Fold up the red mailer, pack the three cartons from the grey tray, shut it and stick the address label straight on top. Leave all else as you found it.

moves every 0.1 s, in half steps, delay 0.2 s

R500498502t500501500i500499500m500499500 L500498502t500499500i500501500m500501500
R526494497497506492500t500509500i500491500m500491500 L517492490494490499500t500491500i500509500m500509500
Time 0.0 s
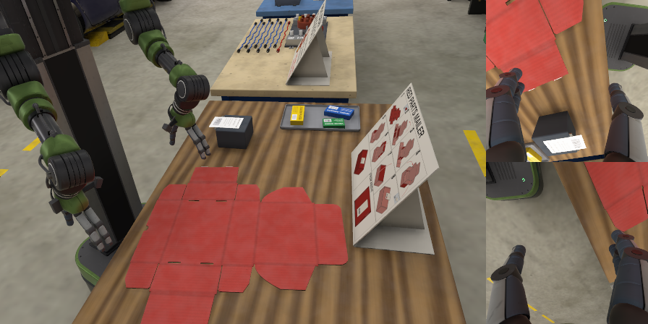C535 R385664422500600500581500441126t500425646i512574647m488574647e351578477 L441664512500600500419500559126t500575645i512426647m488426647e410580570

R567490489494516480500t500512500i500488500m500488500 L545482471484474498500t500488500i500512500m500512500
R609482483493526469500t500511500i500489500m500489500 L574470454476458498500t500489500i500511500m500511500
R633474481492532463500t500510499i500490499m500490499 L593460449472450497500t500498500i500500499m500500499
R643464482494536458500t500511500i500489500m500489500 L606454449470446497500t500490501i500507501m500507501
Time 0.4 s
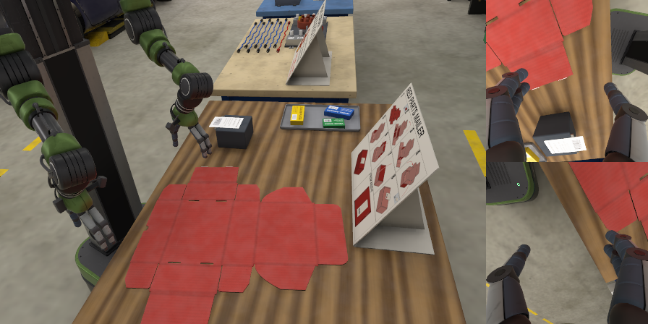C535 R393663421508600497576492435109t500436646i512562647m488562647e353577475 L446662508501600494413504550110t500564646i512437647m488437647e413580570

R645458484498538458500t500511500i500489500m500489500 L614448455468444497500t500497500i500504500m500504500
R645448488502540458500t500512500i500488500m500488500 L621442462468442497500t500491501i500508501m500508501
R646442492506542459500t500511500i500489500m500489500 L626438469468442497500t500479500i500517501m500517501
R642434496510544459500t500511500i500489500m500489500 L630432477468442499500t500495500i500503500m500503500
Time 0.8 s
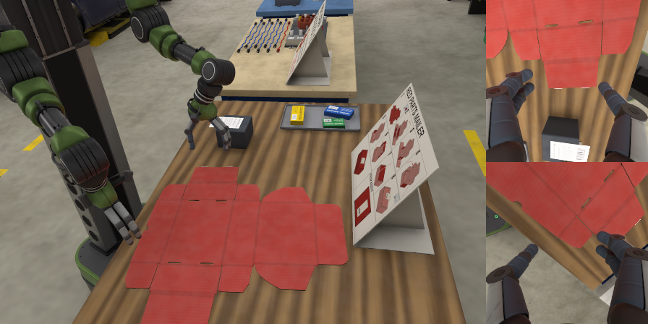C535 R418657417529595491557476422083t500449646i512549647m488549647e358575472 L465654499507597478402511519099t500558646i512442647m488442647e419578569

R641428498514546460500t500511500i500488500m500488500 L633428485468442499500t500506499i500496499m500496499
R637422500520546462500t500512500i500488500m500488500 L636424495468442499500
R633416503523544464500t500512500i500488500m500488500 L635420503468442499500
R627414507527542465500t500502500i500499500m500499500 L636418513468444501500
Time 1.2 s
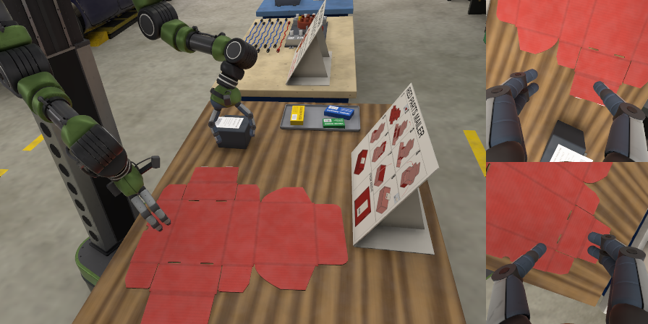C535 R441646416546588488530472409056t500463646i512536647m488536647e363572469 L486643495517592465402512484094t500556646i512445647m488445647e426577570

R620410510529542465500t500510498i500492499m500492499 L633416521468444501500
R614408513533540469500t500505500i500495500m500495500 L630416531468446501500
R606408516535538470500t500510498i500492499m500492499 L626414538468448501500
R598406516537534472500t500519494i500484496m500484496 L621414544470450501500
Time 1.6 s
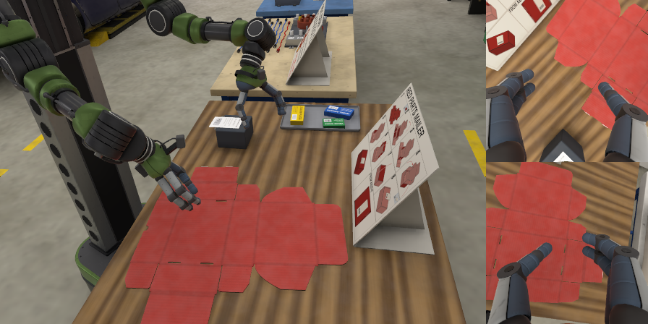C535 R462632417558580488502484401038t500472645i512528647m488528647e369568466 L509629497528585456412505453099t500558646i512443647m488443647e433575572

R590410519540532474500t500505499i500496499m500496499 L613416549470454503500
R584410520540530476500t500495502i500503501m500503501 L606418554472456503500
R576414521540526480500t500489504 L598422557472460503500
R570416521538522482500 L590424557474462503500
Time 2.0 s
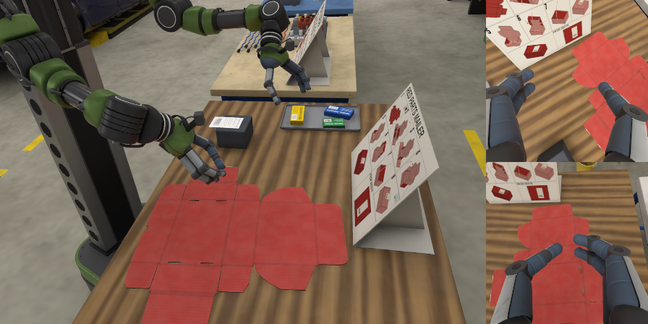C535 R478618420567574493482506402023t500481643i512520645m488520645e374565464 L529616505539578452428493431099t500558646i512443647m488443647e438573576

R560422520537520484500 L582428556476466502500
R544440516529514487500t500499500 L561444546482474500500
R525462510 L535466529488484499500
R509482505508504495500
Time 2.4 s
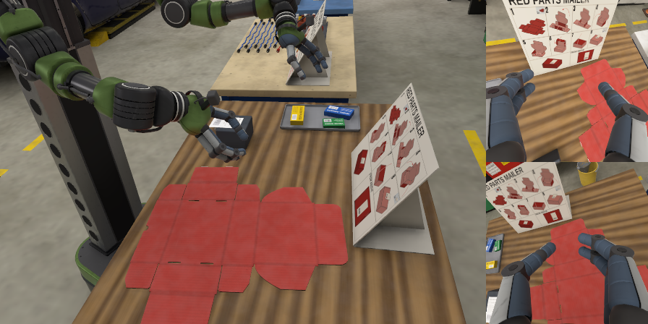C535 R489605423573568499472528408034t500474646i512525647m488525647e378562463 L543604514548572450443482420099t500558646i512443647m488443647e443571579

hold
hold
hold
hold
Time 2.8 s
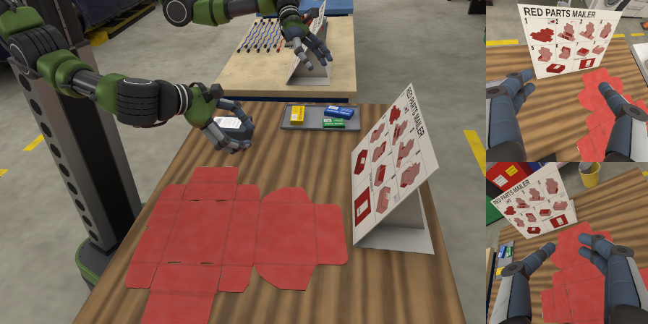C535 R491603424574567500471532410035t500474646i512525647m488525647e378561463 L545602515550571450445480419099t500558646i512443647m488443647e443571580

hold
R496498502 L496498500
L494496501
hold
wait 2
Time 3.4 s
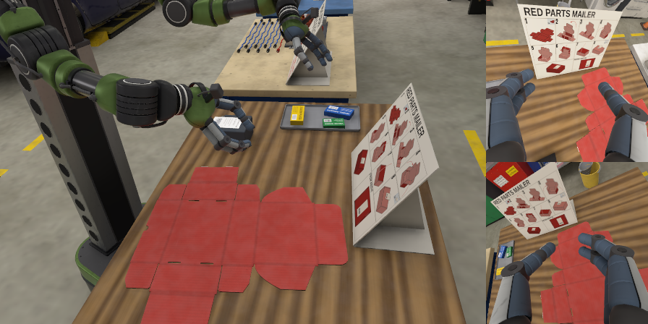C535 R491603424574567500471532410035t500474646i512525647m488525647e378562463 L545602515550571450445480419099t500558646i512443647m488443647e443571580

hold
B500498501
B499492504
B498484507
B498476511
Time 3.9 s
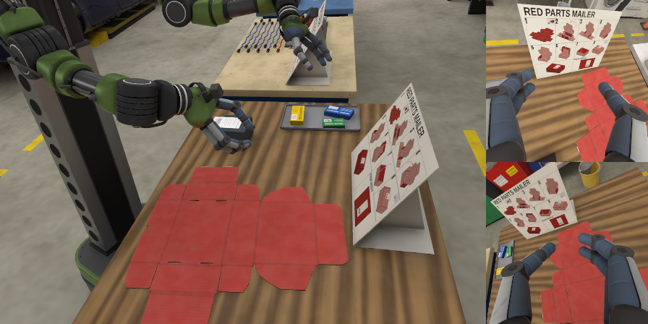C535 R491603424574567500472531409035t500474646i512525647m488525647e378562463 L544602515550571450446480418099t500558646i512443647m488443647e442571579

B497469514
R491498495 B497461517
B496455520
B496449523
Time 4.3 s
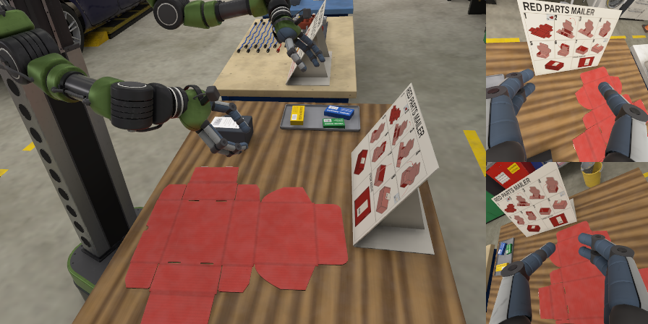C535 R487603420574567503475531408035t500474646i512525647m488525647e373562454 L537602513552571452449480416099t500558646i512443647m488443647e432571573

B495444526
B495440528
B495436529
B495433530
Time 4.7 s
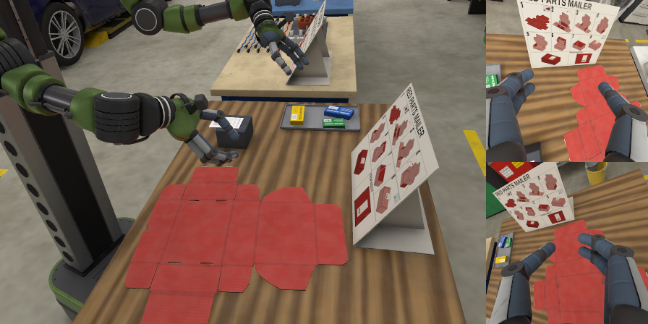C535 R482603413574567509483531407035t500474646i512525647m488525647e365562438 L525602510555571456456480413099t500558646i512443647m488443647e415571561

B495432531
B495431531
B495431531
B495432531
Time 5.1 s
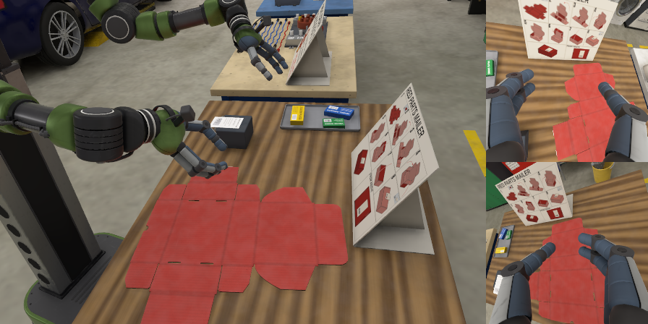C535 R476603403573567516491532405035t500474646i512525647m488525647e358562417 L510602503559571461464480409099t500558646i512443647m488443647e396571545

B495434530
B495437529
B496441527
B496446525
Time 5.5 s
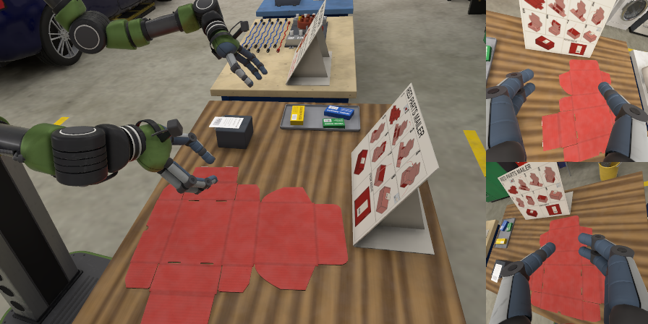C535 R472603392571567522500532405035t500474646i512525647m488525647e352562397 L496602496563571467472480406099t500558646i512443647m488443647e379571527

B496451523
B496457520
B497463516
B497471513
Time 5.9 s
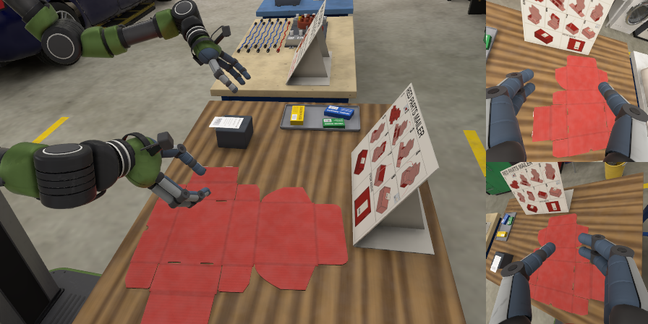C535 R469603385569567527507532405035t500474646i512525647m488525647e350562381 L486602489565571471479481404099t500558646i512443647m488443647e367571513

B498478510
B499486507
hold
hold
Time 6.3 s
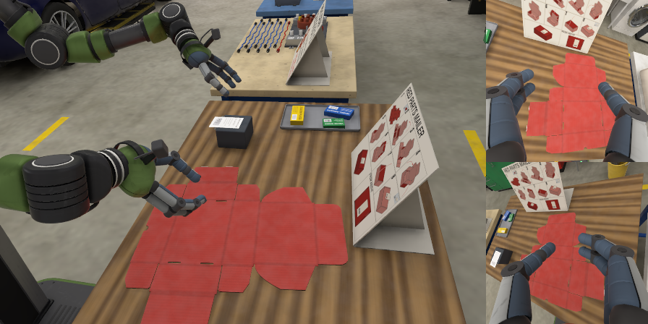C535 R468603381568567529510532406035t500474646i512525647m488525647e349562373 L481602486566571474482481404099t500558646i512443647m488443647e362571506

hold
hold
hold
hold
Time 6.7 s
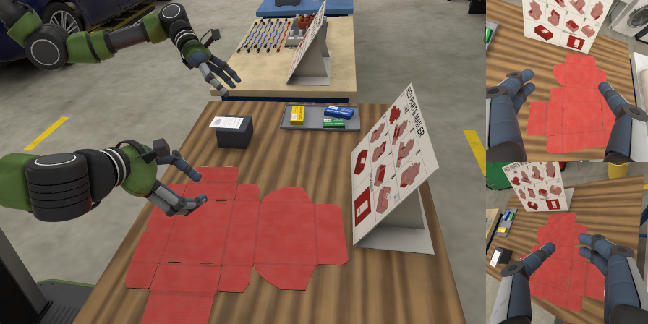C535 R468603382568567529510531406035t500474646i512525647m488525647e349562373 L481602487565571473482480404099t500558646i512443647m488443647e362571506

hold
hold
hold
hold
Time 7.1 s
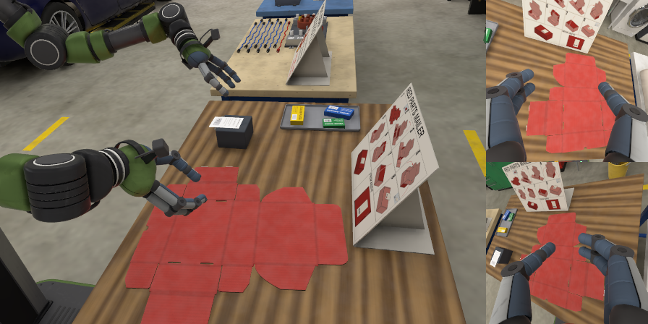C535 R468603381568567529510532406035t500474646i512525647m488525647e349562373 L481602487566571473482480404099t500558646i512443647m488443647e362571506

hold
R496502500 L496502500
R496510498e506506499 L496508498e504508500
R496520498e506518497 L496520498e504520500
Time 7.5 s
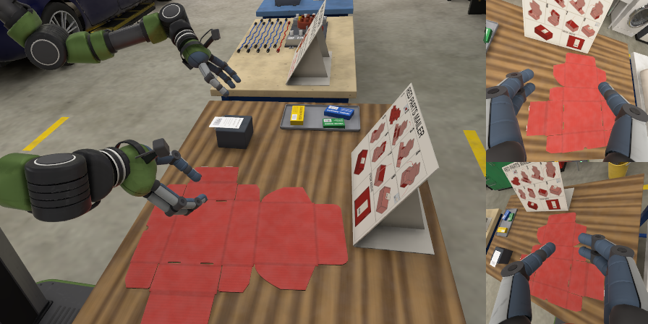C535 R468603382568567529510531406035t500474646i512525647m488525647e349562373 L481602487566571473482480404099t500558646i512443647m488443647e362571506

R498532498e506532499 L498532498e506532499
R498542500e506542499 L498542500e506542499
R498552500e506546499 L498552500e506548499
R498560500e506548499 L498562500e504552500
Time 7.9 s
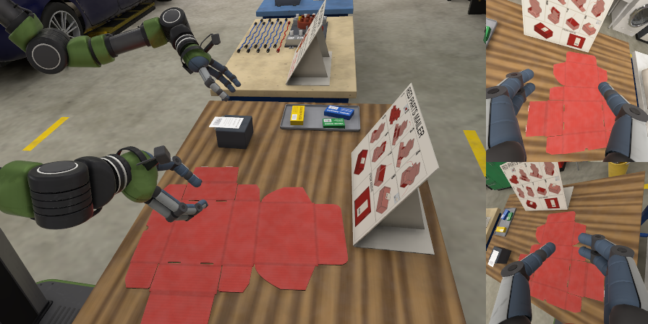C535 R468608381568567529510532406035t500474646i512525647m488525647e349566373 L481607487566571473482480404099t500558646i512443647m488443647e362576506

R496564500e506550497 L498564500e504552500
R496560500e506550499 L498560500e504552500
R496556500e506550499 L498554498e504552500
R498552500e506550499 L498552498e504552500
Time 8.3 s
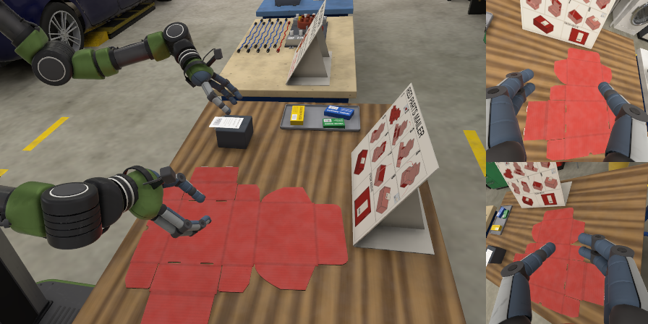C535 R468618382568567529510532406035t500474646i512525647m488525647e349575373 L481618487565571473482480404099t500558646i512443647m488443647e362585506

R498552500e506550499 L496552498e504552500
R498550500e506550497 L496552500e504552500
R498552500e506550497 L498552500e504552500
R496552498e506552497 L498552500e504552500
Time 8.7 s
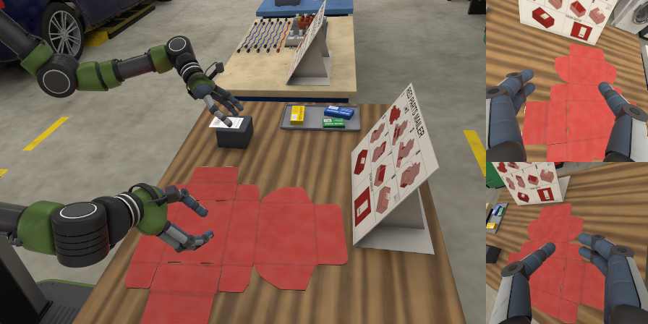C535 R468627382568567529510532406035t500474646i512525647m488525647e349584373 L481627487566571473482480404099t500558646i512443647m488443647e362594506

R496554498e506550497 L498554500e504552500
R496552498e504550498 L498552500e504552500
R498552500e506550499 L498550500e504552500
R498552500e506550499 L498552500e504554500
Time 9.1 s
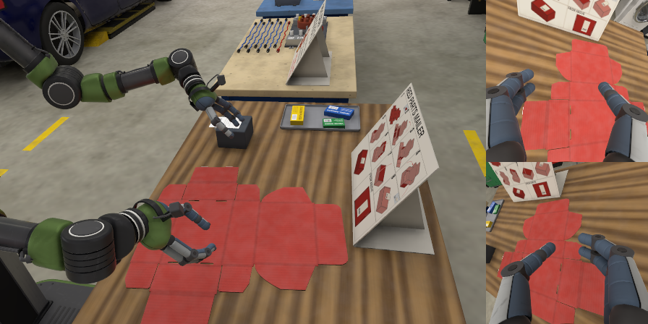C535 R468636381568567529510532406035t500474646i512525647m488525647e349593373 L481636487566571473482480404099t500558646i512443647m488443647e362603506

R498552500e506552499 L498550500e504554500
R498554500e504552500 L498554498e504554500
R498554500e504552500 L498554498e504554500
R496554500e504552500 L498556498e504554500
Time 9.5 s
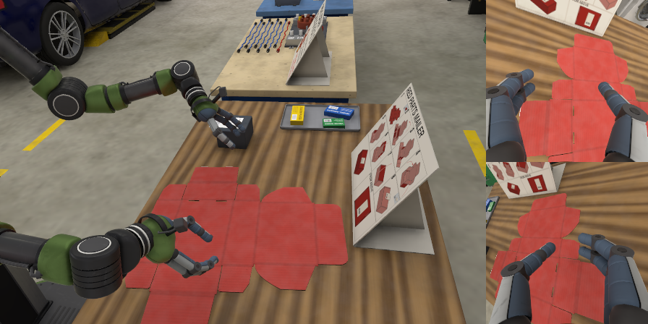C535 R468645381568567529510532406035t500474646i512525647m488525647e349602373 L481644487566571473482480404099t500558646i512443647m488443647e362612506

R496554500e504552500 L496554500e504554500
R496552500e504552500 L496552500e504554500
R498554500e506550499 L496552500e504554500
R498552500e506550499 L498552500e504552500
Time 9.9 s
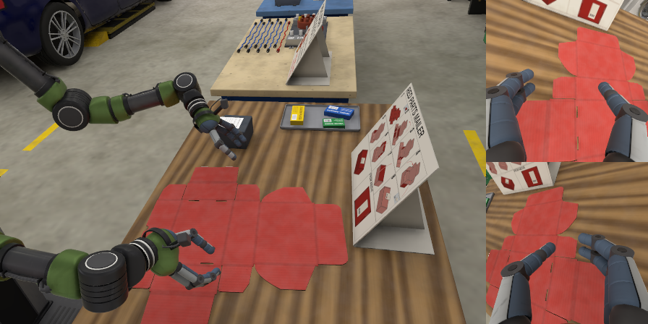C535 R468653382568567529510532406035t500474646i512525647m488525647e349609373 L481653487566571473482480404099t500558646i512443647m488443647e362619506

R498552500e506550499 L498552500e504552500
R498552500e504550500 L498554500e504552500
R498552500e504550500 L498552500e504552500
R498548498e504550500 L498548498e504552500
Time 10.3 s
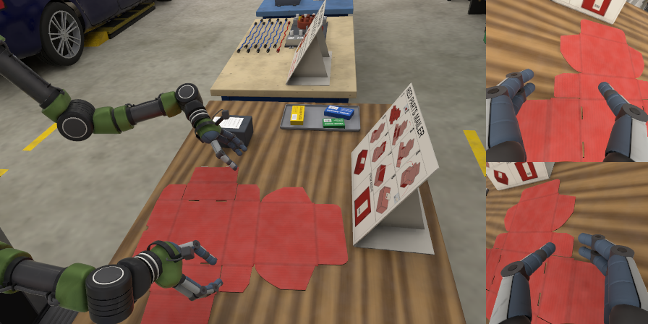C535 R468663382568567529510532406035t500474646i512525647m488525647e349620373 L481663487566571473482480404099t500558646i512443647m488443647e362630506

R498542498e504552500 L498542498e504552500
R498532498e502546500 L498532498e504544500
R496522500e502532500 L498522500e504530500
hold
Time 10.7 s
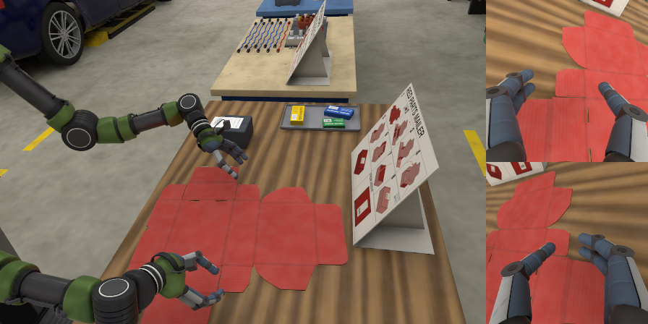C535 R468671381568567529510532406035t500474646i512525647m488525647e349629373 L481670487566571473482480404099t500558646i512443647m488443647e362639506

hold
hold
R498504500 L498504500
R502522502 L500522502
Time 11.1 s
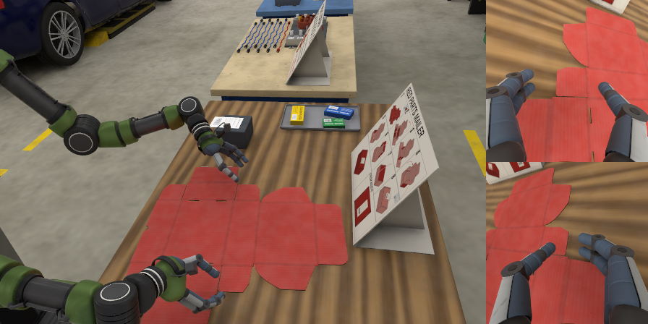C535 R468672382568567529510531406035t500474646i512525647m488525647e349631373 L481672487566571473482480404099t500558646i512443647m488443647e362641506

R506540501 L502540504
R506548501 L502548504
R504544502 L500542502
R498536500 L498534500
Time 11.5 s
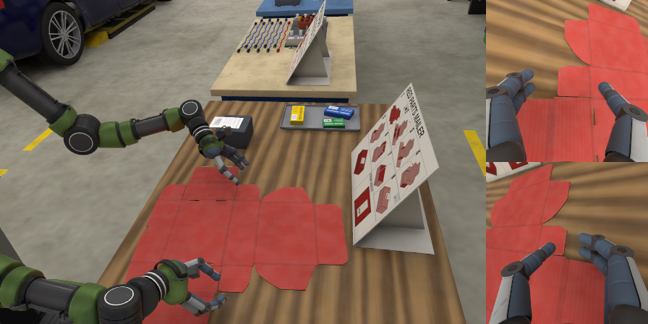C535 R469677382568567529510532406035t500474646i512525647m488525647e351630373 L482677487565571473482480404099t500558646i512443647m488443647e362640506

R492526501 L494524501
R470516503 L474516505
R443508510500502500500 L450510507500502500500m500499500
R421506514 L431510511500502502500
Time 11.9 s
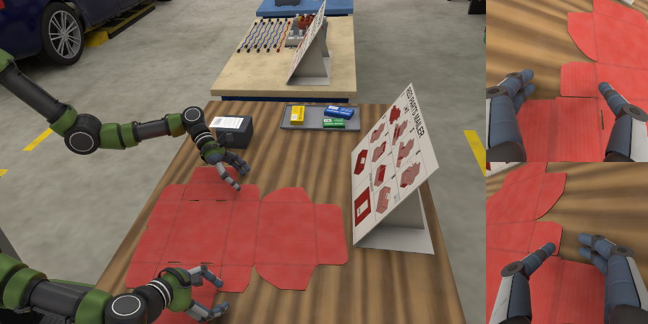C535 R468682382569567529510531406034t500474646i512525647m488524646e351629373 L481681488566570474482481404099t500558646i512443647m488443647e362641506

R411506517500504502500m500503501 L423508512498504502500m500498500
R409506517500504502500 L423508514
R409506517500504502500m500504501 L423508514498504502500
R409506517500504502500m500505501 L423508512m500497500
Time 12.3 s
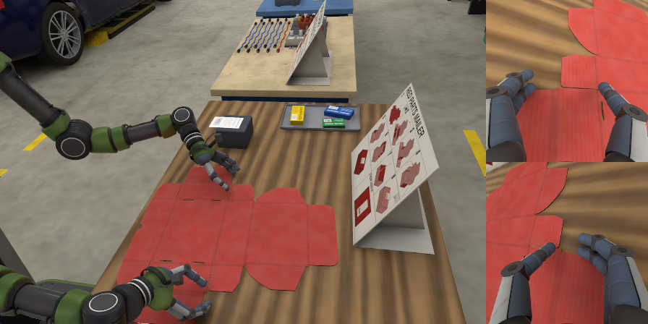C535 R456682384569567528508531405033t500474646i512525647m488523646e336640377 L470681490566570473480482404099t500558646i512443647m488443647e352646506

R409506517502504502500 L421508512496504504500
R407506517502504500500m500506502 L421508514496504504500
R407506517502504500500 L421508514m500497500
R407506517500504502500m500506502 L423508514496504502500
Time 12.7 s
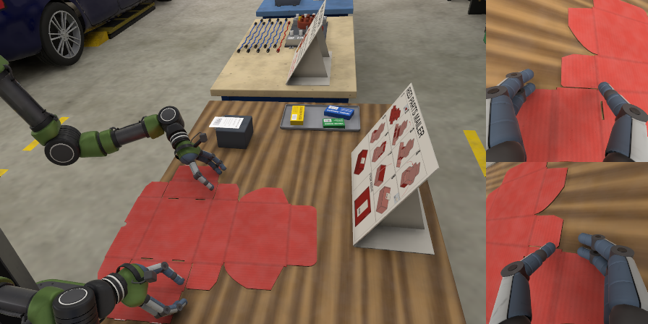C535 R442682387570567526506531405034t500474646i512525647m488523646e321648381 L459681492565570472478482404099t500558646i512443647m488443647e342649505

R409506517500504502500m500506502 L425508513m500497500
R417506514502504502500m500507502 L433508511
R427506513502504502500 L443508510496502504500m500497500
R443508510 L456508506
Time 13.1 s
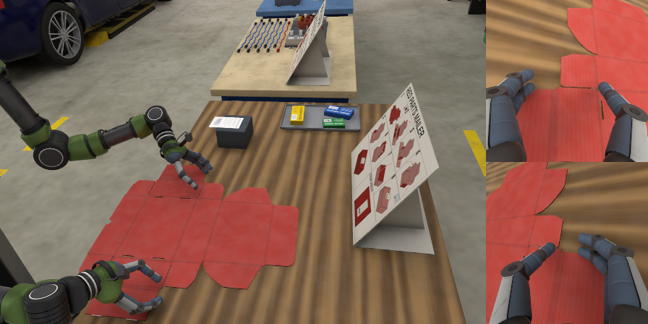C535 R428682389571566524504531405034t500474646i512525647m488524647e307652385 L447681494565570470476482405099t500558646i512443647m488442647e332652503

R461508508m500507501 L470508505
R476508504 L480508502
R486508503m500508501
hold
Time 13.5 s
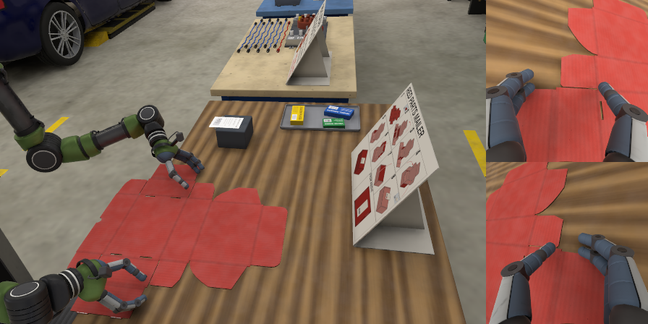C535 R421682390571566524503531405034t500474646i512525647m488524646e300653388 L442681495564570470475482405099t500558646i512443647m488442647e329652503

hold
hold
R514494499512506503500m500509502 L489482489496504498500
R532480495524512504500 L480458476495512492500
R548472493543522506500 L457456450494526480500
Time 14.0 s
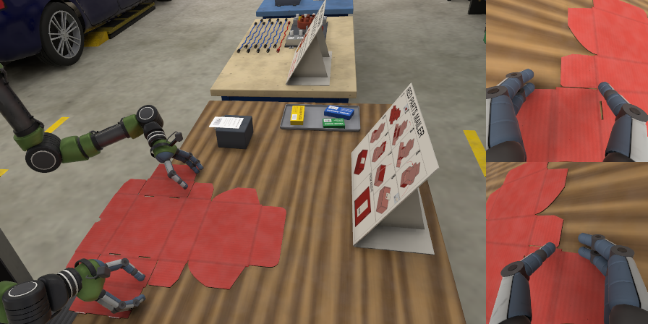C535 R421682390571566524502532405034t500474646i512525647m488525646e300653388 L441681494564570469474482405100t500558646i512443647m488441647e328653503

R552470495557530504500 L435474430493538471500m500501500
R546472495569536505500m500496499 L415494414492546465500m500502500
R544474496575540505500m500493499 L407502409492548461500
R544476498577542504500 L404506407494550460500
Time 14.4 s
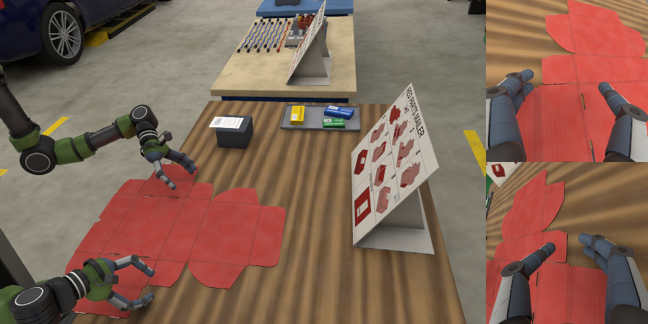C535 R429678390573561532488557419038t500474646i512525647m488532648e304652386 L433675484566560455455484412100t500558646i512443647m488440647e321653500

R542478498573540505500 L404508405494550460500
R530486499553528503500 L406508405492552461500
R514492499530516501500 L406508407492552461500
L411510408492550461500
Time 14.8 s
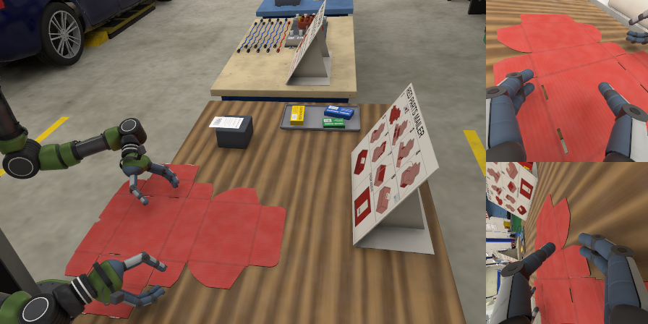C535 R436674390579549538472583452035t500474646i512525647m488526647e305652386 L417676468563544436430494429100t500558646i512443647m488441647e310653497

L419512410492544465500
L435522416495532474500
L457530428498520484500
L475538446501510490500
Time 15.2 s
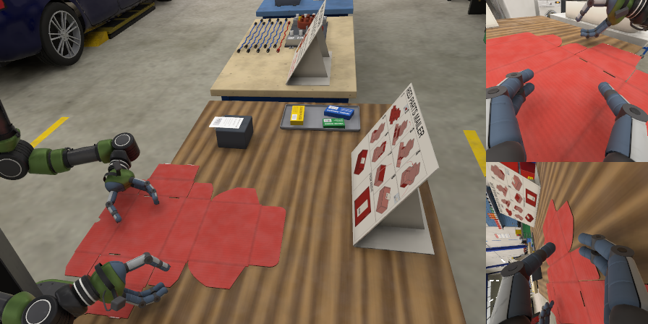C535 R437673389580547538470585457035t500474646i512525647m488526647e305652386 L404678453552529420415508448100t500558646i512443647m488441647e304653497

L486540463503504492500
L490530481507500487500
L491516491508498483500
L492506499510496481500
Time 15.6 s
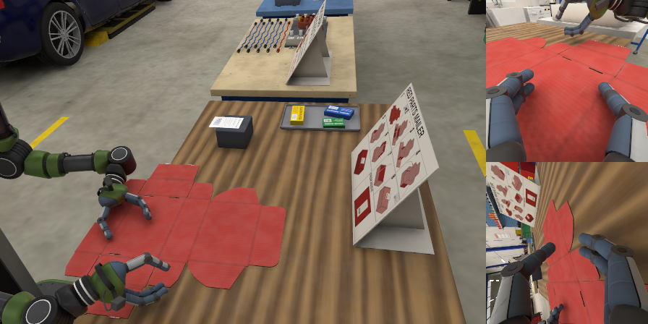C535 R437673389580547538470585457035t500474646i512525647m488526647e305652386 L401684445550527418414514452100t500558646i512443647m488441647e302653498

L494504499512496479500t500502499
L494504499512496479500
L494504501514496477500m500501500
L494506501514496477500
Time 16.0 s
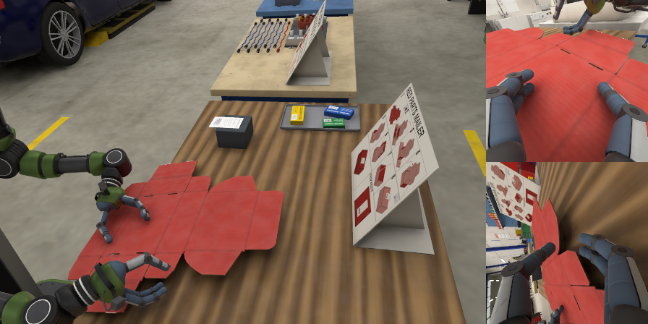C535 R436673389580547538470585457035t500474646i512525647m488526647e305652386 L400684445555526420417526451099t500558646i512443647m488441647e299652499

L494506501512496479500t500503500
L494506501509498485500
L496508502
L498508502t500504499
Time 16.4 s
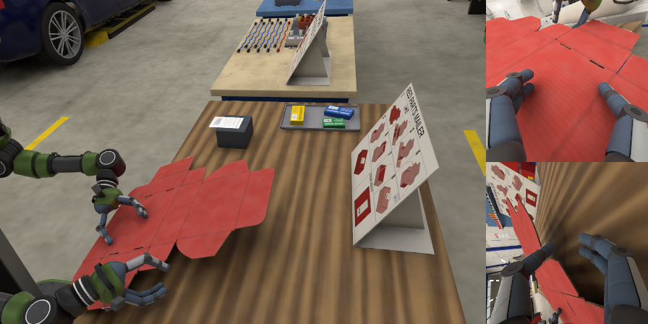C535 R436673389580547538471585457035t500474646i512525647m488526647e305652386 L399684445559523423422538451099t500558646i512443647m488441646e295651499

Lm500502500
L500508502504500500500t500505499
hold
Lt500505499m500502501
Lt500505499
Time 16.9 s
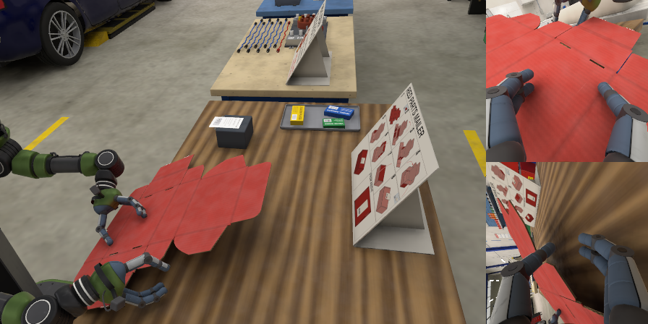C535 R436673389580547538470585457035t500474646i512525647m488526647e305652386 L399684445560522423422540451099t500558646i512443647m488441646e294651499

Lm500503501
R502500502 Lt500506499
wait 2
Lt500506499
hold
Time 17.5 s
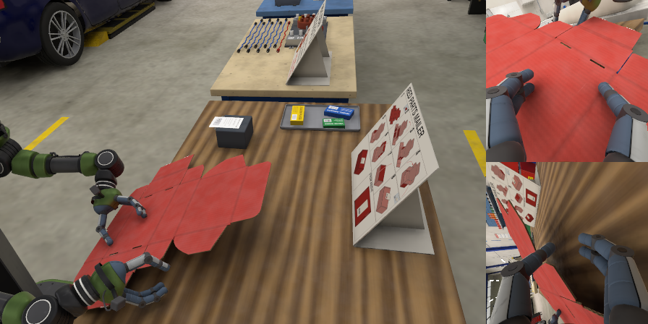C535 R437673390580547538470585457035t500474646i512525647m488526647e305652386 L399684445560522423422540451099t500558646i512443647m488442647e294651499

Lt500506499
hold
R495488513497494490500 Lt500507499
R485472536493482475500
R484468560490464463500
R492480579492448465500 Lt500507498
R500492582495436470500
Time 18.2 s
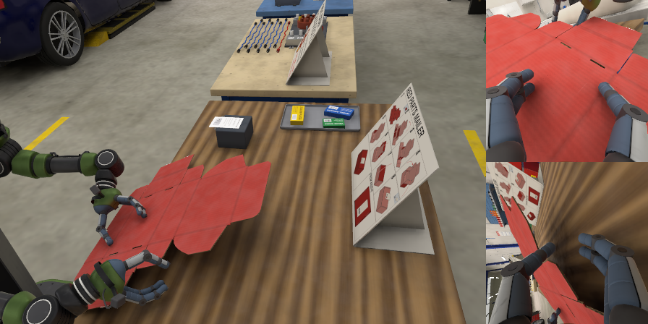C535 R436671393581542541479586454035t500474646i512525647m488526647e305652386 L399684445560522423422540451099t500559646i512443647m488442647e294651499

R506500576498430478500
R506502562501426486500
R505500552501424494500
R507490546502432504500 Lm500501500
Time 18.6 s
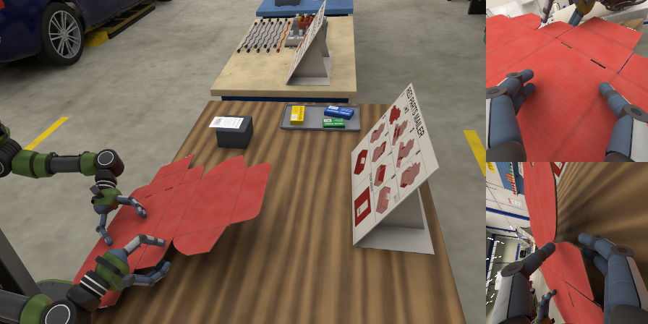C535 R435670406569530566511586450035t500474646i512525647m488526647e321648382 L399684445560523423422540451100t500559645i512443647m488443647e294651499

R509476547502446518500
R512480543500464524500
R513498529500480520500 Lm500500501
R513516513m500499499 L500510500501500508500
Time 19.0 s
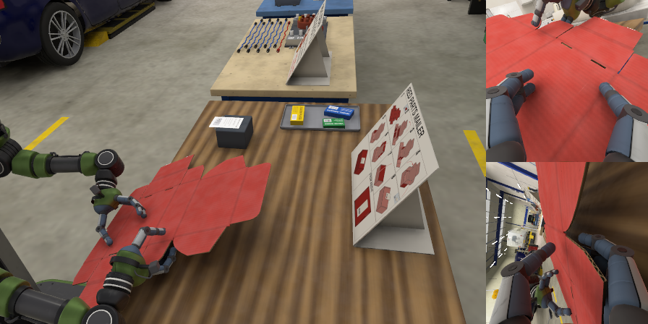C535 R436668415540530586525587458035t500474646i512525647m488526647e340639379 L399684445560523423422540451100t500559645i512443647m488443646e294651499

R514526503 L502510500496504517500
R512528499500500500500 L506510499491506527500t500506499
R510526499498500498500 L506510499487506533500
R508522499498502496500 L506510501484506538500
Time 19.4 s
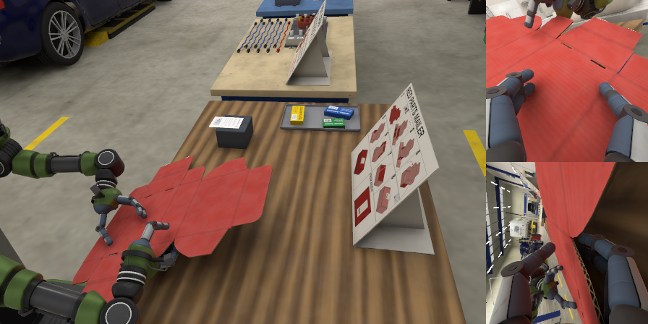C535 R438670417533532589522589460034t500474646i512525647m488525646e347633378 L399684445558524422420535451100t500559645i512443647m488443647e296652499

R506520499497502494500 L506508501482504540500m500500499
R504518498497502494500m500499500 L506510501478504542500
R502516500497500494500i500497499 L506510501476502543500t500498501
R498506500493500489500 L506514503480500538500t500495501
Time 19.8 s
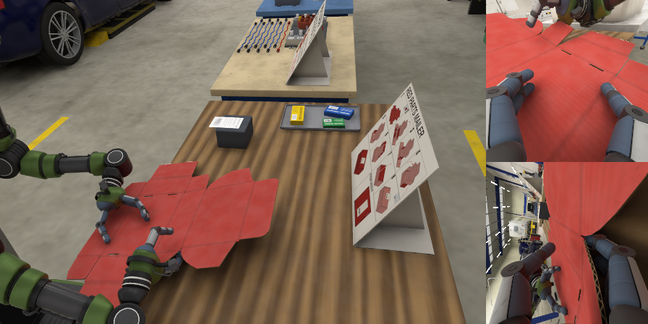C535 R439675417534532588523588459038t500474646i512528647m488528647e351630377 L400684445551526418414516451105t500564644i512443647m488441646e302653498

R492486503487500475500i500494499m500495499 L504516502487500529500m500501501
R480470504480498462500i500493498m500493499 L500516500
R469462507473496450500i500492498m500492498
R457462510470494441500i500492498m500491498 Lm500500502
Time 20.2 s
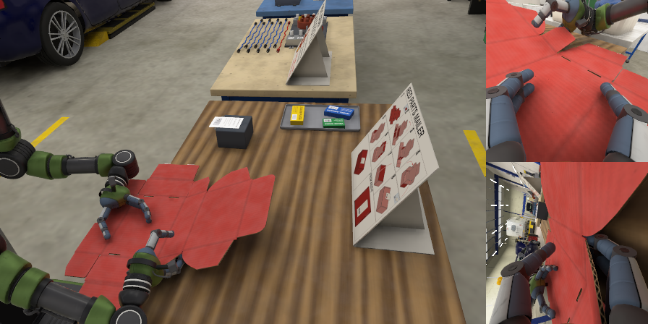C535 R439675417537533587531584456039t500474646i512529647m488531647e348633378 L401683446547525416413499451101t500560645i512443647m488442646e306653498

R447468511469494433500m500490498
R441476512470492425500i500493499m500489498
R435486512470492419500m500489498
R433496513472492416500i500496499m500489497
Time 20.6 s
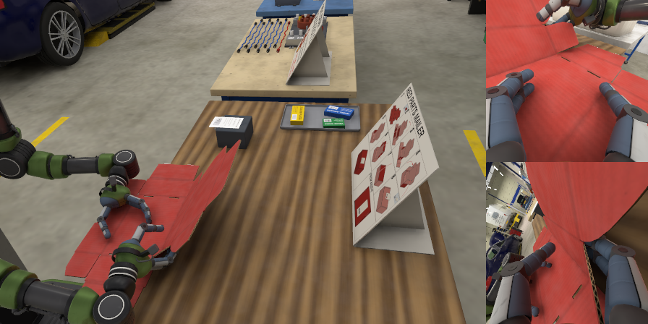C535 R432670419546533583557561444037t500474646i512525646m488529647e334642381 L401683446547525416413499451101t500560645i512443647m488442647e306653498

R433506513474490418500m500489497
R437514512476490424500i500499500
R441518510481492434500i500502501m500490497
R447522509487496449500i500504501m500490497
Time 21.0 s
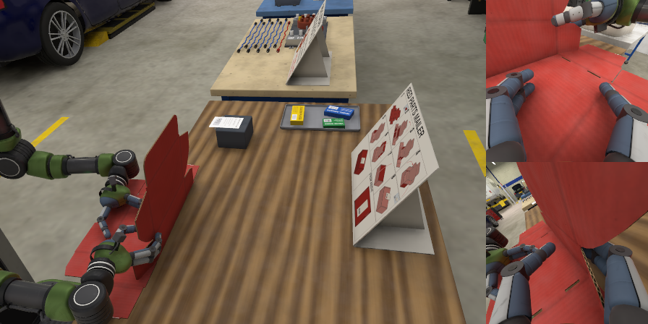C535 R422669421555522580578519441033t500474646i512521646m488527647e321648384 L401683446547525416413499451101t500560645i512443647m488442647e306653498

R451524509492498465500i500504501m500489497
R457526508496500478500i500503500m500487496
R464528506499500486500i500501500
R470528503499502494500m500483496 Lm500499500
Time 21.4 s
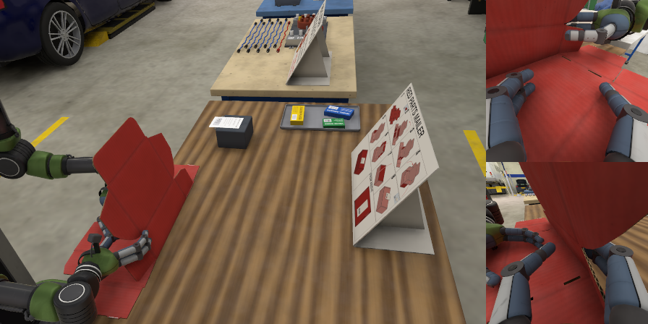C535 R415671422558511581581490443037t500474646i512525647m488530648e313650386 L401683446548525416413500451100t500560645i512443647m488443647e305653498

R476526502m500481495
Rm500480495
Rm500478494
R508504497503502510500
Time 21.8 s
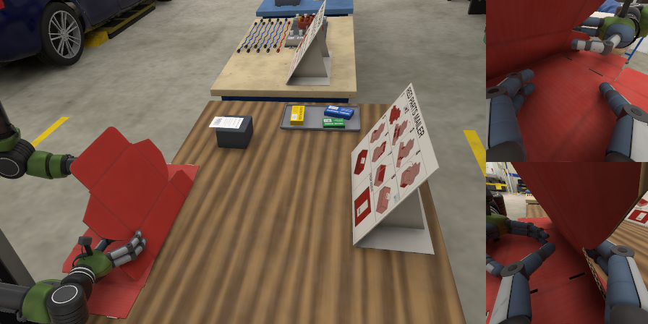C535 R411673423559508581580483443038t500474646i512526647m488531647e310651387 L401683446548525416413500451100t500560645i512443647m488442647e305653498

R531486493504500518500 Lm500499501
R555476488508502539500m500493498
R575468487517504569500m500497499
R585472486525508594500m500501501
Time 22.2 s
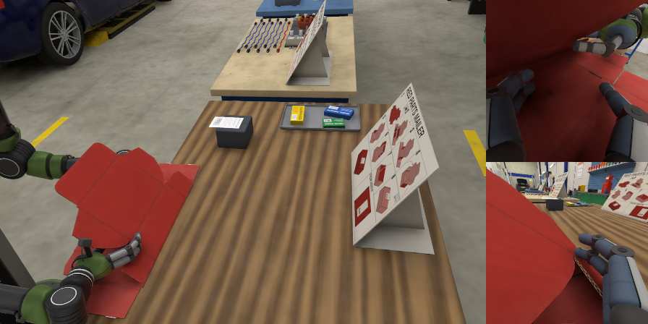C535 R413673422558511581581489443030t500474646i512526647m488515644e313651386 L401683446547525416413499451101t500560645i512443647m488442646e306653498

R589482485533508607500m500504502
R583496484537510605500m500506502
R573506485534510595500m500507502
R559514488530508577500m500507501
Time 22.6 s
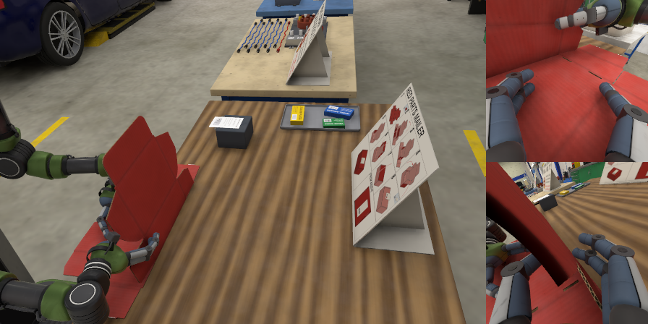C535 R426669420551527581572537442030t500474646i512526647m488516645e330644382 L401683446547525416413499451101t500560645i512443647m488442647e305653498

R543518490524506558500m500506501
R529516493518506538500m500505501
R516510496510504521500m500504501 Lm500498500
Rm500503501
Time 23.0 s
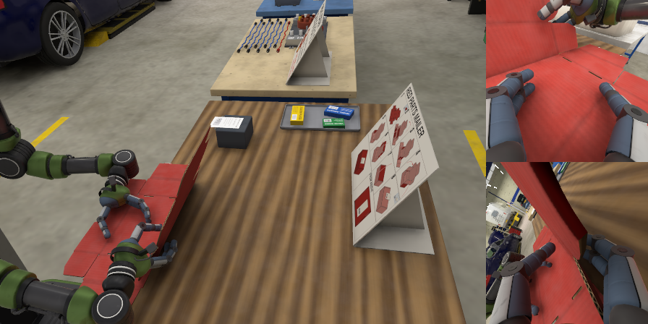C535 R435671418541534585546572449034t500474646i512526647m488524646e342637379 L401683446548525416413499451100t500560645i512443647m488442647e305653498

R502502500
hold
hold
hold
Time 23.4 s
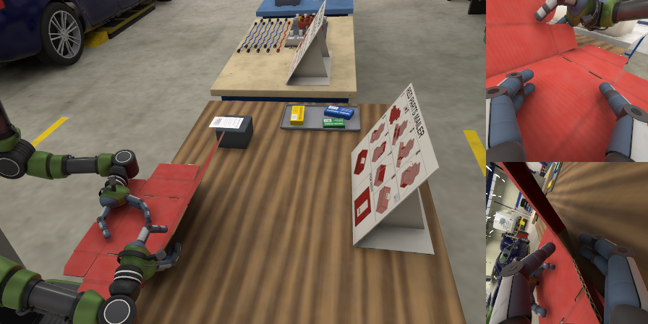C535 R437672418540534585541576450036t500474646i512526647m488527647e343637379 L401683446547525416413499451101t500560645i512443647m488442646e305653498

hold
R502502500
R502504500m500499499
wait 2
R500500500 Lm500498501
hold
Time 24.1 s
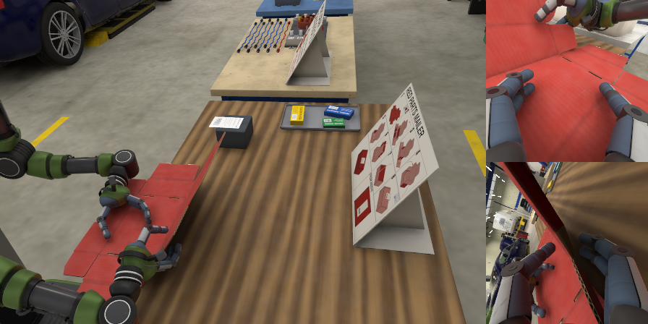C535 R437672418540534585541576450035t500474646i512526647m488526646e343636379 L401683446547525416413499451101t500560645i512443647m488442647e305653498

hold
R499496468480506498500t500491500i500508500m500509500 L504502498502498516500
R496492436459514496500t500483500i500517500m500520500 L510486497504492522500m500497500
R491488410445526497500t500476500i500524500m500525500 L518476498511486525500
R484488401446536499500t500473500i500527500m500527500 L524472498515482527500
R476486400448544499500t500473500i500526500m500523500 L528470501521476526500
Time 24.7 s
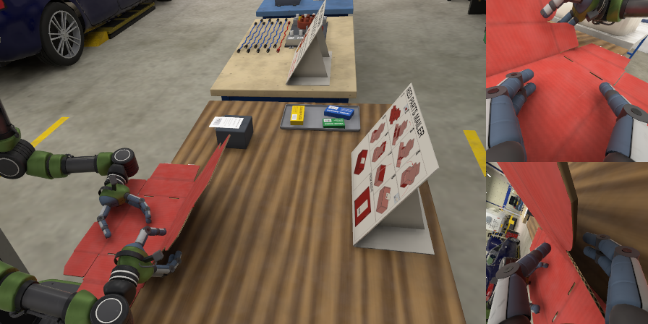C535 R437672410546547576538566436065t500459646i512540647m488542647e336641378 L402682445549532419415494447101t500560645i512443647m488442647e305653498

R464484403453546497500t500478500i500526499m500520500 L530476501523474526500m500501500
R436478422463542494500 L532478501525472526500m500502500
R404476445475538490500t500491499m500511499 L534482501527470525500
R382472467483534490500m500506500 L534482501527470525500
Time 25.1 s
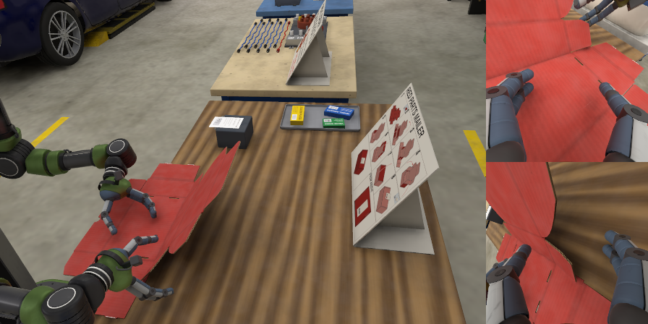C535 R432670393561563547520545413123t500430646i512571647m488568647e320648380 L408679446553549431425490435101t500560645i512443647m488441647e305653499

R372470485485532489500 L534482501527470525500
R375466512485530489500 L536482498527470525500
R379468534483530490500 L536484498527470525500
R383484540481528490500 L536482498527472525500
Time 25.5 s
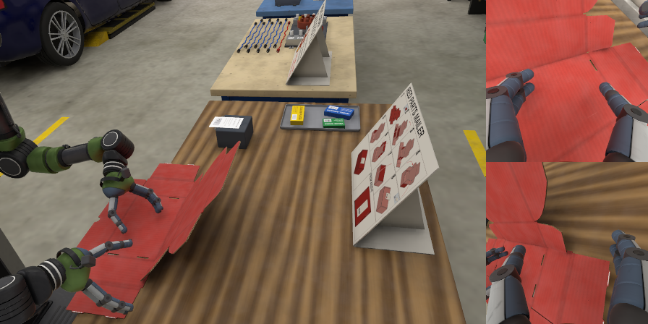C535 R413666389572564528505535407126t500425645i512574646m488574647e295653389 L414676446555566449438491422101t500560645i512443647m488442647e309653499

R386506529481528488500 L536484498527472525500
R387536513479528488500 L538484498529470525500
R387560497479526488500 L538484498529470525500
R388574487477526488500 L538484498529470525500
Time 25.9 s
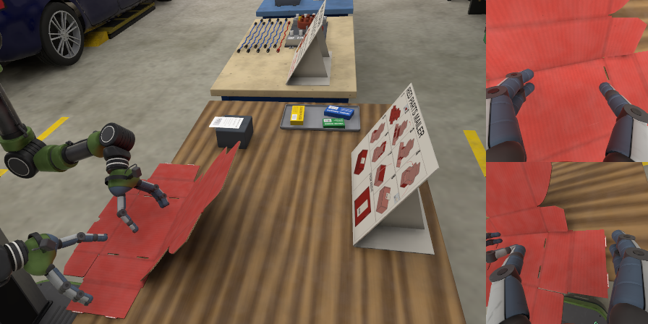C535 R394666394579561509491525403126t500425645i512574646m488574647e268651398 L420674446550580469453495412101t500560645i512443647m488442647e319653498

R394576484477524490500 L536484498526472524500
R422554488483518494500 L526488499518480516500
R455530492490510497500 L512492499
hold
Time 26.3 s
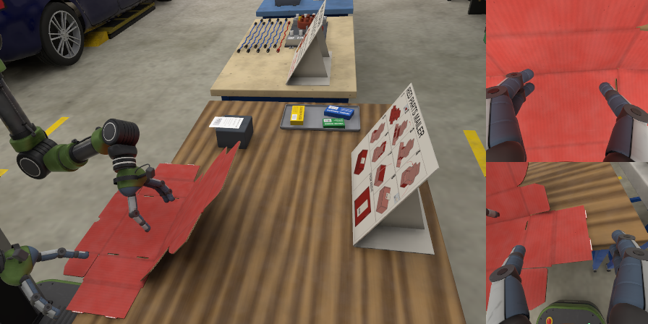C535 R378677391582557491479514403126t500425645i512574646m488574647e246641404 L426672446543590488467503406101t500560645i512443647m488442647e331652493

R494504501
hold
L498498500500500500500
hold
hold
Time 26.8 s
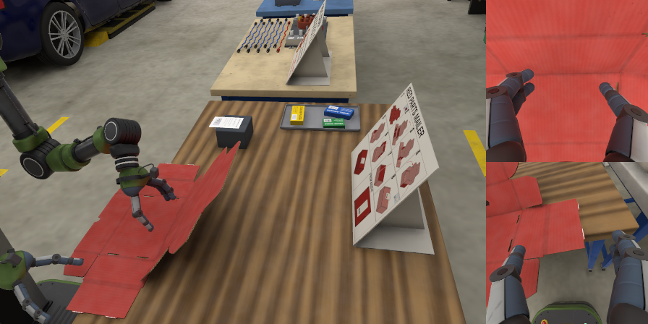C535 R375679391582556488478512403126t500425645i512574646m488574647e244640405 L426672446541591490469504405101t500560645i512443647m488442647e332652493

hold
hold
R498496502
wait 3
R498498500
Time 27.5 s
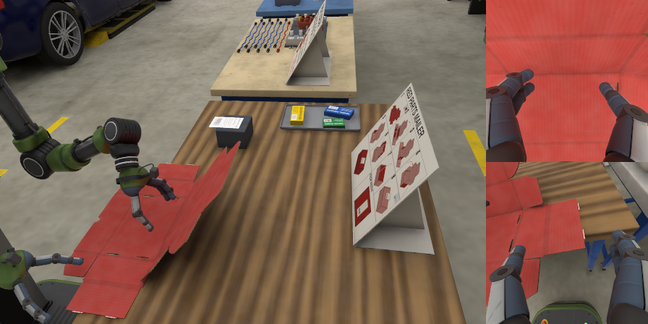C535 R375678391582556488478512403126t500425645i512574646m488574647e243640404 L426672446541591490469504405101t500560645i512443647m488442647e332652493

R498490500e500490500 L498490500e502490500
R498474500e500474500 L498472500e502474500
R498454500e500458500 L498452500e502458500
R498440500e498448500 L498440500e504448500
R498434500e498444500 L498436500e504444498
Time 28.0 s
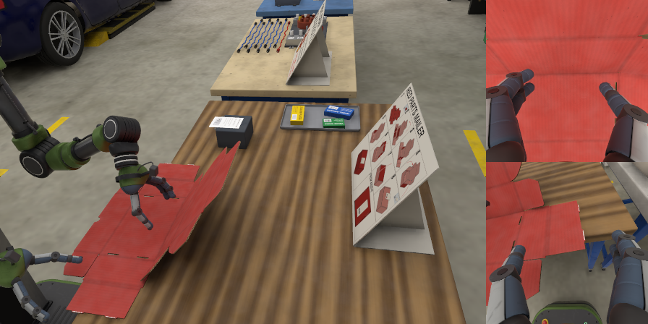C535 R375675391582556488478512403126t500425645i512574646m488574647e243637405 L426668446541591490469504405101t500560645i512443647m488442647e332649493

R498440500e500444500 L498440500e502444500
R498452500e500444500 L498454500e498444500
L498472500
hold
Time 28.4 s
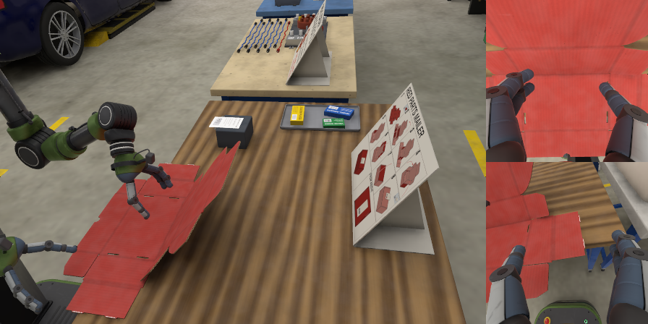C535 R375665391582556488478512403126t500425645i512574646m488574647e243628405 L426659446541591490469504405101t500560645i512443647m488442647e333640493

L498496502
hold
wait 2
B499501500
B494507500
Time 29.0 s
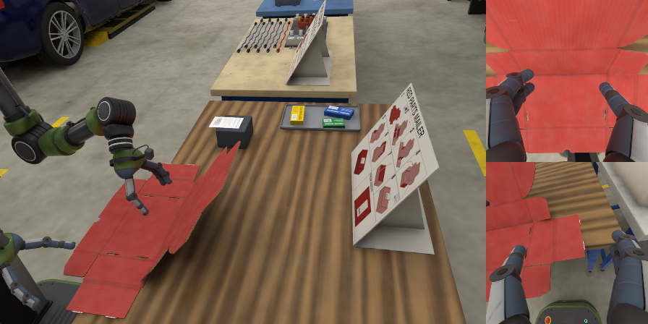C535 R375664391582556488478512403126t500425645i512574646m488574647e243625405 L426657446541591490469504405101t500560645i512443647m488442647e332637493

L498498500 B484519500
B474531501
B467539501
B464542502
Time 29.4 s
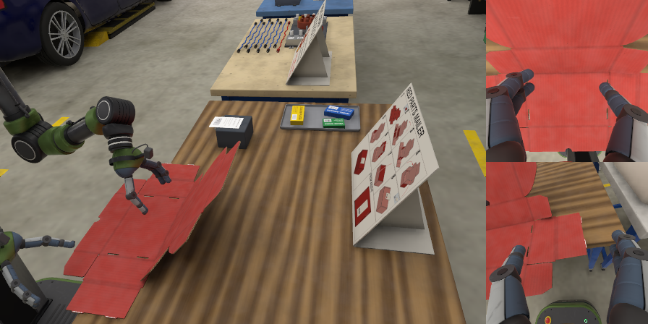C535 R373664396582556489478513403126t500425645i512574646m488574647e239625413 L424658451541591491469505405101t500560645i512443647m488442647e328637502

B465542501
B469536501
B477527501
B487516501
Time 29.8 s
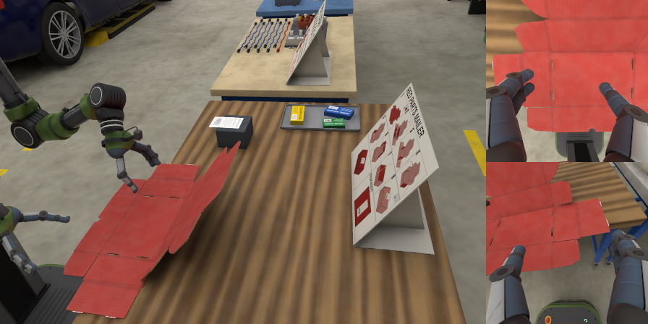C535 R361663419582556488478512403126t500425645i512574646m488574647e229625433 L412657475542590490469504405101t500560645i512443647m488442647e317637522

hold
hold
hold
hold
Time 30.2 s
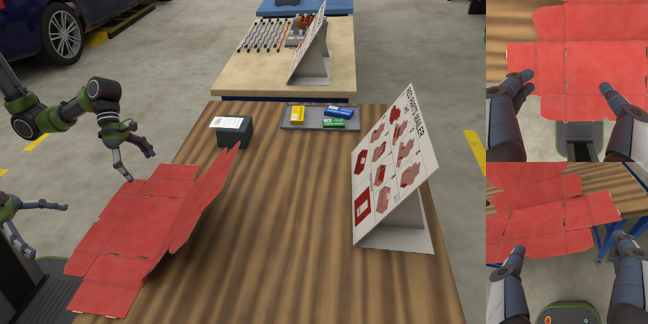C535 R358663426582556488478512403126t500425645i512574646m488574647e226625438 L409657481542590490469504405101t500560645i512443647m488442647e315637527

hold
hold
hold
hold
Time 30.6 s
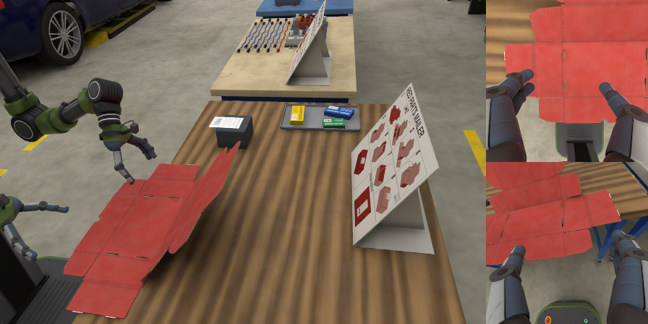C535 R359664425582556489478512403126t500425645i512574646m488574647e226625438 L409657480541591491469504405101t500560645i512443647m488442647e315637527

hold
hold
hold
hold
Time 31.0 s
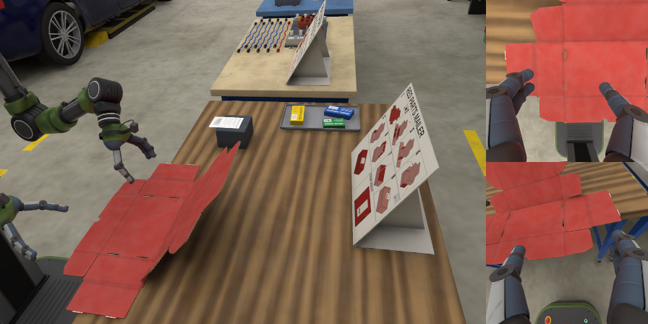C535 R359664425582556489478512403126t500425645i512574646m488574647e226625438 L409657480541591491469504405101t500560645i512443647m488442647e315637527

R496542520 L515534472504500516500
R494588539 L534570442507500531500
R492626545500500498500 L548600419510500543500
R496640537 L552606414511500547500
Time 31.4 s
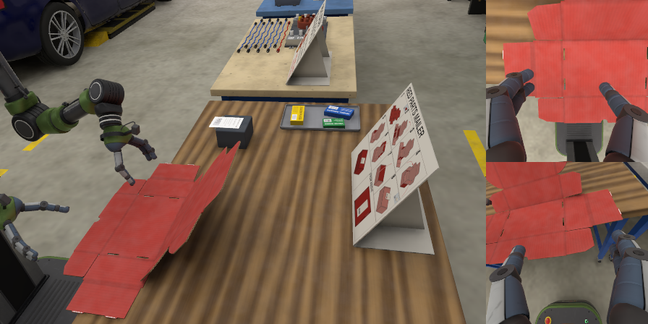C535 R358669428582556489478512403126t500425645i512574646m488574647e226625435 L411662477535593492469504405101t500560645i512443647m488442647e320636525

R496646524 L539594432508500539500
R500642516 L526576453505498526500
R517600506 L512560477501498514500
R538552496 L503548492
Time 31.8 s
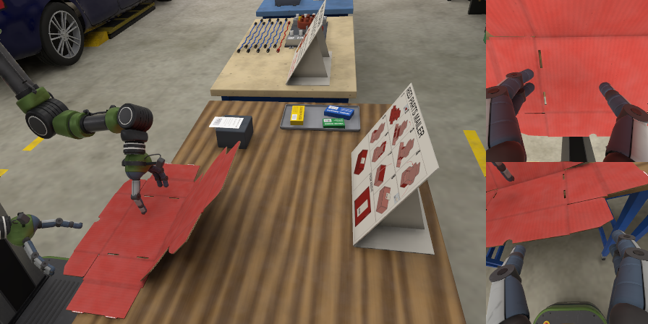C535 R358692432583555489478512403126t500425645i512574646m488574647e230628427 L418678465513599497468502405101t500560645i512443647m488442647e337629516

R555516490 L500540498
R559500488 L500534500
R543482492500500504500 L498524500
R522466496501500508500 L498522502
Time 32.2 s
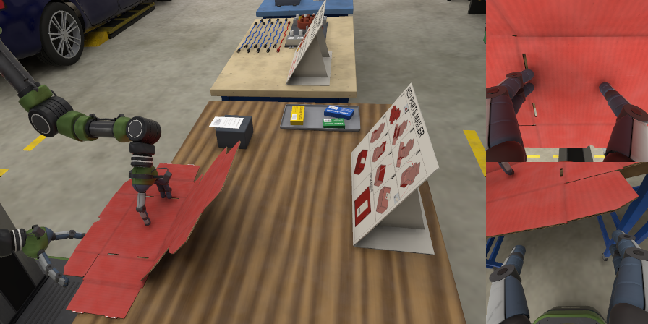C535 R366699431583555489479512403126t500425645i512574646m488574647e239632427 L419684464510599498469501405101t500560645i512443647m488441646e339628515

R506446501504502516500 Lm500502501
R502432502505504526500 Lm500503501
R508416501505508534500
R520408496504510538500t500499500 Lm500504502
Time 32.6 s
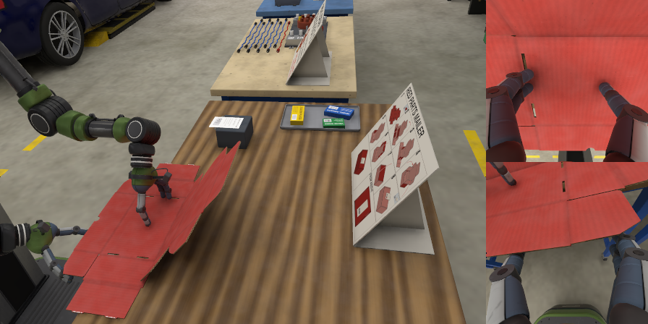C535 R368692431579561489477512403126t500426646i512574646m488574647e239632427 L419684464510599498469501405101t500559645i512443647m488440646e339627515

R535410492499512530500
R547418489494512521500t500497499 Lt500500501m500505502
R559430488489512513500
R569444487487508509500t500497499 Lm500505502
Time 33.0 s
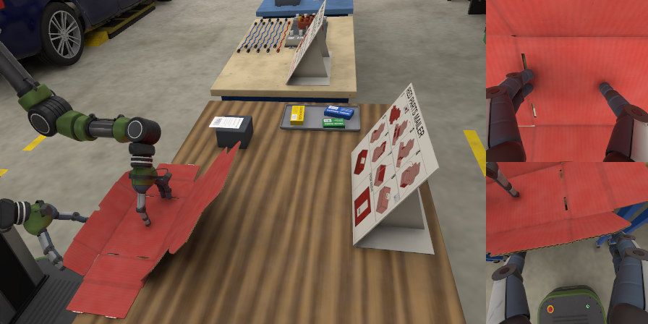C535 R372679430566574485471506405126t500426646i512574646m488574647e244634426 L419684464510599498469501405101t500559645i512443647m488440646e339628515

R575460487487504507500 L498522502500502500500m500505502
R577474486488502505500t500497499 Lt500499500m500506502
R571490489490500505500t500498499
R565502489492498505500 Lm500506502
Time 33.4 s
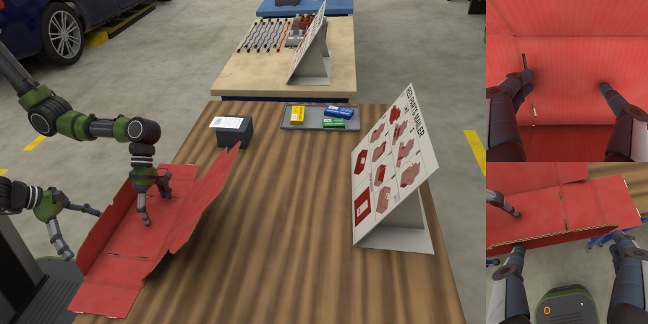C535 R382671428562575477468497405126t500424645i512574646m488574647e257638424 L419684464510599498470501405101t500560646i512443647m488440646e339627515

R555510490492496505500
R547516491t500501500 Lt500499501m500507503
R535518492494498503500
R528516495496498500500t500502501
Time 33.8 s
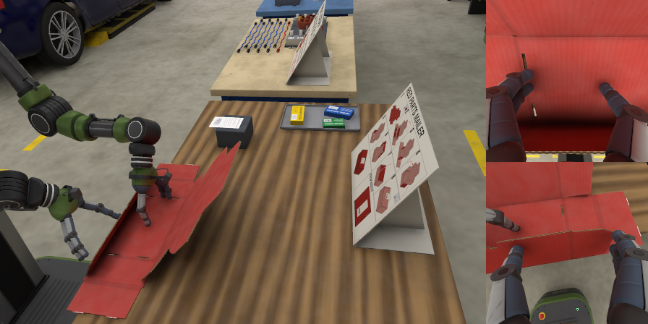C535 R391672426560576475470492405126t500422645i512574646m488574647e267639424 L419684464510599498470501405101t500560645i512443647m488440646e339627515

R520512496 Lm500508502
Rt500503501
R510506499t500503501 Lt500498501
R506504499t500503501
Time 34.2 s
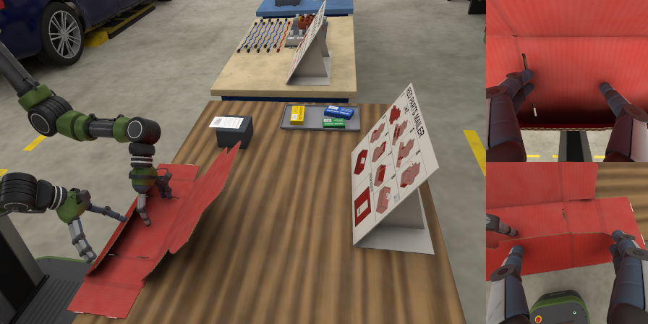C535 R394673426560576475472490404126t500423645i512574646m488574647e271639424 L419684464510599499470502405101t500560646i512443647m488441647e339627515

R488496501502504500500t500504502
R466486505506508497500 Lt500499500m500504501
R443486512510510495500 Lt500496501i500503501
R423490516513510493500 Lt500492501i500506501m500506501
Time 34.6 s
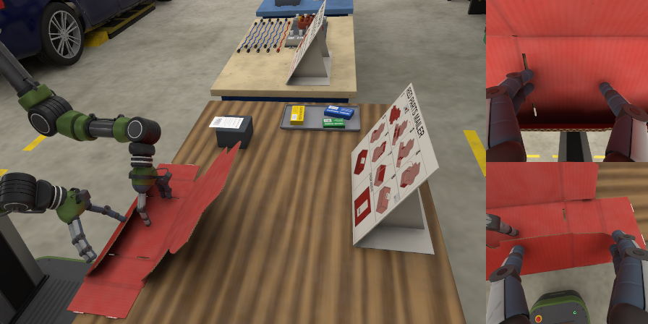C535 R393672426560576475471492405126t500424645i512574646m488574647e269639424 L419684464510599498470502405101t500560646i512443647m488441647e339627515

R415506516515506492500t500503501 Lt500491501m500507501
R413522517515502492500 Lt500493501m500507501
R417542516513498493500 Lt500495501i500500499m500507501
R423552516512496495500t500499500 Lt500496500i500498499m500506501
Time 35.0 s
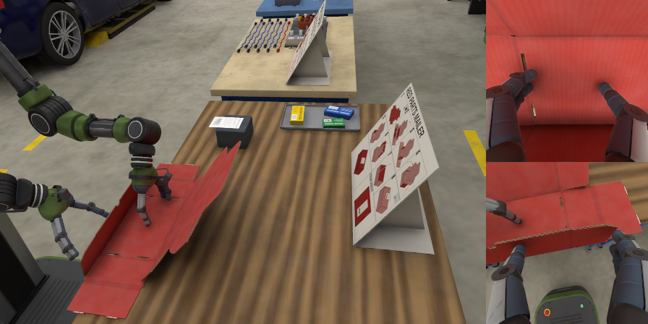C535 R380672429562575479467501405126t500427646i512574646m488574647e254637425 L419684463510599498470501405098t500558646i512447648m488439646e339627515

R447542511t500498499 Lt500497500
R471524507506498497500t500498499 Lt500498501i500497500m500505502
R490510503 Lt500498501m500504502
Lt500499501i500498500
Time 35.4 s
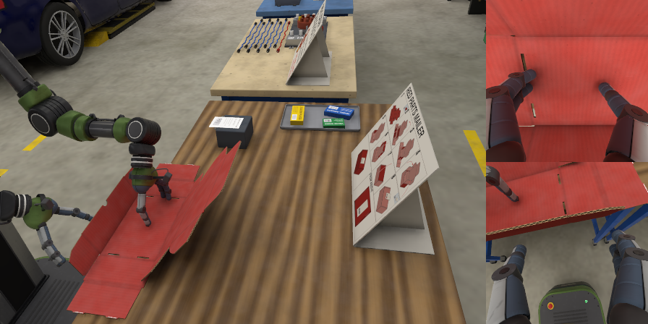C535 R370678431565574484469506405126t500426646i512574646m488574647e243634425 L419685463510599498470501405099t500559645i512446647m488439645e339627515

hold
Li500499500
R510506477496492498500 Li500499500m500503501
R526516435489476495500
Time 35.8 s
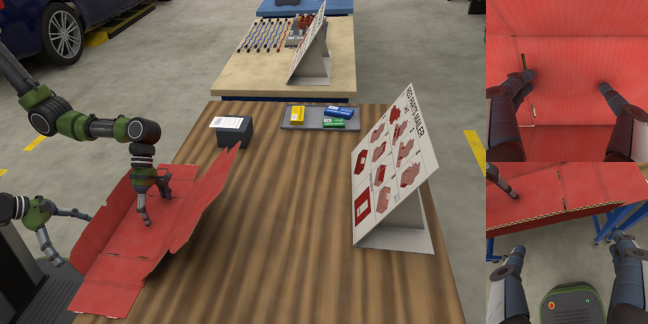C535 R369679431565574485469507405126t500425645i512574646m488574647e242634425 L419684463510599498470501405100t500559645i512444647m488440646e339627515

R538518400485460491500
R542512381483450488500 Li500499500
R538504382481444486500
R531496388478442484500
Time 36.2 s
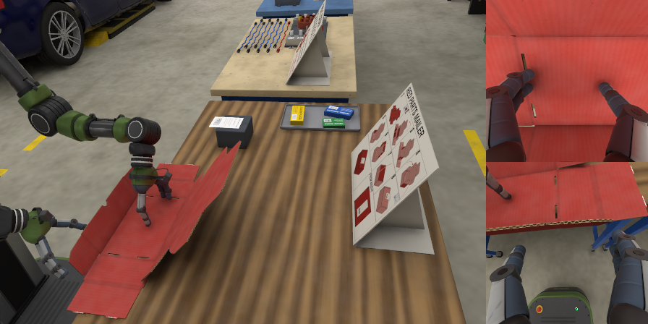C535 R374681418570571492487502401126t500425645i512574646m488574647e251636432 L419684463510599498470501405101t500559645i512443647m488440645e339627515

R524490397478442484500
R521484403478440484500
R522484421481450488500
R527484447487468493500
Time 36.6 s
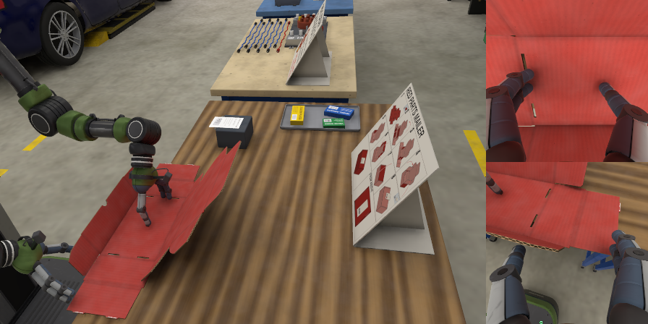C535 R379680401577564509520490402126t500425645i512574646m488574647e269639428 L419684463510599498470501405101t500559645i512443647m488440645e339627515

R533486473
R541486484
R550484493
R560482498
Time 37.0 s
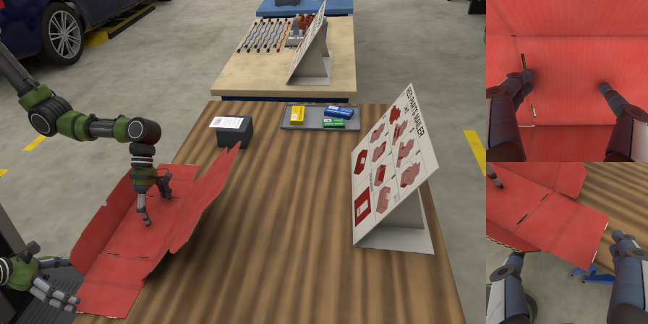C535 R383678394577562516533484407126t500425645i512574646m488574647e278639421 L419684463510599498470501405101t500559645i512443647m488440645e339627515

R567484509
R571486523500504500500t500501501
R568488541500506500500
R560494558500506500500t500502501
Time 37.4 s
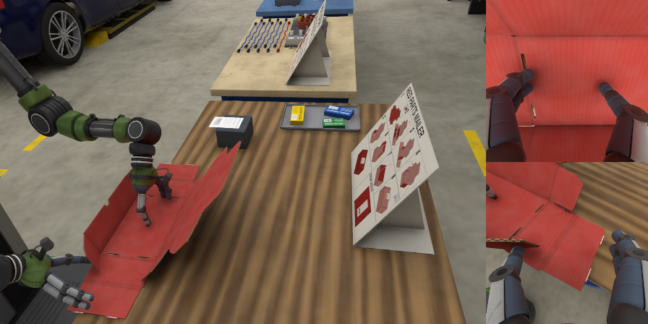C535 R394675395577562516533484407126t500424645i512574646m488574647e285638417 L419684463510599498470501405101t500559645i512443647m488440645e339627515

R545498570500506500500t500502501
R528506576
R513512571
R502514562
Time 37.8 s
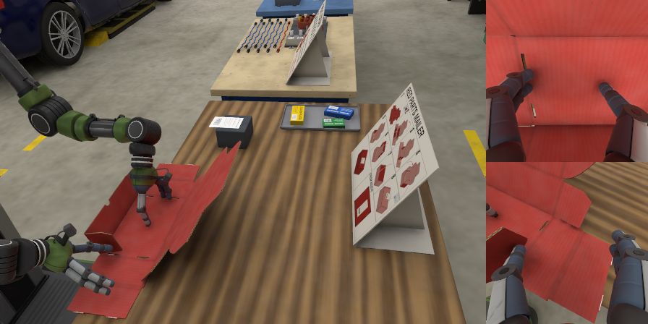C535 R402674405577562513530484406126t500426646i512574646m488574647e287638418 L419684463510599498470501405101t500559645i512443647m488440645e339627515

R497512547
R493510533t500498499
R487504495
R478492442500498498500
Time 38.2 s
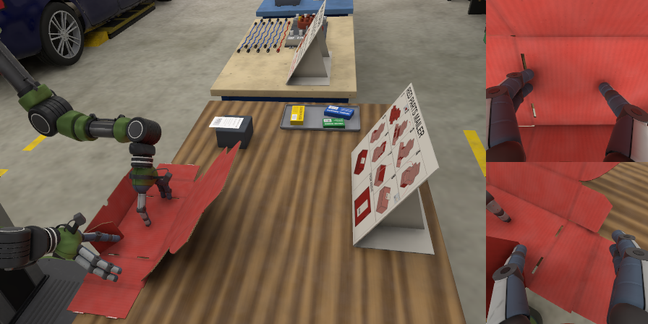C535 R402676413577562513529484406126t500427646i512574646m488574647e284638420 L419684463510599498470501405101t500559645i512443647m488440645e339627515

R474484396500500502500t500498499
R480476375503506508500
R499474373504520518500
R526472379507538531500t500501500
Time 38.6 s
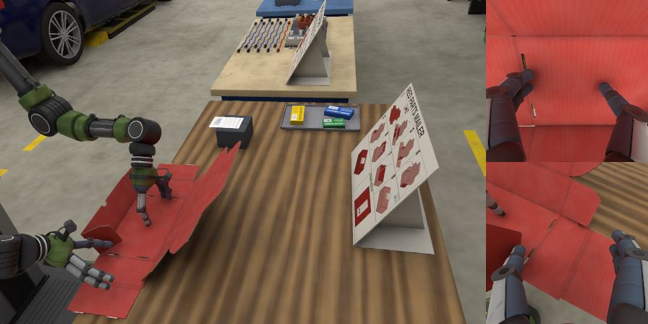C535 R398674401577563513529484406126t500424645i512574646m488574647e285638418 L419684463510599498470501405101t500559645i512443647m488440645e339627515

R554478394508548539500t500501500
R580488412510554543500
R595502428510552541500
R607510439510552539500
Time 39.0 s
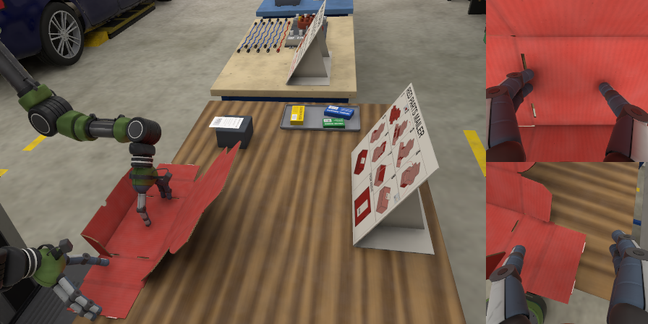C535 R405671382565576500509493401126t500425645i512574646m488574647e297635410 L419684463510599498470501405101t500559645i512443647m488440645e339627515

R609516447508550539500
R610518453508552539500
R600522474508552539500
R583528502508550539500
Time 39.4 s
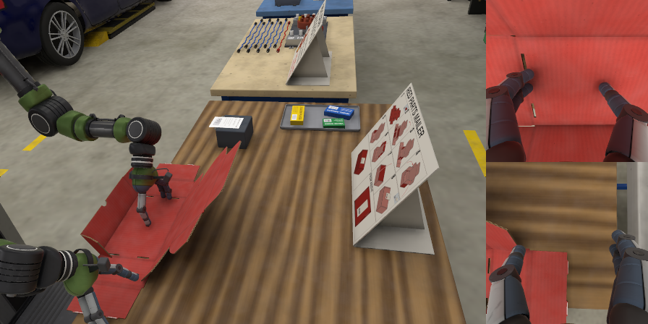C535 R422674372544589489481497402126t500425645i512574646m488574647e317625401 L419684463510599498470501405101t500559645i512443647m488440645e339627515

R560530538507542533500
R537522571
R511514575503514510500
R487508556
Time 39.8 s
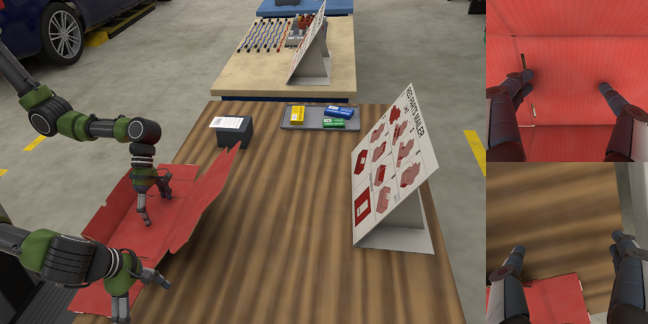C535 R433679375523596485458496409126t500425645i512574646m488574647e333613400 L419684463510600498470501405101t500559645i512443647m488440645e339628515

R469500529500498498500
R459488510499488492500
R452474505499478486500
R446466507500468480500
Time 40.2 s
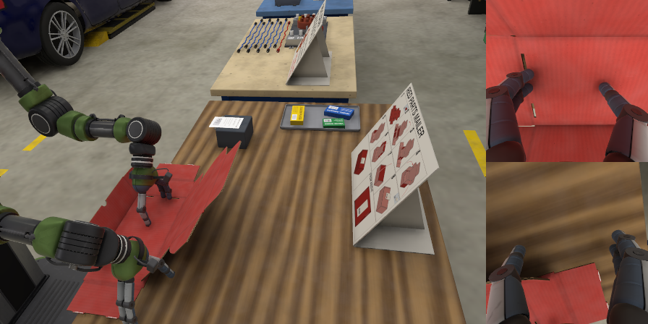C535 R429679382523596485458496409126t500425645i512574646m488574647e328619404 L419684463510599498470501405101t500559645i512443647m488440645e339628515

R448464525497458472500
R457464549494446464500
R473470571489436455500
R492480585487430447500t500499500
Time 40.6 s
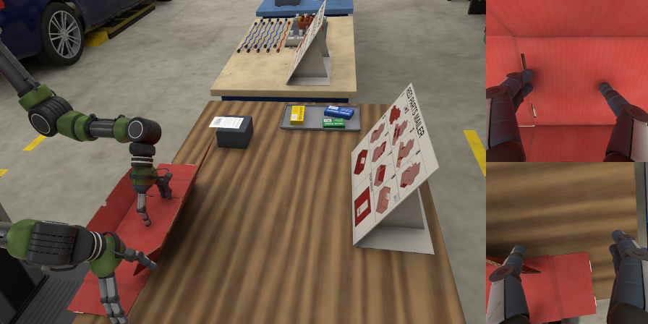C535 R421673385539591490478499402126t500426645i512574646m488574647e316627407 L419684463510599498470501405101t500559645i512443647m488440645e339628515

R509492590485436449500
R517504587486450457500t500498500
R522512576489466467500
R522518562491476475500t500496499
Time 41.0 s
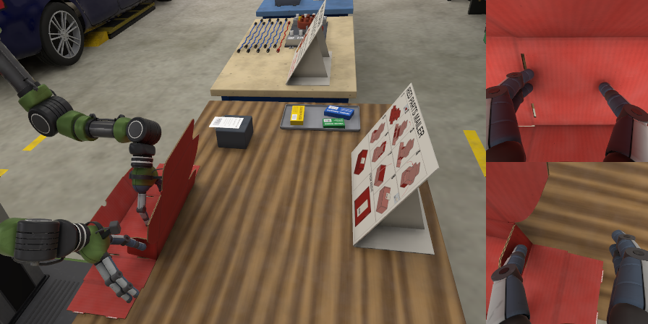C535 R421670397562578501509493401126t500428646i512574646m488574647e309631410 L419684463510599498470501405101t500559645i512443647m488440645e339628515

R522518544492484481500
R517514528495490488500
R507508493500504502500
R496500442508526523500t500500499
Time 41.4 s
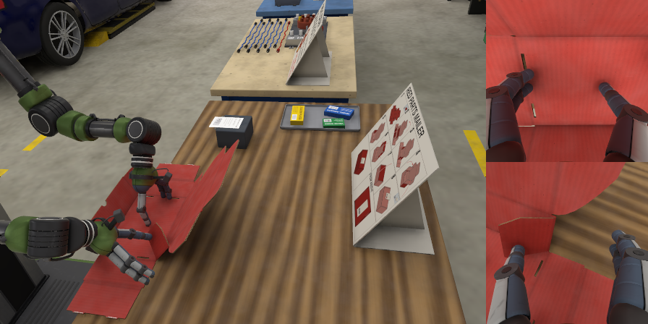C535 R425673408573568506522485404126t500423646i512574646m488574647e307632414 L419684463510599498470501405101t500559645i512443647m488440645e339627515

R486494397514546543500
R482488375519558554500t500501500
R481488391517552549500t500501500
R487492431511534531500
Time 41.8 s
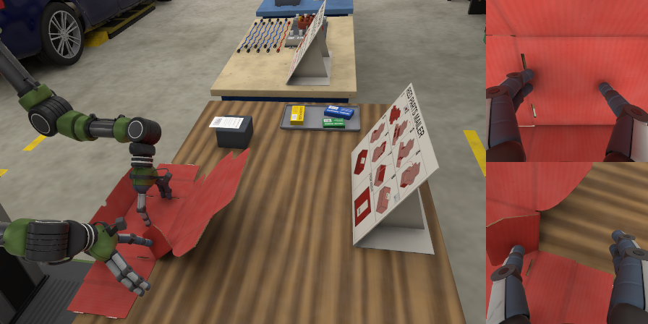C535 R424673395560580498505494400126t500424645i512574646m488574647e311630410 L419684463510599498470501405101t500559645i512443647m488440645e339627515

R493496469
hold
hold
hold
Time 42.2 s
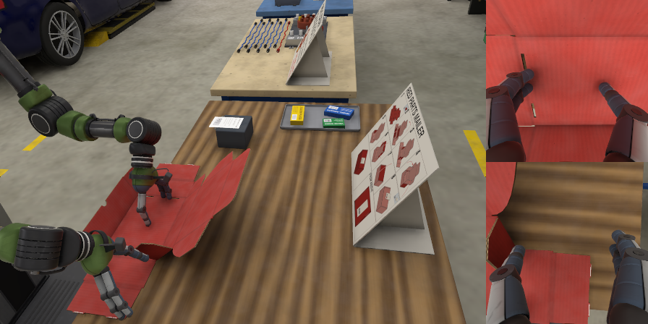C535 R422672386548588495491499400126t500425645i512574646m488574647e315627406 L419684463510599498470501405101t500559645i512443647m488440645e339628515

hold
hold
R502500502
R502502502
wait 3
R463492496488484481500
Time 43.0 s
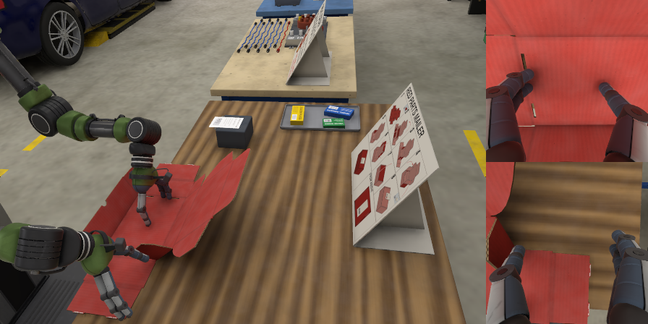C535 R422672386548588494491499400126t500425645i512574646m488574647e315627406 L419684463510599498470501405101t500559645i512443647m488440645e339628515

R425486491478470462500
R392480489471458447500
R380476490468452439500
R379476492466450437500
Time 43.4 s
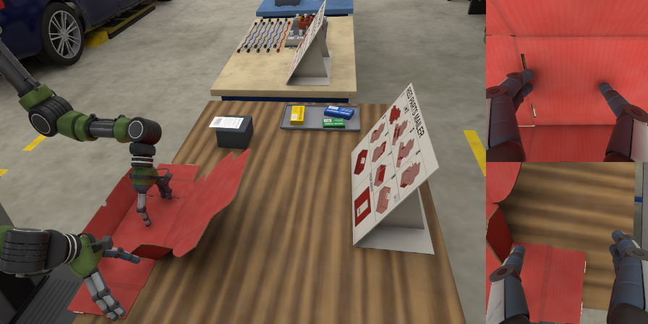C535 R413670385562578494502490401126t500425645i512574646m488574647e303633410 L419684463510599498470501405101t500559645i512443647m488440645e339628515

R377478494466450439500
R380488502468454443500
R385504511473462450500
R402540530483474466500
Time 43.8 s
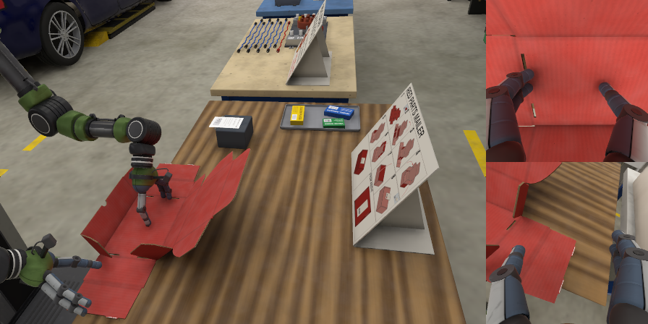C535 R394666384585552502522468408126t500425645i512574646m488574647e282638418 L419684463510599498470501405101t500559645i512443647m488440645e339627515

R426576542
R458608544
R485620536498498498500
R514598521
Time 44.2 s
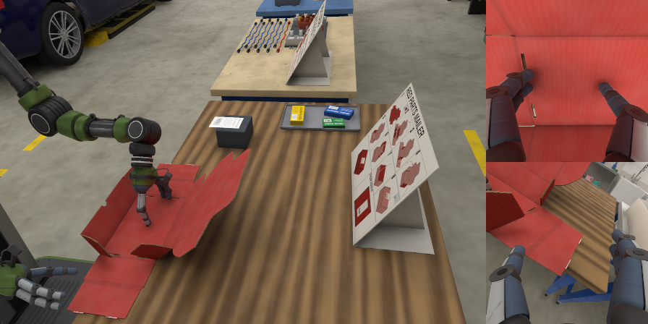C535 R380675389592539509527457414126t500425645i512574646m488574647e271639427 L419684463510599498470501405101t500559645i512443647m488440645e339627515

R537564506
R556530494
R563510490500500502500
R549494489502500504500
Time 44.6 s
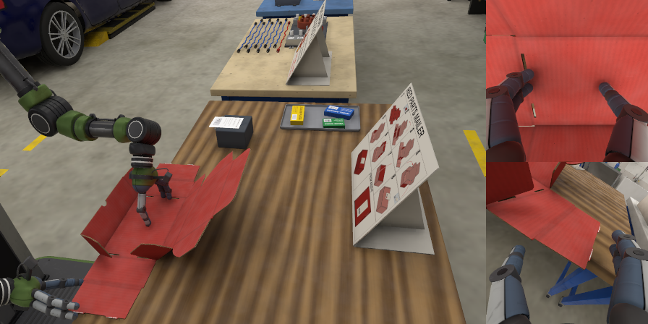C535 R384688391592539509527456414126t500425645i512574646m488574647e273639424 L419684463510599498470501405101t500559645i512443647m488440645e339627515

R529482491503502506500
R515472492507504511500
R511462489512508517500
R517456488523510526500
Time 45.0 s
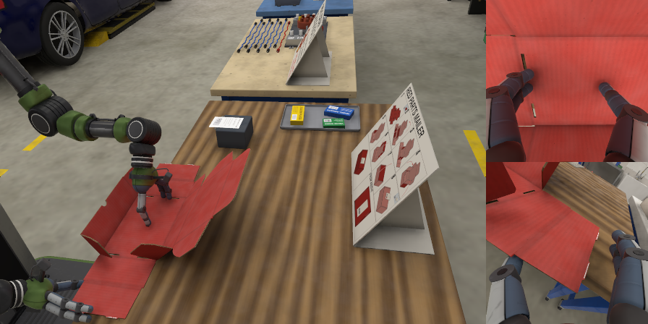C535 R391686389591541509527459413126t500425645i512574646m488574647e278639421 L419684463510599498470501405101t500559645i512443647m488440645e339627515

R523452494529514533500t500501501
R539442510531512533500
R549434531529510531500
R555438549525510528500t500502501
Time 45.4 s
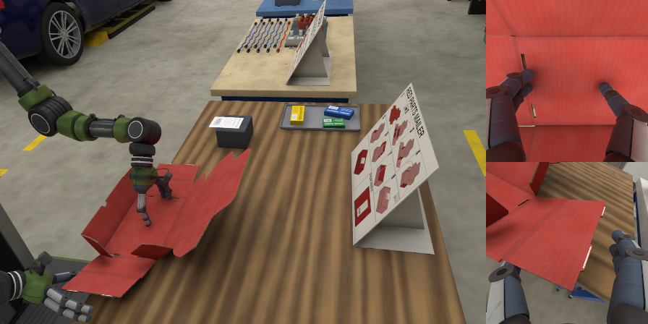C535 R394679388584554510527475407126t500424645i512574646m488574647e283638418 L419684463510599498470501405101t500559645i512443647m488440645e339627515

R554452557522514524500
R546470558522522522500
R538486555522528518500
R525496550517524512500
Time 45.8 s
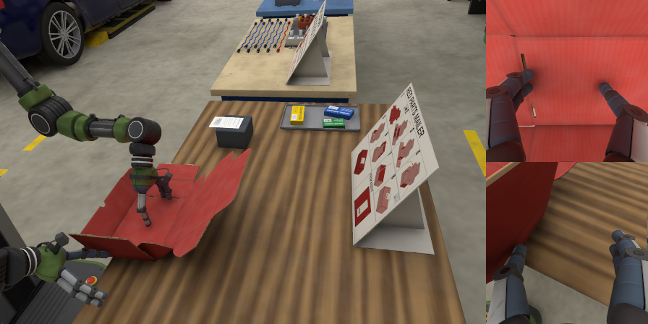C535 R402671396576564512522492403126t500427647i512574646m488574647e289637415 L419684463510599498470501405101t500559645i512443647m488439645e339627515

R514500545t500498499
R507500531
R504502516t500496498
R497500488498496496500t500494498
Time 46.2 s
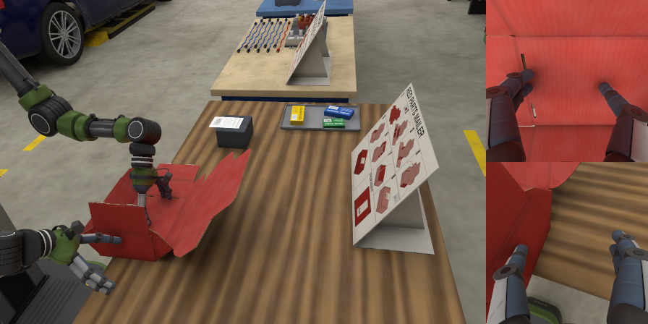C535 R405671403573568509512500401126t500429647i512574646m488574647e289637417 L419684463510599498470501405101t500559645i512443647m488439645e339627515

R486500463493490495500t500493497
R463504449487480489500t500492497
R441510448482474484500t500494497
R419522454480476482500
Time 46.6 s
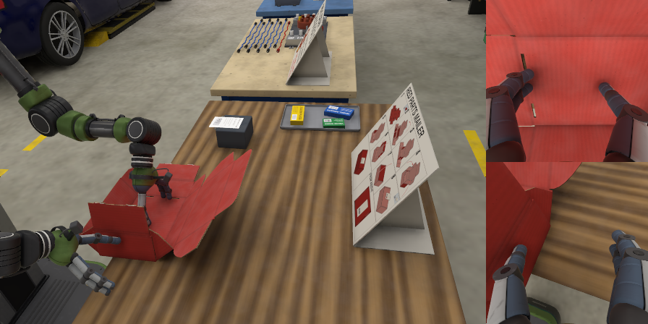C535 R403671399575566510517496401126t500425646i512574646m488574647e289637416 L419684463510599498470501405101t500559645i512443647m488440645e339627515

R412528461482484484500
R431524477489492489500
R463514488493496495500t500502501
Rt500503502
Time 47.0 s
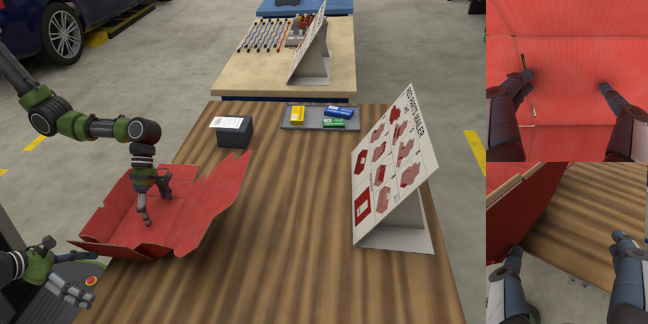C535 R390674392579560513526485405126t500421644i512574646m488574647e281639419 L419684463510599498470501405101t500559645i512443647m488440645e339627515

hold
Rt500502501
hold
R498498502t500503500i500497500m500497500 L496518504
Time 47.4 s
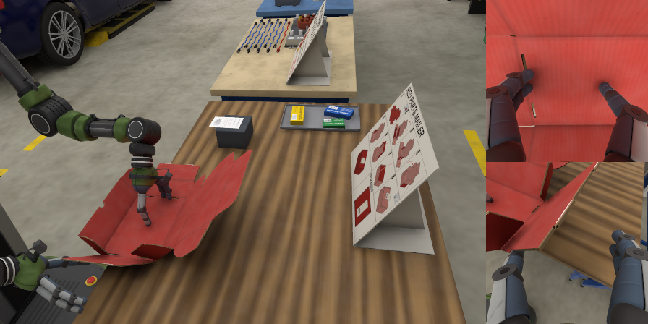C535 R389675392580559513527484405126t500424645i512574646m488574647e280639419 L419684463510599498470501405101t500559645i512443647m488440645e339627515

R473478513t500511500i500488500m500489500 L493488511t500502501i500497500m500500502
R440454528500502502500t500512500i500487500m500489500 L488450519t500509501i500490500m500495502
R430426543501504506500t500511500i500488500m500490500 L483418536497506494500t500513501i500488501m500491502
R437404554501508512500t500510499i500488500m500490499 L481400554495508486500t500511500i500488500m500489500
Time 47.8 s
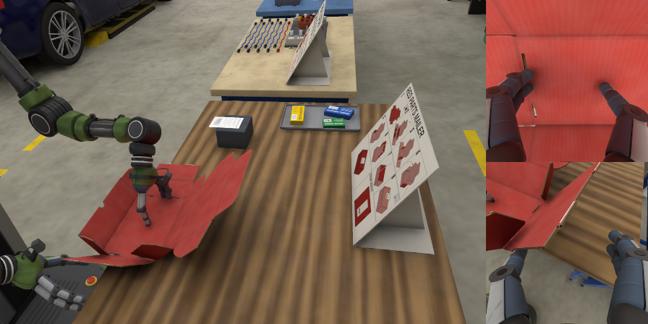C535 R386672393579560512527484405113t500434646i512564647m488565647e277639422 L418683464509600498469501405106t500562646i512440647m488439647e338628515

R462392564502514520500t500511499i500488500m500490499 L479410576492512481500t500508499i500492499m500491499
R487390568503518526500t500511500i500488500m500489500 L483424592491518475500
R514410577503520532500t500512500i500488500m500488500 L486434602489520469500
R533436587503522534500t500512500i500488500m500488500 L487438608489522467500i500499500m500499500
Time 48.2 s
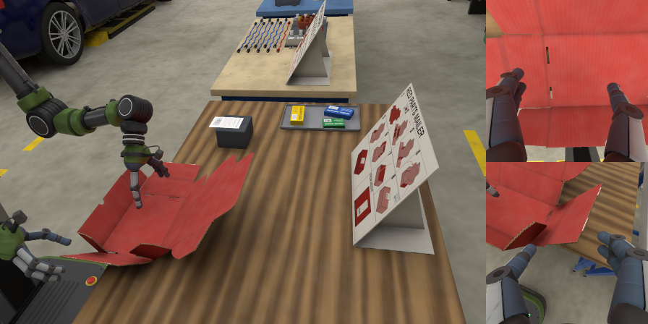C535 R378656402574567507522487403088t500446645i512550647m488553646e270639426 L416668475519598493464501407126t500574646i512427647m488427646e332632521

R548468602504524538500t500511500i500495500m500488500 L487446610486522465500
R559492611504526540500t500505500i500495500m500495500 L489458612486522463500
R566506618504528540500t500501500i500499500m500499500 L491480615486524461500
R570514620504528540500t500508499i500492499m500494499 L496500617486526459500
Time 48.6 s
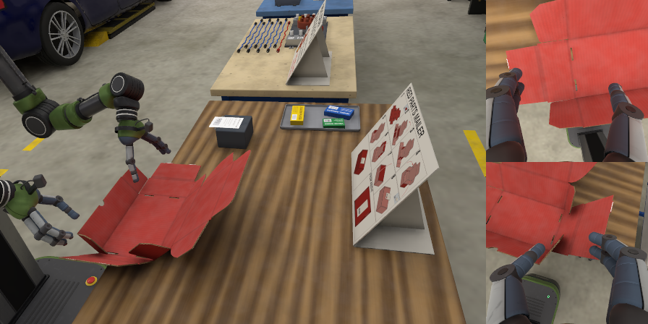C535 R385649417559581499511492401064t500459646i512541647m488540647e279639423 L414659492536592482452502412126t500575645i512426647m488426646e322636529

R569526612504526538500t500502500i500499500m500498500 L498512619486526459500
R568540600503522532500t500509499i500494500m500493500 L498518619486526459500
R564566580502514524500t500498500i500502500m500501500 L491526611486524459500
R562592558501508514500m500501500 L482534598488524461500
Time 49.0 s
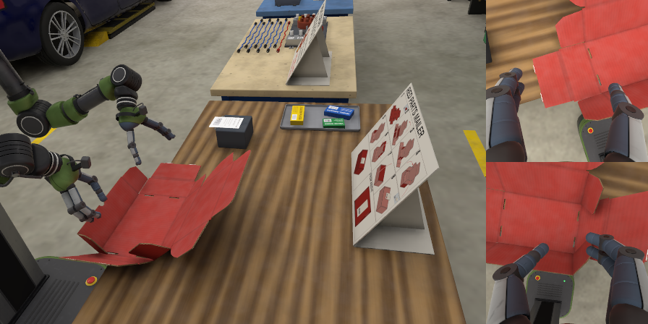C535 R396653435539592493497494400056t500463645i512537646m488537646e295637424 L415659511552579468441507420126t500575645i512426647m488426646e313638534

R556608539 L463552572491520469500
R553614527i500501500 L448570545494514477500
R542604516 L443580514494510482500
R529588509 L450576485497506488500
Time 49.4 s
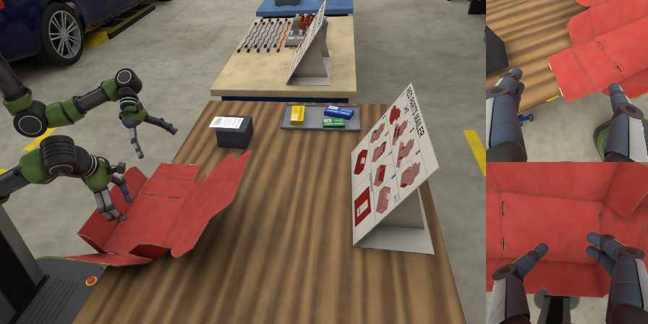C535 R406669444532594492494494400059t500461645i512538646m488537646e302634426 L410667525562566457433514427126t500575645i512426647m488426646e306639535

R516570502 L467564455497504492500
R508558499 L485550431
R506546497 L504528437
R504538496 L518506458
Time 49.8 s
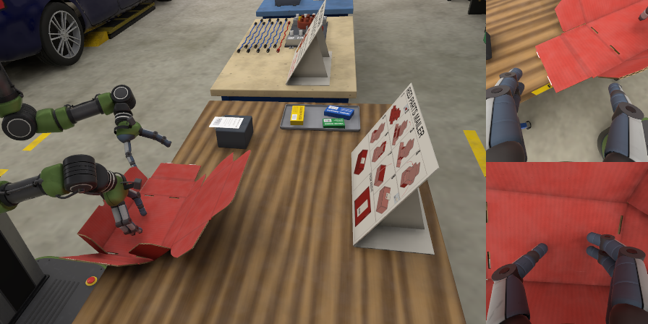C535 R410682446533594492494494400059t500461645i512538646m488537646e305634427 L405678520564561453432516428126t500575645i512426647m488426646e298639532

R502528496 L530488479
R500528496t500499501 L539480488
L549476483
Rm500500502 L556474474
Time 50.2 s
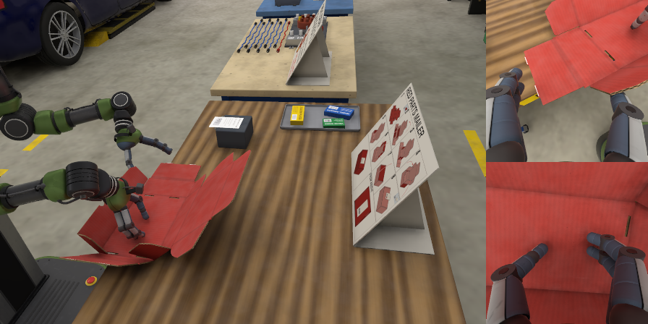C535 R411684446534594493494495400059t500462644i512538646m488538645e305633426 L408678514564561453432516428126t500575645i512426647m488426646e301639533

Rt500498502 L556474460
L551474447500496500500
Rt500497502 L539480430500494500500
L524486419500494500500
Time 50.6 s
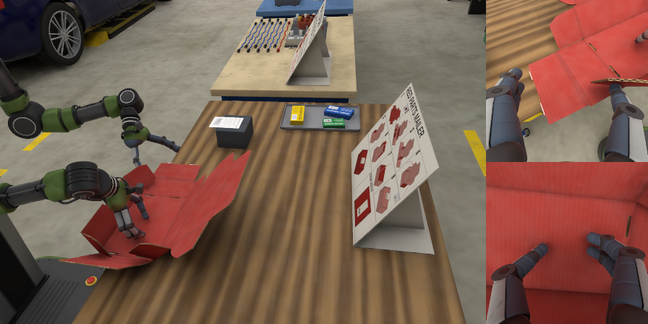C535 R411684446534594493494495400059t500462645i512538646m488538646e305633426 L416673509564561454432516428126t500576645i512426647m488426646e308638534

L508496417500494500500
Rt500496502m500500502 L494506420
L485514433
L481516448
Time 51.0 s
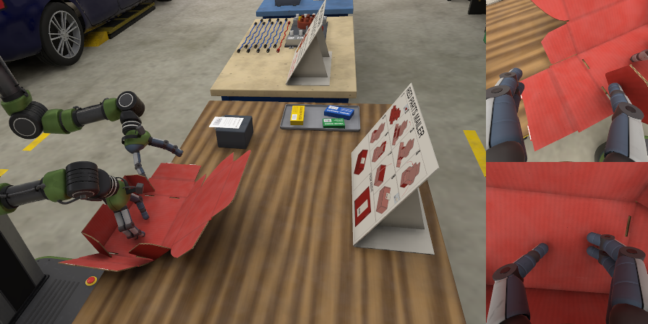C535 R411684446534594494494495400059t500462645i512538646m488538646e305633426 L419672496565562456435517426126t500575646i512426647m488426646e308638532

Rt500496501 L482516464
L486512479
Rt500495501 L496504522500502500500
L507494570
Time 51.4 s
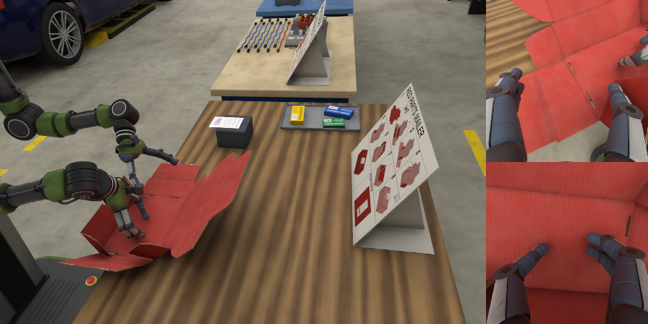C535 R411684446534594494494495400059t500462646i512538646m488537647e305633426 L416674489566561456435517426126t500574646i512426647m488426646e305639532

L521488606500500504500t500501500
Rm500502501 L532484617501496508500
L553482607502482518500
Rt500495500 L575482589505468528500
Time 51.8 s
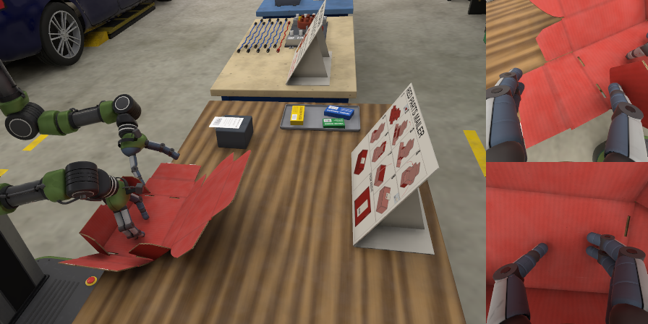C535 R410684446534594494494495400059t500461646i512538646m488537647e305633426 L418673503565562456435516426126t500575646i512426647m488426646e308638533

Rm500502501 L595486565508458535500
L605496546508454537500
Rm500503502 L611508527508454537500
Rt500495501 L614518513508454535500
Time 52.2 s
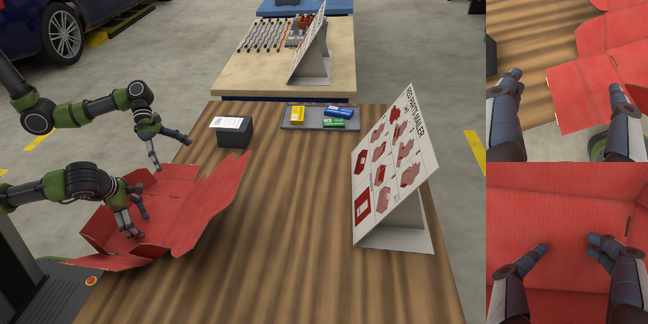C535 R411684446534594493494495400059t500461645i512538646m488537646e305633426 L431671516560574470448508415126t500575646i512426647m488426646e322636535

L615526505508456535500
L615528501507456533500
L612530495507456533500
Rm500504502 L605532488508456535500
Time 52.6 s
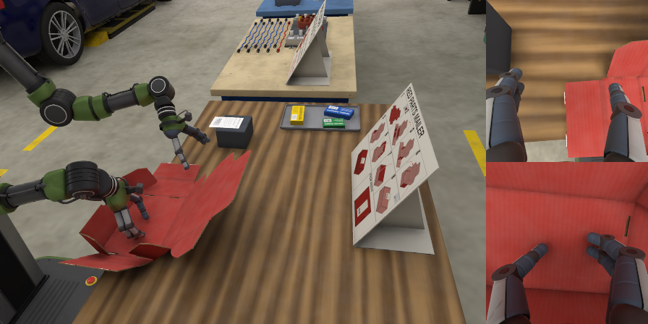C535 R411684446533594493494495400059t500461645i512538646m488537646e305633426 L449675518549586487471503404126t500575646i512426647m488426646e341628535

L582532472508456535500
Rt500494502 L554532454507458533500
L520528436505468526500
L492518422
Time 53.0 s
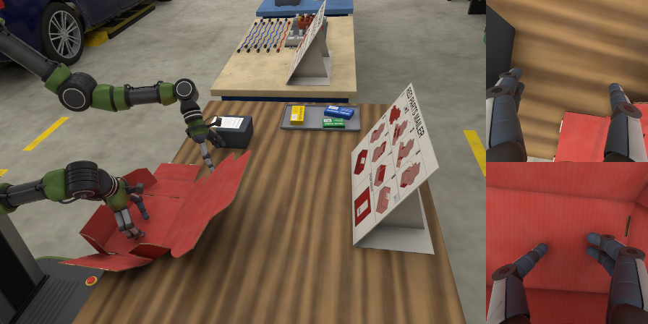C535 R411684446533594493494495400059t500462645i512538646m488538646e305633426 L463680515532595501494503400126t500575646i512426647m488426646e361614532

L474512438
Rt500493501 L464508465
L459490496500504496500
Rm500505501 L457472514497512492500
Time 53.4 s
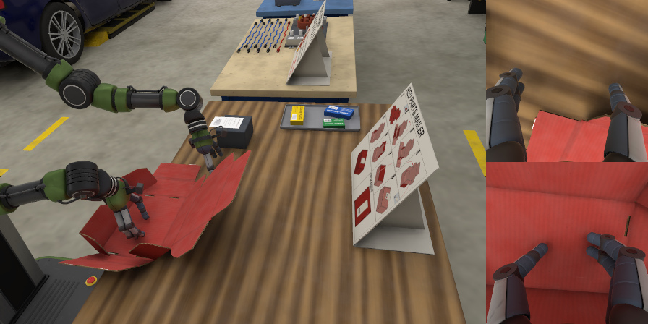C535 R411684446533594494494495400059t500461646i512538646m488537647e305633426 L461682505526597504502504400126t500575646i512426647m488426646e361614527

L466468517497514492500
Rt500493501 L479480514
Rm500505502
Lt500499500
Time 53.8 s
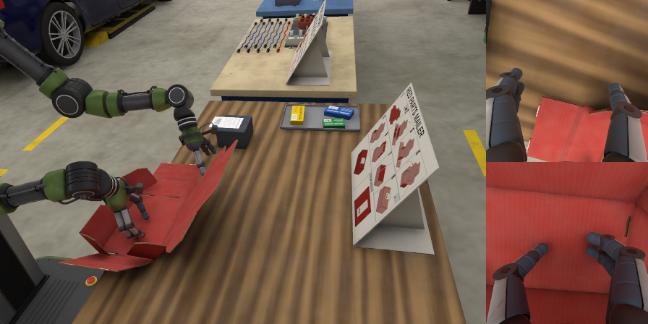C535 R411684446534594494494495400059t500462646i512538646m488537646e305633426 L455678507530595501497503400126t500576646i512426647m488426646e353621529

Rm500506502
hold
Rt500492501
hold
L504502498
Rm500507502 L506504499
Lt500501499
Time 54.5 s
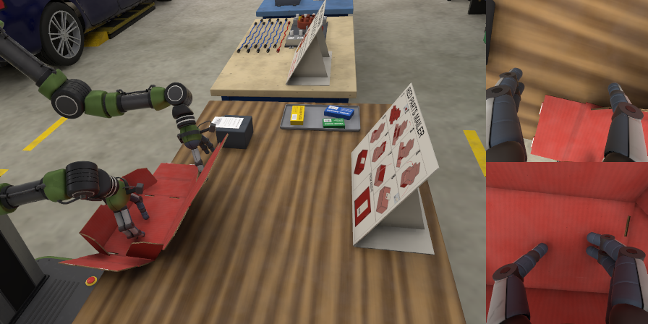C535 R411684446533594493494495400059t500461646i512538646m488537647e305633426 L455678508530595501496503400126t500574646i512426647m488426646e353621529

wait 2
Lt500501500
Rm500508501
L498498498500502498500
Rt500491500 L482486500495514492500
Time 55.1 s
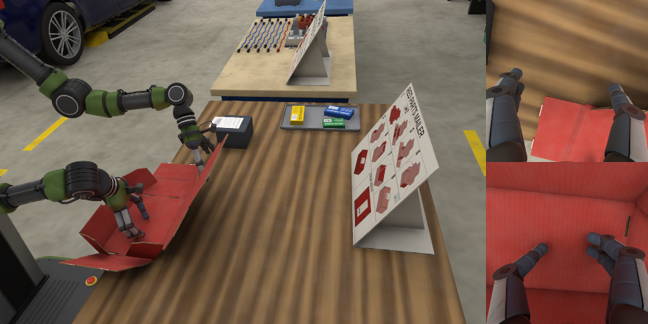C535 R411684446533594493494495400059t500461646i512538646m488537647e305633426 L455678508530595501496503400126t500576645i512426647m488426646e354620529

L464472498492528483500
L448462481491544471500
Rm500509502 L444458459492558459500
Rt500491501 L453466434491566449500
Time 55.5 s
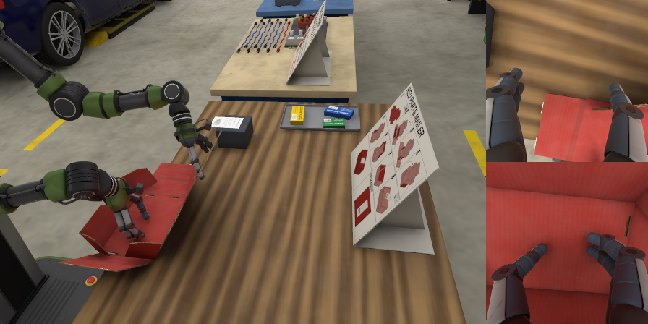C535 R411684446533594493494495400059t500461645i512538646m488537646e305633426 L451674507537593494484500401126t500575645i512426647m488426646e347625530

L466478419490568445500
L477494414493556450500
L484508417496542460500
Rm500509502 L491516427499530470500
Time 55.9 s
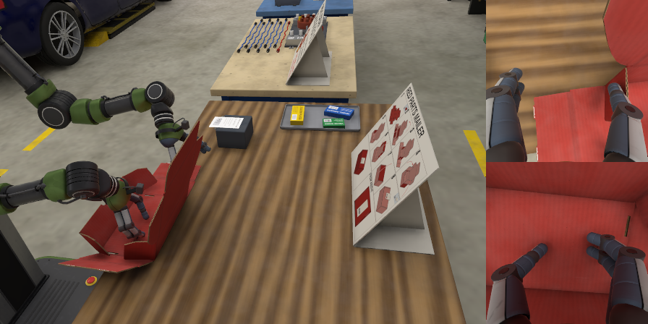C535 R411684446533594493494495400059t500461645i512538646m488537646e305633426 L445670495557578473451506413126t500573646i512426647m488426646e336631530

Rt500491502 L496520442500520476500t500503499
L502516460498514484500
Rm500510502 L506514481499506494500t500502499
L517508530501484514500
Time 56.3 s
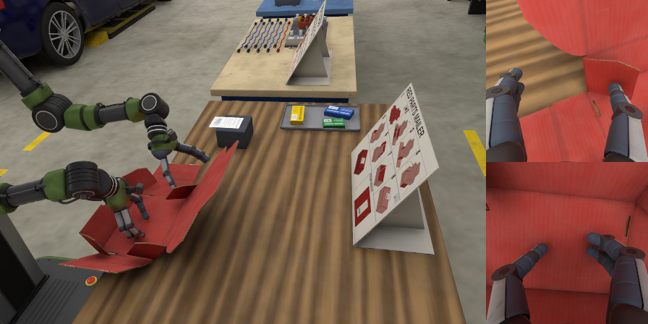C535 R411684446534594493494495400059t500461645i512538646m488538646e305633426 L444672485564568464440514421126t500576645i512426647m488426646e333632528

Rt500490501m500510502 L528502578504462536500
L535496613505446552500
L536494621506444556500t500499501
L527494590504458542500
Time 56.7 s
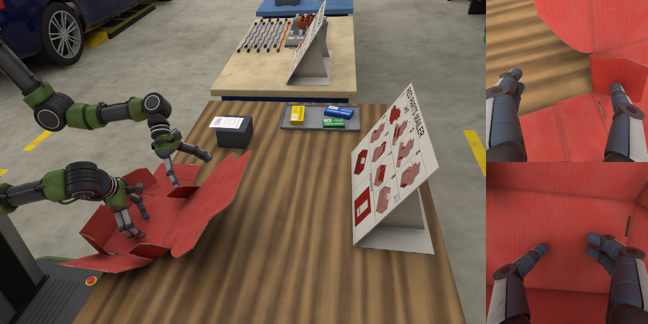C535 R411684446534594494494495400059t500461646i512538646m488537646e305633426 L447672494558578474451507413126t500577645i512426647m488426646e338630529

L515498549502476524500
L506500518t500499500
Rm500510502
hold
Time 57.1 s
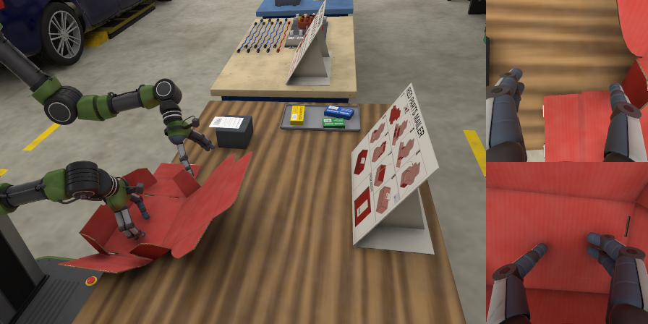C535 R411684446534594493494495400061t500460646i512538646m488538647e305633426 L450672505546587485467501406126t500576646i512426647m488426646e344627531

hold
Lt500502499i500498499m500499499
Rt500492501 Lt500509496i500491496m500491496
Lt500519489i500481489m500481489
Rm500509501 Lt500523484i500476485m500476485
Lt500519485i500479485m500480485
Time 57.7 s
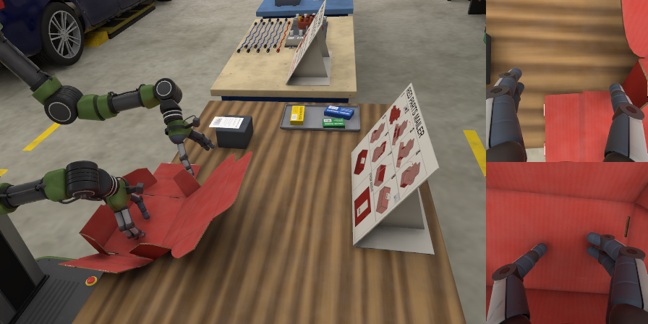C535 R411684446534594493494495400061t500460646i512538646m488538647e305633426 L450672505546587485468501405126t500580643i512421645m488421644e344627531

Lm500487490
Rt500492501 Lm500494495
Li500498498
Rt500493501 Lt500503498
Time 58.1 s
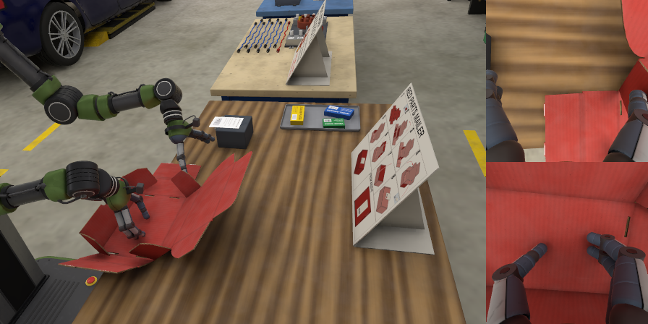C535 R411684446534594493494495400061t500460646i512538646m488539647e305633426 L450672505546587485468501405126t500600629i512399629m488400630e344627531

L498500522495492513500
L495496567489476531500
Rm500508501 L491496589481462550500
L488500580478454560500
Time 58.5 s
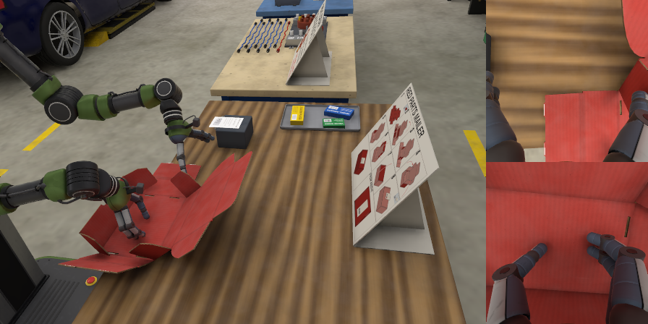C535 R411684446534594493494495400061t500460646i512538646m488539647e305633426 L449672507544589485470499405126t500603627i512398629m488399629e345626533

L485510550476452567500
L484514520476452567500
L484512500476452567500
Rt500493500m500507501 L485510487476452567500
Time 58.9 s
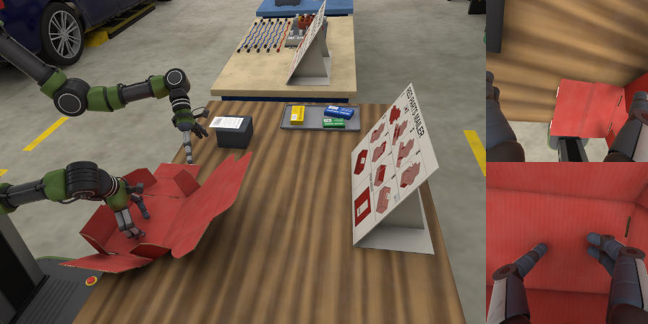C535 R411684446534594493494495400061t500461646i512538646m488539647e305633426 L447673519517597481498481402126t500603627i512398629m488399629e353620538

L484504481476452567500
L486500477476452567500
L485498471476452565500
Rt500494501 L484500463476452565500
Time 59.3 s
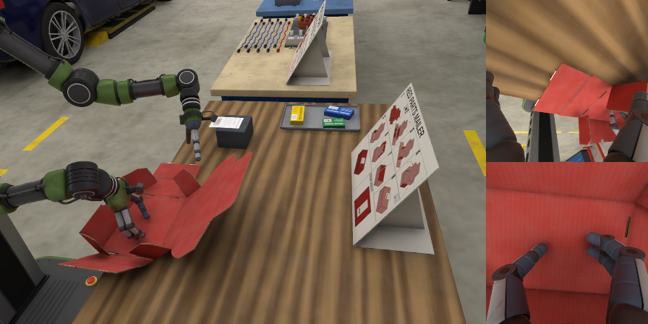C535 R411684446534594493494495400061t500460645i512538646m488539646e305633426 L443674517487594468533474409126t500603627i512398629m488399629e361614540

L481510452476452565500
L480522436476452565500
Rm500506501 L478532424476450565500
L477538414478450562500
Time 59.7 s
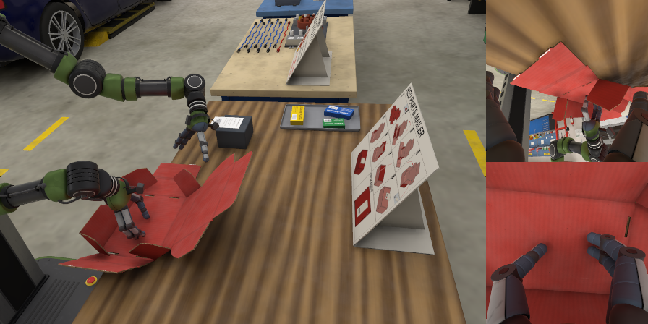C535 R411684446534594493494495400061t500460645i512538646m488539646e305633426 L440674511465579449565481426126t500603627i512398629m488399629e367608541

Rm500506502 L479538408483456552500
Rt500494502 L476540396488468537500
Rm500505502 L476538396492482521500
L474532404
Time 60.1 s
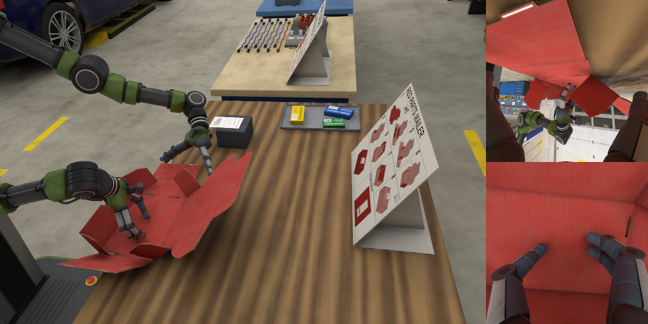C535 R411684446534594493494495400061t500460645i512538646m488539646e305633426 L436679496458558431585499447126t500603627i512398629m488399629e369606537

Rt500494501 L473514430498498504500
L468490465498502502500
Rt500495501 L465474491498502500500
L464470504496502496500
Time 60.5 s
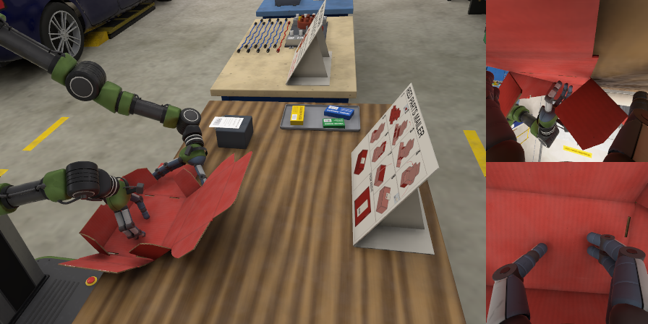C535 R411684446534594494494495400061t500460646i512538646m488539647e305633426 L432683482458554427588504452126t500603627i512398629m488399629e363612531

L465476508493500493500
Rm500505502 L467484507491500487500
L467494507488500483500
Rm500504501 L466500505488502479500
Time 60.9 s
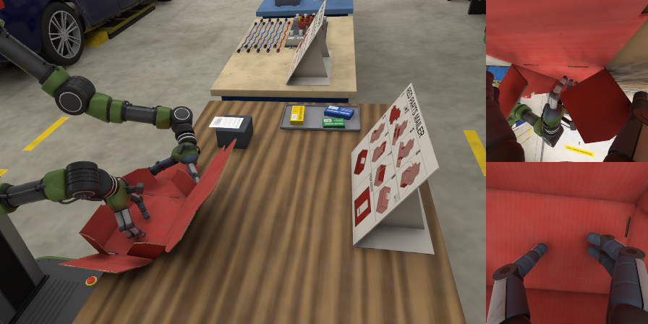C535 R411684446534594494494495400061t500460646i512538646m488539647e305633426 L426679482459553426587500451126t500603627i512398629m488399629e351622532

L468508503488500477500
Rm500504501 L474514501488496477500t500499500
L481518494488488481500
Rt500495500 L486518485488478485500
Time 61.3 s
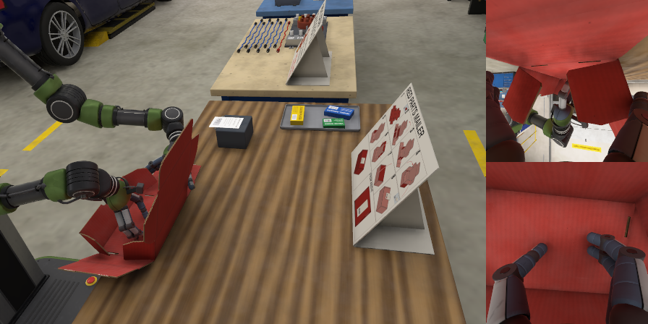C535 R411684446534594494494495400061t500461646i512538646m488539647e305633426 L421679483465553423587487452126t500604626i512398629m488399629e342628533

L488514479491472491500
Rt500496500 L488510477491470495500
Rt500496501m500503502 L488504479492474501500t500502498
L490500481493480507500
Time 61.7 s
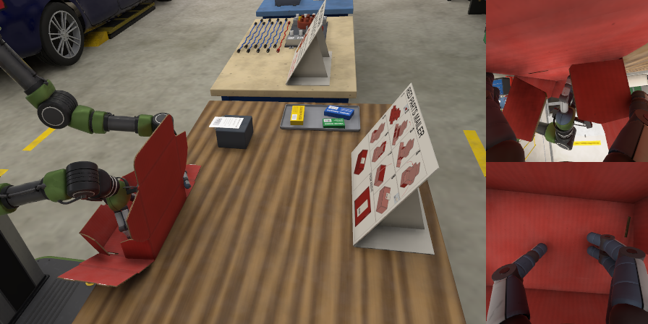C535 R411684446534594493494495400061t500460645i512538646m488539646e305633426 L419681481479550416590478464126t500601628i512398629m488399629e331633532

L490494483487488513500t500503497
Rt500496501 L492486485478496520500
Rt500496501 L495484486476500520500
hold
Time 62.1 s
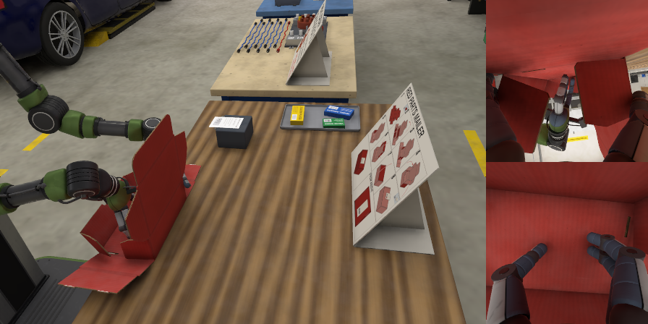C535 R411684446534594493494495400061t500461645i512538646m488539647e305633426 L418681478486545412594479474126t500602627i512398629m488398629e327634532

Rm500502501 L497492492t500503497
hold
Rm500501501
Lt500503497
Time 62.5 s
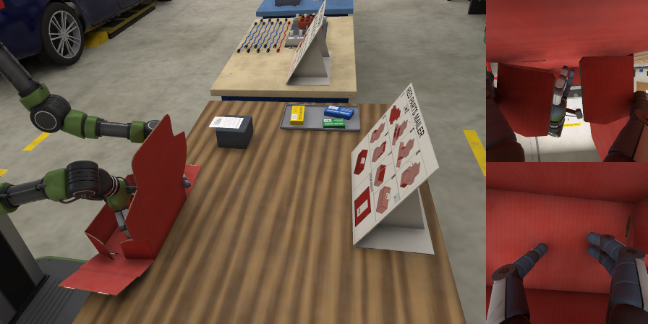C535 R411684446534594493494495400061t500461645i512538646m488539647e305633426 L417679478483536408596485476126t500602627i512398629m488398629e329634532

L499498494498502498500t500501499i500504503
L501498494494502501500t500496504m500503503
L503498494490502501500t500495504
Rt500496502m500500502 L505498493486502503500i500501501
L505500491482502504500m500504503
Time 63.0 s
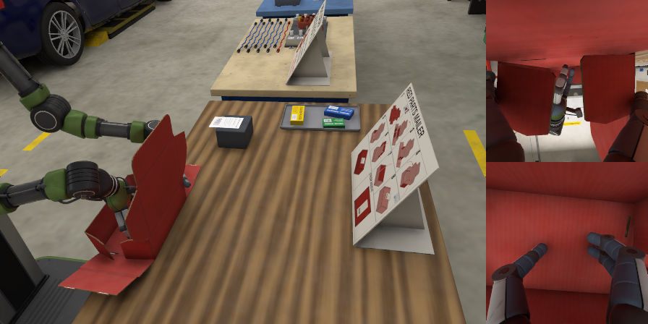C535 R411684446534594493494495400061t500461645i512538646m488539646e305633426 L417678477483534408596485476126t500603627i512401631m488398629e329633532

L505502491478504504500i500501501m500505503
Rm500500501 L505506489476504504500i500503502
L503508490t500497502m500504503
Lt500497502
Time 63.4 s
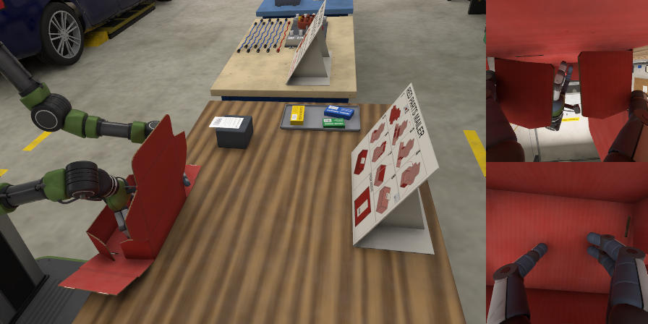C535 R411684446534594493494495400061t500461646i512538646m488539647e305633426 L418677478484530406596484478126t500599630i512401631m488399630e330633533

Rt500496500
Rm500499500 Li500502502
hold
Rt500497500
R494504499
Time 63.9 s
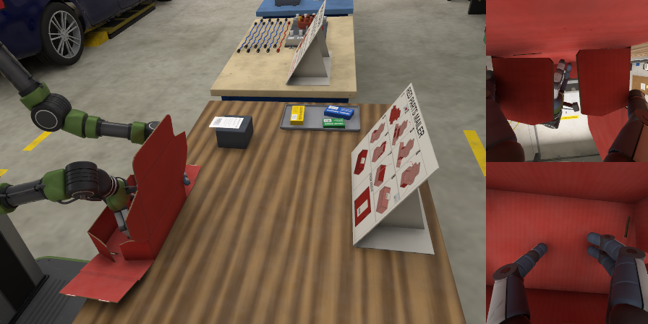C535 R411684446534594493494495400061t500460646i512538646m488539647e305633426 L419677478485529406597484480126t500598631i512401631m488400630e330633533

R488460499
R476416496498500498500
R462380486497502488500t500501500 Lt500497502i500504502m500505503
R441376472496502480500t500503500 Li500504502
R423384455493504473500 Lm500504503
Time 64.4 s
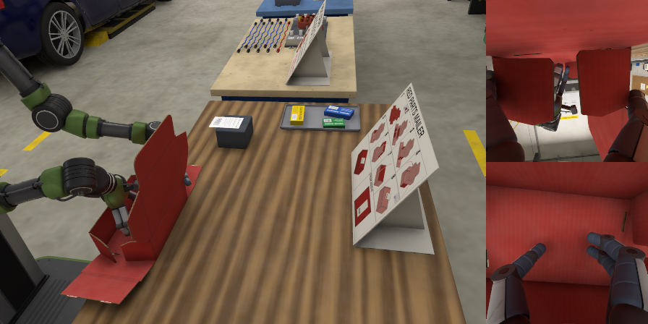C535 R409676445534594493494494400063t500458646i512538646m488538647e302635426 L420676477485529405596484479126t500598630i512401632m488400630e330633532

R414402440493504467500
R408426423492504463500 Lt500498501i500501501m500501501
R406454407492504463500 Lt500499501m500501501
R405480395492504461500 Lt500501500i500500501
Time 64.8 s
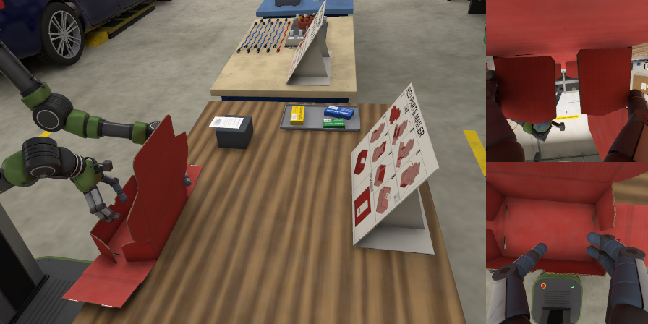C535 R397658438549587489491493401060t500460646i512538646m488538647e285638424 L420676477484529406596484479126t500597631i512403632m488402632e331633532

R404498387492504461500 Li500500501m500500501
R404508383490504461500 Li500501500
R408514387485512465500 Lt500497502i500502501m500503502
R414524398471526471500 Lt500495503i500503502
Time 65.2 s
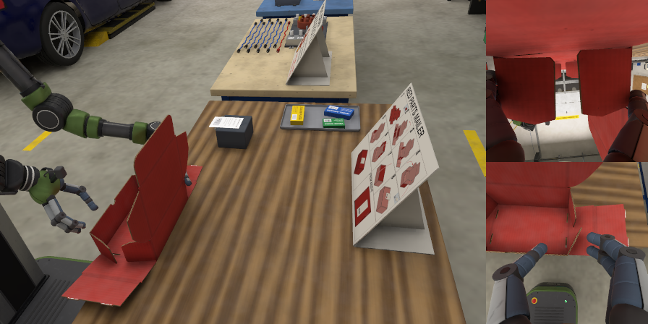C535 R382654421566574485488491401060t500461646i512538646m488538647e260638427 L419676477484529406596484479126t500599630i512402632m488401631e331633533

R429548415466534477500
R451582433468534481500 Lm500503502
R470612445474528482500 Li500503502m500503502
R483632451480524484500
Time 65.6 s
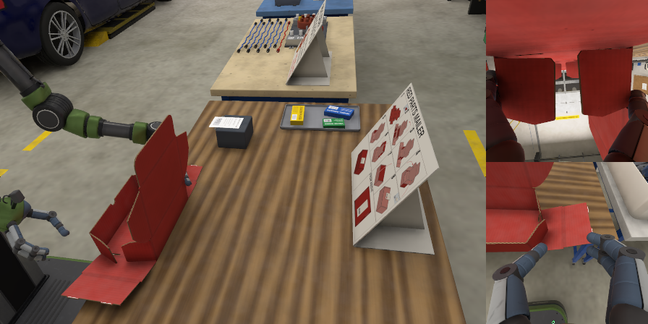C535 R369658404574559467473481406060t500461646i512538646m488538647e242633436 L419676477484529406596484479126t500598631i512403632m488402632e331633533

R496628456484518485500
R514612462489512489500 Lt500498502i500502501
R543588468501494492500 Lt500499501i500501500m500501500
R575562468521464488500 Lt500499501m500500501
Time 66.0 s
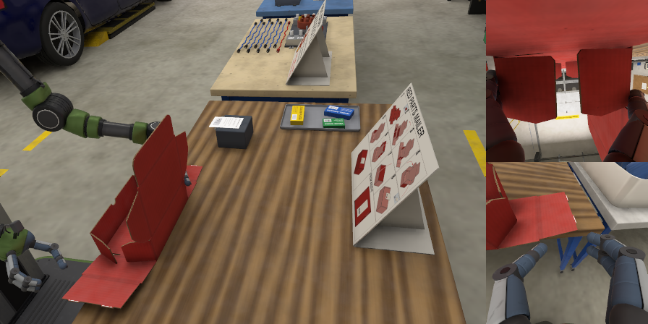C535 R367678396574548452460474412060t500461646i512538646m488538647e240632437 L419676477484529405596484479126t500597631i512404633m488403632e331633533

R592526471531440489500 Lt500499501i500499500m500499500
R588478473524428500500
R570444479511428511500 Lt500499500
R553434485502436520500 Lt500497502i500502501m500503501
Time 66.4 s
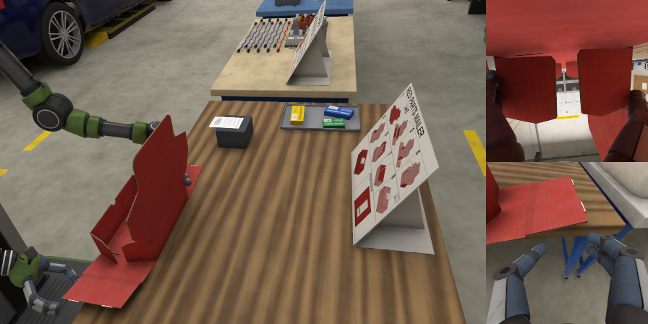C535 R378687392584547472476485404060t500461646i512538646m488538647e260638433 L419676477484529406596484479126t500599630i512403632m488402632e331633533

R542436494498450520500 Lt500495503i500504502m500505503
R538438502498464518500
R535438511498474516500 Lt500495504
R536438521499482514500
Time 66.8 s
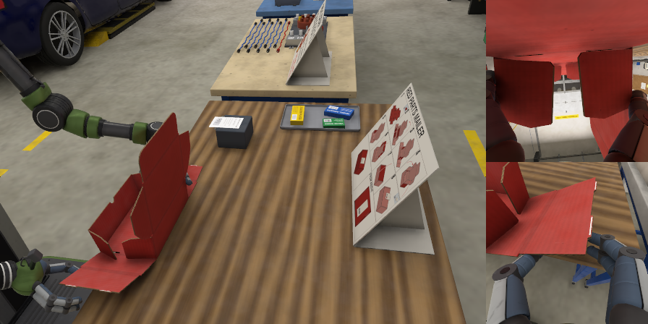C535 R387678390584554503512487402061t500460646i512538646m488538647e276639423 L420676477485527405597484480126t500600629i512403632m488401630e331633533

R537438530501488512500t500501499
R534444541505496512500
R533448549507502511500t500501499 Lt500496503i500502502m500503502
R532454557507506509500 Li500501501
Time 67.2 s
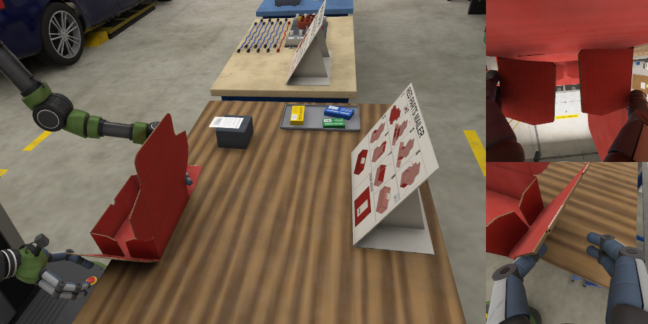C535 R393668394579560511523488403060t500461645i512538646m488538647e282638418 L420676477484529405596484479126t500598631i512405633m488403632e331633533

R534460561509510509500 Lt500497501m500501501
R536470563513520511500 Lt500498501i500500499
R536476563515526511500t500499501 Lt500499501
R532478561511524509500 Li500499499
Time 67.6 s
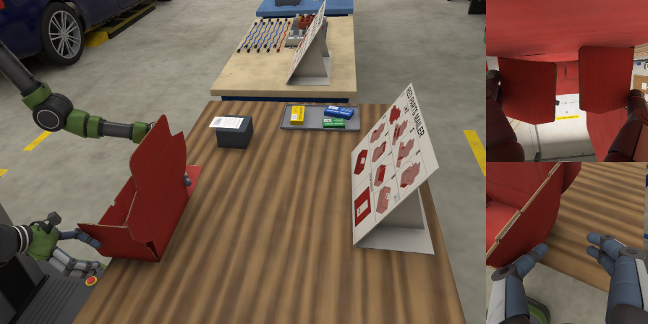C535 R398661402576564511520493402059t500462645i512538646m488538647e285638419 L420676477484529406596483479126t500597631i512405634m488404632e331633533

R526482560507518505500 Lm500501500
R524490558502512504500 Lt500499501
R522502556500510504500 Lm500499500
R521516550500510504500t500496500 Lt500499501m500499500
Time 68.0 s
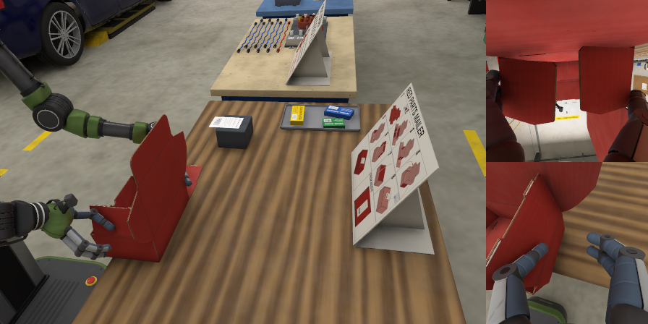C535 R404658412574568505507499400057t500464645i512538646m488538647e285638420 L420677477484529406596483479126t500599630i512405633m488404632e331633533

R520528542500510504500t500494500
R517536532500510502500t500493501
R518542524500518502500t500493501 Lt500497502m500502501
R526544520500536504500t500494501 Lt500496502i500501500
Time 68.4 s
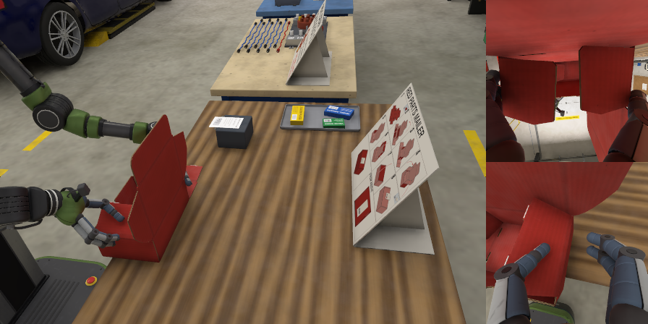C535 R407660419572569501502500400057t500464645i512538646m488538647e285638422 L420677477484529406596484478126t500599630i512405633m488402632e331633533

R532546521500544504500 Li500501501m500502501
R529544527498536502500 Lt500498502i500499500
R519542526498522500500 Lt500499501m500501500
R508546519t500501500 Lm500500501
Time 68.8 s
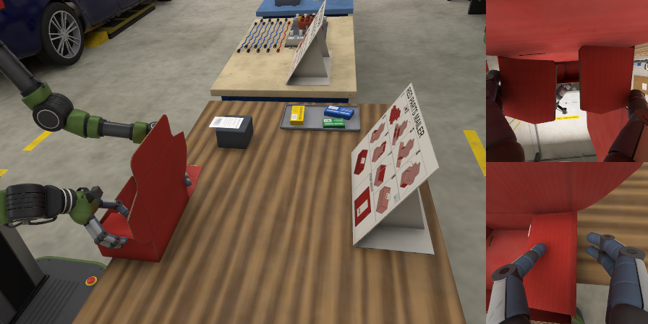C535 R411667423570571488483500401063t500458646i512538646m488538647e285638423 L420676477484529406596484479126t500597631i512405633m488404632e331633533

R503544510 Lt500499501m500499500
R500534504t500499499m500499499
R500518502t500505499i500495500m500494499 Lm500501500
Rt500511498i500490499m500490498 Lt500496502i500501500m500502501
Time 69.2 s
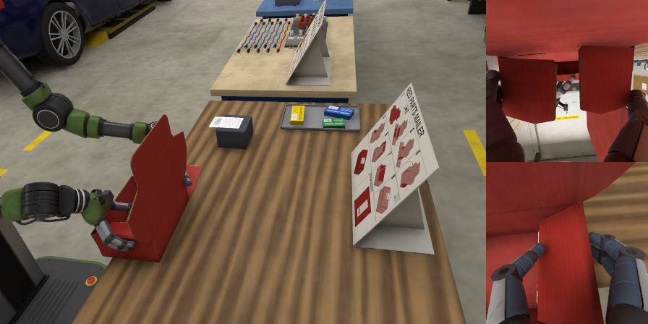C535 R413674425569571483477500403063t500458646i512539646m488539647e285638424 L420676477484529406596484479126t500599630i512404633m488403632e331633533

Rt500513498i500488498m500488498 Lt500495504i500503502m500503502
Rt500508499i500491499m500491499 Lt500496503i500502501
Rt500503500 Lt500497502m500501501
Rt500499501i500494500m500493500 Lt500498502i500499500
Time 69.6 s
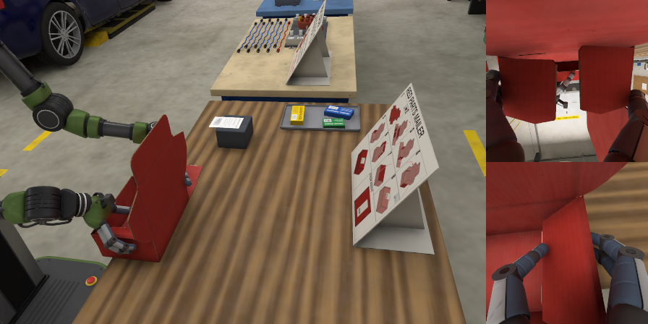C535 R413675425569570483477499403053t500466644i512536646m488536646e285638424 L420676477484529406596484479126t500598631i512405634m488404633e331633533

Rt500501500i500491499m500491499 L491510495t500498501
Rt500511498i500484497m500483497 L491502495t500499500i500501500
Rt500523493i500476494m500475494 L491494493t500501500i500500499m500499500
Rt500525492i500473493m500473493 L501494486482502506500t500503498i500498498m500497498
R501500506502498502500t500522493i500469492m500469492 L510496477484500504500t500504498i500496498m500497498
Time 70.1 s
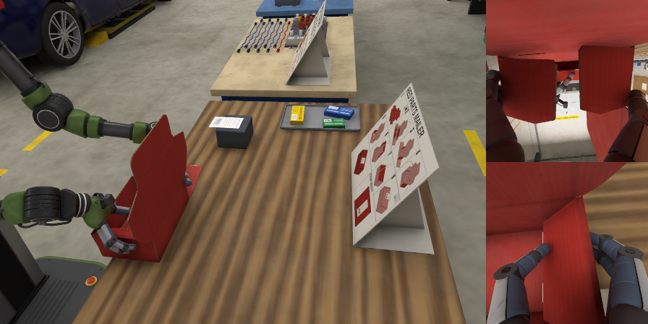C535 R413675425569571483476499403049t500469644i512534646m488535646e285638424 L420676477484529406596484479126t500597631i512405634m488404633e331633533

R510502499503496508500t500514496i500471492m500470492 L510504477t500501499
R521504490501494514500t500506500i500475493m500475493 L506512479
R519508490498494520500t500501500i500485496m500484496 L502516482
R514512495494496523500t500496502i500492499m500492498 L496520484i500503502m500504503
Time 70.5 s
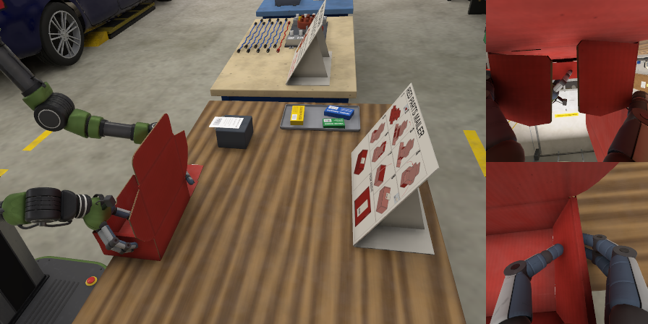C535 R414675423567572483477499403019t500487639i512524645m488524645e288638423 L421675476484526405596484479126t500603627i512399630m488397628e333632532

R506516499490498525500t500493503i500498500m500497500 L495520486t500499501i500503503m500504504
R502520500484500526500t500491503i500500501m500500501 Li500504503m500505504
R502524498479502528500t500492503i500501501m500502501
R502522496475502529500t500494502i500501501 Lt500498502i500505504m500507506
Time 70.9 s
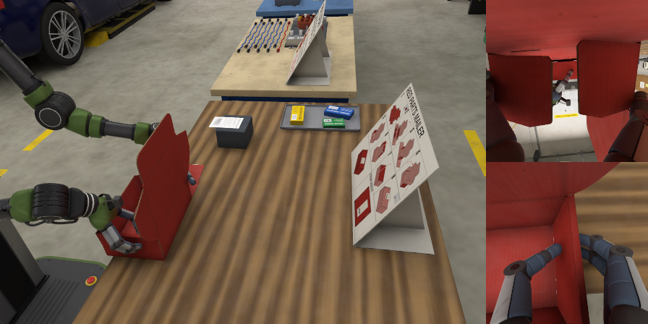C535 R416676422559579481479492402024t500481642i512522645m488522646e295636423 L422676476485527405597484480126t500603627i512399630m488396627e334632532

R502518496469504529500t500499501i500498501m500497500 L493516489484502504500t500497502m500507505
R500516496467504527500t500500501m500498500 Lt500497503i500504503m500506505
R502510496474504519500t500500501i500497500 L491514491t500497503m500506505
Ri500499499 Li500504503
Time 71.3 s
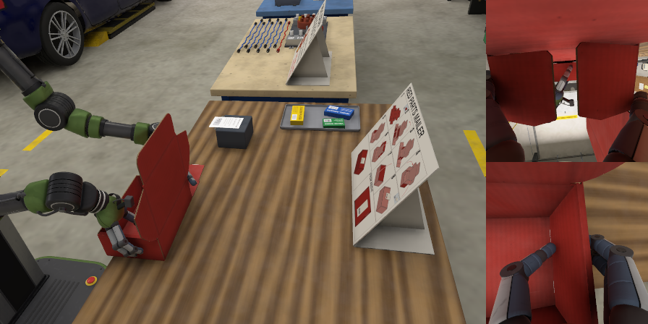C535 R415680422546583469480475405031t500475644i512523647m488522646e302635424 L422676475486529405597484481126t500602627i512401631m488400630e333632532

R500504496494502505500t500499500 Li500504503
R500502498t500499500m500501500 Lt500496503
hold
Ri500504500m500505500 Li500504503
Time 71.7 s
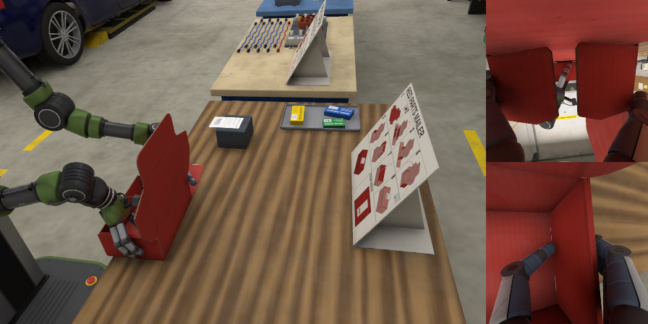C535 R415681421540583461481465408030t500474645i512522646m488521646e304634425 L422676475486529405597484481126t500603627i512401631m488400630e333632532

R500500498i500497500m500496500
R499498494m500496500
R499498492i500496500m500496500
R499496492i500496500m500496500
R499496492t500500501m500496500
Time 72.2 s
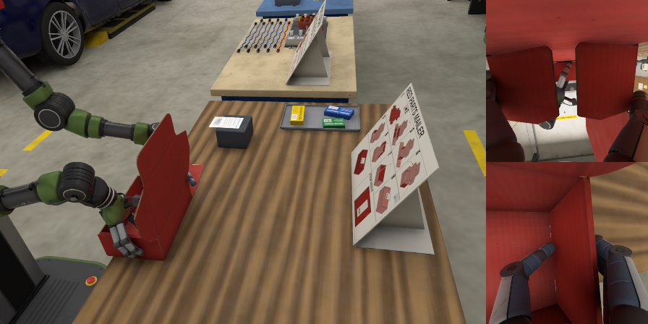C535 R415681421540583460481465408030t500473645i512521646m488520646e304634425 L422676475486529405597484481126t500602628i512402631m488400631e333632532

Rt500501500i500496500m500496500
R499496494t500501500i500496501m500496501
R499496494m500496500
Ri500496500m500495500
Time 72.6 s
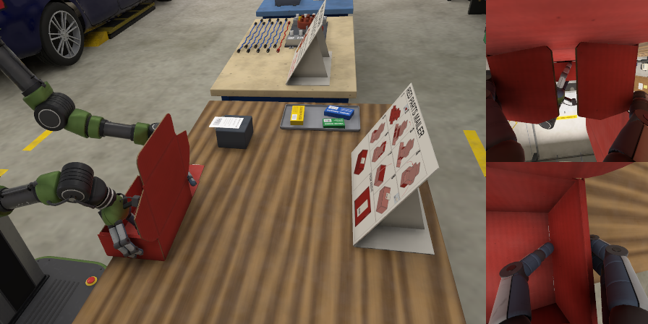C535 R415680420540583461481465408028t500471646i512517646m488515646e304634425 L422676475486529405597484481126t500602628i512402631m488400631e333632532

Ri500494500m500494500
Ri500494500m500495500 Lm500504503
Ri500500499m500495500
Ri500498499m500499499
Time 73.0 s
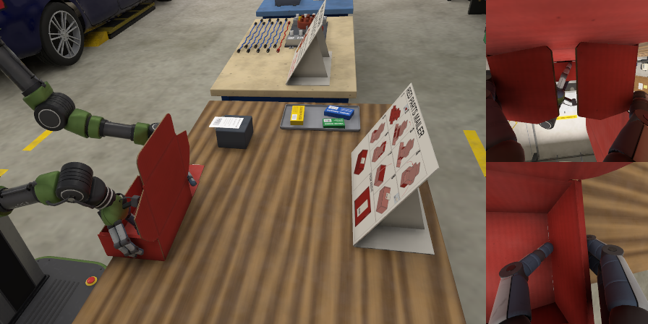C535 R415680419540583460481465408024t500470646i512513647m488510647e304634425 L422676475486529405597484481126t500602628i512402631m488400631e333632532

Rt500514496i500490496m500492496
Rt500525491i500481492m500484492
Rt500531486i500475488m500478488 Lm500503503
Rt500521490i500476487m500478488
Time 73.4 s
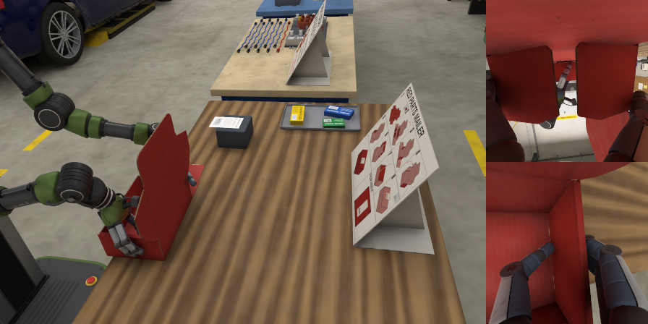C535 R415680419540583460481465408011t500480643i512510646m488506646e304634425 L422676475486529405597484481126t500602628i512402631m488401631e333632532

R498498504504500500500t500517493i500475487m500477488
R498496502516498496500 Lm500504503
R498494498528498495500
R498492498537498492500m500478487
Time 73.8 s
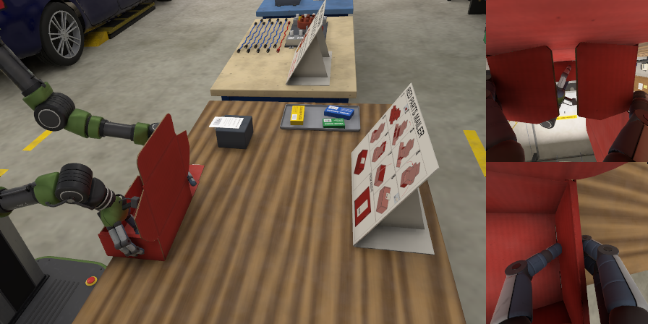C535 R415680418540583462480467408003t500485642i512507646m488503645e303634424 L422676475486529405597484481126t500602628i512402631m488400630e333632532

R498490496541500492500 Li500503503
R498490496541500492500
R498490496535500492500t500519491i500479488
R500492500525500493500 Lt500497503
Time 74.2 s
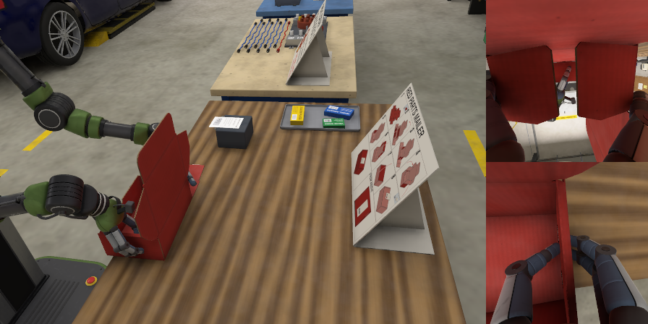C535 R415679418543588480480488403003t500483643i512504645m488503645e302635421 L423676475486528405597484481126t500602628i512401631m488400630e333632532

Rt500520490i500482489 Li500505504
R500496502
hold
hold
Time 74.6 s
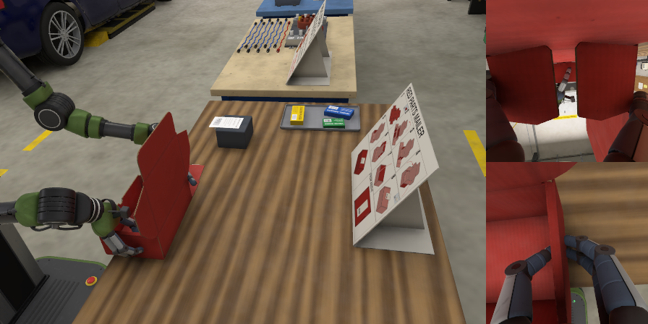C535 R415678418546588489479499402003t500482643i512502644m488503645e301635420 L422676475486528405597484481126t500603627i512401631m488400630e333632532

R500504504494498484500t500519492i500485492m500482490
R498512504487498469500t500513495i500489495m500486493 Li500506504
R498518504482498458500t500507498i500493497m500490495 Lt500495504m500505504
R498520504479498454500t500504499i500495498m500493497 Lt500495504
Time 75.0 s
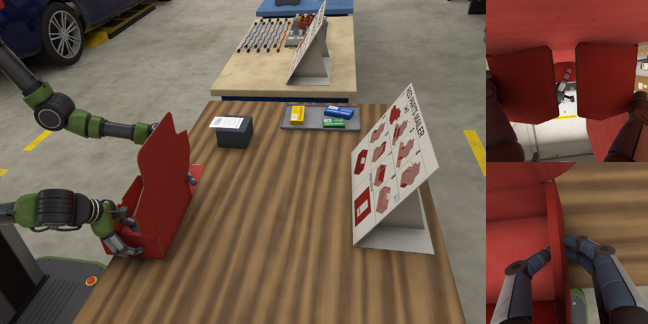C535 R415679418551585487480498402004t500482643i512503645m488503645e298636421 L423676475486528405597484481126t500602627i512401631m488400630e333632532

R498524504485500465500t500502500i500496498m500494498 Lm500504503
R500530504t500500501i500497498m500495498
R500534504497500492500t500499501m500496499 Li500504503
R500536504t500501499i500498499m500498499 Lm500502502
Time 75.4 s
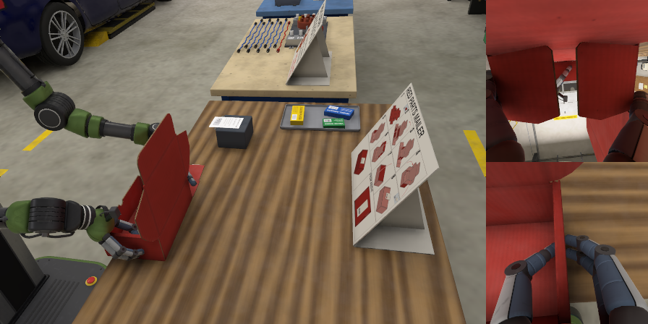C535 R415681418567571480479493402005t500481644i512504645m488503645e289638422 L422676475486529405597484481126t500602627i512402632m488401631e333632532

R500540504i500499500m500498500 Lt500495505
R500544504t500500499
R500544504m500498500 Lt500494505i500503502
Lt500493506m500502501
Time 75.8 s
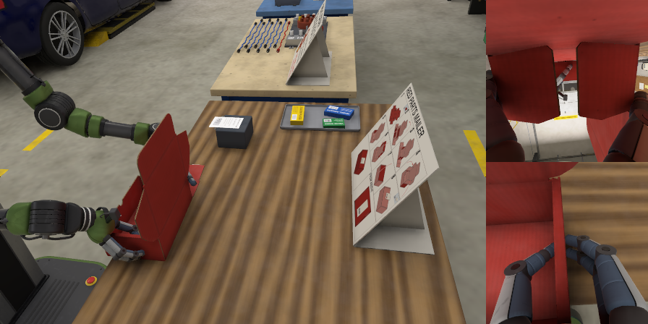C535 R415682418566573482480494402007t500481644i512505646m488504646e290637422 L422676475485528405597484480126t500603627i512403632m488401631e334631532

Rt500500501 Li500502502m500501501
Lt500493506
Lt500492506i500502501
Ri500499499m500498499 Lm500501501
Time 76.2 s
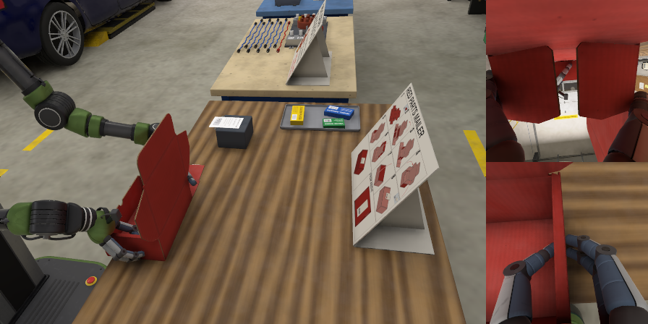C535 R415682418564574483480494402008t500479644i512505646m488505646e291637422 L422676475486528405597484480126t500603627i512402632m488400631e334632532

Lt500492506i500502501
Rt500502500i500497500m500496499 Lm500501501
R506532503t500501500i500498500m500498500 L491510491
R513522505491500489500t500499500i500499500m500499500 L491500491i500501502
R519512506489498489500i500501500m500501500 L497496492i500501501m500502501
R525500508 L507496493484502504500i500501501
R525496506489500489500 L514502495
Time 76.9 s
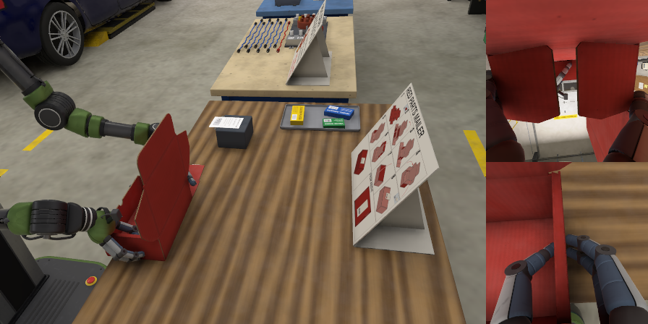C535 R415682418564575482481493402009t500479645i512506646m488505647e291637422 L422676475485527405597484481126t500601628i512402632m488400631e334632532

R519498506i500499499 L510510495
Rt500501500m500499499 L501516494490502501500
L495520494t500496504
Rt500502500i500498499 L493520495m500501501
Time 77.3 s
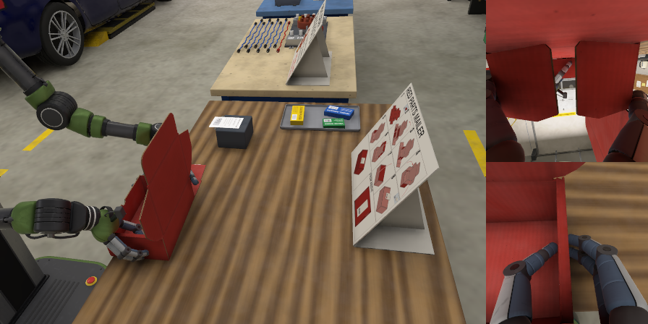C535 R418681418567572482483491402012t500478645i512508647m488506647e292637422 L425675475487526404597484482126t500600629i512401631m488400630e335631532

Ri500497498m500498499 Lt500497503
Rt500502499 Li500504503
Rt500502499i500496498 Li500505504m500503502
Rt500502499m500497499 Lm500503503
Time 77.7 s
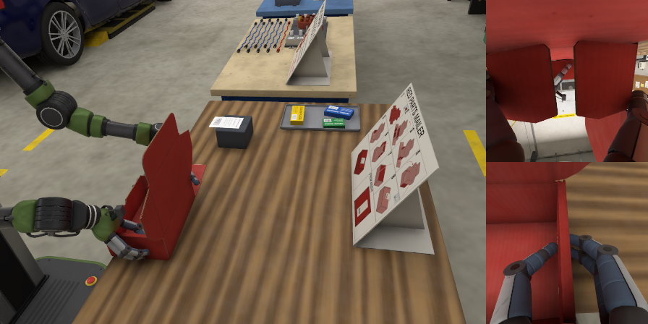C535 R418681418567571480482490402012t500478645i512508646m488507647e292637422 L425676475488527405597484483126t500601629i512400630m488399629e335631532

Lt500497503m500503503
Rt500504499m500495498 Lt500497502i500506504m500503503
Rt500515495i500489495m500488494 Li500506505m500505504
Rt500525489i500481491m500480490 Li500506505
Rt500525487i500478488m500478487 Li500506505m500506504
Rt500522489i500478488m500477487 Lt500497502i500507505m500506504
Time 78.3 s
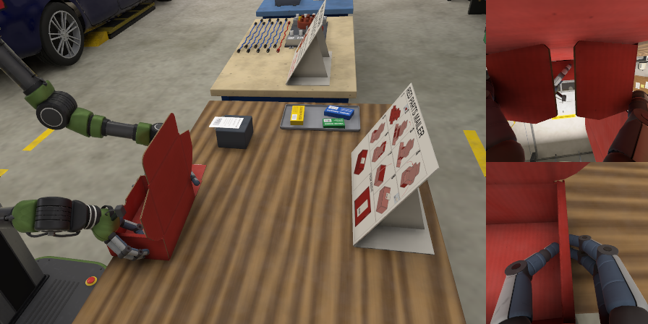C535 R418681418567571480482490402004t500484643i512506645m488504646e292637422 L425676475487528405597484483126t500601629i512400630m488398629e335631532

Ri500478488 Lm500505504
Rm500477487 L494516497i500507505
Lt500498501i500507505
Lm500504504
Lt500499501
Li500508506
Lt500501500m500507505
Lm500507506
R500510504t500517493i500483492m500482491 Li500508506
R500518504t500511496i500487494m500486493 Li500508506m500506505
R500528504t500507498i500490496m500490495 Lm500507506
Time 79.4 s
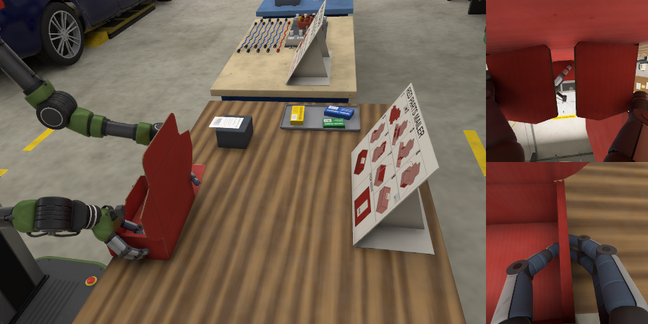C535 R418681418567571480482490402003t500485643i512506646m488504646e292637422 L425676475487528405597484482126t500603627i512401631m488399630e336631532

R500534504t500504499i500492496m500491496
R500540504i500494498m500493497 Lt500497503m500507505
R500544504t500503499i500495498m500494497 Lt500496503
R500546504t500502500i500496499m500495498
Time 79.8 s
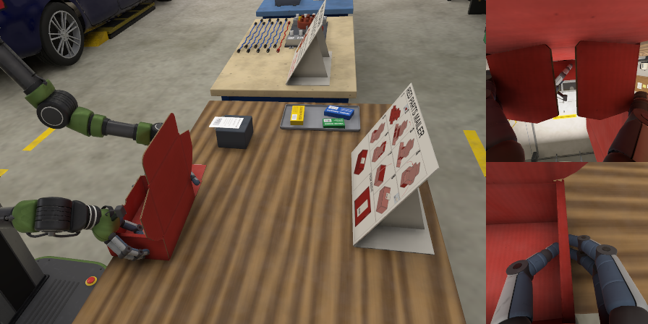C535 R418681418567572480482490402005t500484643i512506646m488504646e293637422 L425676475486528405597484481126t500604626i512402632m488400631e337630532

R500548504t500501500 Lt500495504
Ri500497499m500495499 Lt500495504
Rt500501500m500496499 Lt500495504m500504503
R502544504 Li500506504
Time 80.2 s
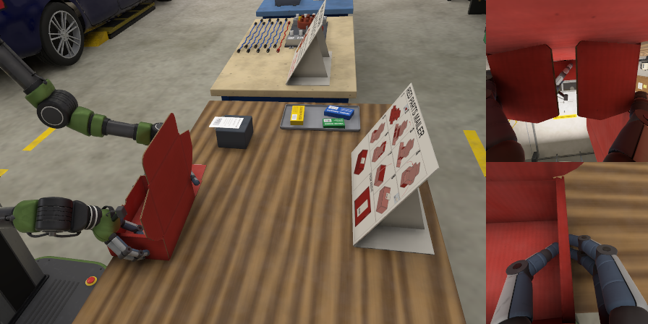C535 R418682418565573480482490402006t500483644i512507646m488505646e294637422 L425676475486528405597484481126t500603627i512402632m488402632e337630532

Lt500495504
Rt500501500i500497499 Lm500503503
Li500505505
R504540504i500498499m500497499 L496514496i500505504
R509532505493500489500t500501500i500499500m500499500 L496506496m500504503
R515520505491500489500t500499500i500501500m500501500 L498498496
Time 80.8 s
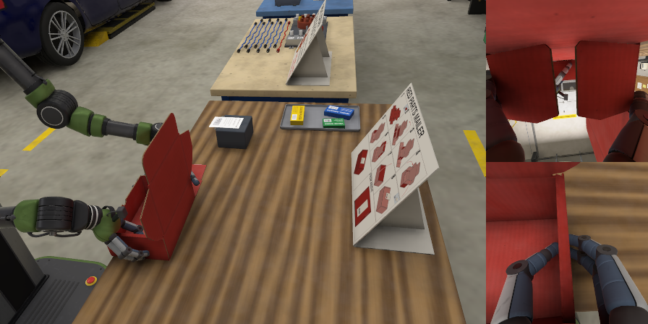C535 R418682418564574481482490402007t500482644i512507646m488505647e294637422 L425676475486528405597484481126t500602628i512401632m488400630e337630532

R520510504491500489500t500498500i500502500m500502500 L504498496
R522500504489500489500 L512500497486500501500
R520500504 L512506495488500501500
Rt500501500 L506512495
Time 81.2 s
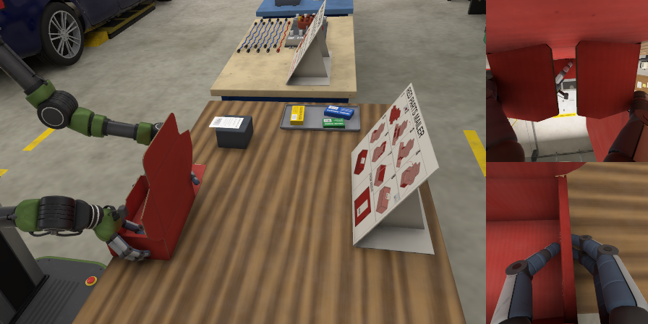C535 R420681418565573480483488402011t500481644i512509647m488507647e295637422 L426675475486526404597485482126t500601628i512402632m488401631e337631532

Ri500499499 L500518496
Ri500498499m500499499 L498520498i500505504m500503502
R500504502t500502499m500498499 Lm500503502
Rt500503499i500497499 Lt500497503
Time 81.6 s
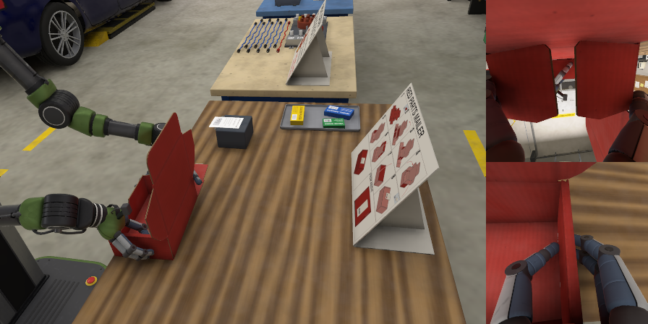C535 R421681419567571478483486403012t500480645i512510647m488508647e295636422 L427676475488527404597484483126t500601628i512401631m488400630e338630532

L496518498i500507505
hold
Rt500503499i500497499m500498499
Li500508505m500503503
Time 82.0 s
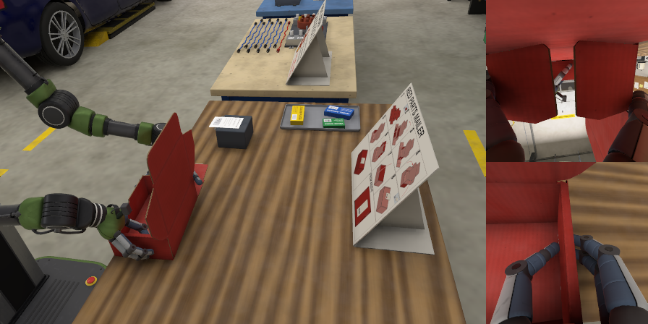C535 R421681419567571477482486403011t500481644i512510647m488508647e295636422 L427676475488528405597484483126t500601628i512400631m488400630e338630532

R500506502t500508498i500492497m500491496
R500508504500498496500t500518492i500484492m500483491 Lt500497503i500508506
Rt500526487i500477488m500477487 Lm500505504
R498508504t500522488i500478488 Lm500505505
R498508504t500522489i500477488m500477488 Lm500506505
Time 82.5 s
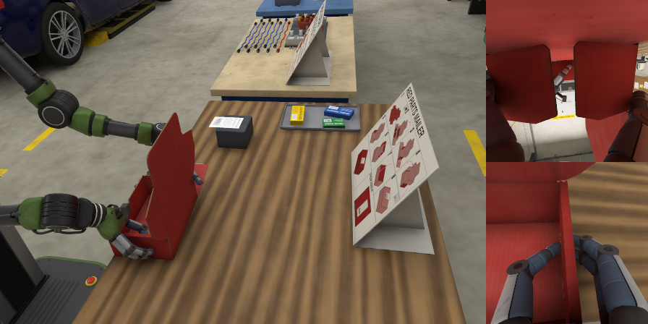C535 R421681418567571477482486403004t500486643i512508646m488506646e295636422 L427676475488528405597484483126t500602628i512401631m488398629e338630532

hold
Lt500496503m500508506
Rm500477487 Li500509507
Lm500507506
Lt500496502m500507506
R498510504t500519491i500480490m500480489
R498518504t500514494i500484492m500484492 Lt500497502i500510507m500508506
R498528504t500508497i500489495m500488495
R498534504t500505499i500491496m500491496 Lt500500501m500509506
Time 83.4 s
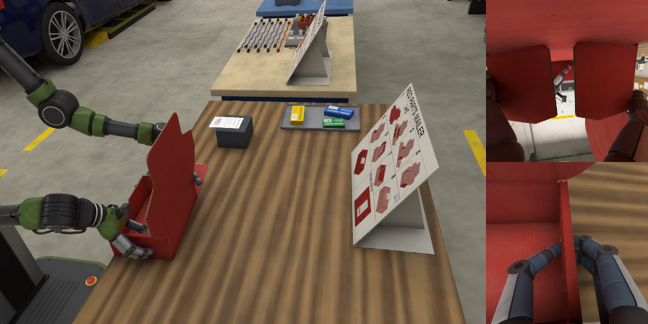C535 R421681418567571477482486403003t500486643i512508646m488505646e295636422 L427676475488528405597484483126t500599630i512400631m488398629e338630532

R498540504t500504499i500493497m500492497 Lt500500501i500510507m500508506
R498546504t500503499i500494497m500493497 Lt500499501i500510507
R498550504t500502500i500494498m500494498 Lt500497502m500506505
R498550504t500501500i500495498
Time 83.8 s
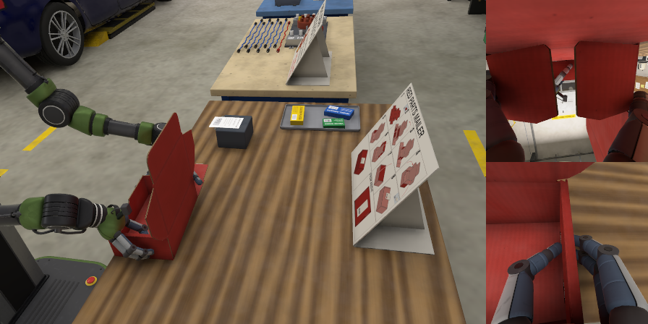C535 R421681419567571477482486403005t500486643i512509646m488507647e296636422 L427676475487528405597484482126t500603627i512402632m488401631e339629532

Rt500500501m500494498 Lm500505504
R500542500501494492500t500499500i500494498 Lt500497502i500508506
Lm500505504
Rt500499500
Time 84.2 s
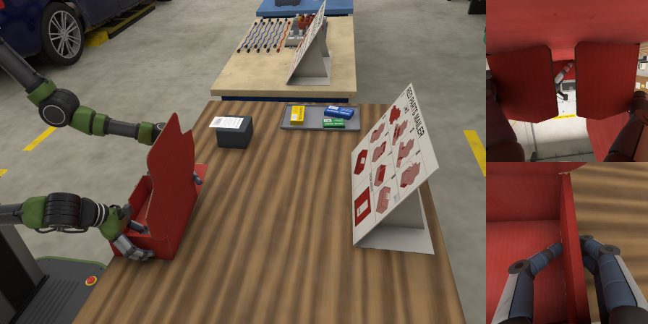C535 R421683419565572475480485403007t500485644i512510647m488508647e297636423 L427676475487528405597484482126t500601628i512402632m488401631e339629532

Lm500505504
R500540500i500495499m500494498 Lt500499501m500505504
hold
R502534500m500495498 L498516498t500500501i500507505m500503503
R504526500505492489500t500500501i500499499m500499498 L500512500488502501500t500499501
R508516497i500502499m500504499 L502510502490502501500i500506505
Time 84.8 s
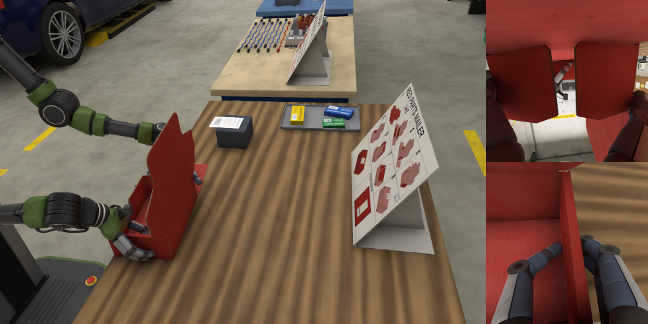C535 R421683419564572475480484403008t500485644i512511647m488509648e297636423 L427676475487528405597484482126t500602628i512402632m488401631e339630532

R510508497507490489500t500500501i500503499m500505499 L503506506494500501500i500506504m500504503
R514500495507490489500t500500501i500502499m500505499 L505502508496500500500i500506504m500504503
R514492495507492489500i500501499 L505500508496500500500
R510490495507492491500m500501500 L503496508496500500500i500503502
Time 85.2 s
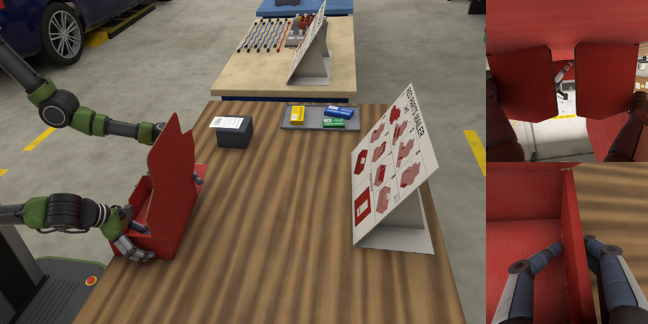C535 R422683420565572476481485403013t500484645i512515647m488513647e297636422 L427676475487528405597484482126t500602628i512402632m488400631e337630532

R504490498 Lm500498498
Lt500501499i500500501m500497497
Li500497498
Ri500497500m500498500 Lt500501499i500496497m500498498
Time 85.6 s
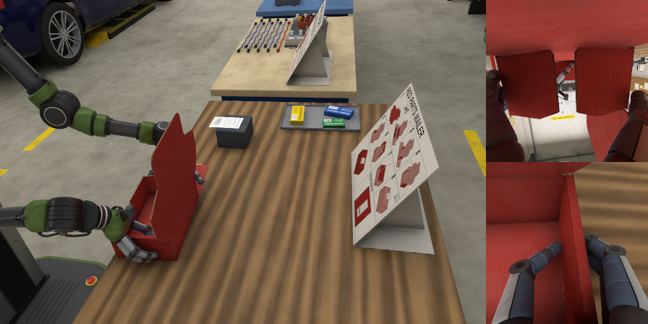C535 R424682419568570480483489402016t500484646i512517647m488516647e297636422 L428676476488528405597485483126t500601629i512406634m488402632e337630532

L498500500i500496497
Ri500495499m500497499
hold
Ri500494498
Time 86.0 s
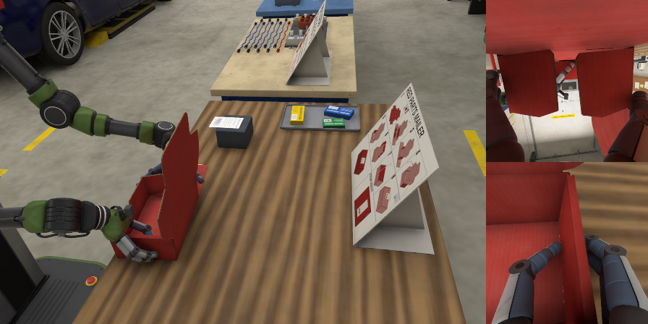C535 R424682419569570481483489402017t500483646i512518647m488516647e297636422 L428676476487527405597485483126t500602628i512401632m488400630e338630532

Rt500502499m500497499
R496498500i500494498
R494498501m500496499 Lt500501500
Ri500493498
Rt500502500
Ri500492497m500496498
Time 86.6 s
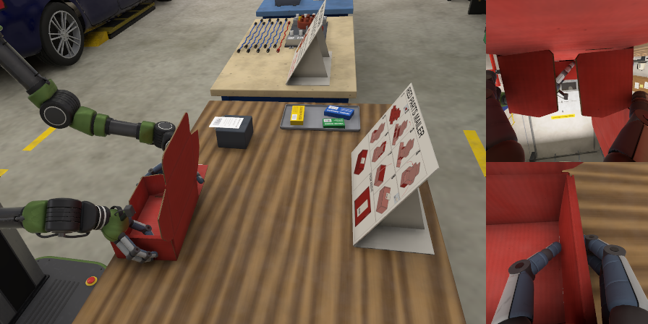C535 R424682419569570480483489402016t500483645i512517647m488516647e296636422 L428676476488528405597485483126t500603627i512400631m488400630e337630532

Rt500503499 Lt500499501
Rt500503499i500492497
Ri500492497 Lt500498501
Lt500498500
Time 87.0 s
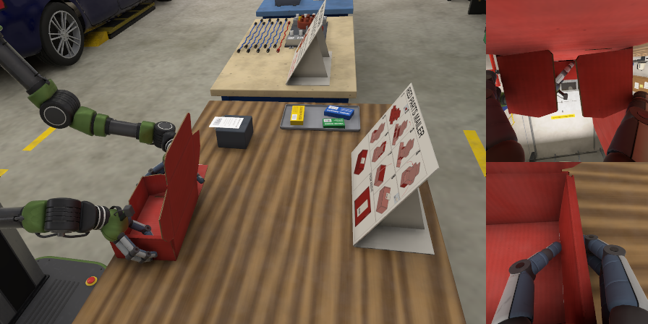C535 R424682419569570480483489402015t500484646i512516647m488515647e296636422 L428676476488528405597485483126t500603627i512400631m488400630e337630532

R498496500t500510496i500490496m500492497
R498494500t500520490i500483493m500484494 L494498497498502498500
Rt500528484i500475488m500476489 L491498495
R498494500t500521488i500475488m500476488 L491496493t500504497
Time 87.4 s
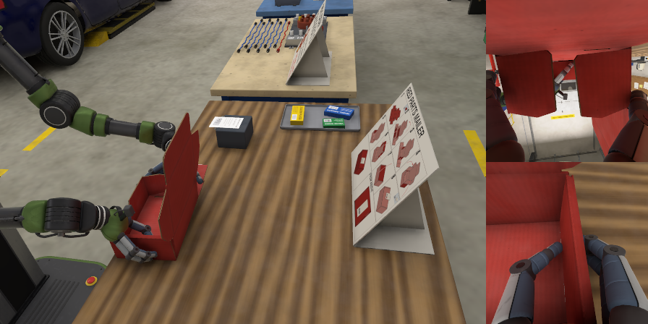C535 R424682419569570480483489402007t500491643i512515646m488514646e296636422 L428676476488528405597484483126t500598630i512400631m488400630e337630532

R498496500t500518490i500475488m500476488 Lt500505496
L493498495t500505496
Lt500504496
R498498500502498500500 Lt500504496
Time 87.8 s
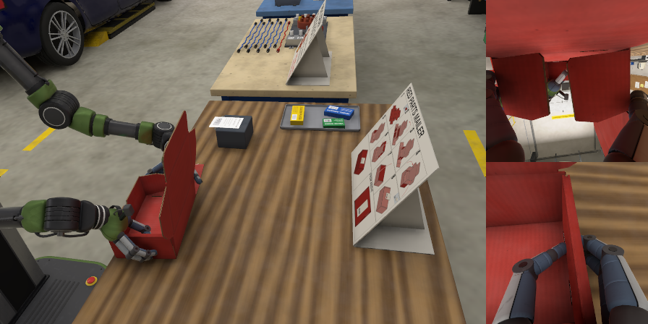C535 R424681419569570480483489402003t500493642i512513646m488512646e296636422 L427676476488527405597484483126t500601628i512400631m488400630e337631532

Lt500504496
hold
Lt500505495i500501500
Lt500506495
R498500502t500516492i500479490m500480490
R498508502t500510496i500483493m500484493 Lt500505495
R498516500t500504499i500488495m500488495 Lt500499500
R498520500t500501500i500490496m500491496 Lt500498502
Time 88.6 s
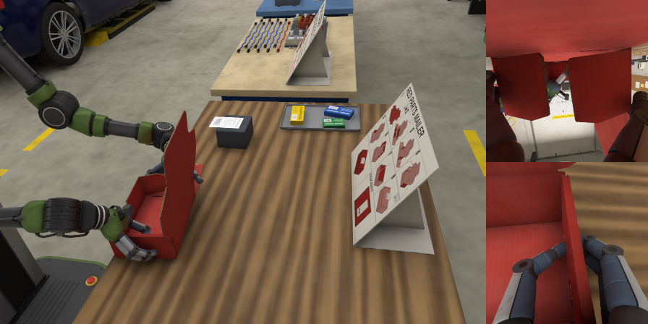C535 R424681419569570480483489402003t500493642i512513646m488512646e296636422 L427676475487527405597484482126t500605625i512401630m488400630e336631532

R498522500t500500501i500492497m500493497
R496526500t500499501i500493497m500494497
R496528500t500499501i500494498m500495498
R496528500t500499501i500495499m500496499 Lt500499501
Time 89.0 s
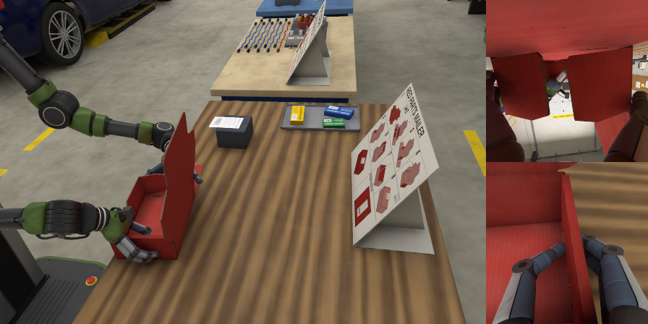C535 R424683419569570481483489402005t500490643i512513646m488512645e297636422 L427675476487527405597484482126t500603627i512401631m488400630e337630532

Rt500501499i500497499m500498500
Lt500498501
Rt500501499
Ri500497499 Lt500498501
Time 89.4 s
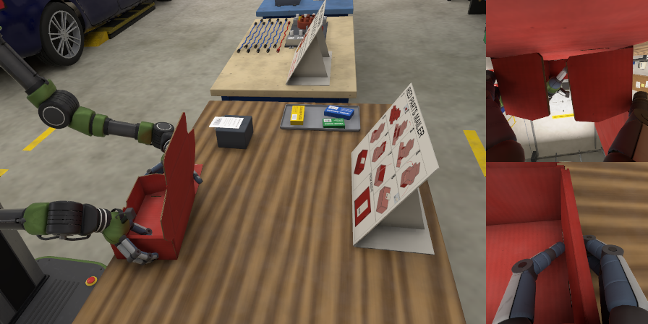C535 R424684419568570480483489402006t500489644i512513646m488512645e298636422 L427675476487527405597484482126t500603627i512401631m488400630e337630532

Rm500499500 Li500499500
hold
Lt500502499
R496524500 Li500501501
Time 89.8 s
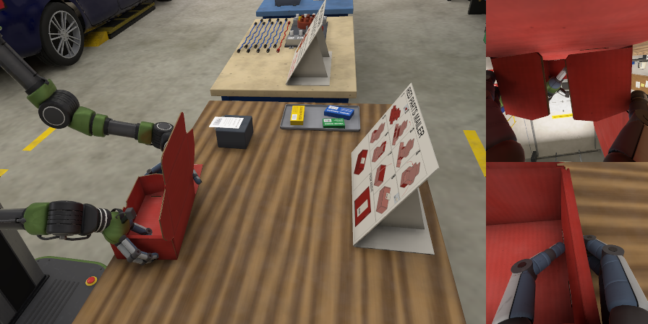C535 R424684419568570480483489402007t500489644i512513646m488513645e298636422 L427675476487527405597484483126t500600629i512399630m488400630e337630532

R496528500 Lt500502499
R496530500i500498499 Lt500501499
R496534500
R496536500
hold
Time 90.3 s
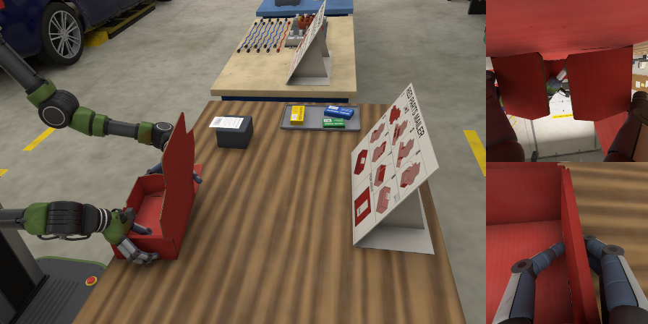C535 R424684419568570480483489402007t500489644i512514646m488513645e298636422 L427675476487527405597484482126t500603627i512400631m488400630e337630532

Lt500499501
R496536500
hold
Lt500499501
hold
Lt500498501
hold
R498534502503498492500 L504502498
R500530502503498486500 L506502497502502502500
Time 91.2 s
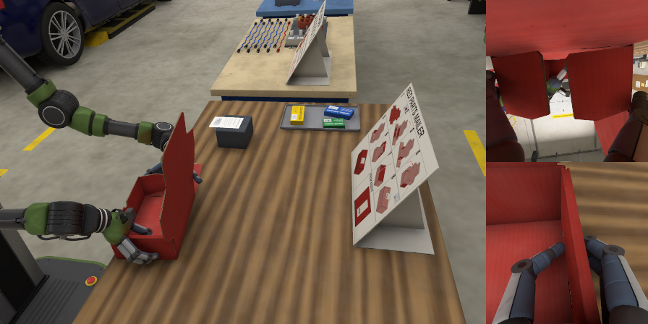C535 R424684419568570480484488402007t500489644i512514646m488513644e298636422 L426675476487527404597484482126t500602627i512400631m488400630e337630532

R504528500502498482500 Lt500502499
R506526499500498478500
R504524500 Lt500502499m500499500
R502524500500498482500
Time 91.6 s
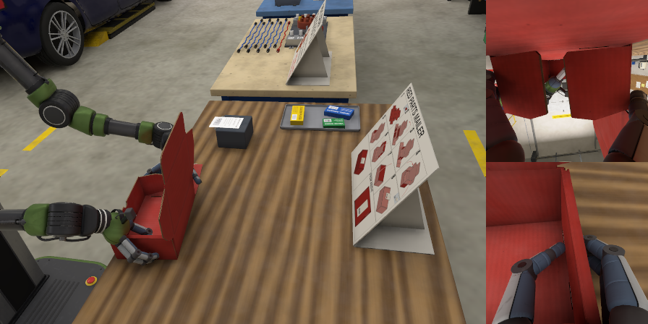C535 R424684419570568481483490402007t500489643i512514646m488513645e297636422 L427675476487527405597484482126t500601628i512400630m488400630e338630532

Li500502501
Li500502501
L502502498
Li500502501
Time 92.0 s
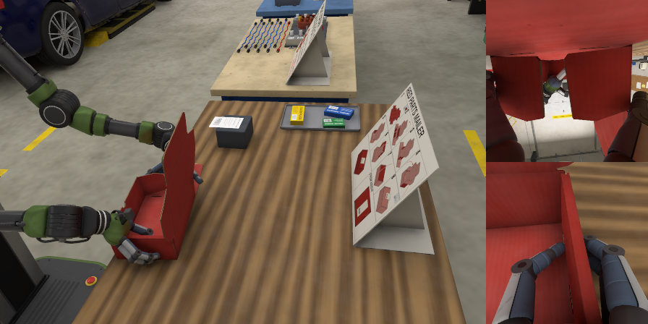C535 R425684418572566480483490402007t500489643i512514646m488513645e297636422 L427675476486527405597484482126t500603627i512399630m488398629e338630532

Lt500499500m500502501
Lm500502502
R500518502501498490500t500502500i500496499m500497500 Li500502501m500502501
R498504500501498494500 Lt500499500m500502502
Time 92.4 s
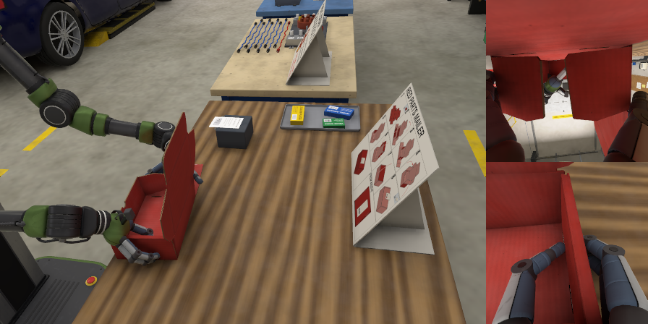C535 R425684418572566480483490402007t500489643i512514646m488513645e297636422 L427676476486527405597485481126t500602627i512400630m488398629e338630532

R498492500502496496500 Lm500503502
R500486498506490495500t500502499 Lt500502499
R500482498507486493500 Lt500503497i500501501
R498480498509484493500t500500499i500494498 Lt500503498
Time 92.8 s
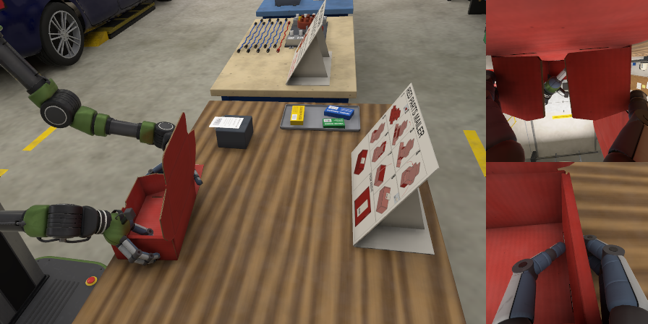C535 R425684418572567481484490402007t500490644i512515646m488514646e297636422 L428676475486528405597485481126t500600629i512401631m488399630e338630532

R496486500509486493500i500493498m500493498
R496492500i500492497 Lt500501499i500499500
Rt500501500
Ri500491497m500492497
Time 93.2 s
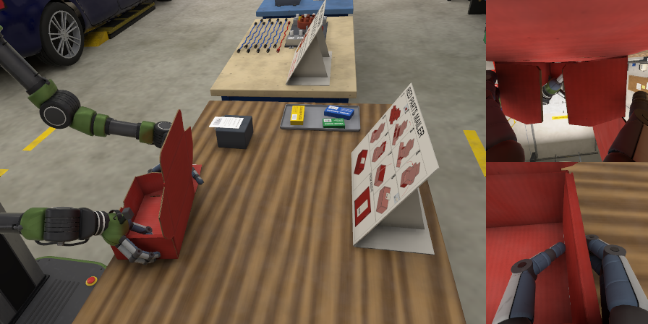C535 R426682418575565486488493401010t500489643i512517647m488516647e297636421 L427675475486528405597485482126t500603627i512401631m488399630e337630532

hold
Lm500502502
Ri500493498m500493498
R496500500t500501500i500497499m500497499 L492498501
R496504500t500499500i500501500m500501500 L486496501
R496506500t500498500i500501500m500501500 L486498497498494500500
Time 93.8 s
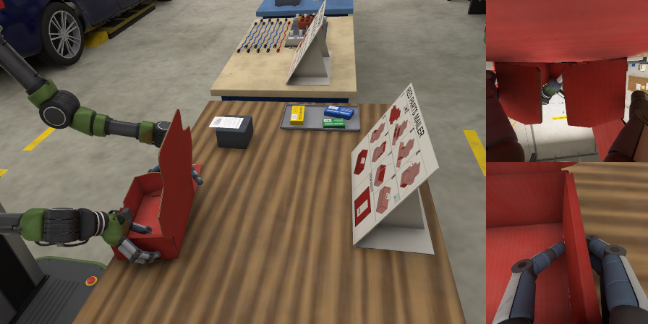C535 R426682418575565487488493401010t500490644i512517647m488517647e296636421 L427676475487529405597485482126t500601628i512400631m488399630e337630532

R496508498 L489498491498488500500
L490500485498486500500
L494500484498484498500
L494506484494488501500
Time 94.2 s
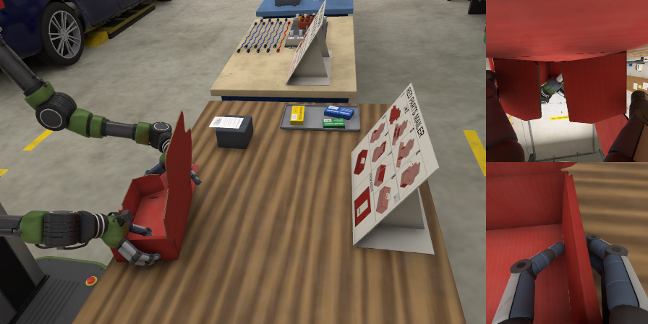C535 R425683418575565489490495401014t500488644i512520647m488519647e297636420 L426676475491528405598485486126t500601628i512400631m488397628e332632532

L494510484490492501500i500502501m500506505
Rm500497499 L493514487488494503500i500503502m500507506
Ri500497499 L491516487488494503500i500504503m500508507
Rm500495499 L491516487486494503500i500505503m500509507
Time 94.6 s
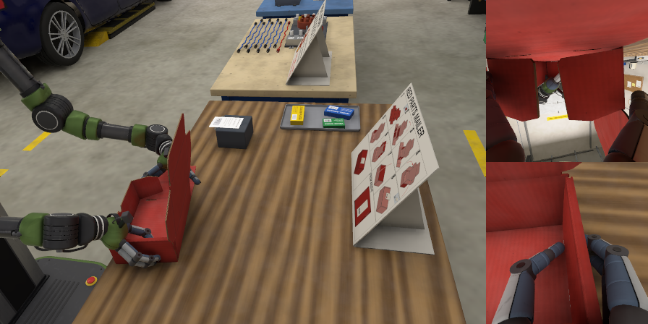C535 R425683418575565491492496400016t500488644i512521648m488521647e298636420 L426676474494527404598484489126t500601628i512398628m488395627e331633531

Ri500496499 Li500505504m500510508
Rm500494499 Li500505504m500511509
Ri500495498m500494498 Li500505504m500511509
Rm500493498 Li500506504m500512509
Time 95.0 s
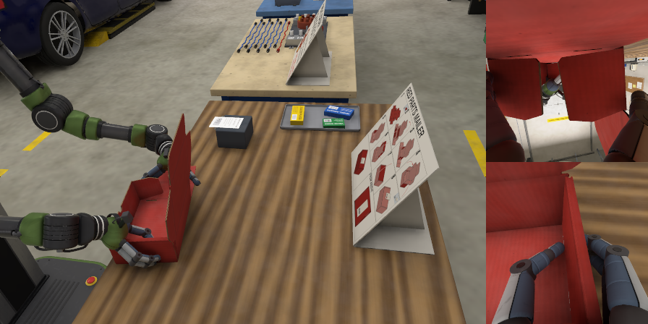C535 R425683418575566491491496400016t500488644i512521648m488521648e298636420 L425677473494530405598484488126t500601628i512398629m488396627e331633531

Ri500495498 Lm500513510
R499498506498500504500i500495498m500493498 L493510491i500507505m500514510
R499496506499500514500m500492498 L493510493480496502500m500514510
R499494506500500524500i500494498 L493510495m500514510
R498494504501500530500m500491497 Li500506504
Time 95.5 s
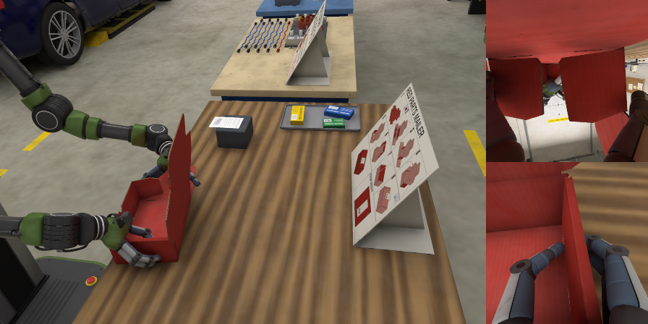C535 R426683418574566490491495400015t500488644i512520647m488520647e299635420 L425677473493530405598484488126t500601628i512399630m488397628e331633531

R498496502501500530500i500494499 Lm500513509
R498496498502498522500m500490497
R498496496505496514500t500501500i500494499 Lm500512509
R497496494i500493498 Lt500502499i500504503
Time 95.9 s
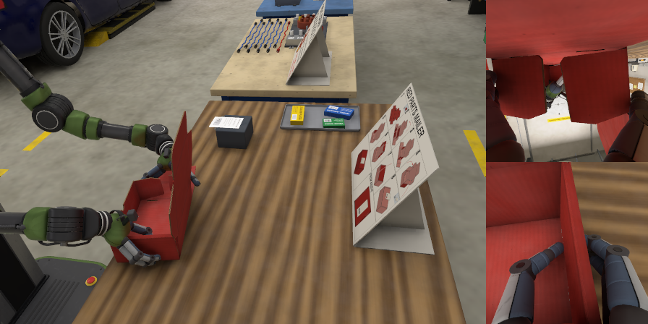C535 R426683417565575491492495400016t500487644i512520647m488520648e303634419 L425677473493529405598484488126t500601628i512401631m488399630e331633531

R499494494504496504500t500502499m500490496
Rt500503499m500490496 Li500503503
Rm500490496 Lt500499501
Li500503503
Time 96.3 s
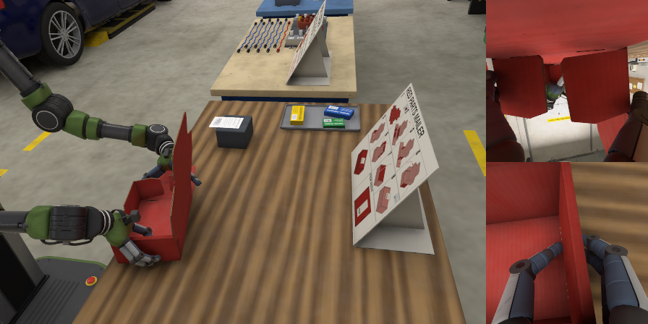C535 R425683417562578493494496400016t500486644i512519647m488519647e305633419 L425677473493529405598484488126t500603627i512402631m488400630e331633531

Rt500504498m500490496
Lt500499500m500511508
Rt500502500i500493498m500491497 Lt500499500
R498498496t500511496i500486495m500486495 Lt500499500i500503502
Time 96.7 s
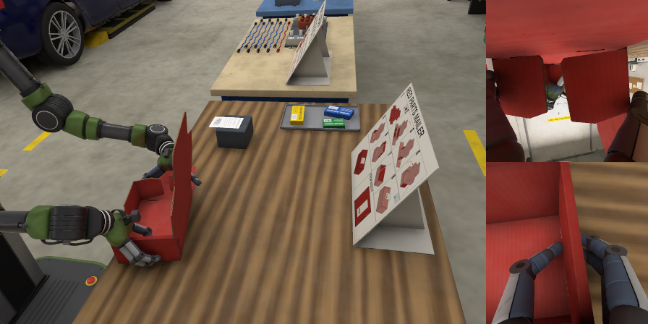C535 R425683417562578493494496400014t500487644i512518647m488518647e305633419 L426676473494529404598484489126t500603627i512401631m488400630e331633531

R497498492t500521489i500479491m500479491
Rt500524486i500476489m500476489 Lt500501499
R497496494t500516490i500477489m500476489
Rt500517490i500476488m500475488 Lt500502498
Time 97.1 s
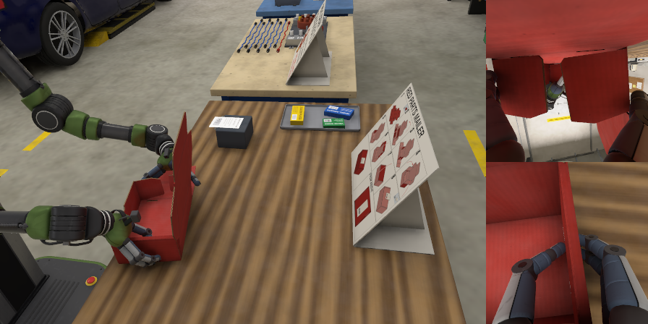C535 R425683416562578493493496400004t500494641i512515646m488515646e305633419 L426676473494529405598484489126t500600629i512401631m488400630e331633531

Lt500502498i500502502m500510508
Ri500477489 Lt500502499
hold
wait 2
R498498496503494494500t500515492i500479490m500479490
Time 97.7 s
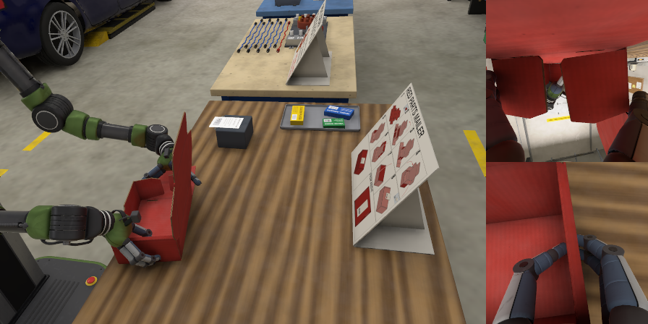C535 R425683416561579492493495400003t500494641i512514646m488514646e305633419 L426676473494529404598484489126t500603627i512400631m488399630e331633531

R498498496505490487500t500510496i500484493m500483493
R498500496504490483500t500506498i500486494m500486494
R498502496504492481500t500504499i500488495m500488495
R498506498504492480500t500503499i500489495
R496512498504494481500t500502500m500489496
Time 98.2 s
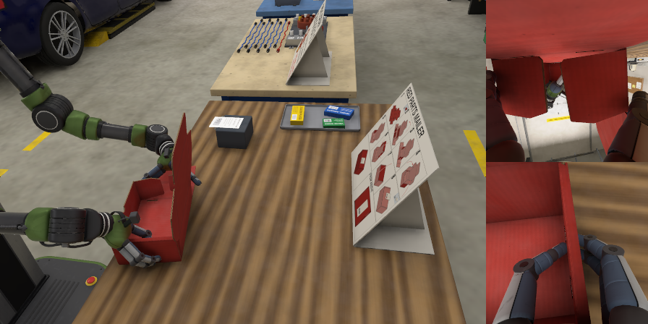C535 R425683416564576493495495400004t500493642i512515647m488515646e304634419 L426676473494529405598484489126t500603627i512400631m488399630e331633531

R496520498504492481500t500501500i500490496m500490496 L492514497482498504500
R494528499504492481500t500501500m500491496 Li500502501m500510507
R494530499504492481500t500503498i500493497m500493497
R492532499 Lm500509506
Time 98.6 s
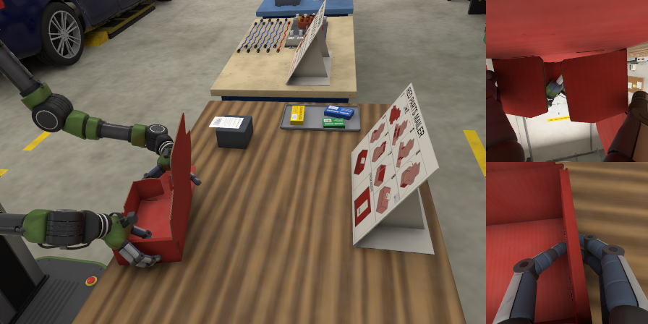C535 R426683416568573492494495400005t500492643i512515647m488514646e303634419 L426676473494529404598484489126t500603627i512401631m488400631e332632531

R492530499506490483500m500494498
Rt500502499i500493498
Lm500507505
Li500499500
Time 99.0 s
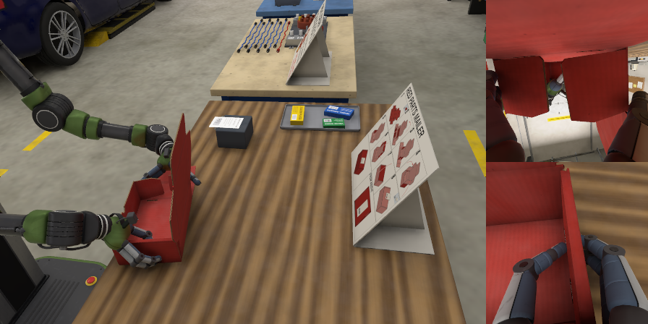C535 R426683416569572491494494400005t500493642i512515646m488515646e302634419 L425676473493528404598484488126t500603627i512402631m488401631e332632531

hold
Lm500506505
Lm500506504
Li500500499m500506504
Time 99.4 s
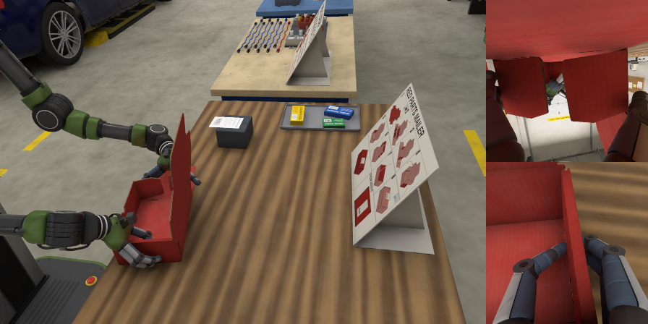C535 R426684416570571491493494400006t500493642i512515647m488515646e302634419 L425676473493528404598484488126t500603627i512400631m488401631e332632531

Ri500493498 Lm500505504
Rt500503499i500492497m500492498 L492510501484498504500t500497502i500501500m500502502
R494522497507490489500t500510496i500486495m500487496 L491492531494498505500t500488508i500510506m500499500
R494514497507490491500t500515492i500482492m500483493 L491470569506498503500t500488508i500513509m500499499
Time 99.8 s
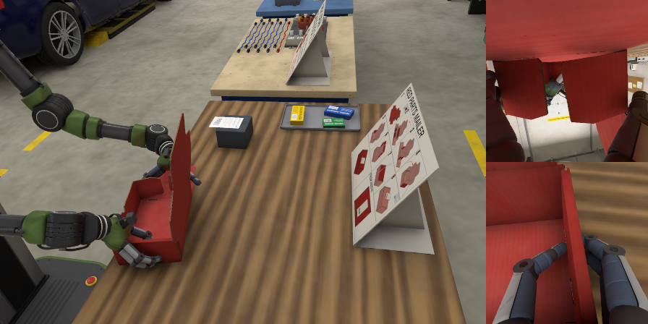C535 R426684416570571491493494400006t500493642i512515647m488515646e302634419 L425676473494529404598484489126t500603628i512401631m488400631e332633531

R496506498507492493500 L492442597528500503500t500490507i500512508m500497498
R496500498506494495500t500515492i500482493m500484494 L490426603550502499500t500491506i500509506m500498498
R496498500m500484494 L481434596563506488500t500486509i500513508
L473454589566512473500t500487508i500512507
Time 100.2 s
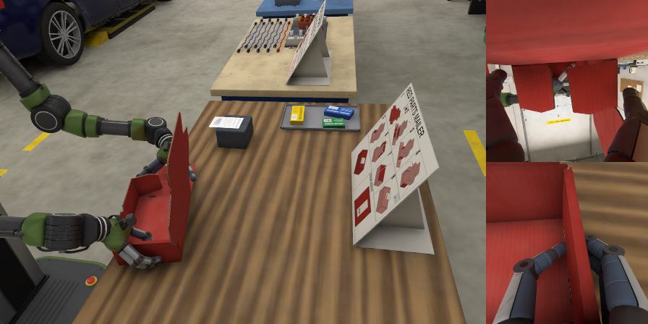C535 R426684415570571493495496400003t500493642i512514646m488513645e302635419 L424672484493537408598486487126t500590636i512413639m488398630e326635534

Ri500483493 L466478584562520460500t500495502i500504502m500504503
R496500498 L464492580557526450500t500498501i500503501m500502501
R486500501502502496500 L464500578555532444500t500497502i500503502m500511507
R472500505502508498500 L467500576555534442500t500498501i500503502m500512507
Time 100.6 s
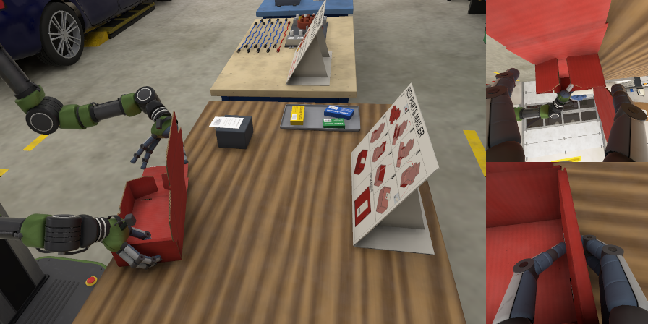C535 R426683416570571495496497400003t500493643i512513646m488513646e301635419 L420665499496569427594478474126t500578643i512423645m488400630e319636535

R460502506502512498500 L473500573552536441500t500497502m500512508
R454502507502514498500 L481502570550540441500m500510506
R455502509502514498500 L496512563547544443500m500513508
R457502508500516498500 L510522555543550446500i500501500
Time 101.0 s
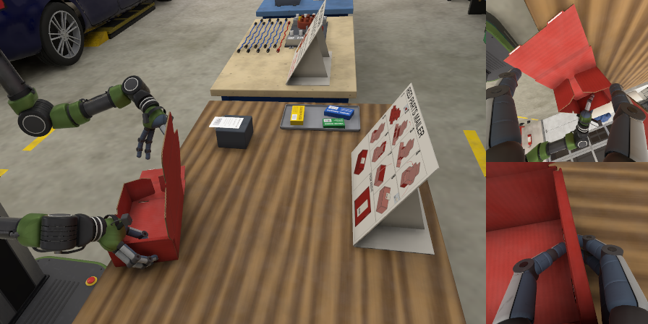C535 R422683416570571492492497400003t500493643i512512646m488514646e295636420 L416666512510586451576461448126t500576645i512425646m488412638e312638535

R459502508500516498500 L521528546539554448500t500489504i500509503m500506503
R460502506500514498500 L526528540539558448500t500499500i500501500m500501501
R464502506502512498500 L529524531539558448500t500502499m500503502
R466502505502510498500 L531516527539558446500i500496499
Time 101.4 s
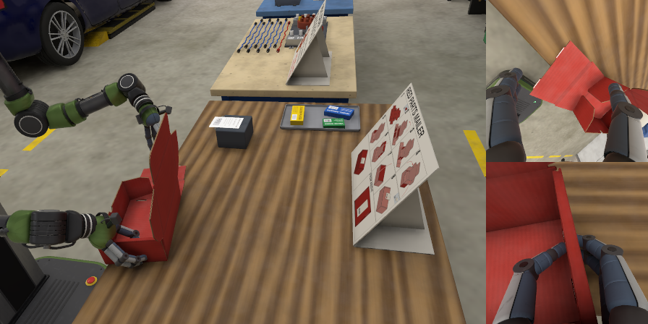C535 R415683417569571486484497401003t500493643i512512646m488514646e287638422 L418670521527591467545458421126t500571647i512429648m488423644e312638535

R472502505502510498500 L530512519539558448500t500503499m500504502
R478502504i500485494m500482493 L529506513539558448500
R484502504502506498500 L529500507539558448500
R488502501 L526496499539558448500
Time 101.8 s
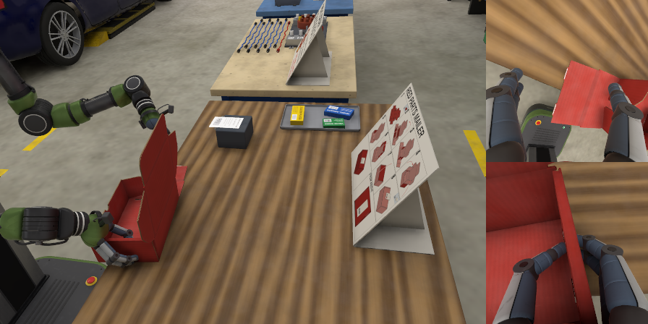C535 R410683418568571482478497402003t500493643i512512646m488514646e282639423 L423673526544586475504471404126t500575645i512426647m488425646e315637536

L521492492539558448500
R494502501500502498500 L517490486537558448500
L512488481537556450500
L508490477535554452500
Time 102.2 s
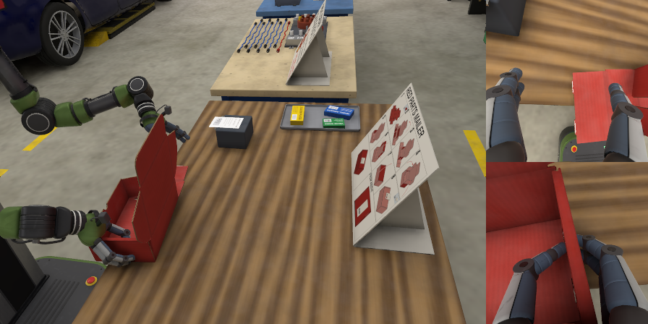C535 R409683418568571481476497403003t500493643i512512646m488514646e281639423 L428672526560576476467497406126t500575645i512426647m488426646e316637536

L504504478528542461500
L498520482519530472500
L497538490511516485500
L498550496
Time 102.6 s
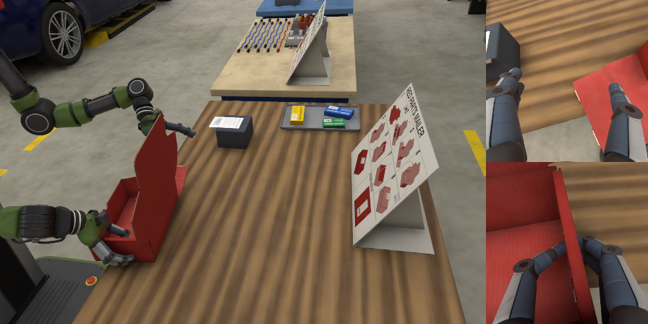C535 R409683418568571481476497403003t500493643i512512646m488513646e281639423 L430671522571564471445524420126t500575645i512426647m488426646e315637536

L498550498
L498546498
L498530500
L498520500
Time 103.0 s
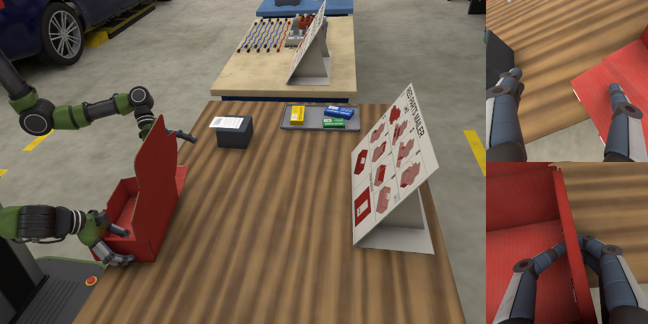C535 R409683418568571481476497403003t500493643i512512646m488513646e281639423 L430679521572562469442530424126t500575645i512426647m488426646e315637536

hold
hold
hold
hold
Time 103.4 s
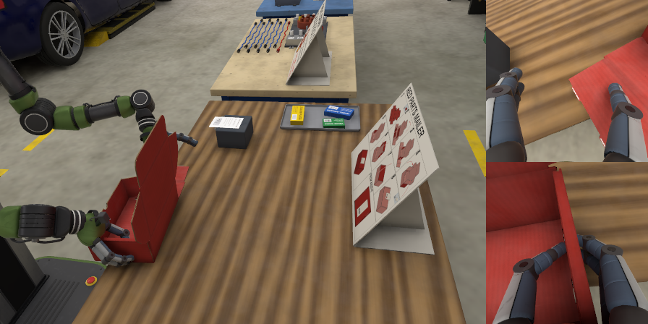C535 R408684418567571480475497403003t500493643i512512646m488514646e281639423 L430680522572561467442527423126t500575646i512426647m488426646e316637536

R502500500502504496500 L514514495508504497500
R504500500502508496500 L531512489508508497500
R504500500502510496500 L543512486508510497500
R506500499500510496500 L549510483508508495500
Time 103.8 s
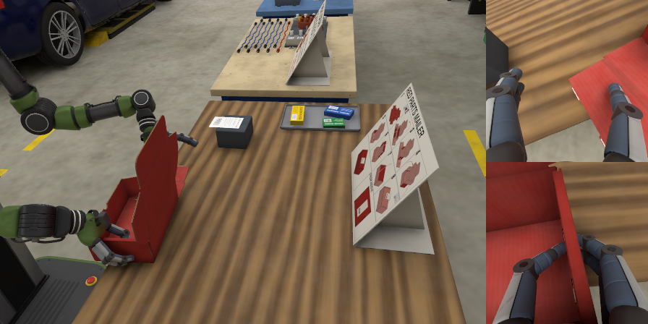C535 R408684418567571480475497403003t500492643i512512646m488514646e281639423 L431680521571562466440526424126t500576645i512426647m488426646e319636537

R506500499500510496500 L543510486508506495500t500497501
R506500501500508496500 L535510486506504495500
R504500502500508496500 L523510492506502495500t500495502
L516510494506502495500
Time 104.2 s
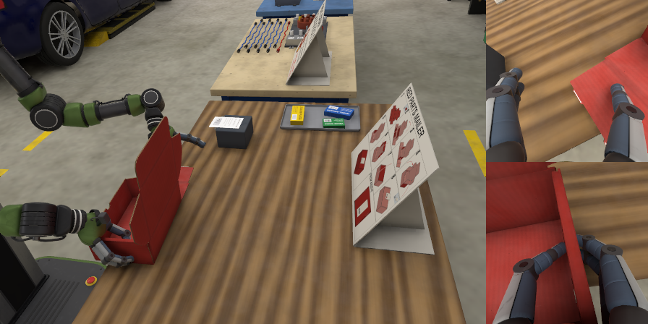C535 R409684417566571477470497405003t500493643i512512646m488514646e281639423 L438680519568562462436527428126t500578644i512426647m488426646e327634538

R502500502i500486494m500482492 L510510497t500495503
Lt500494503
Lt500493503
hold
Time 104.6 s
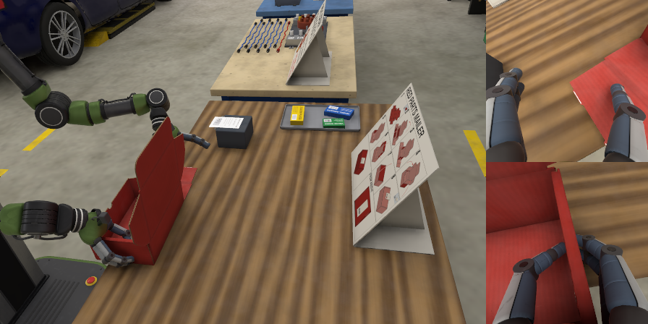C535 R409684417566571475467497406003t500493643i512512646m488514646e281639424 L440680518567562460434527430126t500578644i512426647m488426646e330633538

Lt500492503
Lt500492503
Rt500508496i500493497m500490496 Lt500492503
R504502504499504494500t500501500i500499500m500499500 L502510500t500492503
Rt500499500i500501500m500501500 Lt500492503
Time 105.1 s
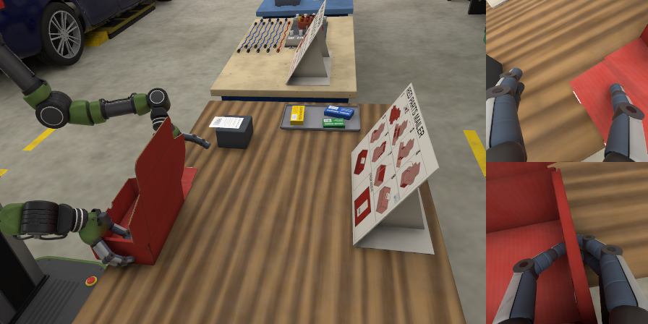C535 R409684417566571475467497406003t500492643i512512646m488514646e281639424 L440680518567562460433526430126t500577645i512426647m488426646e330633538

R504502504t500497500i500503500m500503500 Lt500492503
Rt500496500i500504500m500503500
Rt500490501i500508500m500508500
Rt500480502i500515500m500516500
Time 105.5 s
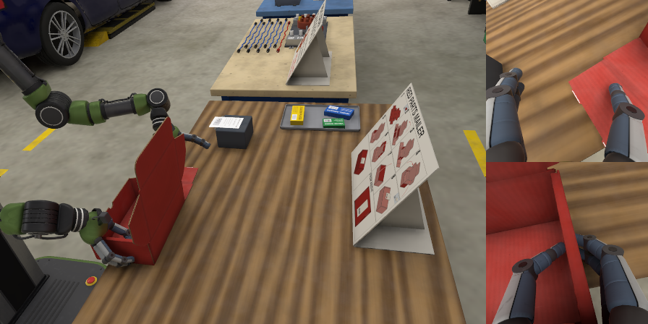C535 R409683417566571475466498406009t500490643i512515647m488516646e281639424 L440680518567562460434527430126t500575645i512426647m488426646e330633538

Rt500475502i500521500m500520500 Lt500493503
R498480502m500515500
R494438503
R490396503t500495500 Lt500493503
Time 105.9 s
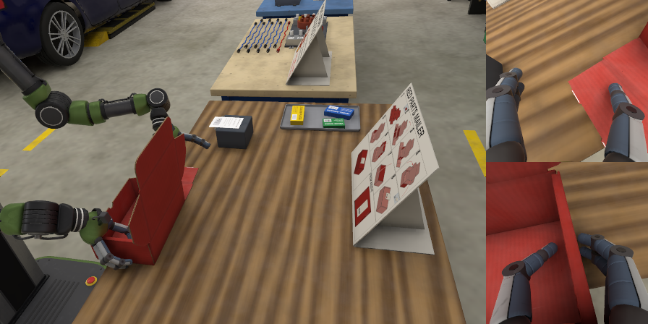C535 R410683417566570475466498406046t500469645i512531647m488533647e281639424 L440680518567562460434527430126t500575645i512426647m488426646e330633538

R486374505
R488382523502498502500
R499408554505494506500
R512436585507488509500
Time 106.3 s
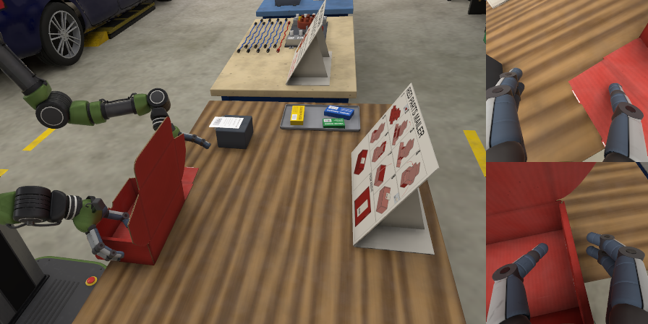C535 R408668418567570474466498406059t500461645i512538647m488538647e280639424 L440680518567562460434526430126t500575645i512426647m488426646e330633538

R521458610507484511500
R526470624509482513500
R527478630509482513500
R529484632509484513500
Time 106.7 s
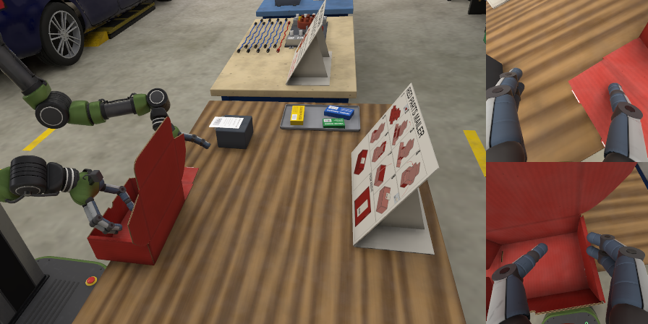C535 R410657432565574481472499404060t500461645i512538647m488538647e287638425 L440680518567562460434527430126t500575646i512426647m488426646e330633538

R531492634
R534500635
R536506635502496502500
R536508635
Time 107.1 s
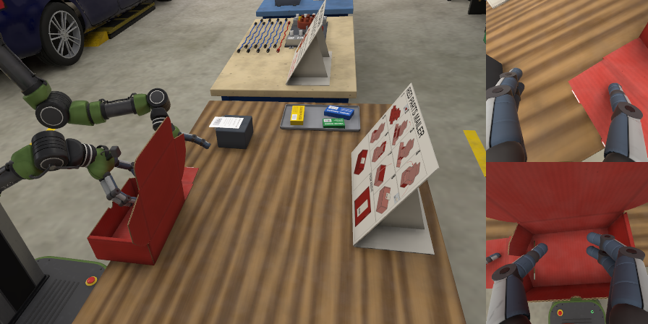C535 R415655454561578489479502402060t500461645i512538647m488538647e297636429 L440680518567562460434526430126t500575646i512426647m488426646e330633538

R538508635
R531530611
R519568570
R507602527
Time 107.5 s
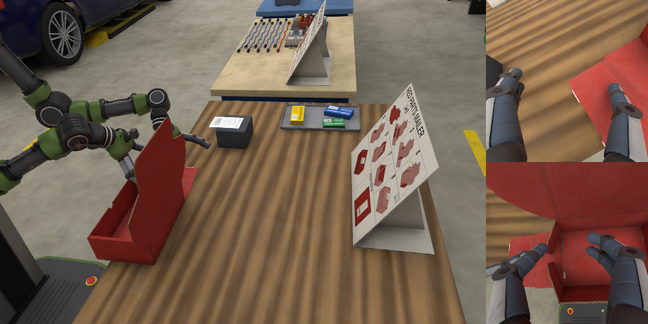C535 R421657476561579489480502402060t500461645i512538647m488538647e306632437 L440680518567562460434526430126t500575646i512426647m488426646e330633538

R500614498
R496602476
R492580461
R489554447
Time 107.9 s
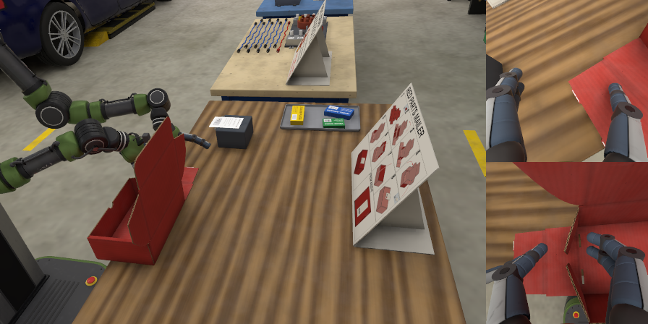C535 R423672482561579490481502402060t500461645i512538647m488538647e306632437 L440680518567562460434526430126t500575646i512426647m488426646e330633538

R488530441
R486516435
R486506435
R488506437
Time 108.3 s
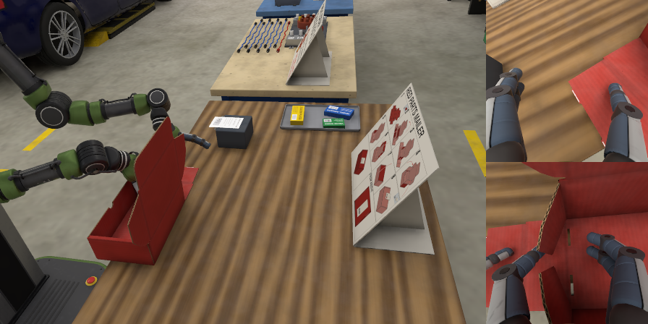C535 R421681474561579490481503402060t500461645i512538647m488538647e302634434 L440680518567562460434526430126t500575646i512426647m488426646e330633538

R488508445
R489514455
R493522467
R496524480 Lt500493502
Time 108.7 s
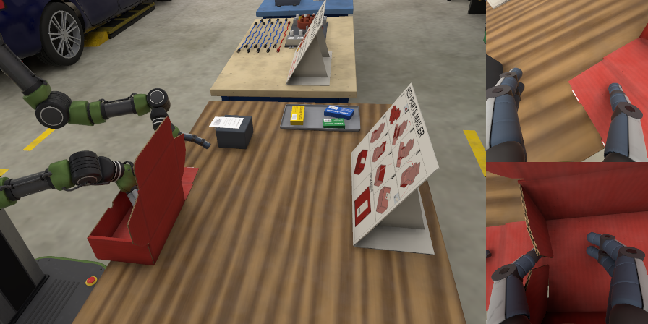C535 R419681464561579490481503402060t500460645i512538647m488538647e298635431 L440680518567562460434526430126t500575646i512426647m488426646e330633538

R497520490
hold
Rt500502500m500503501
Rm500504501
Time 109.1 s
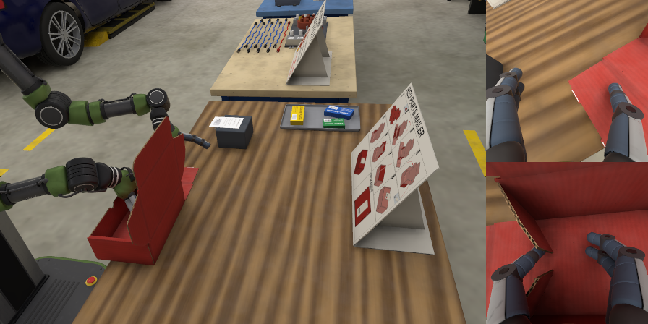C535 R419683461561579490481503402059t500460645i512538647m488535646e298636430 L440680518568562460434527430126t500575645i512426647m488426646e330633538

Rt500502501m500505502 Lt500493503
Rm500506502
R496518498500500502500m500507502 L490498503
R494524497499500506500m500508502 L462470506505498493500
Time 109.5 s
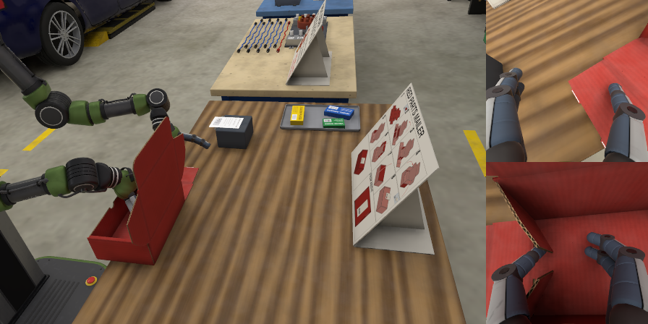C535 R419683461561579490481502402058t500461646i512538647m488535645e298636430 L440680518568562460434527430126t500575645i512426647m488426646e330633538

R489526495499500508500t500501500 L424452508505500485500
Rm500509502 L388456501500504476500t500501500
Rt500501499m500510503 L362482492497510466500t500505498
Rm500511503 L354506484494512462500t500506498
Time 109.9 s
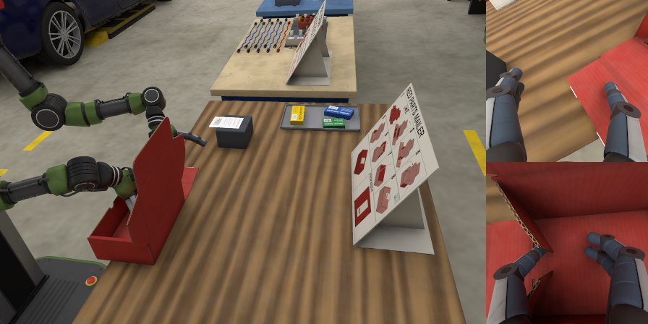C535 R419683461559580489481501402058t500461646i512538647m488535645e299635430 L433676519570560461436530430126t500569648i512426647m488426646e318637536

L367530479494512462500
Rm500513503 L403562475495508472500
Rm500514502 L449582473
Rt500500499m500515502 L495574474499502492500
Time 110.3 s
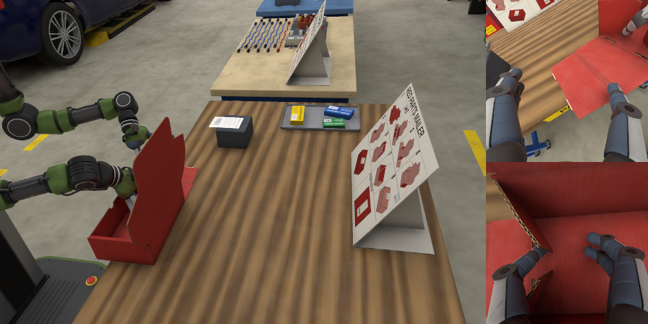C535 R419683461559580489481500402057t500461645i512538647m488534646e299635430 L411677517578544455438541433126t500575646i512426647m488426646e294639531

Rt500499500m500516502 L532550477
Rt500500501m500517502 L556524480
Rt500500501 L559504484500500502500
Rm500518502 L541490490500500504500
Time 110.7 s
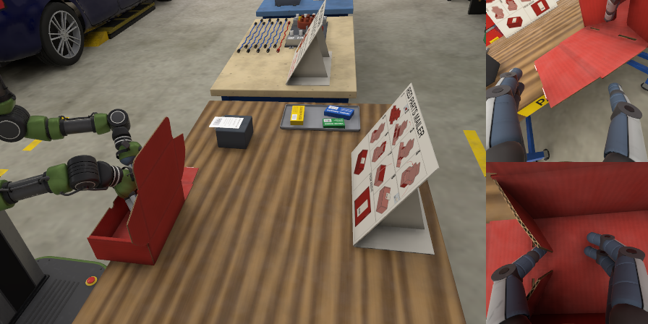C535 R419683461559580489481500402058t500461645i512538647m488534646e299635430 L410688513580539454440544433126t500575646i512426647m488426646e296639532

Rm500519502 L524478498499498508500
Rm500520502 L514468503497494514500
Rm500520501 L517458504494492525500
Rm500521501 L520454500489488535500
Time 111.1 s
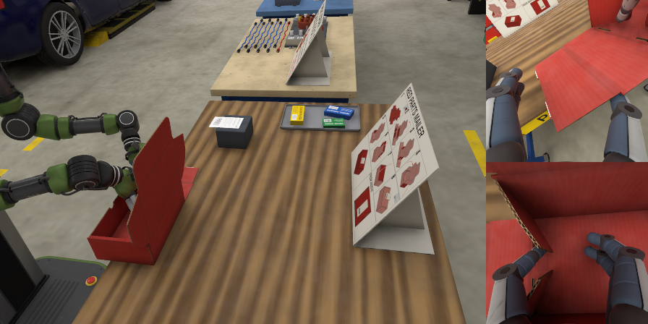C535 R419683461559580489481500402058t500461646i512538647m488534646e299635430 L417686512579541454439542433126t500575646i512426647m488426646e301639533

Rm500522501 L527448489486486544500
L531436465486488544500t500499500
Rt500501499m500522500 L531432447488492539500
Rm500522500 L526440435489492531500t500499500
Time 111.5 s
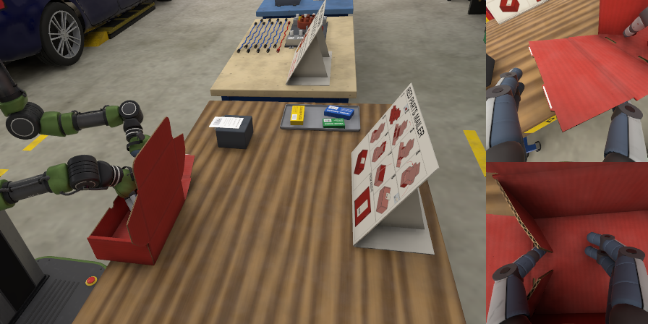C535 R419683461559580489481500402059t500461646i512538647m488535646e299635430 L420680512572553456437526427126t500576645i512426647m488426646e308638534

L518458438490490525500
Rm500517501 L513474448492486521500
Rm500514501 L510486461494484517500
Rt500502500i500498500m500504501 L505494473495486511500
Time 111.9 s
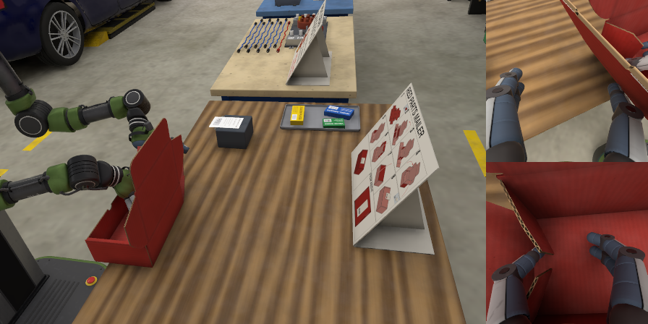C535 R419683461558580488480500402063t500462645i512538647m488545646e299635430 L424671502565563456438510422126t500574646i512426647m488426646e314638533

Rt500506500i500495500m500493501 L502498484495490507500t500502499
Rt500512499i500491499m500486500
Rt500514498i500490499m500483500 Lt500503499
Rt500508499i500495499m500487501
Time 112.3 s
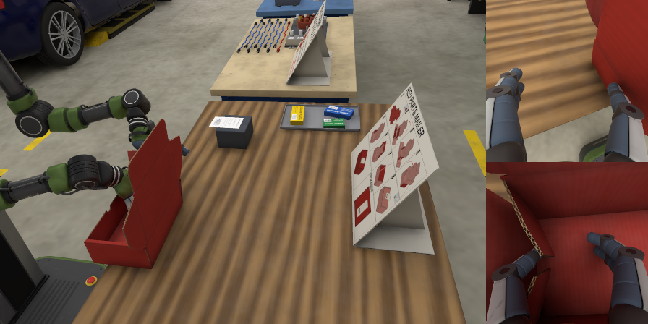C535 R419683460558581488480499402060t500464645i512535647m488548646e299635430 L425670499563566459443504418126t500574646i512426647m488426646e314638533

Rt500504500i500496500m500486501 L500500498
Rm500487501
Rt500499501i500500501m500488501
Rm500489501
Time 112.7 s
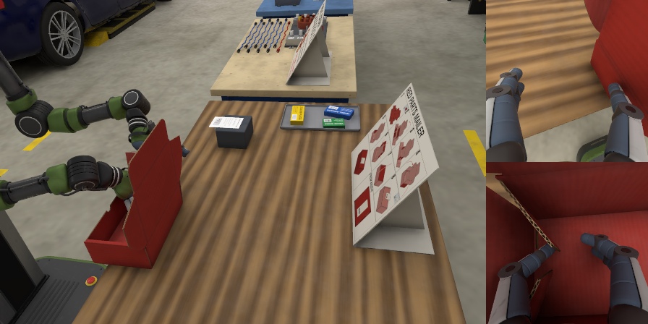C535 R418683460558580487480499402046t500473644i512527646m488545645e299635430 L425670498563566459443503418126t500575646i512426647m488426646e314638533

Rt500498500 Lt500499500i500503500m500503501
R494522505508502499500t500493502i500506501m500493502 L488502503503504494500t500490500i500511500m500512500
R497522506510504499500t500480502i500519501m500504502 L477504510507510487500t500488500i500511500m500512500
R497522508510506499500t500471501i500529500m500513501 L470508519509512485500t500489499i500510499m500511499
R497522508512508501500t500472499i500526499m500514501 L473508527507512485500t500490499i500510499m500511499
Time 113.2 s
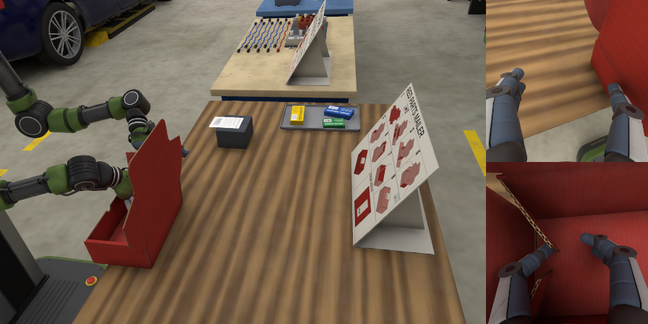C535 R418683460558580487480499402053t500469646i512531647m488546646e299635430 L425670498564565459442505418118t500568646i512433647m488433647e312638533

R497522508512508501500t500478498m500514501 L479512530505510485500t500490500i500511500m500512500
R497522506512508501500t500481497m500515501 L481518534505506485500t500488500i500512500m500513500
R499522508512508499500t500480496m500516500 L481528536505504485500t500488500i500512500m500513500
R499522510512508499500t500479495m500518499 L480536538507502485500t500489500i500512500m500512500
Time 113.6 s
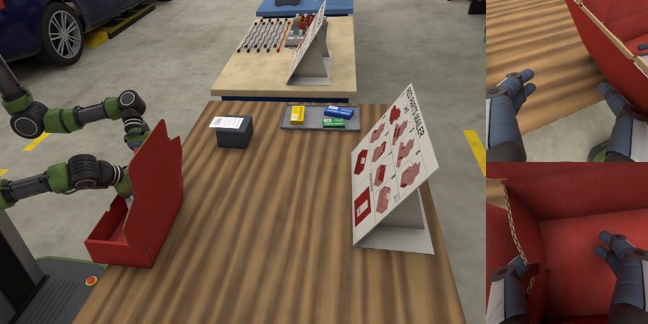C535 R419683461558580487476502403090t500448647i512558647m488551646e299635431 L420672503567561457438513423091t500555646i512446647m488447646e308638533

R499524510512506501500t500479495i500501500m500519498 L483534528505500487500t500491500i500510500m500505500
R499524510512506501500t500480494m500519497 L488522517t500496500i500505500m500505500
R499524508512506501500t500482495m500518497 L493510507i500501500m500502500
R499524508512508501500m500517496 L494504501t500493499i500506500m500508500
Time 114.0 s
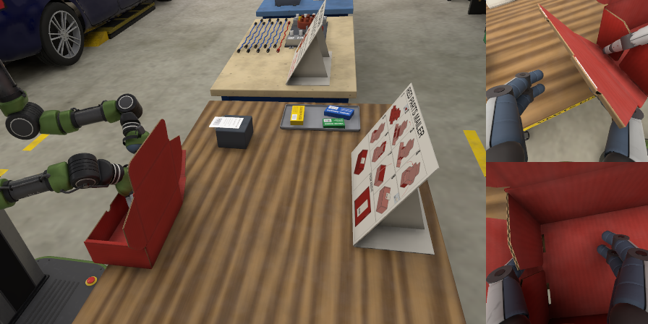C535 R420682462559580487472505404102t500439646i512560647m488557648e299635431 L418677508571556457438520424065t500541646i512459647m488459646e304639533

R499524506512508501500t500489497 L494502499t500486498i500511499m500512499
R499524506510508501500t500501501i500498501m500505499 L492500499t500500499i500502500m500501500
R497522506510508503500t500513503i500494501m500495501 L492500501500498500500t500506500i500498500
R497522506510508501500t500522504i500489501m500487502 L492502501t500510501
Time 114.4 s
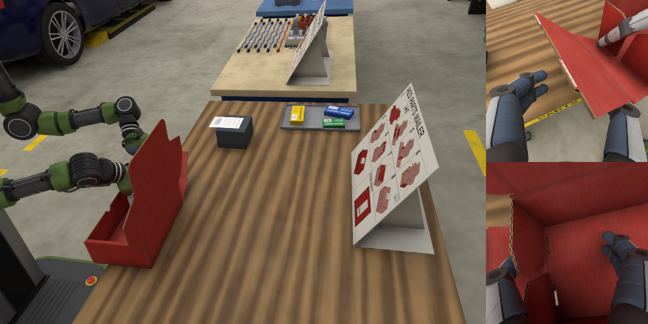C535 R421682463559580488468509406116t500429643i512560647m488564646e300635431 L416678509571556458439521424048t500532645i512466646m488467646e302639533

Rt500527503i500485501m500480503 L492504501498496500500t500507501
R494518505510504501500t500498499i500505499m500494501 L492504501t500503500
R493494507i500510499m500494502 L492504501498496500500t500499500m500499500
R495460509t500485498m500493502 L492506501498496500500
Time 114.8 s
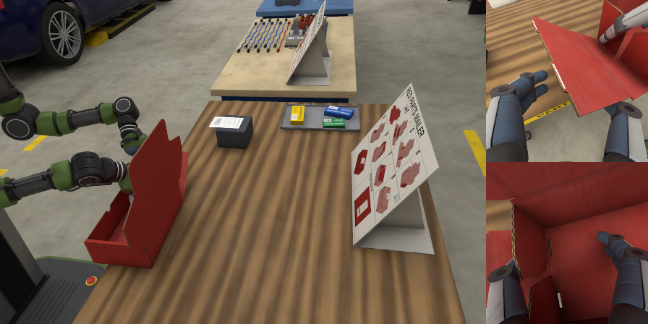C535 R422682463559580486466509407088t500451647i512549648m488565645e300635432 L415678509572555458439521423061t500541646i512463647m488463646e301639533

R497426506t500494499m500492502 L490506503496494500500
R500398502t500499500m500496501 L488504503496492500500
R496418498m500501500 L488504503494492503500
L488506501494490503500
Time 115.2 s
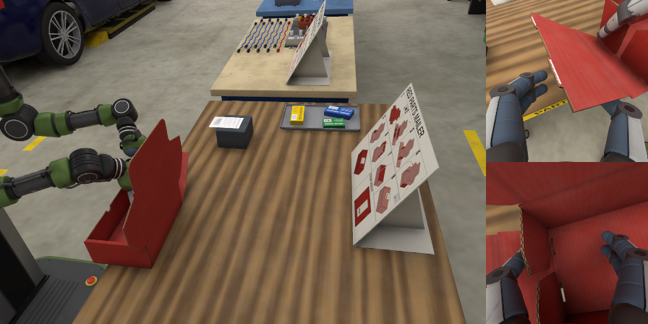C535 R422675465558581489465513407105t500438645i512560647m488559647e300635432 L414679510573555459442519421060t500540646i512463647m488462646e298639532

R498480498 L490508503494488503500
R500494498500502500500 L492510503492488503500
L494508503494490503500
hold
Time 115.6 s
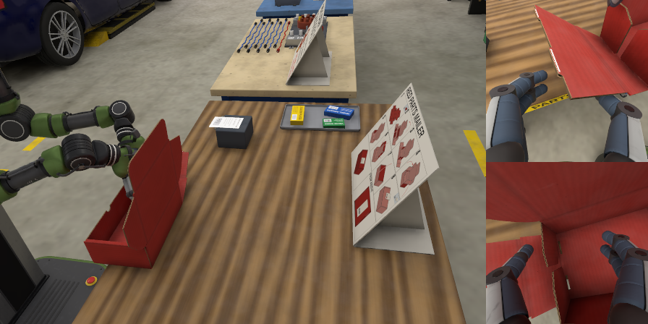C535 R421667465558581490465514407105t500438645i512560647m488560647e300635432 L413680510574555462446516417060t500540646i512462647m488462646e296639532

hold
hold
hold
hold
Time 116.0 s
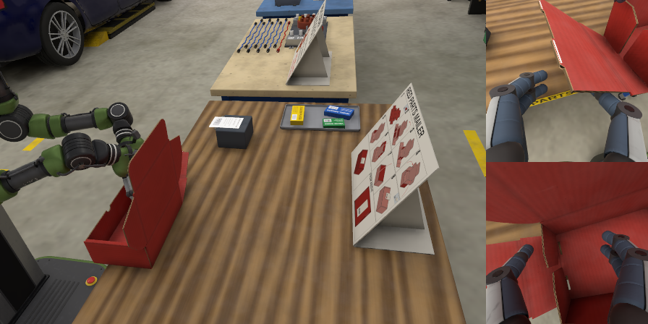C535 R421667464558581489464513408105t500438645i512560647m488560647e300635432 L412681511575555463449513415060t500540646i512462647m488462646e295639532

L496498498
L496496498
hold
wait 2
R494466482500496498500t500503500i500498500m500498500
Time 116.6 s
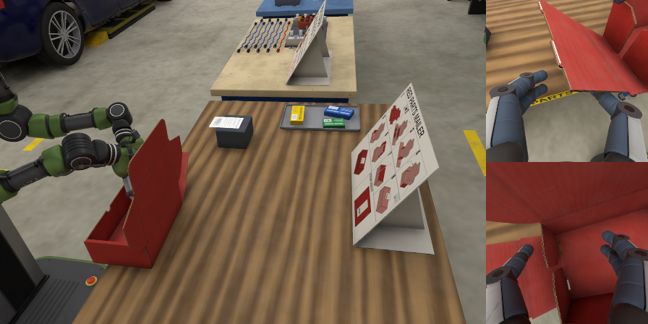C535 R421667464558581489464513408105t500438645i512560647m488560647e300635432 L412681510575555463449513415060t500540646i512462647m488462646e294639532

R488438461498492496500t500511500i500489500m500490500
R476438424492486497500t500512500i500488500m500489500
R466460397488482499500t500512500i500488500m500489500 L498496498
R461480375486480501500t500512500i500488500m500489500
R461494373486480503500t500511500i500489500m500489500
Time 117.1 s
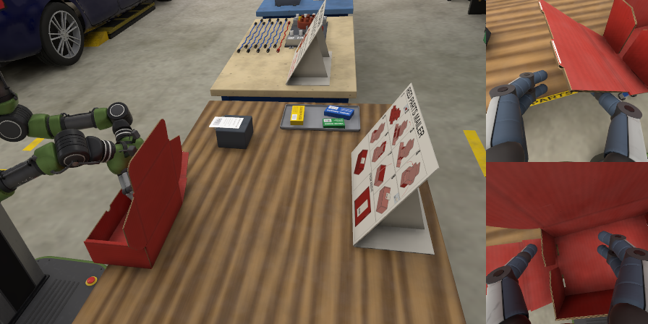C535 R419659457560580490469512406085t500448645i512550647m488551647e297636429 L412681511575555463449513415060t500540646i512463647m488462646e294639532

R467520389488482503500t500503500i500498500m500498500
R473552414490488503500t500511499i500492499m500492499 L500498500
R482584441t500502500i500499500m500499500 L500498500
R488604463496498500500t500511498i500491499m500491499
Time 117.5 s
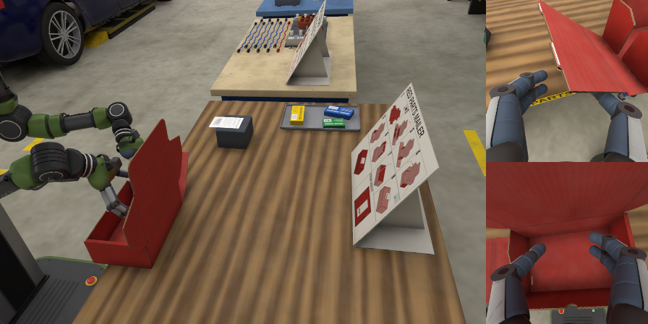C535 R414660438560580491480505402066t500458646i512541647m488542647e292637424 L412681510575555463449513415060t500540646i512462647m488462646e294639532

R492600479t500498500i500500501m500499500 L500498500
R495582490m500499500
R498564496t500495501i500503500
R498552498 L500498498
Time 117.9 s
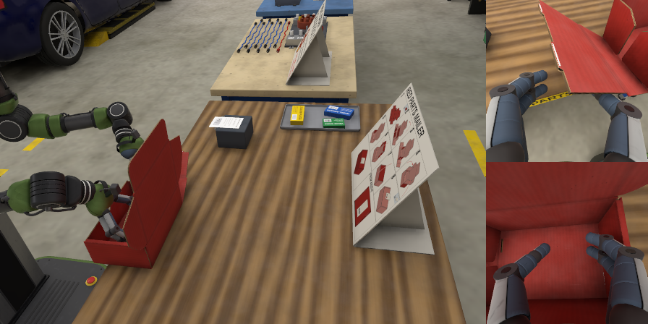C535 R412675431559580491481502402055t500465645i512536647m488537646e289638424 L412681510575555463449513415060t500540646i512462647m488462646e295639532

R498542498
R498534498 L502492498500502500500
L509470489502510504500
R496524500 L520446478505516508500
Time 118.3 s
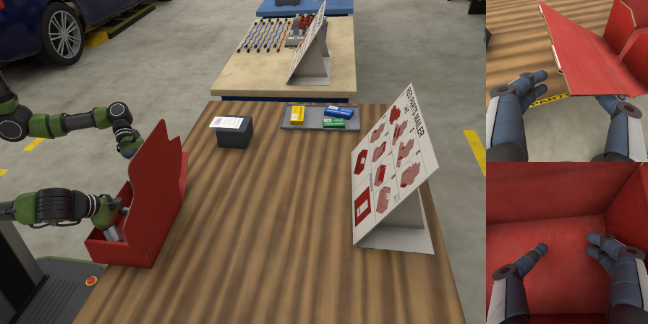C535 R412683431560579490481502402060t500461645i512538646m488537646e289638424 L413680510575555463449513415060t500540646i512463647m488462646e295639532

L525432467505520510500
Rm500502502 L524430461505518512500
Rm500502503 L520434454501510512500
L513440446499502512500
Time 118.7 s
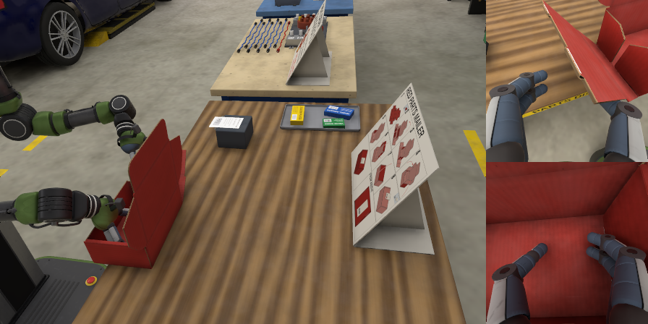C535 R412683431560579488481500402060t500461645i512538646m488537645e289638424 L415672507570558458441513420060t500540646i512462647m488462646e302639533

L510446439499496512500t500499500
Rm500503503 L507452431497492512500
Rm500503503 L509460427493484515500
Rm500503504 L509468425490476517500
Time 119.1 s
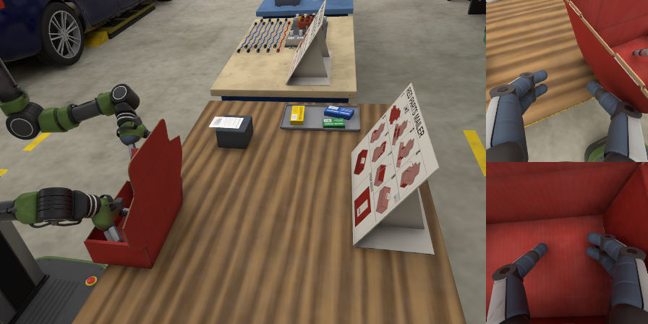C535 R412683431560579488481500402060t500461645i512538646m488537645e289638424 L417663498565563458439509421060t500539646i512462647m488462646e307638532

Rm500504504 L507474427491474513500
L503478431495480509500
L499488434498486504500
Rm500505503 L498498438500490504500t500501500
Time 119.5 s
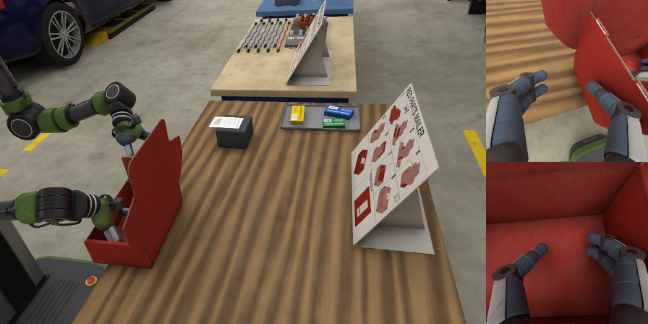C535 R412683431560579488481500402059t500461645i512538646m488537646e289638424 L419658487564567463449501414059t500539646i512462647m488462646e308638531

L498512444502490504500t500503500
L501524450503490506500t500505500
L504534459502490504500t500506500
Rm500505502 L507538467500486502500t500507500
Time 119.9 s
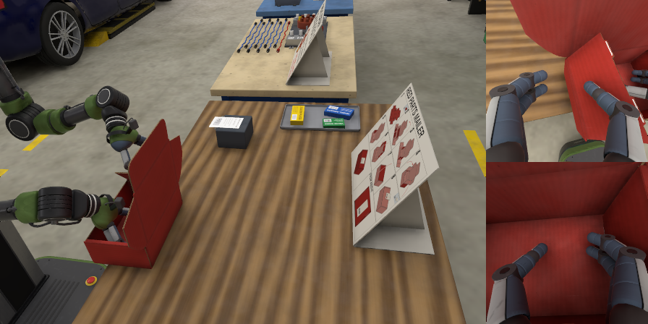C535 R412683431560579488481499402060t500461645i512538646m488537647e289638424 L418657478565569467455500411056t500535645i512462647m488462646e308638530

L515544468500470502500
Rm500506502 L521546466502456504500t500505501
L519544464502460502500
Rm500507502 L511542465502474500500
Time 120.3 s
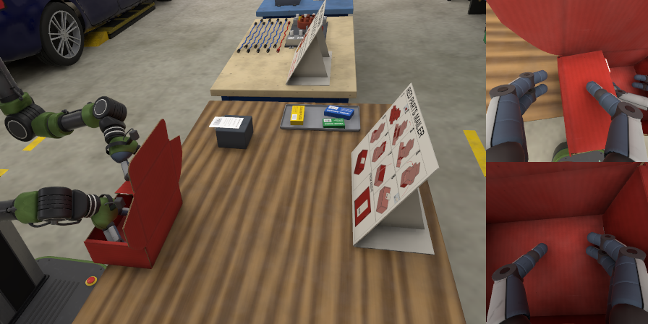C535 R412683431560579488481500402060t500461645i512538646m488537647e289638424 L420664472567570475465500406061t500540645i512462647m488462646e308638528

L504544476500488500500
L501548486t500499500
L499536494t500498500
Rm500508502 L500522498t500499500i500501500m500501500
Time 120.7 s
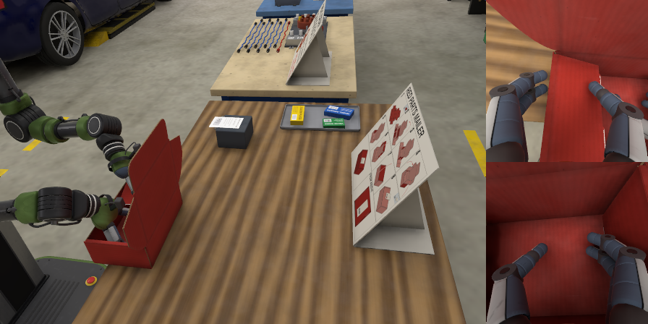C535 R412683431560579488481500402060t500461645i512538646m488537646e289638424 L421671467569571486480500402064t500543646i512462647m488462646e308638527

Lt500494500i500505500m500505500
Lt500490499i500509499m500509499
Rm500508502
Li500508499
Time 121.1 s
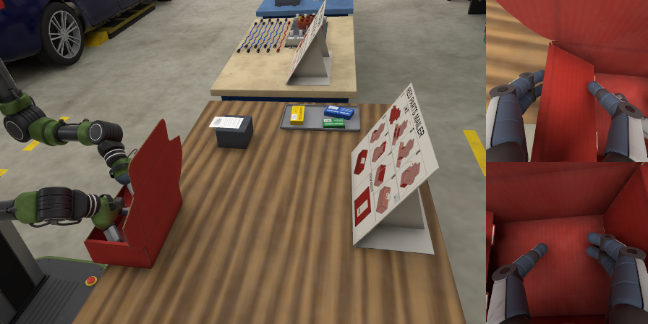C535 R412683431560579488481500402060t500461645i512538646m488537646e289638424 L421674467569571486480500402060t500540646i512463647m488463646e308638527

Lt500498500i500506500m500505500
Lt500501500i500504500m500504500
Lt500502500i500503500m500503500
L502504498502500504500t500493499i500510499m500510499
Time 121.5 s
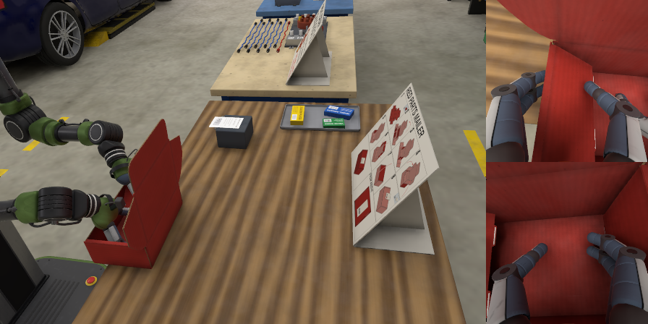C535 R412683431560579488481500402060t500461645i512538646m488538646e289638424 L421674467569571486480500402054t500536645i512465647m488465646e308638527

L502508500505498508500t500481495i500518496m500518496
Rm500508502 L502512502507498513500t500471491i500526493m500526493
L502514502510498515500t500476492i500525493
L500514498514500517500t500481493i500529491m500529491
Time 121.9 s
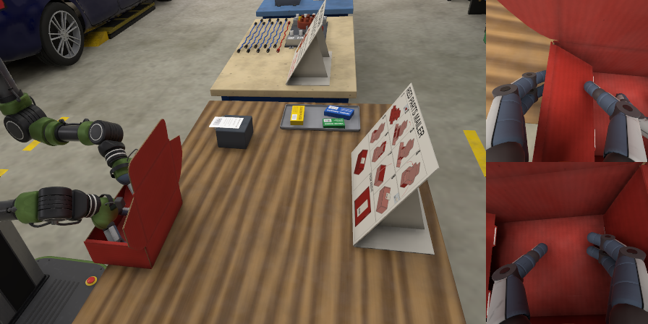C535 R412683431560579488481500402060t500461645i512538646m488538646e289638424 L422674468568572488481501402043t500528643i512468646m488468646e309638527

Rm500505503 L498516496516500517500t500490498i500525493m500524493
Rm500503503 L498518496520500516500t500498502i500514498m500514498
Rm500499502 L496520496524498516500t500505504i500506501m500505500
Rm500498502 L498524496528498517500t500507504i500503501m500502500
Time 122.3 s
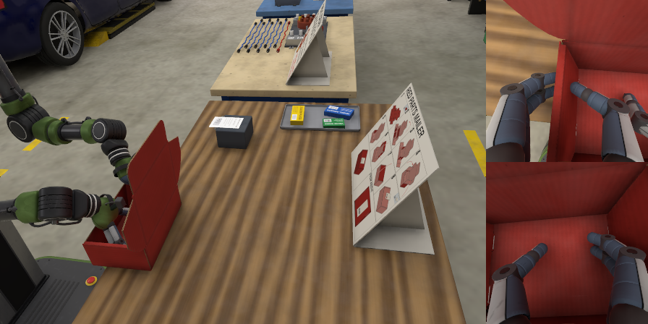C535 R412683431560579488481499402064t500461645i512538646m488545647e289638424 L422675469563578494482507402014t500513639i512482643m488483643e313637525

Rm500497502 L500526498530498515500t500509503i500502500m500501500
Rm500496502 L502522500533496513500t500507502i500501500m500499500
Rm500495501 L500520500537496512500t500506501i500499500m500498501
Rm500495501 L500514500531496509500t500504501m500496501
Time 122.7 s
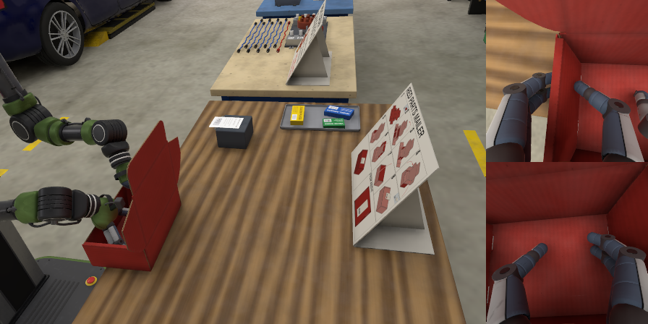C535 R412683431560579487481499402063t500461645i512538646m488543647e289638424 L422678469556582506482520404024t500522644i512480645m488482645e318636521

Rm500494501 L500510502521498506500i500499500
Lt500502501i500499501m500497501
Rm500494501 Lm500498501
Rm500493501 Li500499501
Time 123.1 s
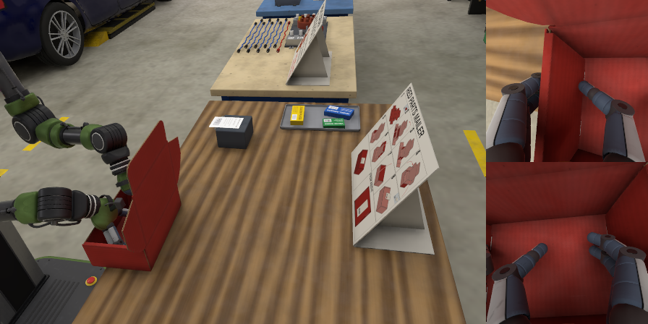C535 R412683430560579487481499402062t500461645i512538646m488542647e289638424 L422680469552583520482534408032t500527645i512478646m488479646e322635518

Lt500499500i500496500m500496500
Rm500492502 Lt500501500i500505500m500504500
Rm500491502 L502500504i500505500
Rm500490502 L503500506i500505500m500504500
L503498508i500505500m500504500
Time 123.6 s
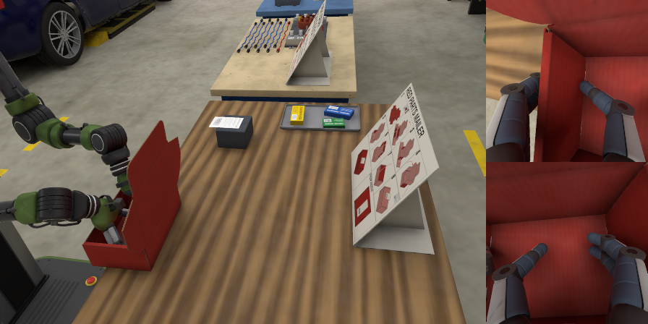C535 R412683430560579487481499402062t500461645i512538646m488542646e289638424 L421680469552583521482534408034t500528645i512478647m488477646e322635518

Rm500489501 L503498508t500501500i500505500m500504500
Rm500488501 L503498508i500505500m500504500
L503498508i500500499m500504500
Rm500487501 L503498508t500500501m500504500
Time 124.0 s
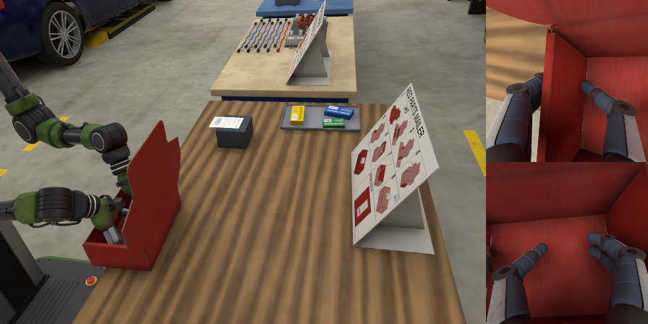C535 R412683430560579487481499402062t500461645i512538646m488541647e289638424 L422680470552583521482534408032t500532645i512483647m488483646e322635518

L503496508i500499500m500504500
Rm500487500 Lt500499500m500504500
Rm500486500 Lt500499499i500499500m500504500
Lm500504500
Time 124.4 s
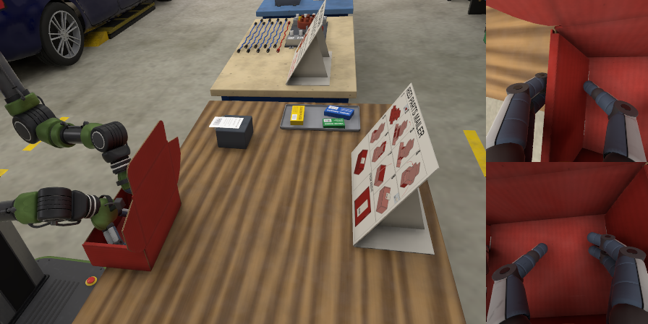C535 R412683430560579487481499402062t500461645i512538646m488541647e289638424 L422679471552583521482535408033t500535646i512483646m488487646e322635518

Rm500485500 Lt500499499m500505500
Lt500499500m500505500
Rm500485500 Lt500499500m500505500
Rm500484500 L500500502500498500500t500492499i500504499m500504498
Lt500479495i500513496m500512494
L498500502498496500500t500468489i500521491m500519488
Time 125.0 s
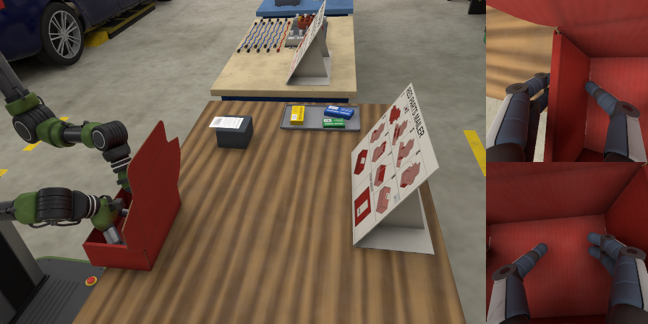C535 R412683430560579487481499402061t500461645i512538646m488540646e289638424 L422679472552583521482535408032t500536646i512482646m488493647e322635518

Rm500484500 L498498502496498500500t500470489i500519492m500522487
L498496502492498501500t500475491m500524487
L500494500490500501500t500481494i500519492m500525487
L498494496488500501500i500518492m500525487
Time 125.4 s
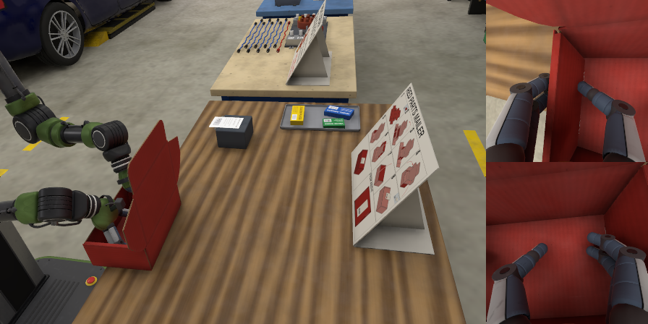C535 R412683430560579487481499402060t500461645i512538646m488538646e289638424 L422679473551583521484533407008t500518641i512491644m488495645e321635519

Rm500486500 L497494494488500501500t500487496i500519492m500527486
L497496494488500503500t500485495i500519491m500527485
L497496494490502503500m500527484
Li500519490m500527483
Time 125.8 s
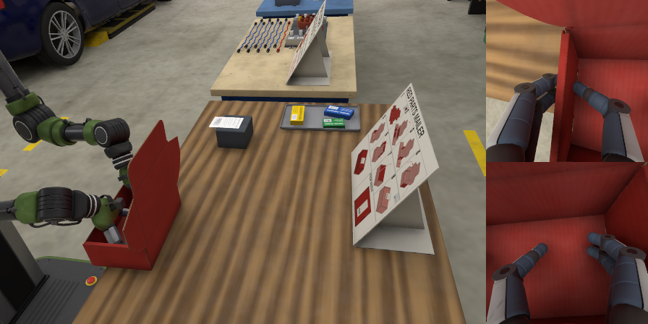C535 R412683430560579487481499402060t500461645i512538646m488538646e289638424 L422679473551585516484527405004t500517641i512494644m488498646e320635520

hold
Rm500487500 L499498490498500500500m500527482
Lt500485494
hold
hold
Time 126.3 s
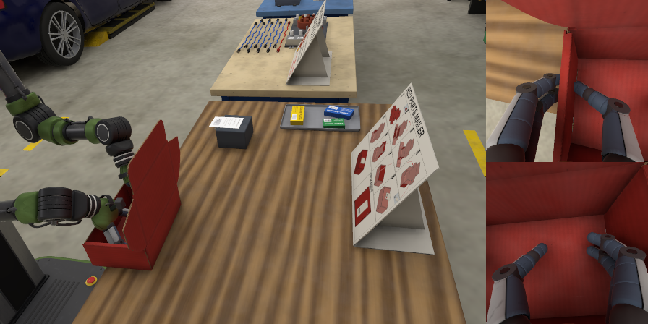C535 R412683430560579487481499402060t500461645i512538646m488538646e289638424 L422679473550586514484525405004t500517642i512495644m488498646e321635521

L495502492487492493500t500487496i500515492m500523487
L493506493479484486500t500493498i500511494m500519489
L493510495476486478500t500497500i500509496m500517491
L493516495480494476500t500500501i500508496m500516492
L493522495483500476500t500501501i500506497m500515493
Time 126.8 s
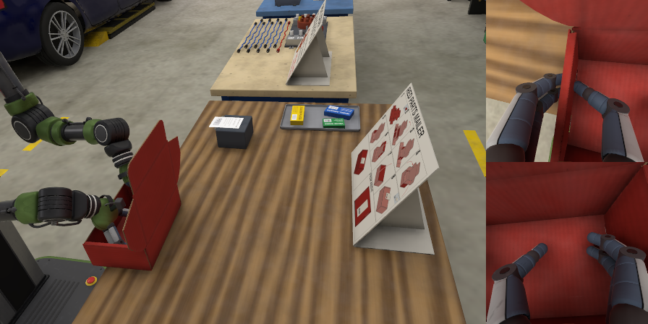C535 R412683430560579487481499402060t500461645i512538646m488538646e289638424 L422679473554583510491518402004t500517642i512495644m488497647e316637523

L493526495486504477500t500502501i500504498m500514493
L493528495490504479500t500502501i500503499
Rm500487500 L493526493492502481500t500502501i500502499m500513494
L495524492494502484500
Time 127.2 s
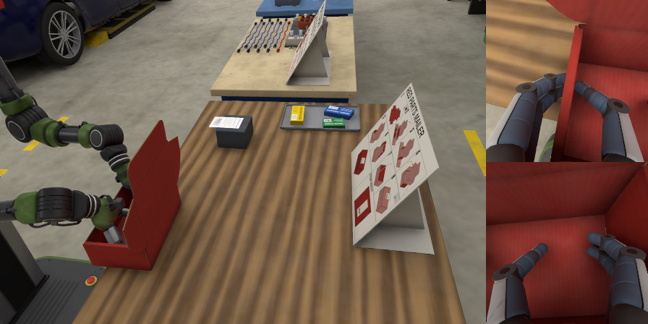C535 R412683430560579488481499402060t500461645i512538646m488538646e290638424 L421681473565576503492511401007t500520644i512495644m488496647e309638526

L495526492497500488500t500501500
L495532492497500490500t500498499i500501500m500510497
Rm500488500 L495536494497502490500
L495538494497502490500m500510496
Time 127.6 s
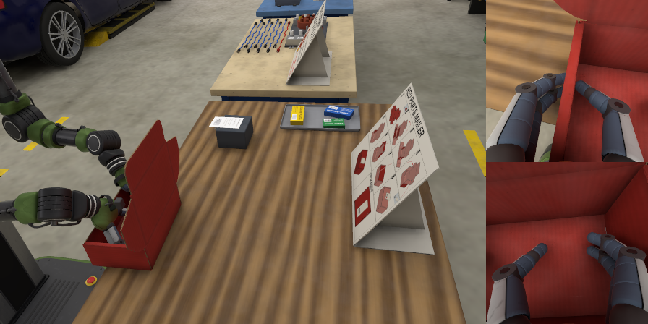C535 R412683430561579488481499402060t500461645i512538646m488538647e290637424 L422682473570571502493510401009t500521644i512494644m488495647e307638528

L496534496
hold
hold
R504502500500500500500 L504504500500500500500
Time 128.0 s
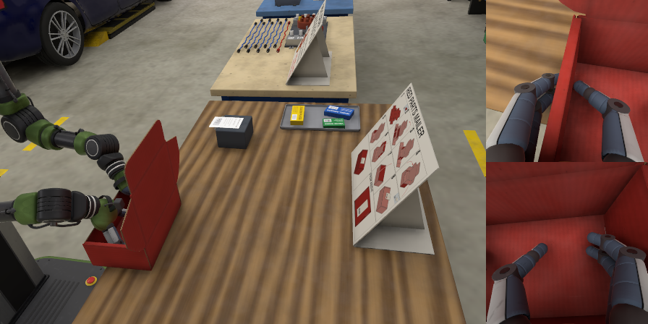C535 R412683430561579488481499402060t500461645i512538646m488537646e290638424 L421683473572569503495510401010t500519643i512492645m488493648e306638528

Rm500490501
hold
hold
Rm500496500 Li500502499
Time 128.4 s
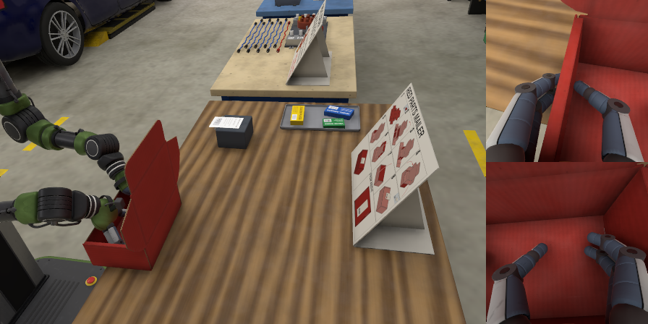C535 R413683430561578487481498402057t500461645i512538646m488533647e290638424 L422683473572570505496511401008t500519643i512493645m488495648e306639527

R498504502m500498499
R494514505506500501500m500499499 L494516501496504498500
R491524509510500503500m500500499 L490532503493508495500
R489528509511500505500m500501500 L488536503493508495500
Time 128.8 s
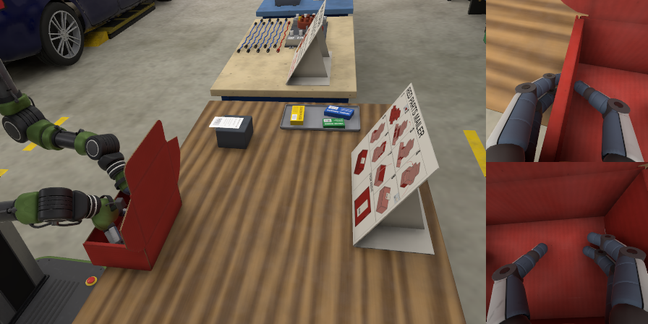C535 R413683430561578487481499402057t500461645i512538646m488532647e290638424 L422683473572569504495511401008t500519643i512493645m488495648e306639528

Rm500501500
R493528507m500501501
L490536503
Rm500501502
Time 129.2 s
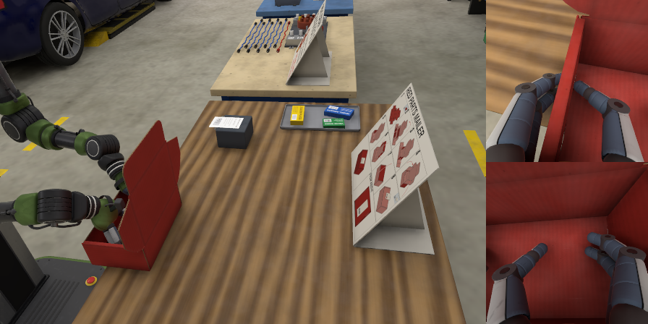C535 R413683431561579489482501402059t500461645i512538646m488535645e290637424 L422683473573569503495510401008t500519643i512494645m488495648e306638528

Rm500502502
R490514505t500495500i500505500m500508503 L490534503t500497498i500504498m500513494
R486474505m500509503 L490526501496510498500t500489495i500510495m500519491
R480430504m500510503 L492518501t500486494i500512494m500521489
R476388502m500510502 L492508501496512500500t500485494i500512495m500522490
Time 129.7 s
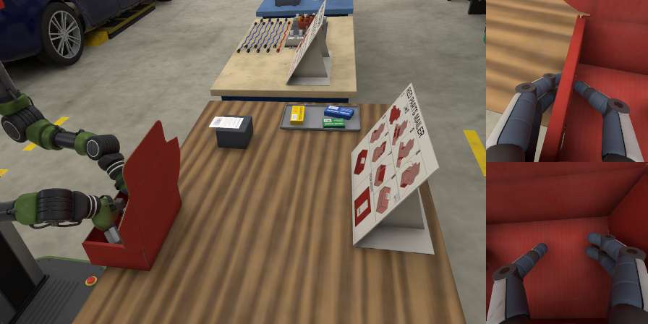C535 R412683431560579489482501402062t500459645i512540646m488537646e289638424 L422683473573569504495510401006t500518643i512495644m488495647e306639528

R468368499504500498500m500502499 L494502499i500512495m500521490
R456374486501498494500m500499498 Lt500485494
R446388467501496488500m500497498 L494502499
R438406438498494482500 Lt500484494m500521489
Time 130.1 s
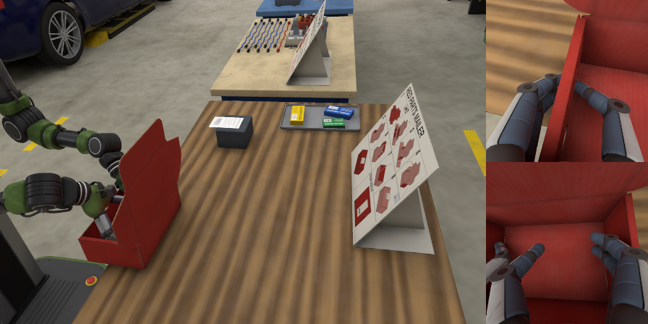C535 R408667432560580491482503402071t500456645i512543646m488545648e286638424 L422683473572570500491510401004t500518643i512497644m488497647e306639528

R431422416496494476500m500499500 L498502504
R428432405495492472500 L508502521498504500500
R426436399495492470500 L515502535
R426436399495490470500 L518502538
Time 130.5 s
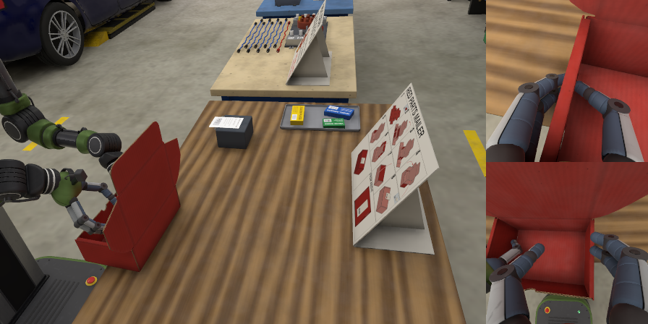C535 R398651421568573493485504401070t500456645i512543646m488543646e276639424 L422683473572569499489509401004t500518643i512498644m488498647e305639528

R426436399495490468500 L513502529500502498500
R427436397495490468500 L508502517500502498500
R427438397495492468500
R427438395495492470500
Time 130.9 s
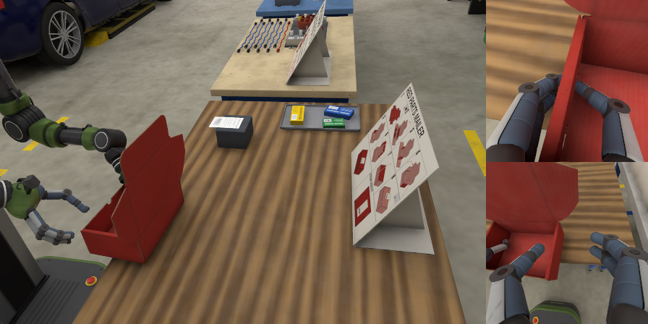C535 R386640405580560496492504400070t500456645i512543646m488543646e269639427 L424683478572569498488509401004t500518643i512497644m488498647e306639529

R432442406493492473500
R453460436
R477480466497498490500
hold
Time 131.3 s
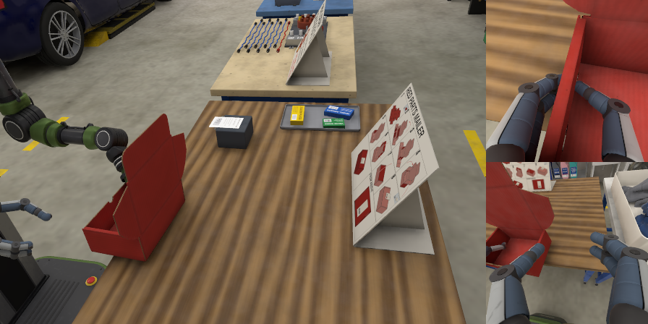C535 R375630389589546499497502400070t500456645i512543646m488543646e270639428 L425683479572569497487509401004t500518643i512497644m488498647e306639529

hold
hold
hold
hold
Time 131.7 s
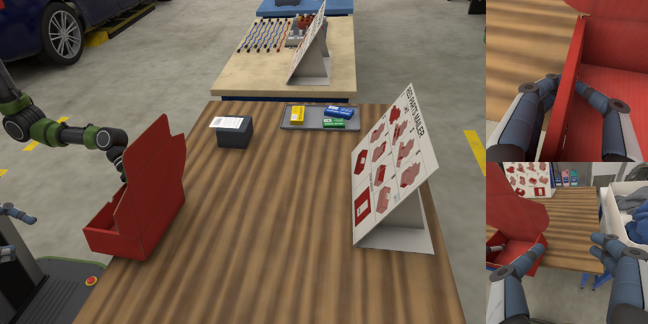C535 R374628386590544499498501400070t500456645i512543646m488543646e270639428 L425683479572569497487509401004t500518643i512497644m488498647e306639529

R498500502 B501500500
B505500500
B512500500
B520500500
R504502500 B528500499
B535500499
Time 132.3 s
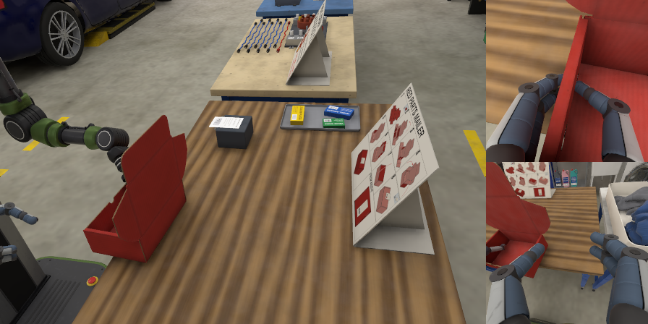C535 R376628385590544498498501400070t500456645i512543646m488543646e275639427 L427683478572569497487509401004t500518643i512498644m488498647e311639528

B541501500
B546501500
B551500499
B556500499
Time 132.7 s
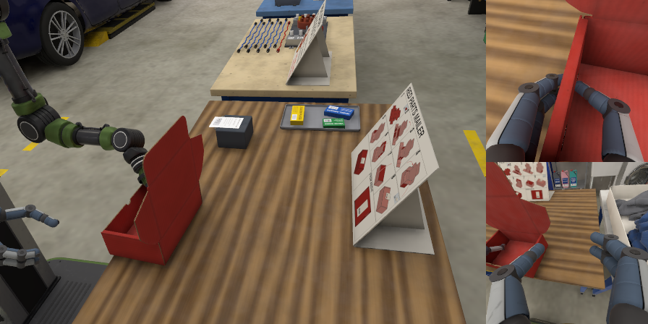C535 R392628382590544498498501400070t500456645i512543646m488543646e292639423 L443683475572569497487510401004t500518643i512497644m488498647e328639524

B559501499
B561501499
B563501500
B564501500
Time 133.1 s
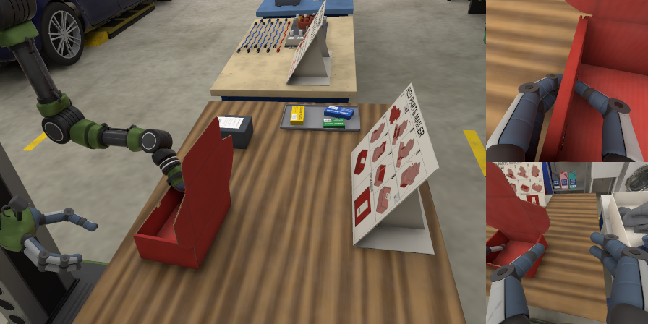C535 R416628376590544498497501400070t500456645i512543646m488543646e316639418 L467683469572569497487510401004t500518643i512497644m488498647e353639519

B563500499
B561500499
B559501499
B556501499
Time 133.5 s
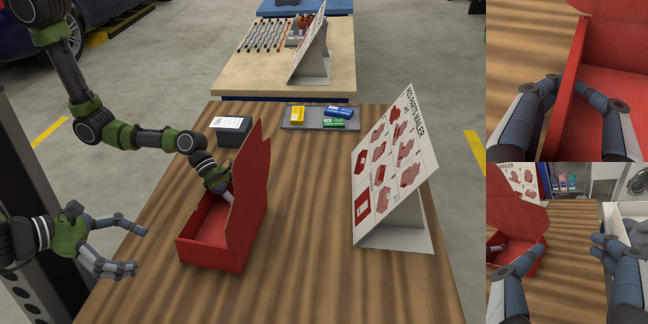C535 R443629370590544498497501400070t500456645i512543646m488543646e343639412 L494683463572569497487509401004t500518643i512497644m488498647e379639513

B551500500
B546500500
B541501500
B535501499
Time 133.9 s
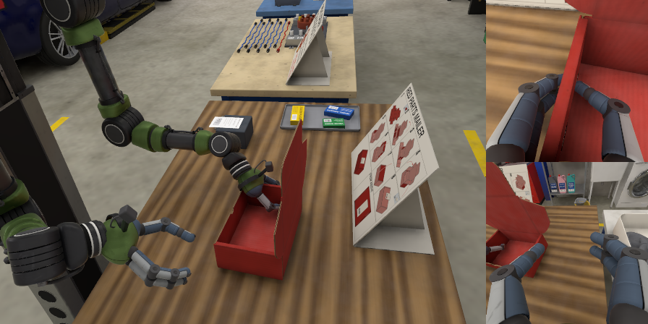C535 R466629365590544498497501400070t500456645i512543646m488543646e364639407 L517683458572569497487509401004t500518643i512497644m488498647e401639508

B527500499
B520500500
B513500500
hold
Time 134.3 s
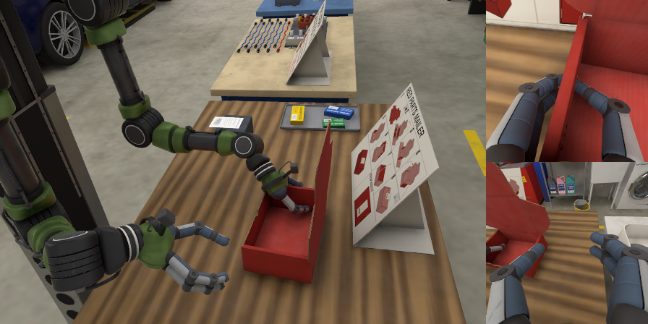C535 R479629362590544498497501400070t500456645i512543646m488543646e377639405 L531683454572569497486509401004t500518643i512497644m488498647e413639505

hold
hold
L498498502500500500500
hold
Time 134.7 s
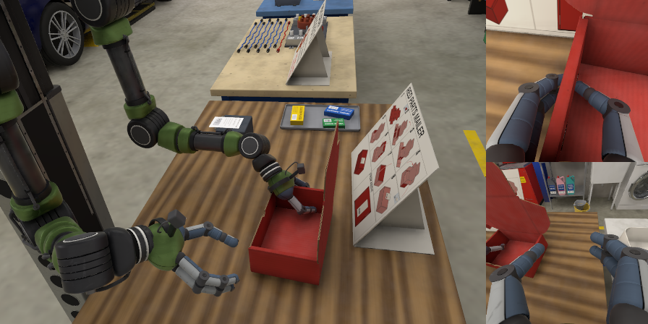C535 R481628361590544498497501400070t500456645i512543646m488543646e378639404 L533683454572569497486510401004t500518643i512498644m488498647e415639505

hold
L498498500
hold
Lt500488496i500508496m500515492
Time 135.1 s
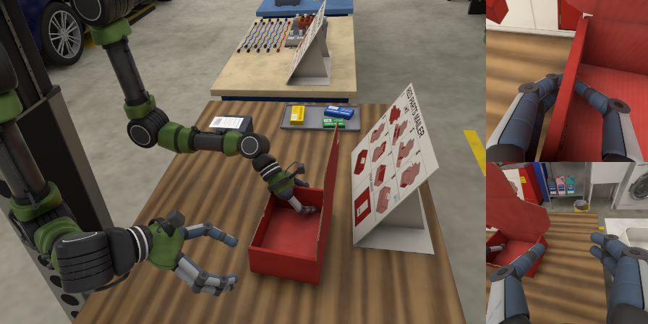C535 R481629361590544498497501400070t500456645i512543646m488543646e378639404 L533683454572570497486510401004t500518643i512498644m488498647e415639505

Lt500497499i500502499m500505498
Lt500501500i500499500m500499500
Lt500502500i500498500m500498500
Lt500503500i500496500m500497500
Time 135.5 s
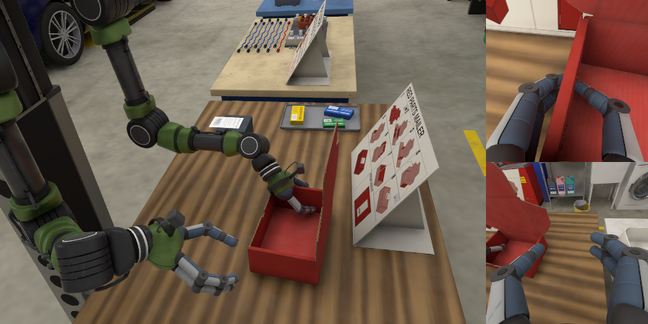C535 R481628361590544498497501400070t500456645i512543646m488543646e378639404 L533683454572569497486510401005t500519643i512497644m488497648e415639505

Lt500504500i500494500m500495499
Lt500516501i500480501m500478498
Lt500524502i500474502m500472499
Lt500524502i500471502m500469500
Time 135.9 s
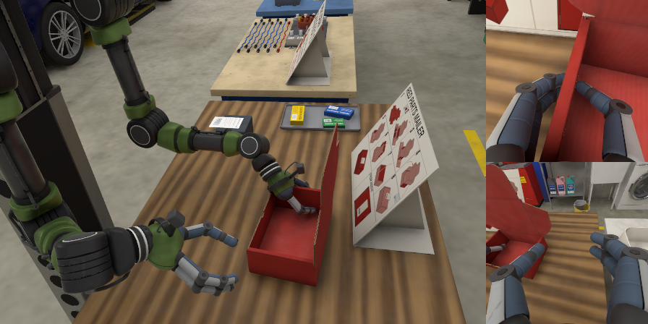C535 R481628361590544498497501400070t500456645i512543646m488543646e378639404 L533683454572569497486510401014t500523643i512492644m488493647e415639505

Lt500514501i500479501
Lt500503500
Lt500497500
Lt500494500
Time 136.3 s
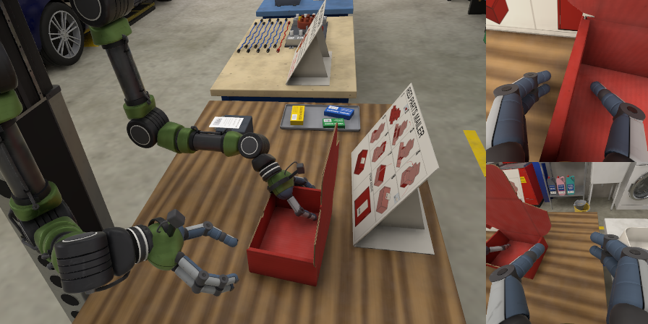C535 R481628361590544498497501400070t500456645i512543646m488543646e378639404 L533683454572569497486510401068t500548646i512463647m488462647e415639505

hold
L500494500
L498478500t500499500
L496452502
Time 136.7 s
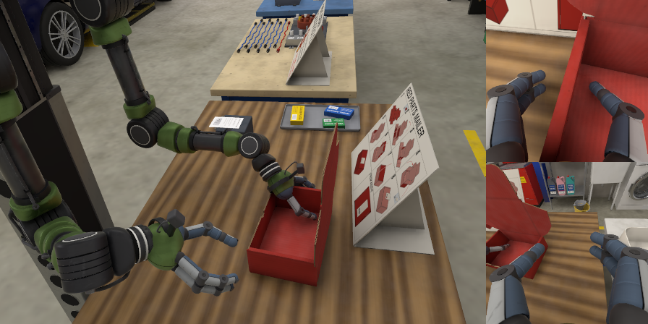C535 R481628361590544498497501400070t500456645i512543646m488543646e378639404 L533683454572569497486510401066t500542646i512460647m488459647e415639505

L488414505
L481388514500498500500
L481386532498494502500
L486404558496486504500
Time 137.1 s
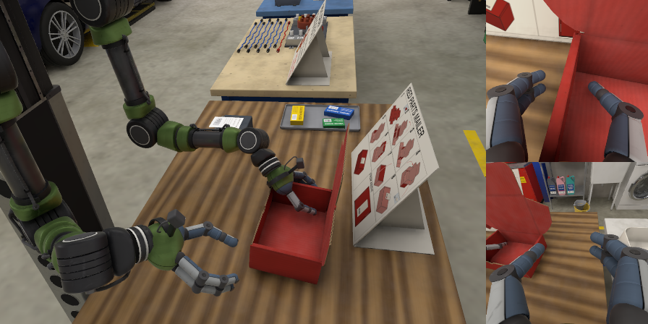C535 R481629361590544498497501400070t500456645i512543646m488543646e378639404 L532674454572569497486510401066t500542646i512460647m488459647e414639505

L495436591493478507500
L502464620491470509500
L508482638491466509500
L508490646491464509500
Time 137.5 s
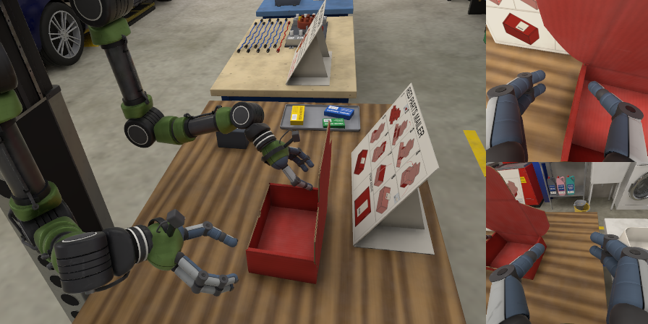C535 R481629361590544498497501400070t500456645i512543646m488543646e378639404 L530660464570571501494507400066t500542646i512460647m488459647e411639507

L509492648491462509500
L509494648491462511500
L511494648491462511500
L511494648491462511500
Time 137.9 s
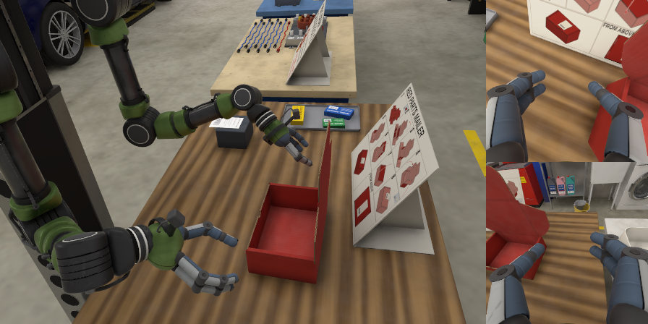C535 R481628361590544498497501400070t500456645i512543646m488543646e378639404 L532658488565575510514501401066t500542646i512460647m488459647e410639508

L511494650491462511500
L511492650491460511500
L511494650491460511500
L513494647491460509500
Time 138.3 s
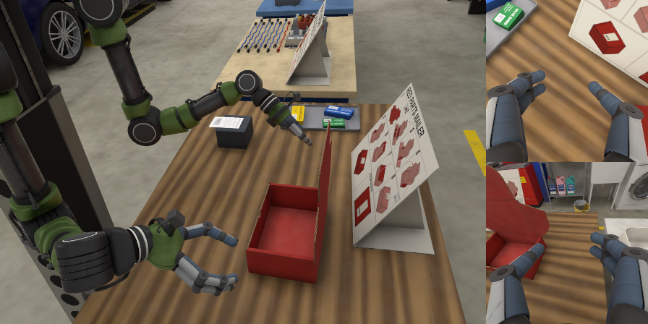C535 R481628361590544498497501400070t500456645i512543646m488543646e378639404 L534657512557580518534497406066t500542646i512460647m488459647e414639509

L511500648489458511500
L513506647487454513500
L512516645485446516500
L512526643483440516500
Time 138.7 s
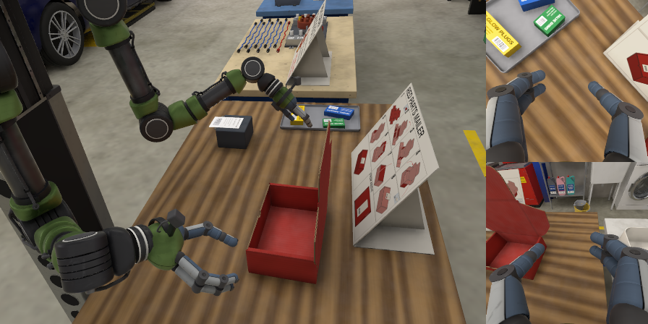C535 R481628361590544498497501400070t500456645i512543646m488543646e378639404 L535657537547585525555494417066t500542646i512460647m488459647e422637514

L512532643484436518500
L512534643484434518500
L512536645484432518500
L512534642484434518500
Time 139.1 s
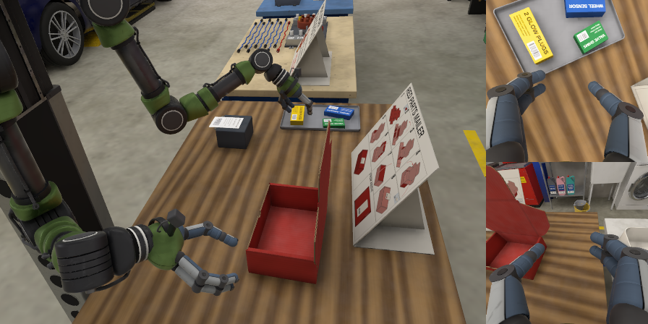C535 R481628362590544498497501400070t500456645i512543646m488543646e378639404 L537662561529591529580493440066t500542646i512460647m488459647e433634521

L510530626485442516500
L508524600487454513500
L504514562493470509500
hold
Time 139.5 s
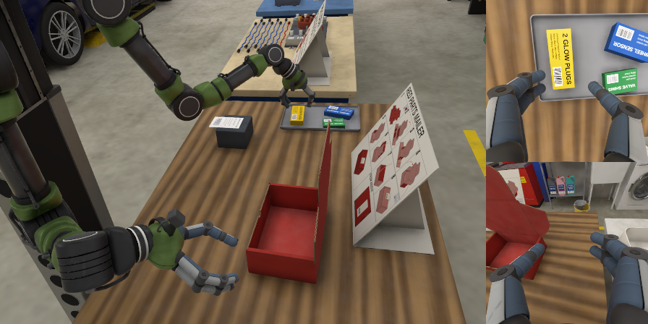C535 R481628362590544498497501400070t500456645i512543646m488543646e378639404 L539668583510596527596498472066t500542646i512460647m488459647e444628531

L499500508
hold
hold
hold
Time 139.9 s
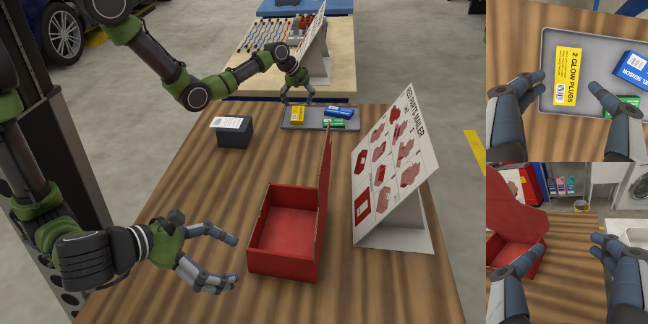C535 R481628362590544498497501400070t500456645i512543646m488543646e378639404 L540670589504597525598500481066t500542646i512460647m488459647e447626533

hold
hold
L500498498
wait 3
L498518500
L498536500
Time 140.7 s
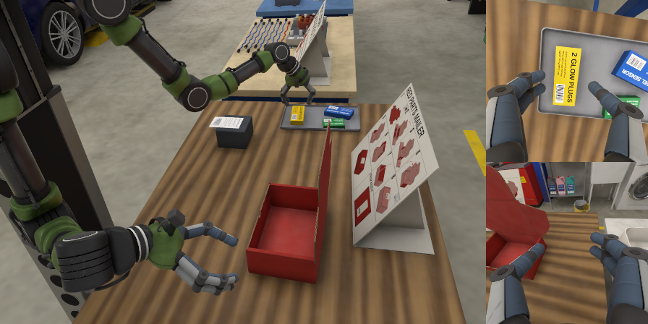C535 R481628362590544498497501400070t500456645i512543646m488543646e378639404 L540670589504597525598500481066t500542646i512460647m488459647e447626533

L498548500
L498546498
L498542498
L496538498
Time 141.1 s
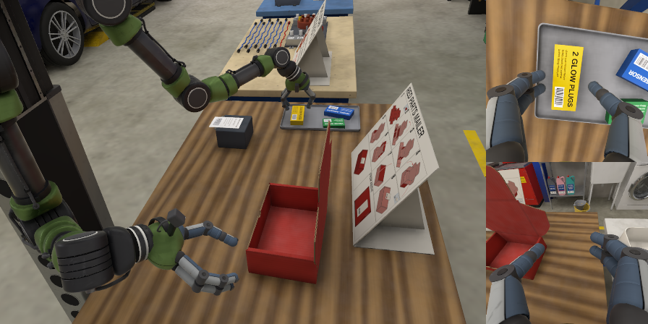C535 R481628362590544498497501400070t500456645i512543646m488543646e378639404 L540676589504597525598500481066t500542646i512460647m488459647e446626533

L496530498
L498524498
L498516498
hold
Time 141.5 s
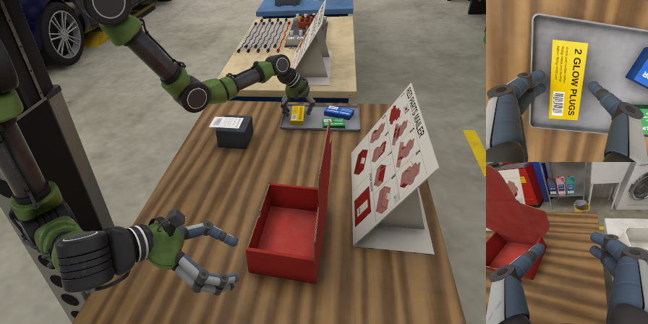C535 R481628362590544498497501400070t500456645i512543646m488543646e378639404 L540682589504597525598500481066t500542646i512460647m488459647e446627533

hold
L498500500
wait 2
Lt500495500i500505500m500505500
hold
Lt500495500i500505500
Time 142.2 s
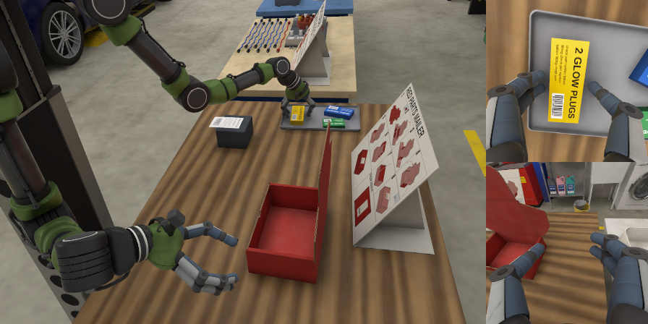C535 R481628362590544498497501400070t500456645i512543646m488543646e378639404 L540683589504597525598501481066t500542646i512460647m488459647e446626533

Lt500495500i500505500m500505500
Lt500495500i500505500m500505500
Lt500495500i500505500m500505500
Lt500495500i500505500m500505500
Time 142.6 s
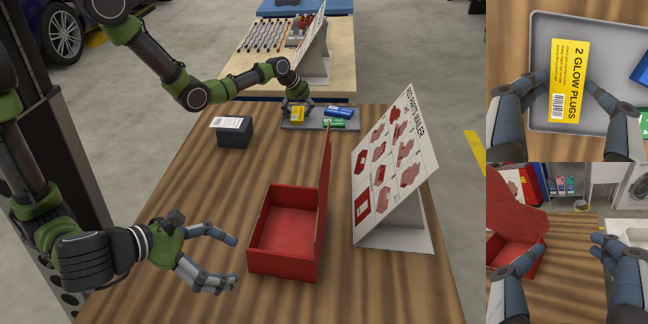C535 R481628362590544498497501400070t500456645i512543646m488543646e378639404 L540683589504597525598501481055t500535646i512466647m488462647e446626533

Lt500498500i500501500m500505500
Lt500500499m500505500
Lm500505500
Lm500505500
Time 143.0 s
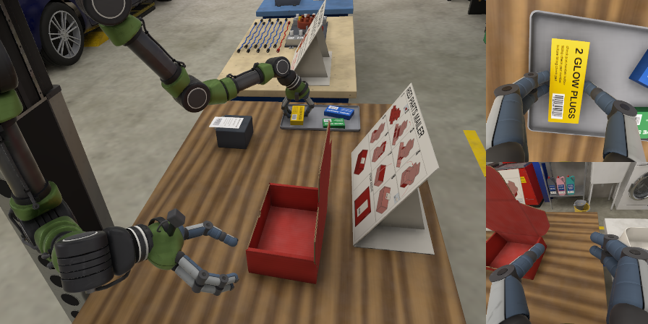C535 R481628362590544498497501400070t500456645i512543646m488543646e378639404 L540683589504597525598501481049t500533645i512467647m488467647e446626533

Lm500505500
Lt500500501m500505500
Lt500498500i500502499m500502499
Lt500494499i500505499m500504499
Lt500490498i500507499m500506499
Lt500491498
Li500507499m500507499
Lm500508499
Li500508499
hold
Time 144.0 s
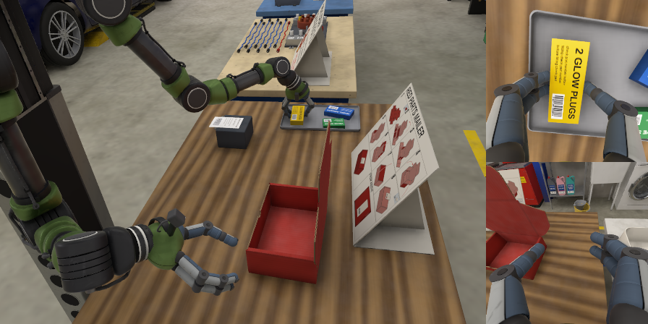C535 R481628362590544498497501400070t500456645i512543646m488543646e378639404 L540683589504597525598501481046t500531645i512469647m488469646e446626533

hold
L498472498
L497446494500502498500
L496428476500510498500
L489428451500520500500
L484438417500532500500
L479448390500542500500
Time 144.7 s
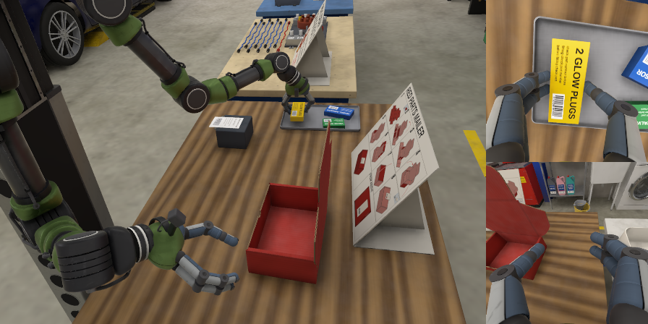C535 R481628362590544498497501400070t500456645i512543646m488543646e378639404 L540676587506597525598500478046t500532645i512469647m488469647e445628531

L475456372500550500500
L474458364500554500500
L474460360500556500500
L474460360498556500500
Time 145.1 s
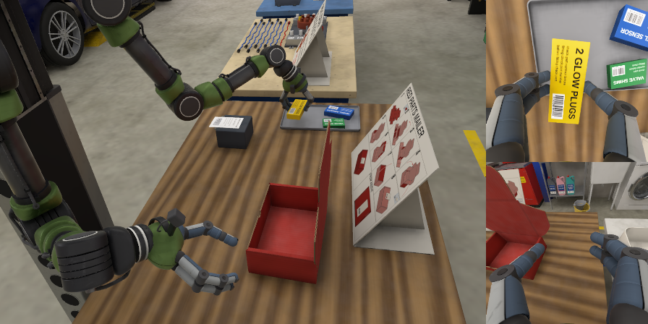C535 R481628362590544498497501400070t500456645i512543646m488543646e378639404 L537667569512596524590500456046t500532645i512469647m488469647e438632524

L474462360498556500500
L474462362498556500500
L474466360500554500500
L474468360500550500500
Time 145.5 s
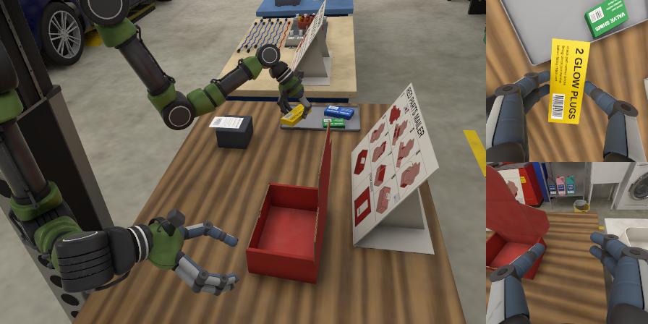C535 R481628362590544498497501400070t500456645i512543646m488543646e378639404 L533661547518596519572500431046t500532645i512469647m488469647e433635518

L474478358498544502500
L476486358498540502500
L476494358498536502500
L476496358498534500500
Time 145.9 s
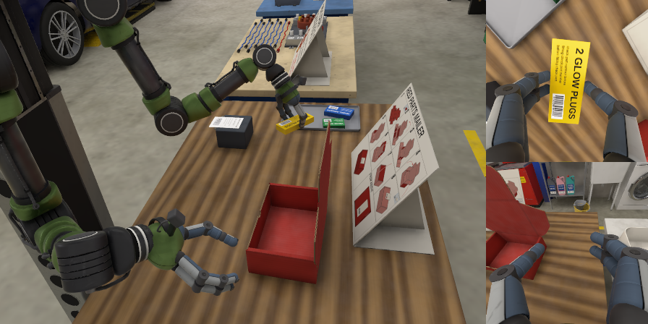C535 R481628362590544498497501400070t500456645i512543646m488543646e378639404 L529657524523596514551500414046t500532645i512469647m488469647e429636513

L474498356498532500500
L474498356498530500500
L474500356498530500500
L476498358500530500500
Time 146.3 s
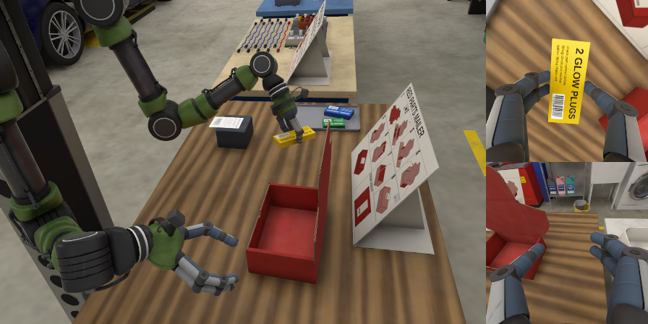C535 R481628361590544498497501400070t500456645i512543646m488543646e378639404 L526656500524597509533500406046t500532645i512469647m488469647e427637508

L476498358500532500500
L476498358498532500500
L474498358498532500500
L474498358498530500500
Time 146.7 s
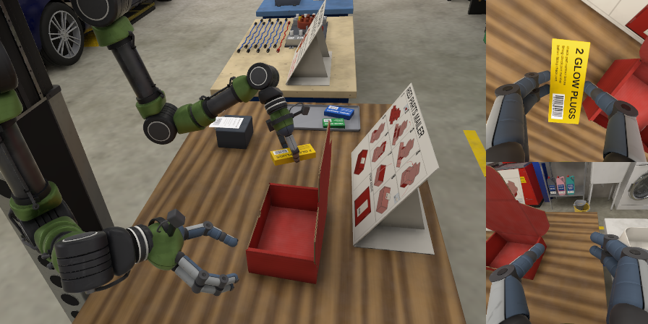C535 R481628361590544498497501400070t500456645i512543646m488543646e378639404 L522656477525597505517501401046t500532645i512469647m488469647e427637504

L474498358498530500500
L474498358498530500500
L474498360498532500500
L476498360498532498500
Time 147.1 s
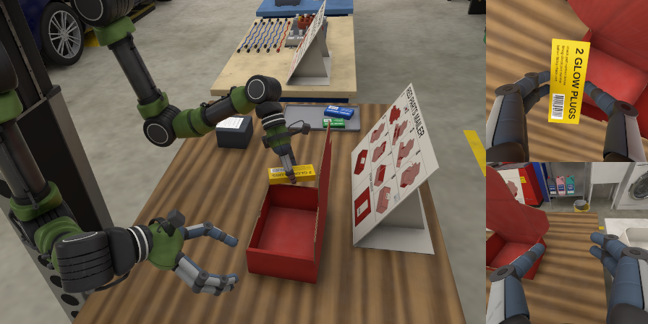C535 R481628361590544498497501400070t500456645i512543646m488543646e378639404 L518656453526597500499501400046t500532645i512469647m488469647e430635498

L476500362498530498500
L477502366498528500500
L479510390498524500500
L484516419498518500500
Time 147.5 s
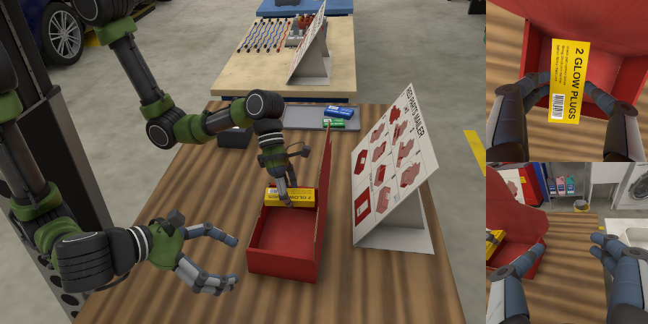C535 R481629361590544498497501400070t500456645i512543646m488543646e378639404 L514657430526597496482501402046t500532645i512469647m488469647e435633490

L489516455
hold
hold
hold
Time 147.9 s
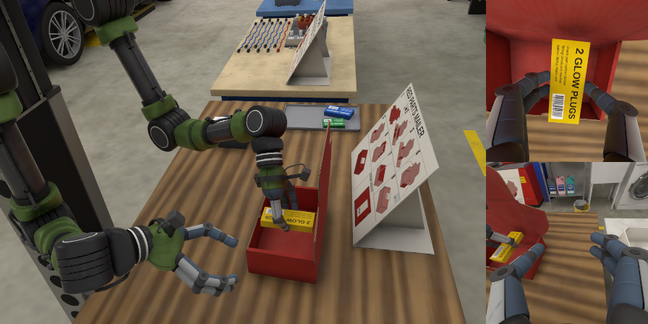C535 R481629361590544498497501400070t500456645i512543646m488543646e378639404 L512659416525597493473500404046t500532645i512469647m488469647e436631486

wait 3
L498498504
hold
hold
L498498502500502500500
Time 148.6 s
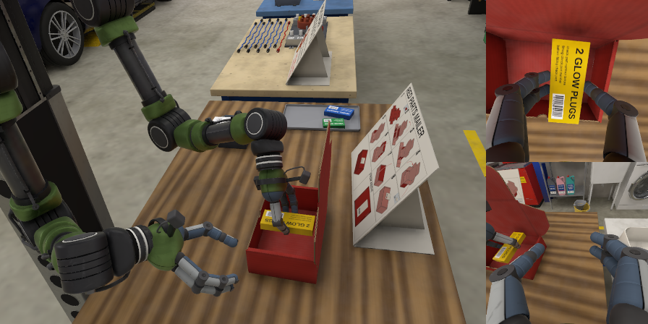C535 R481629361590544498497501400070t500456645i512543646m488543646e378639404 L512660416525597493473500404046t500532645i512469647m488469647e436631486

hold
hold
hold
L498522502
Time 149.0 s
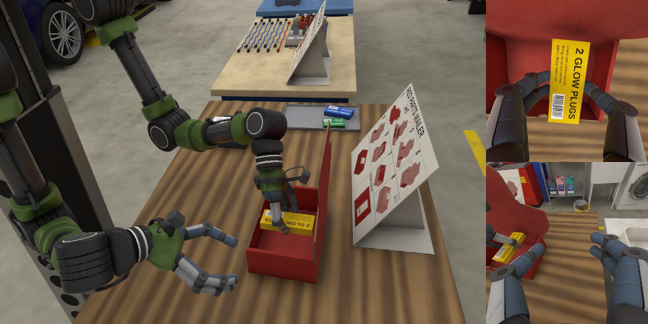C535 R481629361590544498497501400070t500456645i512543646m488543646e378639404 L512660416525597492472500404046t500532645i512469647m488469647e436631486

L498548502
L498570502
L498576502
L498576502
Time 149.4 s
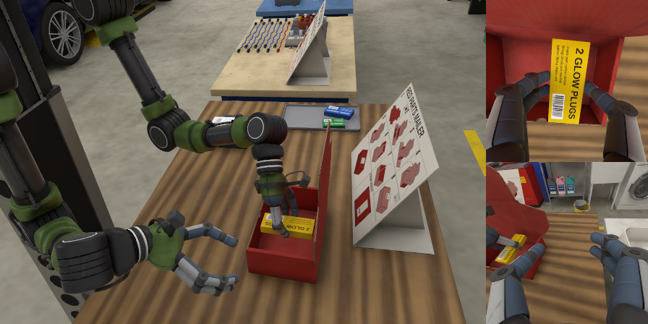C535 R481629361590544498497501400070t500456645i512543646m488543646e378639404 L512666416525597493472500404046t500532645i512469647m488469647e435632487

L498572502
L498558502
L498544502
L498532500
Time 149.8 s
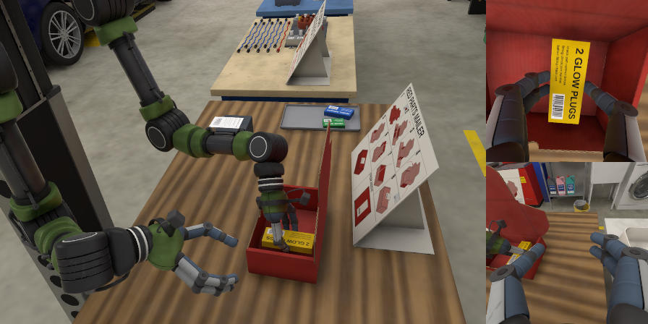C535 R481629361590544498497501400070t500456645i512543646m488543646e378639404 L512678416525597493472500404046t500532645i512469647m488469647e434633488

L498524500
L498514500
hold
hold
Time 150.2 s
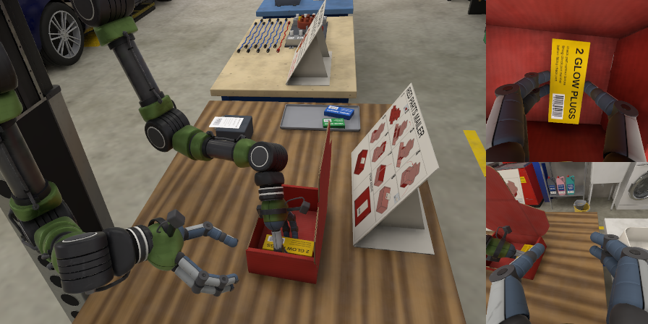C535 R481629361590544498497501400070t500456645i512543646m488543646e378639404 L512683416525597493472500404046t500532645i512469647m488469647e433633488

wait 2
Lt500496499i500504499m500503499
Lt500501500i500501500m500501500
Lt500501500i500498500m500498500
Lt500502500i500497500m500497500
Lt500503500i500496500m500496500
Lt500508500i500492500m500492500
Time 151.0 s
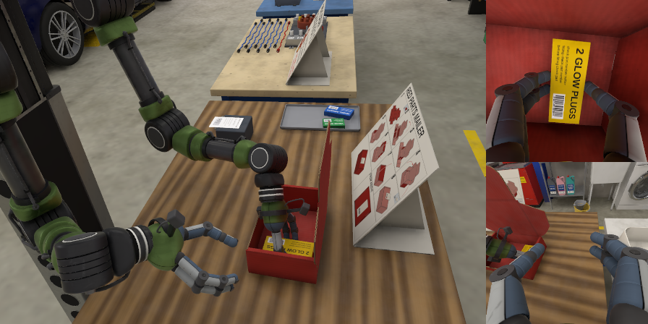C535 R481629361590544498497501400070t500456645i512543646m488543646e378639404 L512683416525597492472500404049t500534645i512468647m488468647e433633488

Lt500507500
hold
hold
Lt500501501
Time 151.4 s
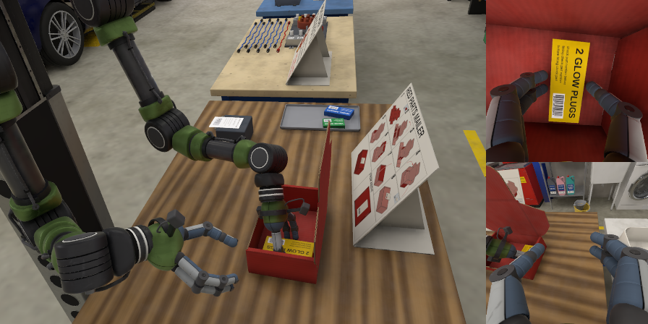C535 R481629361590544498497501400070t500456645i512543646m488543646e378639404 L512683416525597492472500404063t500540645i512461647m488461647e433633488

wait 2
L498488502
L498470502
L496442502
L490414505
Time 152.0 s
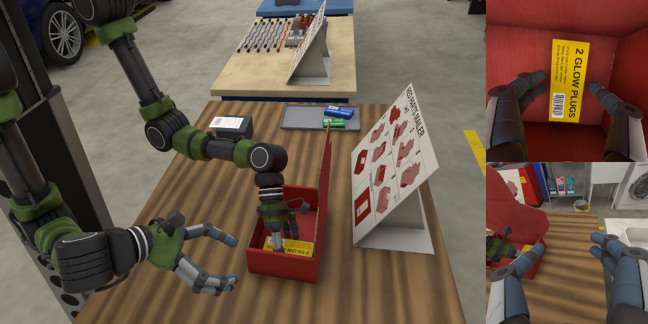C535 R481629361590544498497501400070t500456645i512543646m488543646e378639404 L512681416525597492472500404065t500542646i512460647m488460647e433633488

L486392505
L482382506
L484398506
L488434505
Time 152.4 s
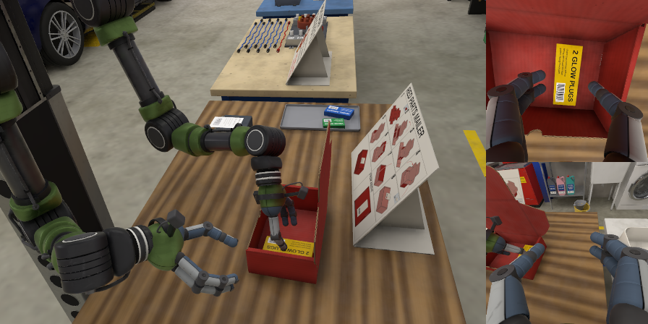C535 R481629361590544498497501400070t500456645i512543646m488543646e378639404 L510666417525596492472500404065t500542646i512460647m488460647e434633488

hold
hold
hold
hold
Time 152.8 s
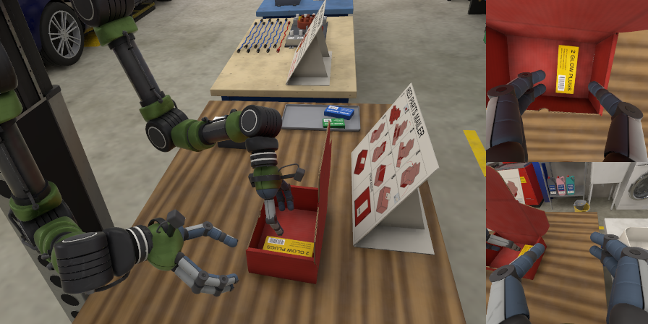C535 R481629361590544498497501400070t500456645i512543646m488543646e378639404 L509658417525597492472500404065t500542646i512460647m488460647e434632487

L509496545t500503500i500497500m500497500
L518494583
L516494583i500497500m500497500
hold
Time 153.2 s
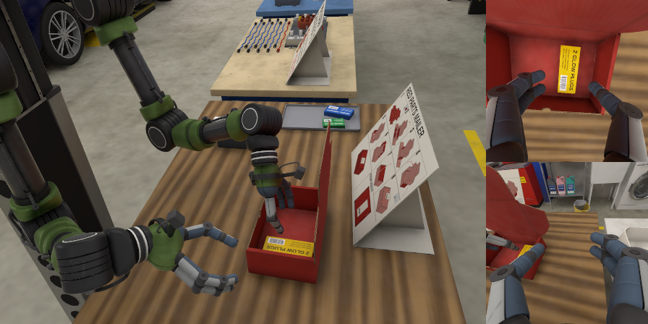C535 R481629361590544498497501400070t500456645i512543646m488543646e378639404 L510658422525597492472500404069t500544646i512458647m488458647e434633489

L502498520
hold
hold
hold
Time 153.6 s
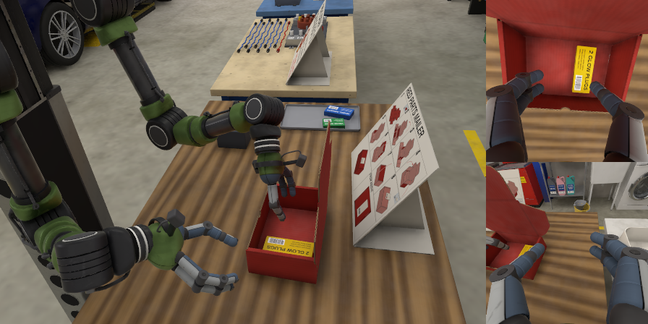C535 R481628361590544498497501400070t500456645i512543646m488543646e378639404 L512657429525597492472499404071t500545646i512457647m488457647e433633492

hold
L498500498 B501502500
L497500492 B501504500
L497500488 B500506500
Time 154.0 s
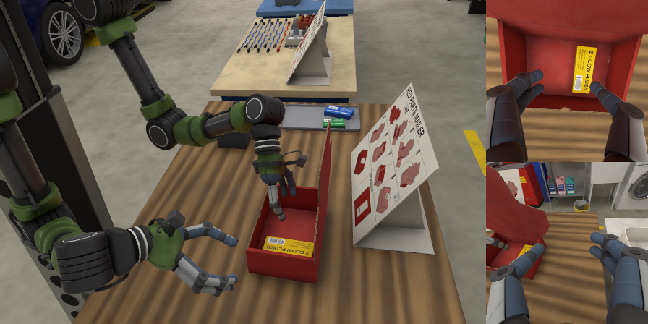C535 R481629361590544498497501400070t500456645i512543646m488543646e378639405 L512657429525597493472500404071t500545646i512457647m488457647e434633492

L494498484 B500508500
L492498481500500500500 B500510500
L492498477 B500511500
L491500471 B500512500
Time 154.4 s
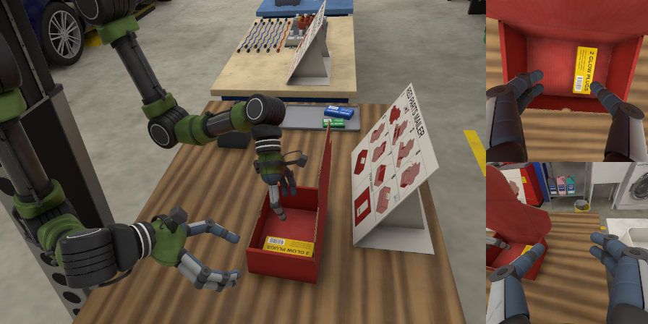C535 R482629365590544498497501400070t500456645i512543646m488543646e379639408 L512657429525597493472500404071t500545646i512457647m488457647e435633494

L489498467 B500513500
L488498465 B500515500
L488498463 B500516501
L488498463 B501516501
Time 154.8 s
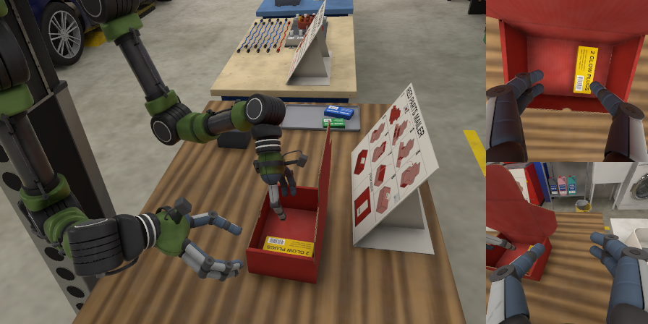C535 R483629370590544498497501400070t500456645i512543646m488543646e380639413 L512657429525597493472500404071t500545646i512457647m488457647e437632497

L488498461 B501516500
L488498459 B500516500
L490498459 B500516500
L488498461 B500515500
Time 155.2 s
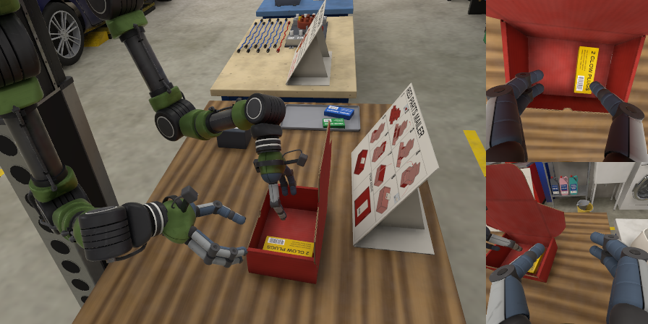C535 R485629377590544498497501400070t500456645i512543646m488543646e382639420 L512657430525597493472500404071t500545646i512457647m488457647e439631501

L488498465 B500514500
L489500467 B500513500
L491498469 B500512500
L491498473 B500511500
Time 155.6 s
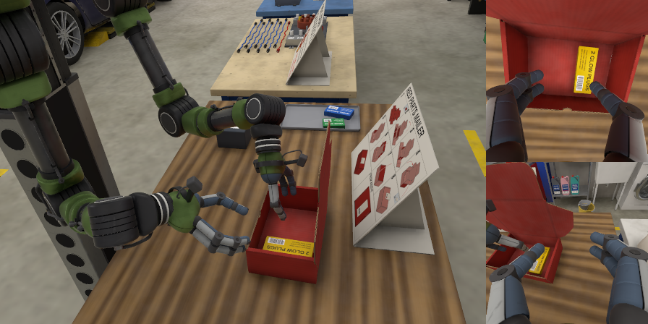C535 R487628383590544498497501400070t500456645i512543646m488543646e383639426 L512657429525597493472500404071t500545646i512457647m488457647e441630504

L492498477 B500509500
L492500481 B500507500
L494498484 B500505500
B500503500
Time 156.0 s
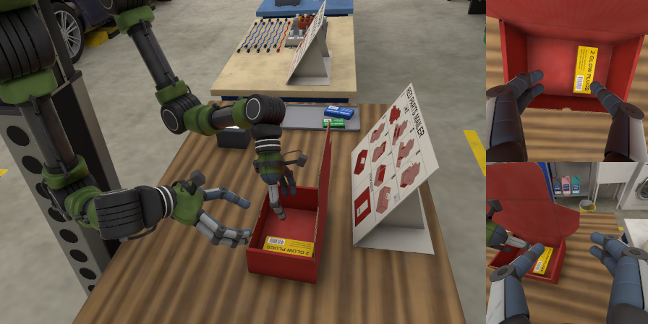C535 R488628387590544498497501400070t500456645i512543646m488543646e384639430 L512657429525597493472500404071t500545646i512457647m488457647e443629506

L497498494
B500501500
L498498496 B500502500
L498498496 B500503500
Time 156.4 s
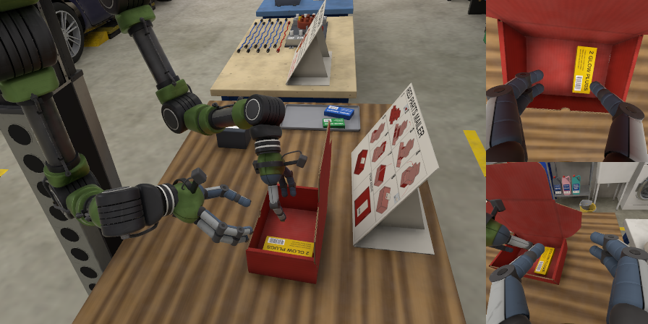C535 R488629388590544498497501400070t500456645i512543646m488543646e385639431 L512657428525597493472500404071t500545646i512457647m488457647e443629506

L495498494 B500503500
L495498492 B500504500
L495498488 B500506500
L495498486 B500507500
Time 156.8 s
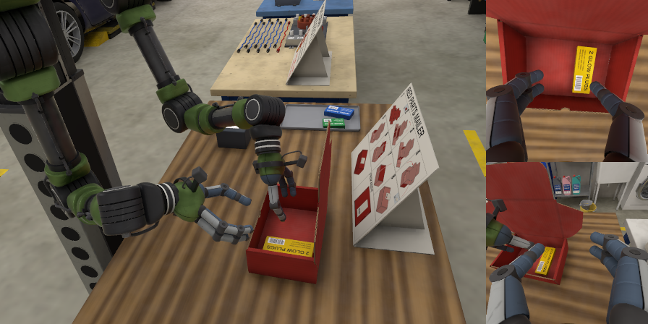C535 R488629389590544498497501400070t500456645i512543646m488543646e385639432 L512657428525597493472500404071t500545646i512457647m488457647e443629507

L495498486 B500507500
L494498484 B501508501
L494500480 B501509501
L494500479 B500509500
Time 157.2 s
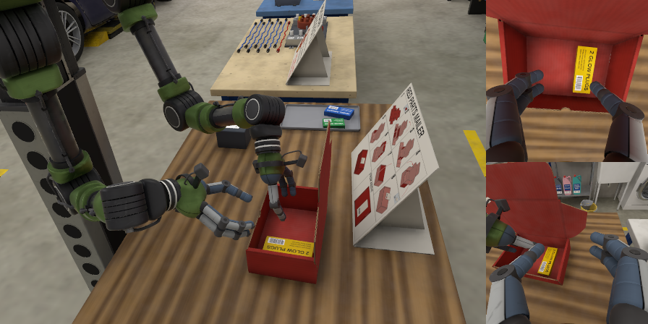C535 R489628392590544498497501400070t500456645i512543646m488543646e386639435 L512657429525597493472500404071t500545646i512457647m488457647e445628508

L492500477 B500509500
L491496475 B500510500
L491498475 B500511500
L491498475 B500511500
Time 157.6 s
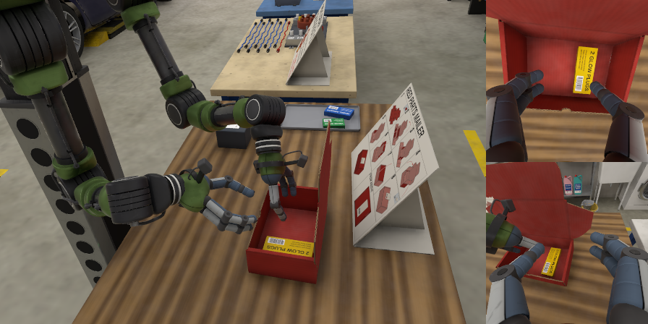C535 R490629396590544498497501400070t500456645i512543646m488543646e387639439 L512657429525597493472500404071t500545646i512457647m488457647e446627510

L492498477 B500511500
L491498475 B500511500
L491498475 B500511500
L491498475 B500510500
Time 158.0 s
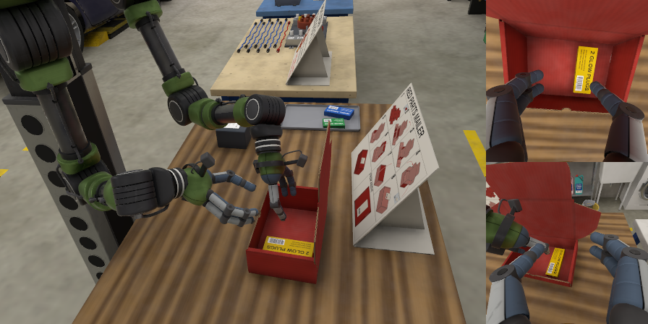C535 R491629401590544498497501400070t500456645i512543646m488543646e388639444 L512657429525597493472500404071t500545646i512457647m488457647e448626512

L491498475 B500510500
L492498477 B500510500
L494498477 B500509500
L494498479 B500508500
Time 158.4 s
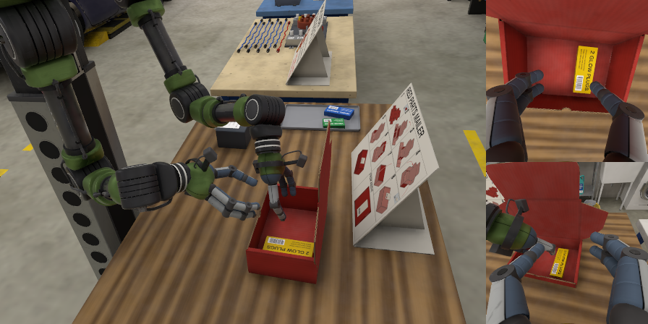C535 R492629405590544498497501400070t500456645i512543646m488543646e389639448 L512657429525597493472500404071t500545646i512457647m488457647e449625514

L492498481 B501508500
L492498483 B501507500
L495498486 B500506500
L495498486 B500506500
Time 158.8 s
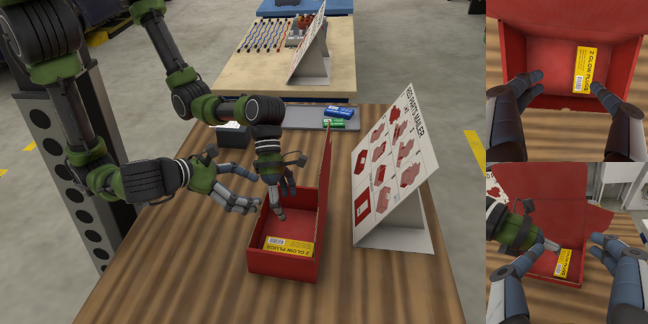C535 R493629409590544498497501400070t500456645i512543646m488543646e390639452 L512657429525597493472500404071t500545646i512457647m488457647e450623515

L495498488 B500505500
L495498492 B500504500
L497498494
B500501500
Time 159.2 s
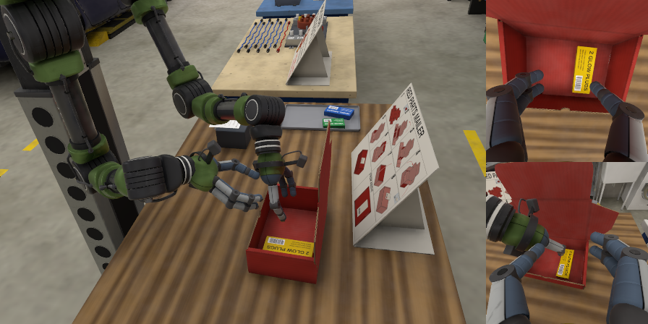C535 R493628411590544498497501400070t500456645i512543646m488543646e390639454 L512657428525597493472500404071t500545646i512457647m488457647e451623516

hold
L498500500
B500501500
L498498500
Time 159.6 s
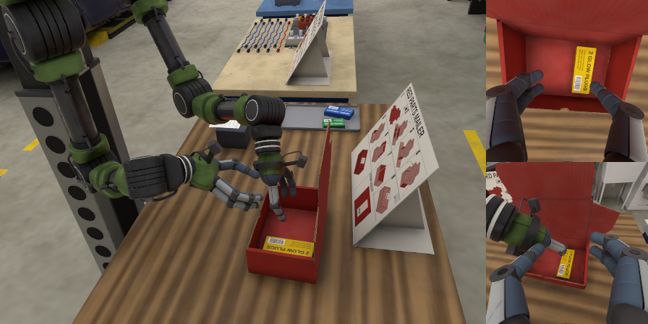C535 R494629411590544498497501400070t500456645i512543646m488543646e390639454 L512657428525597493472500404071t500545646i512457647m488457647e451622516

L498498500 B500502500
L498498498
L496498496 B500502500
L496498496 B500502500
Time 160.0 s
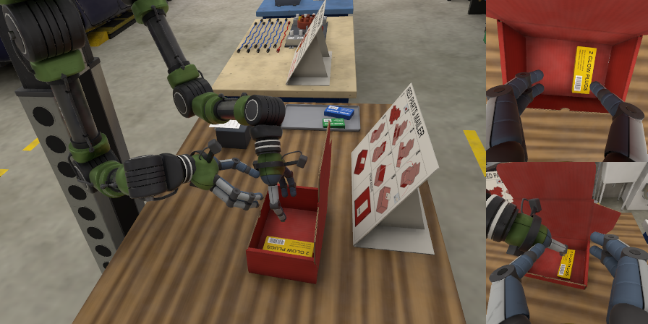C535 R494629412590544498497501400070t500456645i512543646m488543646e390639455 L512657428525597493472500404071t500545646i512457647m488457647e451622516

L495498494 B500503500
L498498496 B500503500
L497498494 B500504500
L497498494 B500504500
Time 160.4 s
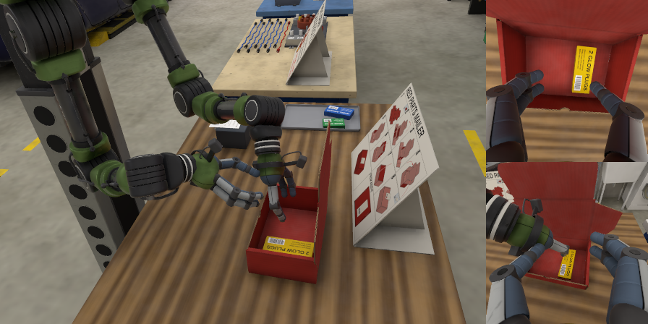C535 R494629413590544498497501400070t500456645i512543646m488543646e391639456 L512657428525597493472500404071t500545646i512457647m488457647e452622516

L497498492 B500504500
L497498492 B500504500
L495498490 B500504500
L495498490 B500504500
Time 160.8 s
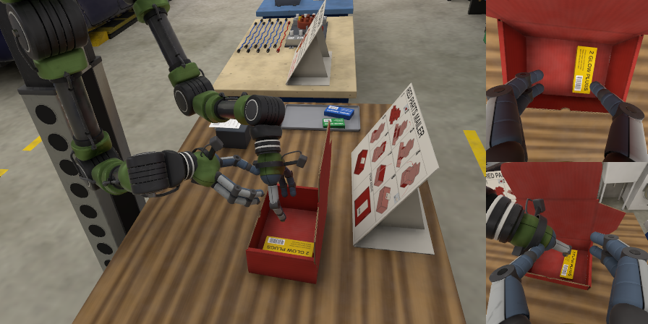C535 R494629415590544498497501400070t500456645i512543646m488543646e391639457 L512657428525597493472500404071t500545646i512457647m488457647e452621517

L495498490 B500505501
L495498488 B500505501
L495498490 B500505500
L495498488 B500505500
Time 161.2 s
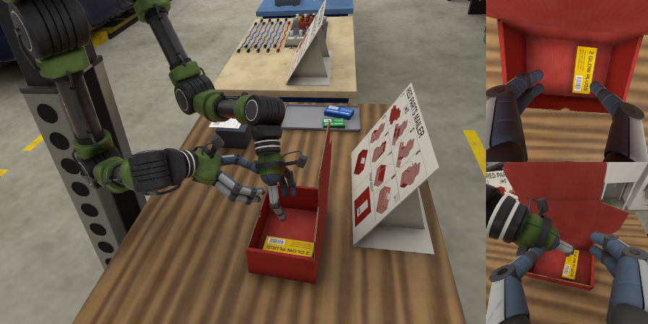C535 R495629417590544498497501400069t500457645i512543646m488543646e392639459 L512657429525597493472500404071t500545646i512457647m488457647e453620518

Rt500498500 L495498486 B500506500
L495498486 B500506500
Rt500495500 L495498486 B500506500
Rt500493500 L493496487 B500505500
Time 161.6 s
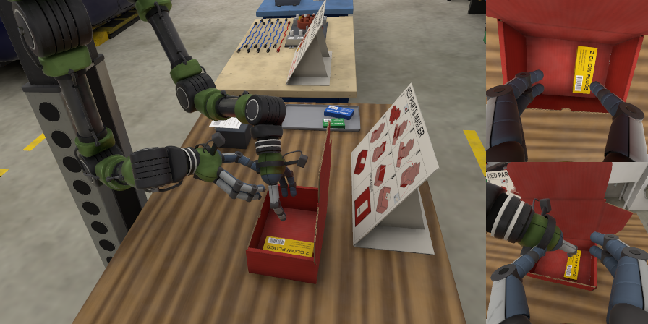C535 R495629419590544498497501400065t500461645i512543646m488543646e392639462 L512658429524597492472499404071t500545646i512457647m488457647e454620519

Rt500491500 L492496485 B500505500
Rt500489501 L492496483 B500505500
Rt500487501 L492498483 B500506500
Rt500484501 L490496483 B501506500
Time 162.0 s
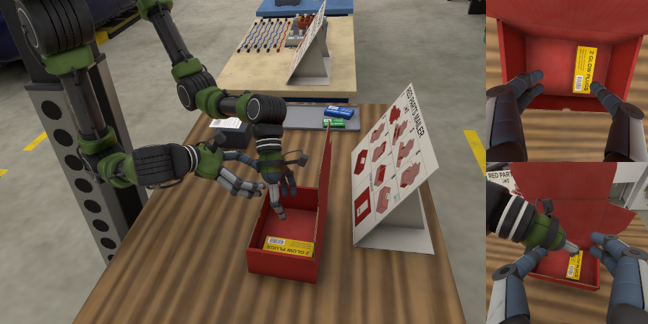C535 R496628420590544498497501400062t500464644i512543646m488543646e393639464 L512658429523597491471498404071t500545646i512457647m488457647e454619521

Rt500481501 L490496485 B501505500
Rt500479501 L490496483 B500505500
Rt500476500 L490496481 B500505500
Rt500474500 L488496481 B500505500
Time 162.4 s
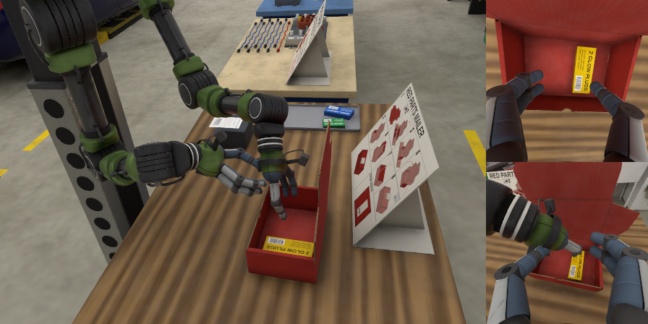C535 R496628422590544498497501400059t500466645i512543646m488543646e394639466 L513658429522597488471495404071t500545646i512457647m488457647e455618522

Rt500472500 L488494481 B500504500
Rt500475499 L488492483 B500504500
Rt500505500 L495498490 B500504500
Rt500514500 L497500492 B500504500
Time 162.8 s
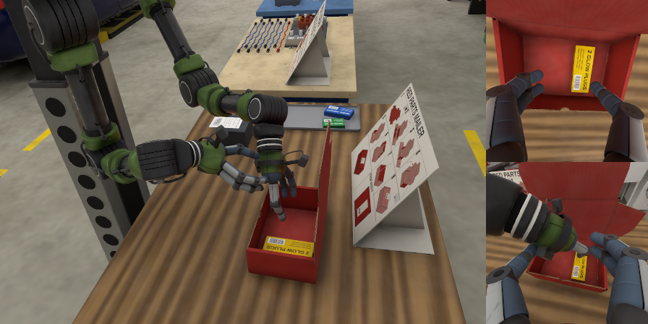C535 R497629425590544498497502400085t500440645i512543646m488543646e394639468 L512657428523597491471498404071t500545646i512457647m488457647e456616521

Rt500515501 L497498494502500498500 B500504500
Rt500509500 L497496494 B500503500
L497498494 B500503500
L497498494 B500503500
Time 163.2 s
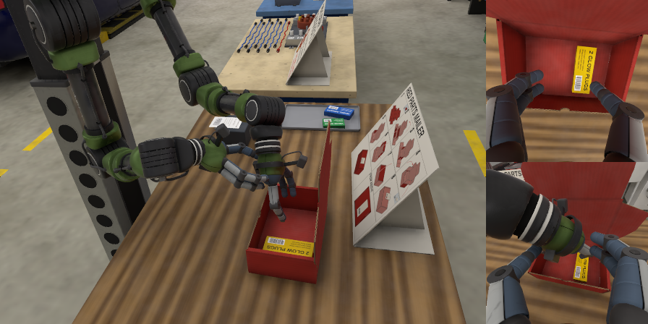C535 R498629427590544498497501400072t500454645i512543646m488543646e394639470 L512657428525597493472500404071t500545646i512457647m488457647e456615521

L496500496
L496498498 B500502500
L496498498
L498498498 B500501500
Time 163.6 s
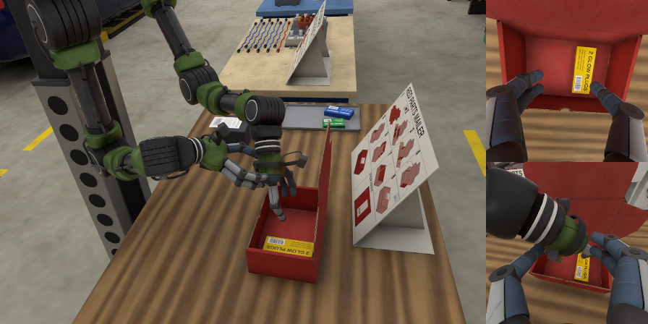C535 R498629428590544498497501400070t500456645i512543646m488543646e394639471 L512657428525597493472500404071t500545646i512457647m488457647e456615521

B500501500
hold
L498498500
L498498498 B500501500
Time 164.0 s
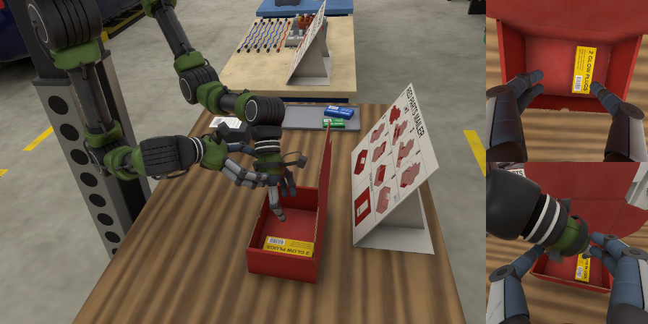C535 R498629428590544498497501400070t500456645i512543646m488543646e395639471 L512658428525597493472500404071t500545646i512457647m488457647e457614521

L498498496 B500503500
L495498492 B500504500
L495496490 B500506500
Ri500499500 L495496486 B500507500
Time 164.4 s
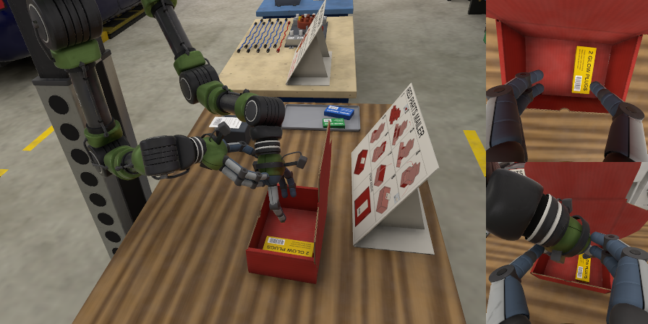C535 R498629429590544498497501400070t500456645i512544646m488543646e395639472 L512658428525597493472500404071t500545646i512457647m488457647e457614522

L494496482 B500508500
Ri500495500 L492498479 B500509501
Ri500492501 L491498475 B500510500
Ri500489501 L489496475 B500510500
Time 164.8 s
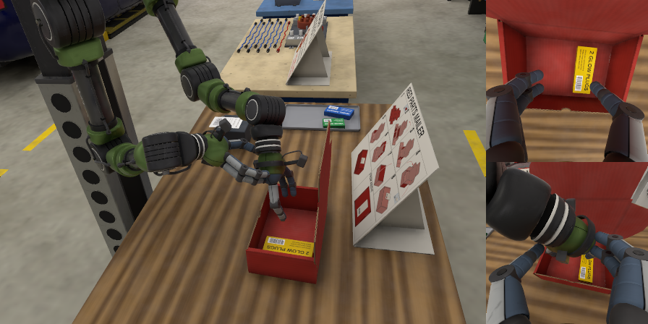C535 R499628432590544498497501400075t500456645i512551646m488545647e396639475 L512658429524597492472499404071t500545646i512457647m488457647e458612524

Ri500485501m500496500 L489496473 B500510500
Ri500481500m500494500 L487496471 B500510500
Ri500477500m500491500 L487494469 B501510500
Ri500473500m500488500 L487494471 B501509500
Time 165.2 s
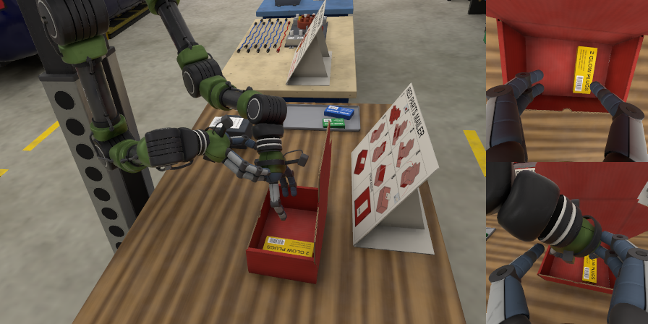C535 R499628436590544496496501400081t500456645i512557646m488551646e396639480 L512658430523597489471496404071t500545646i512457647m488457647e459611526

Ri500469500m500485500 L489494471 B500508500
Ri500465499m500482500 L487494473 B500507500
Ri500461499m500480500 L485492475 B500505500
Ri500458498m500477500 L486492477 B500504500
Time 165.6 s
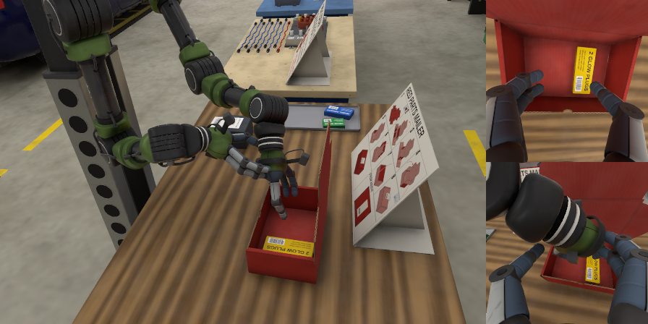C535 R500628438590544495494501400084t500456645i512561645m488554646e397639483 L513658430522596486470493405071t500545646i512457647m488457647e461610529

Ri500455497m500475500 L488494479
Ri500452495m500473499 L488494481
Ri500449494m500471499 L488492479 B500502500
Ri500446493m500469499 L487492475 B500505500
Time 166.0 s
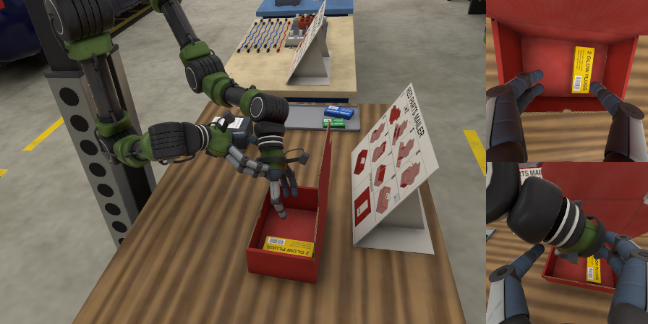C535 R500628439590544494494500400084t500456645i512560645m488554646e398639484 L513658430522596483469490405071t500545646i512457647m488457647e461610530

Ri500444491m500468498 L485492471 B500508500
Ri500444491m500466497 L485490467 B500509501
Ri500444491m500464497 L482492464 B500509501
Rm500462496 L482492462 B500507500
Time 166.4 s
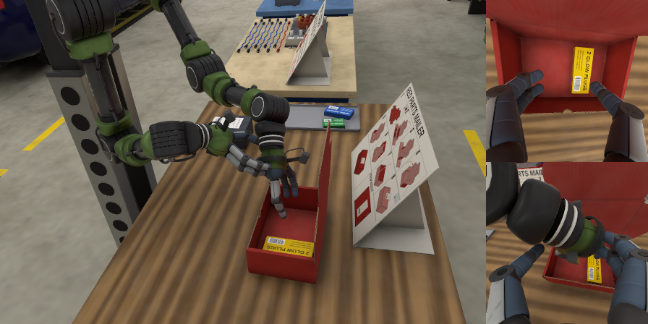C535 R501628441590544493493500400083t500456645i512559645m488553646e398639487 L513658431522596481469488406071t500545646i512457647m488457647e462610533

Rm500460495 L480486458 B500505500
Rm500458494
Rm500456493 L474482464
Rm500456492
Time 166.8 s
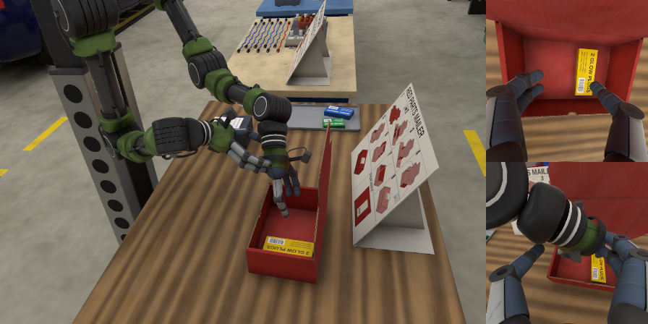C535 R501628444589544493492500400082t500456645i512558646m488552647e399639490 L515659432522596481469489406071t500545646i512457647m488457647e463607533

Rm500480496
Rm500483497
Rm500484498
Rm500486498
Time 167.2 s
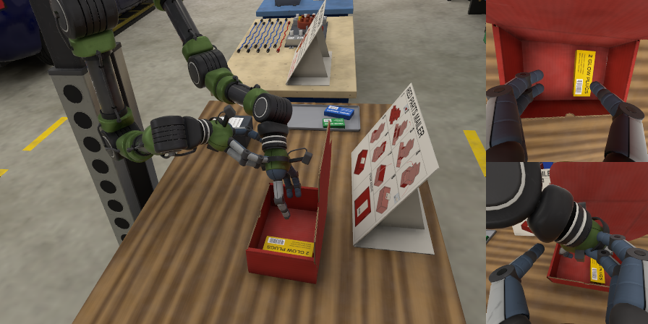C535 R501627444590543493492499400070t500456645i512551645m488535645e398639490 L515659431522596481469489406071t500545646i512457647m488457647e463607532

Rm500487499
Rm500489499
Rm500490500
Rm500491500
Rm500492500
Rm500494500
Rm500495500 L472484479
Rm500496500 L473480509524494498500
Rm500497500 L473474551522496502500
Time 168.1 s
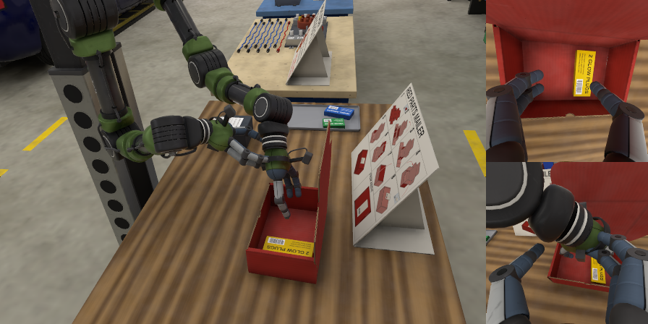C535 R501627444590543493492500400071t500456645i512552645m488536646e398639490 L515659431522596481469489406071t500545646i512457647m488457647e463606532

Rm500499501 L483472592520498500500
Rm500504501 L500470621520498494500
Ri500471494m500514503 L513470633517500490500
Ri500489499m500521503 L520474641
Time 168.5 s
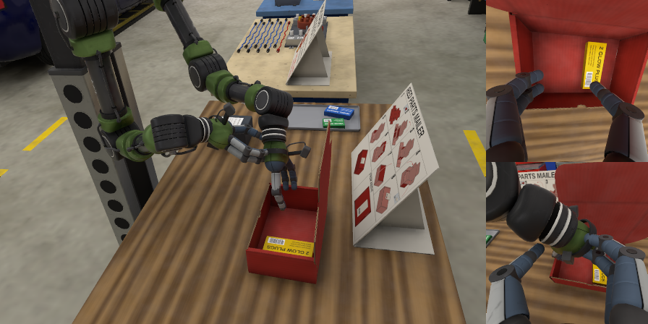C535 R501627446590543496495500400047t500456645i512517640m488523644e398639490 L514658443517597484469490406071t500545646i512457647m488457647e462614540

Ri500510507 L527486646
Rt500509501i500519510 L533490649503502494500
Rt500511501i500528509 L541502649500504496500
Rt500506501i500530506 L550504644500506496500
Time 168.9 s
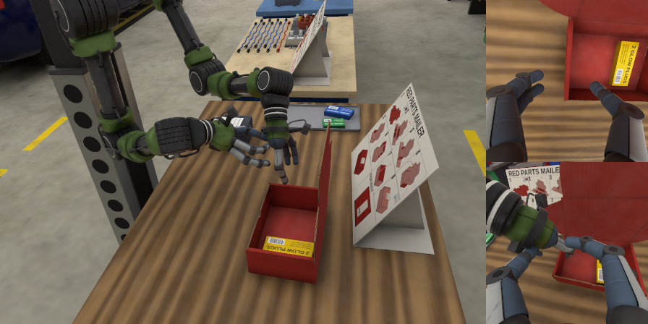C535 R502628447590544498498501400058t500452645i512511641m488542647e399639489 L518655465520598490469497405071t500545646i512457647m488457647e460623552

Rt500501500i500524503 L560508639500506498500
Ri500514500 L566512634500506498500
Ri500507500 L567514632500506500500
L569514632502506500500
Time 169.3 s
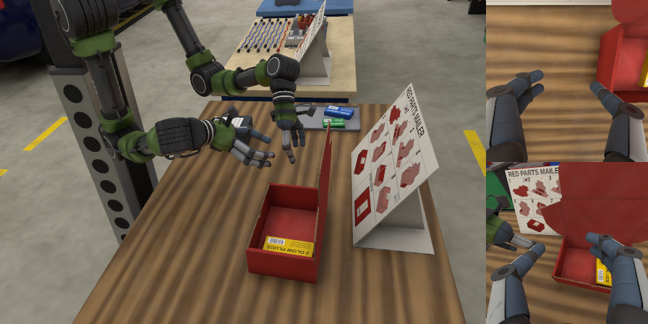C535 R502629447590544498497501400068t500457646i512540647m488543647e399639489 L528656488521597489465497406071t500545646i512457647m488457647e460628565

L569512632
L569512632502504500500
L569512630500506500500
L567514630
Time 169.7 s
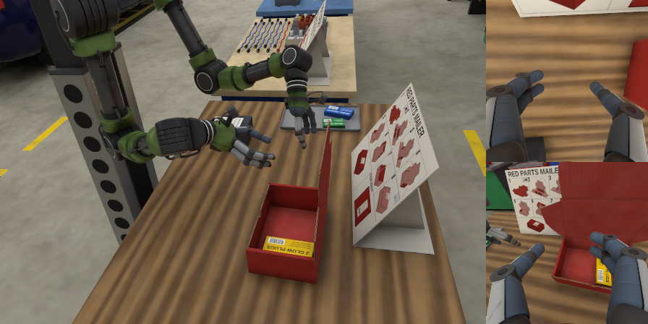C535 R502629447590544498497501400070t500456646i512543647m488543647e399639489 L539658509521597489463497407071t500545646i512457647m488457647e462630573

L569514630500506500500
L567514630
L567518630502506500500
L567520630500508498500
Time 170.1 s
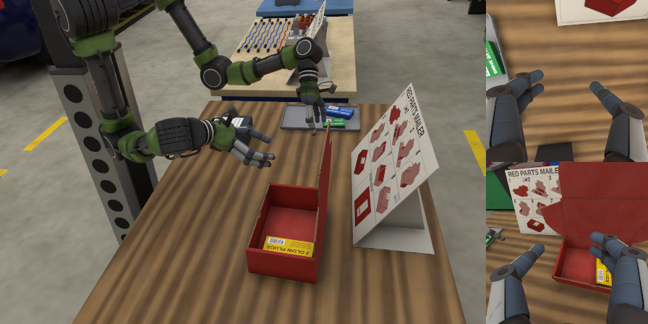C535 R502628447590544498497501400070t500456646i512543647m488543647e399639489 L551661530520597487460496409071t500545646i512457647m488457647e467629580

L565526630500510498500
L565528630500510500500
L563530628502510500500
L563530628502510500500
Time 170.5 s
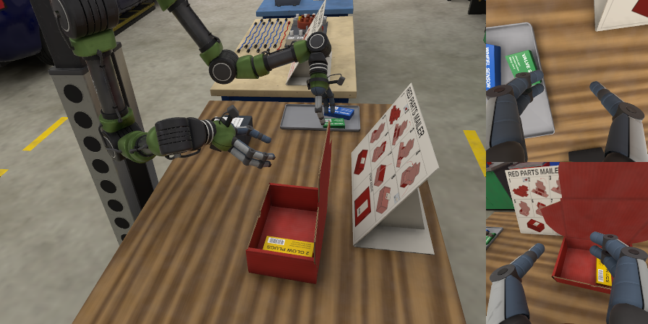C535 R502628447590544498497501400070t500456646i512543647m488543647e399639489 L562665551520597486455496411071t500545646i512457647m488457647e474626587

L563532628500510500500
L563532628500510500500
L556528615500508498500
L546522598502508498500
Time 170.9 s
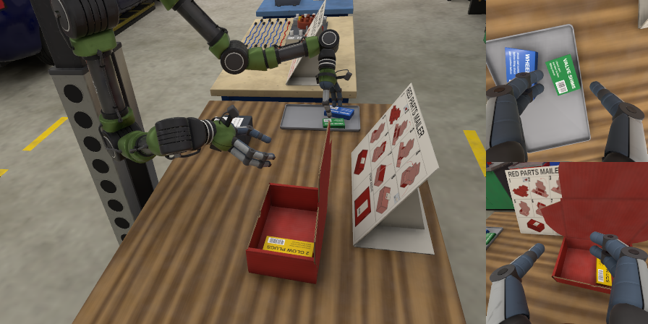C535 R502628447590544498497501400070t500456646i512543647m488543647e399639489 L573670572518597485450496414071t500545646i512457647m488457647e485619594

L529512565
L515504535
hold
hold
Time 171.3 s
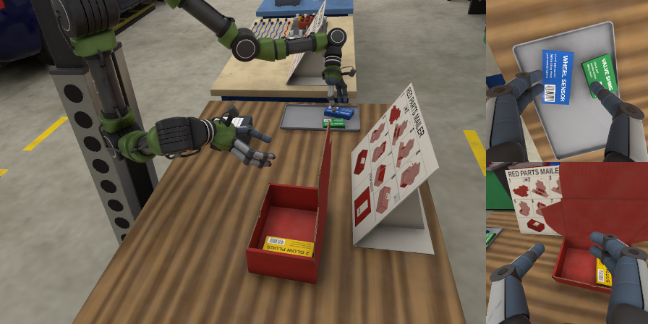C535 R503628447590544498497501400070t500456646i512543647m488543647e399639489 L579673585519597484447497415071t500545646i512457647m488457647e492612600

L498498500500500500500
hold
hold
L503502508502500496500
L508508515503498494500
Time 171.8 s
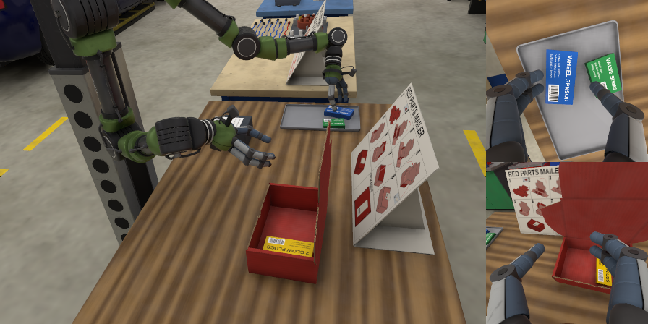C535 R502628447590544498497501400070t500456646i512543647m488543647e399639489 L579674586518597485447497415071t500545646i512457647m488457647e492612600

L508520515503498494500
L503530510
L500536504
L498534500
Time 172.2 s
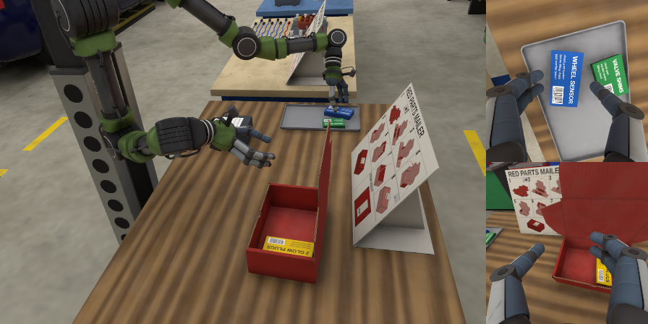C535 R502628447590544498497501400070t500456646i512543647m488543647e399639489 L581676588521597486447499415071t500545646i512457647m488457647e493612601

L498530500
L496524500
L496516500
hold
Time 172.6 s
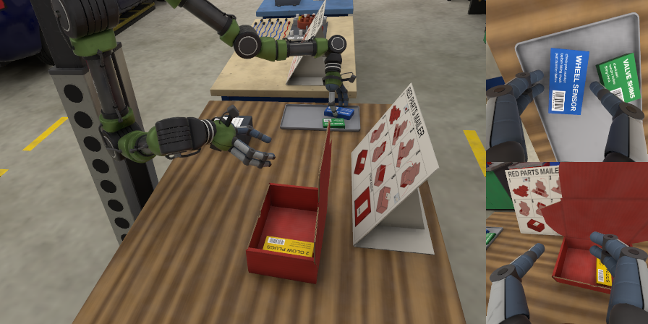C535 R502628447590544498497501400070t500456646i512543647m488543647e399639489 L581682588522597486447500415071t500545646i512457647m488457647e494611601

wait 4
L498500498
L496500498
hold
hold
hold
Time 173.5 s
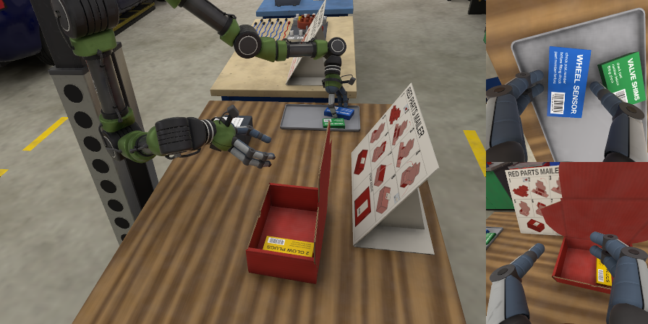C535 R502628447590544498497501400070t500456646i512543647m488543647e399639489 L580683588522597486447500415071t500545646i512457647m488456646e493611601

Lt500496500i500505500m500505500
hold
Lt500495500i500505500
Lt500495500i500505500m500505500
Lt500495500i500505500m500505500
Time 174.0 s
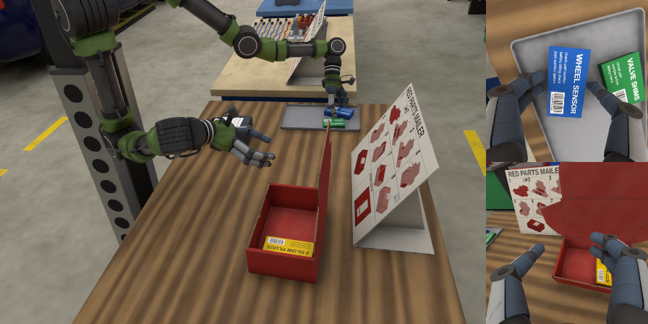C535 R502628447590544498497501400070t500456646i512543647m488543647e399639489 L580683588522597487447500415064t500541646i512461647m488459646e493611601

Lt500495500i500505500m500505500
L498498498t500495500i500505500m500505501
Lt500495500i500505500m500505501
Lt500500499i500500499
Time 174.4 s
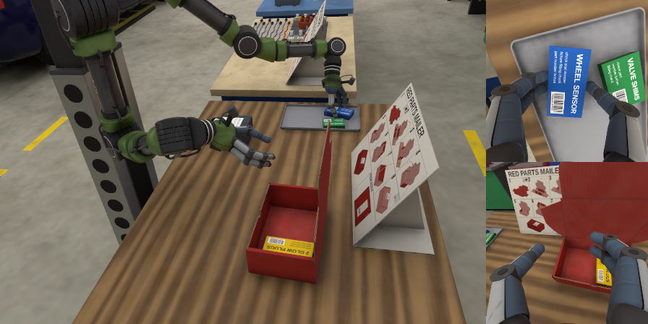C535 R502628447590544498497501400070t500456646i512543647m488543647e399639489 L580683588522597487447500415056t500536646i512465647m488462646e493611601

Lm500505500
Lm500505500
Lm500506499
hold
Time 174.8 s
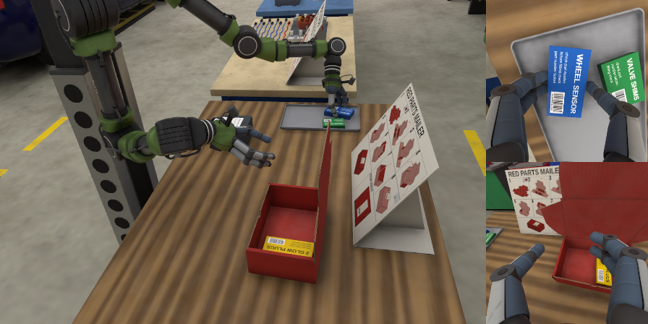C535 R502628447590544498497501400070t500456646i512543647m488543647e399639489 L580683587522597487447500415055t500536645i512465646m488465647e493611601

Lt500499500m500501499
Lt500495500i500503501m500502500
Lt500491499i500505500m500505499
Lt500490499i500506500m500506500
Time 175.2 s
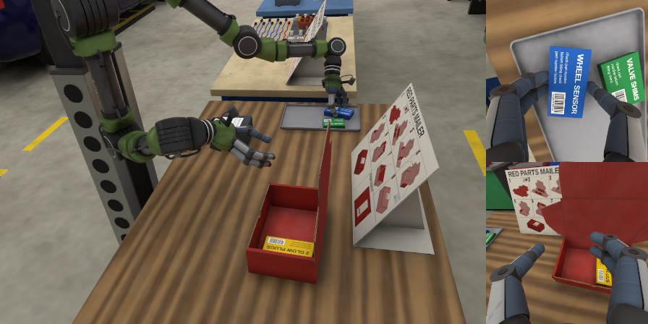C535 R502628447590544498497501400070t500456646i512543647m488543647e399639489 L580683587522597486447500415053t500536645i512465646m488466646e493611601

Li500507499m500508499
hold
Li500508499m500509499
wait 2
L498472500
L496444498
L491424491
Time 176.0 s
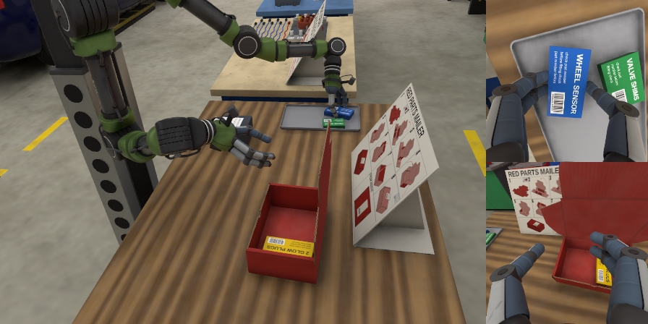C535 R502628447590544498497501400070t500456646i512543647m488543647e399639489 L580682587522597486447500415051t500535645i512466647m488467647e493611601

L482420478500498498500
L465426451500494500500
L449436427500488500500
L434442404500486500500
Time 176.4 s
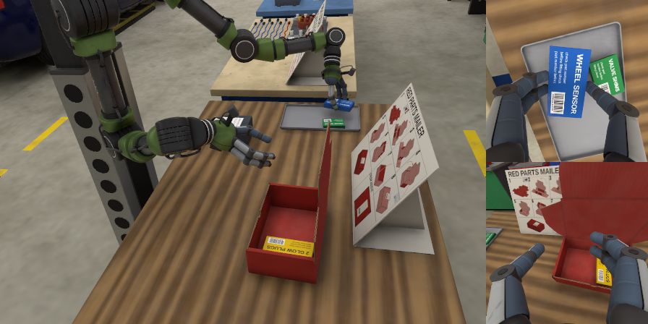C535 R502628447590544498497501400070t500456646i512543647m488543647e399639489 L578670584522597487448500414051t500535645i512466647m488467647e488616599

L425448395500484500500
L421450389500484500500
L418456388498484500500
L418466386498482500500
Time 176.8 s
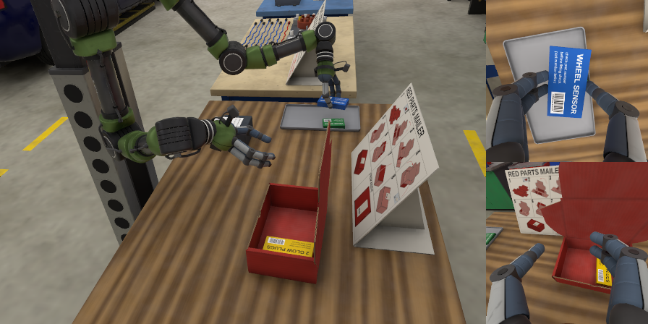C535 R502628447590544498497501400070t500456646i512543647m488543647e399639489 L567662568523597489456501410051t500535645i512466647m488467647e477624592

L416476384498482502500
L416486382498482502500
L416490382498482500500
L416492382500482500500
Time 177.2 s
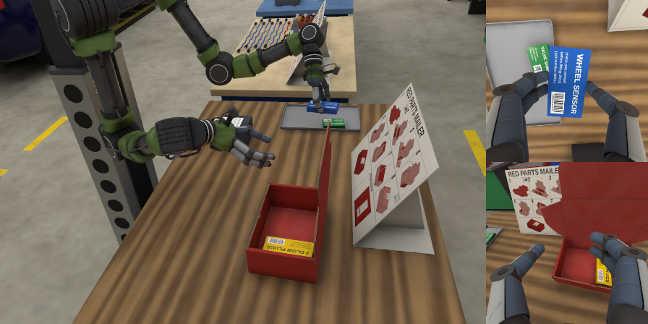C535 R502628447590544498497501400070t500456646i512543647m488543647e399639489 L554657549524597491465500406051t500535645i512466647m488467647e466630586

L416494386500484500500
L426494399498486500500
L440496418498488500500
L461496448
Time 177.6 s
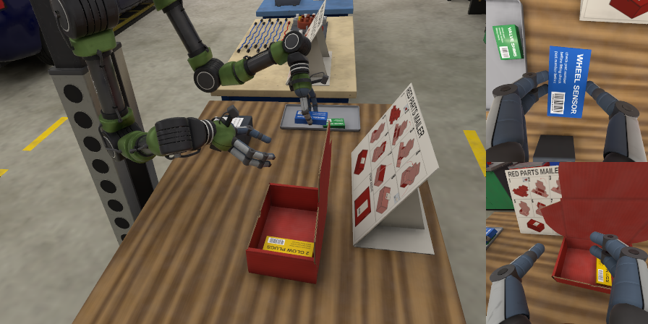C535 R502628447590544498497501400070t500456646i512543647m488543647e399639489 L541656530525597494475501403051t500535645i512466647m488467647e457633581

L479498474
hold
Lt500491498m500507499
hold
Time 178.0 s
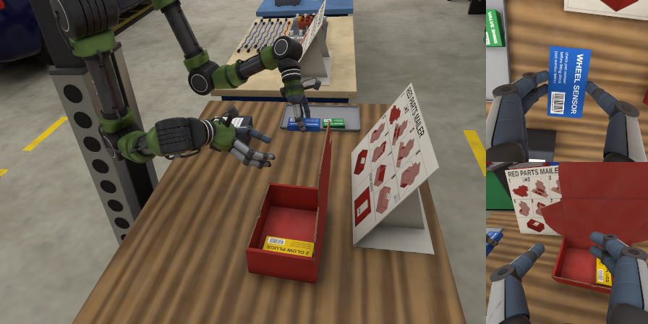C535 R502629447590544498497501400070t500456646i512543647m488543647e399639489 L536656523525597494478500402051t500535645i512466647m488467647e454634579

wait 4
L500498502
hold
hold
L498498502
hold
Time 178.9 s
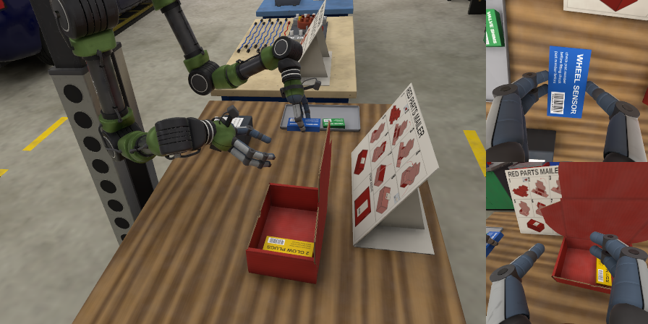C535 R502629447590544498497501400070t500456646i512543647m488543647e399639489 L536656523525597494478500402051t500535645i512466647m488467647e454634579

hold
B500497500
B499490499
B499480498
B498469497
B498459496
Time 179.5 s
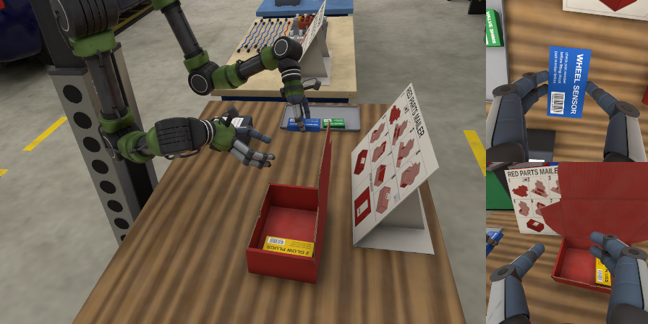C535 R502628445590544498497501400070t500456646i512543647m488543647e398639485 L536656522525597494478499403051t500535645i512466647m488467647e453634575

B497450496
B497444495
B496440495
B496437494
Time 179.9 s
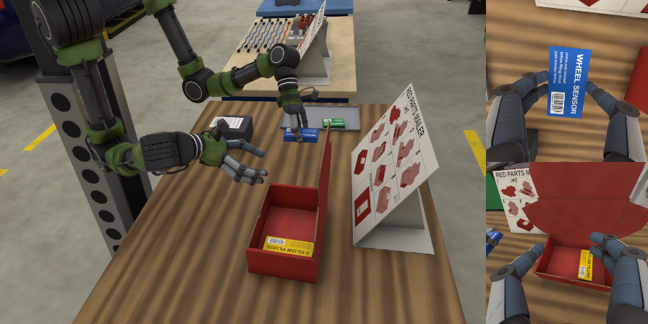C535 R495628425590544497496501400070t500456646i512543647m488543647e391639465 L530656501525597494477500403051t500535645i512466647m488467647e448634555

B496436494
B497437495
B497441495
B497446495
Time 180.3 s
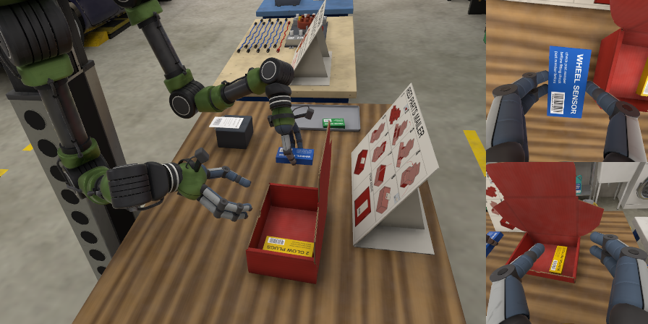C535 R485628397590544496494501400070t500456646i512543647m488543647e382639439 L522656472525597493475500403051t500535645i512466647m488467647e440634528

B497453495
B498461497
B498470498
B499481498
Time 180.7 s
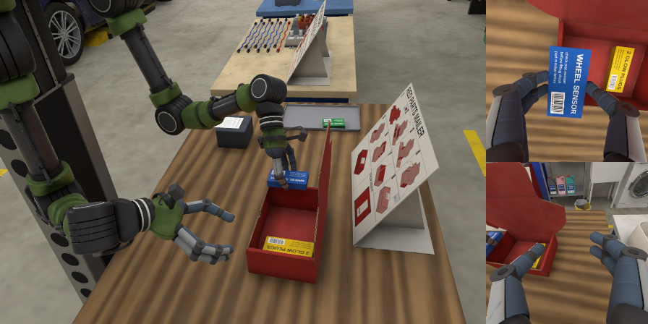C535 R477629373590544494493502400070t500456646i512543647m488543647e375639419 L514656449525597493474500404051t500535645i512466647m488467647e434634507

B500492499
hold
hold
hold
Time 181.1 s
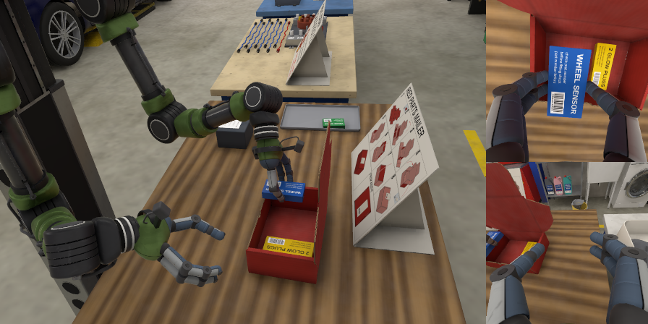C535 R474629366590544494493502400070t500456646i512543647m488543647e373639414 L512656442525597493473500404051t500535645i512466647m488467647e433634502

hold
hold
hold
hold
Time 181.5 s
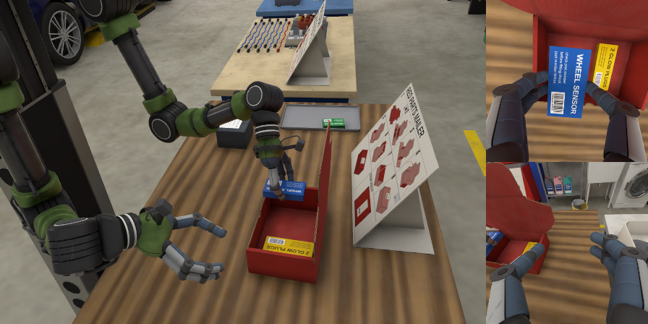C535 R475628367590544494493501400070t500456646i512543647m488543647e373639414 L512656442524597493473500404051t500535645i512466647m488467647e433634502

hold
L517512490
L534526479
L538544474500502498500
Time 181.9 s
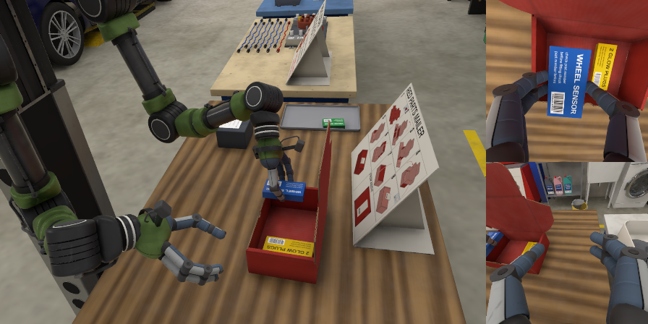C535 R475629367590544494493501400070t500456646i512543647m488543647e373639414 L512656442524597493473500404051t500535645i512466647m488467647e433634502

L530558481
L515568490
L506576497
L498576500
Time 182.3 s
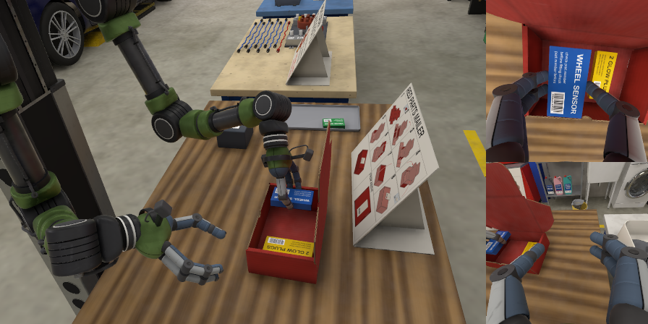C535 R475629367590544494493501400070t500456646i512543647m488543647e373639414 L518664438525597493472500404051t500535645i512466647m488467647e436632500

L498574502
L498562502
L498550502
L498536502
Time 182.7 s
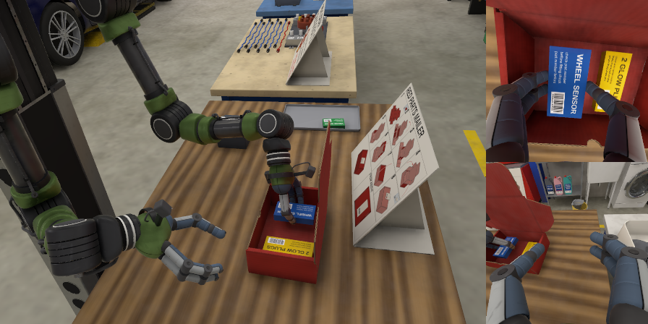C535 R475628367590544494493501400070t500456646i512543647m488543647e373639414 L519676438525597493472500404051t500535645i512466647m488467647e435633501

L498528500
L498516500
hold
hold
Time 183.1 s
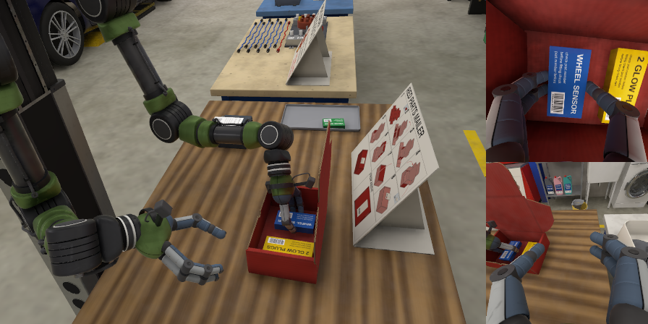C535 R475629367590544494493501400070t500456646i512543647m488543647e373639414 L519683438525597493472500404051t500535645i512466647m488467647e434633501

hold
Lt500493499i500506499m500505500
Lt500498500i500502500m500502500
Lt500501500i500499500m500499500
Lt500502500i500498500m500498500
Lt500503500i500497500m500497500
Lt500504500i500496500m500496500
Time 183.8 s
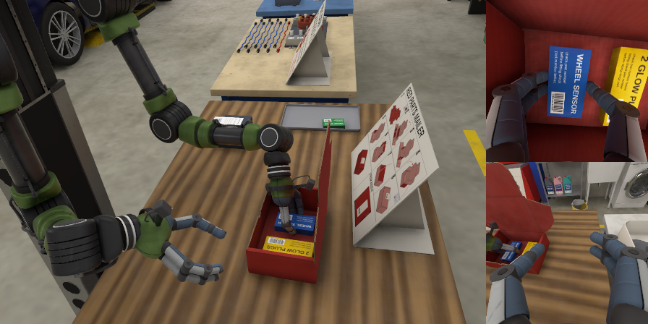C535 R475629367590544494493501400070t500456646i512543647m488543647e373639414 L519683438525597493472500404054t500536645i512465647m488465647e434633501

Lt500507500i500493500m500492500
hold
Lm500496500
Lt500501500
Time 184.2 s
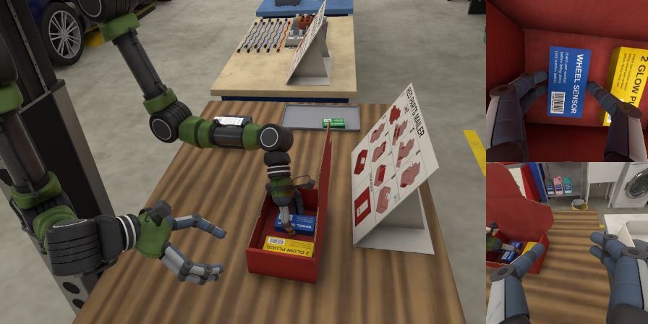C535 R475629367590544494493501400070t500456646i512543647m488543647e373639414 L519683438525597493472500404065t500541645i512460647m488460647e434633501

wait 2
L498496502
L498480502
L498458502
L494426503
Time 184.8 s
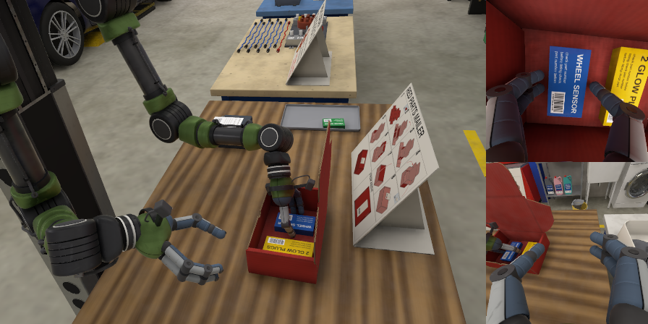C535 R475629367590544494493501400070t500456646i512543647m488543647e373639414 L519683438525597493472500404069t500544645i512458647m488458647e434633501

L488402505
L482386506
L480386506
L486416505
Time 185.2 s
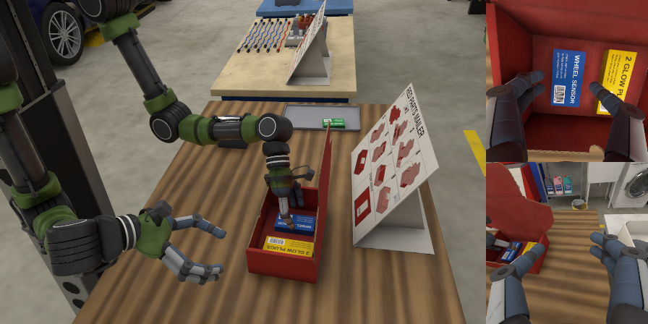C535 R475629367590544494493501400070t500456646i512543647m488543647e373639414 L518671438525596493472500404069t500544645i512458647m488458647e434633501

hold
hold
hold
hold
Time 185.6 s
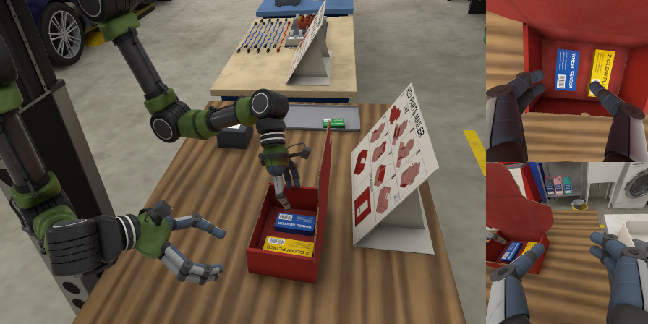C535 R475629367590544494493501400070t500456646i512543647m488543647e373639414 L516658439525596493472500404069t500544645i512458647m488458647e435633500

L498498500
hold
hold
L498498500
hold
L498498500
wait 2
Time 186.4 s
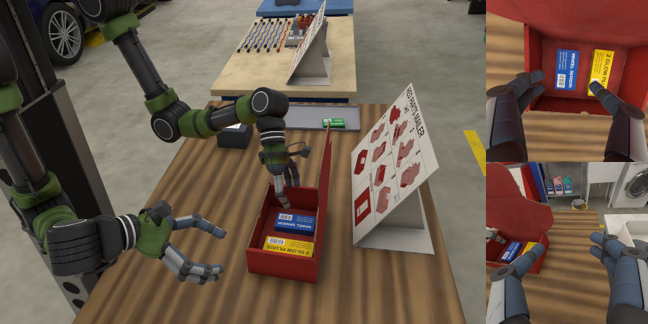C535 R475629367590544494493501400070t500456646i512543647m488543647e373639414 L516658439525597493472500404069t500544645i512458647m488458647e435633500

L505492548500490500500t500508500i500492500m500492500
L513488595500480502500t500513500i500487500m500487500
L519484635498472502500
L521482649498468502500
L525482648498468502500
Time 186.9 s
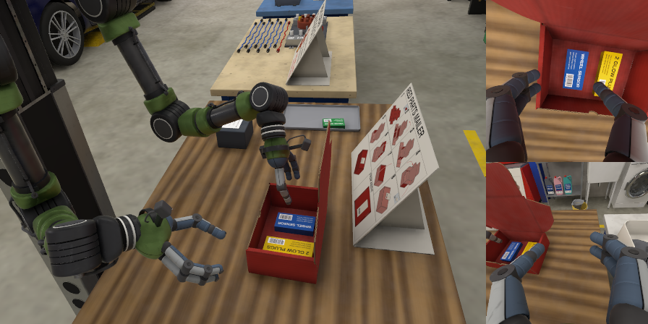C535 R475629367590544494493501400070t500456646i512543647m488543647e373639414 L518657450525597495481500402090t500554645i512447647m488447647e434634504

L529486646500466502500
L542492641500464502500
L554500637500462502500
L566506634498460504500
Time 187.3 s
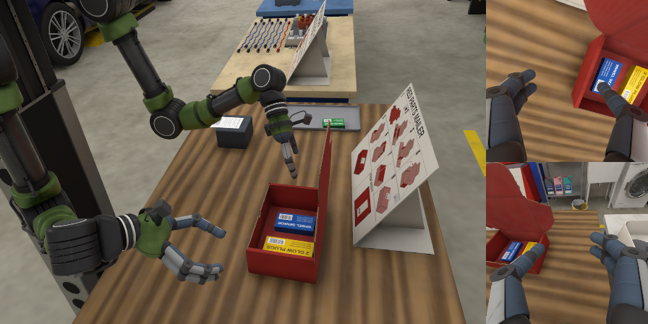C535 R475628367590544494493501400070t500456646i512543647m488543647e373639414 L523654474525597498499498400094t500556645i512445647m488445647e432635511

L572510634498460502500
L574510633500460502500
L574510633500460502500
L573508631500458502500
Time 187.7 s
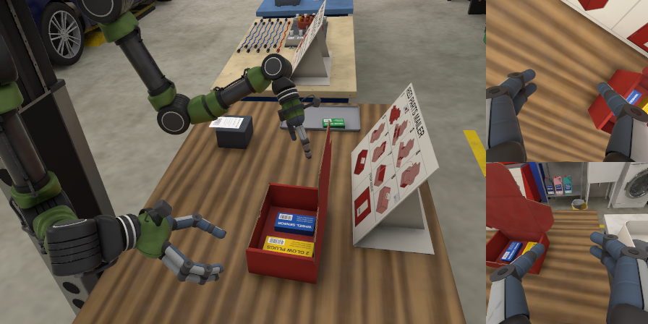C535 R475628367590544494493501400070t500456646i512543647m488543647e373639414 L534656496522597502522497402094t500556645i512445647m488445647e437634516

L573508631500458502500
L573510629500456502500
L573512631498454502500
L571518630498444502500
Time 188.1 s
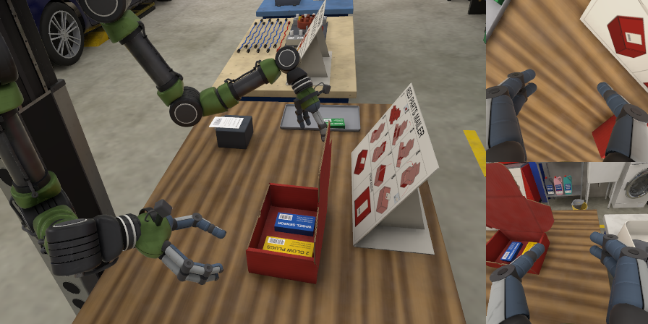C535 R475628367590544494493501400070t500456646i512543647m488543647e373639414 L546658518519598507544497410094t500556645i512445647m488445647e446630521

L567522630498434502500
L563528628498424504500
L563532628498418504500
L563534626498414504500
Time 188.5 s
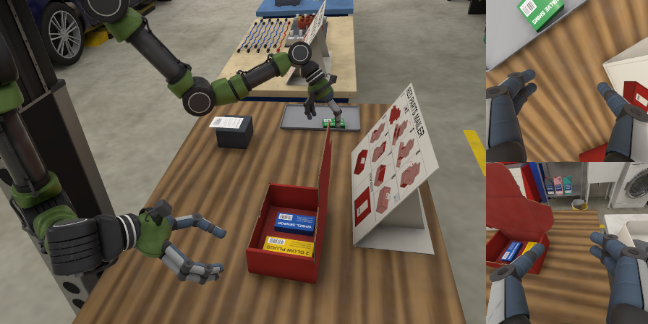C535 R475628367590544494493501400070t500456646i512543647m488543647e373639414 L558662539514599511572497431094t500556645i512445647m488445647e455625528

L561534625498414502500
L553530611498424502500
L543524592500438502500
L528514558500460500500
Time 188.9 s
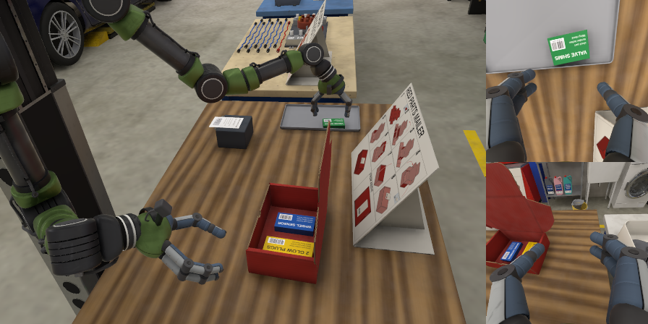C535 R475628367590544494493501400070t500456646i512543647m488543647e373639414 L568668560504599513596500472095t500556645i512445647m488445647e465616534

hold
L503500508502492498500
hold
hold
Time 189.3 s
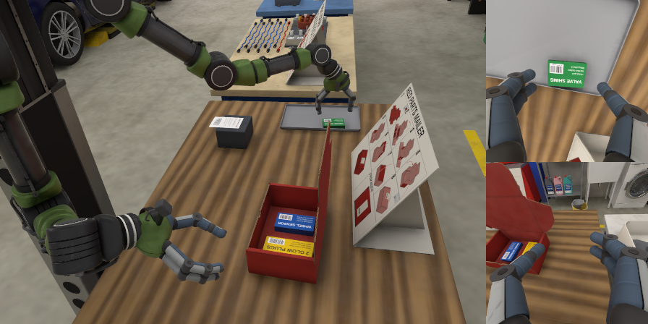C535 R475628367590544494493501400070t500456646i512543647m488543647e373639414 L571670567502599513599500489095t500556645i512445647m488445647e470611537

hold
hold
L498518498
L498538498
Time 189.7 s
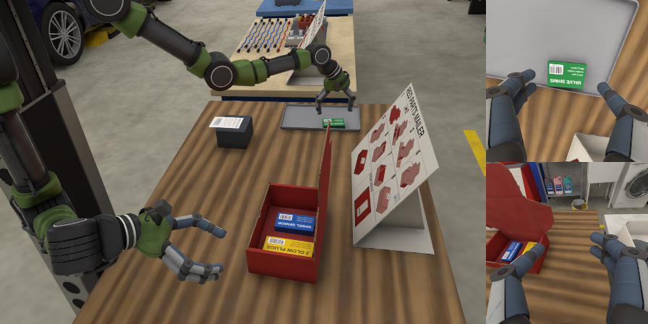C535 R475628367590544494493501400070t500456646i512543647m488543647e373639414 L571670567502599514599500489095t500556645i512445647m488445647e470611536

L498550498
L498550498
L498544500
L498538500
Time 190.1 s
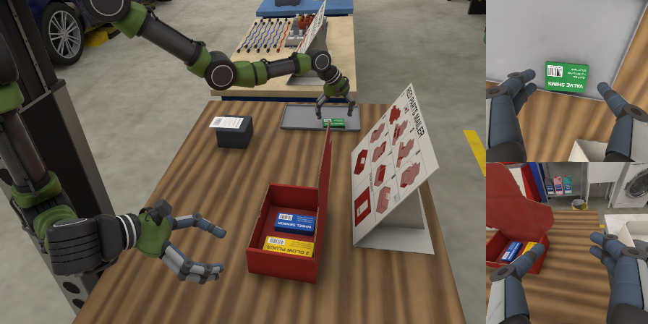C535 R475628367590544494493501400070t500456646i512543647m488543647e373639414 L572677567502599514599500489095t500556645i512445647m488445647e471610537

L498530500
L498524498
L496514498
hold
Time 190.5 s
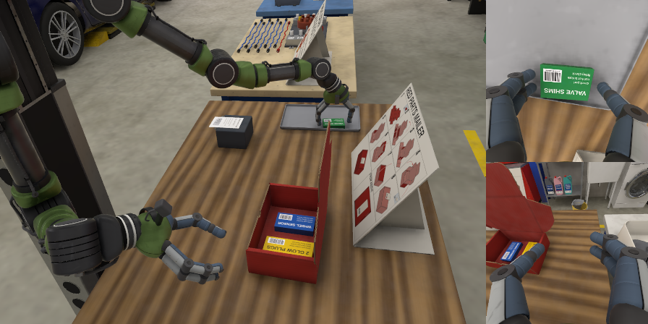C535 R475628367590544494493501400070t500456646i512543647m488543647e373639414 L572683567502599514599500489095t500556645i512445647m488445647e472609537

hold
L496502498t500495500i500504500m500503500
L496504498500498500500t500494500i500505500m500504500
Lm500504500
Lt500494500i500505500m500505500
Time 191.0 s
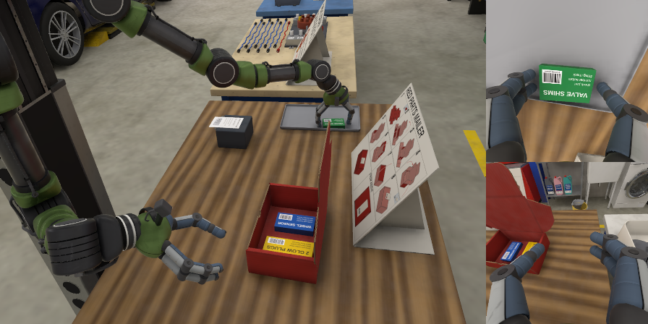C535 R475628367590544494493501400070t500456646i512543647m488543647e373639414 L571684567501599514599500489089t500553645i512448647m488446647e472609537

L498502498500500500500t500494500i500505500m500505500
L498502498t500494500i500505500m500506500
Lt500499500i500505500
Li500501500m500506500
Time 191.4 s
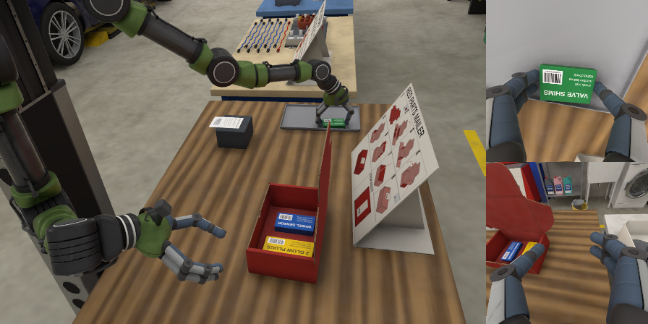C535 R475628367590544494493501400070t500456646i512543647m488543647e373639414 L571684567501599514599501489081t500547645i512452647m488447646e473608537

Lm500507501
hold
Lm500507501
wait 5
Lt500496500i500502500m500503500
Lt500493500i500505500m500506500
Lt500489500i500508500m500508501
Lt500491500m500509501
Lt500491500i500510500m500510501
Lm500510500
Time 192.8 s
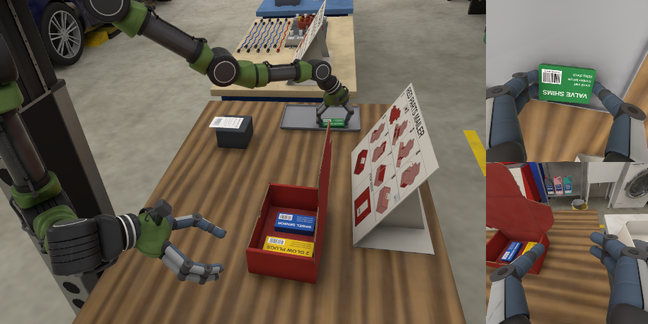C535 R475628367590544494493501400070t500456646i512543647m488543647e373639414 L571684567500599514599501489076t500545645i512452647m488451646e473608537

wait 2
R498496500 L498498500
R498486500e502486498 L498488500e500486500
R498470500e500470498 L498472500e500470500
R498452498e502454498 L498452500e500454500
R496438498e504446496 L498434498e498448500
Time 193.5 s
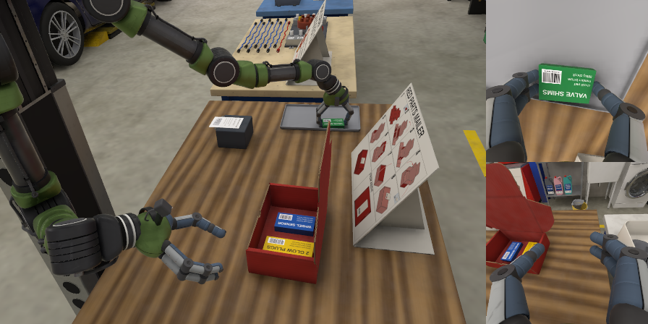C535 R475627367590544494493501400070t500456646i512543647m488543647e373637414 L571683567501599514599501489076t500545646i512453647m488453646e473607537

R496432498e505444493 L496428498e498446498
R496436498e504444496 L498430498e500444500
R498442498e502444498 L498438498e502442500
R498442500e502444498 L498440498e504440500
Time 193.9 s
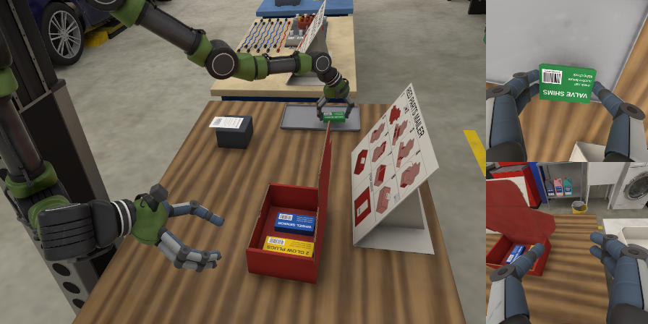C535 R475618367590544494493501400070t500456646i512543647m488543647e374628414 L571673567501599514599500489076t500546646i512453647m488453646e472599537

R498442500e502444498 L498440500e504440500
R498442500e502444498 L498440500e502442502
R498446498e502446498 L496442500e504442502
R498446498e502446498 L498442498e504442502
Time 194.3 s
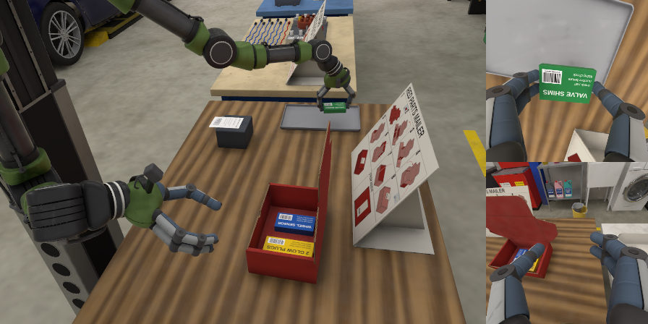C535 R475608367590544494493501400070t500456646i512543647m488543647e374619414 L571664567501599514599500489076t500546646i512453647m488453646e472589537

R498452498e500446500 L498448498e504440502
R496462498e496448504 L498460498e508440501
hold
hold
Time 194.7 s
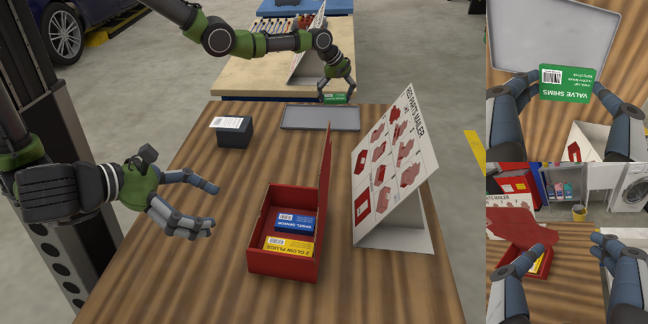C535 R475600367590544494493501400070t500456646i512543647m488543647e374610414 L571655567501599514599500490076t500546646i512453647m488453646e472580537

hold
hold
L478494460500526500500
L460494422500552500500
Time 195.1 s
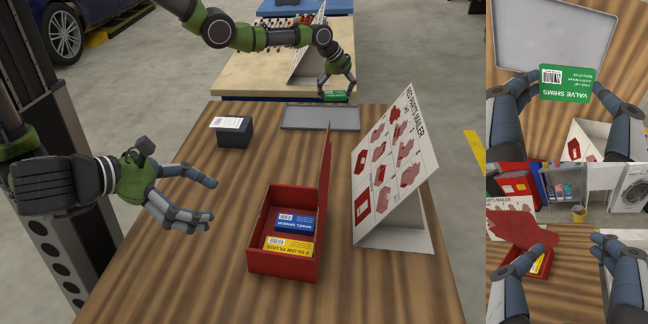C535 R475598367590544494493501400070t500456646i512543647m488543647e373608414 L571654567501599514599500490076t500546646i512453647m488453646e472578537

L443496389500574500500
R496498498 L440494379500580498500
L437496376498584498500
L439496375498584500500
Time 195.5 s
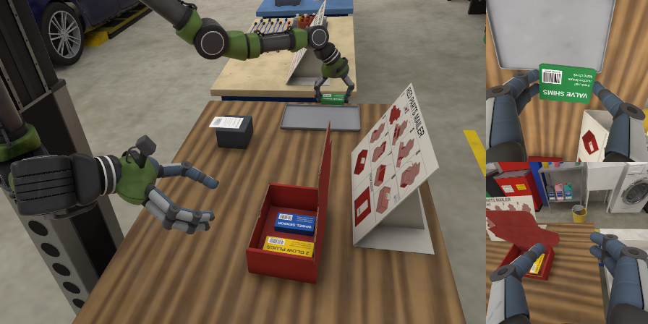C535 R475598367590544494493501400070t500456646i512543647m488543647e373608414 L566654555505599513593501463076t500546646i512453647m488453646e462589531

L437498376498580500500
L437498376498572500500
L431498374498562500500
L429496374498552500500
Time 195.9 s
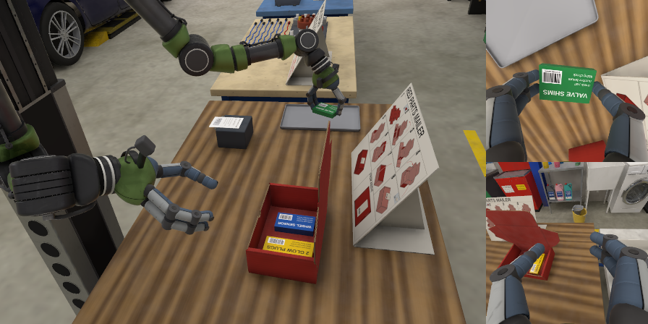C535 R475598367590544494493501400070t500456646i512543647m488543647e373608414 L556654535511599510567500426076t500546646i512453647m488453646e452596526

L425496375500546500500
L425496375500542502500
L425498375500540502500
L425498377498540502500
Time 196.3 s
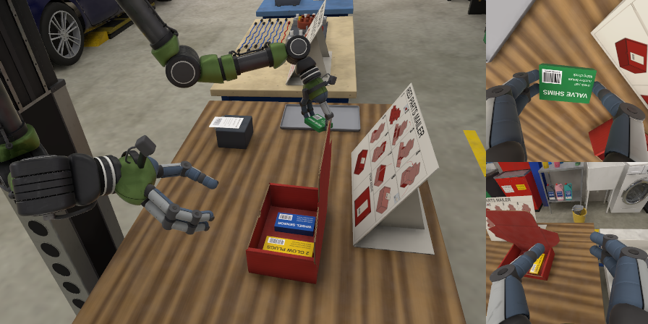C535 R475598367590544494493501400070t500456646i512543647m488543647e373608414 L545653515513599506542500409076t500546646i512453647m488453646e443601519

L425498377498538500500
L425498377498538500500
L427498375500538500500
L431498374500538500500
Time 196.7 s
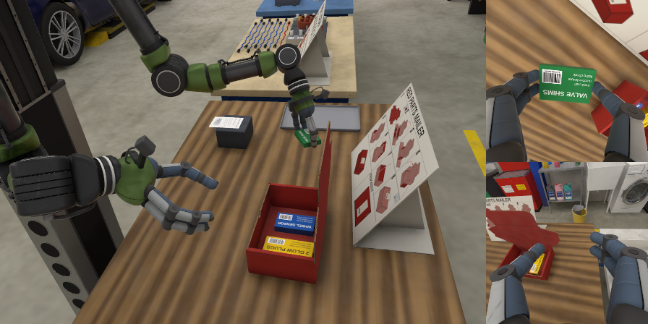C535 R475598367590544494493501400070t500456646i512543647m488543647e373608414 L533653494514599503521500402076t500546646i512453647m488453646e434604515

L443500371498536500500
L455504368498534500500
L466506365498532502500
L476508362498532500500
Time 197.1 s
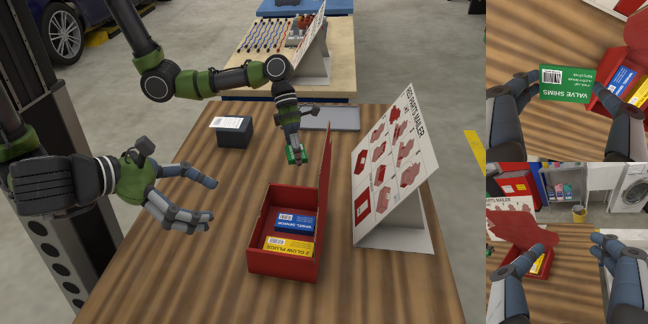C535 R475598367590544494493501400070t500456646i512543647m488543647e373608414 L523654473515599500500500400076t500546646i512453647m488453646e431605510

L480510361498530500500
L483512367498528500500
L485518391500522500500
L488522421500516500500
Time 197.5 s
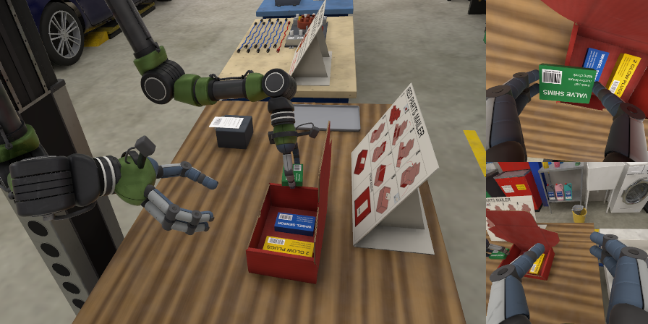C535 R475598367590544494493501400070t500456646i512543647m488543647e373608414 L519655450514599498482500402076t500546646i512453647m488453646e436602503

L493516454
hold
L497502494498502500500
hold
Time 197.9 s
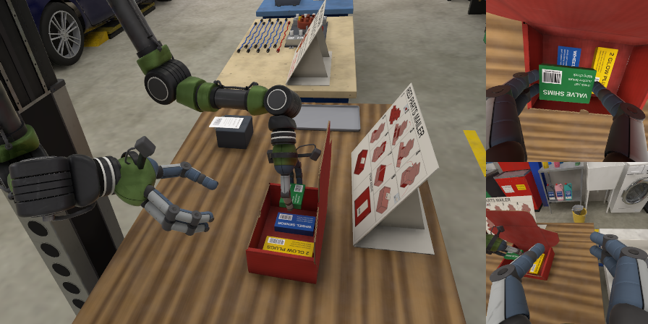C535 R475598367590544494493501400070t500456646i512543647m488543647e373608414 L518659437514599497473501404076t500546646i512453647m488453646e439600498

hold
hold
L498528504
L499558506
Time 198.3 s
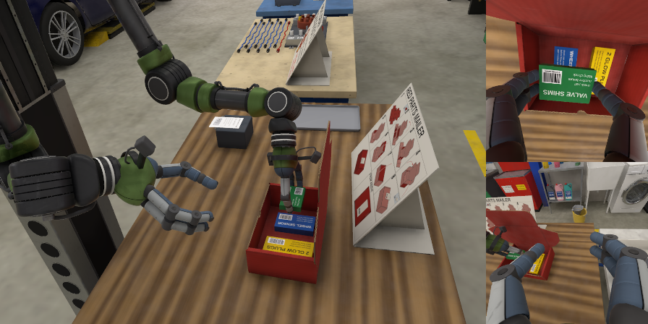C535 R475598367590544494493501400070t500456646i512543647m488543647e373608414 L517659437513599496473500404076t500546646i512453647m488453646e439600498

L499580506
L498580504
L498568504
L498554504
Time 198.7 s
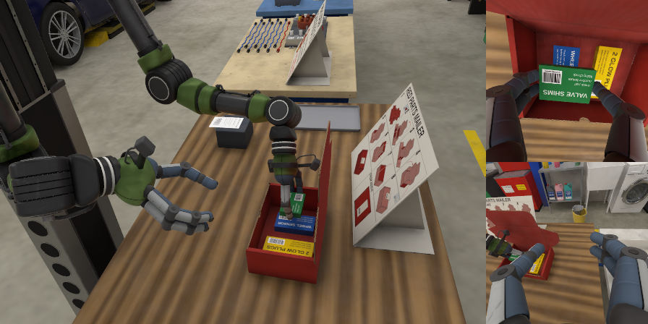C535 R475598367590544494493501400070t500456646i512543647m488543647e373608414 L517668437513599496473500404076t500546646i512453647m488453646e440600498

L498538502
L498528502
L498516502
L498508502
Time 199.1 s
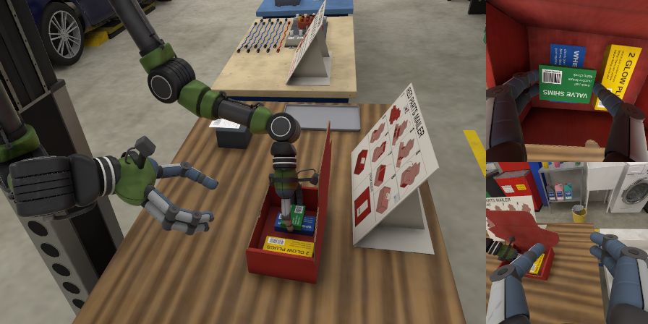C535 R475598367590544494493501400070t500456646i512543647m488543647e373608414 L517678438513599496473500404076t500546646i512453647m488453646e442599497

hold
hold
L498500502500502500500
hold
hold
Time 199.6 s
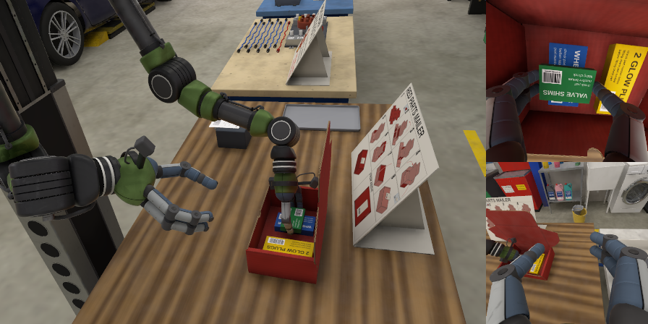C535 R474598367590544494493501400070t500456646i512543647m488543647e373608414 L517679438514599496473500404076t500546646i512453647m488453646e442599497

hold
Lt500495500i500505500m500504500
Lt500499500i500500501m500500501
Lt500501500i500498500m500498500
Lt500503500i500497500m500497500
L498500500t500504500i500496500m500496500
Lt500508500i500494500m500495500
Lt500506500i500496500
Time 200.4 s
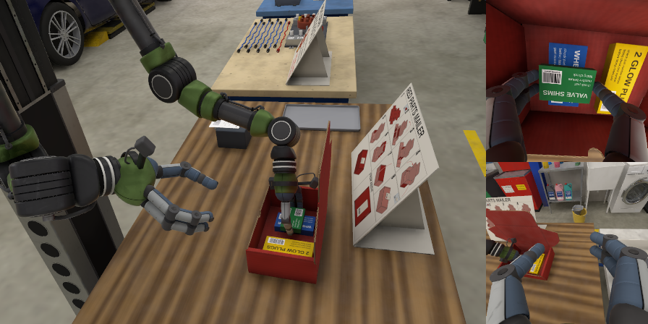C535 R475598367590544494493501400070t500456646i512543647m488543647e373608414 L517679438513599496472500404080t500548646i512451647m488451647e442599497

Lm500498500
hold
hold
hold
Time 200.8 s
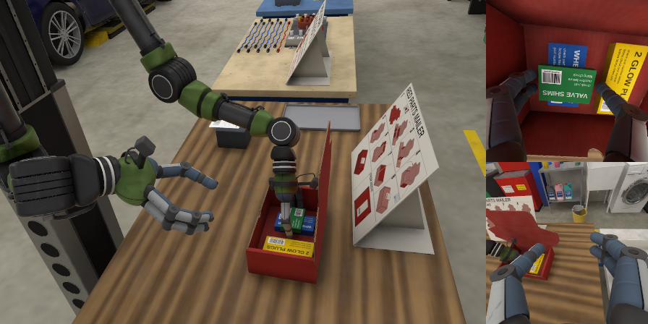C535 R475598367590544494493501400070t500456646i512543647m488543647e373608414 L517679437513599496472500404091t500554646i512447647m488447647e442599497

hold
L488454505t500492500i500507500m500508500
L479410508t500499500i500500499m500501500
L463376516t500495500i500503500m500504500
R499504506500500502500 L450370525498500500500t500496500i500504500m500505500
R507534531499502508500 L434384545498504500500m500505500
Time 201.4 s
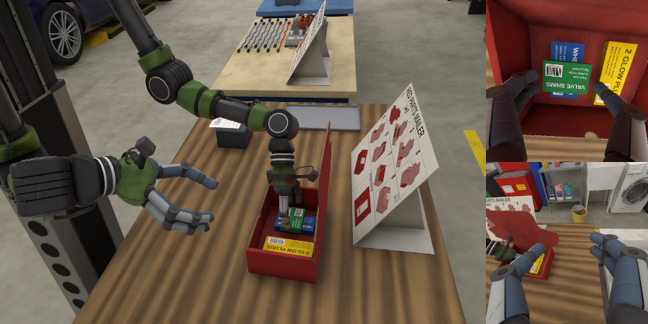C535 R475598367590544494493501400070t500456646i512543647m488543647e373608414 L515668438514599496472500404085t500551646i512449647m488450647e437601499

R516572559500504518500 L426400566496506500500t500496500i500505500m500505500
R522600582498504524500 L432416581494510503500t500497500i500505500m500503500
R523610592499504528500 L453426589492512503500i500502500
R523614594499504528500 L501434588492514503500t500494500i500504500m500505500
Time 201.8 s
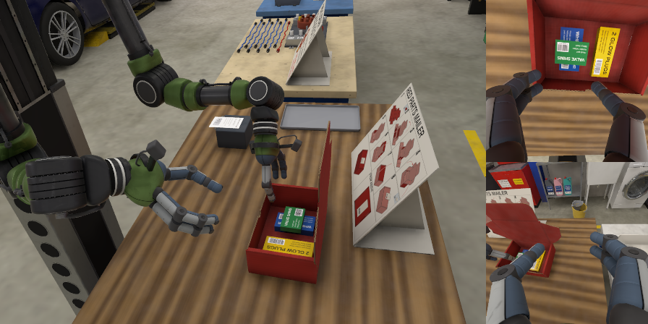C535 R477607374586551493491501400070t500456646i512543647m488543647e369608418 L504651447514599493469498405074t500546646i512455647m488455647e426606507

R525616594499504530500 L550442583490516503500t500499500i500501500m500501500
R525616592499504530500 L588446580490518503500t500495500i500504500m500504500
R527616594499504530500 L608446578488520501500t500502500i500500499m500499500
R534606595501504530500 L614446577488520501500i500500499
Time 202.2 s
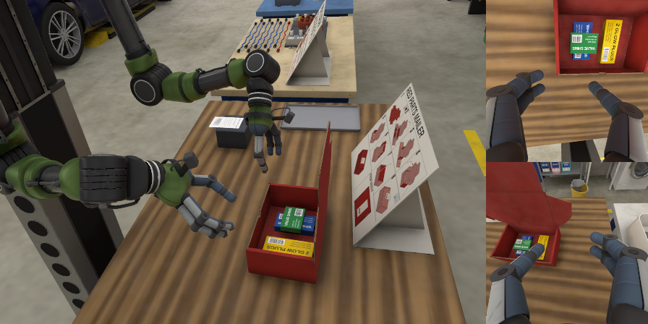C535 R481627389576564490488498401070t500456646i512543647m488543647e363607418 L509641461512598487461492408068t500542646i512457647m488458647e429605510

R544596600501504530500 L612446571488522501500i500499500
R559576607501504530500 L609450547484524500500
R573564611499506532500 L606456516480526498500
R584554612499506532500 L602464474476530498500
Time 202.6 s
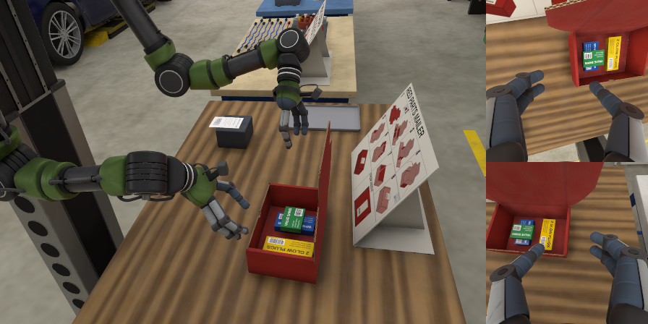C535 R488644405563577488486496401070t500456646i512543647m488543647e366608413 L527633471509597478450485415070t500544646i512457646m488458647e447599511

R589552608499504530500 L593474443476534500500
R592560581500504524500 L574490420478534502500
R597570551502502518500 L552508412484532504500
R602584516 L522524417490522503500
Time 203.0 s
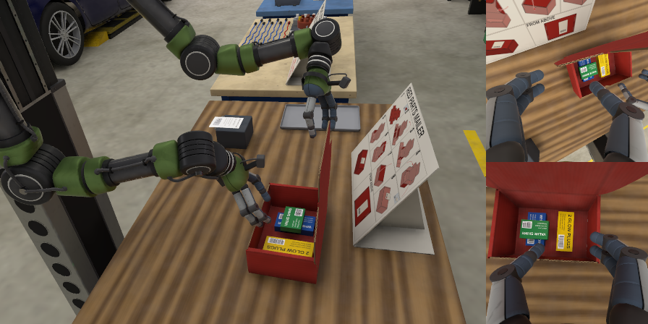C535 R502654422549586485484492402070t500456646i512543647m488543647e386608411 L543629465503593464436474428070t500544646i512457647m488458647e467585509

R602590494 L501534430
R589588481 L491528455
R570580481 L492516477
R543568486
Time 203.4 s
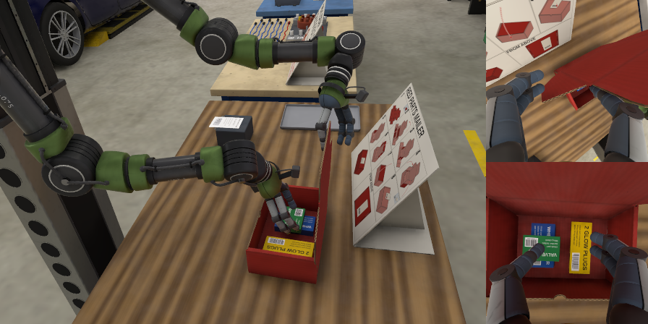C535 R519668424544589486484492402070t500456646i512543647m488543647e405604412 L546633453498592460430470435070t500544646i512457647m488458647e475577503

R521558492 L496500498500496500500
R506546495 L494500501500480500500
R500536496 L492498503498460500500
R494526497 L486496505494444501500
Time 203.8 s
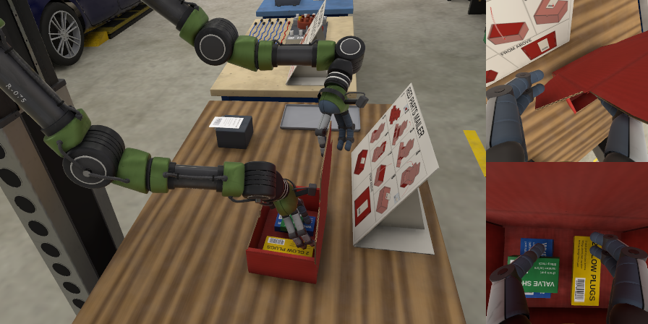C535 R525678422545588486484493402069t500456645i512543647m488543647e415600411 L546634452499592460432470433070t500544646i512457647m488458647e474578503

L481496508488438501500
L481496508482436502500
R494524497t500499501 L479494508476438502500
Rt500498501m500499501 L479492508470440503500
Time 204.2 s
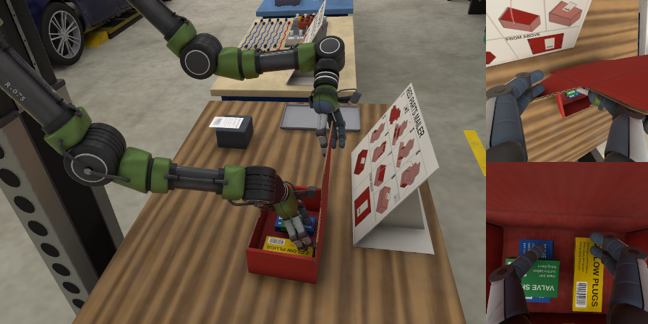C535 R525679422546588487484494401069t500457645i512543647m488544646e416600411 L544634453512590458456467417070t500544646i512457647m488457647e460590507

L478490504464442504500
L480488502460444506500
Rt500498501 L480488500459448510500t500499500
L482488498455452514500
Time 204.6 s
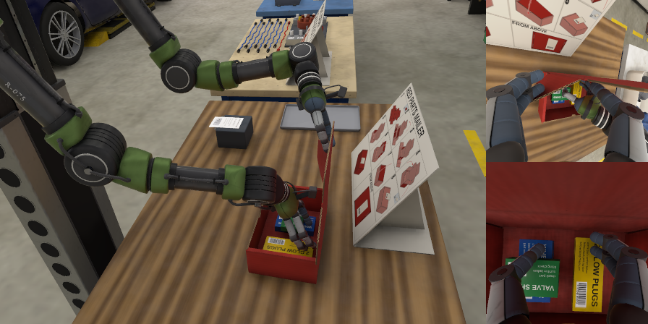C535 R525679422546588487484494401069t500457645i512543647m488543646e416600411 L541632453526582449485451414070t500544646i512457647m488457647e444600511

L483486494453456517500
Rt500497501 L482490484460460518500t500501499
L479492472468462517500
L476496456477468512500
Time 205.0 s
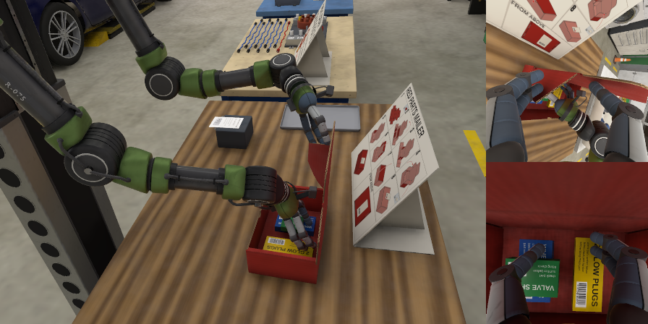C535 R525679422546588487484494401069t500457645i512543647m488543646e416600411 L538630452534570437511431428070t500543646i512457647m488455647e432605513

L477496448487476507500m500504500
Rm500498501 L482498458492486503500
L488496479m500505499
Rt500497501 L484480518t500501501m500505499
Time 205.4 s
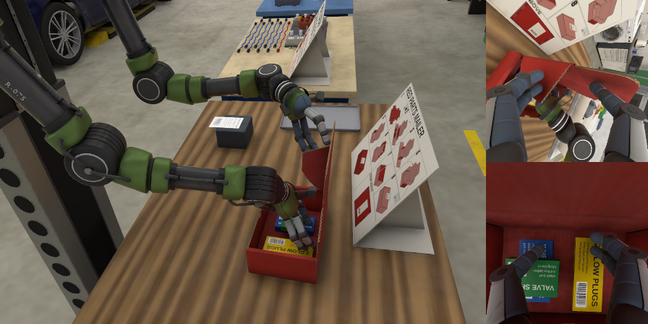C535 R525679422546588487484494401069t500456645i512543647m488543646e416600411 L535629446540566436525425438071t500544645i512457647m488454647e425606512

Rt500497501 L475460555500498500500t500500501m500505500
L470448581m500504500
L469444596
Rt500497501 L476448603m500501500
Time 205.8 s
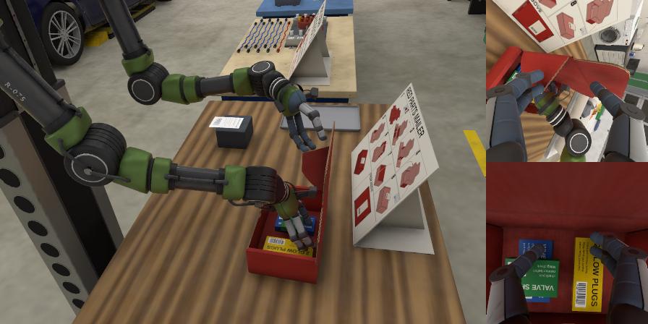C535 R525679422546588487484494401070t500456645i512543647m488543646e416600411 L531624452541565436526425439070t500544646i512457647m488458646e420607514

L482454602m500498500
L489468575
Rm500499502
hold
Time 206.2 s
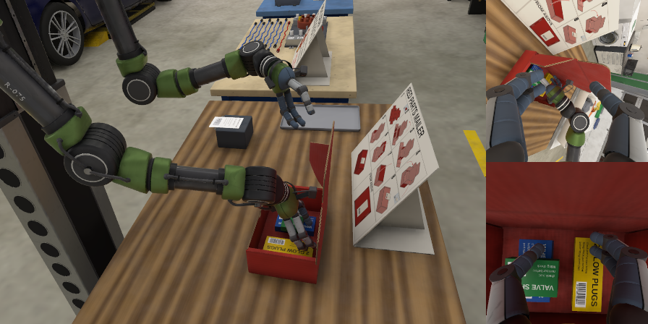C535 R525679422546588487484494401070t500456646i512543647m488543646e416600411 L527616468541565436526425439069t500544646i512457647m488458646e416608517

hold
hold
Rt500496501m500500501
hold
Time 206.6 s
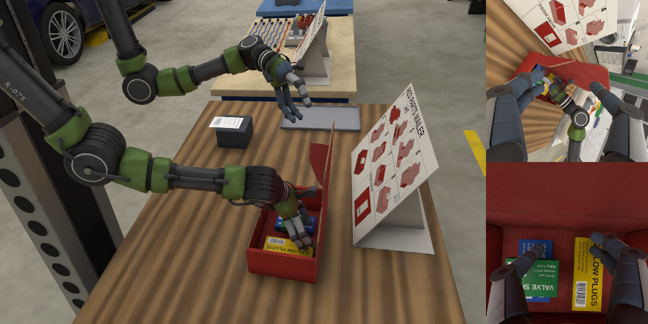C535 R525679422546588487484493401070t500456646i512543647m488543647e416600411 L527615470540566436526425439070t500544646i512457647m488458646e415608517

hold
L506502497
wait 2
Rm500501500
Rt500496500 L502502500
hold
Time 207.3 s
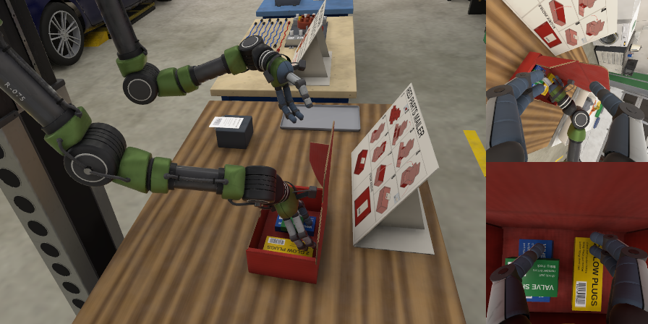C535 R525679422546588487484493401070t500456646i512543647m488543647e416600411 L528615470540566436526425439070t500544646i512457647m488458646e416608517

hold
R482496502
R463458508
R439420516
R420390520t500501500 L494498499
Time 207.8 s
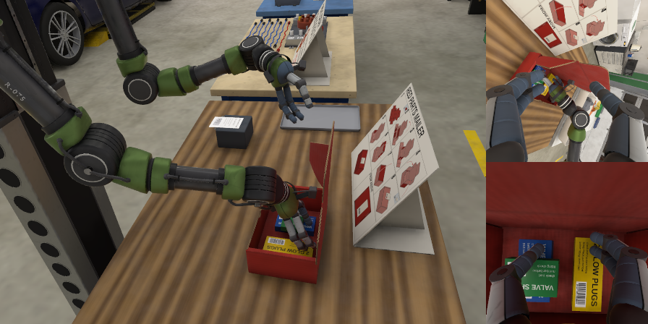C535 R524678422545588487484494402072t500454646i512543647m488543647e413601411 L528616470540566436526425439070t500544646i512457647m488458646e416608517

R401386518t500503500 L469520495513510493500
R392392509500498500500 L442552488533522487500
R388404489502496502500 L422582482548532481500
R384418467504496504500 L411598479558536478500
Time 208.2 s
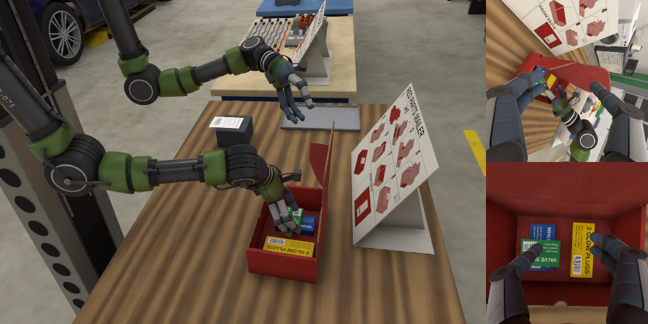C535 R512663425545588486484493402072t500454646i512543647m488544647e395607411 L526617469540567438523427436070t500544646i512457647m488458646e414608517

R392430446507494505500 L409602475560538478500
R410436428507492505500 L411600471560540478500
R451440408509488507500 L427590451558538478500
R493444390511486507500 L450578427554536479500
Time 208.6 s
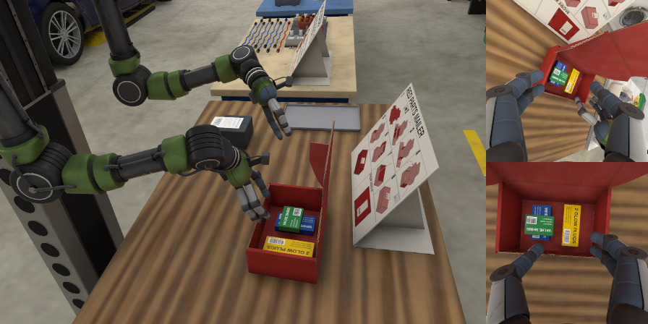C535 R494649420544589490487495401071t500455646i512543647m488544647e380608410 L512633466538580454500450414070t500544646i512457647m488458646e405608517

R526448375513484509500 L478566398550534481500
R543450365513484509500 L498556378549532483500
R549450363513482509500 L509552370545530484500
R551450364513482509500 L517552372541526484500
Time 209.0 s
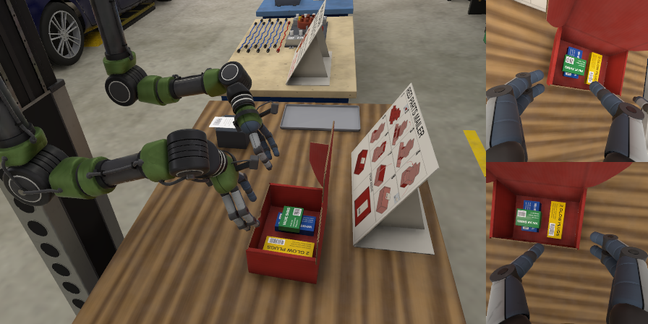C535 R493640403541591499495501400071t500455646i512543647m488544647e390607407 L505647454540587472477480405070t500544646i512457647m488458646e408608516

R559452384515480511500 L534560392531520487500
R574454412517478512500 L554570418519514492500
R596460452521476514500 L575582442
R615466487525476514500 L588588459
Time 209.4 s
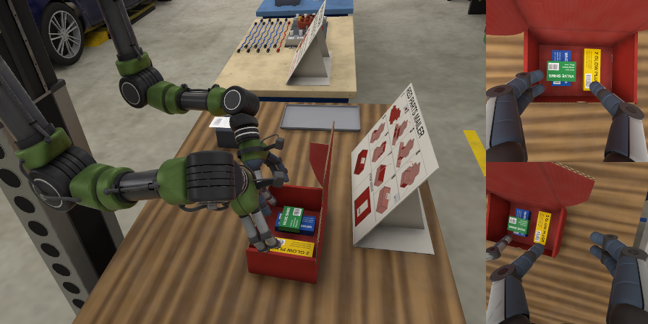C535 R502633382536593511505510401071t500455646i512543647m488544647e410601394 L509656434545588486464503407070t500544646i512457647m488458646e421607507

R617480521523474514500 L582586472
R603496544519472514500 L566578481
R574516557513476511500 L541564490
R544532560 L520554498
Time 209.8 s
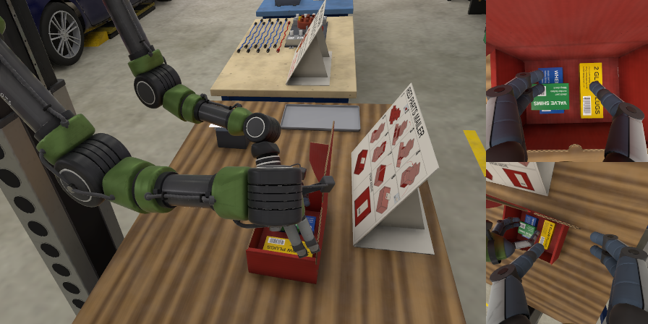C535 R520629380525593528518524405071t500455646i512543647m488544647e434584384 L523671427545588487461506408070t500544646i512457647m488458646e435601497

R519532548504508502500 L504542502500500498500
R503520532502534500500 L498536504
R491508515506554497500 L496528504
R484500506510562495500 Lm500500501
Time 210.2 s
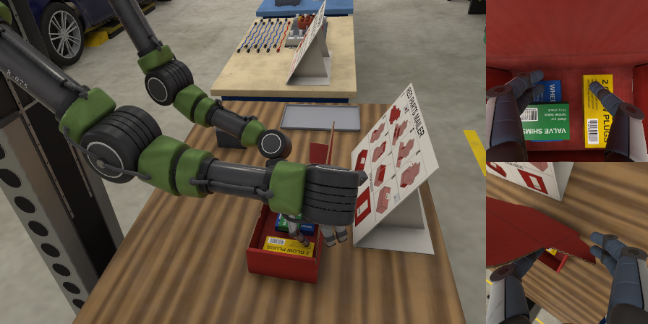C535 R528633389520592534522530407071t500455646i512543647m488544647e439580386 L527679425546588486461506408069t500544645i512457647m488457646e440599494

R480498502515564492500 L497528506
R480496502519562490500t500501500i500499500
R478492504525560487500t500505499i500496499m500497499 Lt500502501
R480490506531558485500t500508499i500493499m500494499
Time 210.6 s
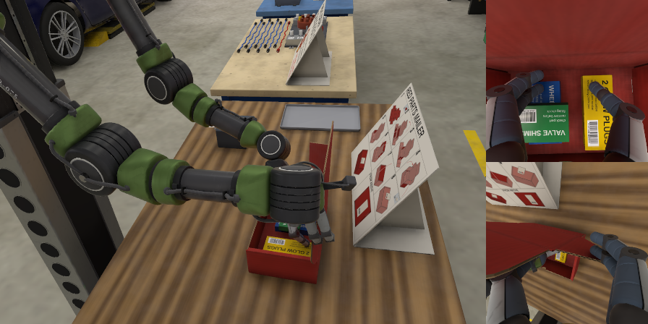C535 R526633390533590530491534406071t500455646i512543647m488544647e424593391 L527679425546587486461506408069t500543645i512457647m488457646e441598494

R481490508535556485500t500508499i500495499m500494499
R483488510539554486500t500503500i500499500m500496500 Lm500501502
R485488512543550488500t500499500i500502500m500498500 Lt500502501
R489486515549544489500t500501500i500498500m500494500
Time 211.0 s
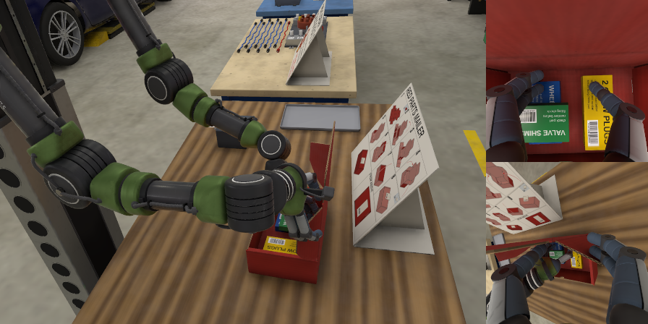C535 R523632391549581530466550421060t500462645i512537646m488542646e409601396 L527679425546588486461505408069t500543645i512457647m488457646e441598494

R494488523545542491500t500501500m500494500 Lt500503501
R497492532540540496500t500500501 Lm500501502
R503494546528534499500i500499501m500495500
R508496556518526498500t500498500
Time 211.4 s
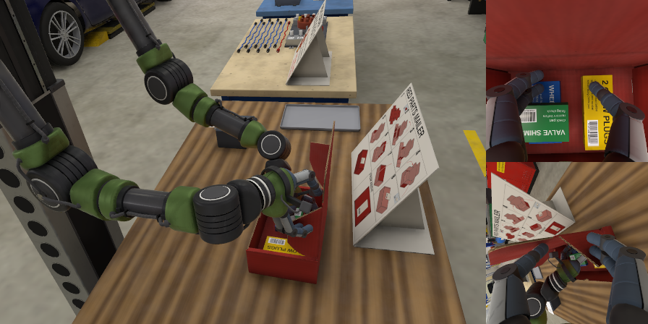C535 R521629393562570535452570447059t500463645i512536646m488542647e399605401 L527679425546588486461506408069t500543645i512457647m488457646e441598494

R509498549510516499500
Ri500501500
R486488503 Lt500503501
R459468476500502500500t500495500i500507500m500502500
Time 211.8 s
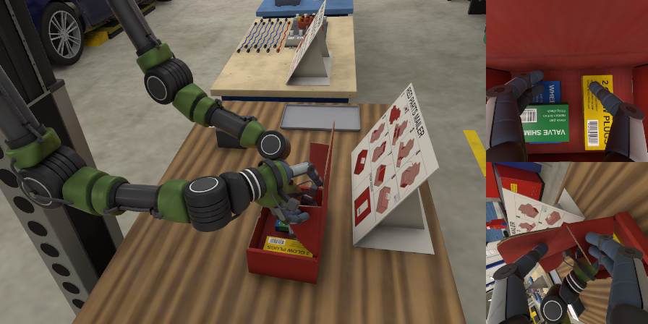C535 R522628401567566533446575461060t500462645i512536647m488541647e394607404 L527679425546587486461506408070t500544645i512457647m488457647e441598494

R437452452m500503500 Lt500503501m500500502
R427444437
R424448427t500498500m500502499
R428452421m500501500 Lt500503501
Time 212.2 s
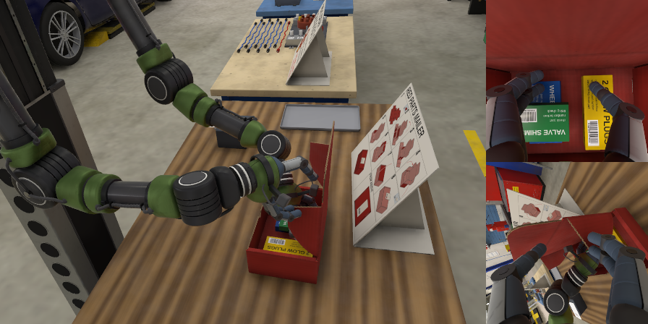C535 R515623397568566532446575462067t500457645i512542647m488542647e388608405 L527679425546588486461506408070t500544646i512457647m488457647e441598494

R445464435
R470480461m500499500
Rm500499500 Lt500504500
R500500496
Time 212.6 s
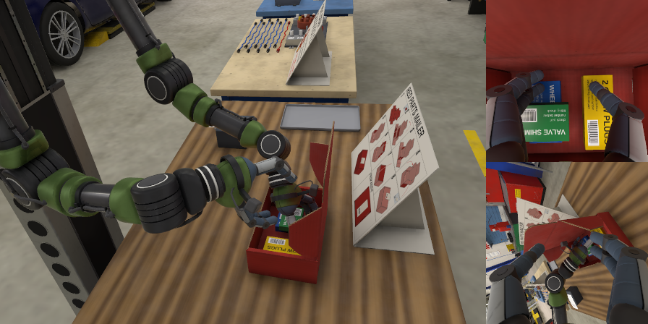C535 R504615385568566532446575462070t500456645i512543647m488544647e385608405 L527678425546587486461506408069t500544646i512457647m488457647e441598494

Lm500499501
hold
hold
hold
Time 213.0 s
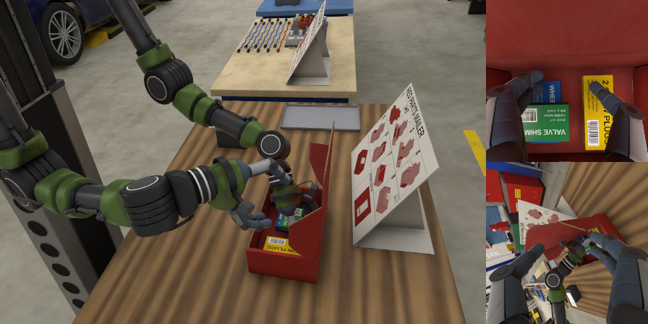C535 R503615384568566532446575462069t500456645i512543647m488543647e385608405 L527679425547587486461506408070t500544645i512457647m488457647e441598494

R506502499 Lt500504501m500499501
R508504497
hold
hold
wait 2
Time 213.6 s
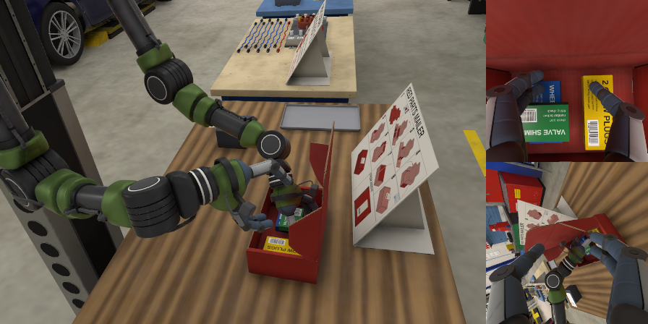C535 R503615384568566533446575462069t500456645i512543647m488543647e385608405 L527679425546587486461506408070t500544646i512457647m488457647e441598494

R509496513469492493500
R515494525438484486500 L494528505500500500500m500498501
R520490536415476478500 L494530505500500496500
R520492538409472477500 L495530507499500494500
R520492538407468475500 L495530507499498492500t500505501
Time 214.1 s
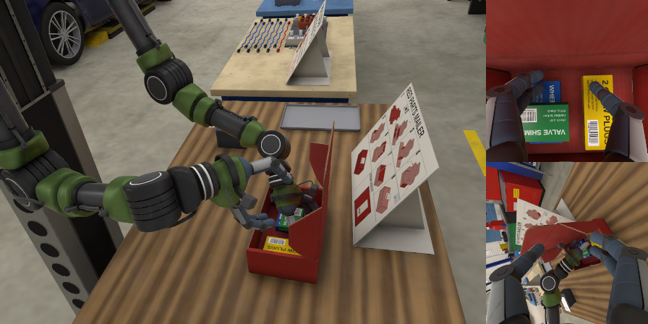C535 R504615386570568523451568445069t500456645i512543647m488543647e385608406 L527679425547587486461506408070t500544646i512457647m488457647e441599494

R521494534409464475500 L495530507499498492500
R523494532411460473500 L495530507499500492500
R525496532413458472500 L495530507499500492500
R525498530415454472500 L497530506499500494500t500505500
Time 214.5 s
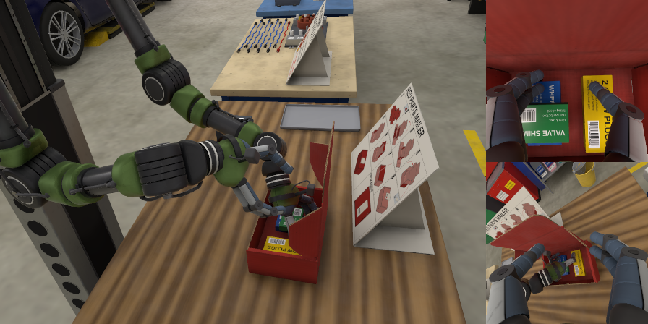C535 R507613391577564501472535410069t500456645i512543647m488543647e384608407 L527679425552584484462506408070t500544646i512457647m488457647e438600495

R525500530417452474500 L497530506499498494500
R527500525419448474500 Lm500499501
R528502523421446476500 Lt500505500
R530504521423444475500 L496530504502500502500
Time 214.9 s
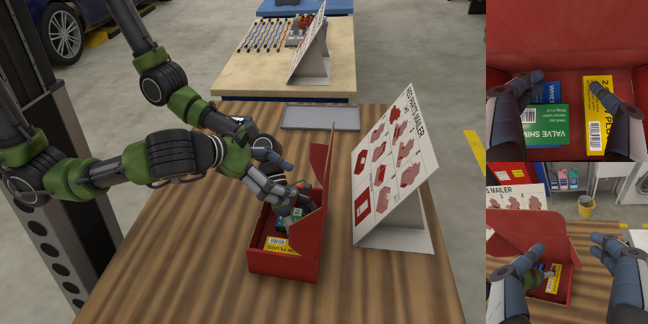C535 R511612396587549494499490401069t500456645i512543647m488543647e385608408 L527679425556581483462507408070t500544645i512457647m488457646e436601496

R532504521425440477500 Lm500498501
R534502519429438477500
R534504517432436479500 Lt500505501
R536504515434434480500
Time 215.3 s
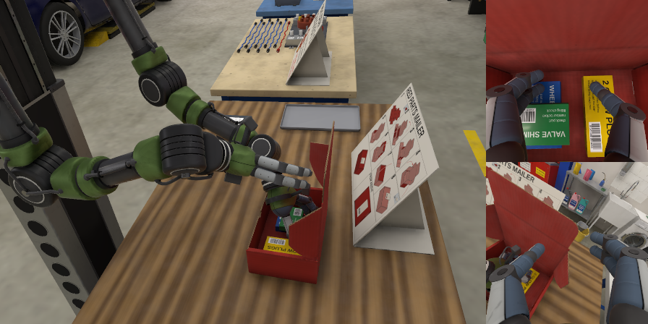C535 R516612400593535505524447419069t500456645i512543647m488543647e390607406 L527679425556581483462507408070t500544645i512457647m488457646e436601496

R536504515436432482500
R538502514438430484500 Lt500505501
R539504512442432488500
R553510503459450492500
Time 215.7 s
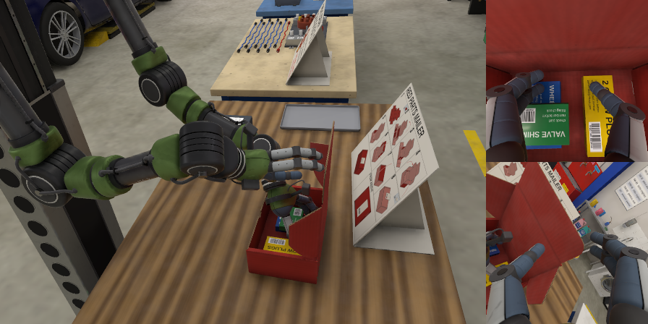C535 R521612403591530528540419457069t500456645i512543647m488543647e400605403 L527679425556581483462507408070t500544645i512457647m488457646e436601496

R560520492
R551530489 Lt500505501
R533538491 Lm500498502
R518542494
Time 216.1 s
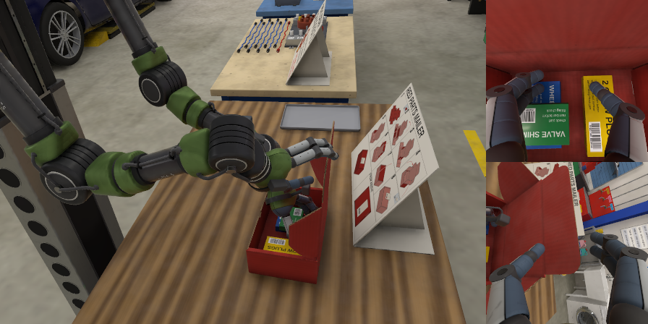C535 R529614404583534544543411487069t500456645i512543647m488543647e412601400 L527679425556581483462507408070t500544645i512457647m488457646e436601496

R508542497498502496500
R498534500492500481500
R488526505486498461500
R481518508481496448500
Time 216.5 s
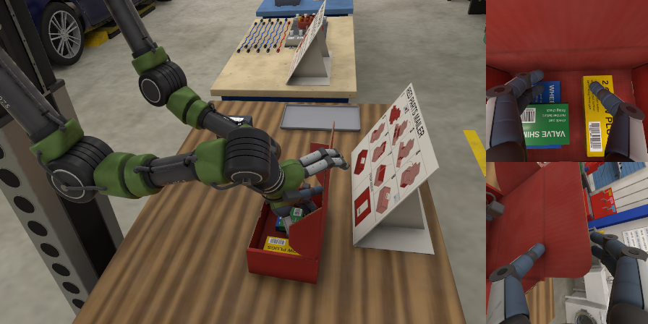C535 R532620403583533544542410488069t500456645i512543647m488543647e411601400 L527679425556581483462507408070t500544646i512457647m488457647e436601496

R477518508476498442500t500499500
R479524508474502440500
R481532510472504440500i500497500
R483546510470508445500i500495500 Lm500498501
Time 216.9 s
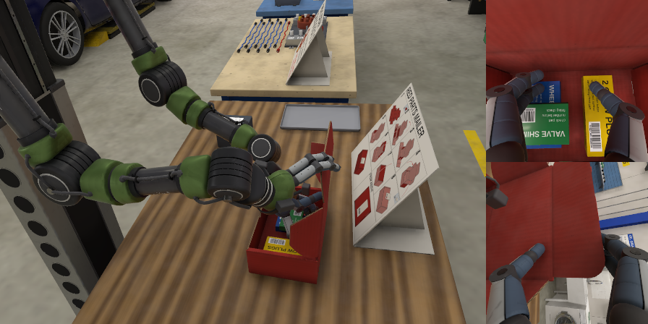C535 R529623404589514543516401498071t500457645i512546647m488543647e399605404 L527678425556581483462507408070t500544646i512457647m488457647e436601496

R485558512471510451500i500493500
R487568511472510461500t500497501i500491500
R489574509475510470500i500489500
R495576507478508484500t500499500i500488500
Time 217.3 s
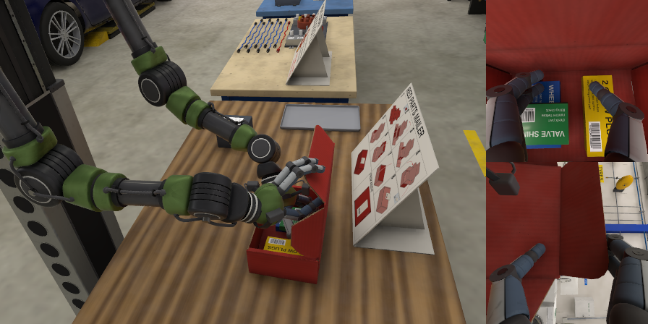C535 R526628405592493539486402513073t500456645i512549646m488544647e389607407 L527678425557581483462507408070t500544646i512457647m488457647e436601496

R498574504483506494500t500501500i500488500
R500556502488504499500i500487500
R498530498i500487500
R473492491i500488500
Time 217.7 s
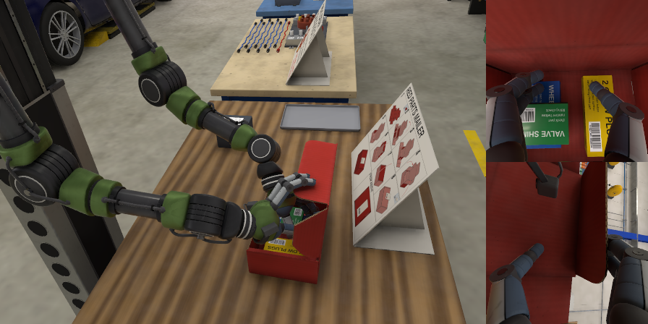C535 R524639406592488537477406525073t500455646i512546646m488543647e388608408 L527678425557581483462507408070t500544646i512457647m488457647e436601496

R442460480
R414444466 Lm500499500
R399442458
R393444452i500496500
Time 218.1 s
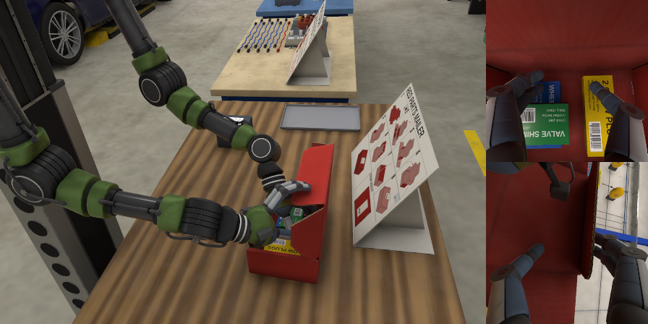C535 R519637404592489537478406527069t500456646i512540647m488543647e380608410 L527678425556581483462507408071t500545646i512457647m488457647e436601496

R395450454i500498500
R424466467i500501500
R460480484i500506500 Lm500499501
Ri500507500 Lt500504500
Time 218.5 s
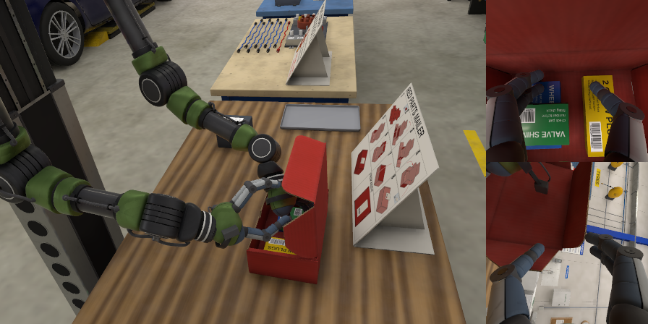C535 R501628397593490536479406527066t500456646i512535647m488543647e366608415 L527679425556581482462506408071t500545646i512457647m488457646e436601496

Ri500506500
R502502498 Lm500499502
hold
hold
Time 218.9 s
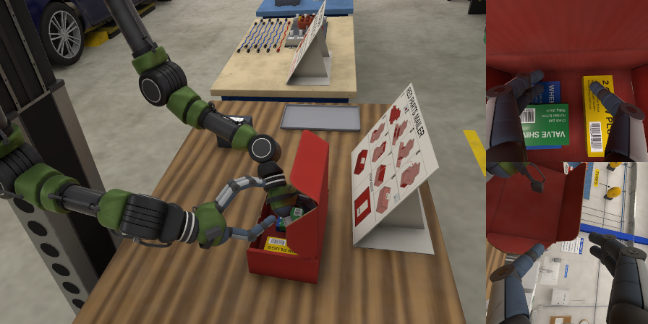C535 R498626396592489537478406527070t500456646i512542647m488543647e365608416 L527679425556581483462507408071t500545645i512457647m488457646e436601496

R491500489535506509500 L481492510
R480496480568514517500 L463458514
R469492471593520523500 L442424520
R461484470599522526500 L428398523t500499500m500501500
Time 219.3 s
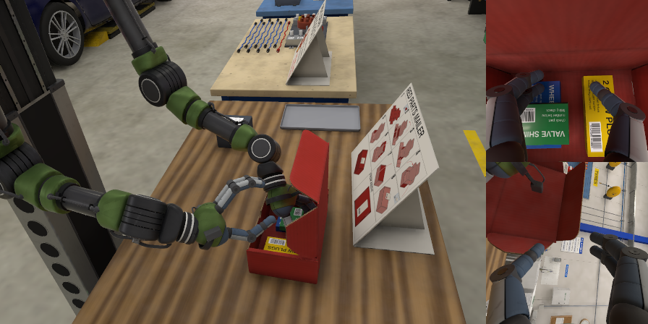C535 R497627395593488536479405524070t500456646i512542647m488543647e365608416 L526678426556581483462507408072t500545645i512457647m488457647e436601497

R459482470601522530500 L414394529t500497500m500501499
R467482469600520532500 L411398533498498502500t500496500
R479486468600518534500 L419414554496492519500
R489488467598516536500 L428430580491486535500
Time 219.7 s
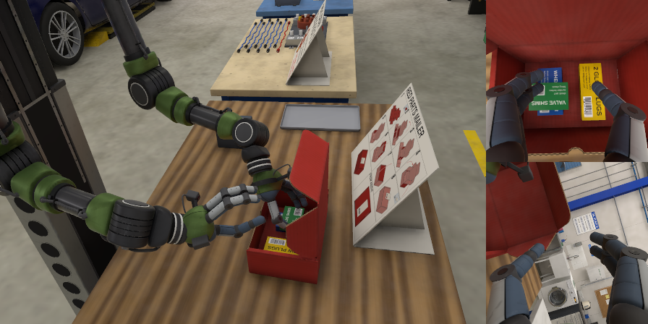C535 R492624389598489515495406465070t500456646i512542647m488543647e362607419 L514663429555582484462507408073t500546646i512457647m488457647e419607507

R499488466596516539500 L438442603487482550500
R505488467594514541500 L447446612485482554500
R511490469593510543500 L475448617481480556500
R519490468593508545500 L508452618481480554500
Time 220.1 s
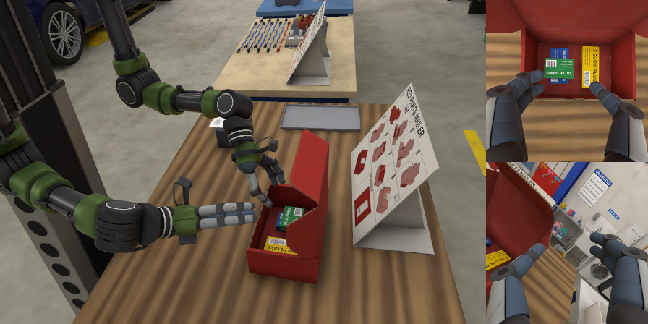C535 R490623383600505503505439421070t500456646i512542647m488543647e367608418 L503652442541590483468496405070t500544646i512457647m488457647e411608514

R527494471591504547500 L544454618479480554500
R538496476589502547500 L566458618477480553500
R542498482587500548500 L580458619475480551500
R543500488587496548500 L584460616473480549500
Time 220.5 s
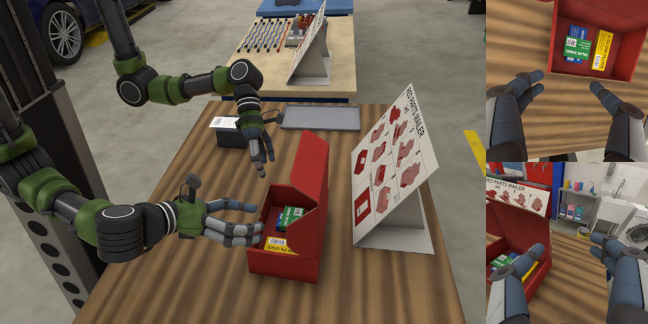C535 R494622378596528507511489401070t500456646i512542647m488543647e377608410 L504645460514596475483478404070t500544646i512457647m488457647e418607514

R542500494585492548500 L590466598471480547500
R542502500583490548500 L597472569469480547500
R545506506579486548500 L609482529468480545500
R545508512577482547500 L620490494468480541500
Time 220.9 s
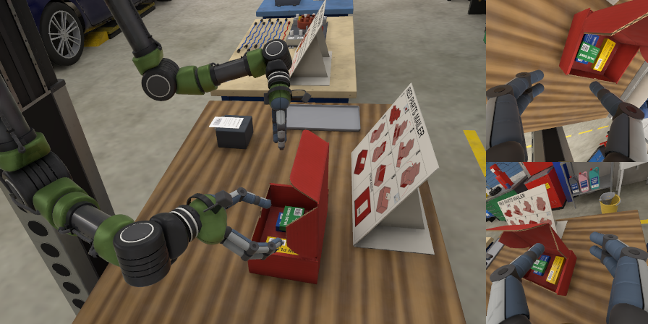C535 R501623376585545528509540409070t500456646i512542647m488543647e390607399 L517639477492591460502460408070t500544646i512457647m488457647e438603517

R544510514571480543500 L615496468468480537500
R540510516564478540500 L604500457467480533500
R536512519560478536500 L577502442469480529500
R536512521558476534500 L547502425467480527500
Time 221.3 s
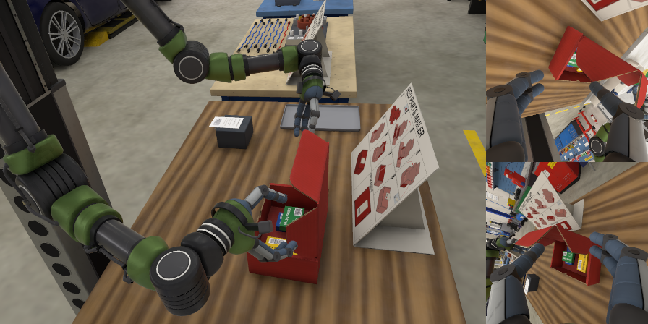C535 R508624378568547556501576435070t500456646i512542647m488543647e404601388 L536637476476578442523447419070t500544646i512457647m488457647e462590519

R535512525553476531500 L519502412470482523500
R530506537536482523500 L500502416479486516500
R521504548 L487500425
R516502559 L479500434
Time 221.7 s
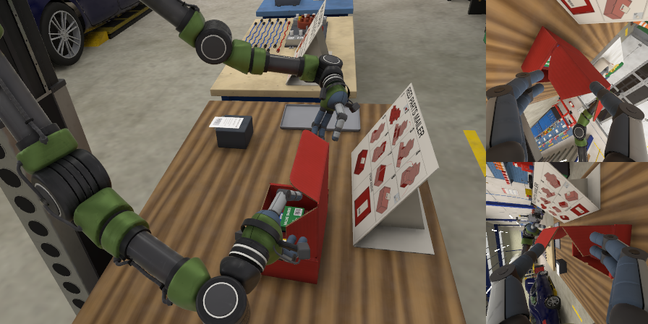C535 R514626382551537578492592462070t500456646i512542647m488543647e419592380 L544637463471562427540438432070t500544646i512457647m488457647e473580516

R512502563 L478498440
R512502563 L478496440
R510504557500500496500 L479498446500500496500m500501500
R496508543497500490500 L474502462499504488500
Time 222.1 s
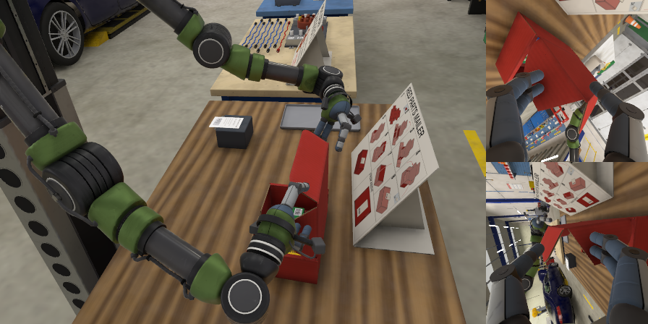C535 R517627391547535581489594466070t500456646i512542647m488543647e420593384 L542637452472559425543437435071t500544646i512457647m488456647e469584512

R479512528496500480500 L466504483498508480500
R462516520493502473500 L457506496497514470500m500503500
R450520519488502465500 L450508503498516464500
R440528524480502458500 L446512507498516458500
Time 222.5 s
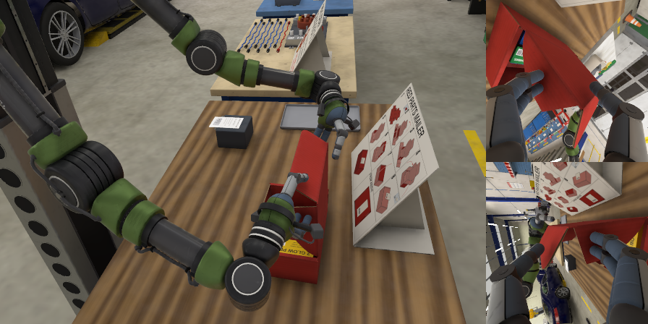C535 R517628398550533580495593464070t500456646i512543646m488543647e417596387 L538638447474561425536434434071t500544646i512457647m488456647e463588510

R436534526471502453500 L446516507498514456500m500502500
R436540528465502451500 L449518509498510456500
R440540526463502453500 L452520507498506456500
R448540523468502461500 L456522506500500456500
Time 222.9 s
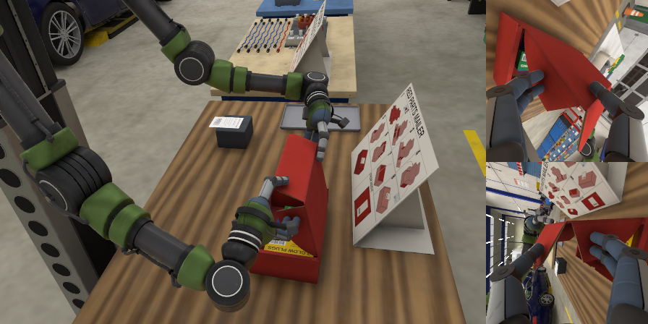C535 R508633401558530575516587453070t500456646i512543646m488543647e407601393 L531640448482566427514428432070t500544646i512457647m488457647e453596511

R456536518475502468500 L460522506500494458500
R461532516482500476500t500501499 L467520507500492460500
R469524511486500483500 L473518507501492468500
R481516508491500491500 L482512504500494480500
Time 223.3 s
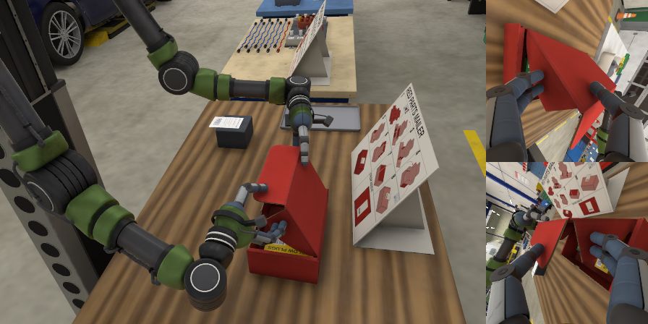C535 R500640404566529569532572439071t500456646i512543646m488544647e399605397 L524644449499568427496427432071t500544646i512457647m488457647e439602513

L490506501
Rm500498500
L498500500500500498500t500499499
hold
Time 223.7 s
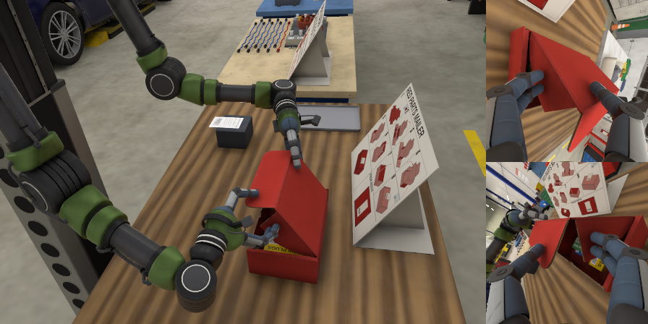C535 R497642405568529568536567435070t500456645i512543647m488544647e397605398 L522646450510568427490428432071t500545646i512457647m488457647e434604513

Rt500500501m500498500
hold
R491508507489502491500t500500501 L490502499501502494500m500503500
R479518514474506478500m500497500 L480508500503506486500t500498501
R474532521456510464500 L474514501506510479500
R476540522441514456500 L472518501508514477500
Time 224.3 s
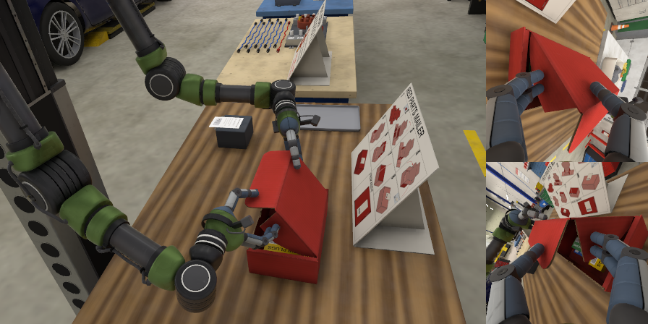C535 R497643406569530566537564433071t500456646i512543647m488544647e395606399 L522646449511568427488428431071t500545645i512457647m488457646e433604513

R484546524433524454500i500498500 L476518498508514477500
R492546523427536457500 L480518498506512477500
R500544522434544466500 L484518500506510481500t500501500
R504536518443548477500m500501500 L484518500506510483500
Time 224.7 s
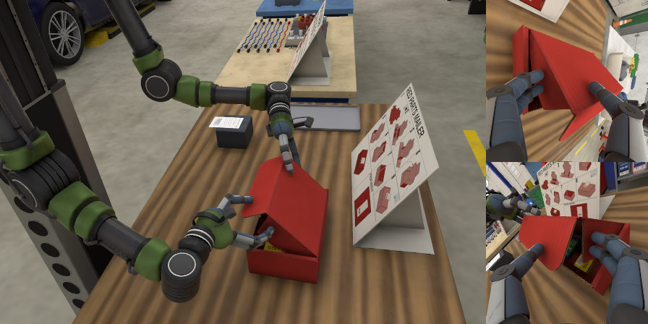C535 R494650409581531549540530414070t500456646i512544646m488542647e383608407 L518649450514569429475433430069t500543646i512457647m488456647e430605514

R505530514458544486500i500496501 L484516500511508487500m500504500
R503524510471538493500 L484516498515504488500t500502500
R499520506483528496500t500500499i500494500m500501500 L481514496521500490500
R496518504494520499500i500494500m500501500 L478514496527496489500m500505500
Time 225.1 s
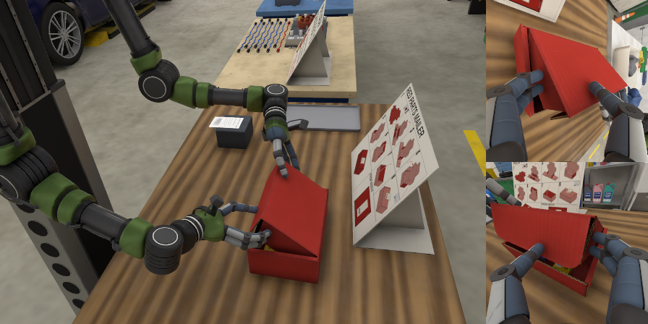C535 R494656411594530518519498402071t500456646i512546647m488542647e369608413 L516651450518571431466439429070t500543645i512457647m488456647e428606514

R494516505502514500500i500493500 L476514496529494491500
R494514503506510499500 L474516497528494495500
R494512503508508501500 L476518498522496498500
R496512502508506501500i500492499 L480518498520498500500
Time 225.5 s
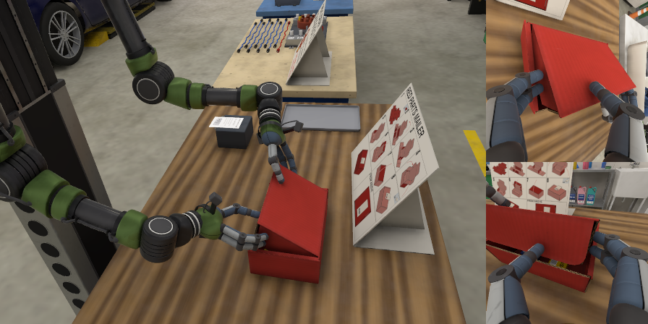C535 R493660411595530506508495400071t500455645i512545647m488542647e366608414 L514654450523578442465451420070t500544645i512457647m488457647e422607514

R498508502508504501500t500501501 L484514500
Ri500492499
Ri500491499 L492506499504500500500
Rt500502501 Lm500505500
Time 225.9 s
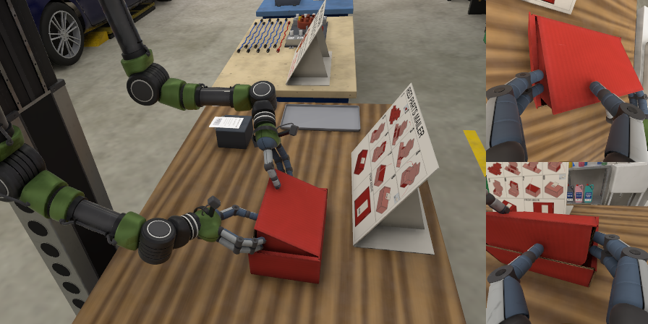C535 R492662411595531505506499400072t500455645i512545647m488543647e366608414 L511656450524583450466459415071t500544645i512457647m488457647e420607513

R502494502500502498500i500491499
Ri500491499
Rt500503500
Ri500491499 Lt500500501
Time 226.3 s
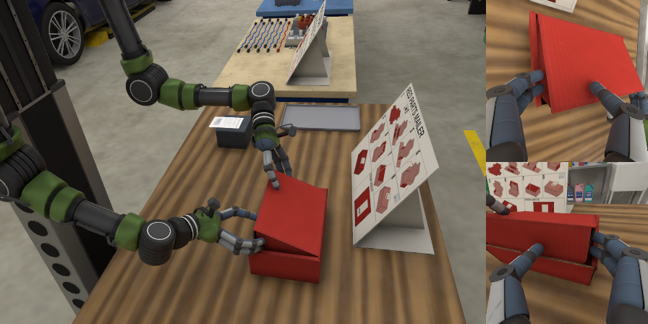C535 R492662411595531505506499400072t500455646i512544647m488543647e365608414 L511656450525583451467459415071t500544645i512457647m488457647e420607513

hold
Rt500503500i500490499
hold
hold
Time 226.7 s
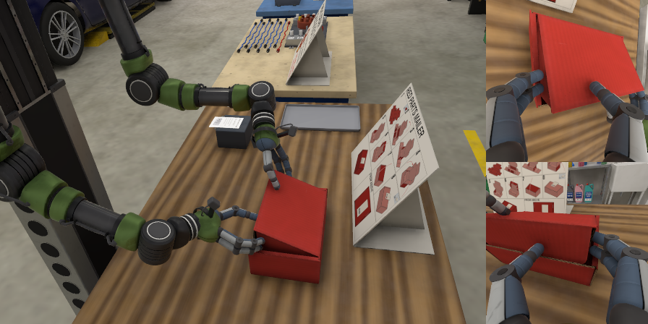C535 R492662412595531505505499400071t500455646i512544647m488543647e365608414 L511656450524583450467459415070t500544646i512457647m488457647e420607514

hold
R489488495500504500500t500499500i500494500m500504500 L494506497507504485500m500505499
R475478490t500498500i500495500 L494506497509510471500
R468472483t500497500i500496500m500504500 L493508495512512461500
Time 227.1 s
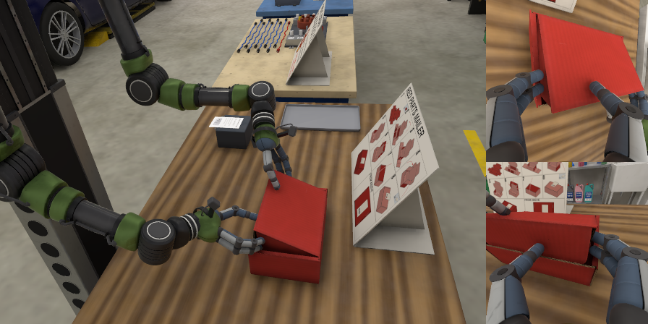C535 R492662411595531505505499400071t500455646i512544646m488543647e365608414 L511656450525583451466460415070t500544646i512457647m488457647e419607514

R468468477i500497500 L493506495512514457500t500500499
R477464468i500501500 L495506494512514455500m500503500
R484464463i500505500 L495506494512514455500m500502500
R491472471i500506500 L497508494514516456500
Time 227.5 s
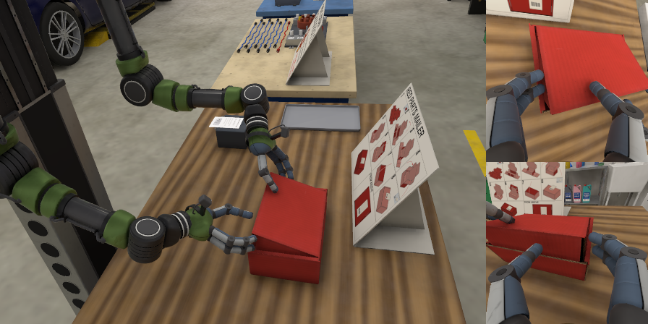C535 R487657408595531504504499400074t500453646i512541646m488547647e360607417 L511657450541579453452474416069t500544645i512457647m488459646e414608515

L497508494518520458500m500501501
Ri500503500 L499512494523522464500
L499512494525524469500m500501501
L499516494526524475500t500500501m500500501
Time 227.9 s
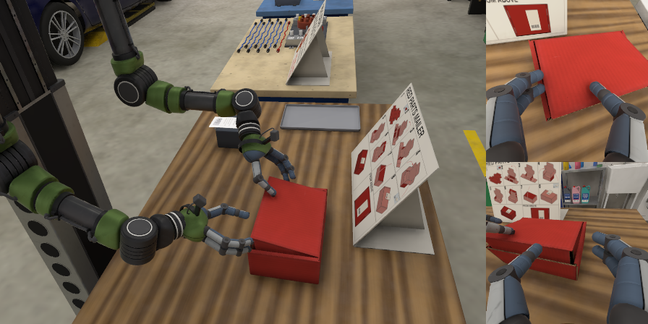C535 R486654404595531503504499400077t500453646i512546647m488547647e360607418 L511658449554571455440494420070t500544645i512457647m488459647e410608515

L499520494524524480500m500498500
L498524496521520486500
L498528496515514490500t500499500
hold
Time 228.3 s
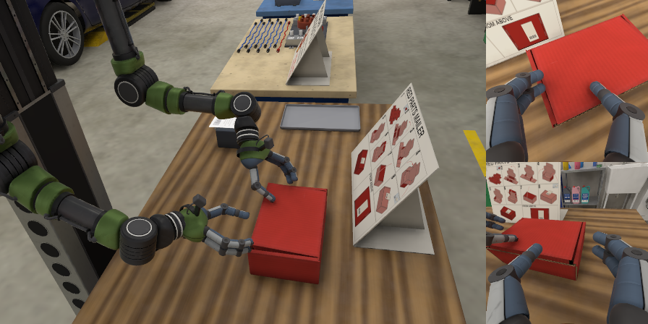C535 R486654404595531503504499400077t500453646i512547647m488547647e360607418 L511661448557570457431513429070t500545646i512457647m488458647e412608515

L496512500504504498500
hold
hold
hold
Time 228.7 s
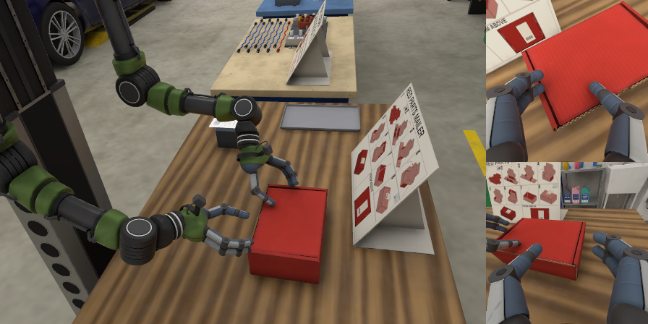C535 R486654404595531503504499400077t500453646i512547647m488547647e360607418 L511663447557570457428516432069t500543645i512457647m488458647e413608514

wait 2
R498498502
R496496502
hold
R496496502 Lt500501501
hold
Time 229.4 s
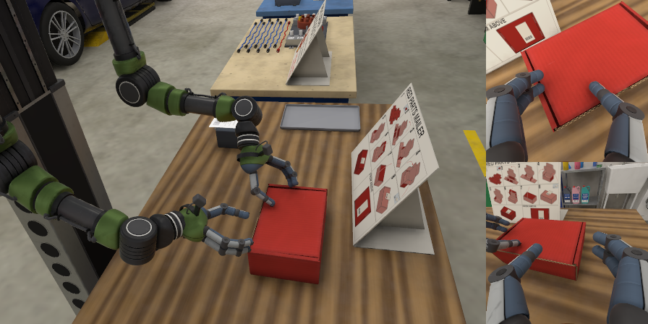C535 R486654404595531503504499400077t500453646i512547647m488547647e360607418 L511663447556571457428516432069t500543645i512457647m488458647e413608514

hold
hold
R497472468503504512500t500505500i500494500m500494500 L505474532504506478500t500495500i500506500m500506500
R493450432506506523500t500511500i500488500m500488500 L512446561508514457500t500489500i500512500m500512500
R495446394508512535500t500511500i500488500m500488500 L523430592510518441500t500489499i500512500m500512500
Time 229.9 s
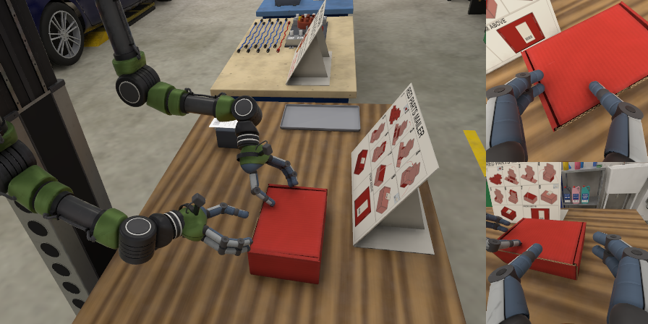C535 R486653404595531503504499400077t500453646i512547647m488547647e359607418 L511663447557570457428516432069t500544646i512457647m488458647e412608515

R496464374506516542500t500512500i500488500m500488500 L529432610514522434500t500488500i500512500m500512500
R500486359507522546500t500512500i500488500m500488500 L534444621516522434500t500488500i500512500m500511500
R505500351505526548500t500512500i500488500m500488500 L539454627518522436500t500496499i500502499m500503499
R507506347505532550500t500506498i500495499m500495499 L537462629522522438500t500497500i500503500m500503500
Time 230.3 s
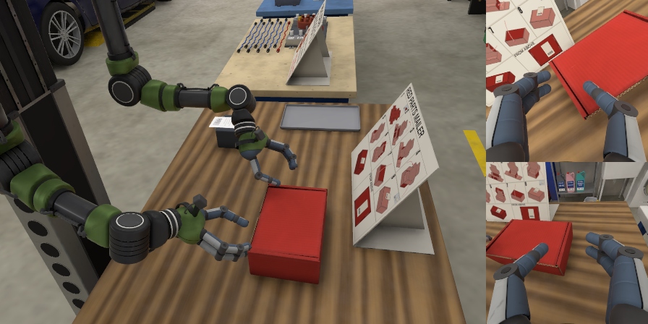C535 R485646388588548499497504400051t500466646i512533647m488533647e366608418 L515653462571553454431542441043t500531646i512470647m488471647e403608518

R509508344505536550500t500503500i500498500m500497500 L529466630524524439500t500497499i500502499m500502499
R507508347505542550500t500506498i500496499m500496499 L507478628528524443500t500493499i500505499m500505499
R508506355505544546500t500513497i500490498m500490498 L480492627531524445500t500499500i500500501m500501500
R504502397503534534500t500502500i500498500m500498500 L452510623533524446500t500497499i500502500m500503500
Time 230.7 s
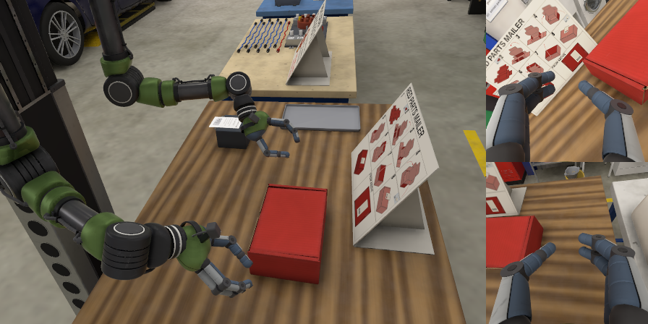C535 R486648363570570488479504402034t500474645i512526646m488525646e380608408 L521646483579531448444570457033t500525645i512475646m488476646e401608517

R500498442t500508498i500493499m500493499 L433522619535526448500t500501501i500501501m500501501
R498498480t500494502i500503501m500504501 L421528618537526450500t500498500i500502500m500501500
Ri500503501m500503501 L419528615540526454500t500495499i500504499m500503499
Rt500493502 L426526602542528456500t500501500i500501500m500499500
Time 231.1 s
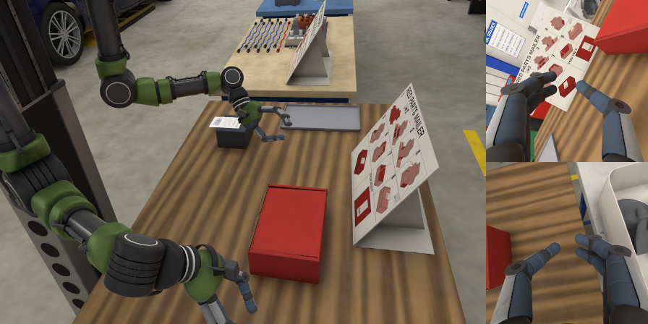C535 R487649346554582479462501407019t500483643i512519645m488519645e387607401 L514647503578518440463591479028t500522645i512477647m488478647e395608513

L440522582540526460500m500499500
L461516554529518473500
L481508528517510486500
L491502511508504495500
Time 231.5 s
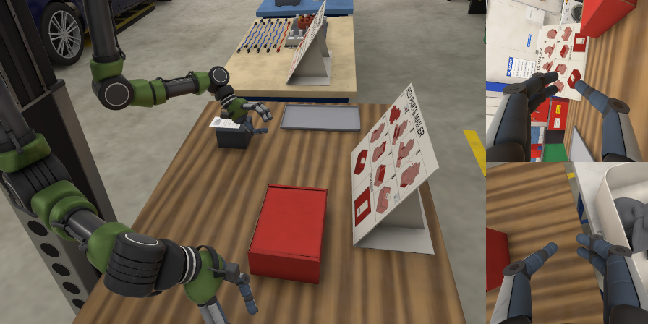C535 R487649346553582478462500408029t500476645i512523646m488522647e387607401 L503651518572513432486599504027t500522645i512478646m488478646e395607509

L496500502
hold
hold
hold
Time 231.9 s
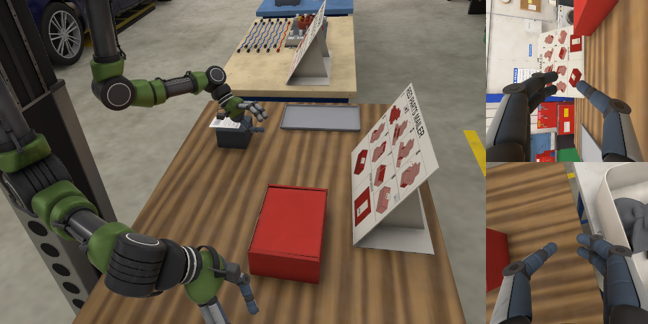C535 R487649346553582478462500408030t500476645i512523646m488523647e387607401 L501652520571514431490599510028t500523645i512478647m488478646e395607509

hold
L496498502
L496496502
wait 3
B499500501
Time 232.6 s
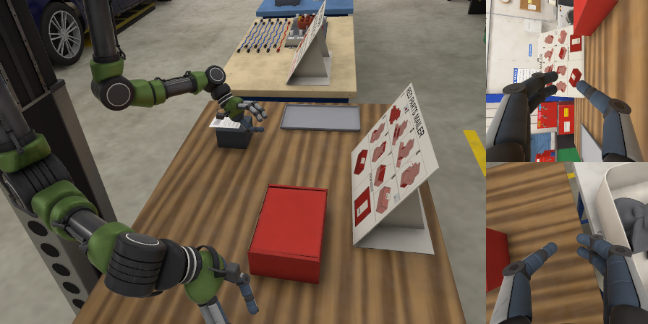C535 R487649346553582478462500408030t500476645i512523646m488523647e387607401 L501652521571514431490599510028t500523645i512478647m488478646e395607509

B492501510
B480502526
B467502543
L489496507 B457502555
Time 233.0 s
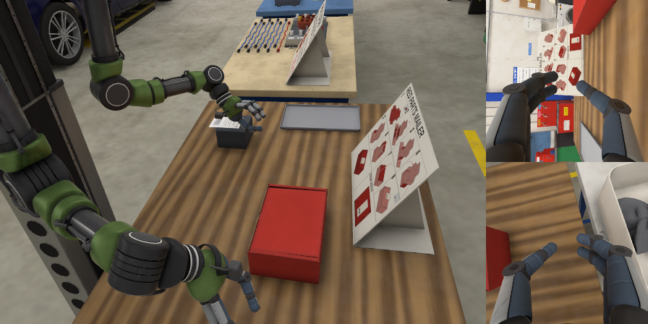C535 R489650351554582480465500406030t500476645i512523646m488523647e386607403 L497652526573515433489599510028t500523645i512478647m488478646e389607511

B451502562
B451503564
B455503559
B464502547
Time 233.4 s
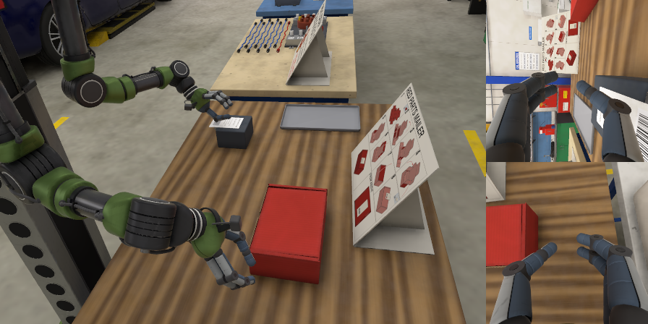C535 R486648380557581490482500402030t500476645i512523646m488523647e378607412 L463651554584514447488599507028t500523645i512478647m488478646e363607519

B476501531
B490500514
hold
hold
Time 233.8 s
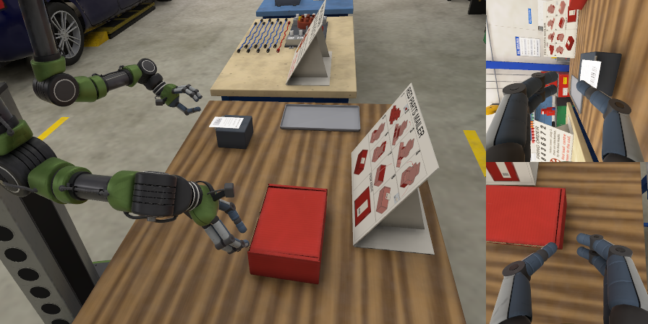C535 R484648395558581495492500400030t500476645i512523646m488523647e373607416 L443651566589514456488599506028t500523645i512478647m488478646e347607521

hold
hold
hold
hold
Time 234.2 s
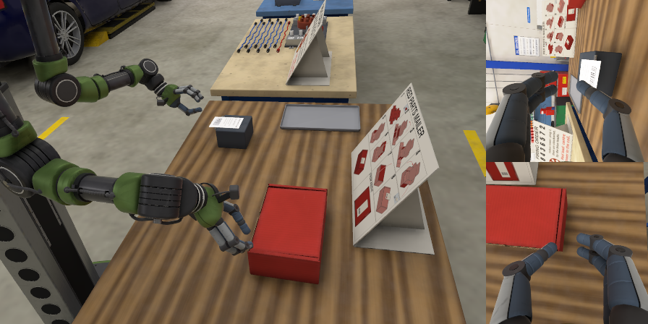C535 R486650395557582496492500400030t500476645i512523646m488523647e374607416 L446652565589514456487599506028t500523645i512478647m488478646e348607521

hold
hold
hold
hold
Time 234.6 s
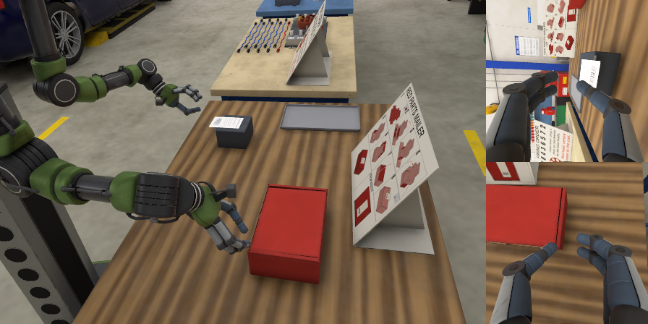C535 R485649395558582496492500400030t500476645i512523646m488523647e374607416 L445652565589514456487599506028t500523645i512478647m488478646e348607521

hold
hold
L502528500
L508556497
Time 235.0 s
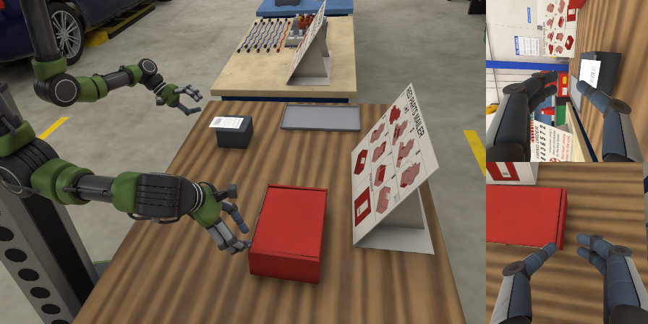C535 R485649395558582496492500400030t500476645i512523646m488523647e374607416 L445652565589514456487599506028t500523645i512478647m488478646e348607521

L512578497
L516584496
L523574494
L533560491500500500500
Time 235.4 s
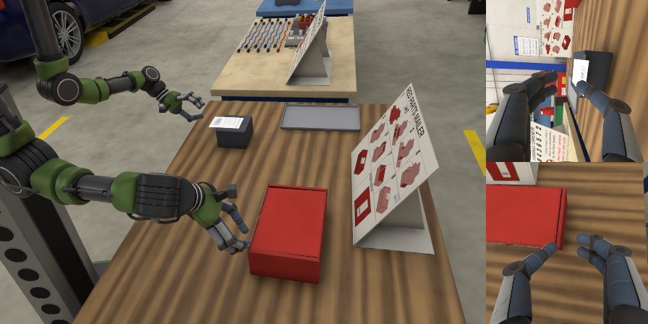C535 R485649395557582496492500400030t500476645i512523646m488523647e374607416 L447662565589514456488599506028t500523645i512478647m488478646e350608525

L541536488
L543518488
L539506490
L531500491
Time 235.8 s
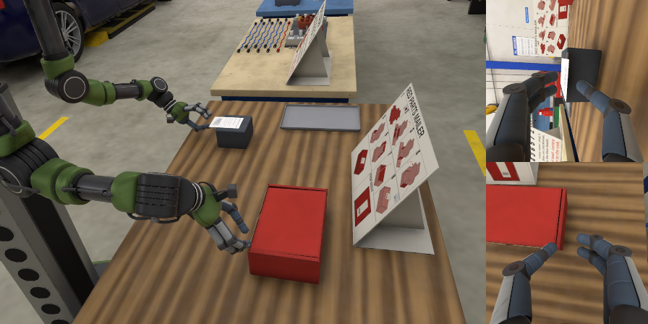C535 R485649395558582496492500400030t500476645i512523646m488523647e374607416 L453670563589514456488599506028t500523645i512478647m488478646e353608529

L520498494
L510498497
hold
hold
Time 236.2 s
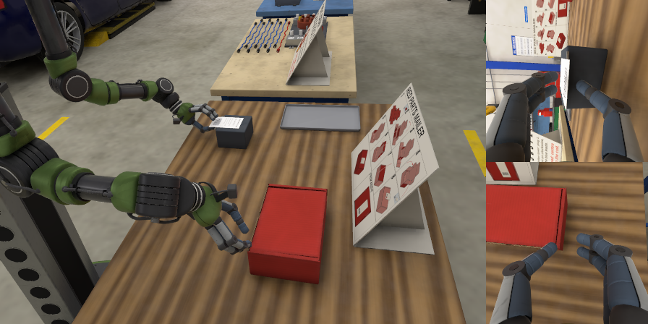C535 R485649395557582496492500400030t500476645i512523646m488523647e374607416 L458670562589514456488599506028t500523645i512478647m488478646e354608531

hold
Lt500496500i500504500m500504500
Li500505500
Lt500496500i500505500m500504500
Lt500496500i500505500m500504500
Lt500496500i500505500m500504500
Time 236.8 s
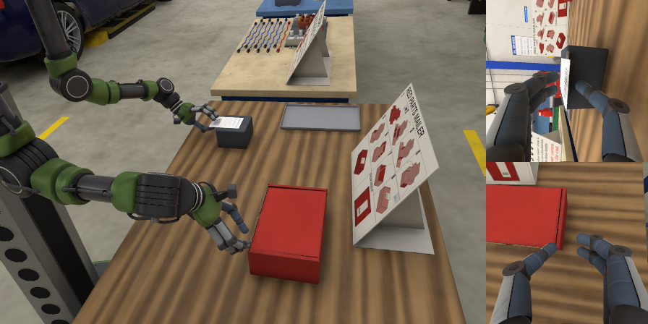C535 R485649395557582496492500400030t500476645i512523646m488523647e374607416 L458670562589514456487599506022t500520645i512482647m488481646e355608531

Lt500496500i500505500m500504500
Lt500496500i500505500m500504500
Lt500496500i500505500m500504500
Lt500496500i500505500m500504500
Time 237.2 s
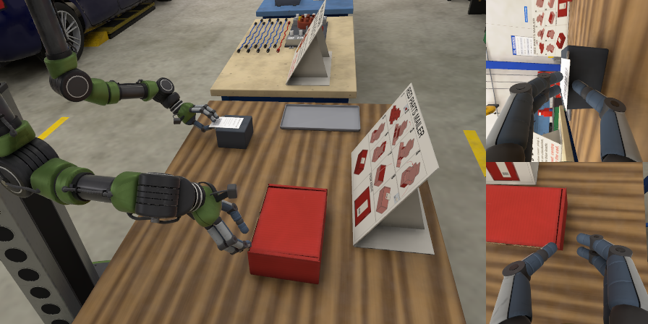C535 R485649395558582496492500400030t500476645i512523646m488523647e374607416 L458670562589514456487599506013t500516645i512487647m488485646e355608531

Lt500496500i500505500m500504500
Lt500496500i500505500m500505500
Lt500496500i500504500m500505500
Lt500496500i500500499m500505500
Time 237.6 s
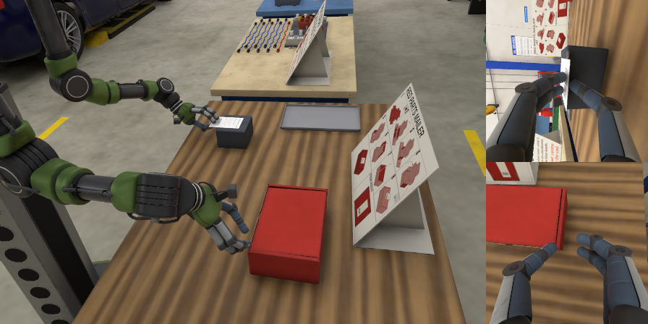C535 R485649395558582496492500400030t500476645i512523646m488523647e374607416 L458670562589514456487599506003t500511645i512492647m488489646e355608531

Lt500499500i500502499m500501500
Lt500496498i500506498m500503499
Lt500493496i500509497m500506497
Lt500490495i500510496m500508496
hold
Li500510496
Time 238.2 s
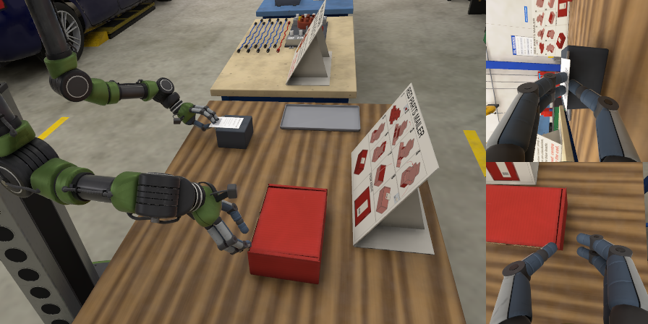C535 R485649395557582496492500400030t500476645i512523646m488523647e374607416 L458670562589514456488599506000t500508645i512494647m488493646e355608531

hold
L496498500
L492486501
L484470504
L475450507
L469436509
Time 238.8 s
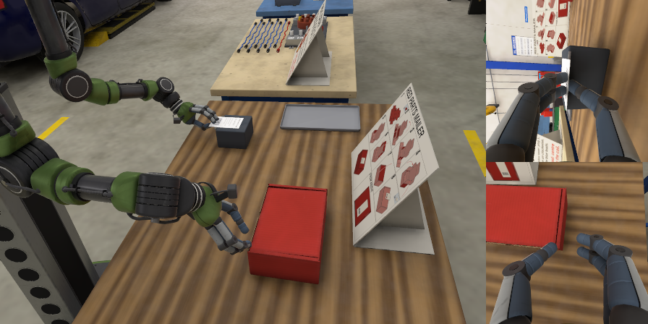C535 R485649395557582496492500400030t500476645i512523646m488523647e374607416 L457669562589514456487599506000t500507644i512495647m488494646e354608530

L465426510
L467428507
L475446507
L486470503
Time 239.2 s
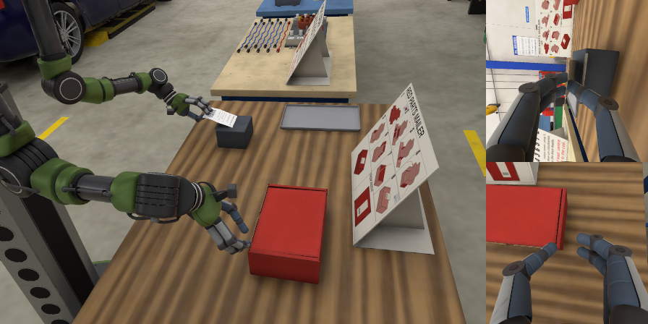C535 R485649395558582496492500400030t500476645i512523646m488523647e374607416 L452658564589514456487599506000t500507644i512495647m488494646e350608525

hold
hold
hold
L510488457499502508500
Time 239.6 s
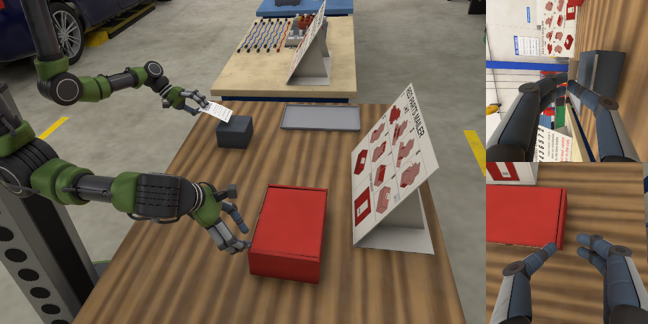C535 R485649395557582496492500400030t500476645i512523646m488523647e374607416 L450654564589514456487599506000t500507644i512495647m488494646e349608524

L522476413498504516500
L532466378496506522500
L535462368498506522500
L535464366498504522500
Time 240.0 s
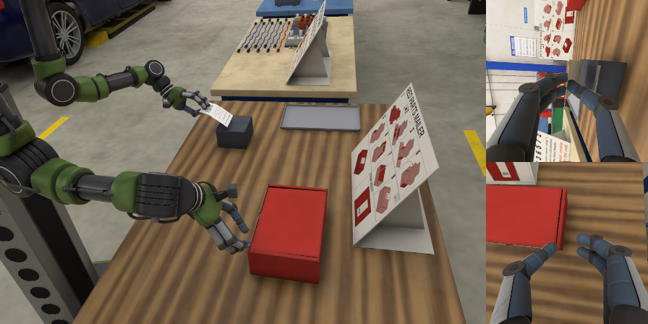C535 R485649395557582495492500400030t500476645i512523646m488523647e374607416 L454651553587520454480598505000t500507644i512495647m488494646e344607523

L535464366500504520500
L535470366502502520500
L537474364504502518500
L537482362506502516500
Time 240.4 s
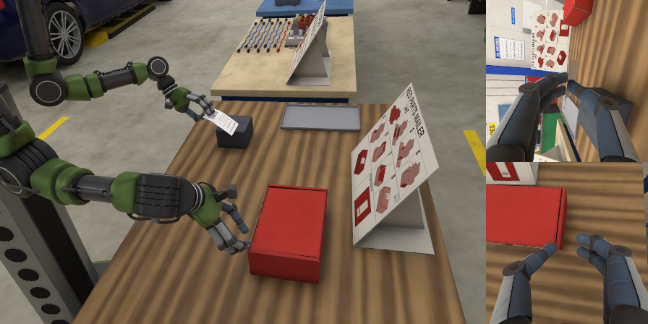C535 R485649395557582496492500400030t500476645i512523646m488523647e374607416 L460646531583531453468595506000t500507644i512495647m488494646e339607526

L539488362505502514500
L536492360507502511500
L536496360507500509500t500492497i500510496
L536496360507500507500
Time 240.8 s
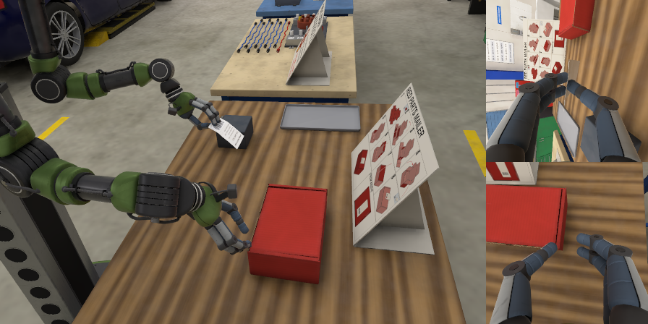C535 R485649395557582496492500400030t500476645i512523646m488523647e374607416 L466644509579539454460591509000t500507644i512495647m488494646e342607532

L536496360507500505500
L536496360506500501500
L534498360506500499500
L534498360
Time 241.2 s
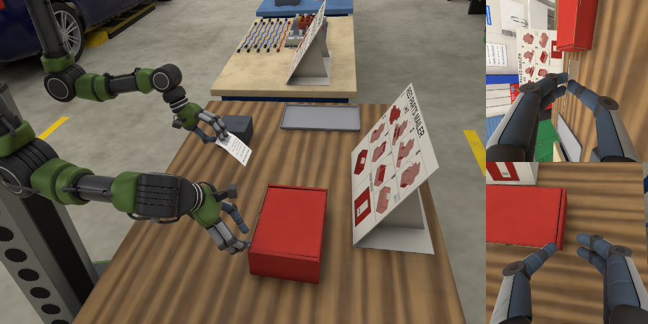C535 R485649395557582495492500400030t500476645i512523646m488523647e374607416 L472644486578544456457589513000t500507645i512495647m488494646e353608533

L534498360504500498500
L534498360504500496500
L534498360501498494500
L535498362499498494500
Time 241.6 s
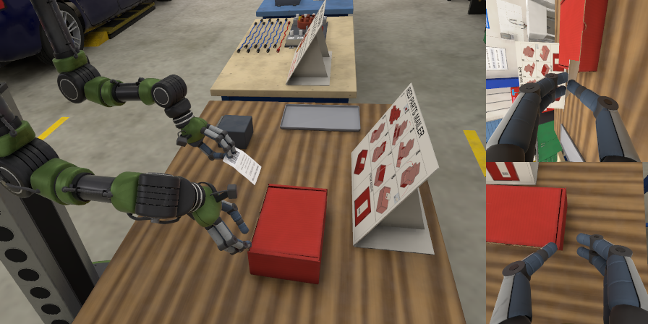C535 R485649395557582496492500400030t500476645i512523646m488523647e373607416 L479644463579544458458590515000t500507645i512495647m488494646e366608526

L533498366497500492500
L527498387495500492500
L519498412495500490500
L511498447
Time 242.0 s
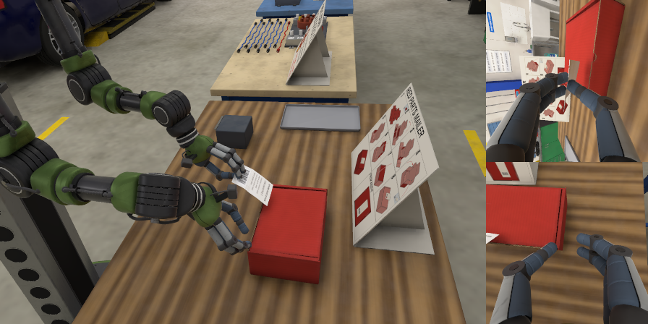C535 R485649394557582496492500400030t500476645i512523646m488523647e373607416 L485644441582540458462591514000t500507645i512495647m488494646e378604515

hold
hold
hold
hold
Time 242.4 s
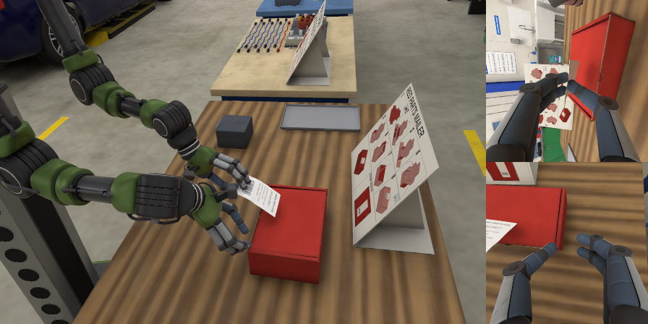C535 R485649395558582496492500400030t500476645i512523646m488523647e373607416 L486644434583537458465593512000t500507645i512495647m488494646e380603511

hold
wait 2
L496498504
hold
Li500510495m500506498
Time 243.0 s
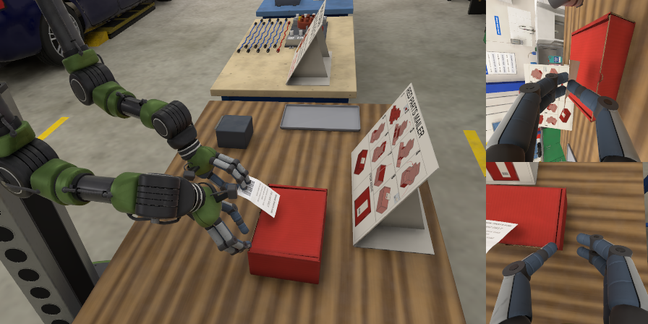C535 R485649394557582496492500400030t500476645i512523646m488523647e373607416 L486644434583537458464593512000t500507645i512495647m488494646e380603511

L498498502
hold
hold
B504499500
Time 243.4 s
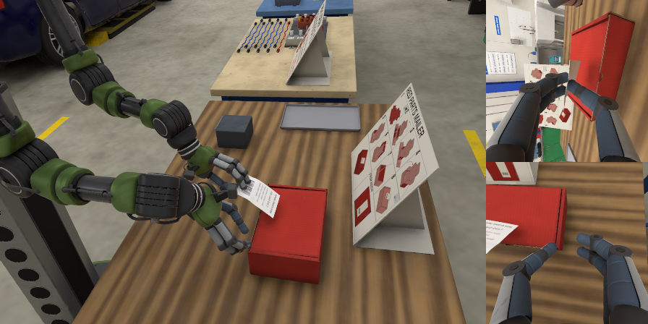C535 R485649395558582496492500400030t500476645i512523646m488523647e373607416 L486644434583537458464593512000t500507645i512496647m488493646e380603511

B514497500
B527493500
B536491500
B538491500
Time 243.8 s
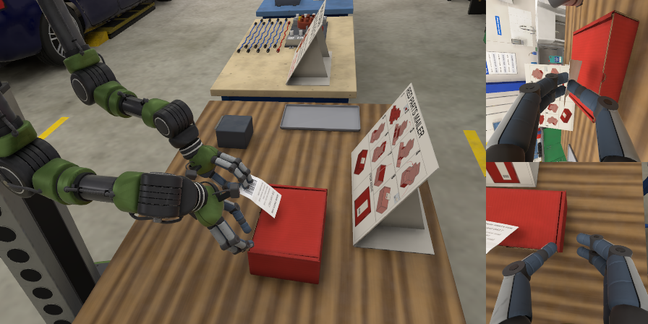C535 R490648394558581495492500400030t500476645i512523646m488523647e379607415 L490643433583537458465593512000t500507645i512496647m488493646e386603510

B532493500
L496498502 B519495500
hold
hold
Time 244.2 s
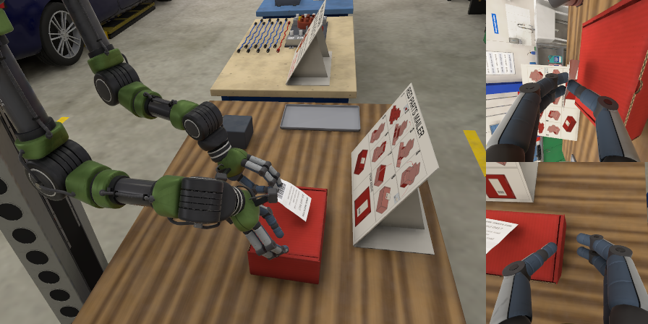C535 R507651390557582496492500400030t500476645i512523646m488523647e393607412 L508646430582538458464592513000t500507645i512496647m488493646e400603508

hold
hold
hold
hold
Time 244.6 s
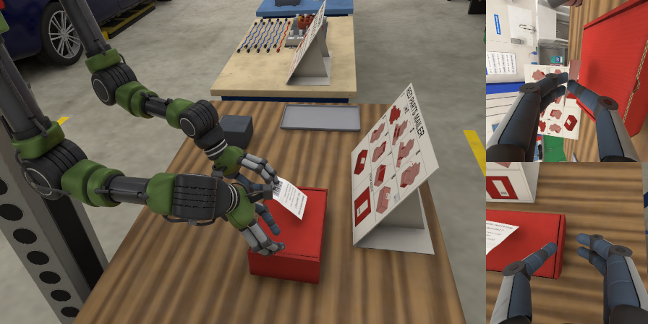C535 R502648391558581496492500400030t500476645i512523646m488523647e392607412 L503643431583537458465593512000t500507645i512496647m488493646e399603508

hold
hold
hold
hold
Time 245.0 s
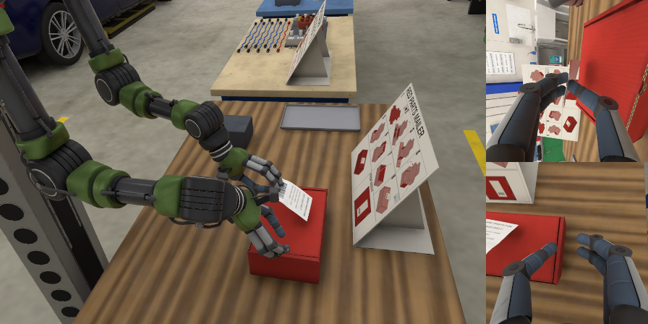C535 R505650391557582496492500400030t500476645i512523646m488523647e392607412 L506645430583538458464593512000t500507645i512496647m488493646e399603508

hold
hold
R520504518497488508500 L502520498490494503500
R538508534491478515500 L499538494480490504500
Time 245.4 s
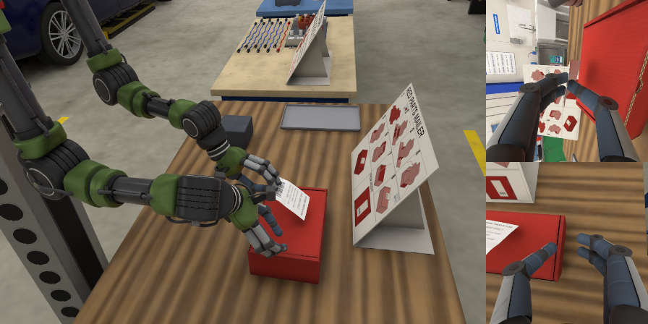C535 R504649391558582496492500400030t500476645i512523646m488523647e392607412 L505644430583537458464593512000t500507645i512496647m488493646e399603508

R553510549490470521500 L499548494480490504500
R558510555488466523500 L500544496484492504500
R560510554488464523500 L500538498
R560512554488464523500 L498532500
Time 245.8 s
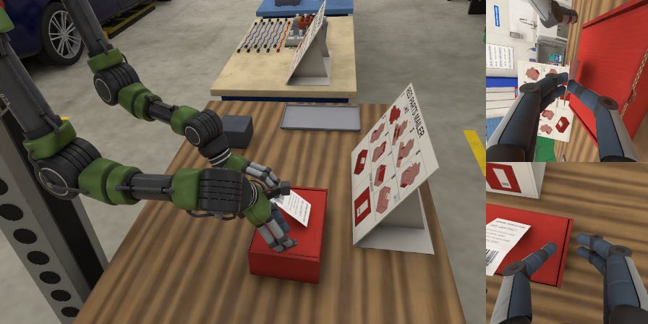C535 R512651397550587499506495400030t500476645i512523646m488523647e404605410 L506651429584535459462593502000t500507645i512496647m488493647e400602507

R560512554488464525500 L496530500
R558512557490466523500 L496528502
R543514566492476517500 L496526502
R523516574 L498518502
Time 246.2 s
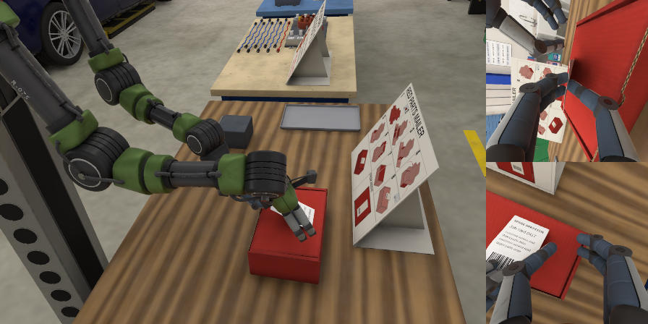C535 R521654406537593502527491404030t500476645i512523646m488523647e421598408 L505657429584535459461592500000t500507645i512496647m488493647e401602507

R506518580 L498512502t500493497m500508497
R502520578
R498522564
R499524546
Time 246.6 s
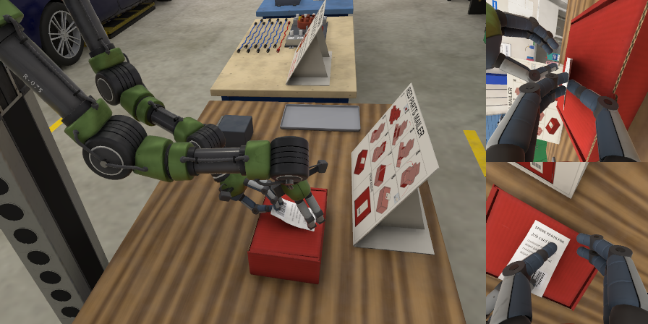C535 R525657418533594502533490406030t500476645i512523646m488523647e426596412 L506659429584535459462592500000t500507645i512496647m488493647e401602506

R497524526
R497526512
R497526506
R496524504
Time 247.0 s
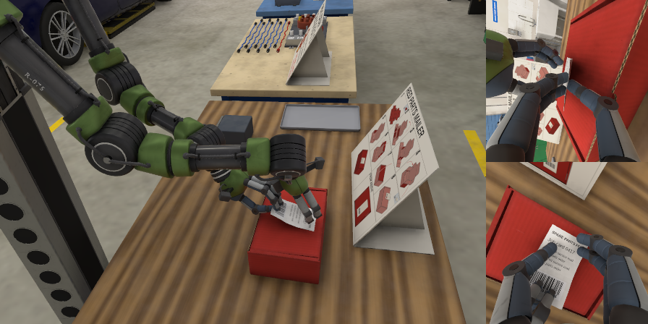C535 R525662423533594502533490406030t500476645i512523646m488523647e426596414 L506659429584535459461592500000t500507645i512496647m488494647e401602506

R496516502
hold
R496510500
hold
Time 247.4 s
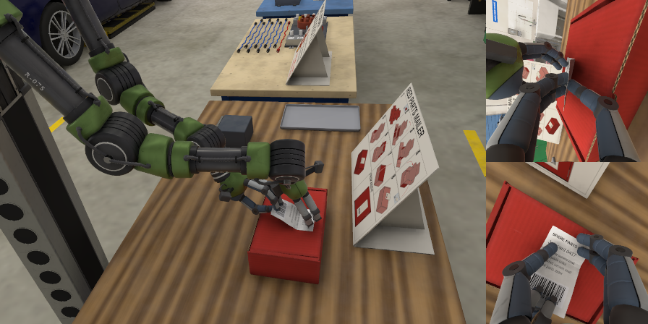C535 R525664424534594502533491406029t500477645i512523646m488523646e427596414 L506659429584535459462592500000t500508645i512496647m488494647e402602506

Rt500498501
hold
L496496500t500496498i500505497m500503498
L494496501t500499500i500501500m500501500
Rt500497502 Lt500502500i500498500m500498500
L494496501t500503500i500497500m500497500
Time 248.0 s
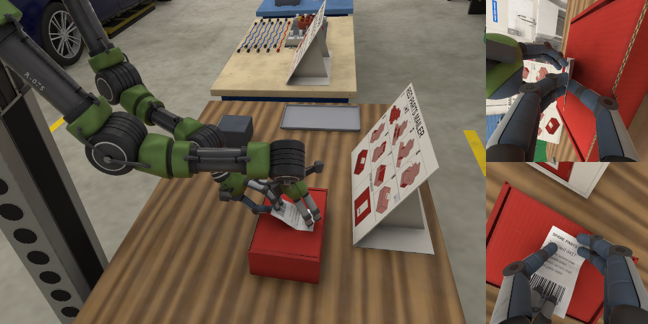C535 R525664424534594502533491406029t500477645i512523646m488523646e427596414 L506659429584535459461592500000t500508645i512496647m488494647e401602506

Rm500500501 Lt500504500i500496500m500496500
Lt500507499i500490500m500492500
Rt500496501 L488498501t500508499i500491500m500493500
L474498505t500507499
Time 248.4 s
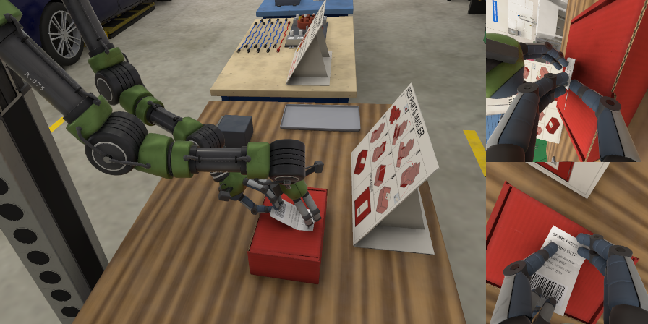C535 R525664424534594503533491406029t500477645i512523646m488523647e427596414 L505659429584535459462592500004t500513646i512492647m488491647e401602506

Rt500496501 L461496508
L451496511
L448494521t500498499
L451488531t500497499
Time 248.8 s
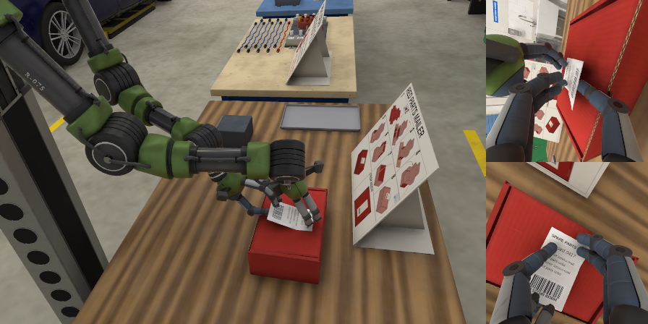C535 R524664424533594503533491406030t500476645i512523646m488522647e427596414 L502659430584535459462592500022t500523646i512485647m488485647e398603508

Rm500502500 L457482551t500495499
Rt500497502 L465476570
L470470587t500495499
L475466597t500496499
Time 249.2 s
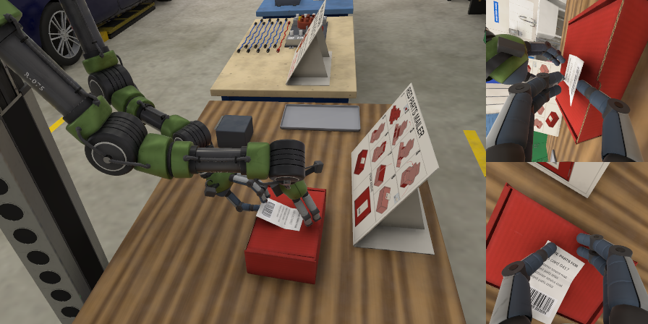C535 R524664424533594503533491406030t500476645i512523646m488523647e427596414 L495657435584535459462592500020t500521646i512484647m488484647e390606515

Rt500497501 L478466599
L480466598500500498500
Rt500497501m500499500 L482472582
L489480551
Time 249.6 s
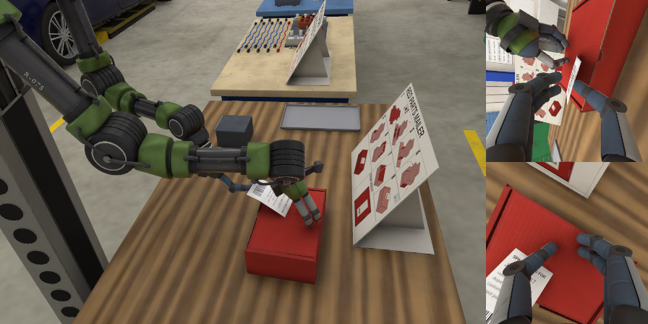C535 R524664424533594503533491406030t500476646i512523646m488523647e427595414 L491652450584535459461592500016t500517645i512484647m488484647e380608525

hold
Lt500501501
hold
hold
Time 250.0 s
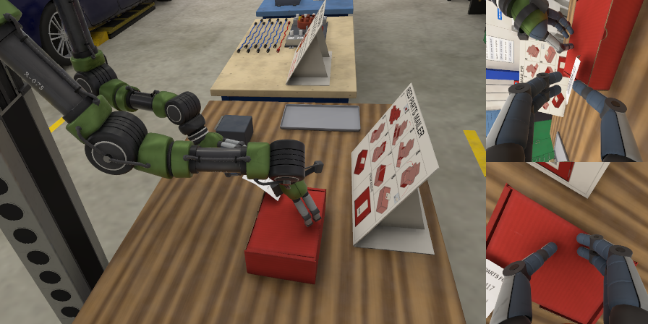C535 R524664424533594503533491406030t500476646i512523646m488523647e427595414 L489649459584535458462592500015t500517645i512484647m488484647e376608528

Lt500501500
hold
L500502500
hold
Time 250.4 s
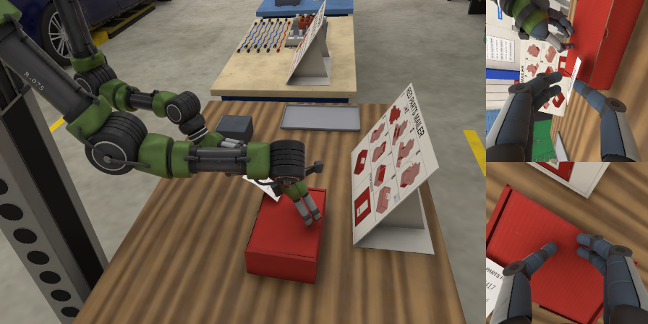C535 R524664424533594503533491406030t500476646i512523646m488523647e427595414 L489649459584535459462593500017t500518645i512484647m488484647e376608528

hold
hold
R488484483500504498500 L500494500i500504500m500504500
R477460466501510494500 L500490500i500505500m500505500
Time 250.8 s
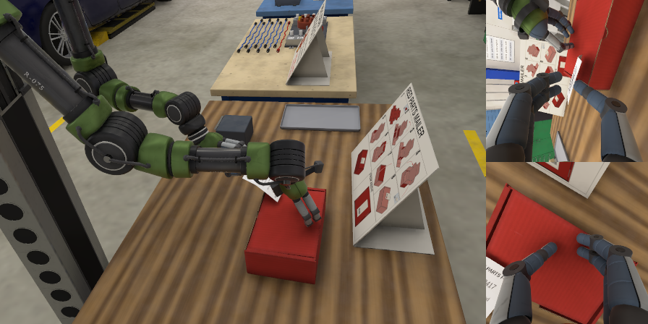C535 R524664424533594503533491406030t500476646i512523646m488523647e427595414 L489649459584535459462593500017t500518645i512484647m488484647e376608528

R460448442505520487500 L500484500i500505500m500505500
R446450423506528481500t500502499 L496482500i500505500m500505500
R435460410510532477500 L494482501i500505500m500505500
R432466404510536477500 L496484500i500505500m500505500
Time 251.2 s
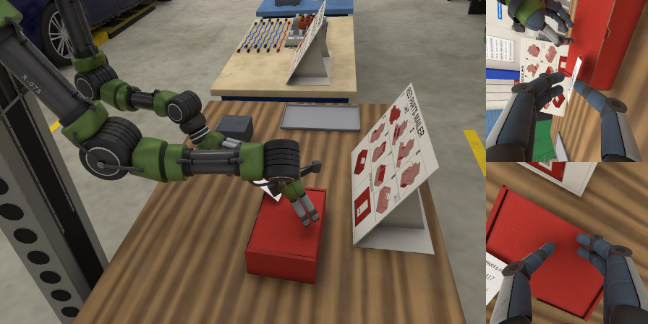C535 R521659418537593502526492404032t500473647i512523646m488523647e417600412 L490648459584535459462592500013t500518645i512489647m488489647e376608528

R432468402512536477500 L498484500i500503500m500503500
R434470404510536477500 L502486496t500497499i500502499m500502499
R441474413508534479500 L514490475t500493498i500503498m500503498
R449478429506528481500 L525494449t500492497i500504497m500504497
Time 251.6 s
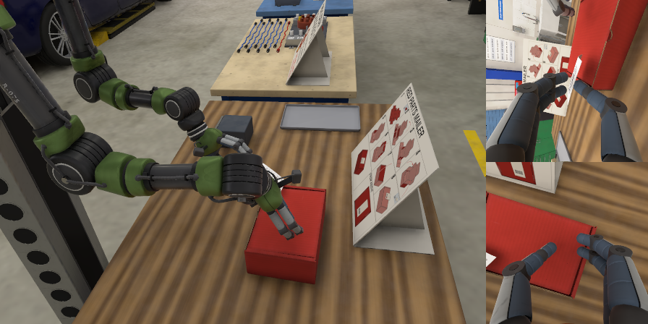C535 R511653402549587499506496400030t500475646i512523646m488523647e400606411 L489645458584535459462593500008t500518645i512494647m488494647e376608528

R465484453505518487500 L533496430500502500500
R482492476 L536498422t500497499i500503499m500503499
L538498420i500502500m500502500
L538498420
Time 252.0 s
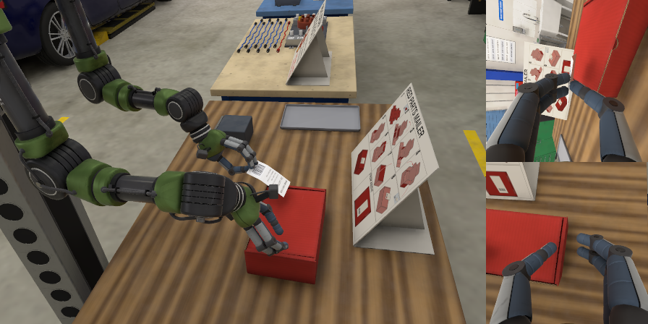C535 R503649391557582495492500400030t500475646i512523646m488523647e392607413 L494644450584535458462593500000t500512643i512496644m488497644e384608522

L536498422500502500500t500497499
L535498424i500502499m500502499
L528498437i500503499
L521498452m500503499
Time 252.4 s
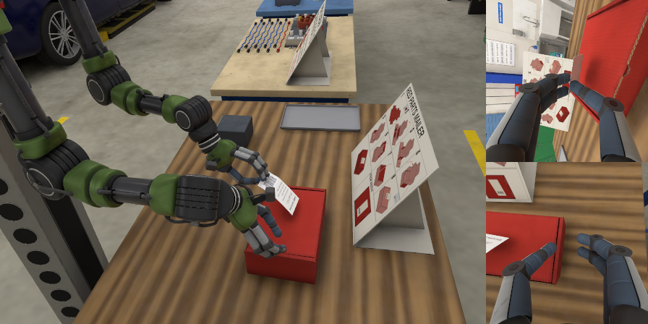C535 R503649390557582495491500400030t500475646i512523646m488523647e392607413 L500644437584535458462593501000t500512643i512497645m488497645e394605513

L511498473t500496499
L505498487
hold
Li500503499m500504499
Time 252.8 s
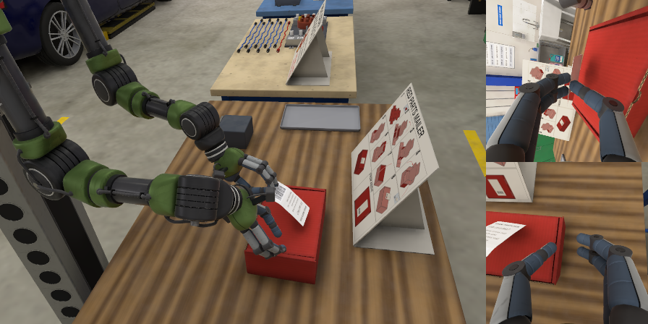C535 R503649390557582495491500400030t500475646i512523646m488523647e392607413 L504644429584535458462593501000t500512643i512497645m488497645e398603509

Lt500496499i500504499
hold
Lt500495498i500504498
Li500504498m500504498
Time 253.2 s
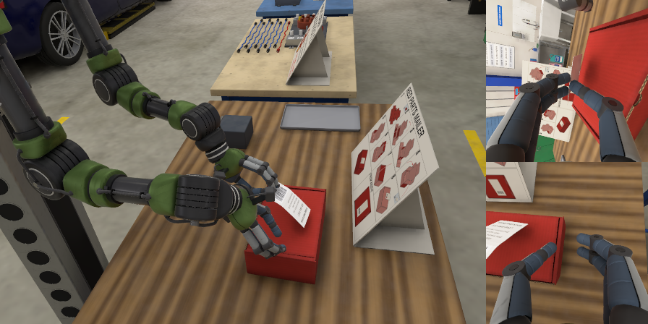C535 R503649390557582495491500400030t500475646i512523646m488523647e392607413 L504644429584535457462593501000t500512644i512497645m488497645e398603509

L496496502
hold
hold
hold
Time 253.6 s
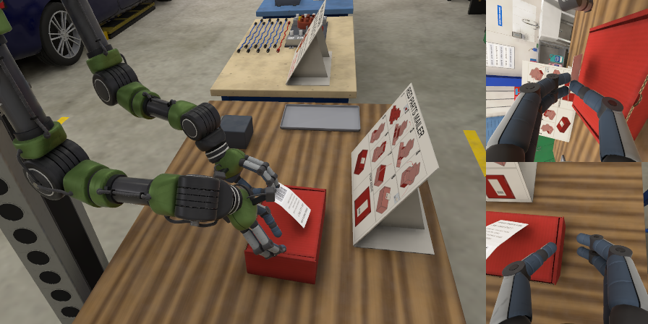C535 R503649390557582495491500400030t500475646i512523646m488523647e392607413 L504644429584535457462592501000t500511644i512498645m488498645e398603509

L498498502
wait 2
R520502518499498506500 L492518503510492499500
R542508534497496514500 L486536503520484496500
R561510548496492520500 L486544501522484496500
R568512554494492525500 L490542503516488496500
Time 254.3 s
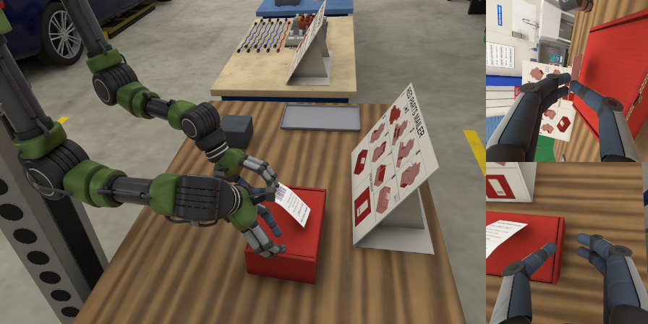C535 R505650392555583495491500400030t500475646i512523646m488523647e395607412 L503645429584536460462593503000t500511644i512498645m488498645e398603508

R570512555494490525500 L494536503
R568512556494490525500 L494534503504496500500
R568510556496490522500 L496530502
R564510556496492522500 L496528502
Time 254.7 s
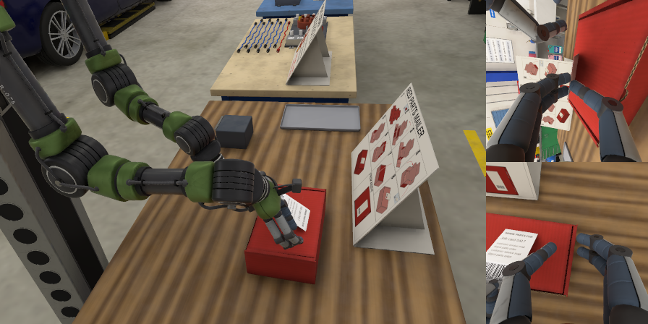C535 R516652400544590495496496400030t500475646i512523646m488523647e409603410 L502653429587537469463593508000t500511644i512498645m488498645e399602505

R547514566498494516500 L498524502
R526518576 L498518502
R510522583 L498510502
R504522582 L496504502
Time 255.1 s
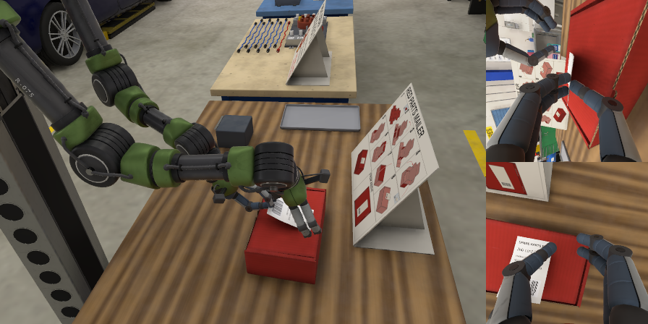C535 R525655409534594495501494400030t500475646i512523646m488523647e422598411 L502657430588537470463593508000t500511644i512498645m488498645e399602504

R500524564
R498526542
R496528522
R497528510
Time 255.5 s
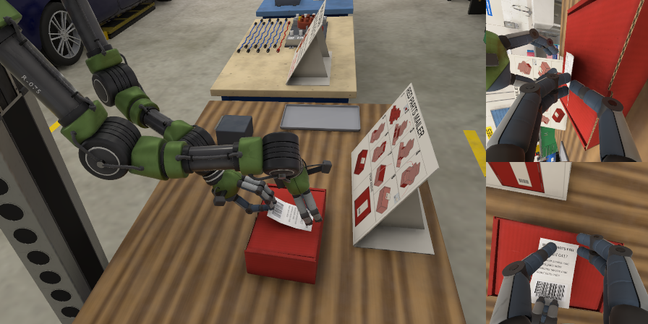C535 R527659421533594494502494400030t500475646i512523646m488523647e423598415 L502658430588537470463593508000t500511644i512498645m488498645e399602504

R496530504
R496526502
R496520500
Rm500501501
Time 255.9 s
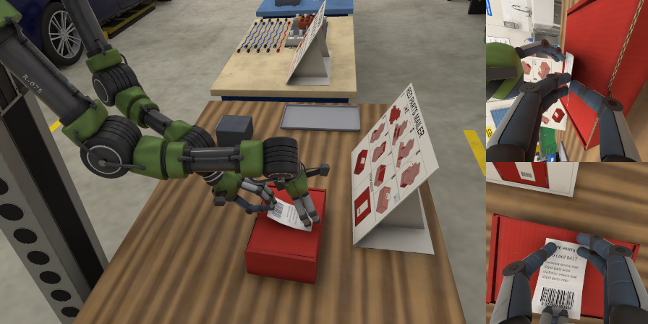C535 R527663423533594495502494400030t500476645i512523646m488522646e423598415 L502658430588537470463593508000t500512644i512498645m488498645e400602504

R496518500
hold
hold
Lt500497499i500502499m500502499
Rt500500501m500501502 Lt500501500i500501500m500501500
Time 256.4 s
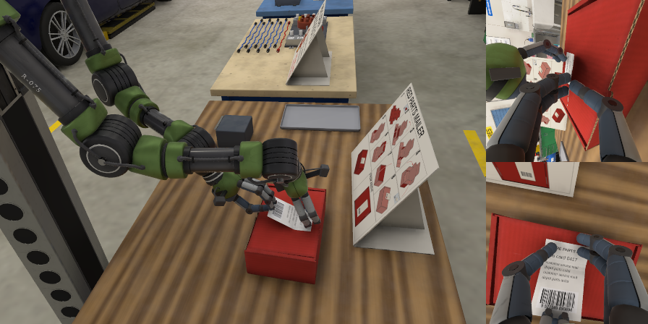C535 R527664423534594495502494400030t500476645i512523646m488523646e423598415 L502658430588537470464593508000t500512644i512498645m488498645e400601504

Lt500502500i500498500m500498500
Lt500503500i500497500m500497500
Lt500503500i500495500m500495500
Lt500505500i500490500m500490500
Lt500506501i500490501m500490501
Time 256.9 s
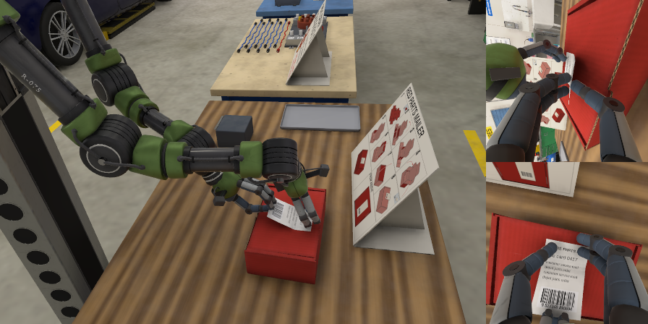C535 R527664423534594495502494400030t500476645i512523646m488523646e423598415 L502658430588537470463593508001t500514644i512497645m488496645e400602504

Rm500500502 Lt500506501i500492501m500492501
Lt500506501i500495501m500495501
hold
Rm500501502
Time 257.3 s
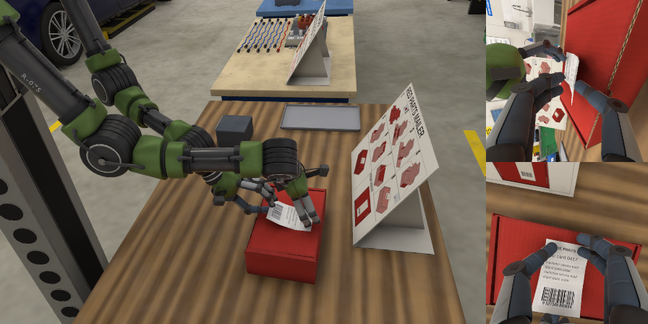C535 R527664423534594494502494400030t500476645i512523646m488523646e423597415 L502658430588537470463593508018t500521645i512486646m488486646e400602504

hold
Rt500499500 L496500500
L490500503t500499500
Rm500501502 L484498506
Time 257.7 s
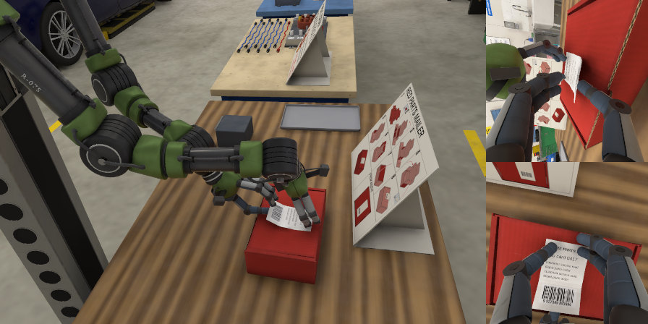C535 R527664423533594494502493400030t500476646i512523646m488523646e423597415 L502658430588537470463593508023t500524646i512485646m488484646e400602504

Rm500501503 L479498506t500498500
L475498507t500497499
L471498509t500496499
Rt500500501m500502503 L471498509t500496499
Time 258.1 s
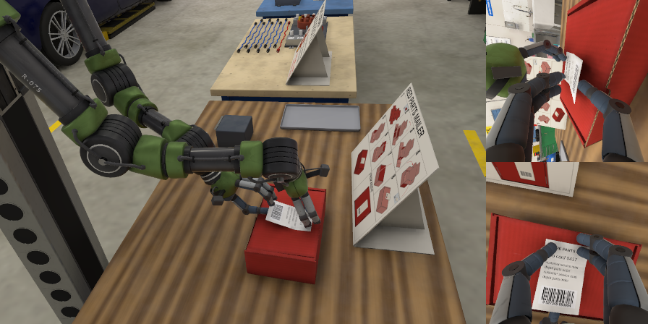C535 R527664423533594494502493400030t500475645i512523646m488522646e423598415 L501658430588537470464593508024t500526647i512485646m488484646e398603506

Rm500503503 L477498508t500495500
L482500506t500495500
hold
Rm500503502
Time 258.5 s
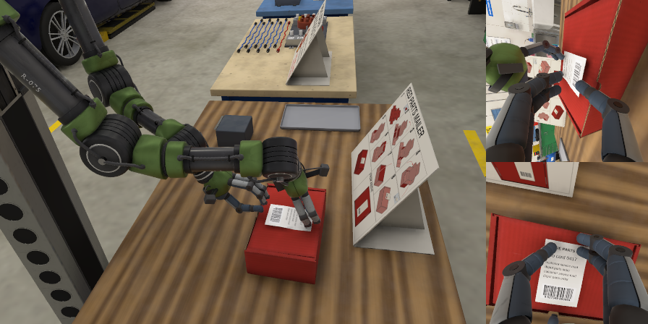C535 R527663423533594494502493400030t500476646i512523646m488522647e423597415 L496658432588537470463593508018t500520645i512485646m488484646e394604508

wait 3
Rm500503502
Rt500499500m500504502 L502502500
hold
hold
Rt500499500
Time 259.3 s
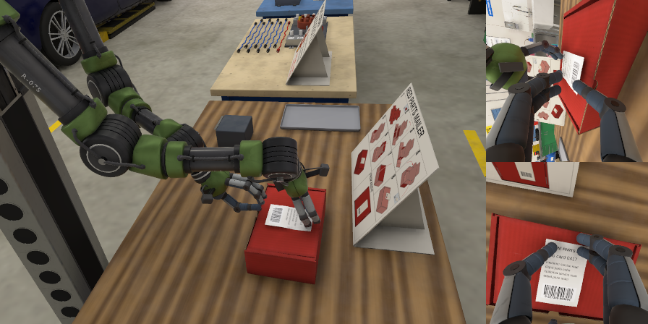C535 R527663423533594494502493400030t500476646i512523646m488523647e423597415 L495658432588537470463593508016t500517646i512485646m488484646e394604508

hold
Rm500504502
hold
R496506500 L487494509t500508500i500491500m500491500
R496482500 L463484528t500517500i500483500m500483500
R480470504 L447474552t500524500i500476500m500476500
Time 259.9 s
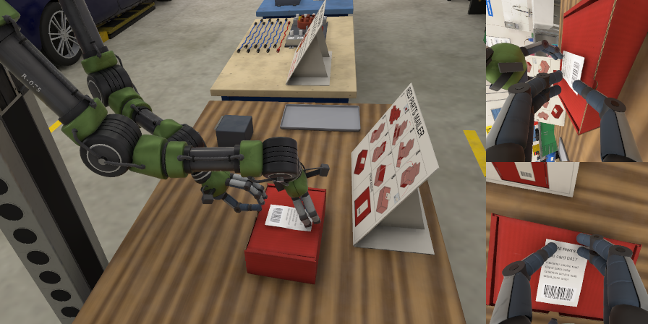C535 R527664423533594494502493400030t500476645i512523646m488523646e423598415 L495658432588537470463593508018t500518646i512483646m488483646e394604509

R453470513 L449468573t500525500i500474500m500474500
R439486516m500499499 L461464588
R453506513m500497498 L474464599
R477522506 L482464602
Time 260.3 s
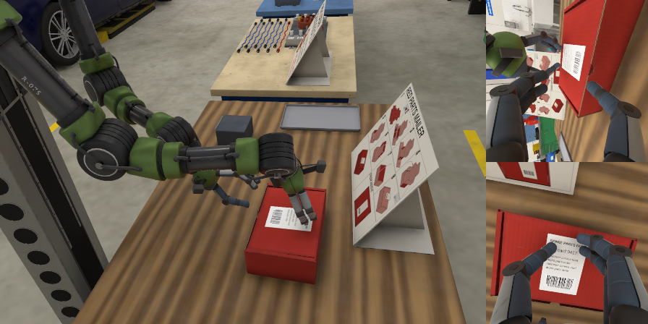C535 R522660424533594495502494400032t500475646i512523646m488526648e417601416 L488654442587538470463592508073t500545646i512456647m488456647e385607519

R496532502 L488466604
R500532502 L489470596
R500520500 L490474581
R496502500t500501500m500500501 L492482559
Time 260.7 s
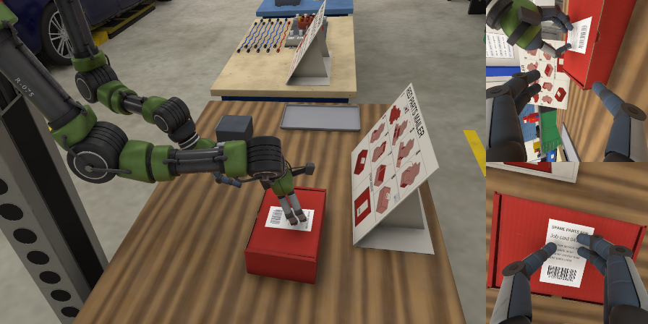C535 R519664425533594495502494400030t500476645i512523646m488523646e415601416 L485648458587538469463592508080t500549646i512452646m488452647e375608528

R496480500t500500501 L495490533
R482470504 L499496514
R459470510
R447488513
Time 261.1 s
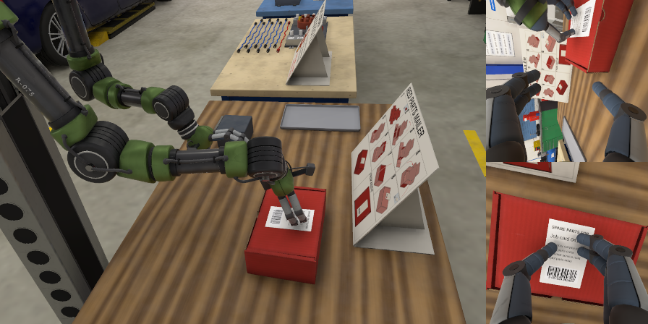C535 R519662425533594495502494400030t500476646i512523646m488523647e414602416 L484646466587538469463593508080t500549646i512452646m488452647e371608531

R459508512t500500499
R480522506
R494534503
R500532500 L500500500
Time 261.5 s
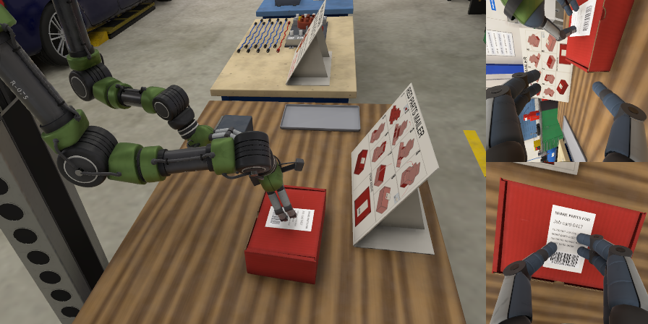C535 R512662427533594495502494400030t500476645i512523646m488523647e408604417 L484645466588537470463593508080t500549646i512452646m488452647e371608531

hold
R498502500
R496480500
R482470506t500500501m500501501
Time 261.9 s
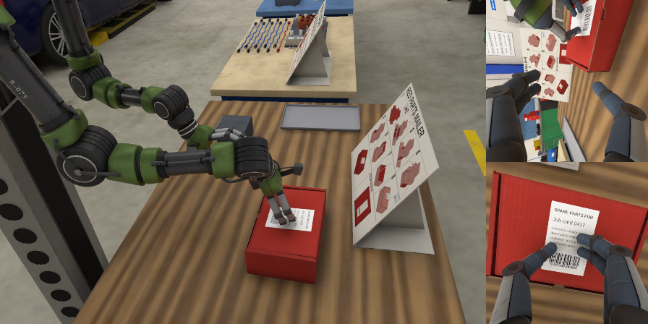C535 R512664427533594494502493400030t500476645i512523646m488522646e408604417 L484645466588537470463593508080t500549646i512452646m488452647e371608531

R457470512
R445488515
R457508512
R479522506
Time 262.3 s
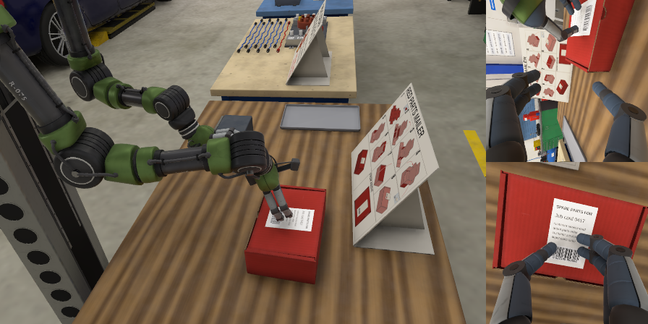C535 R508661428533594495502494400030t500476646i512523646m488523647e403605417 L485646466588537470463593508080t500549646i512452646m488452647e371608531

R494532503
R500532500
hold
R498502498
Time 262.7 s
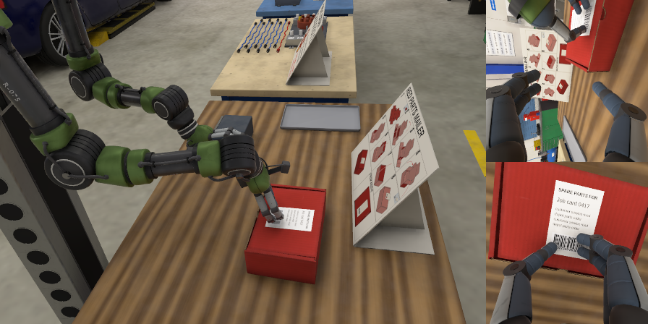C535 R505664429533594495502494400030t500476646i512523646m488523646e401606418 L484646466588537470463593508080t500549646i512452646m488452647e371608531

R498480498m500500501
R491450493500500498500t500499500
R484420483499502494500
R464416463501504486500
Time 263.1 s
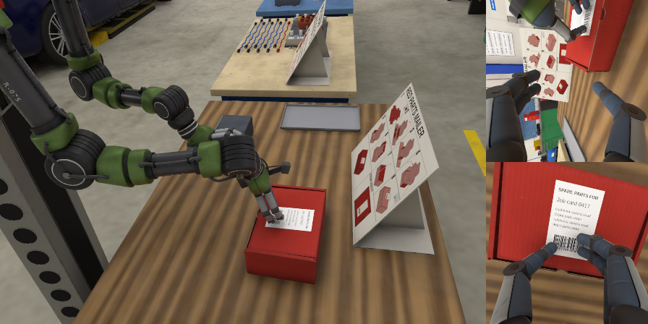C535 R505662429533594495502494400030t500476646i512523646m488523647e401606418 L484646466588538470463593508080t500549646i512452646m488452647e371608531

R446430437502506478500
R429450417503506470500
R422460403503508466500t500501500
R420466399502508464500
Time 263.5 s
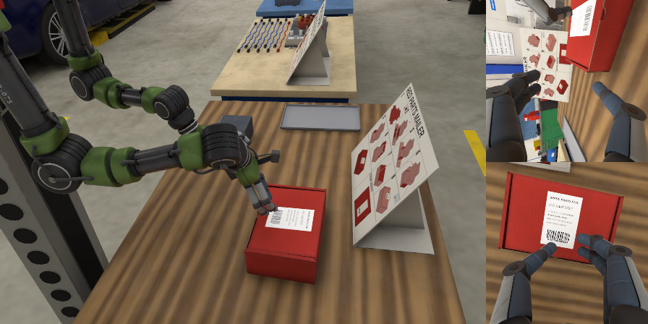C535 R498650420543590495499495400031t500475646i512523646m488523647e389608417 L484646466588537470463593508080t500549646i512452646m488452647e371608531

R417468398502508464500
R417468398502508464500
R417468398502510464500
R433472416503508470500
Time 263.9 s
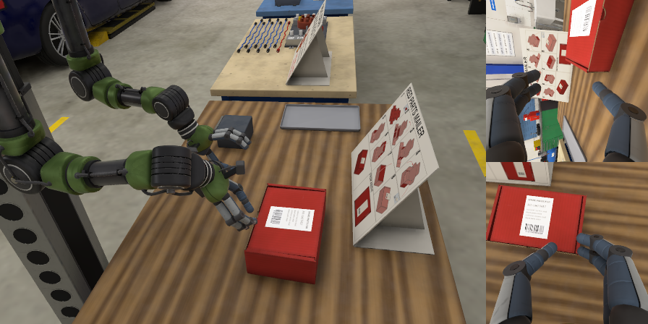C535 R486644403560580495494498400030t500476646i512523646m488523647e372608422 L484646466588537470463593508080t500549646i512452646m488452647e371608531

R457482448500506480500
hold
R493498493
hold
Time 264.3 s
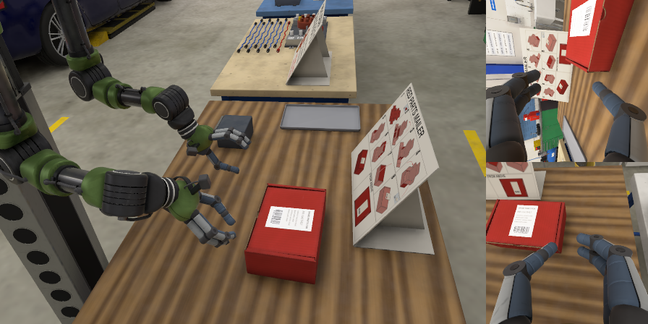C535 R478641393570571493490500400030t500476646i512523646m488523647e366607428 L484646466588537470463593508080t500549646i512452646m488452647e371608531

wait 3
L496498500
R496500500 L494498503
hold
hold
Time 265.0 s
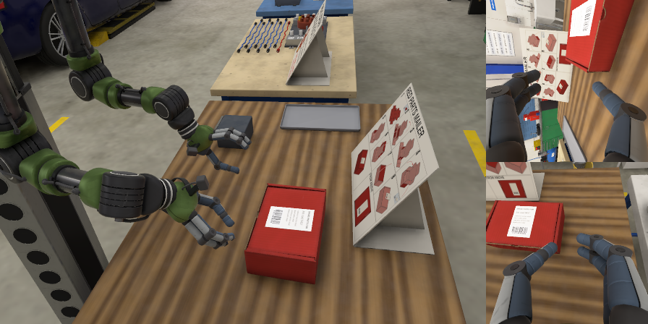C535 R478641393570571493490500401030t500476646i512523646m488523647e366607428 L484646466588537470463593508080t500549646i512452646m488452647e371608531

L498498500
hold
hold
hold
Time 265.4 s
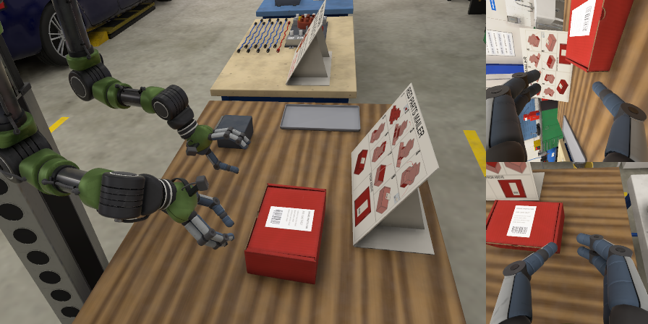C535 R477641392570571493490500401030t500476646i512523646m488523647e365607428 L484645466588537470463593508080t500549646i512452646m488452647e371608531

hold
hold
hold
hold
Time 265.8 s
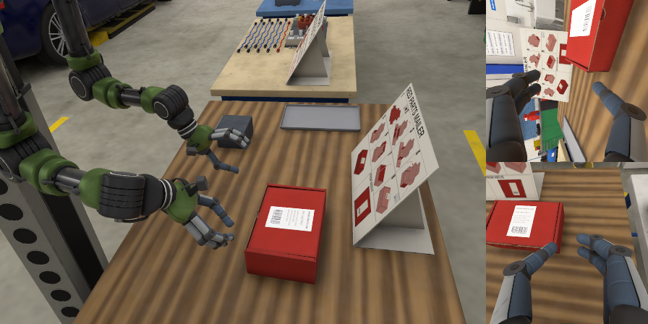C535 R477641392570571493490500401030t500476646i512523646m488523647e365607428 L484645466588537470463593508080t500549646i512452646m488452647e371608531

hold
hold
hold
hold
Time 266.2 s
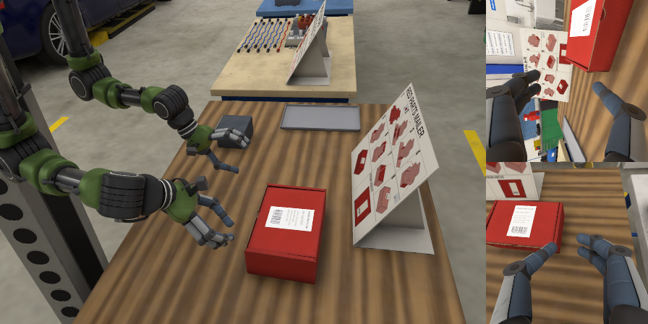C535 R477641392570571493490500401030t500476646i512523646m488523647e365607428 L484645466588537470463593508080t500549646i512452646m488452647e371608531

done
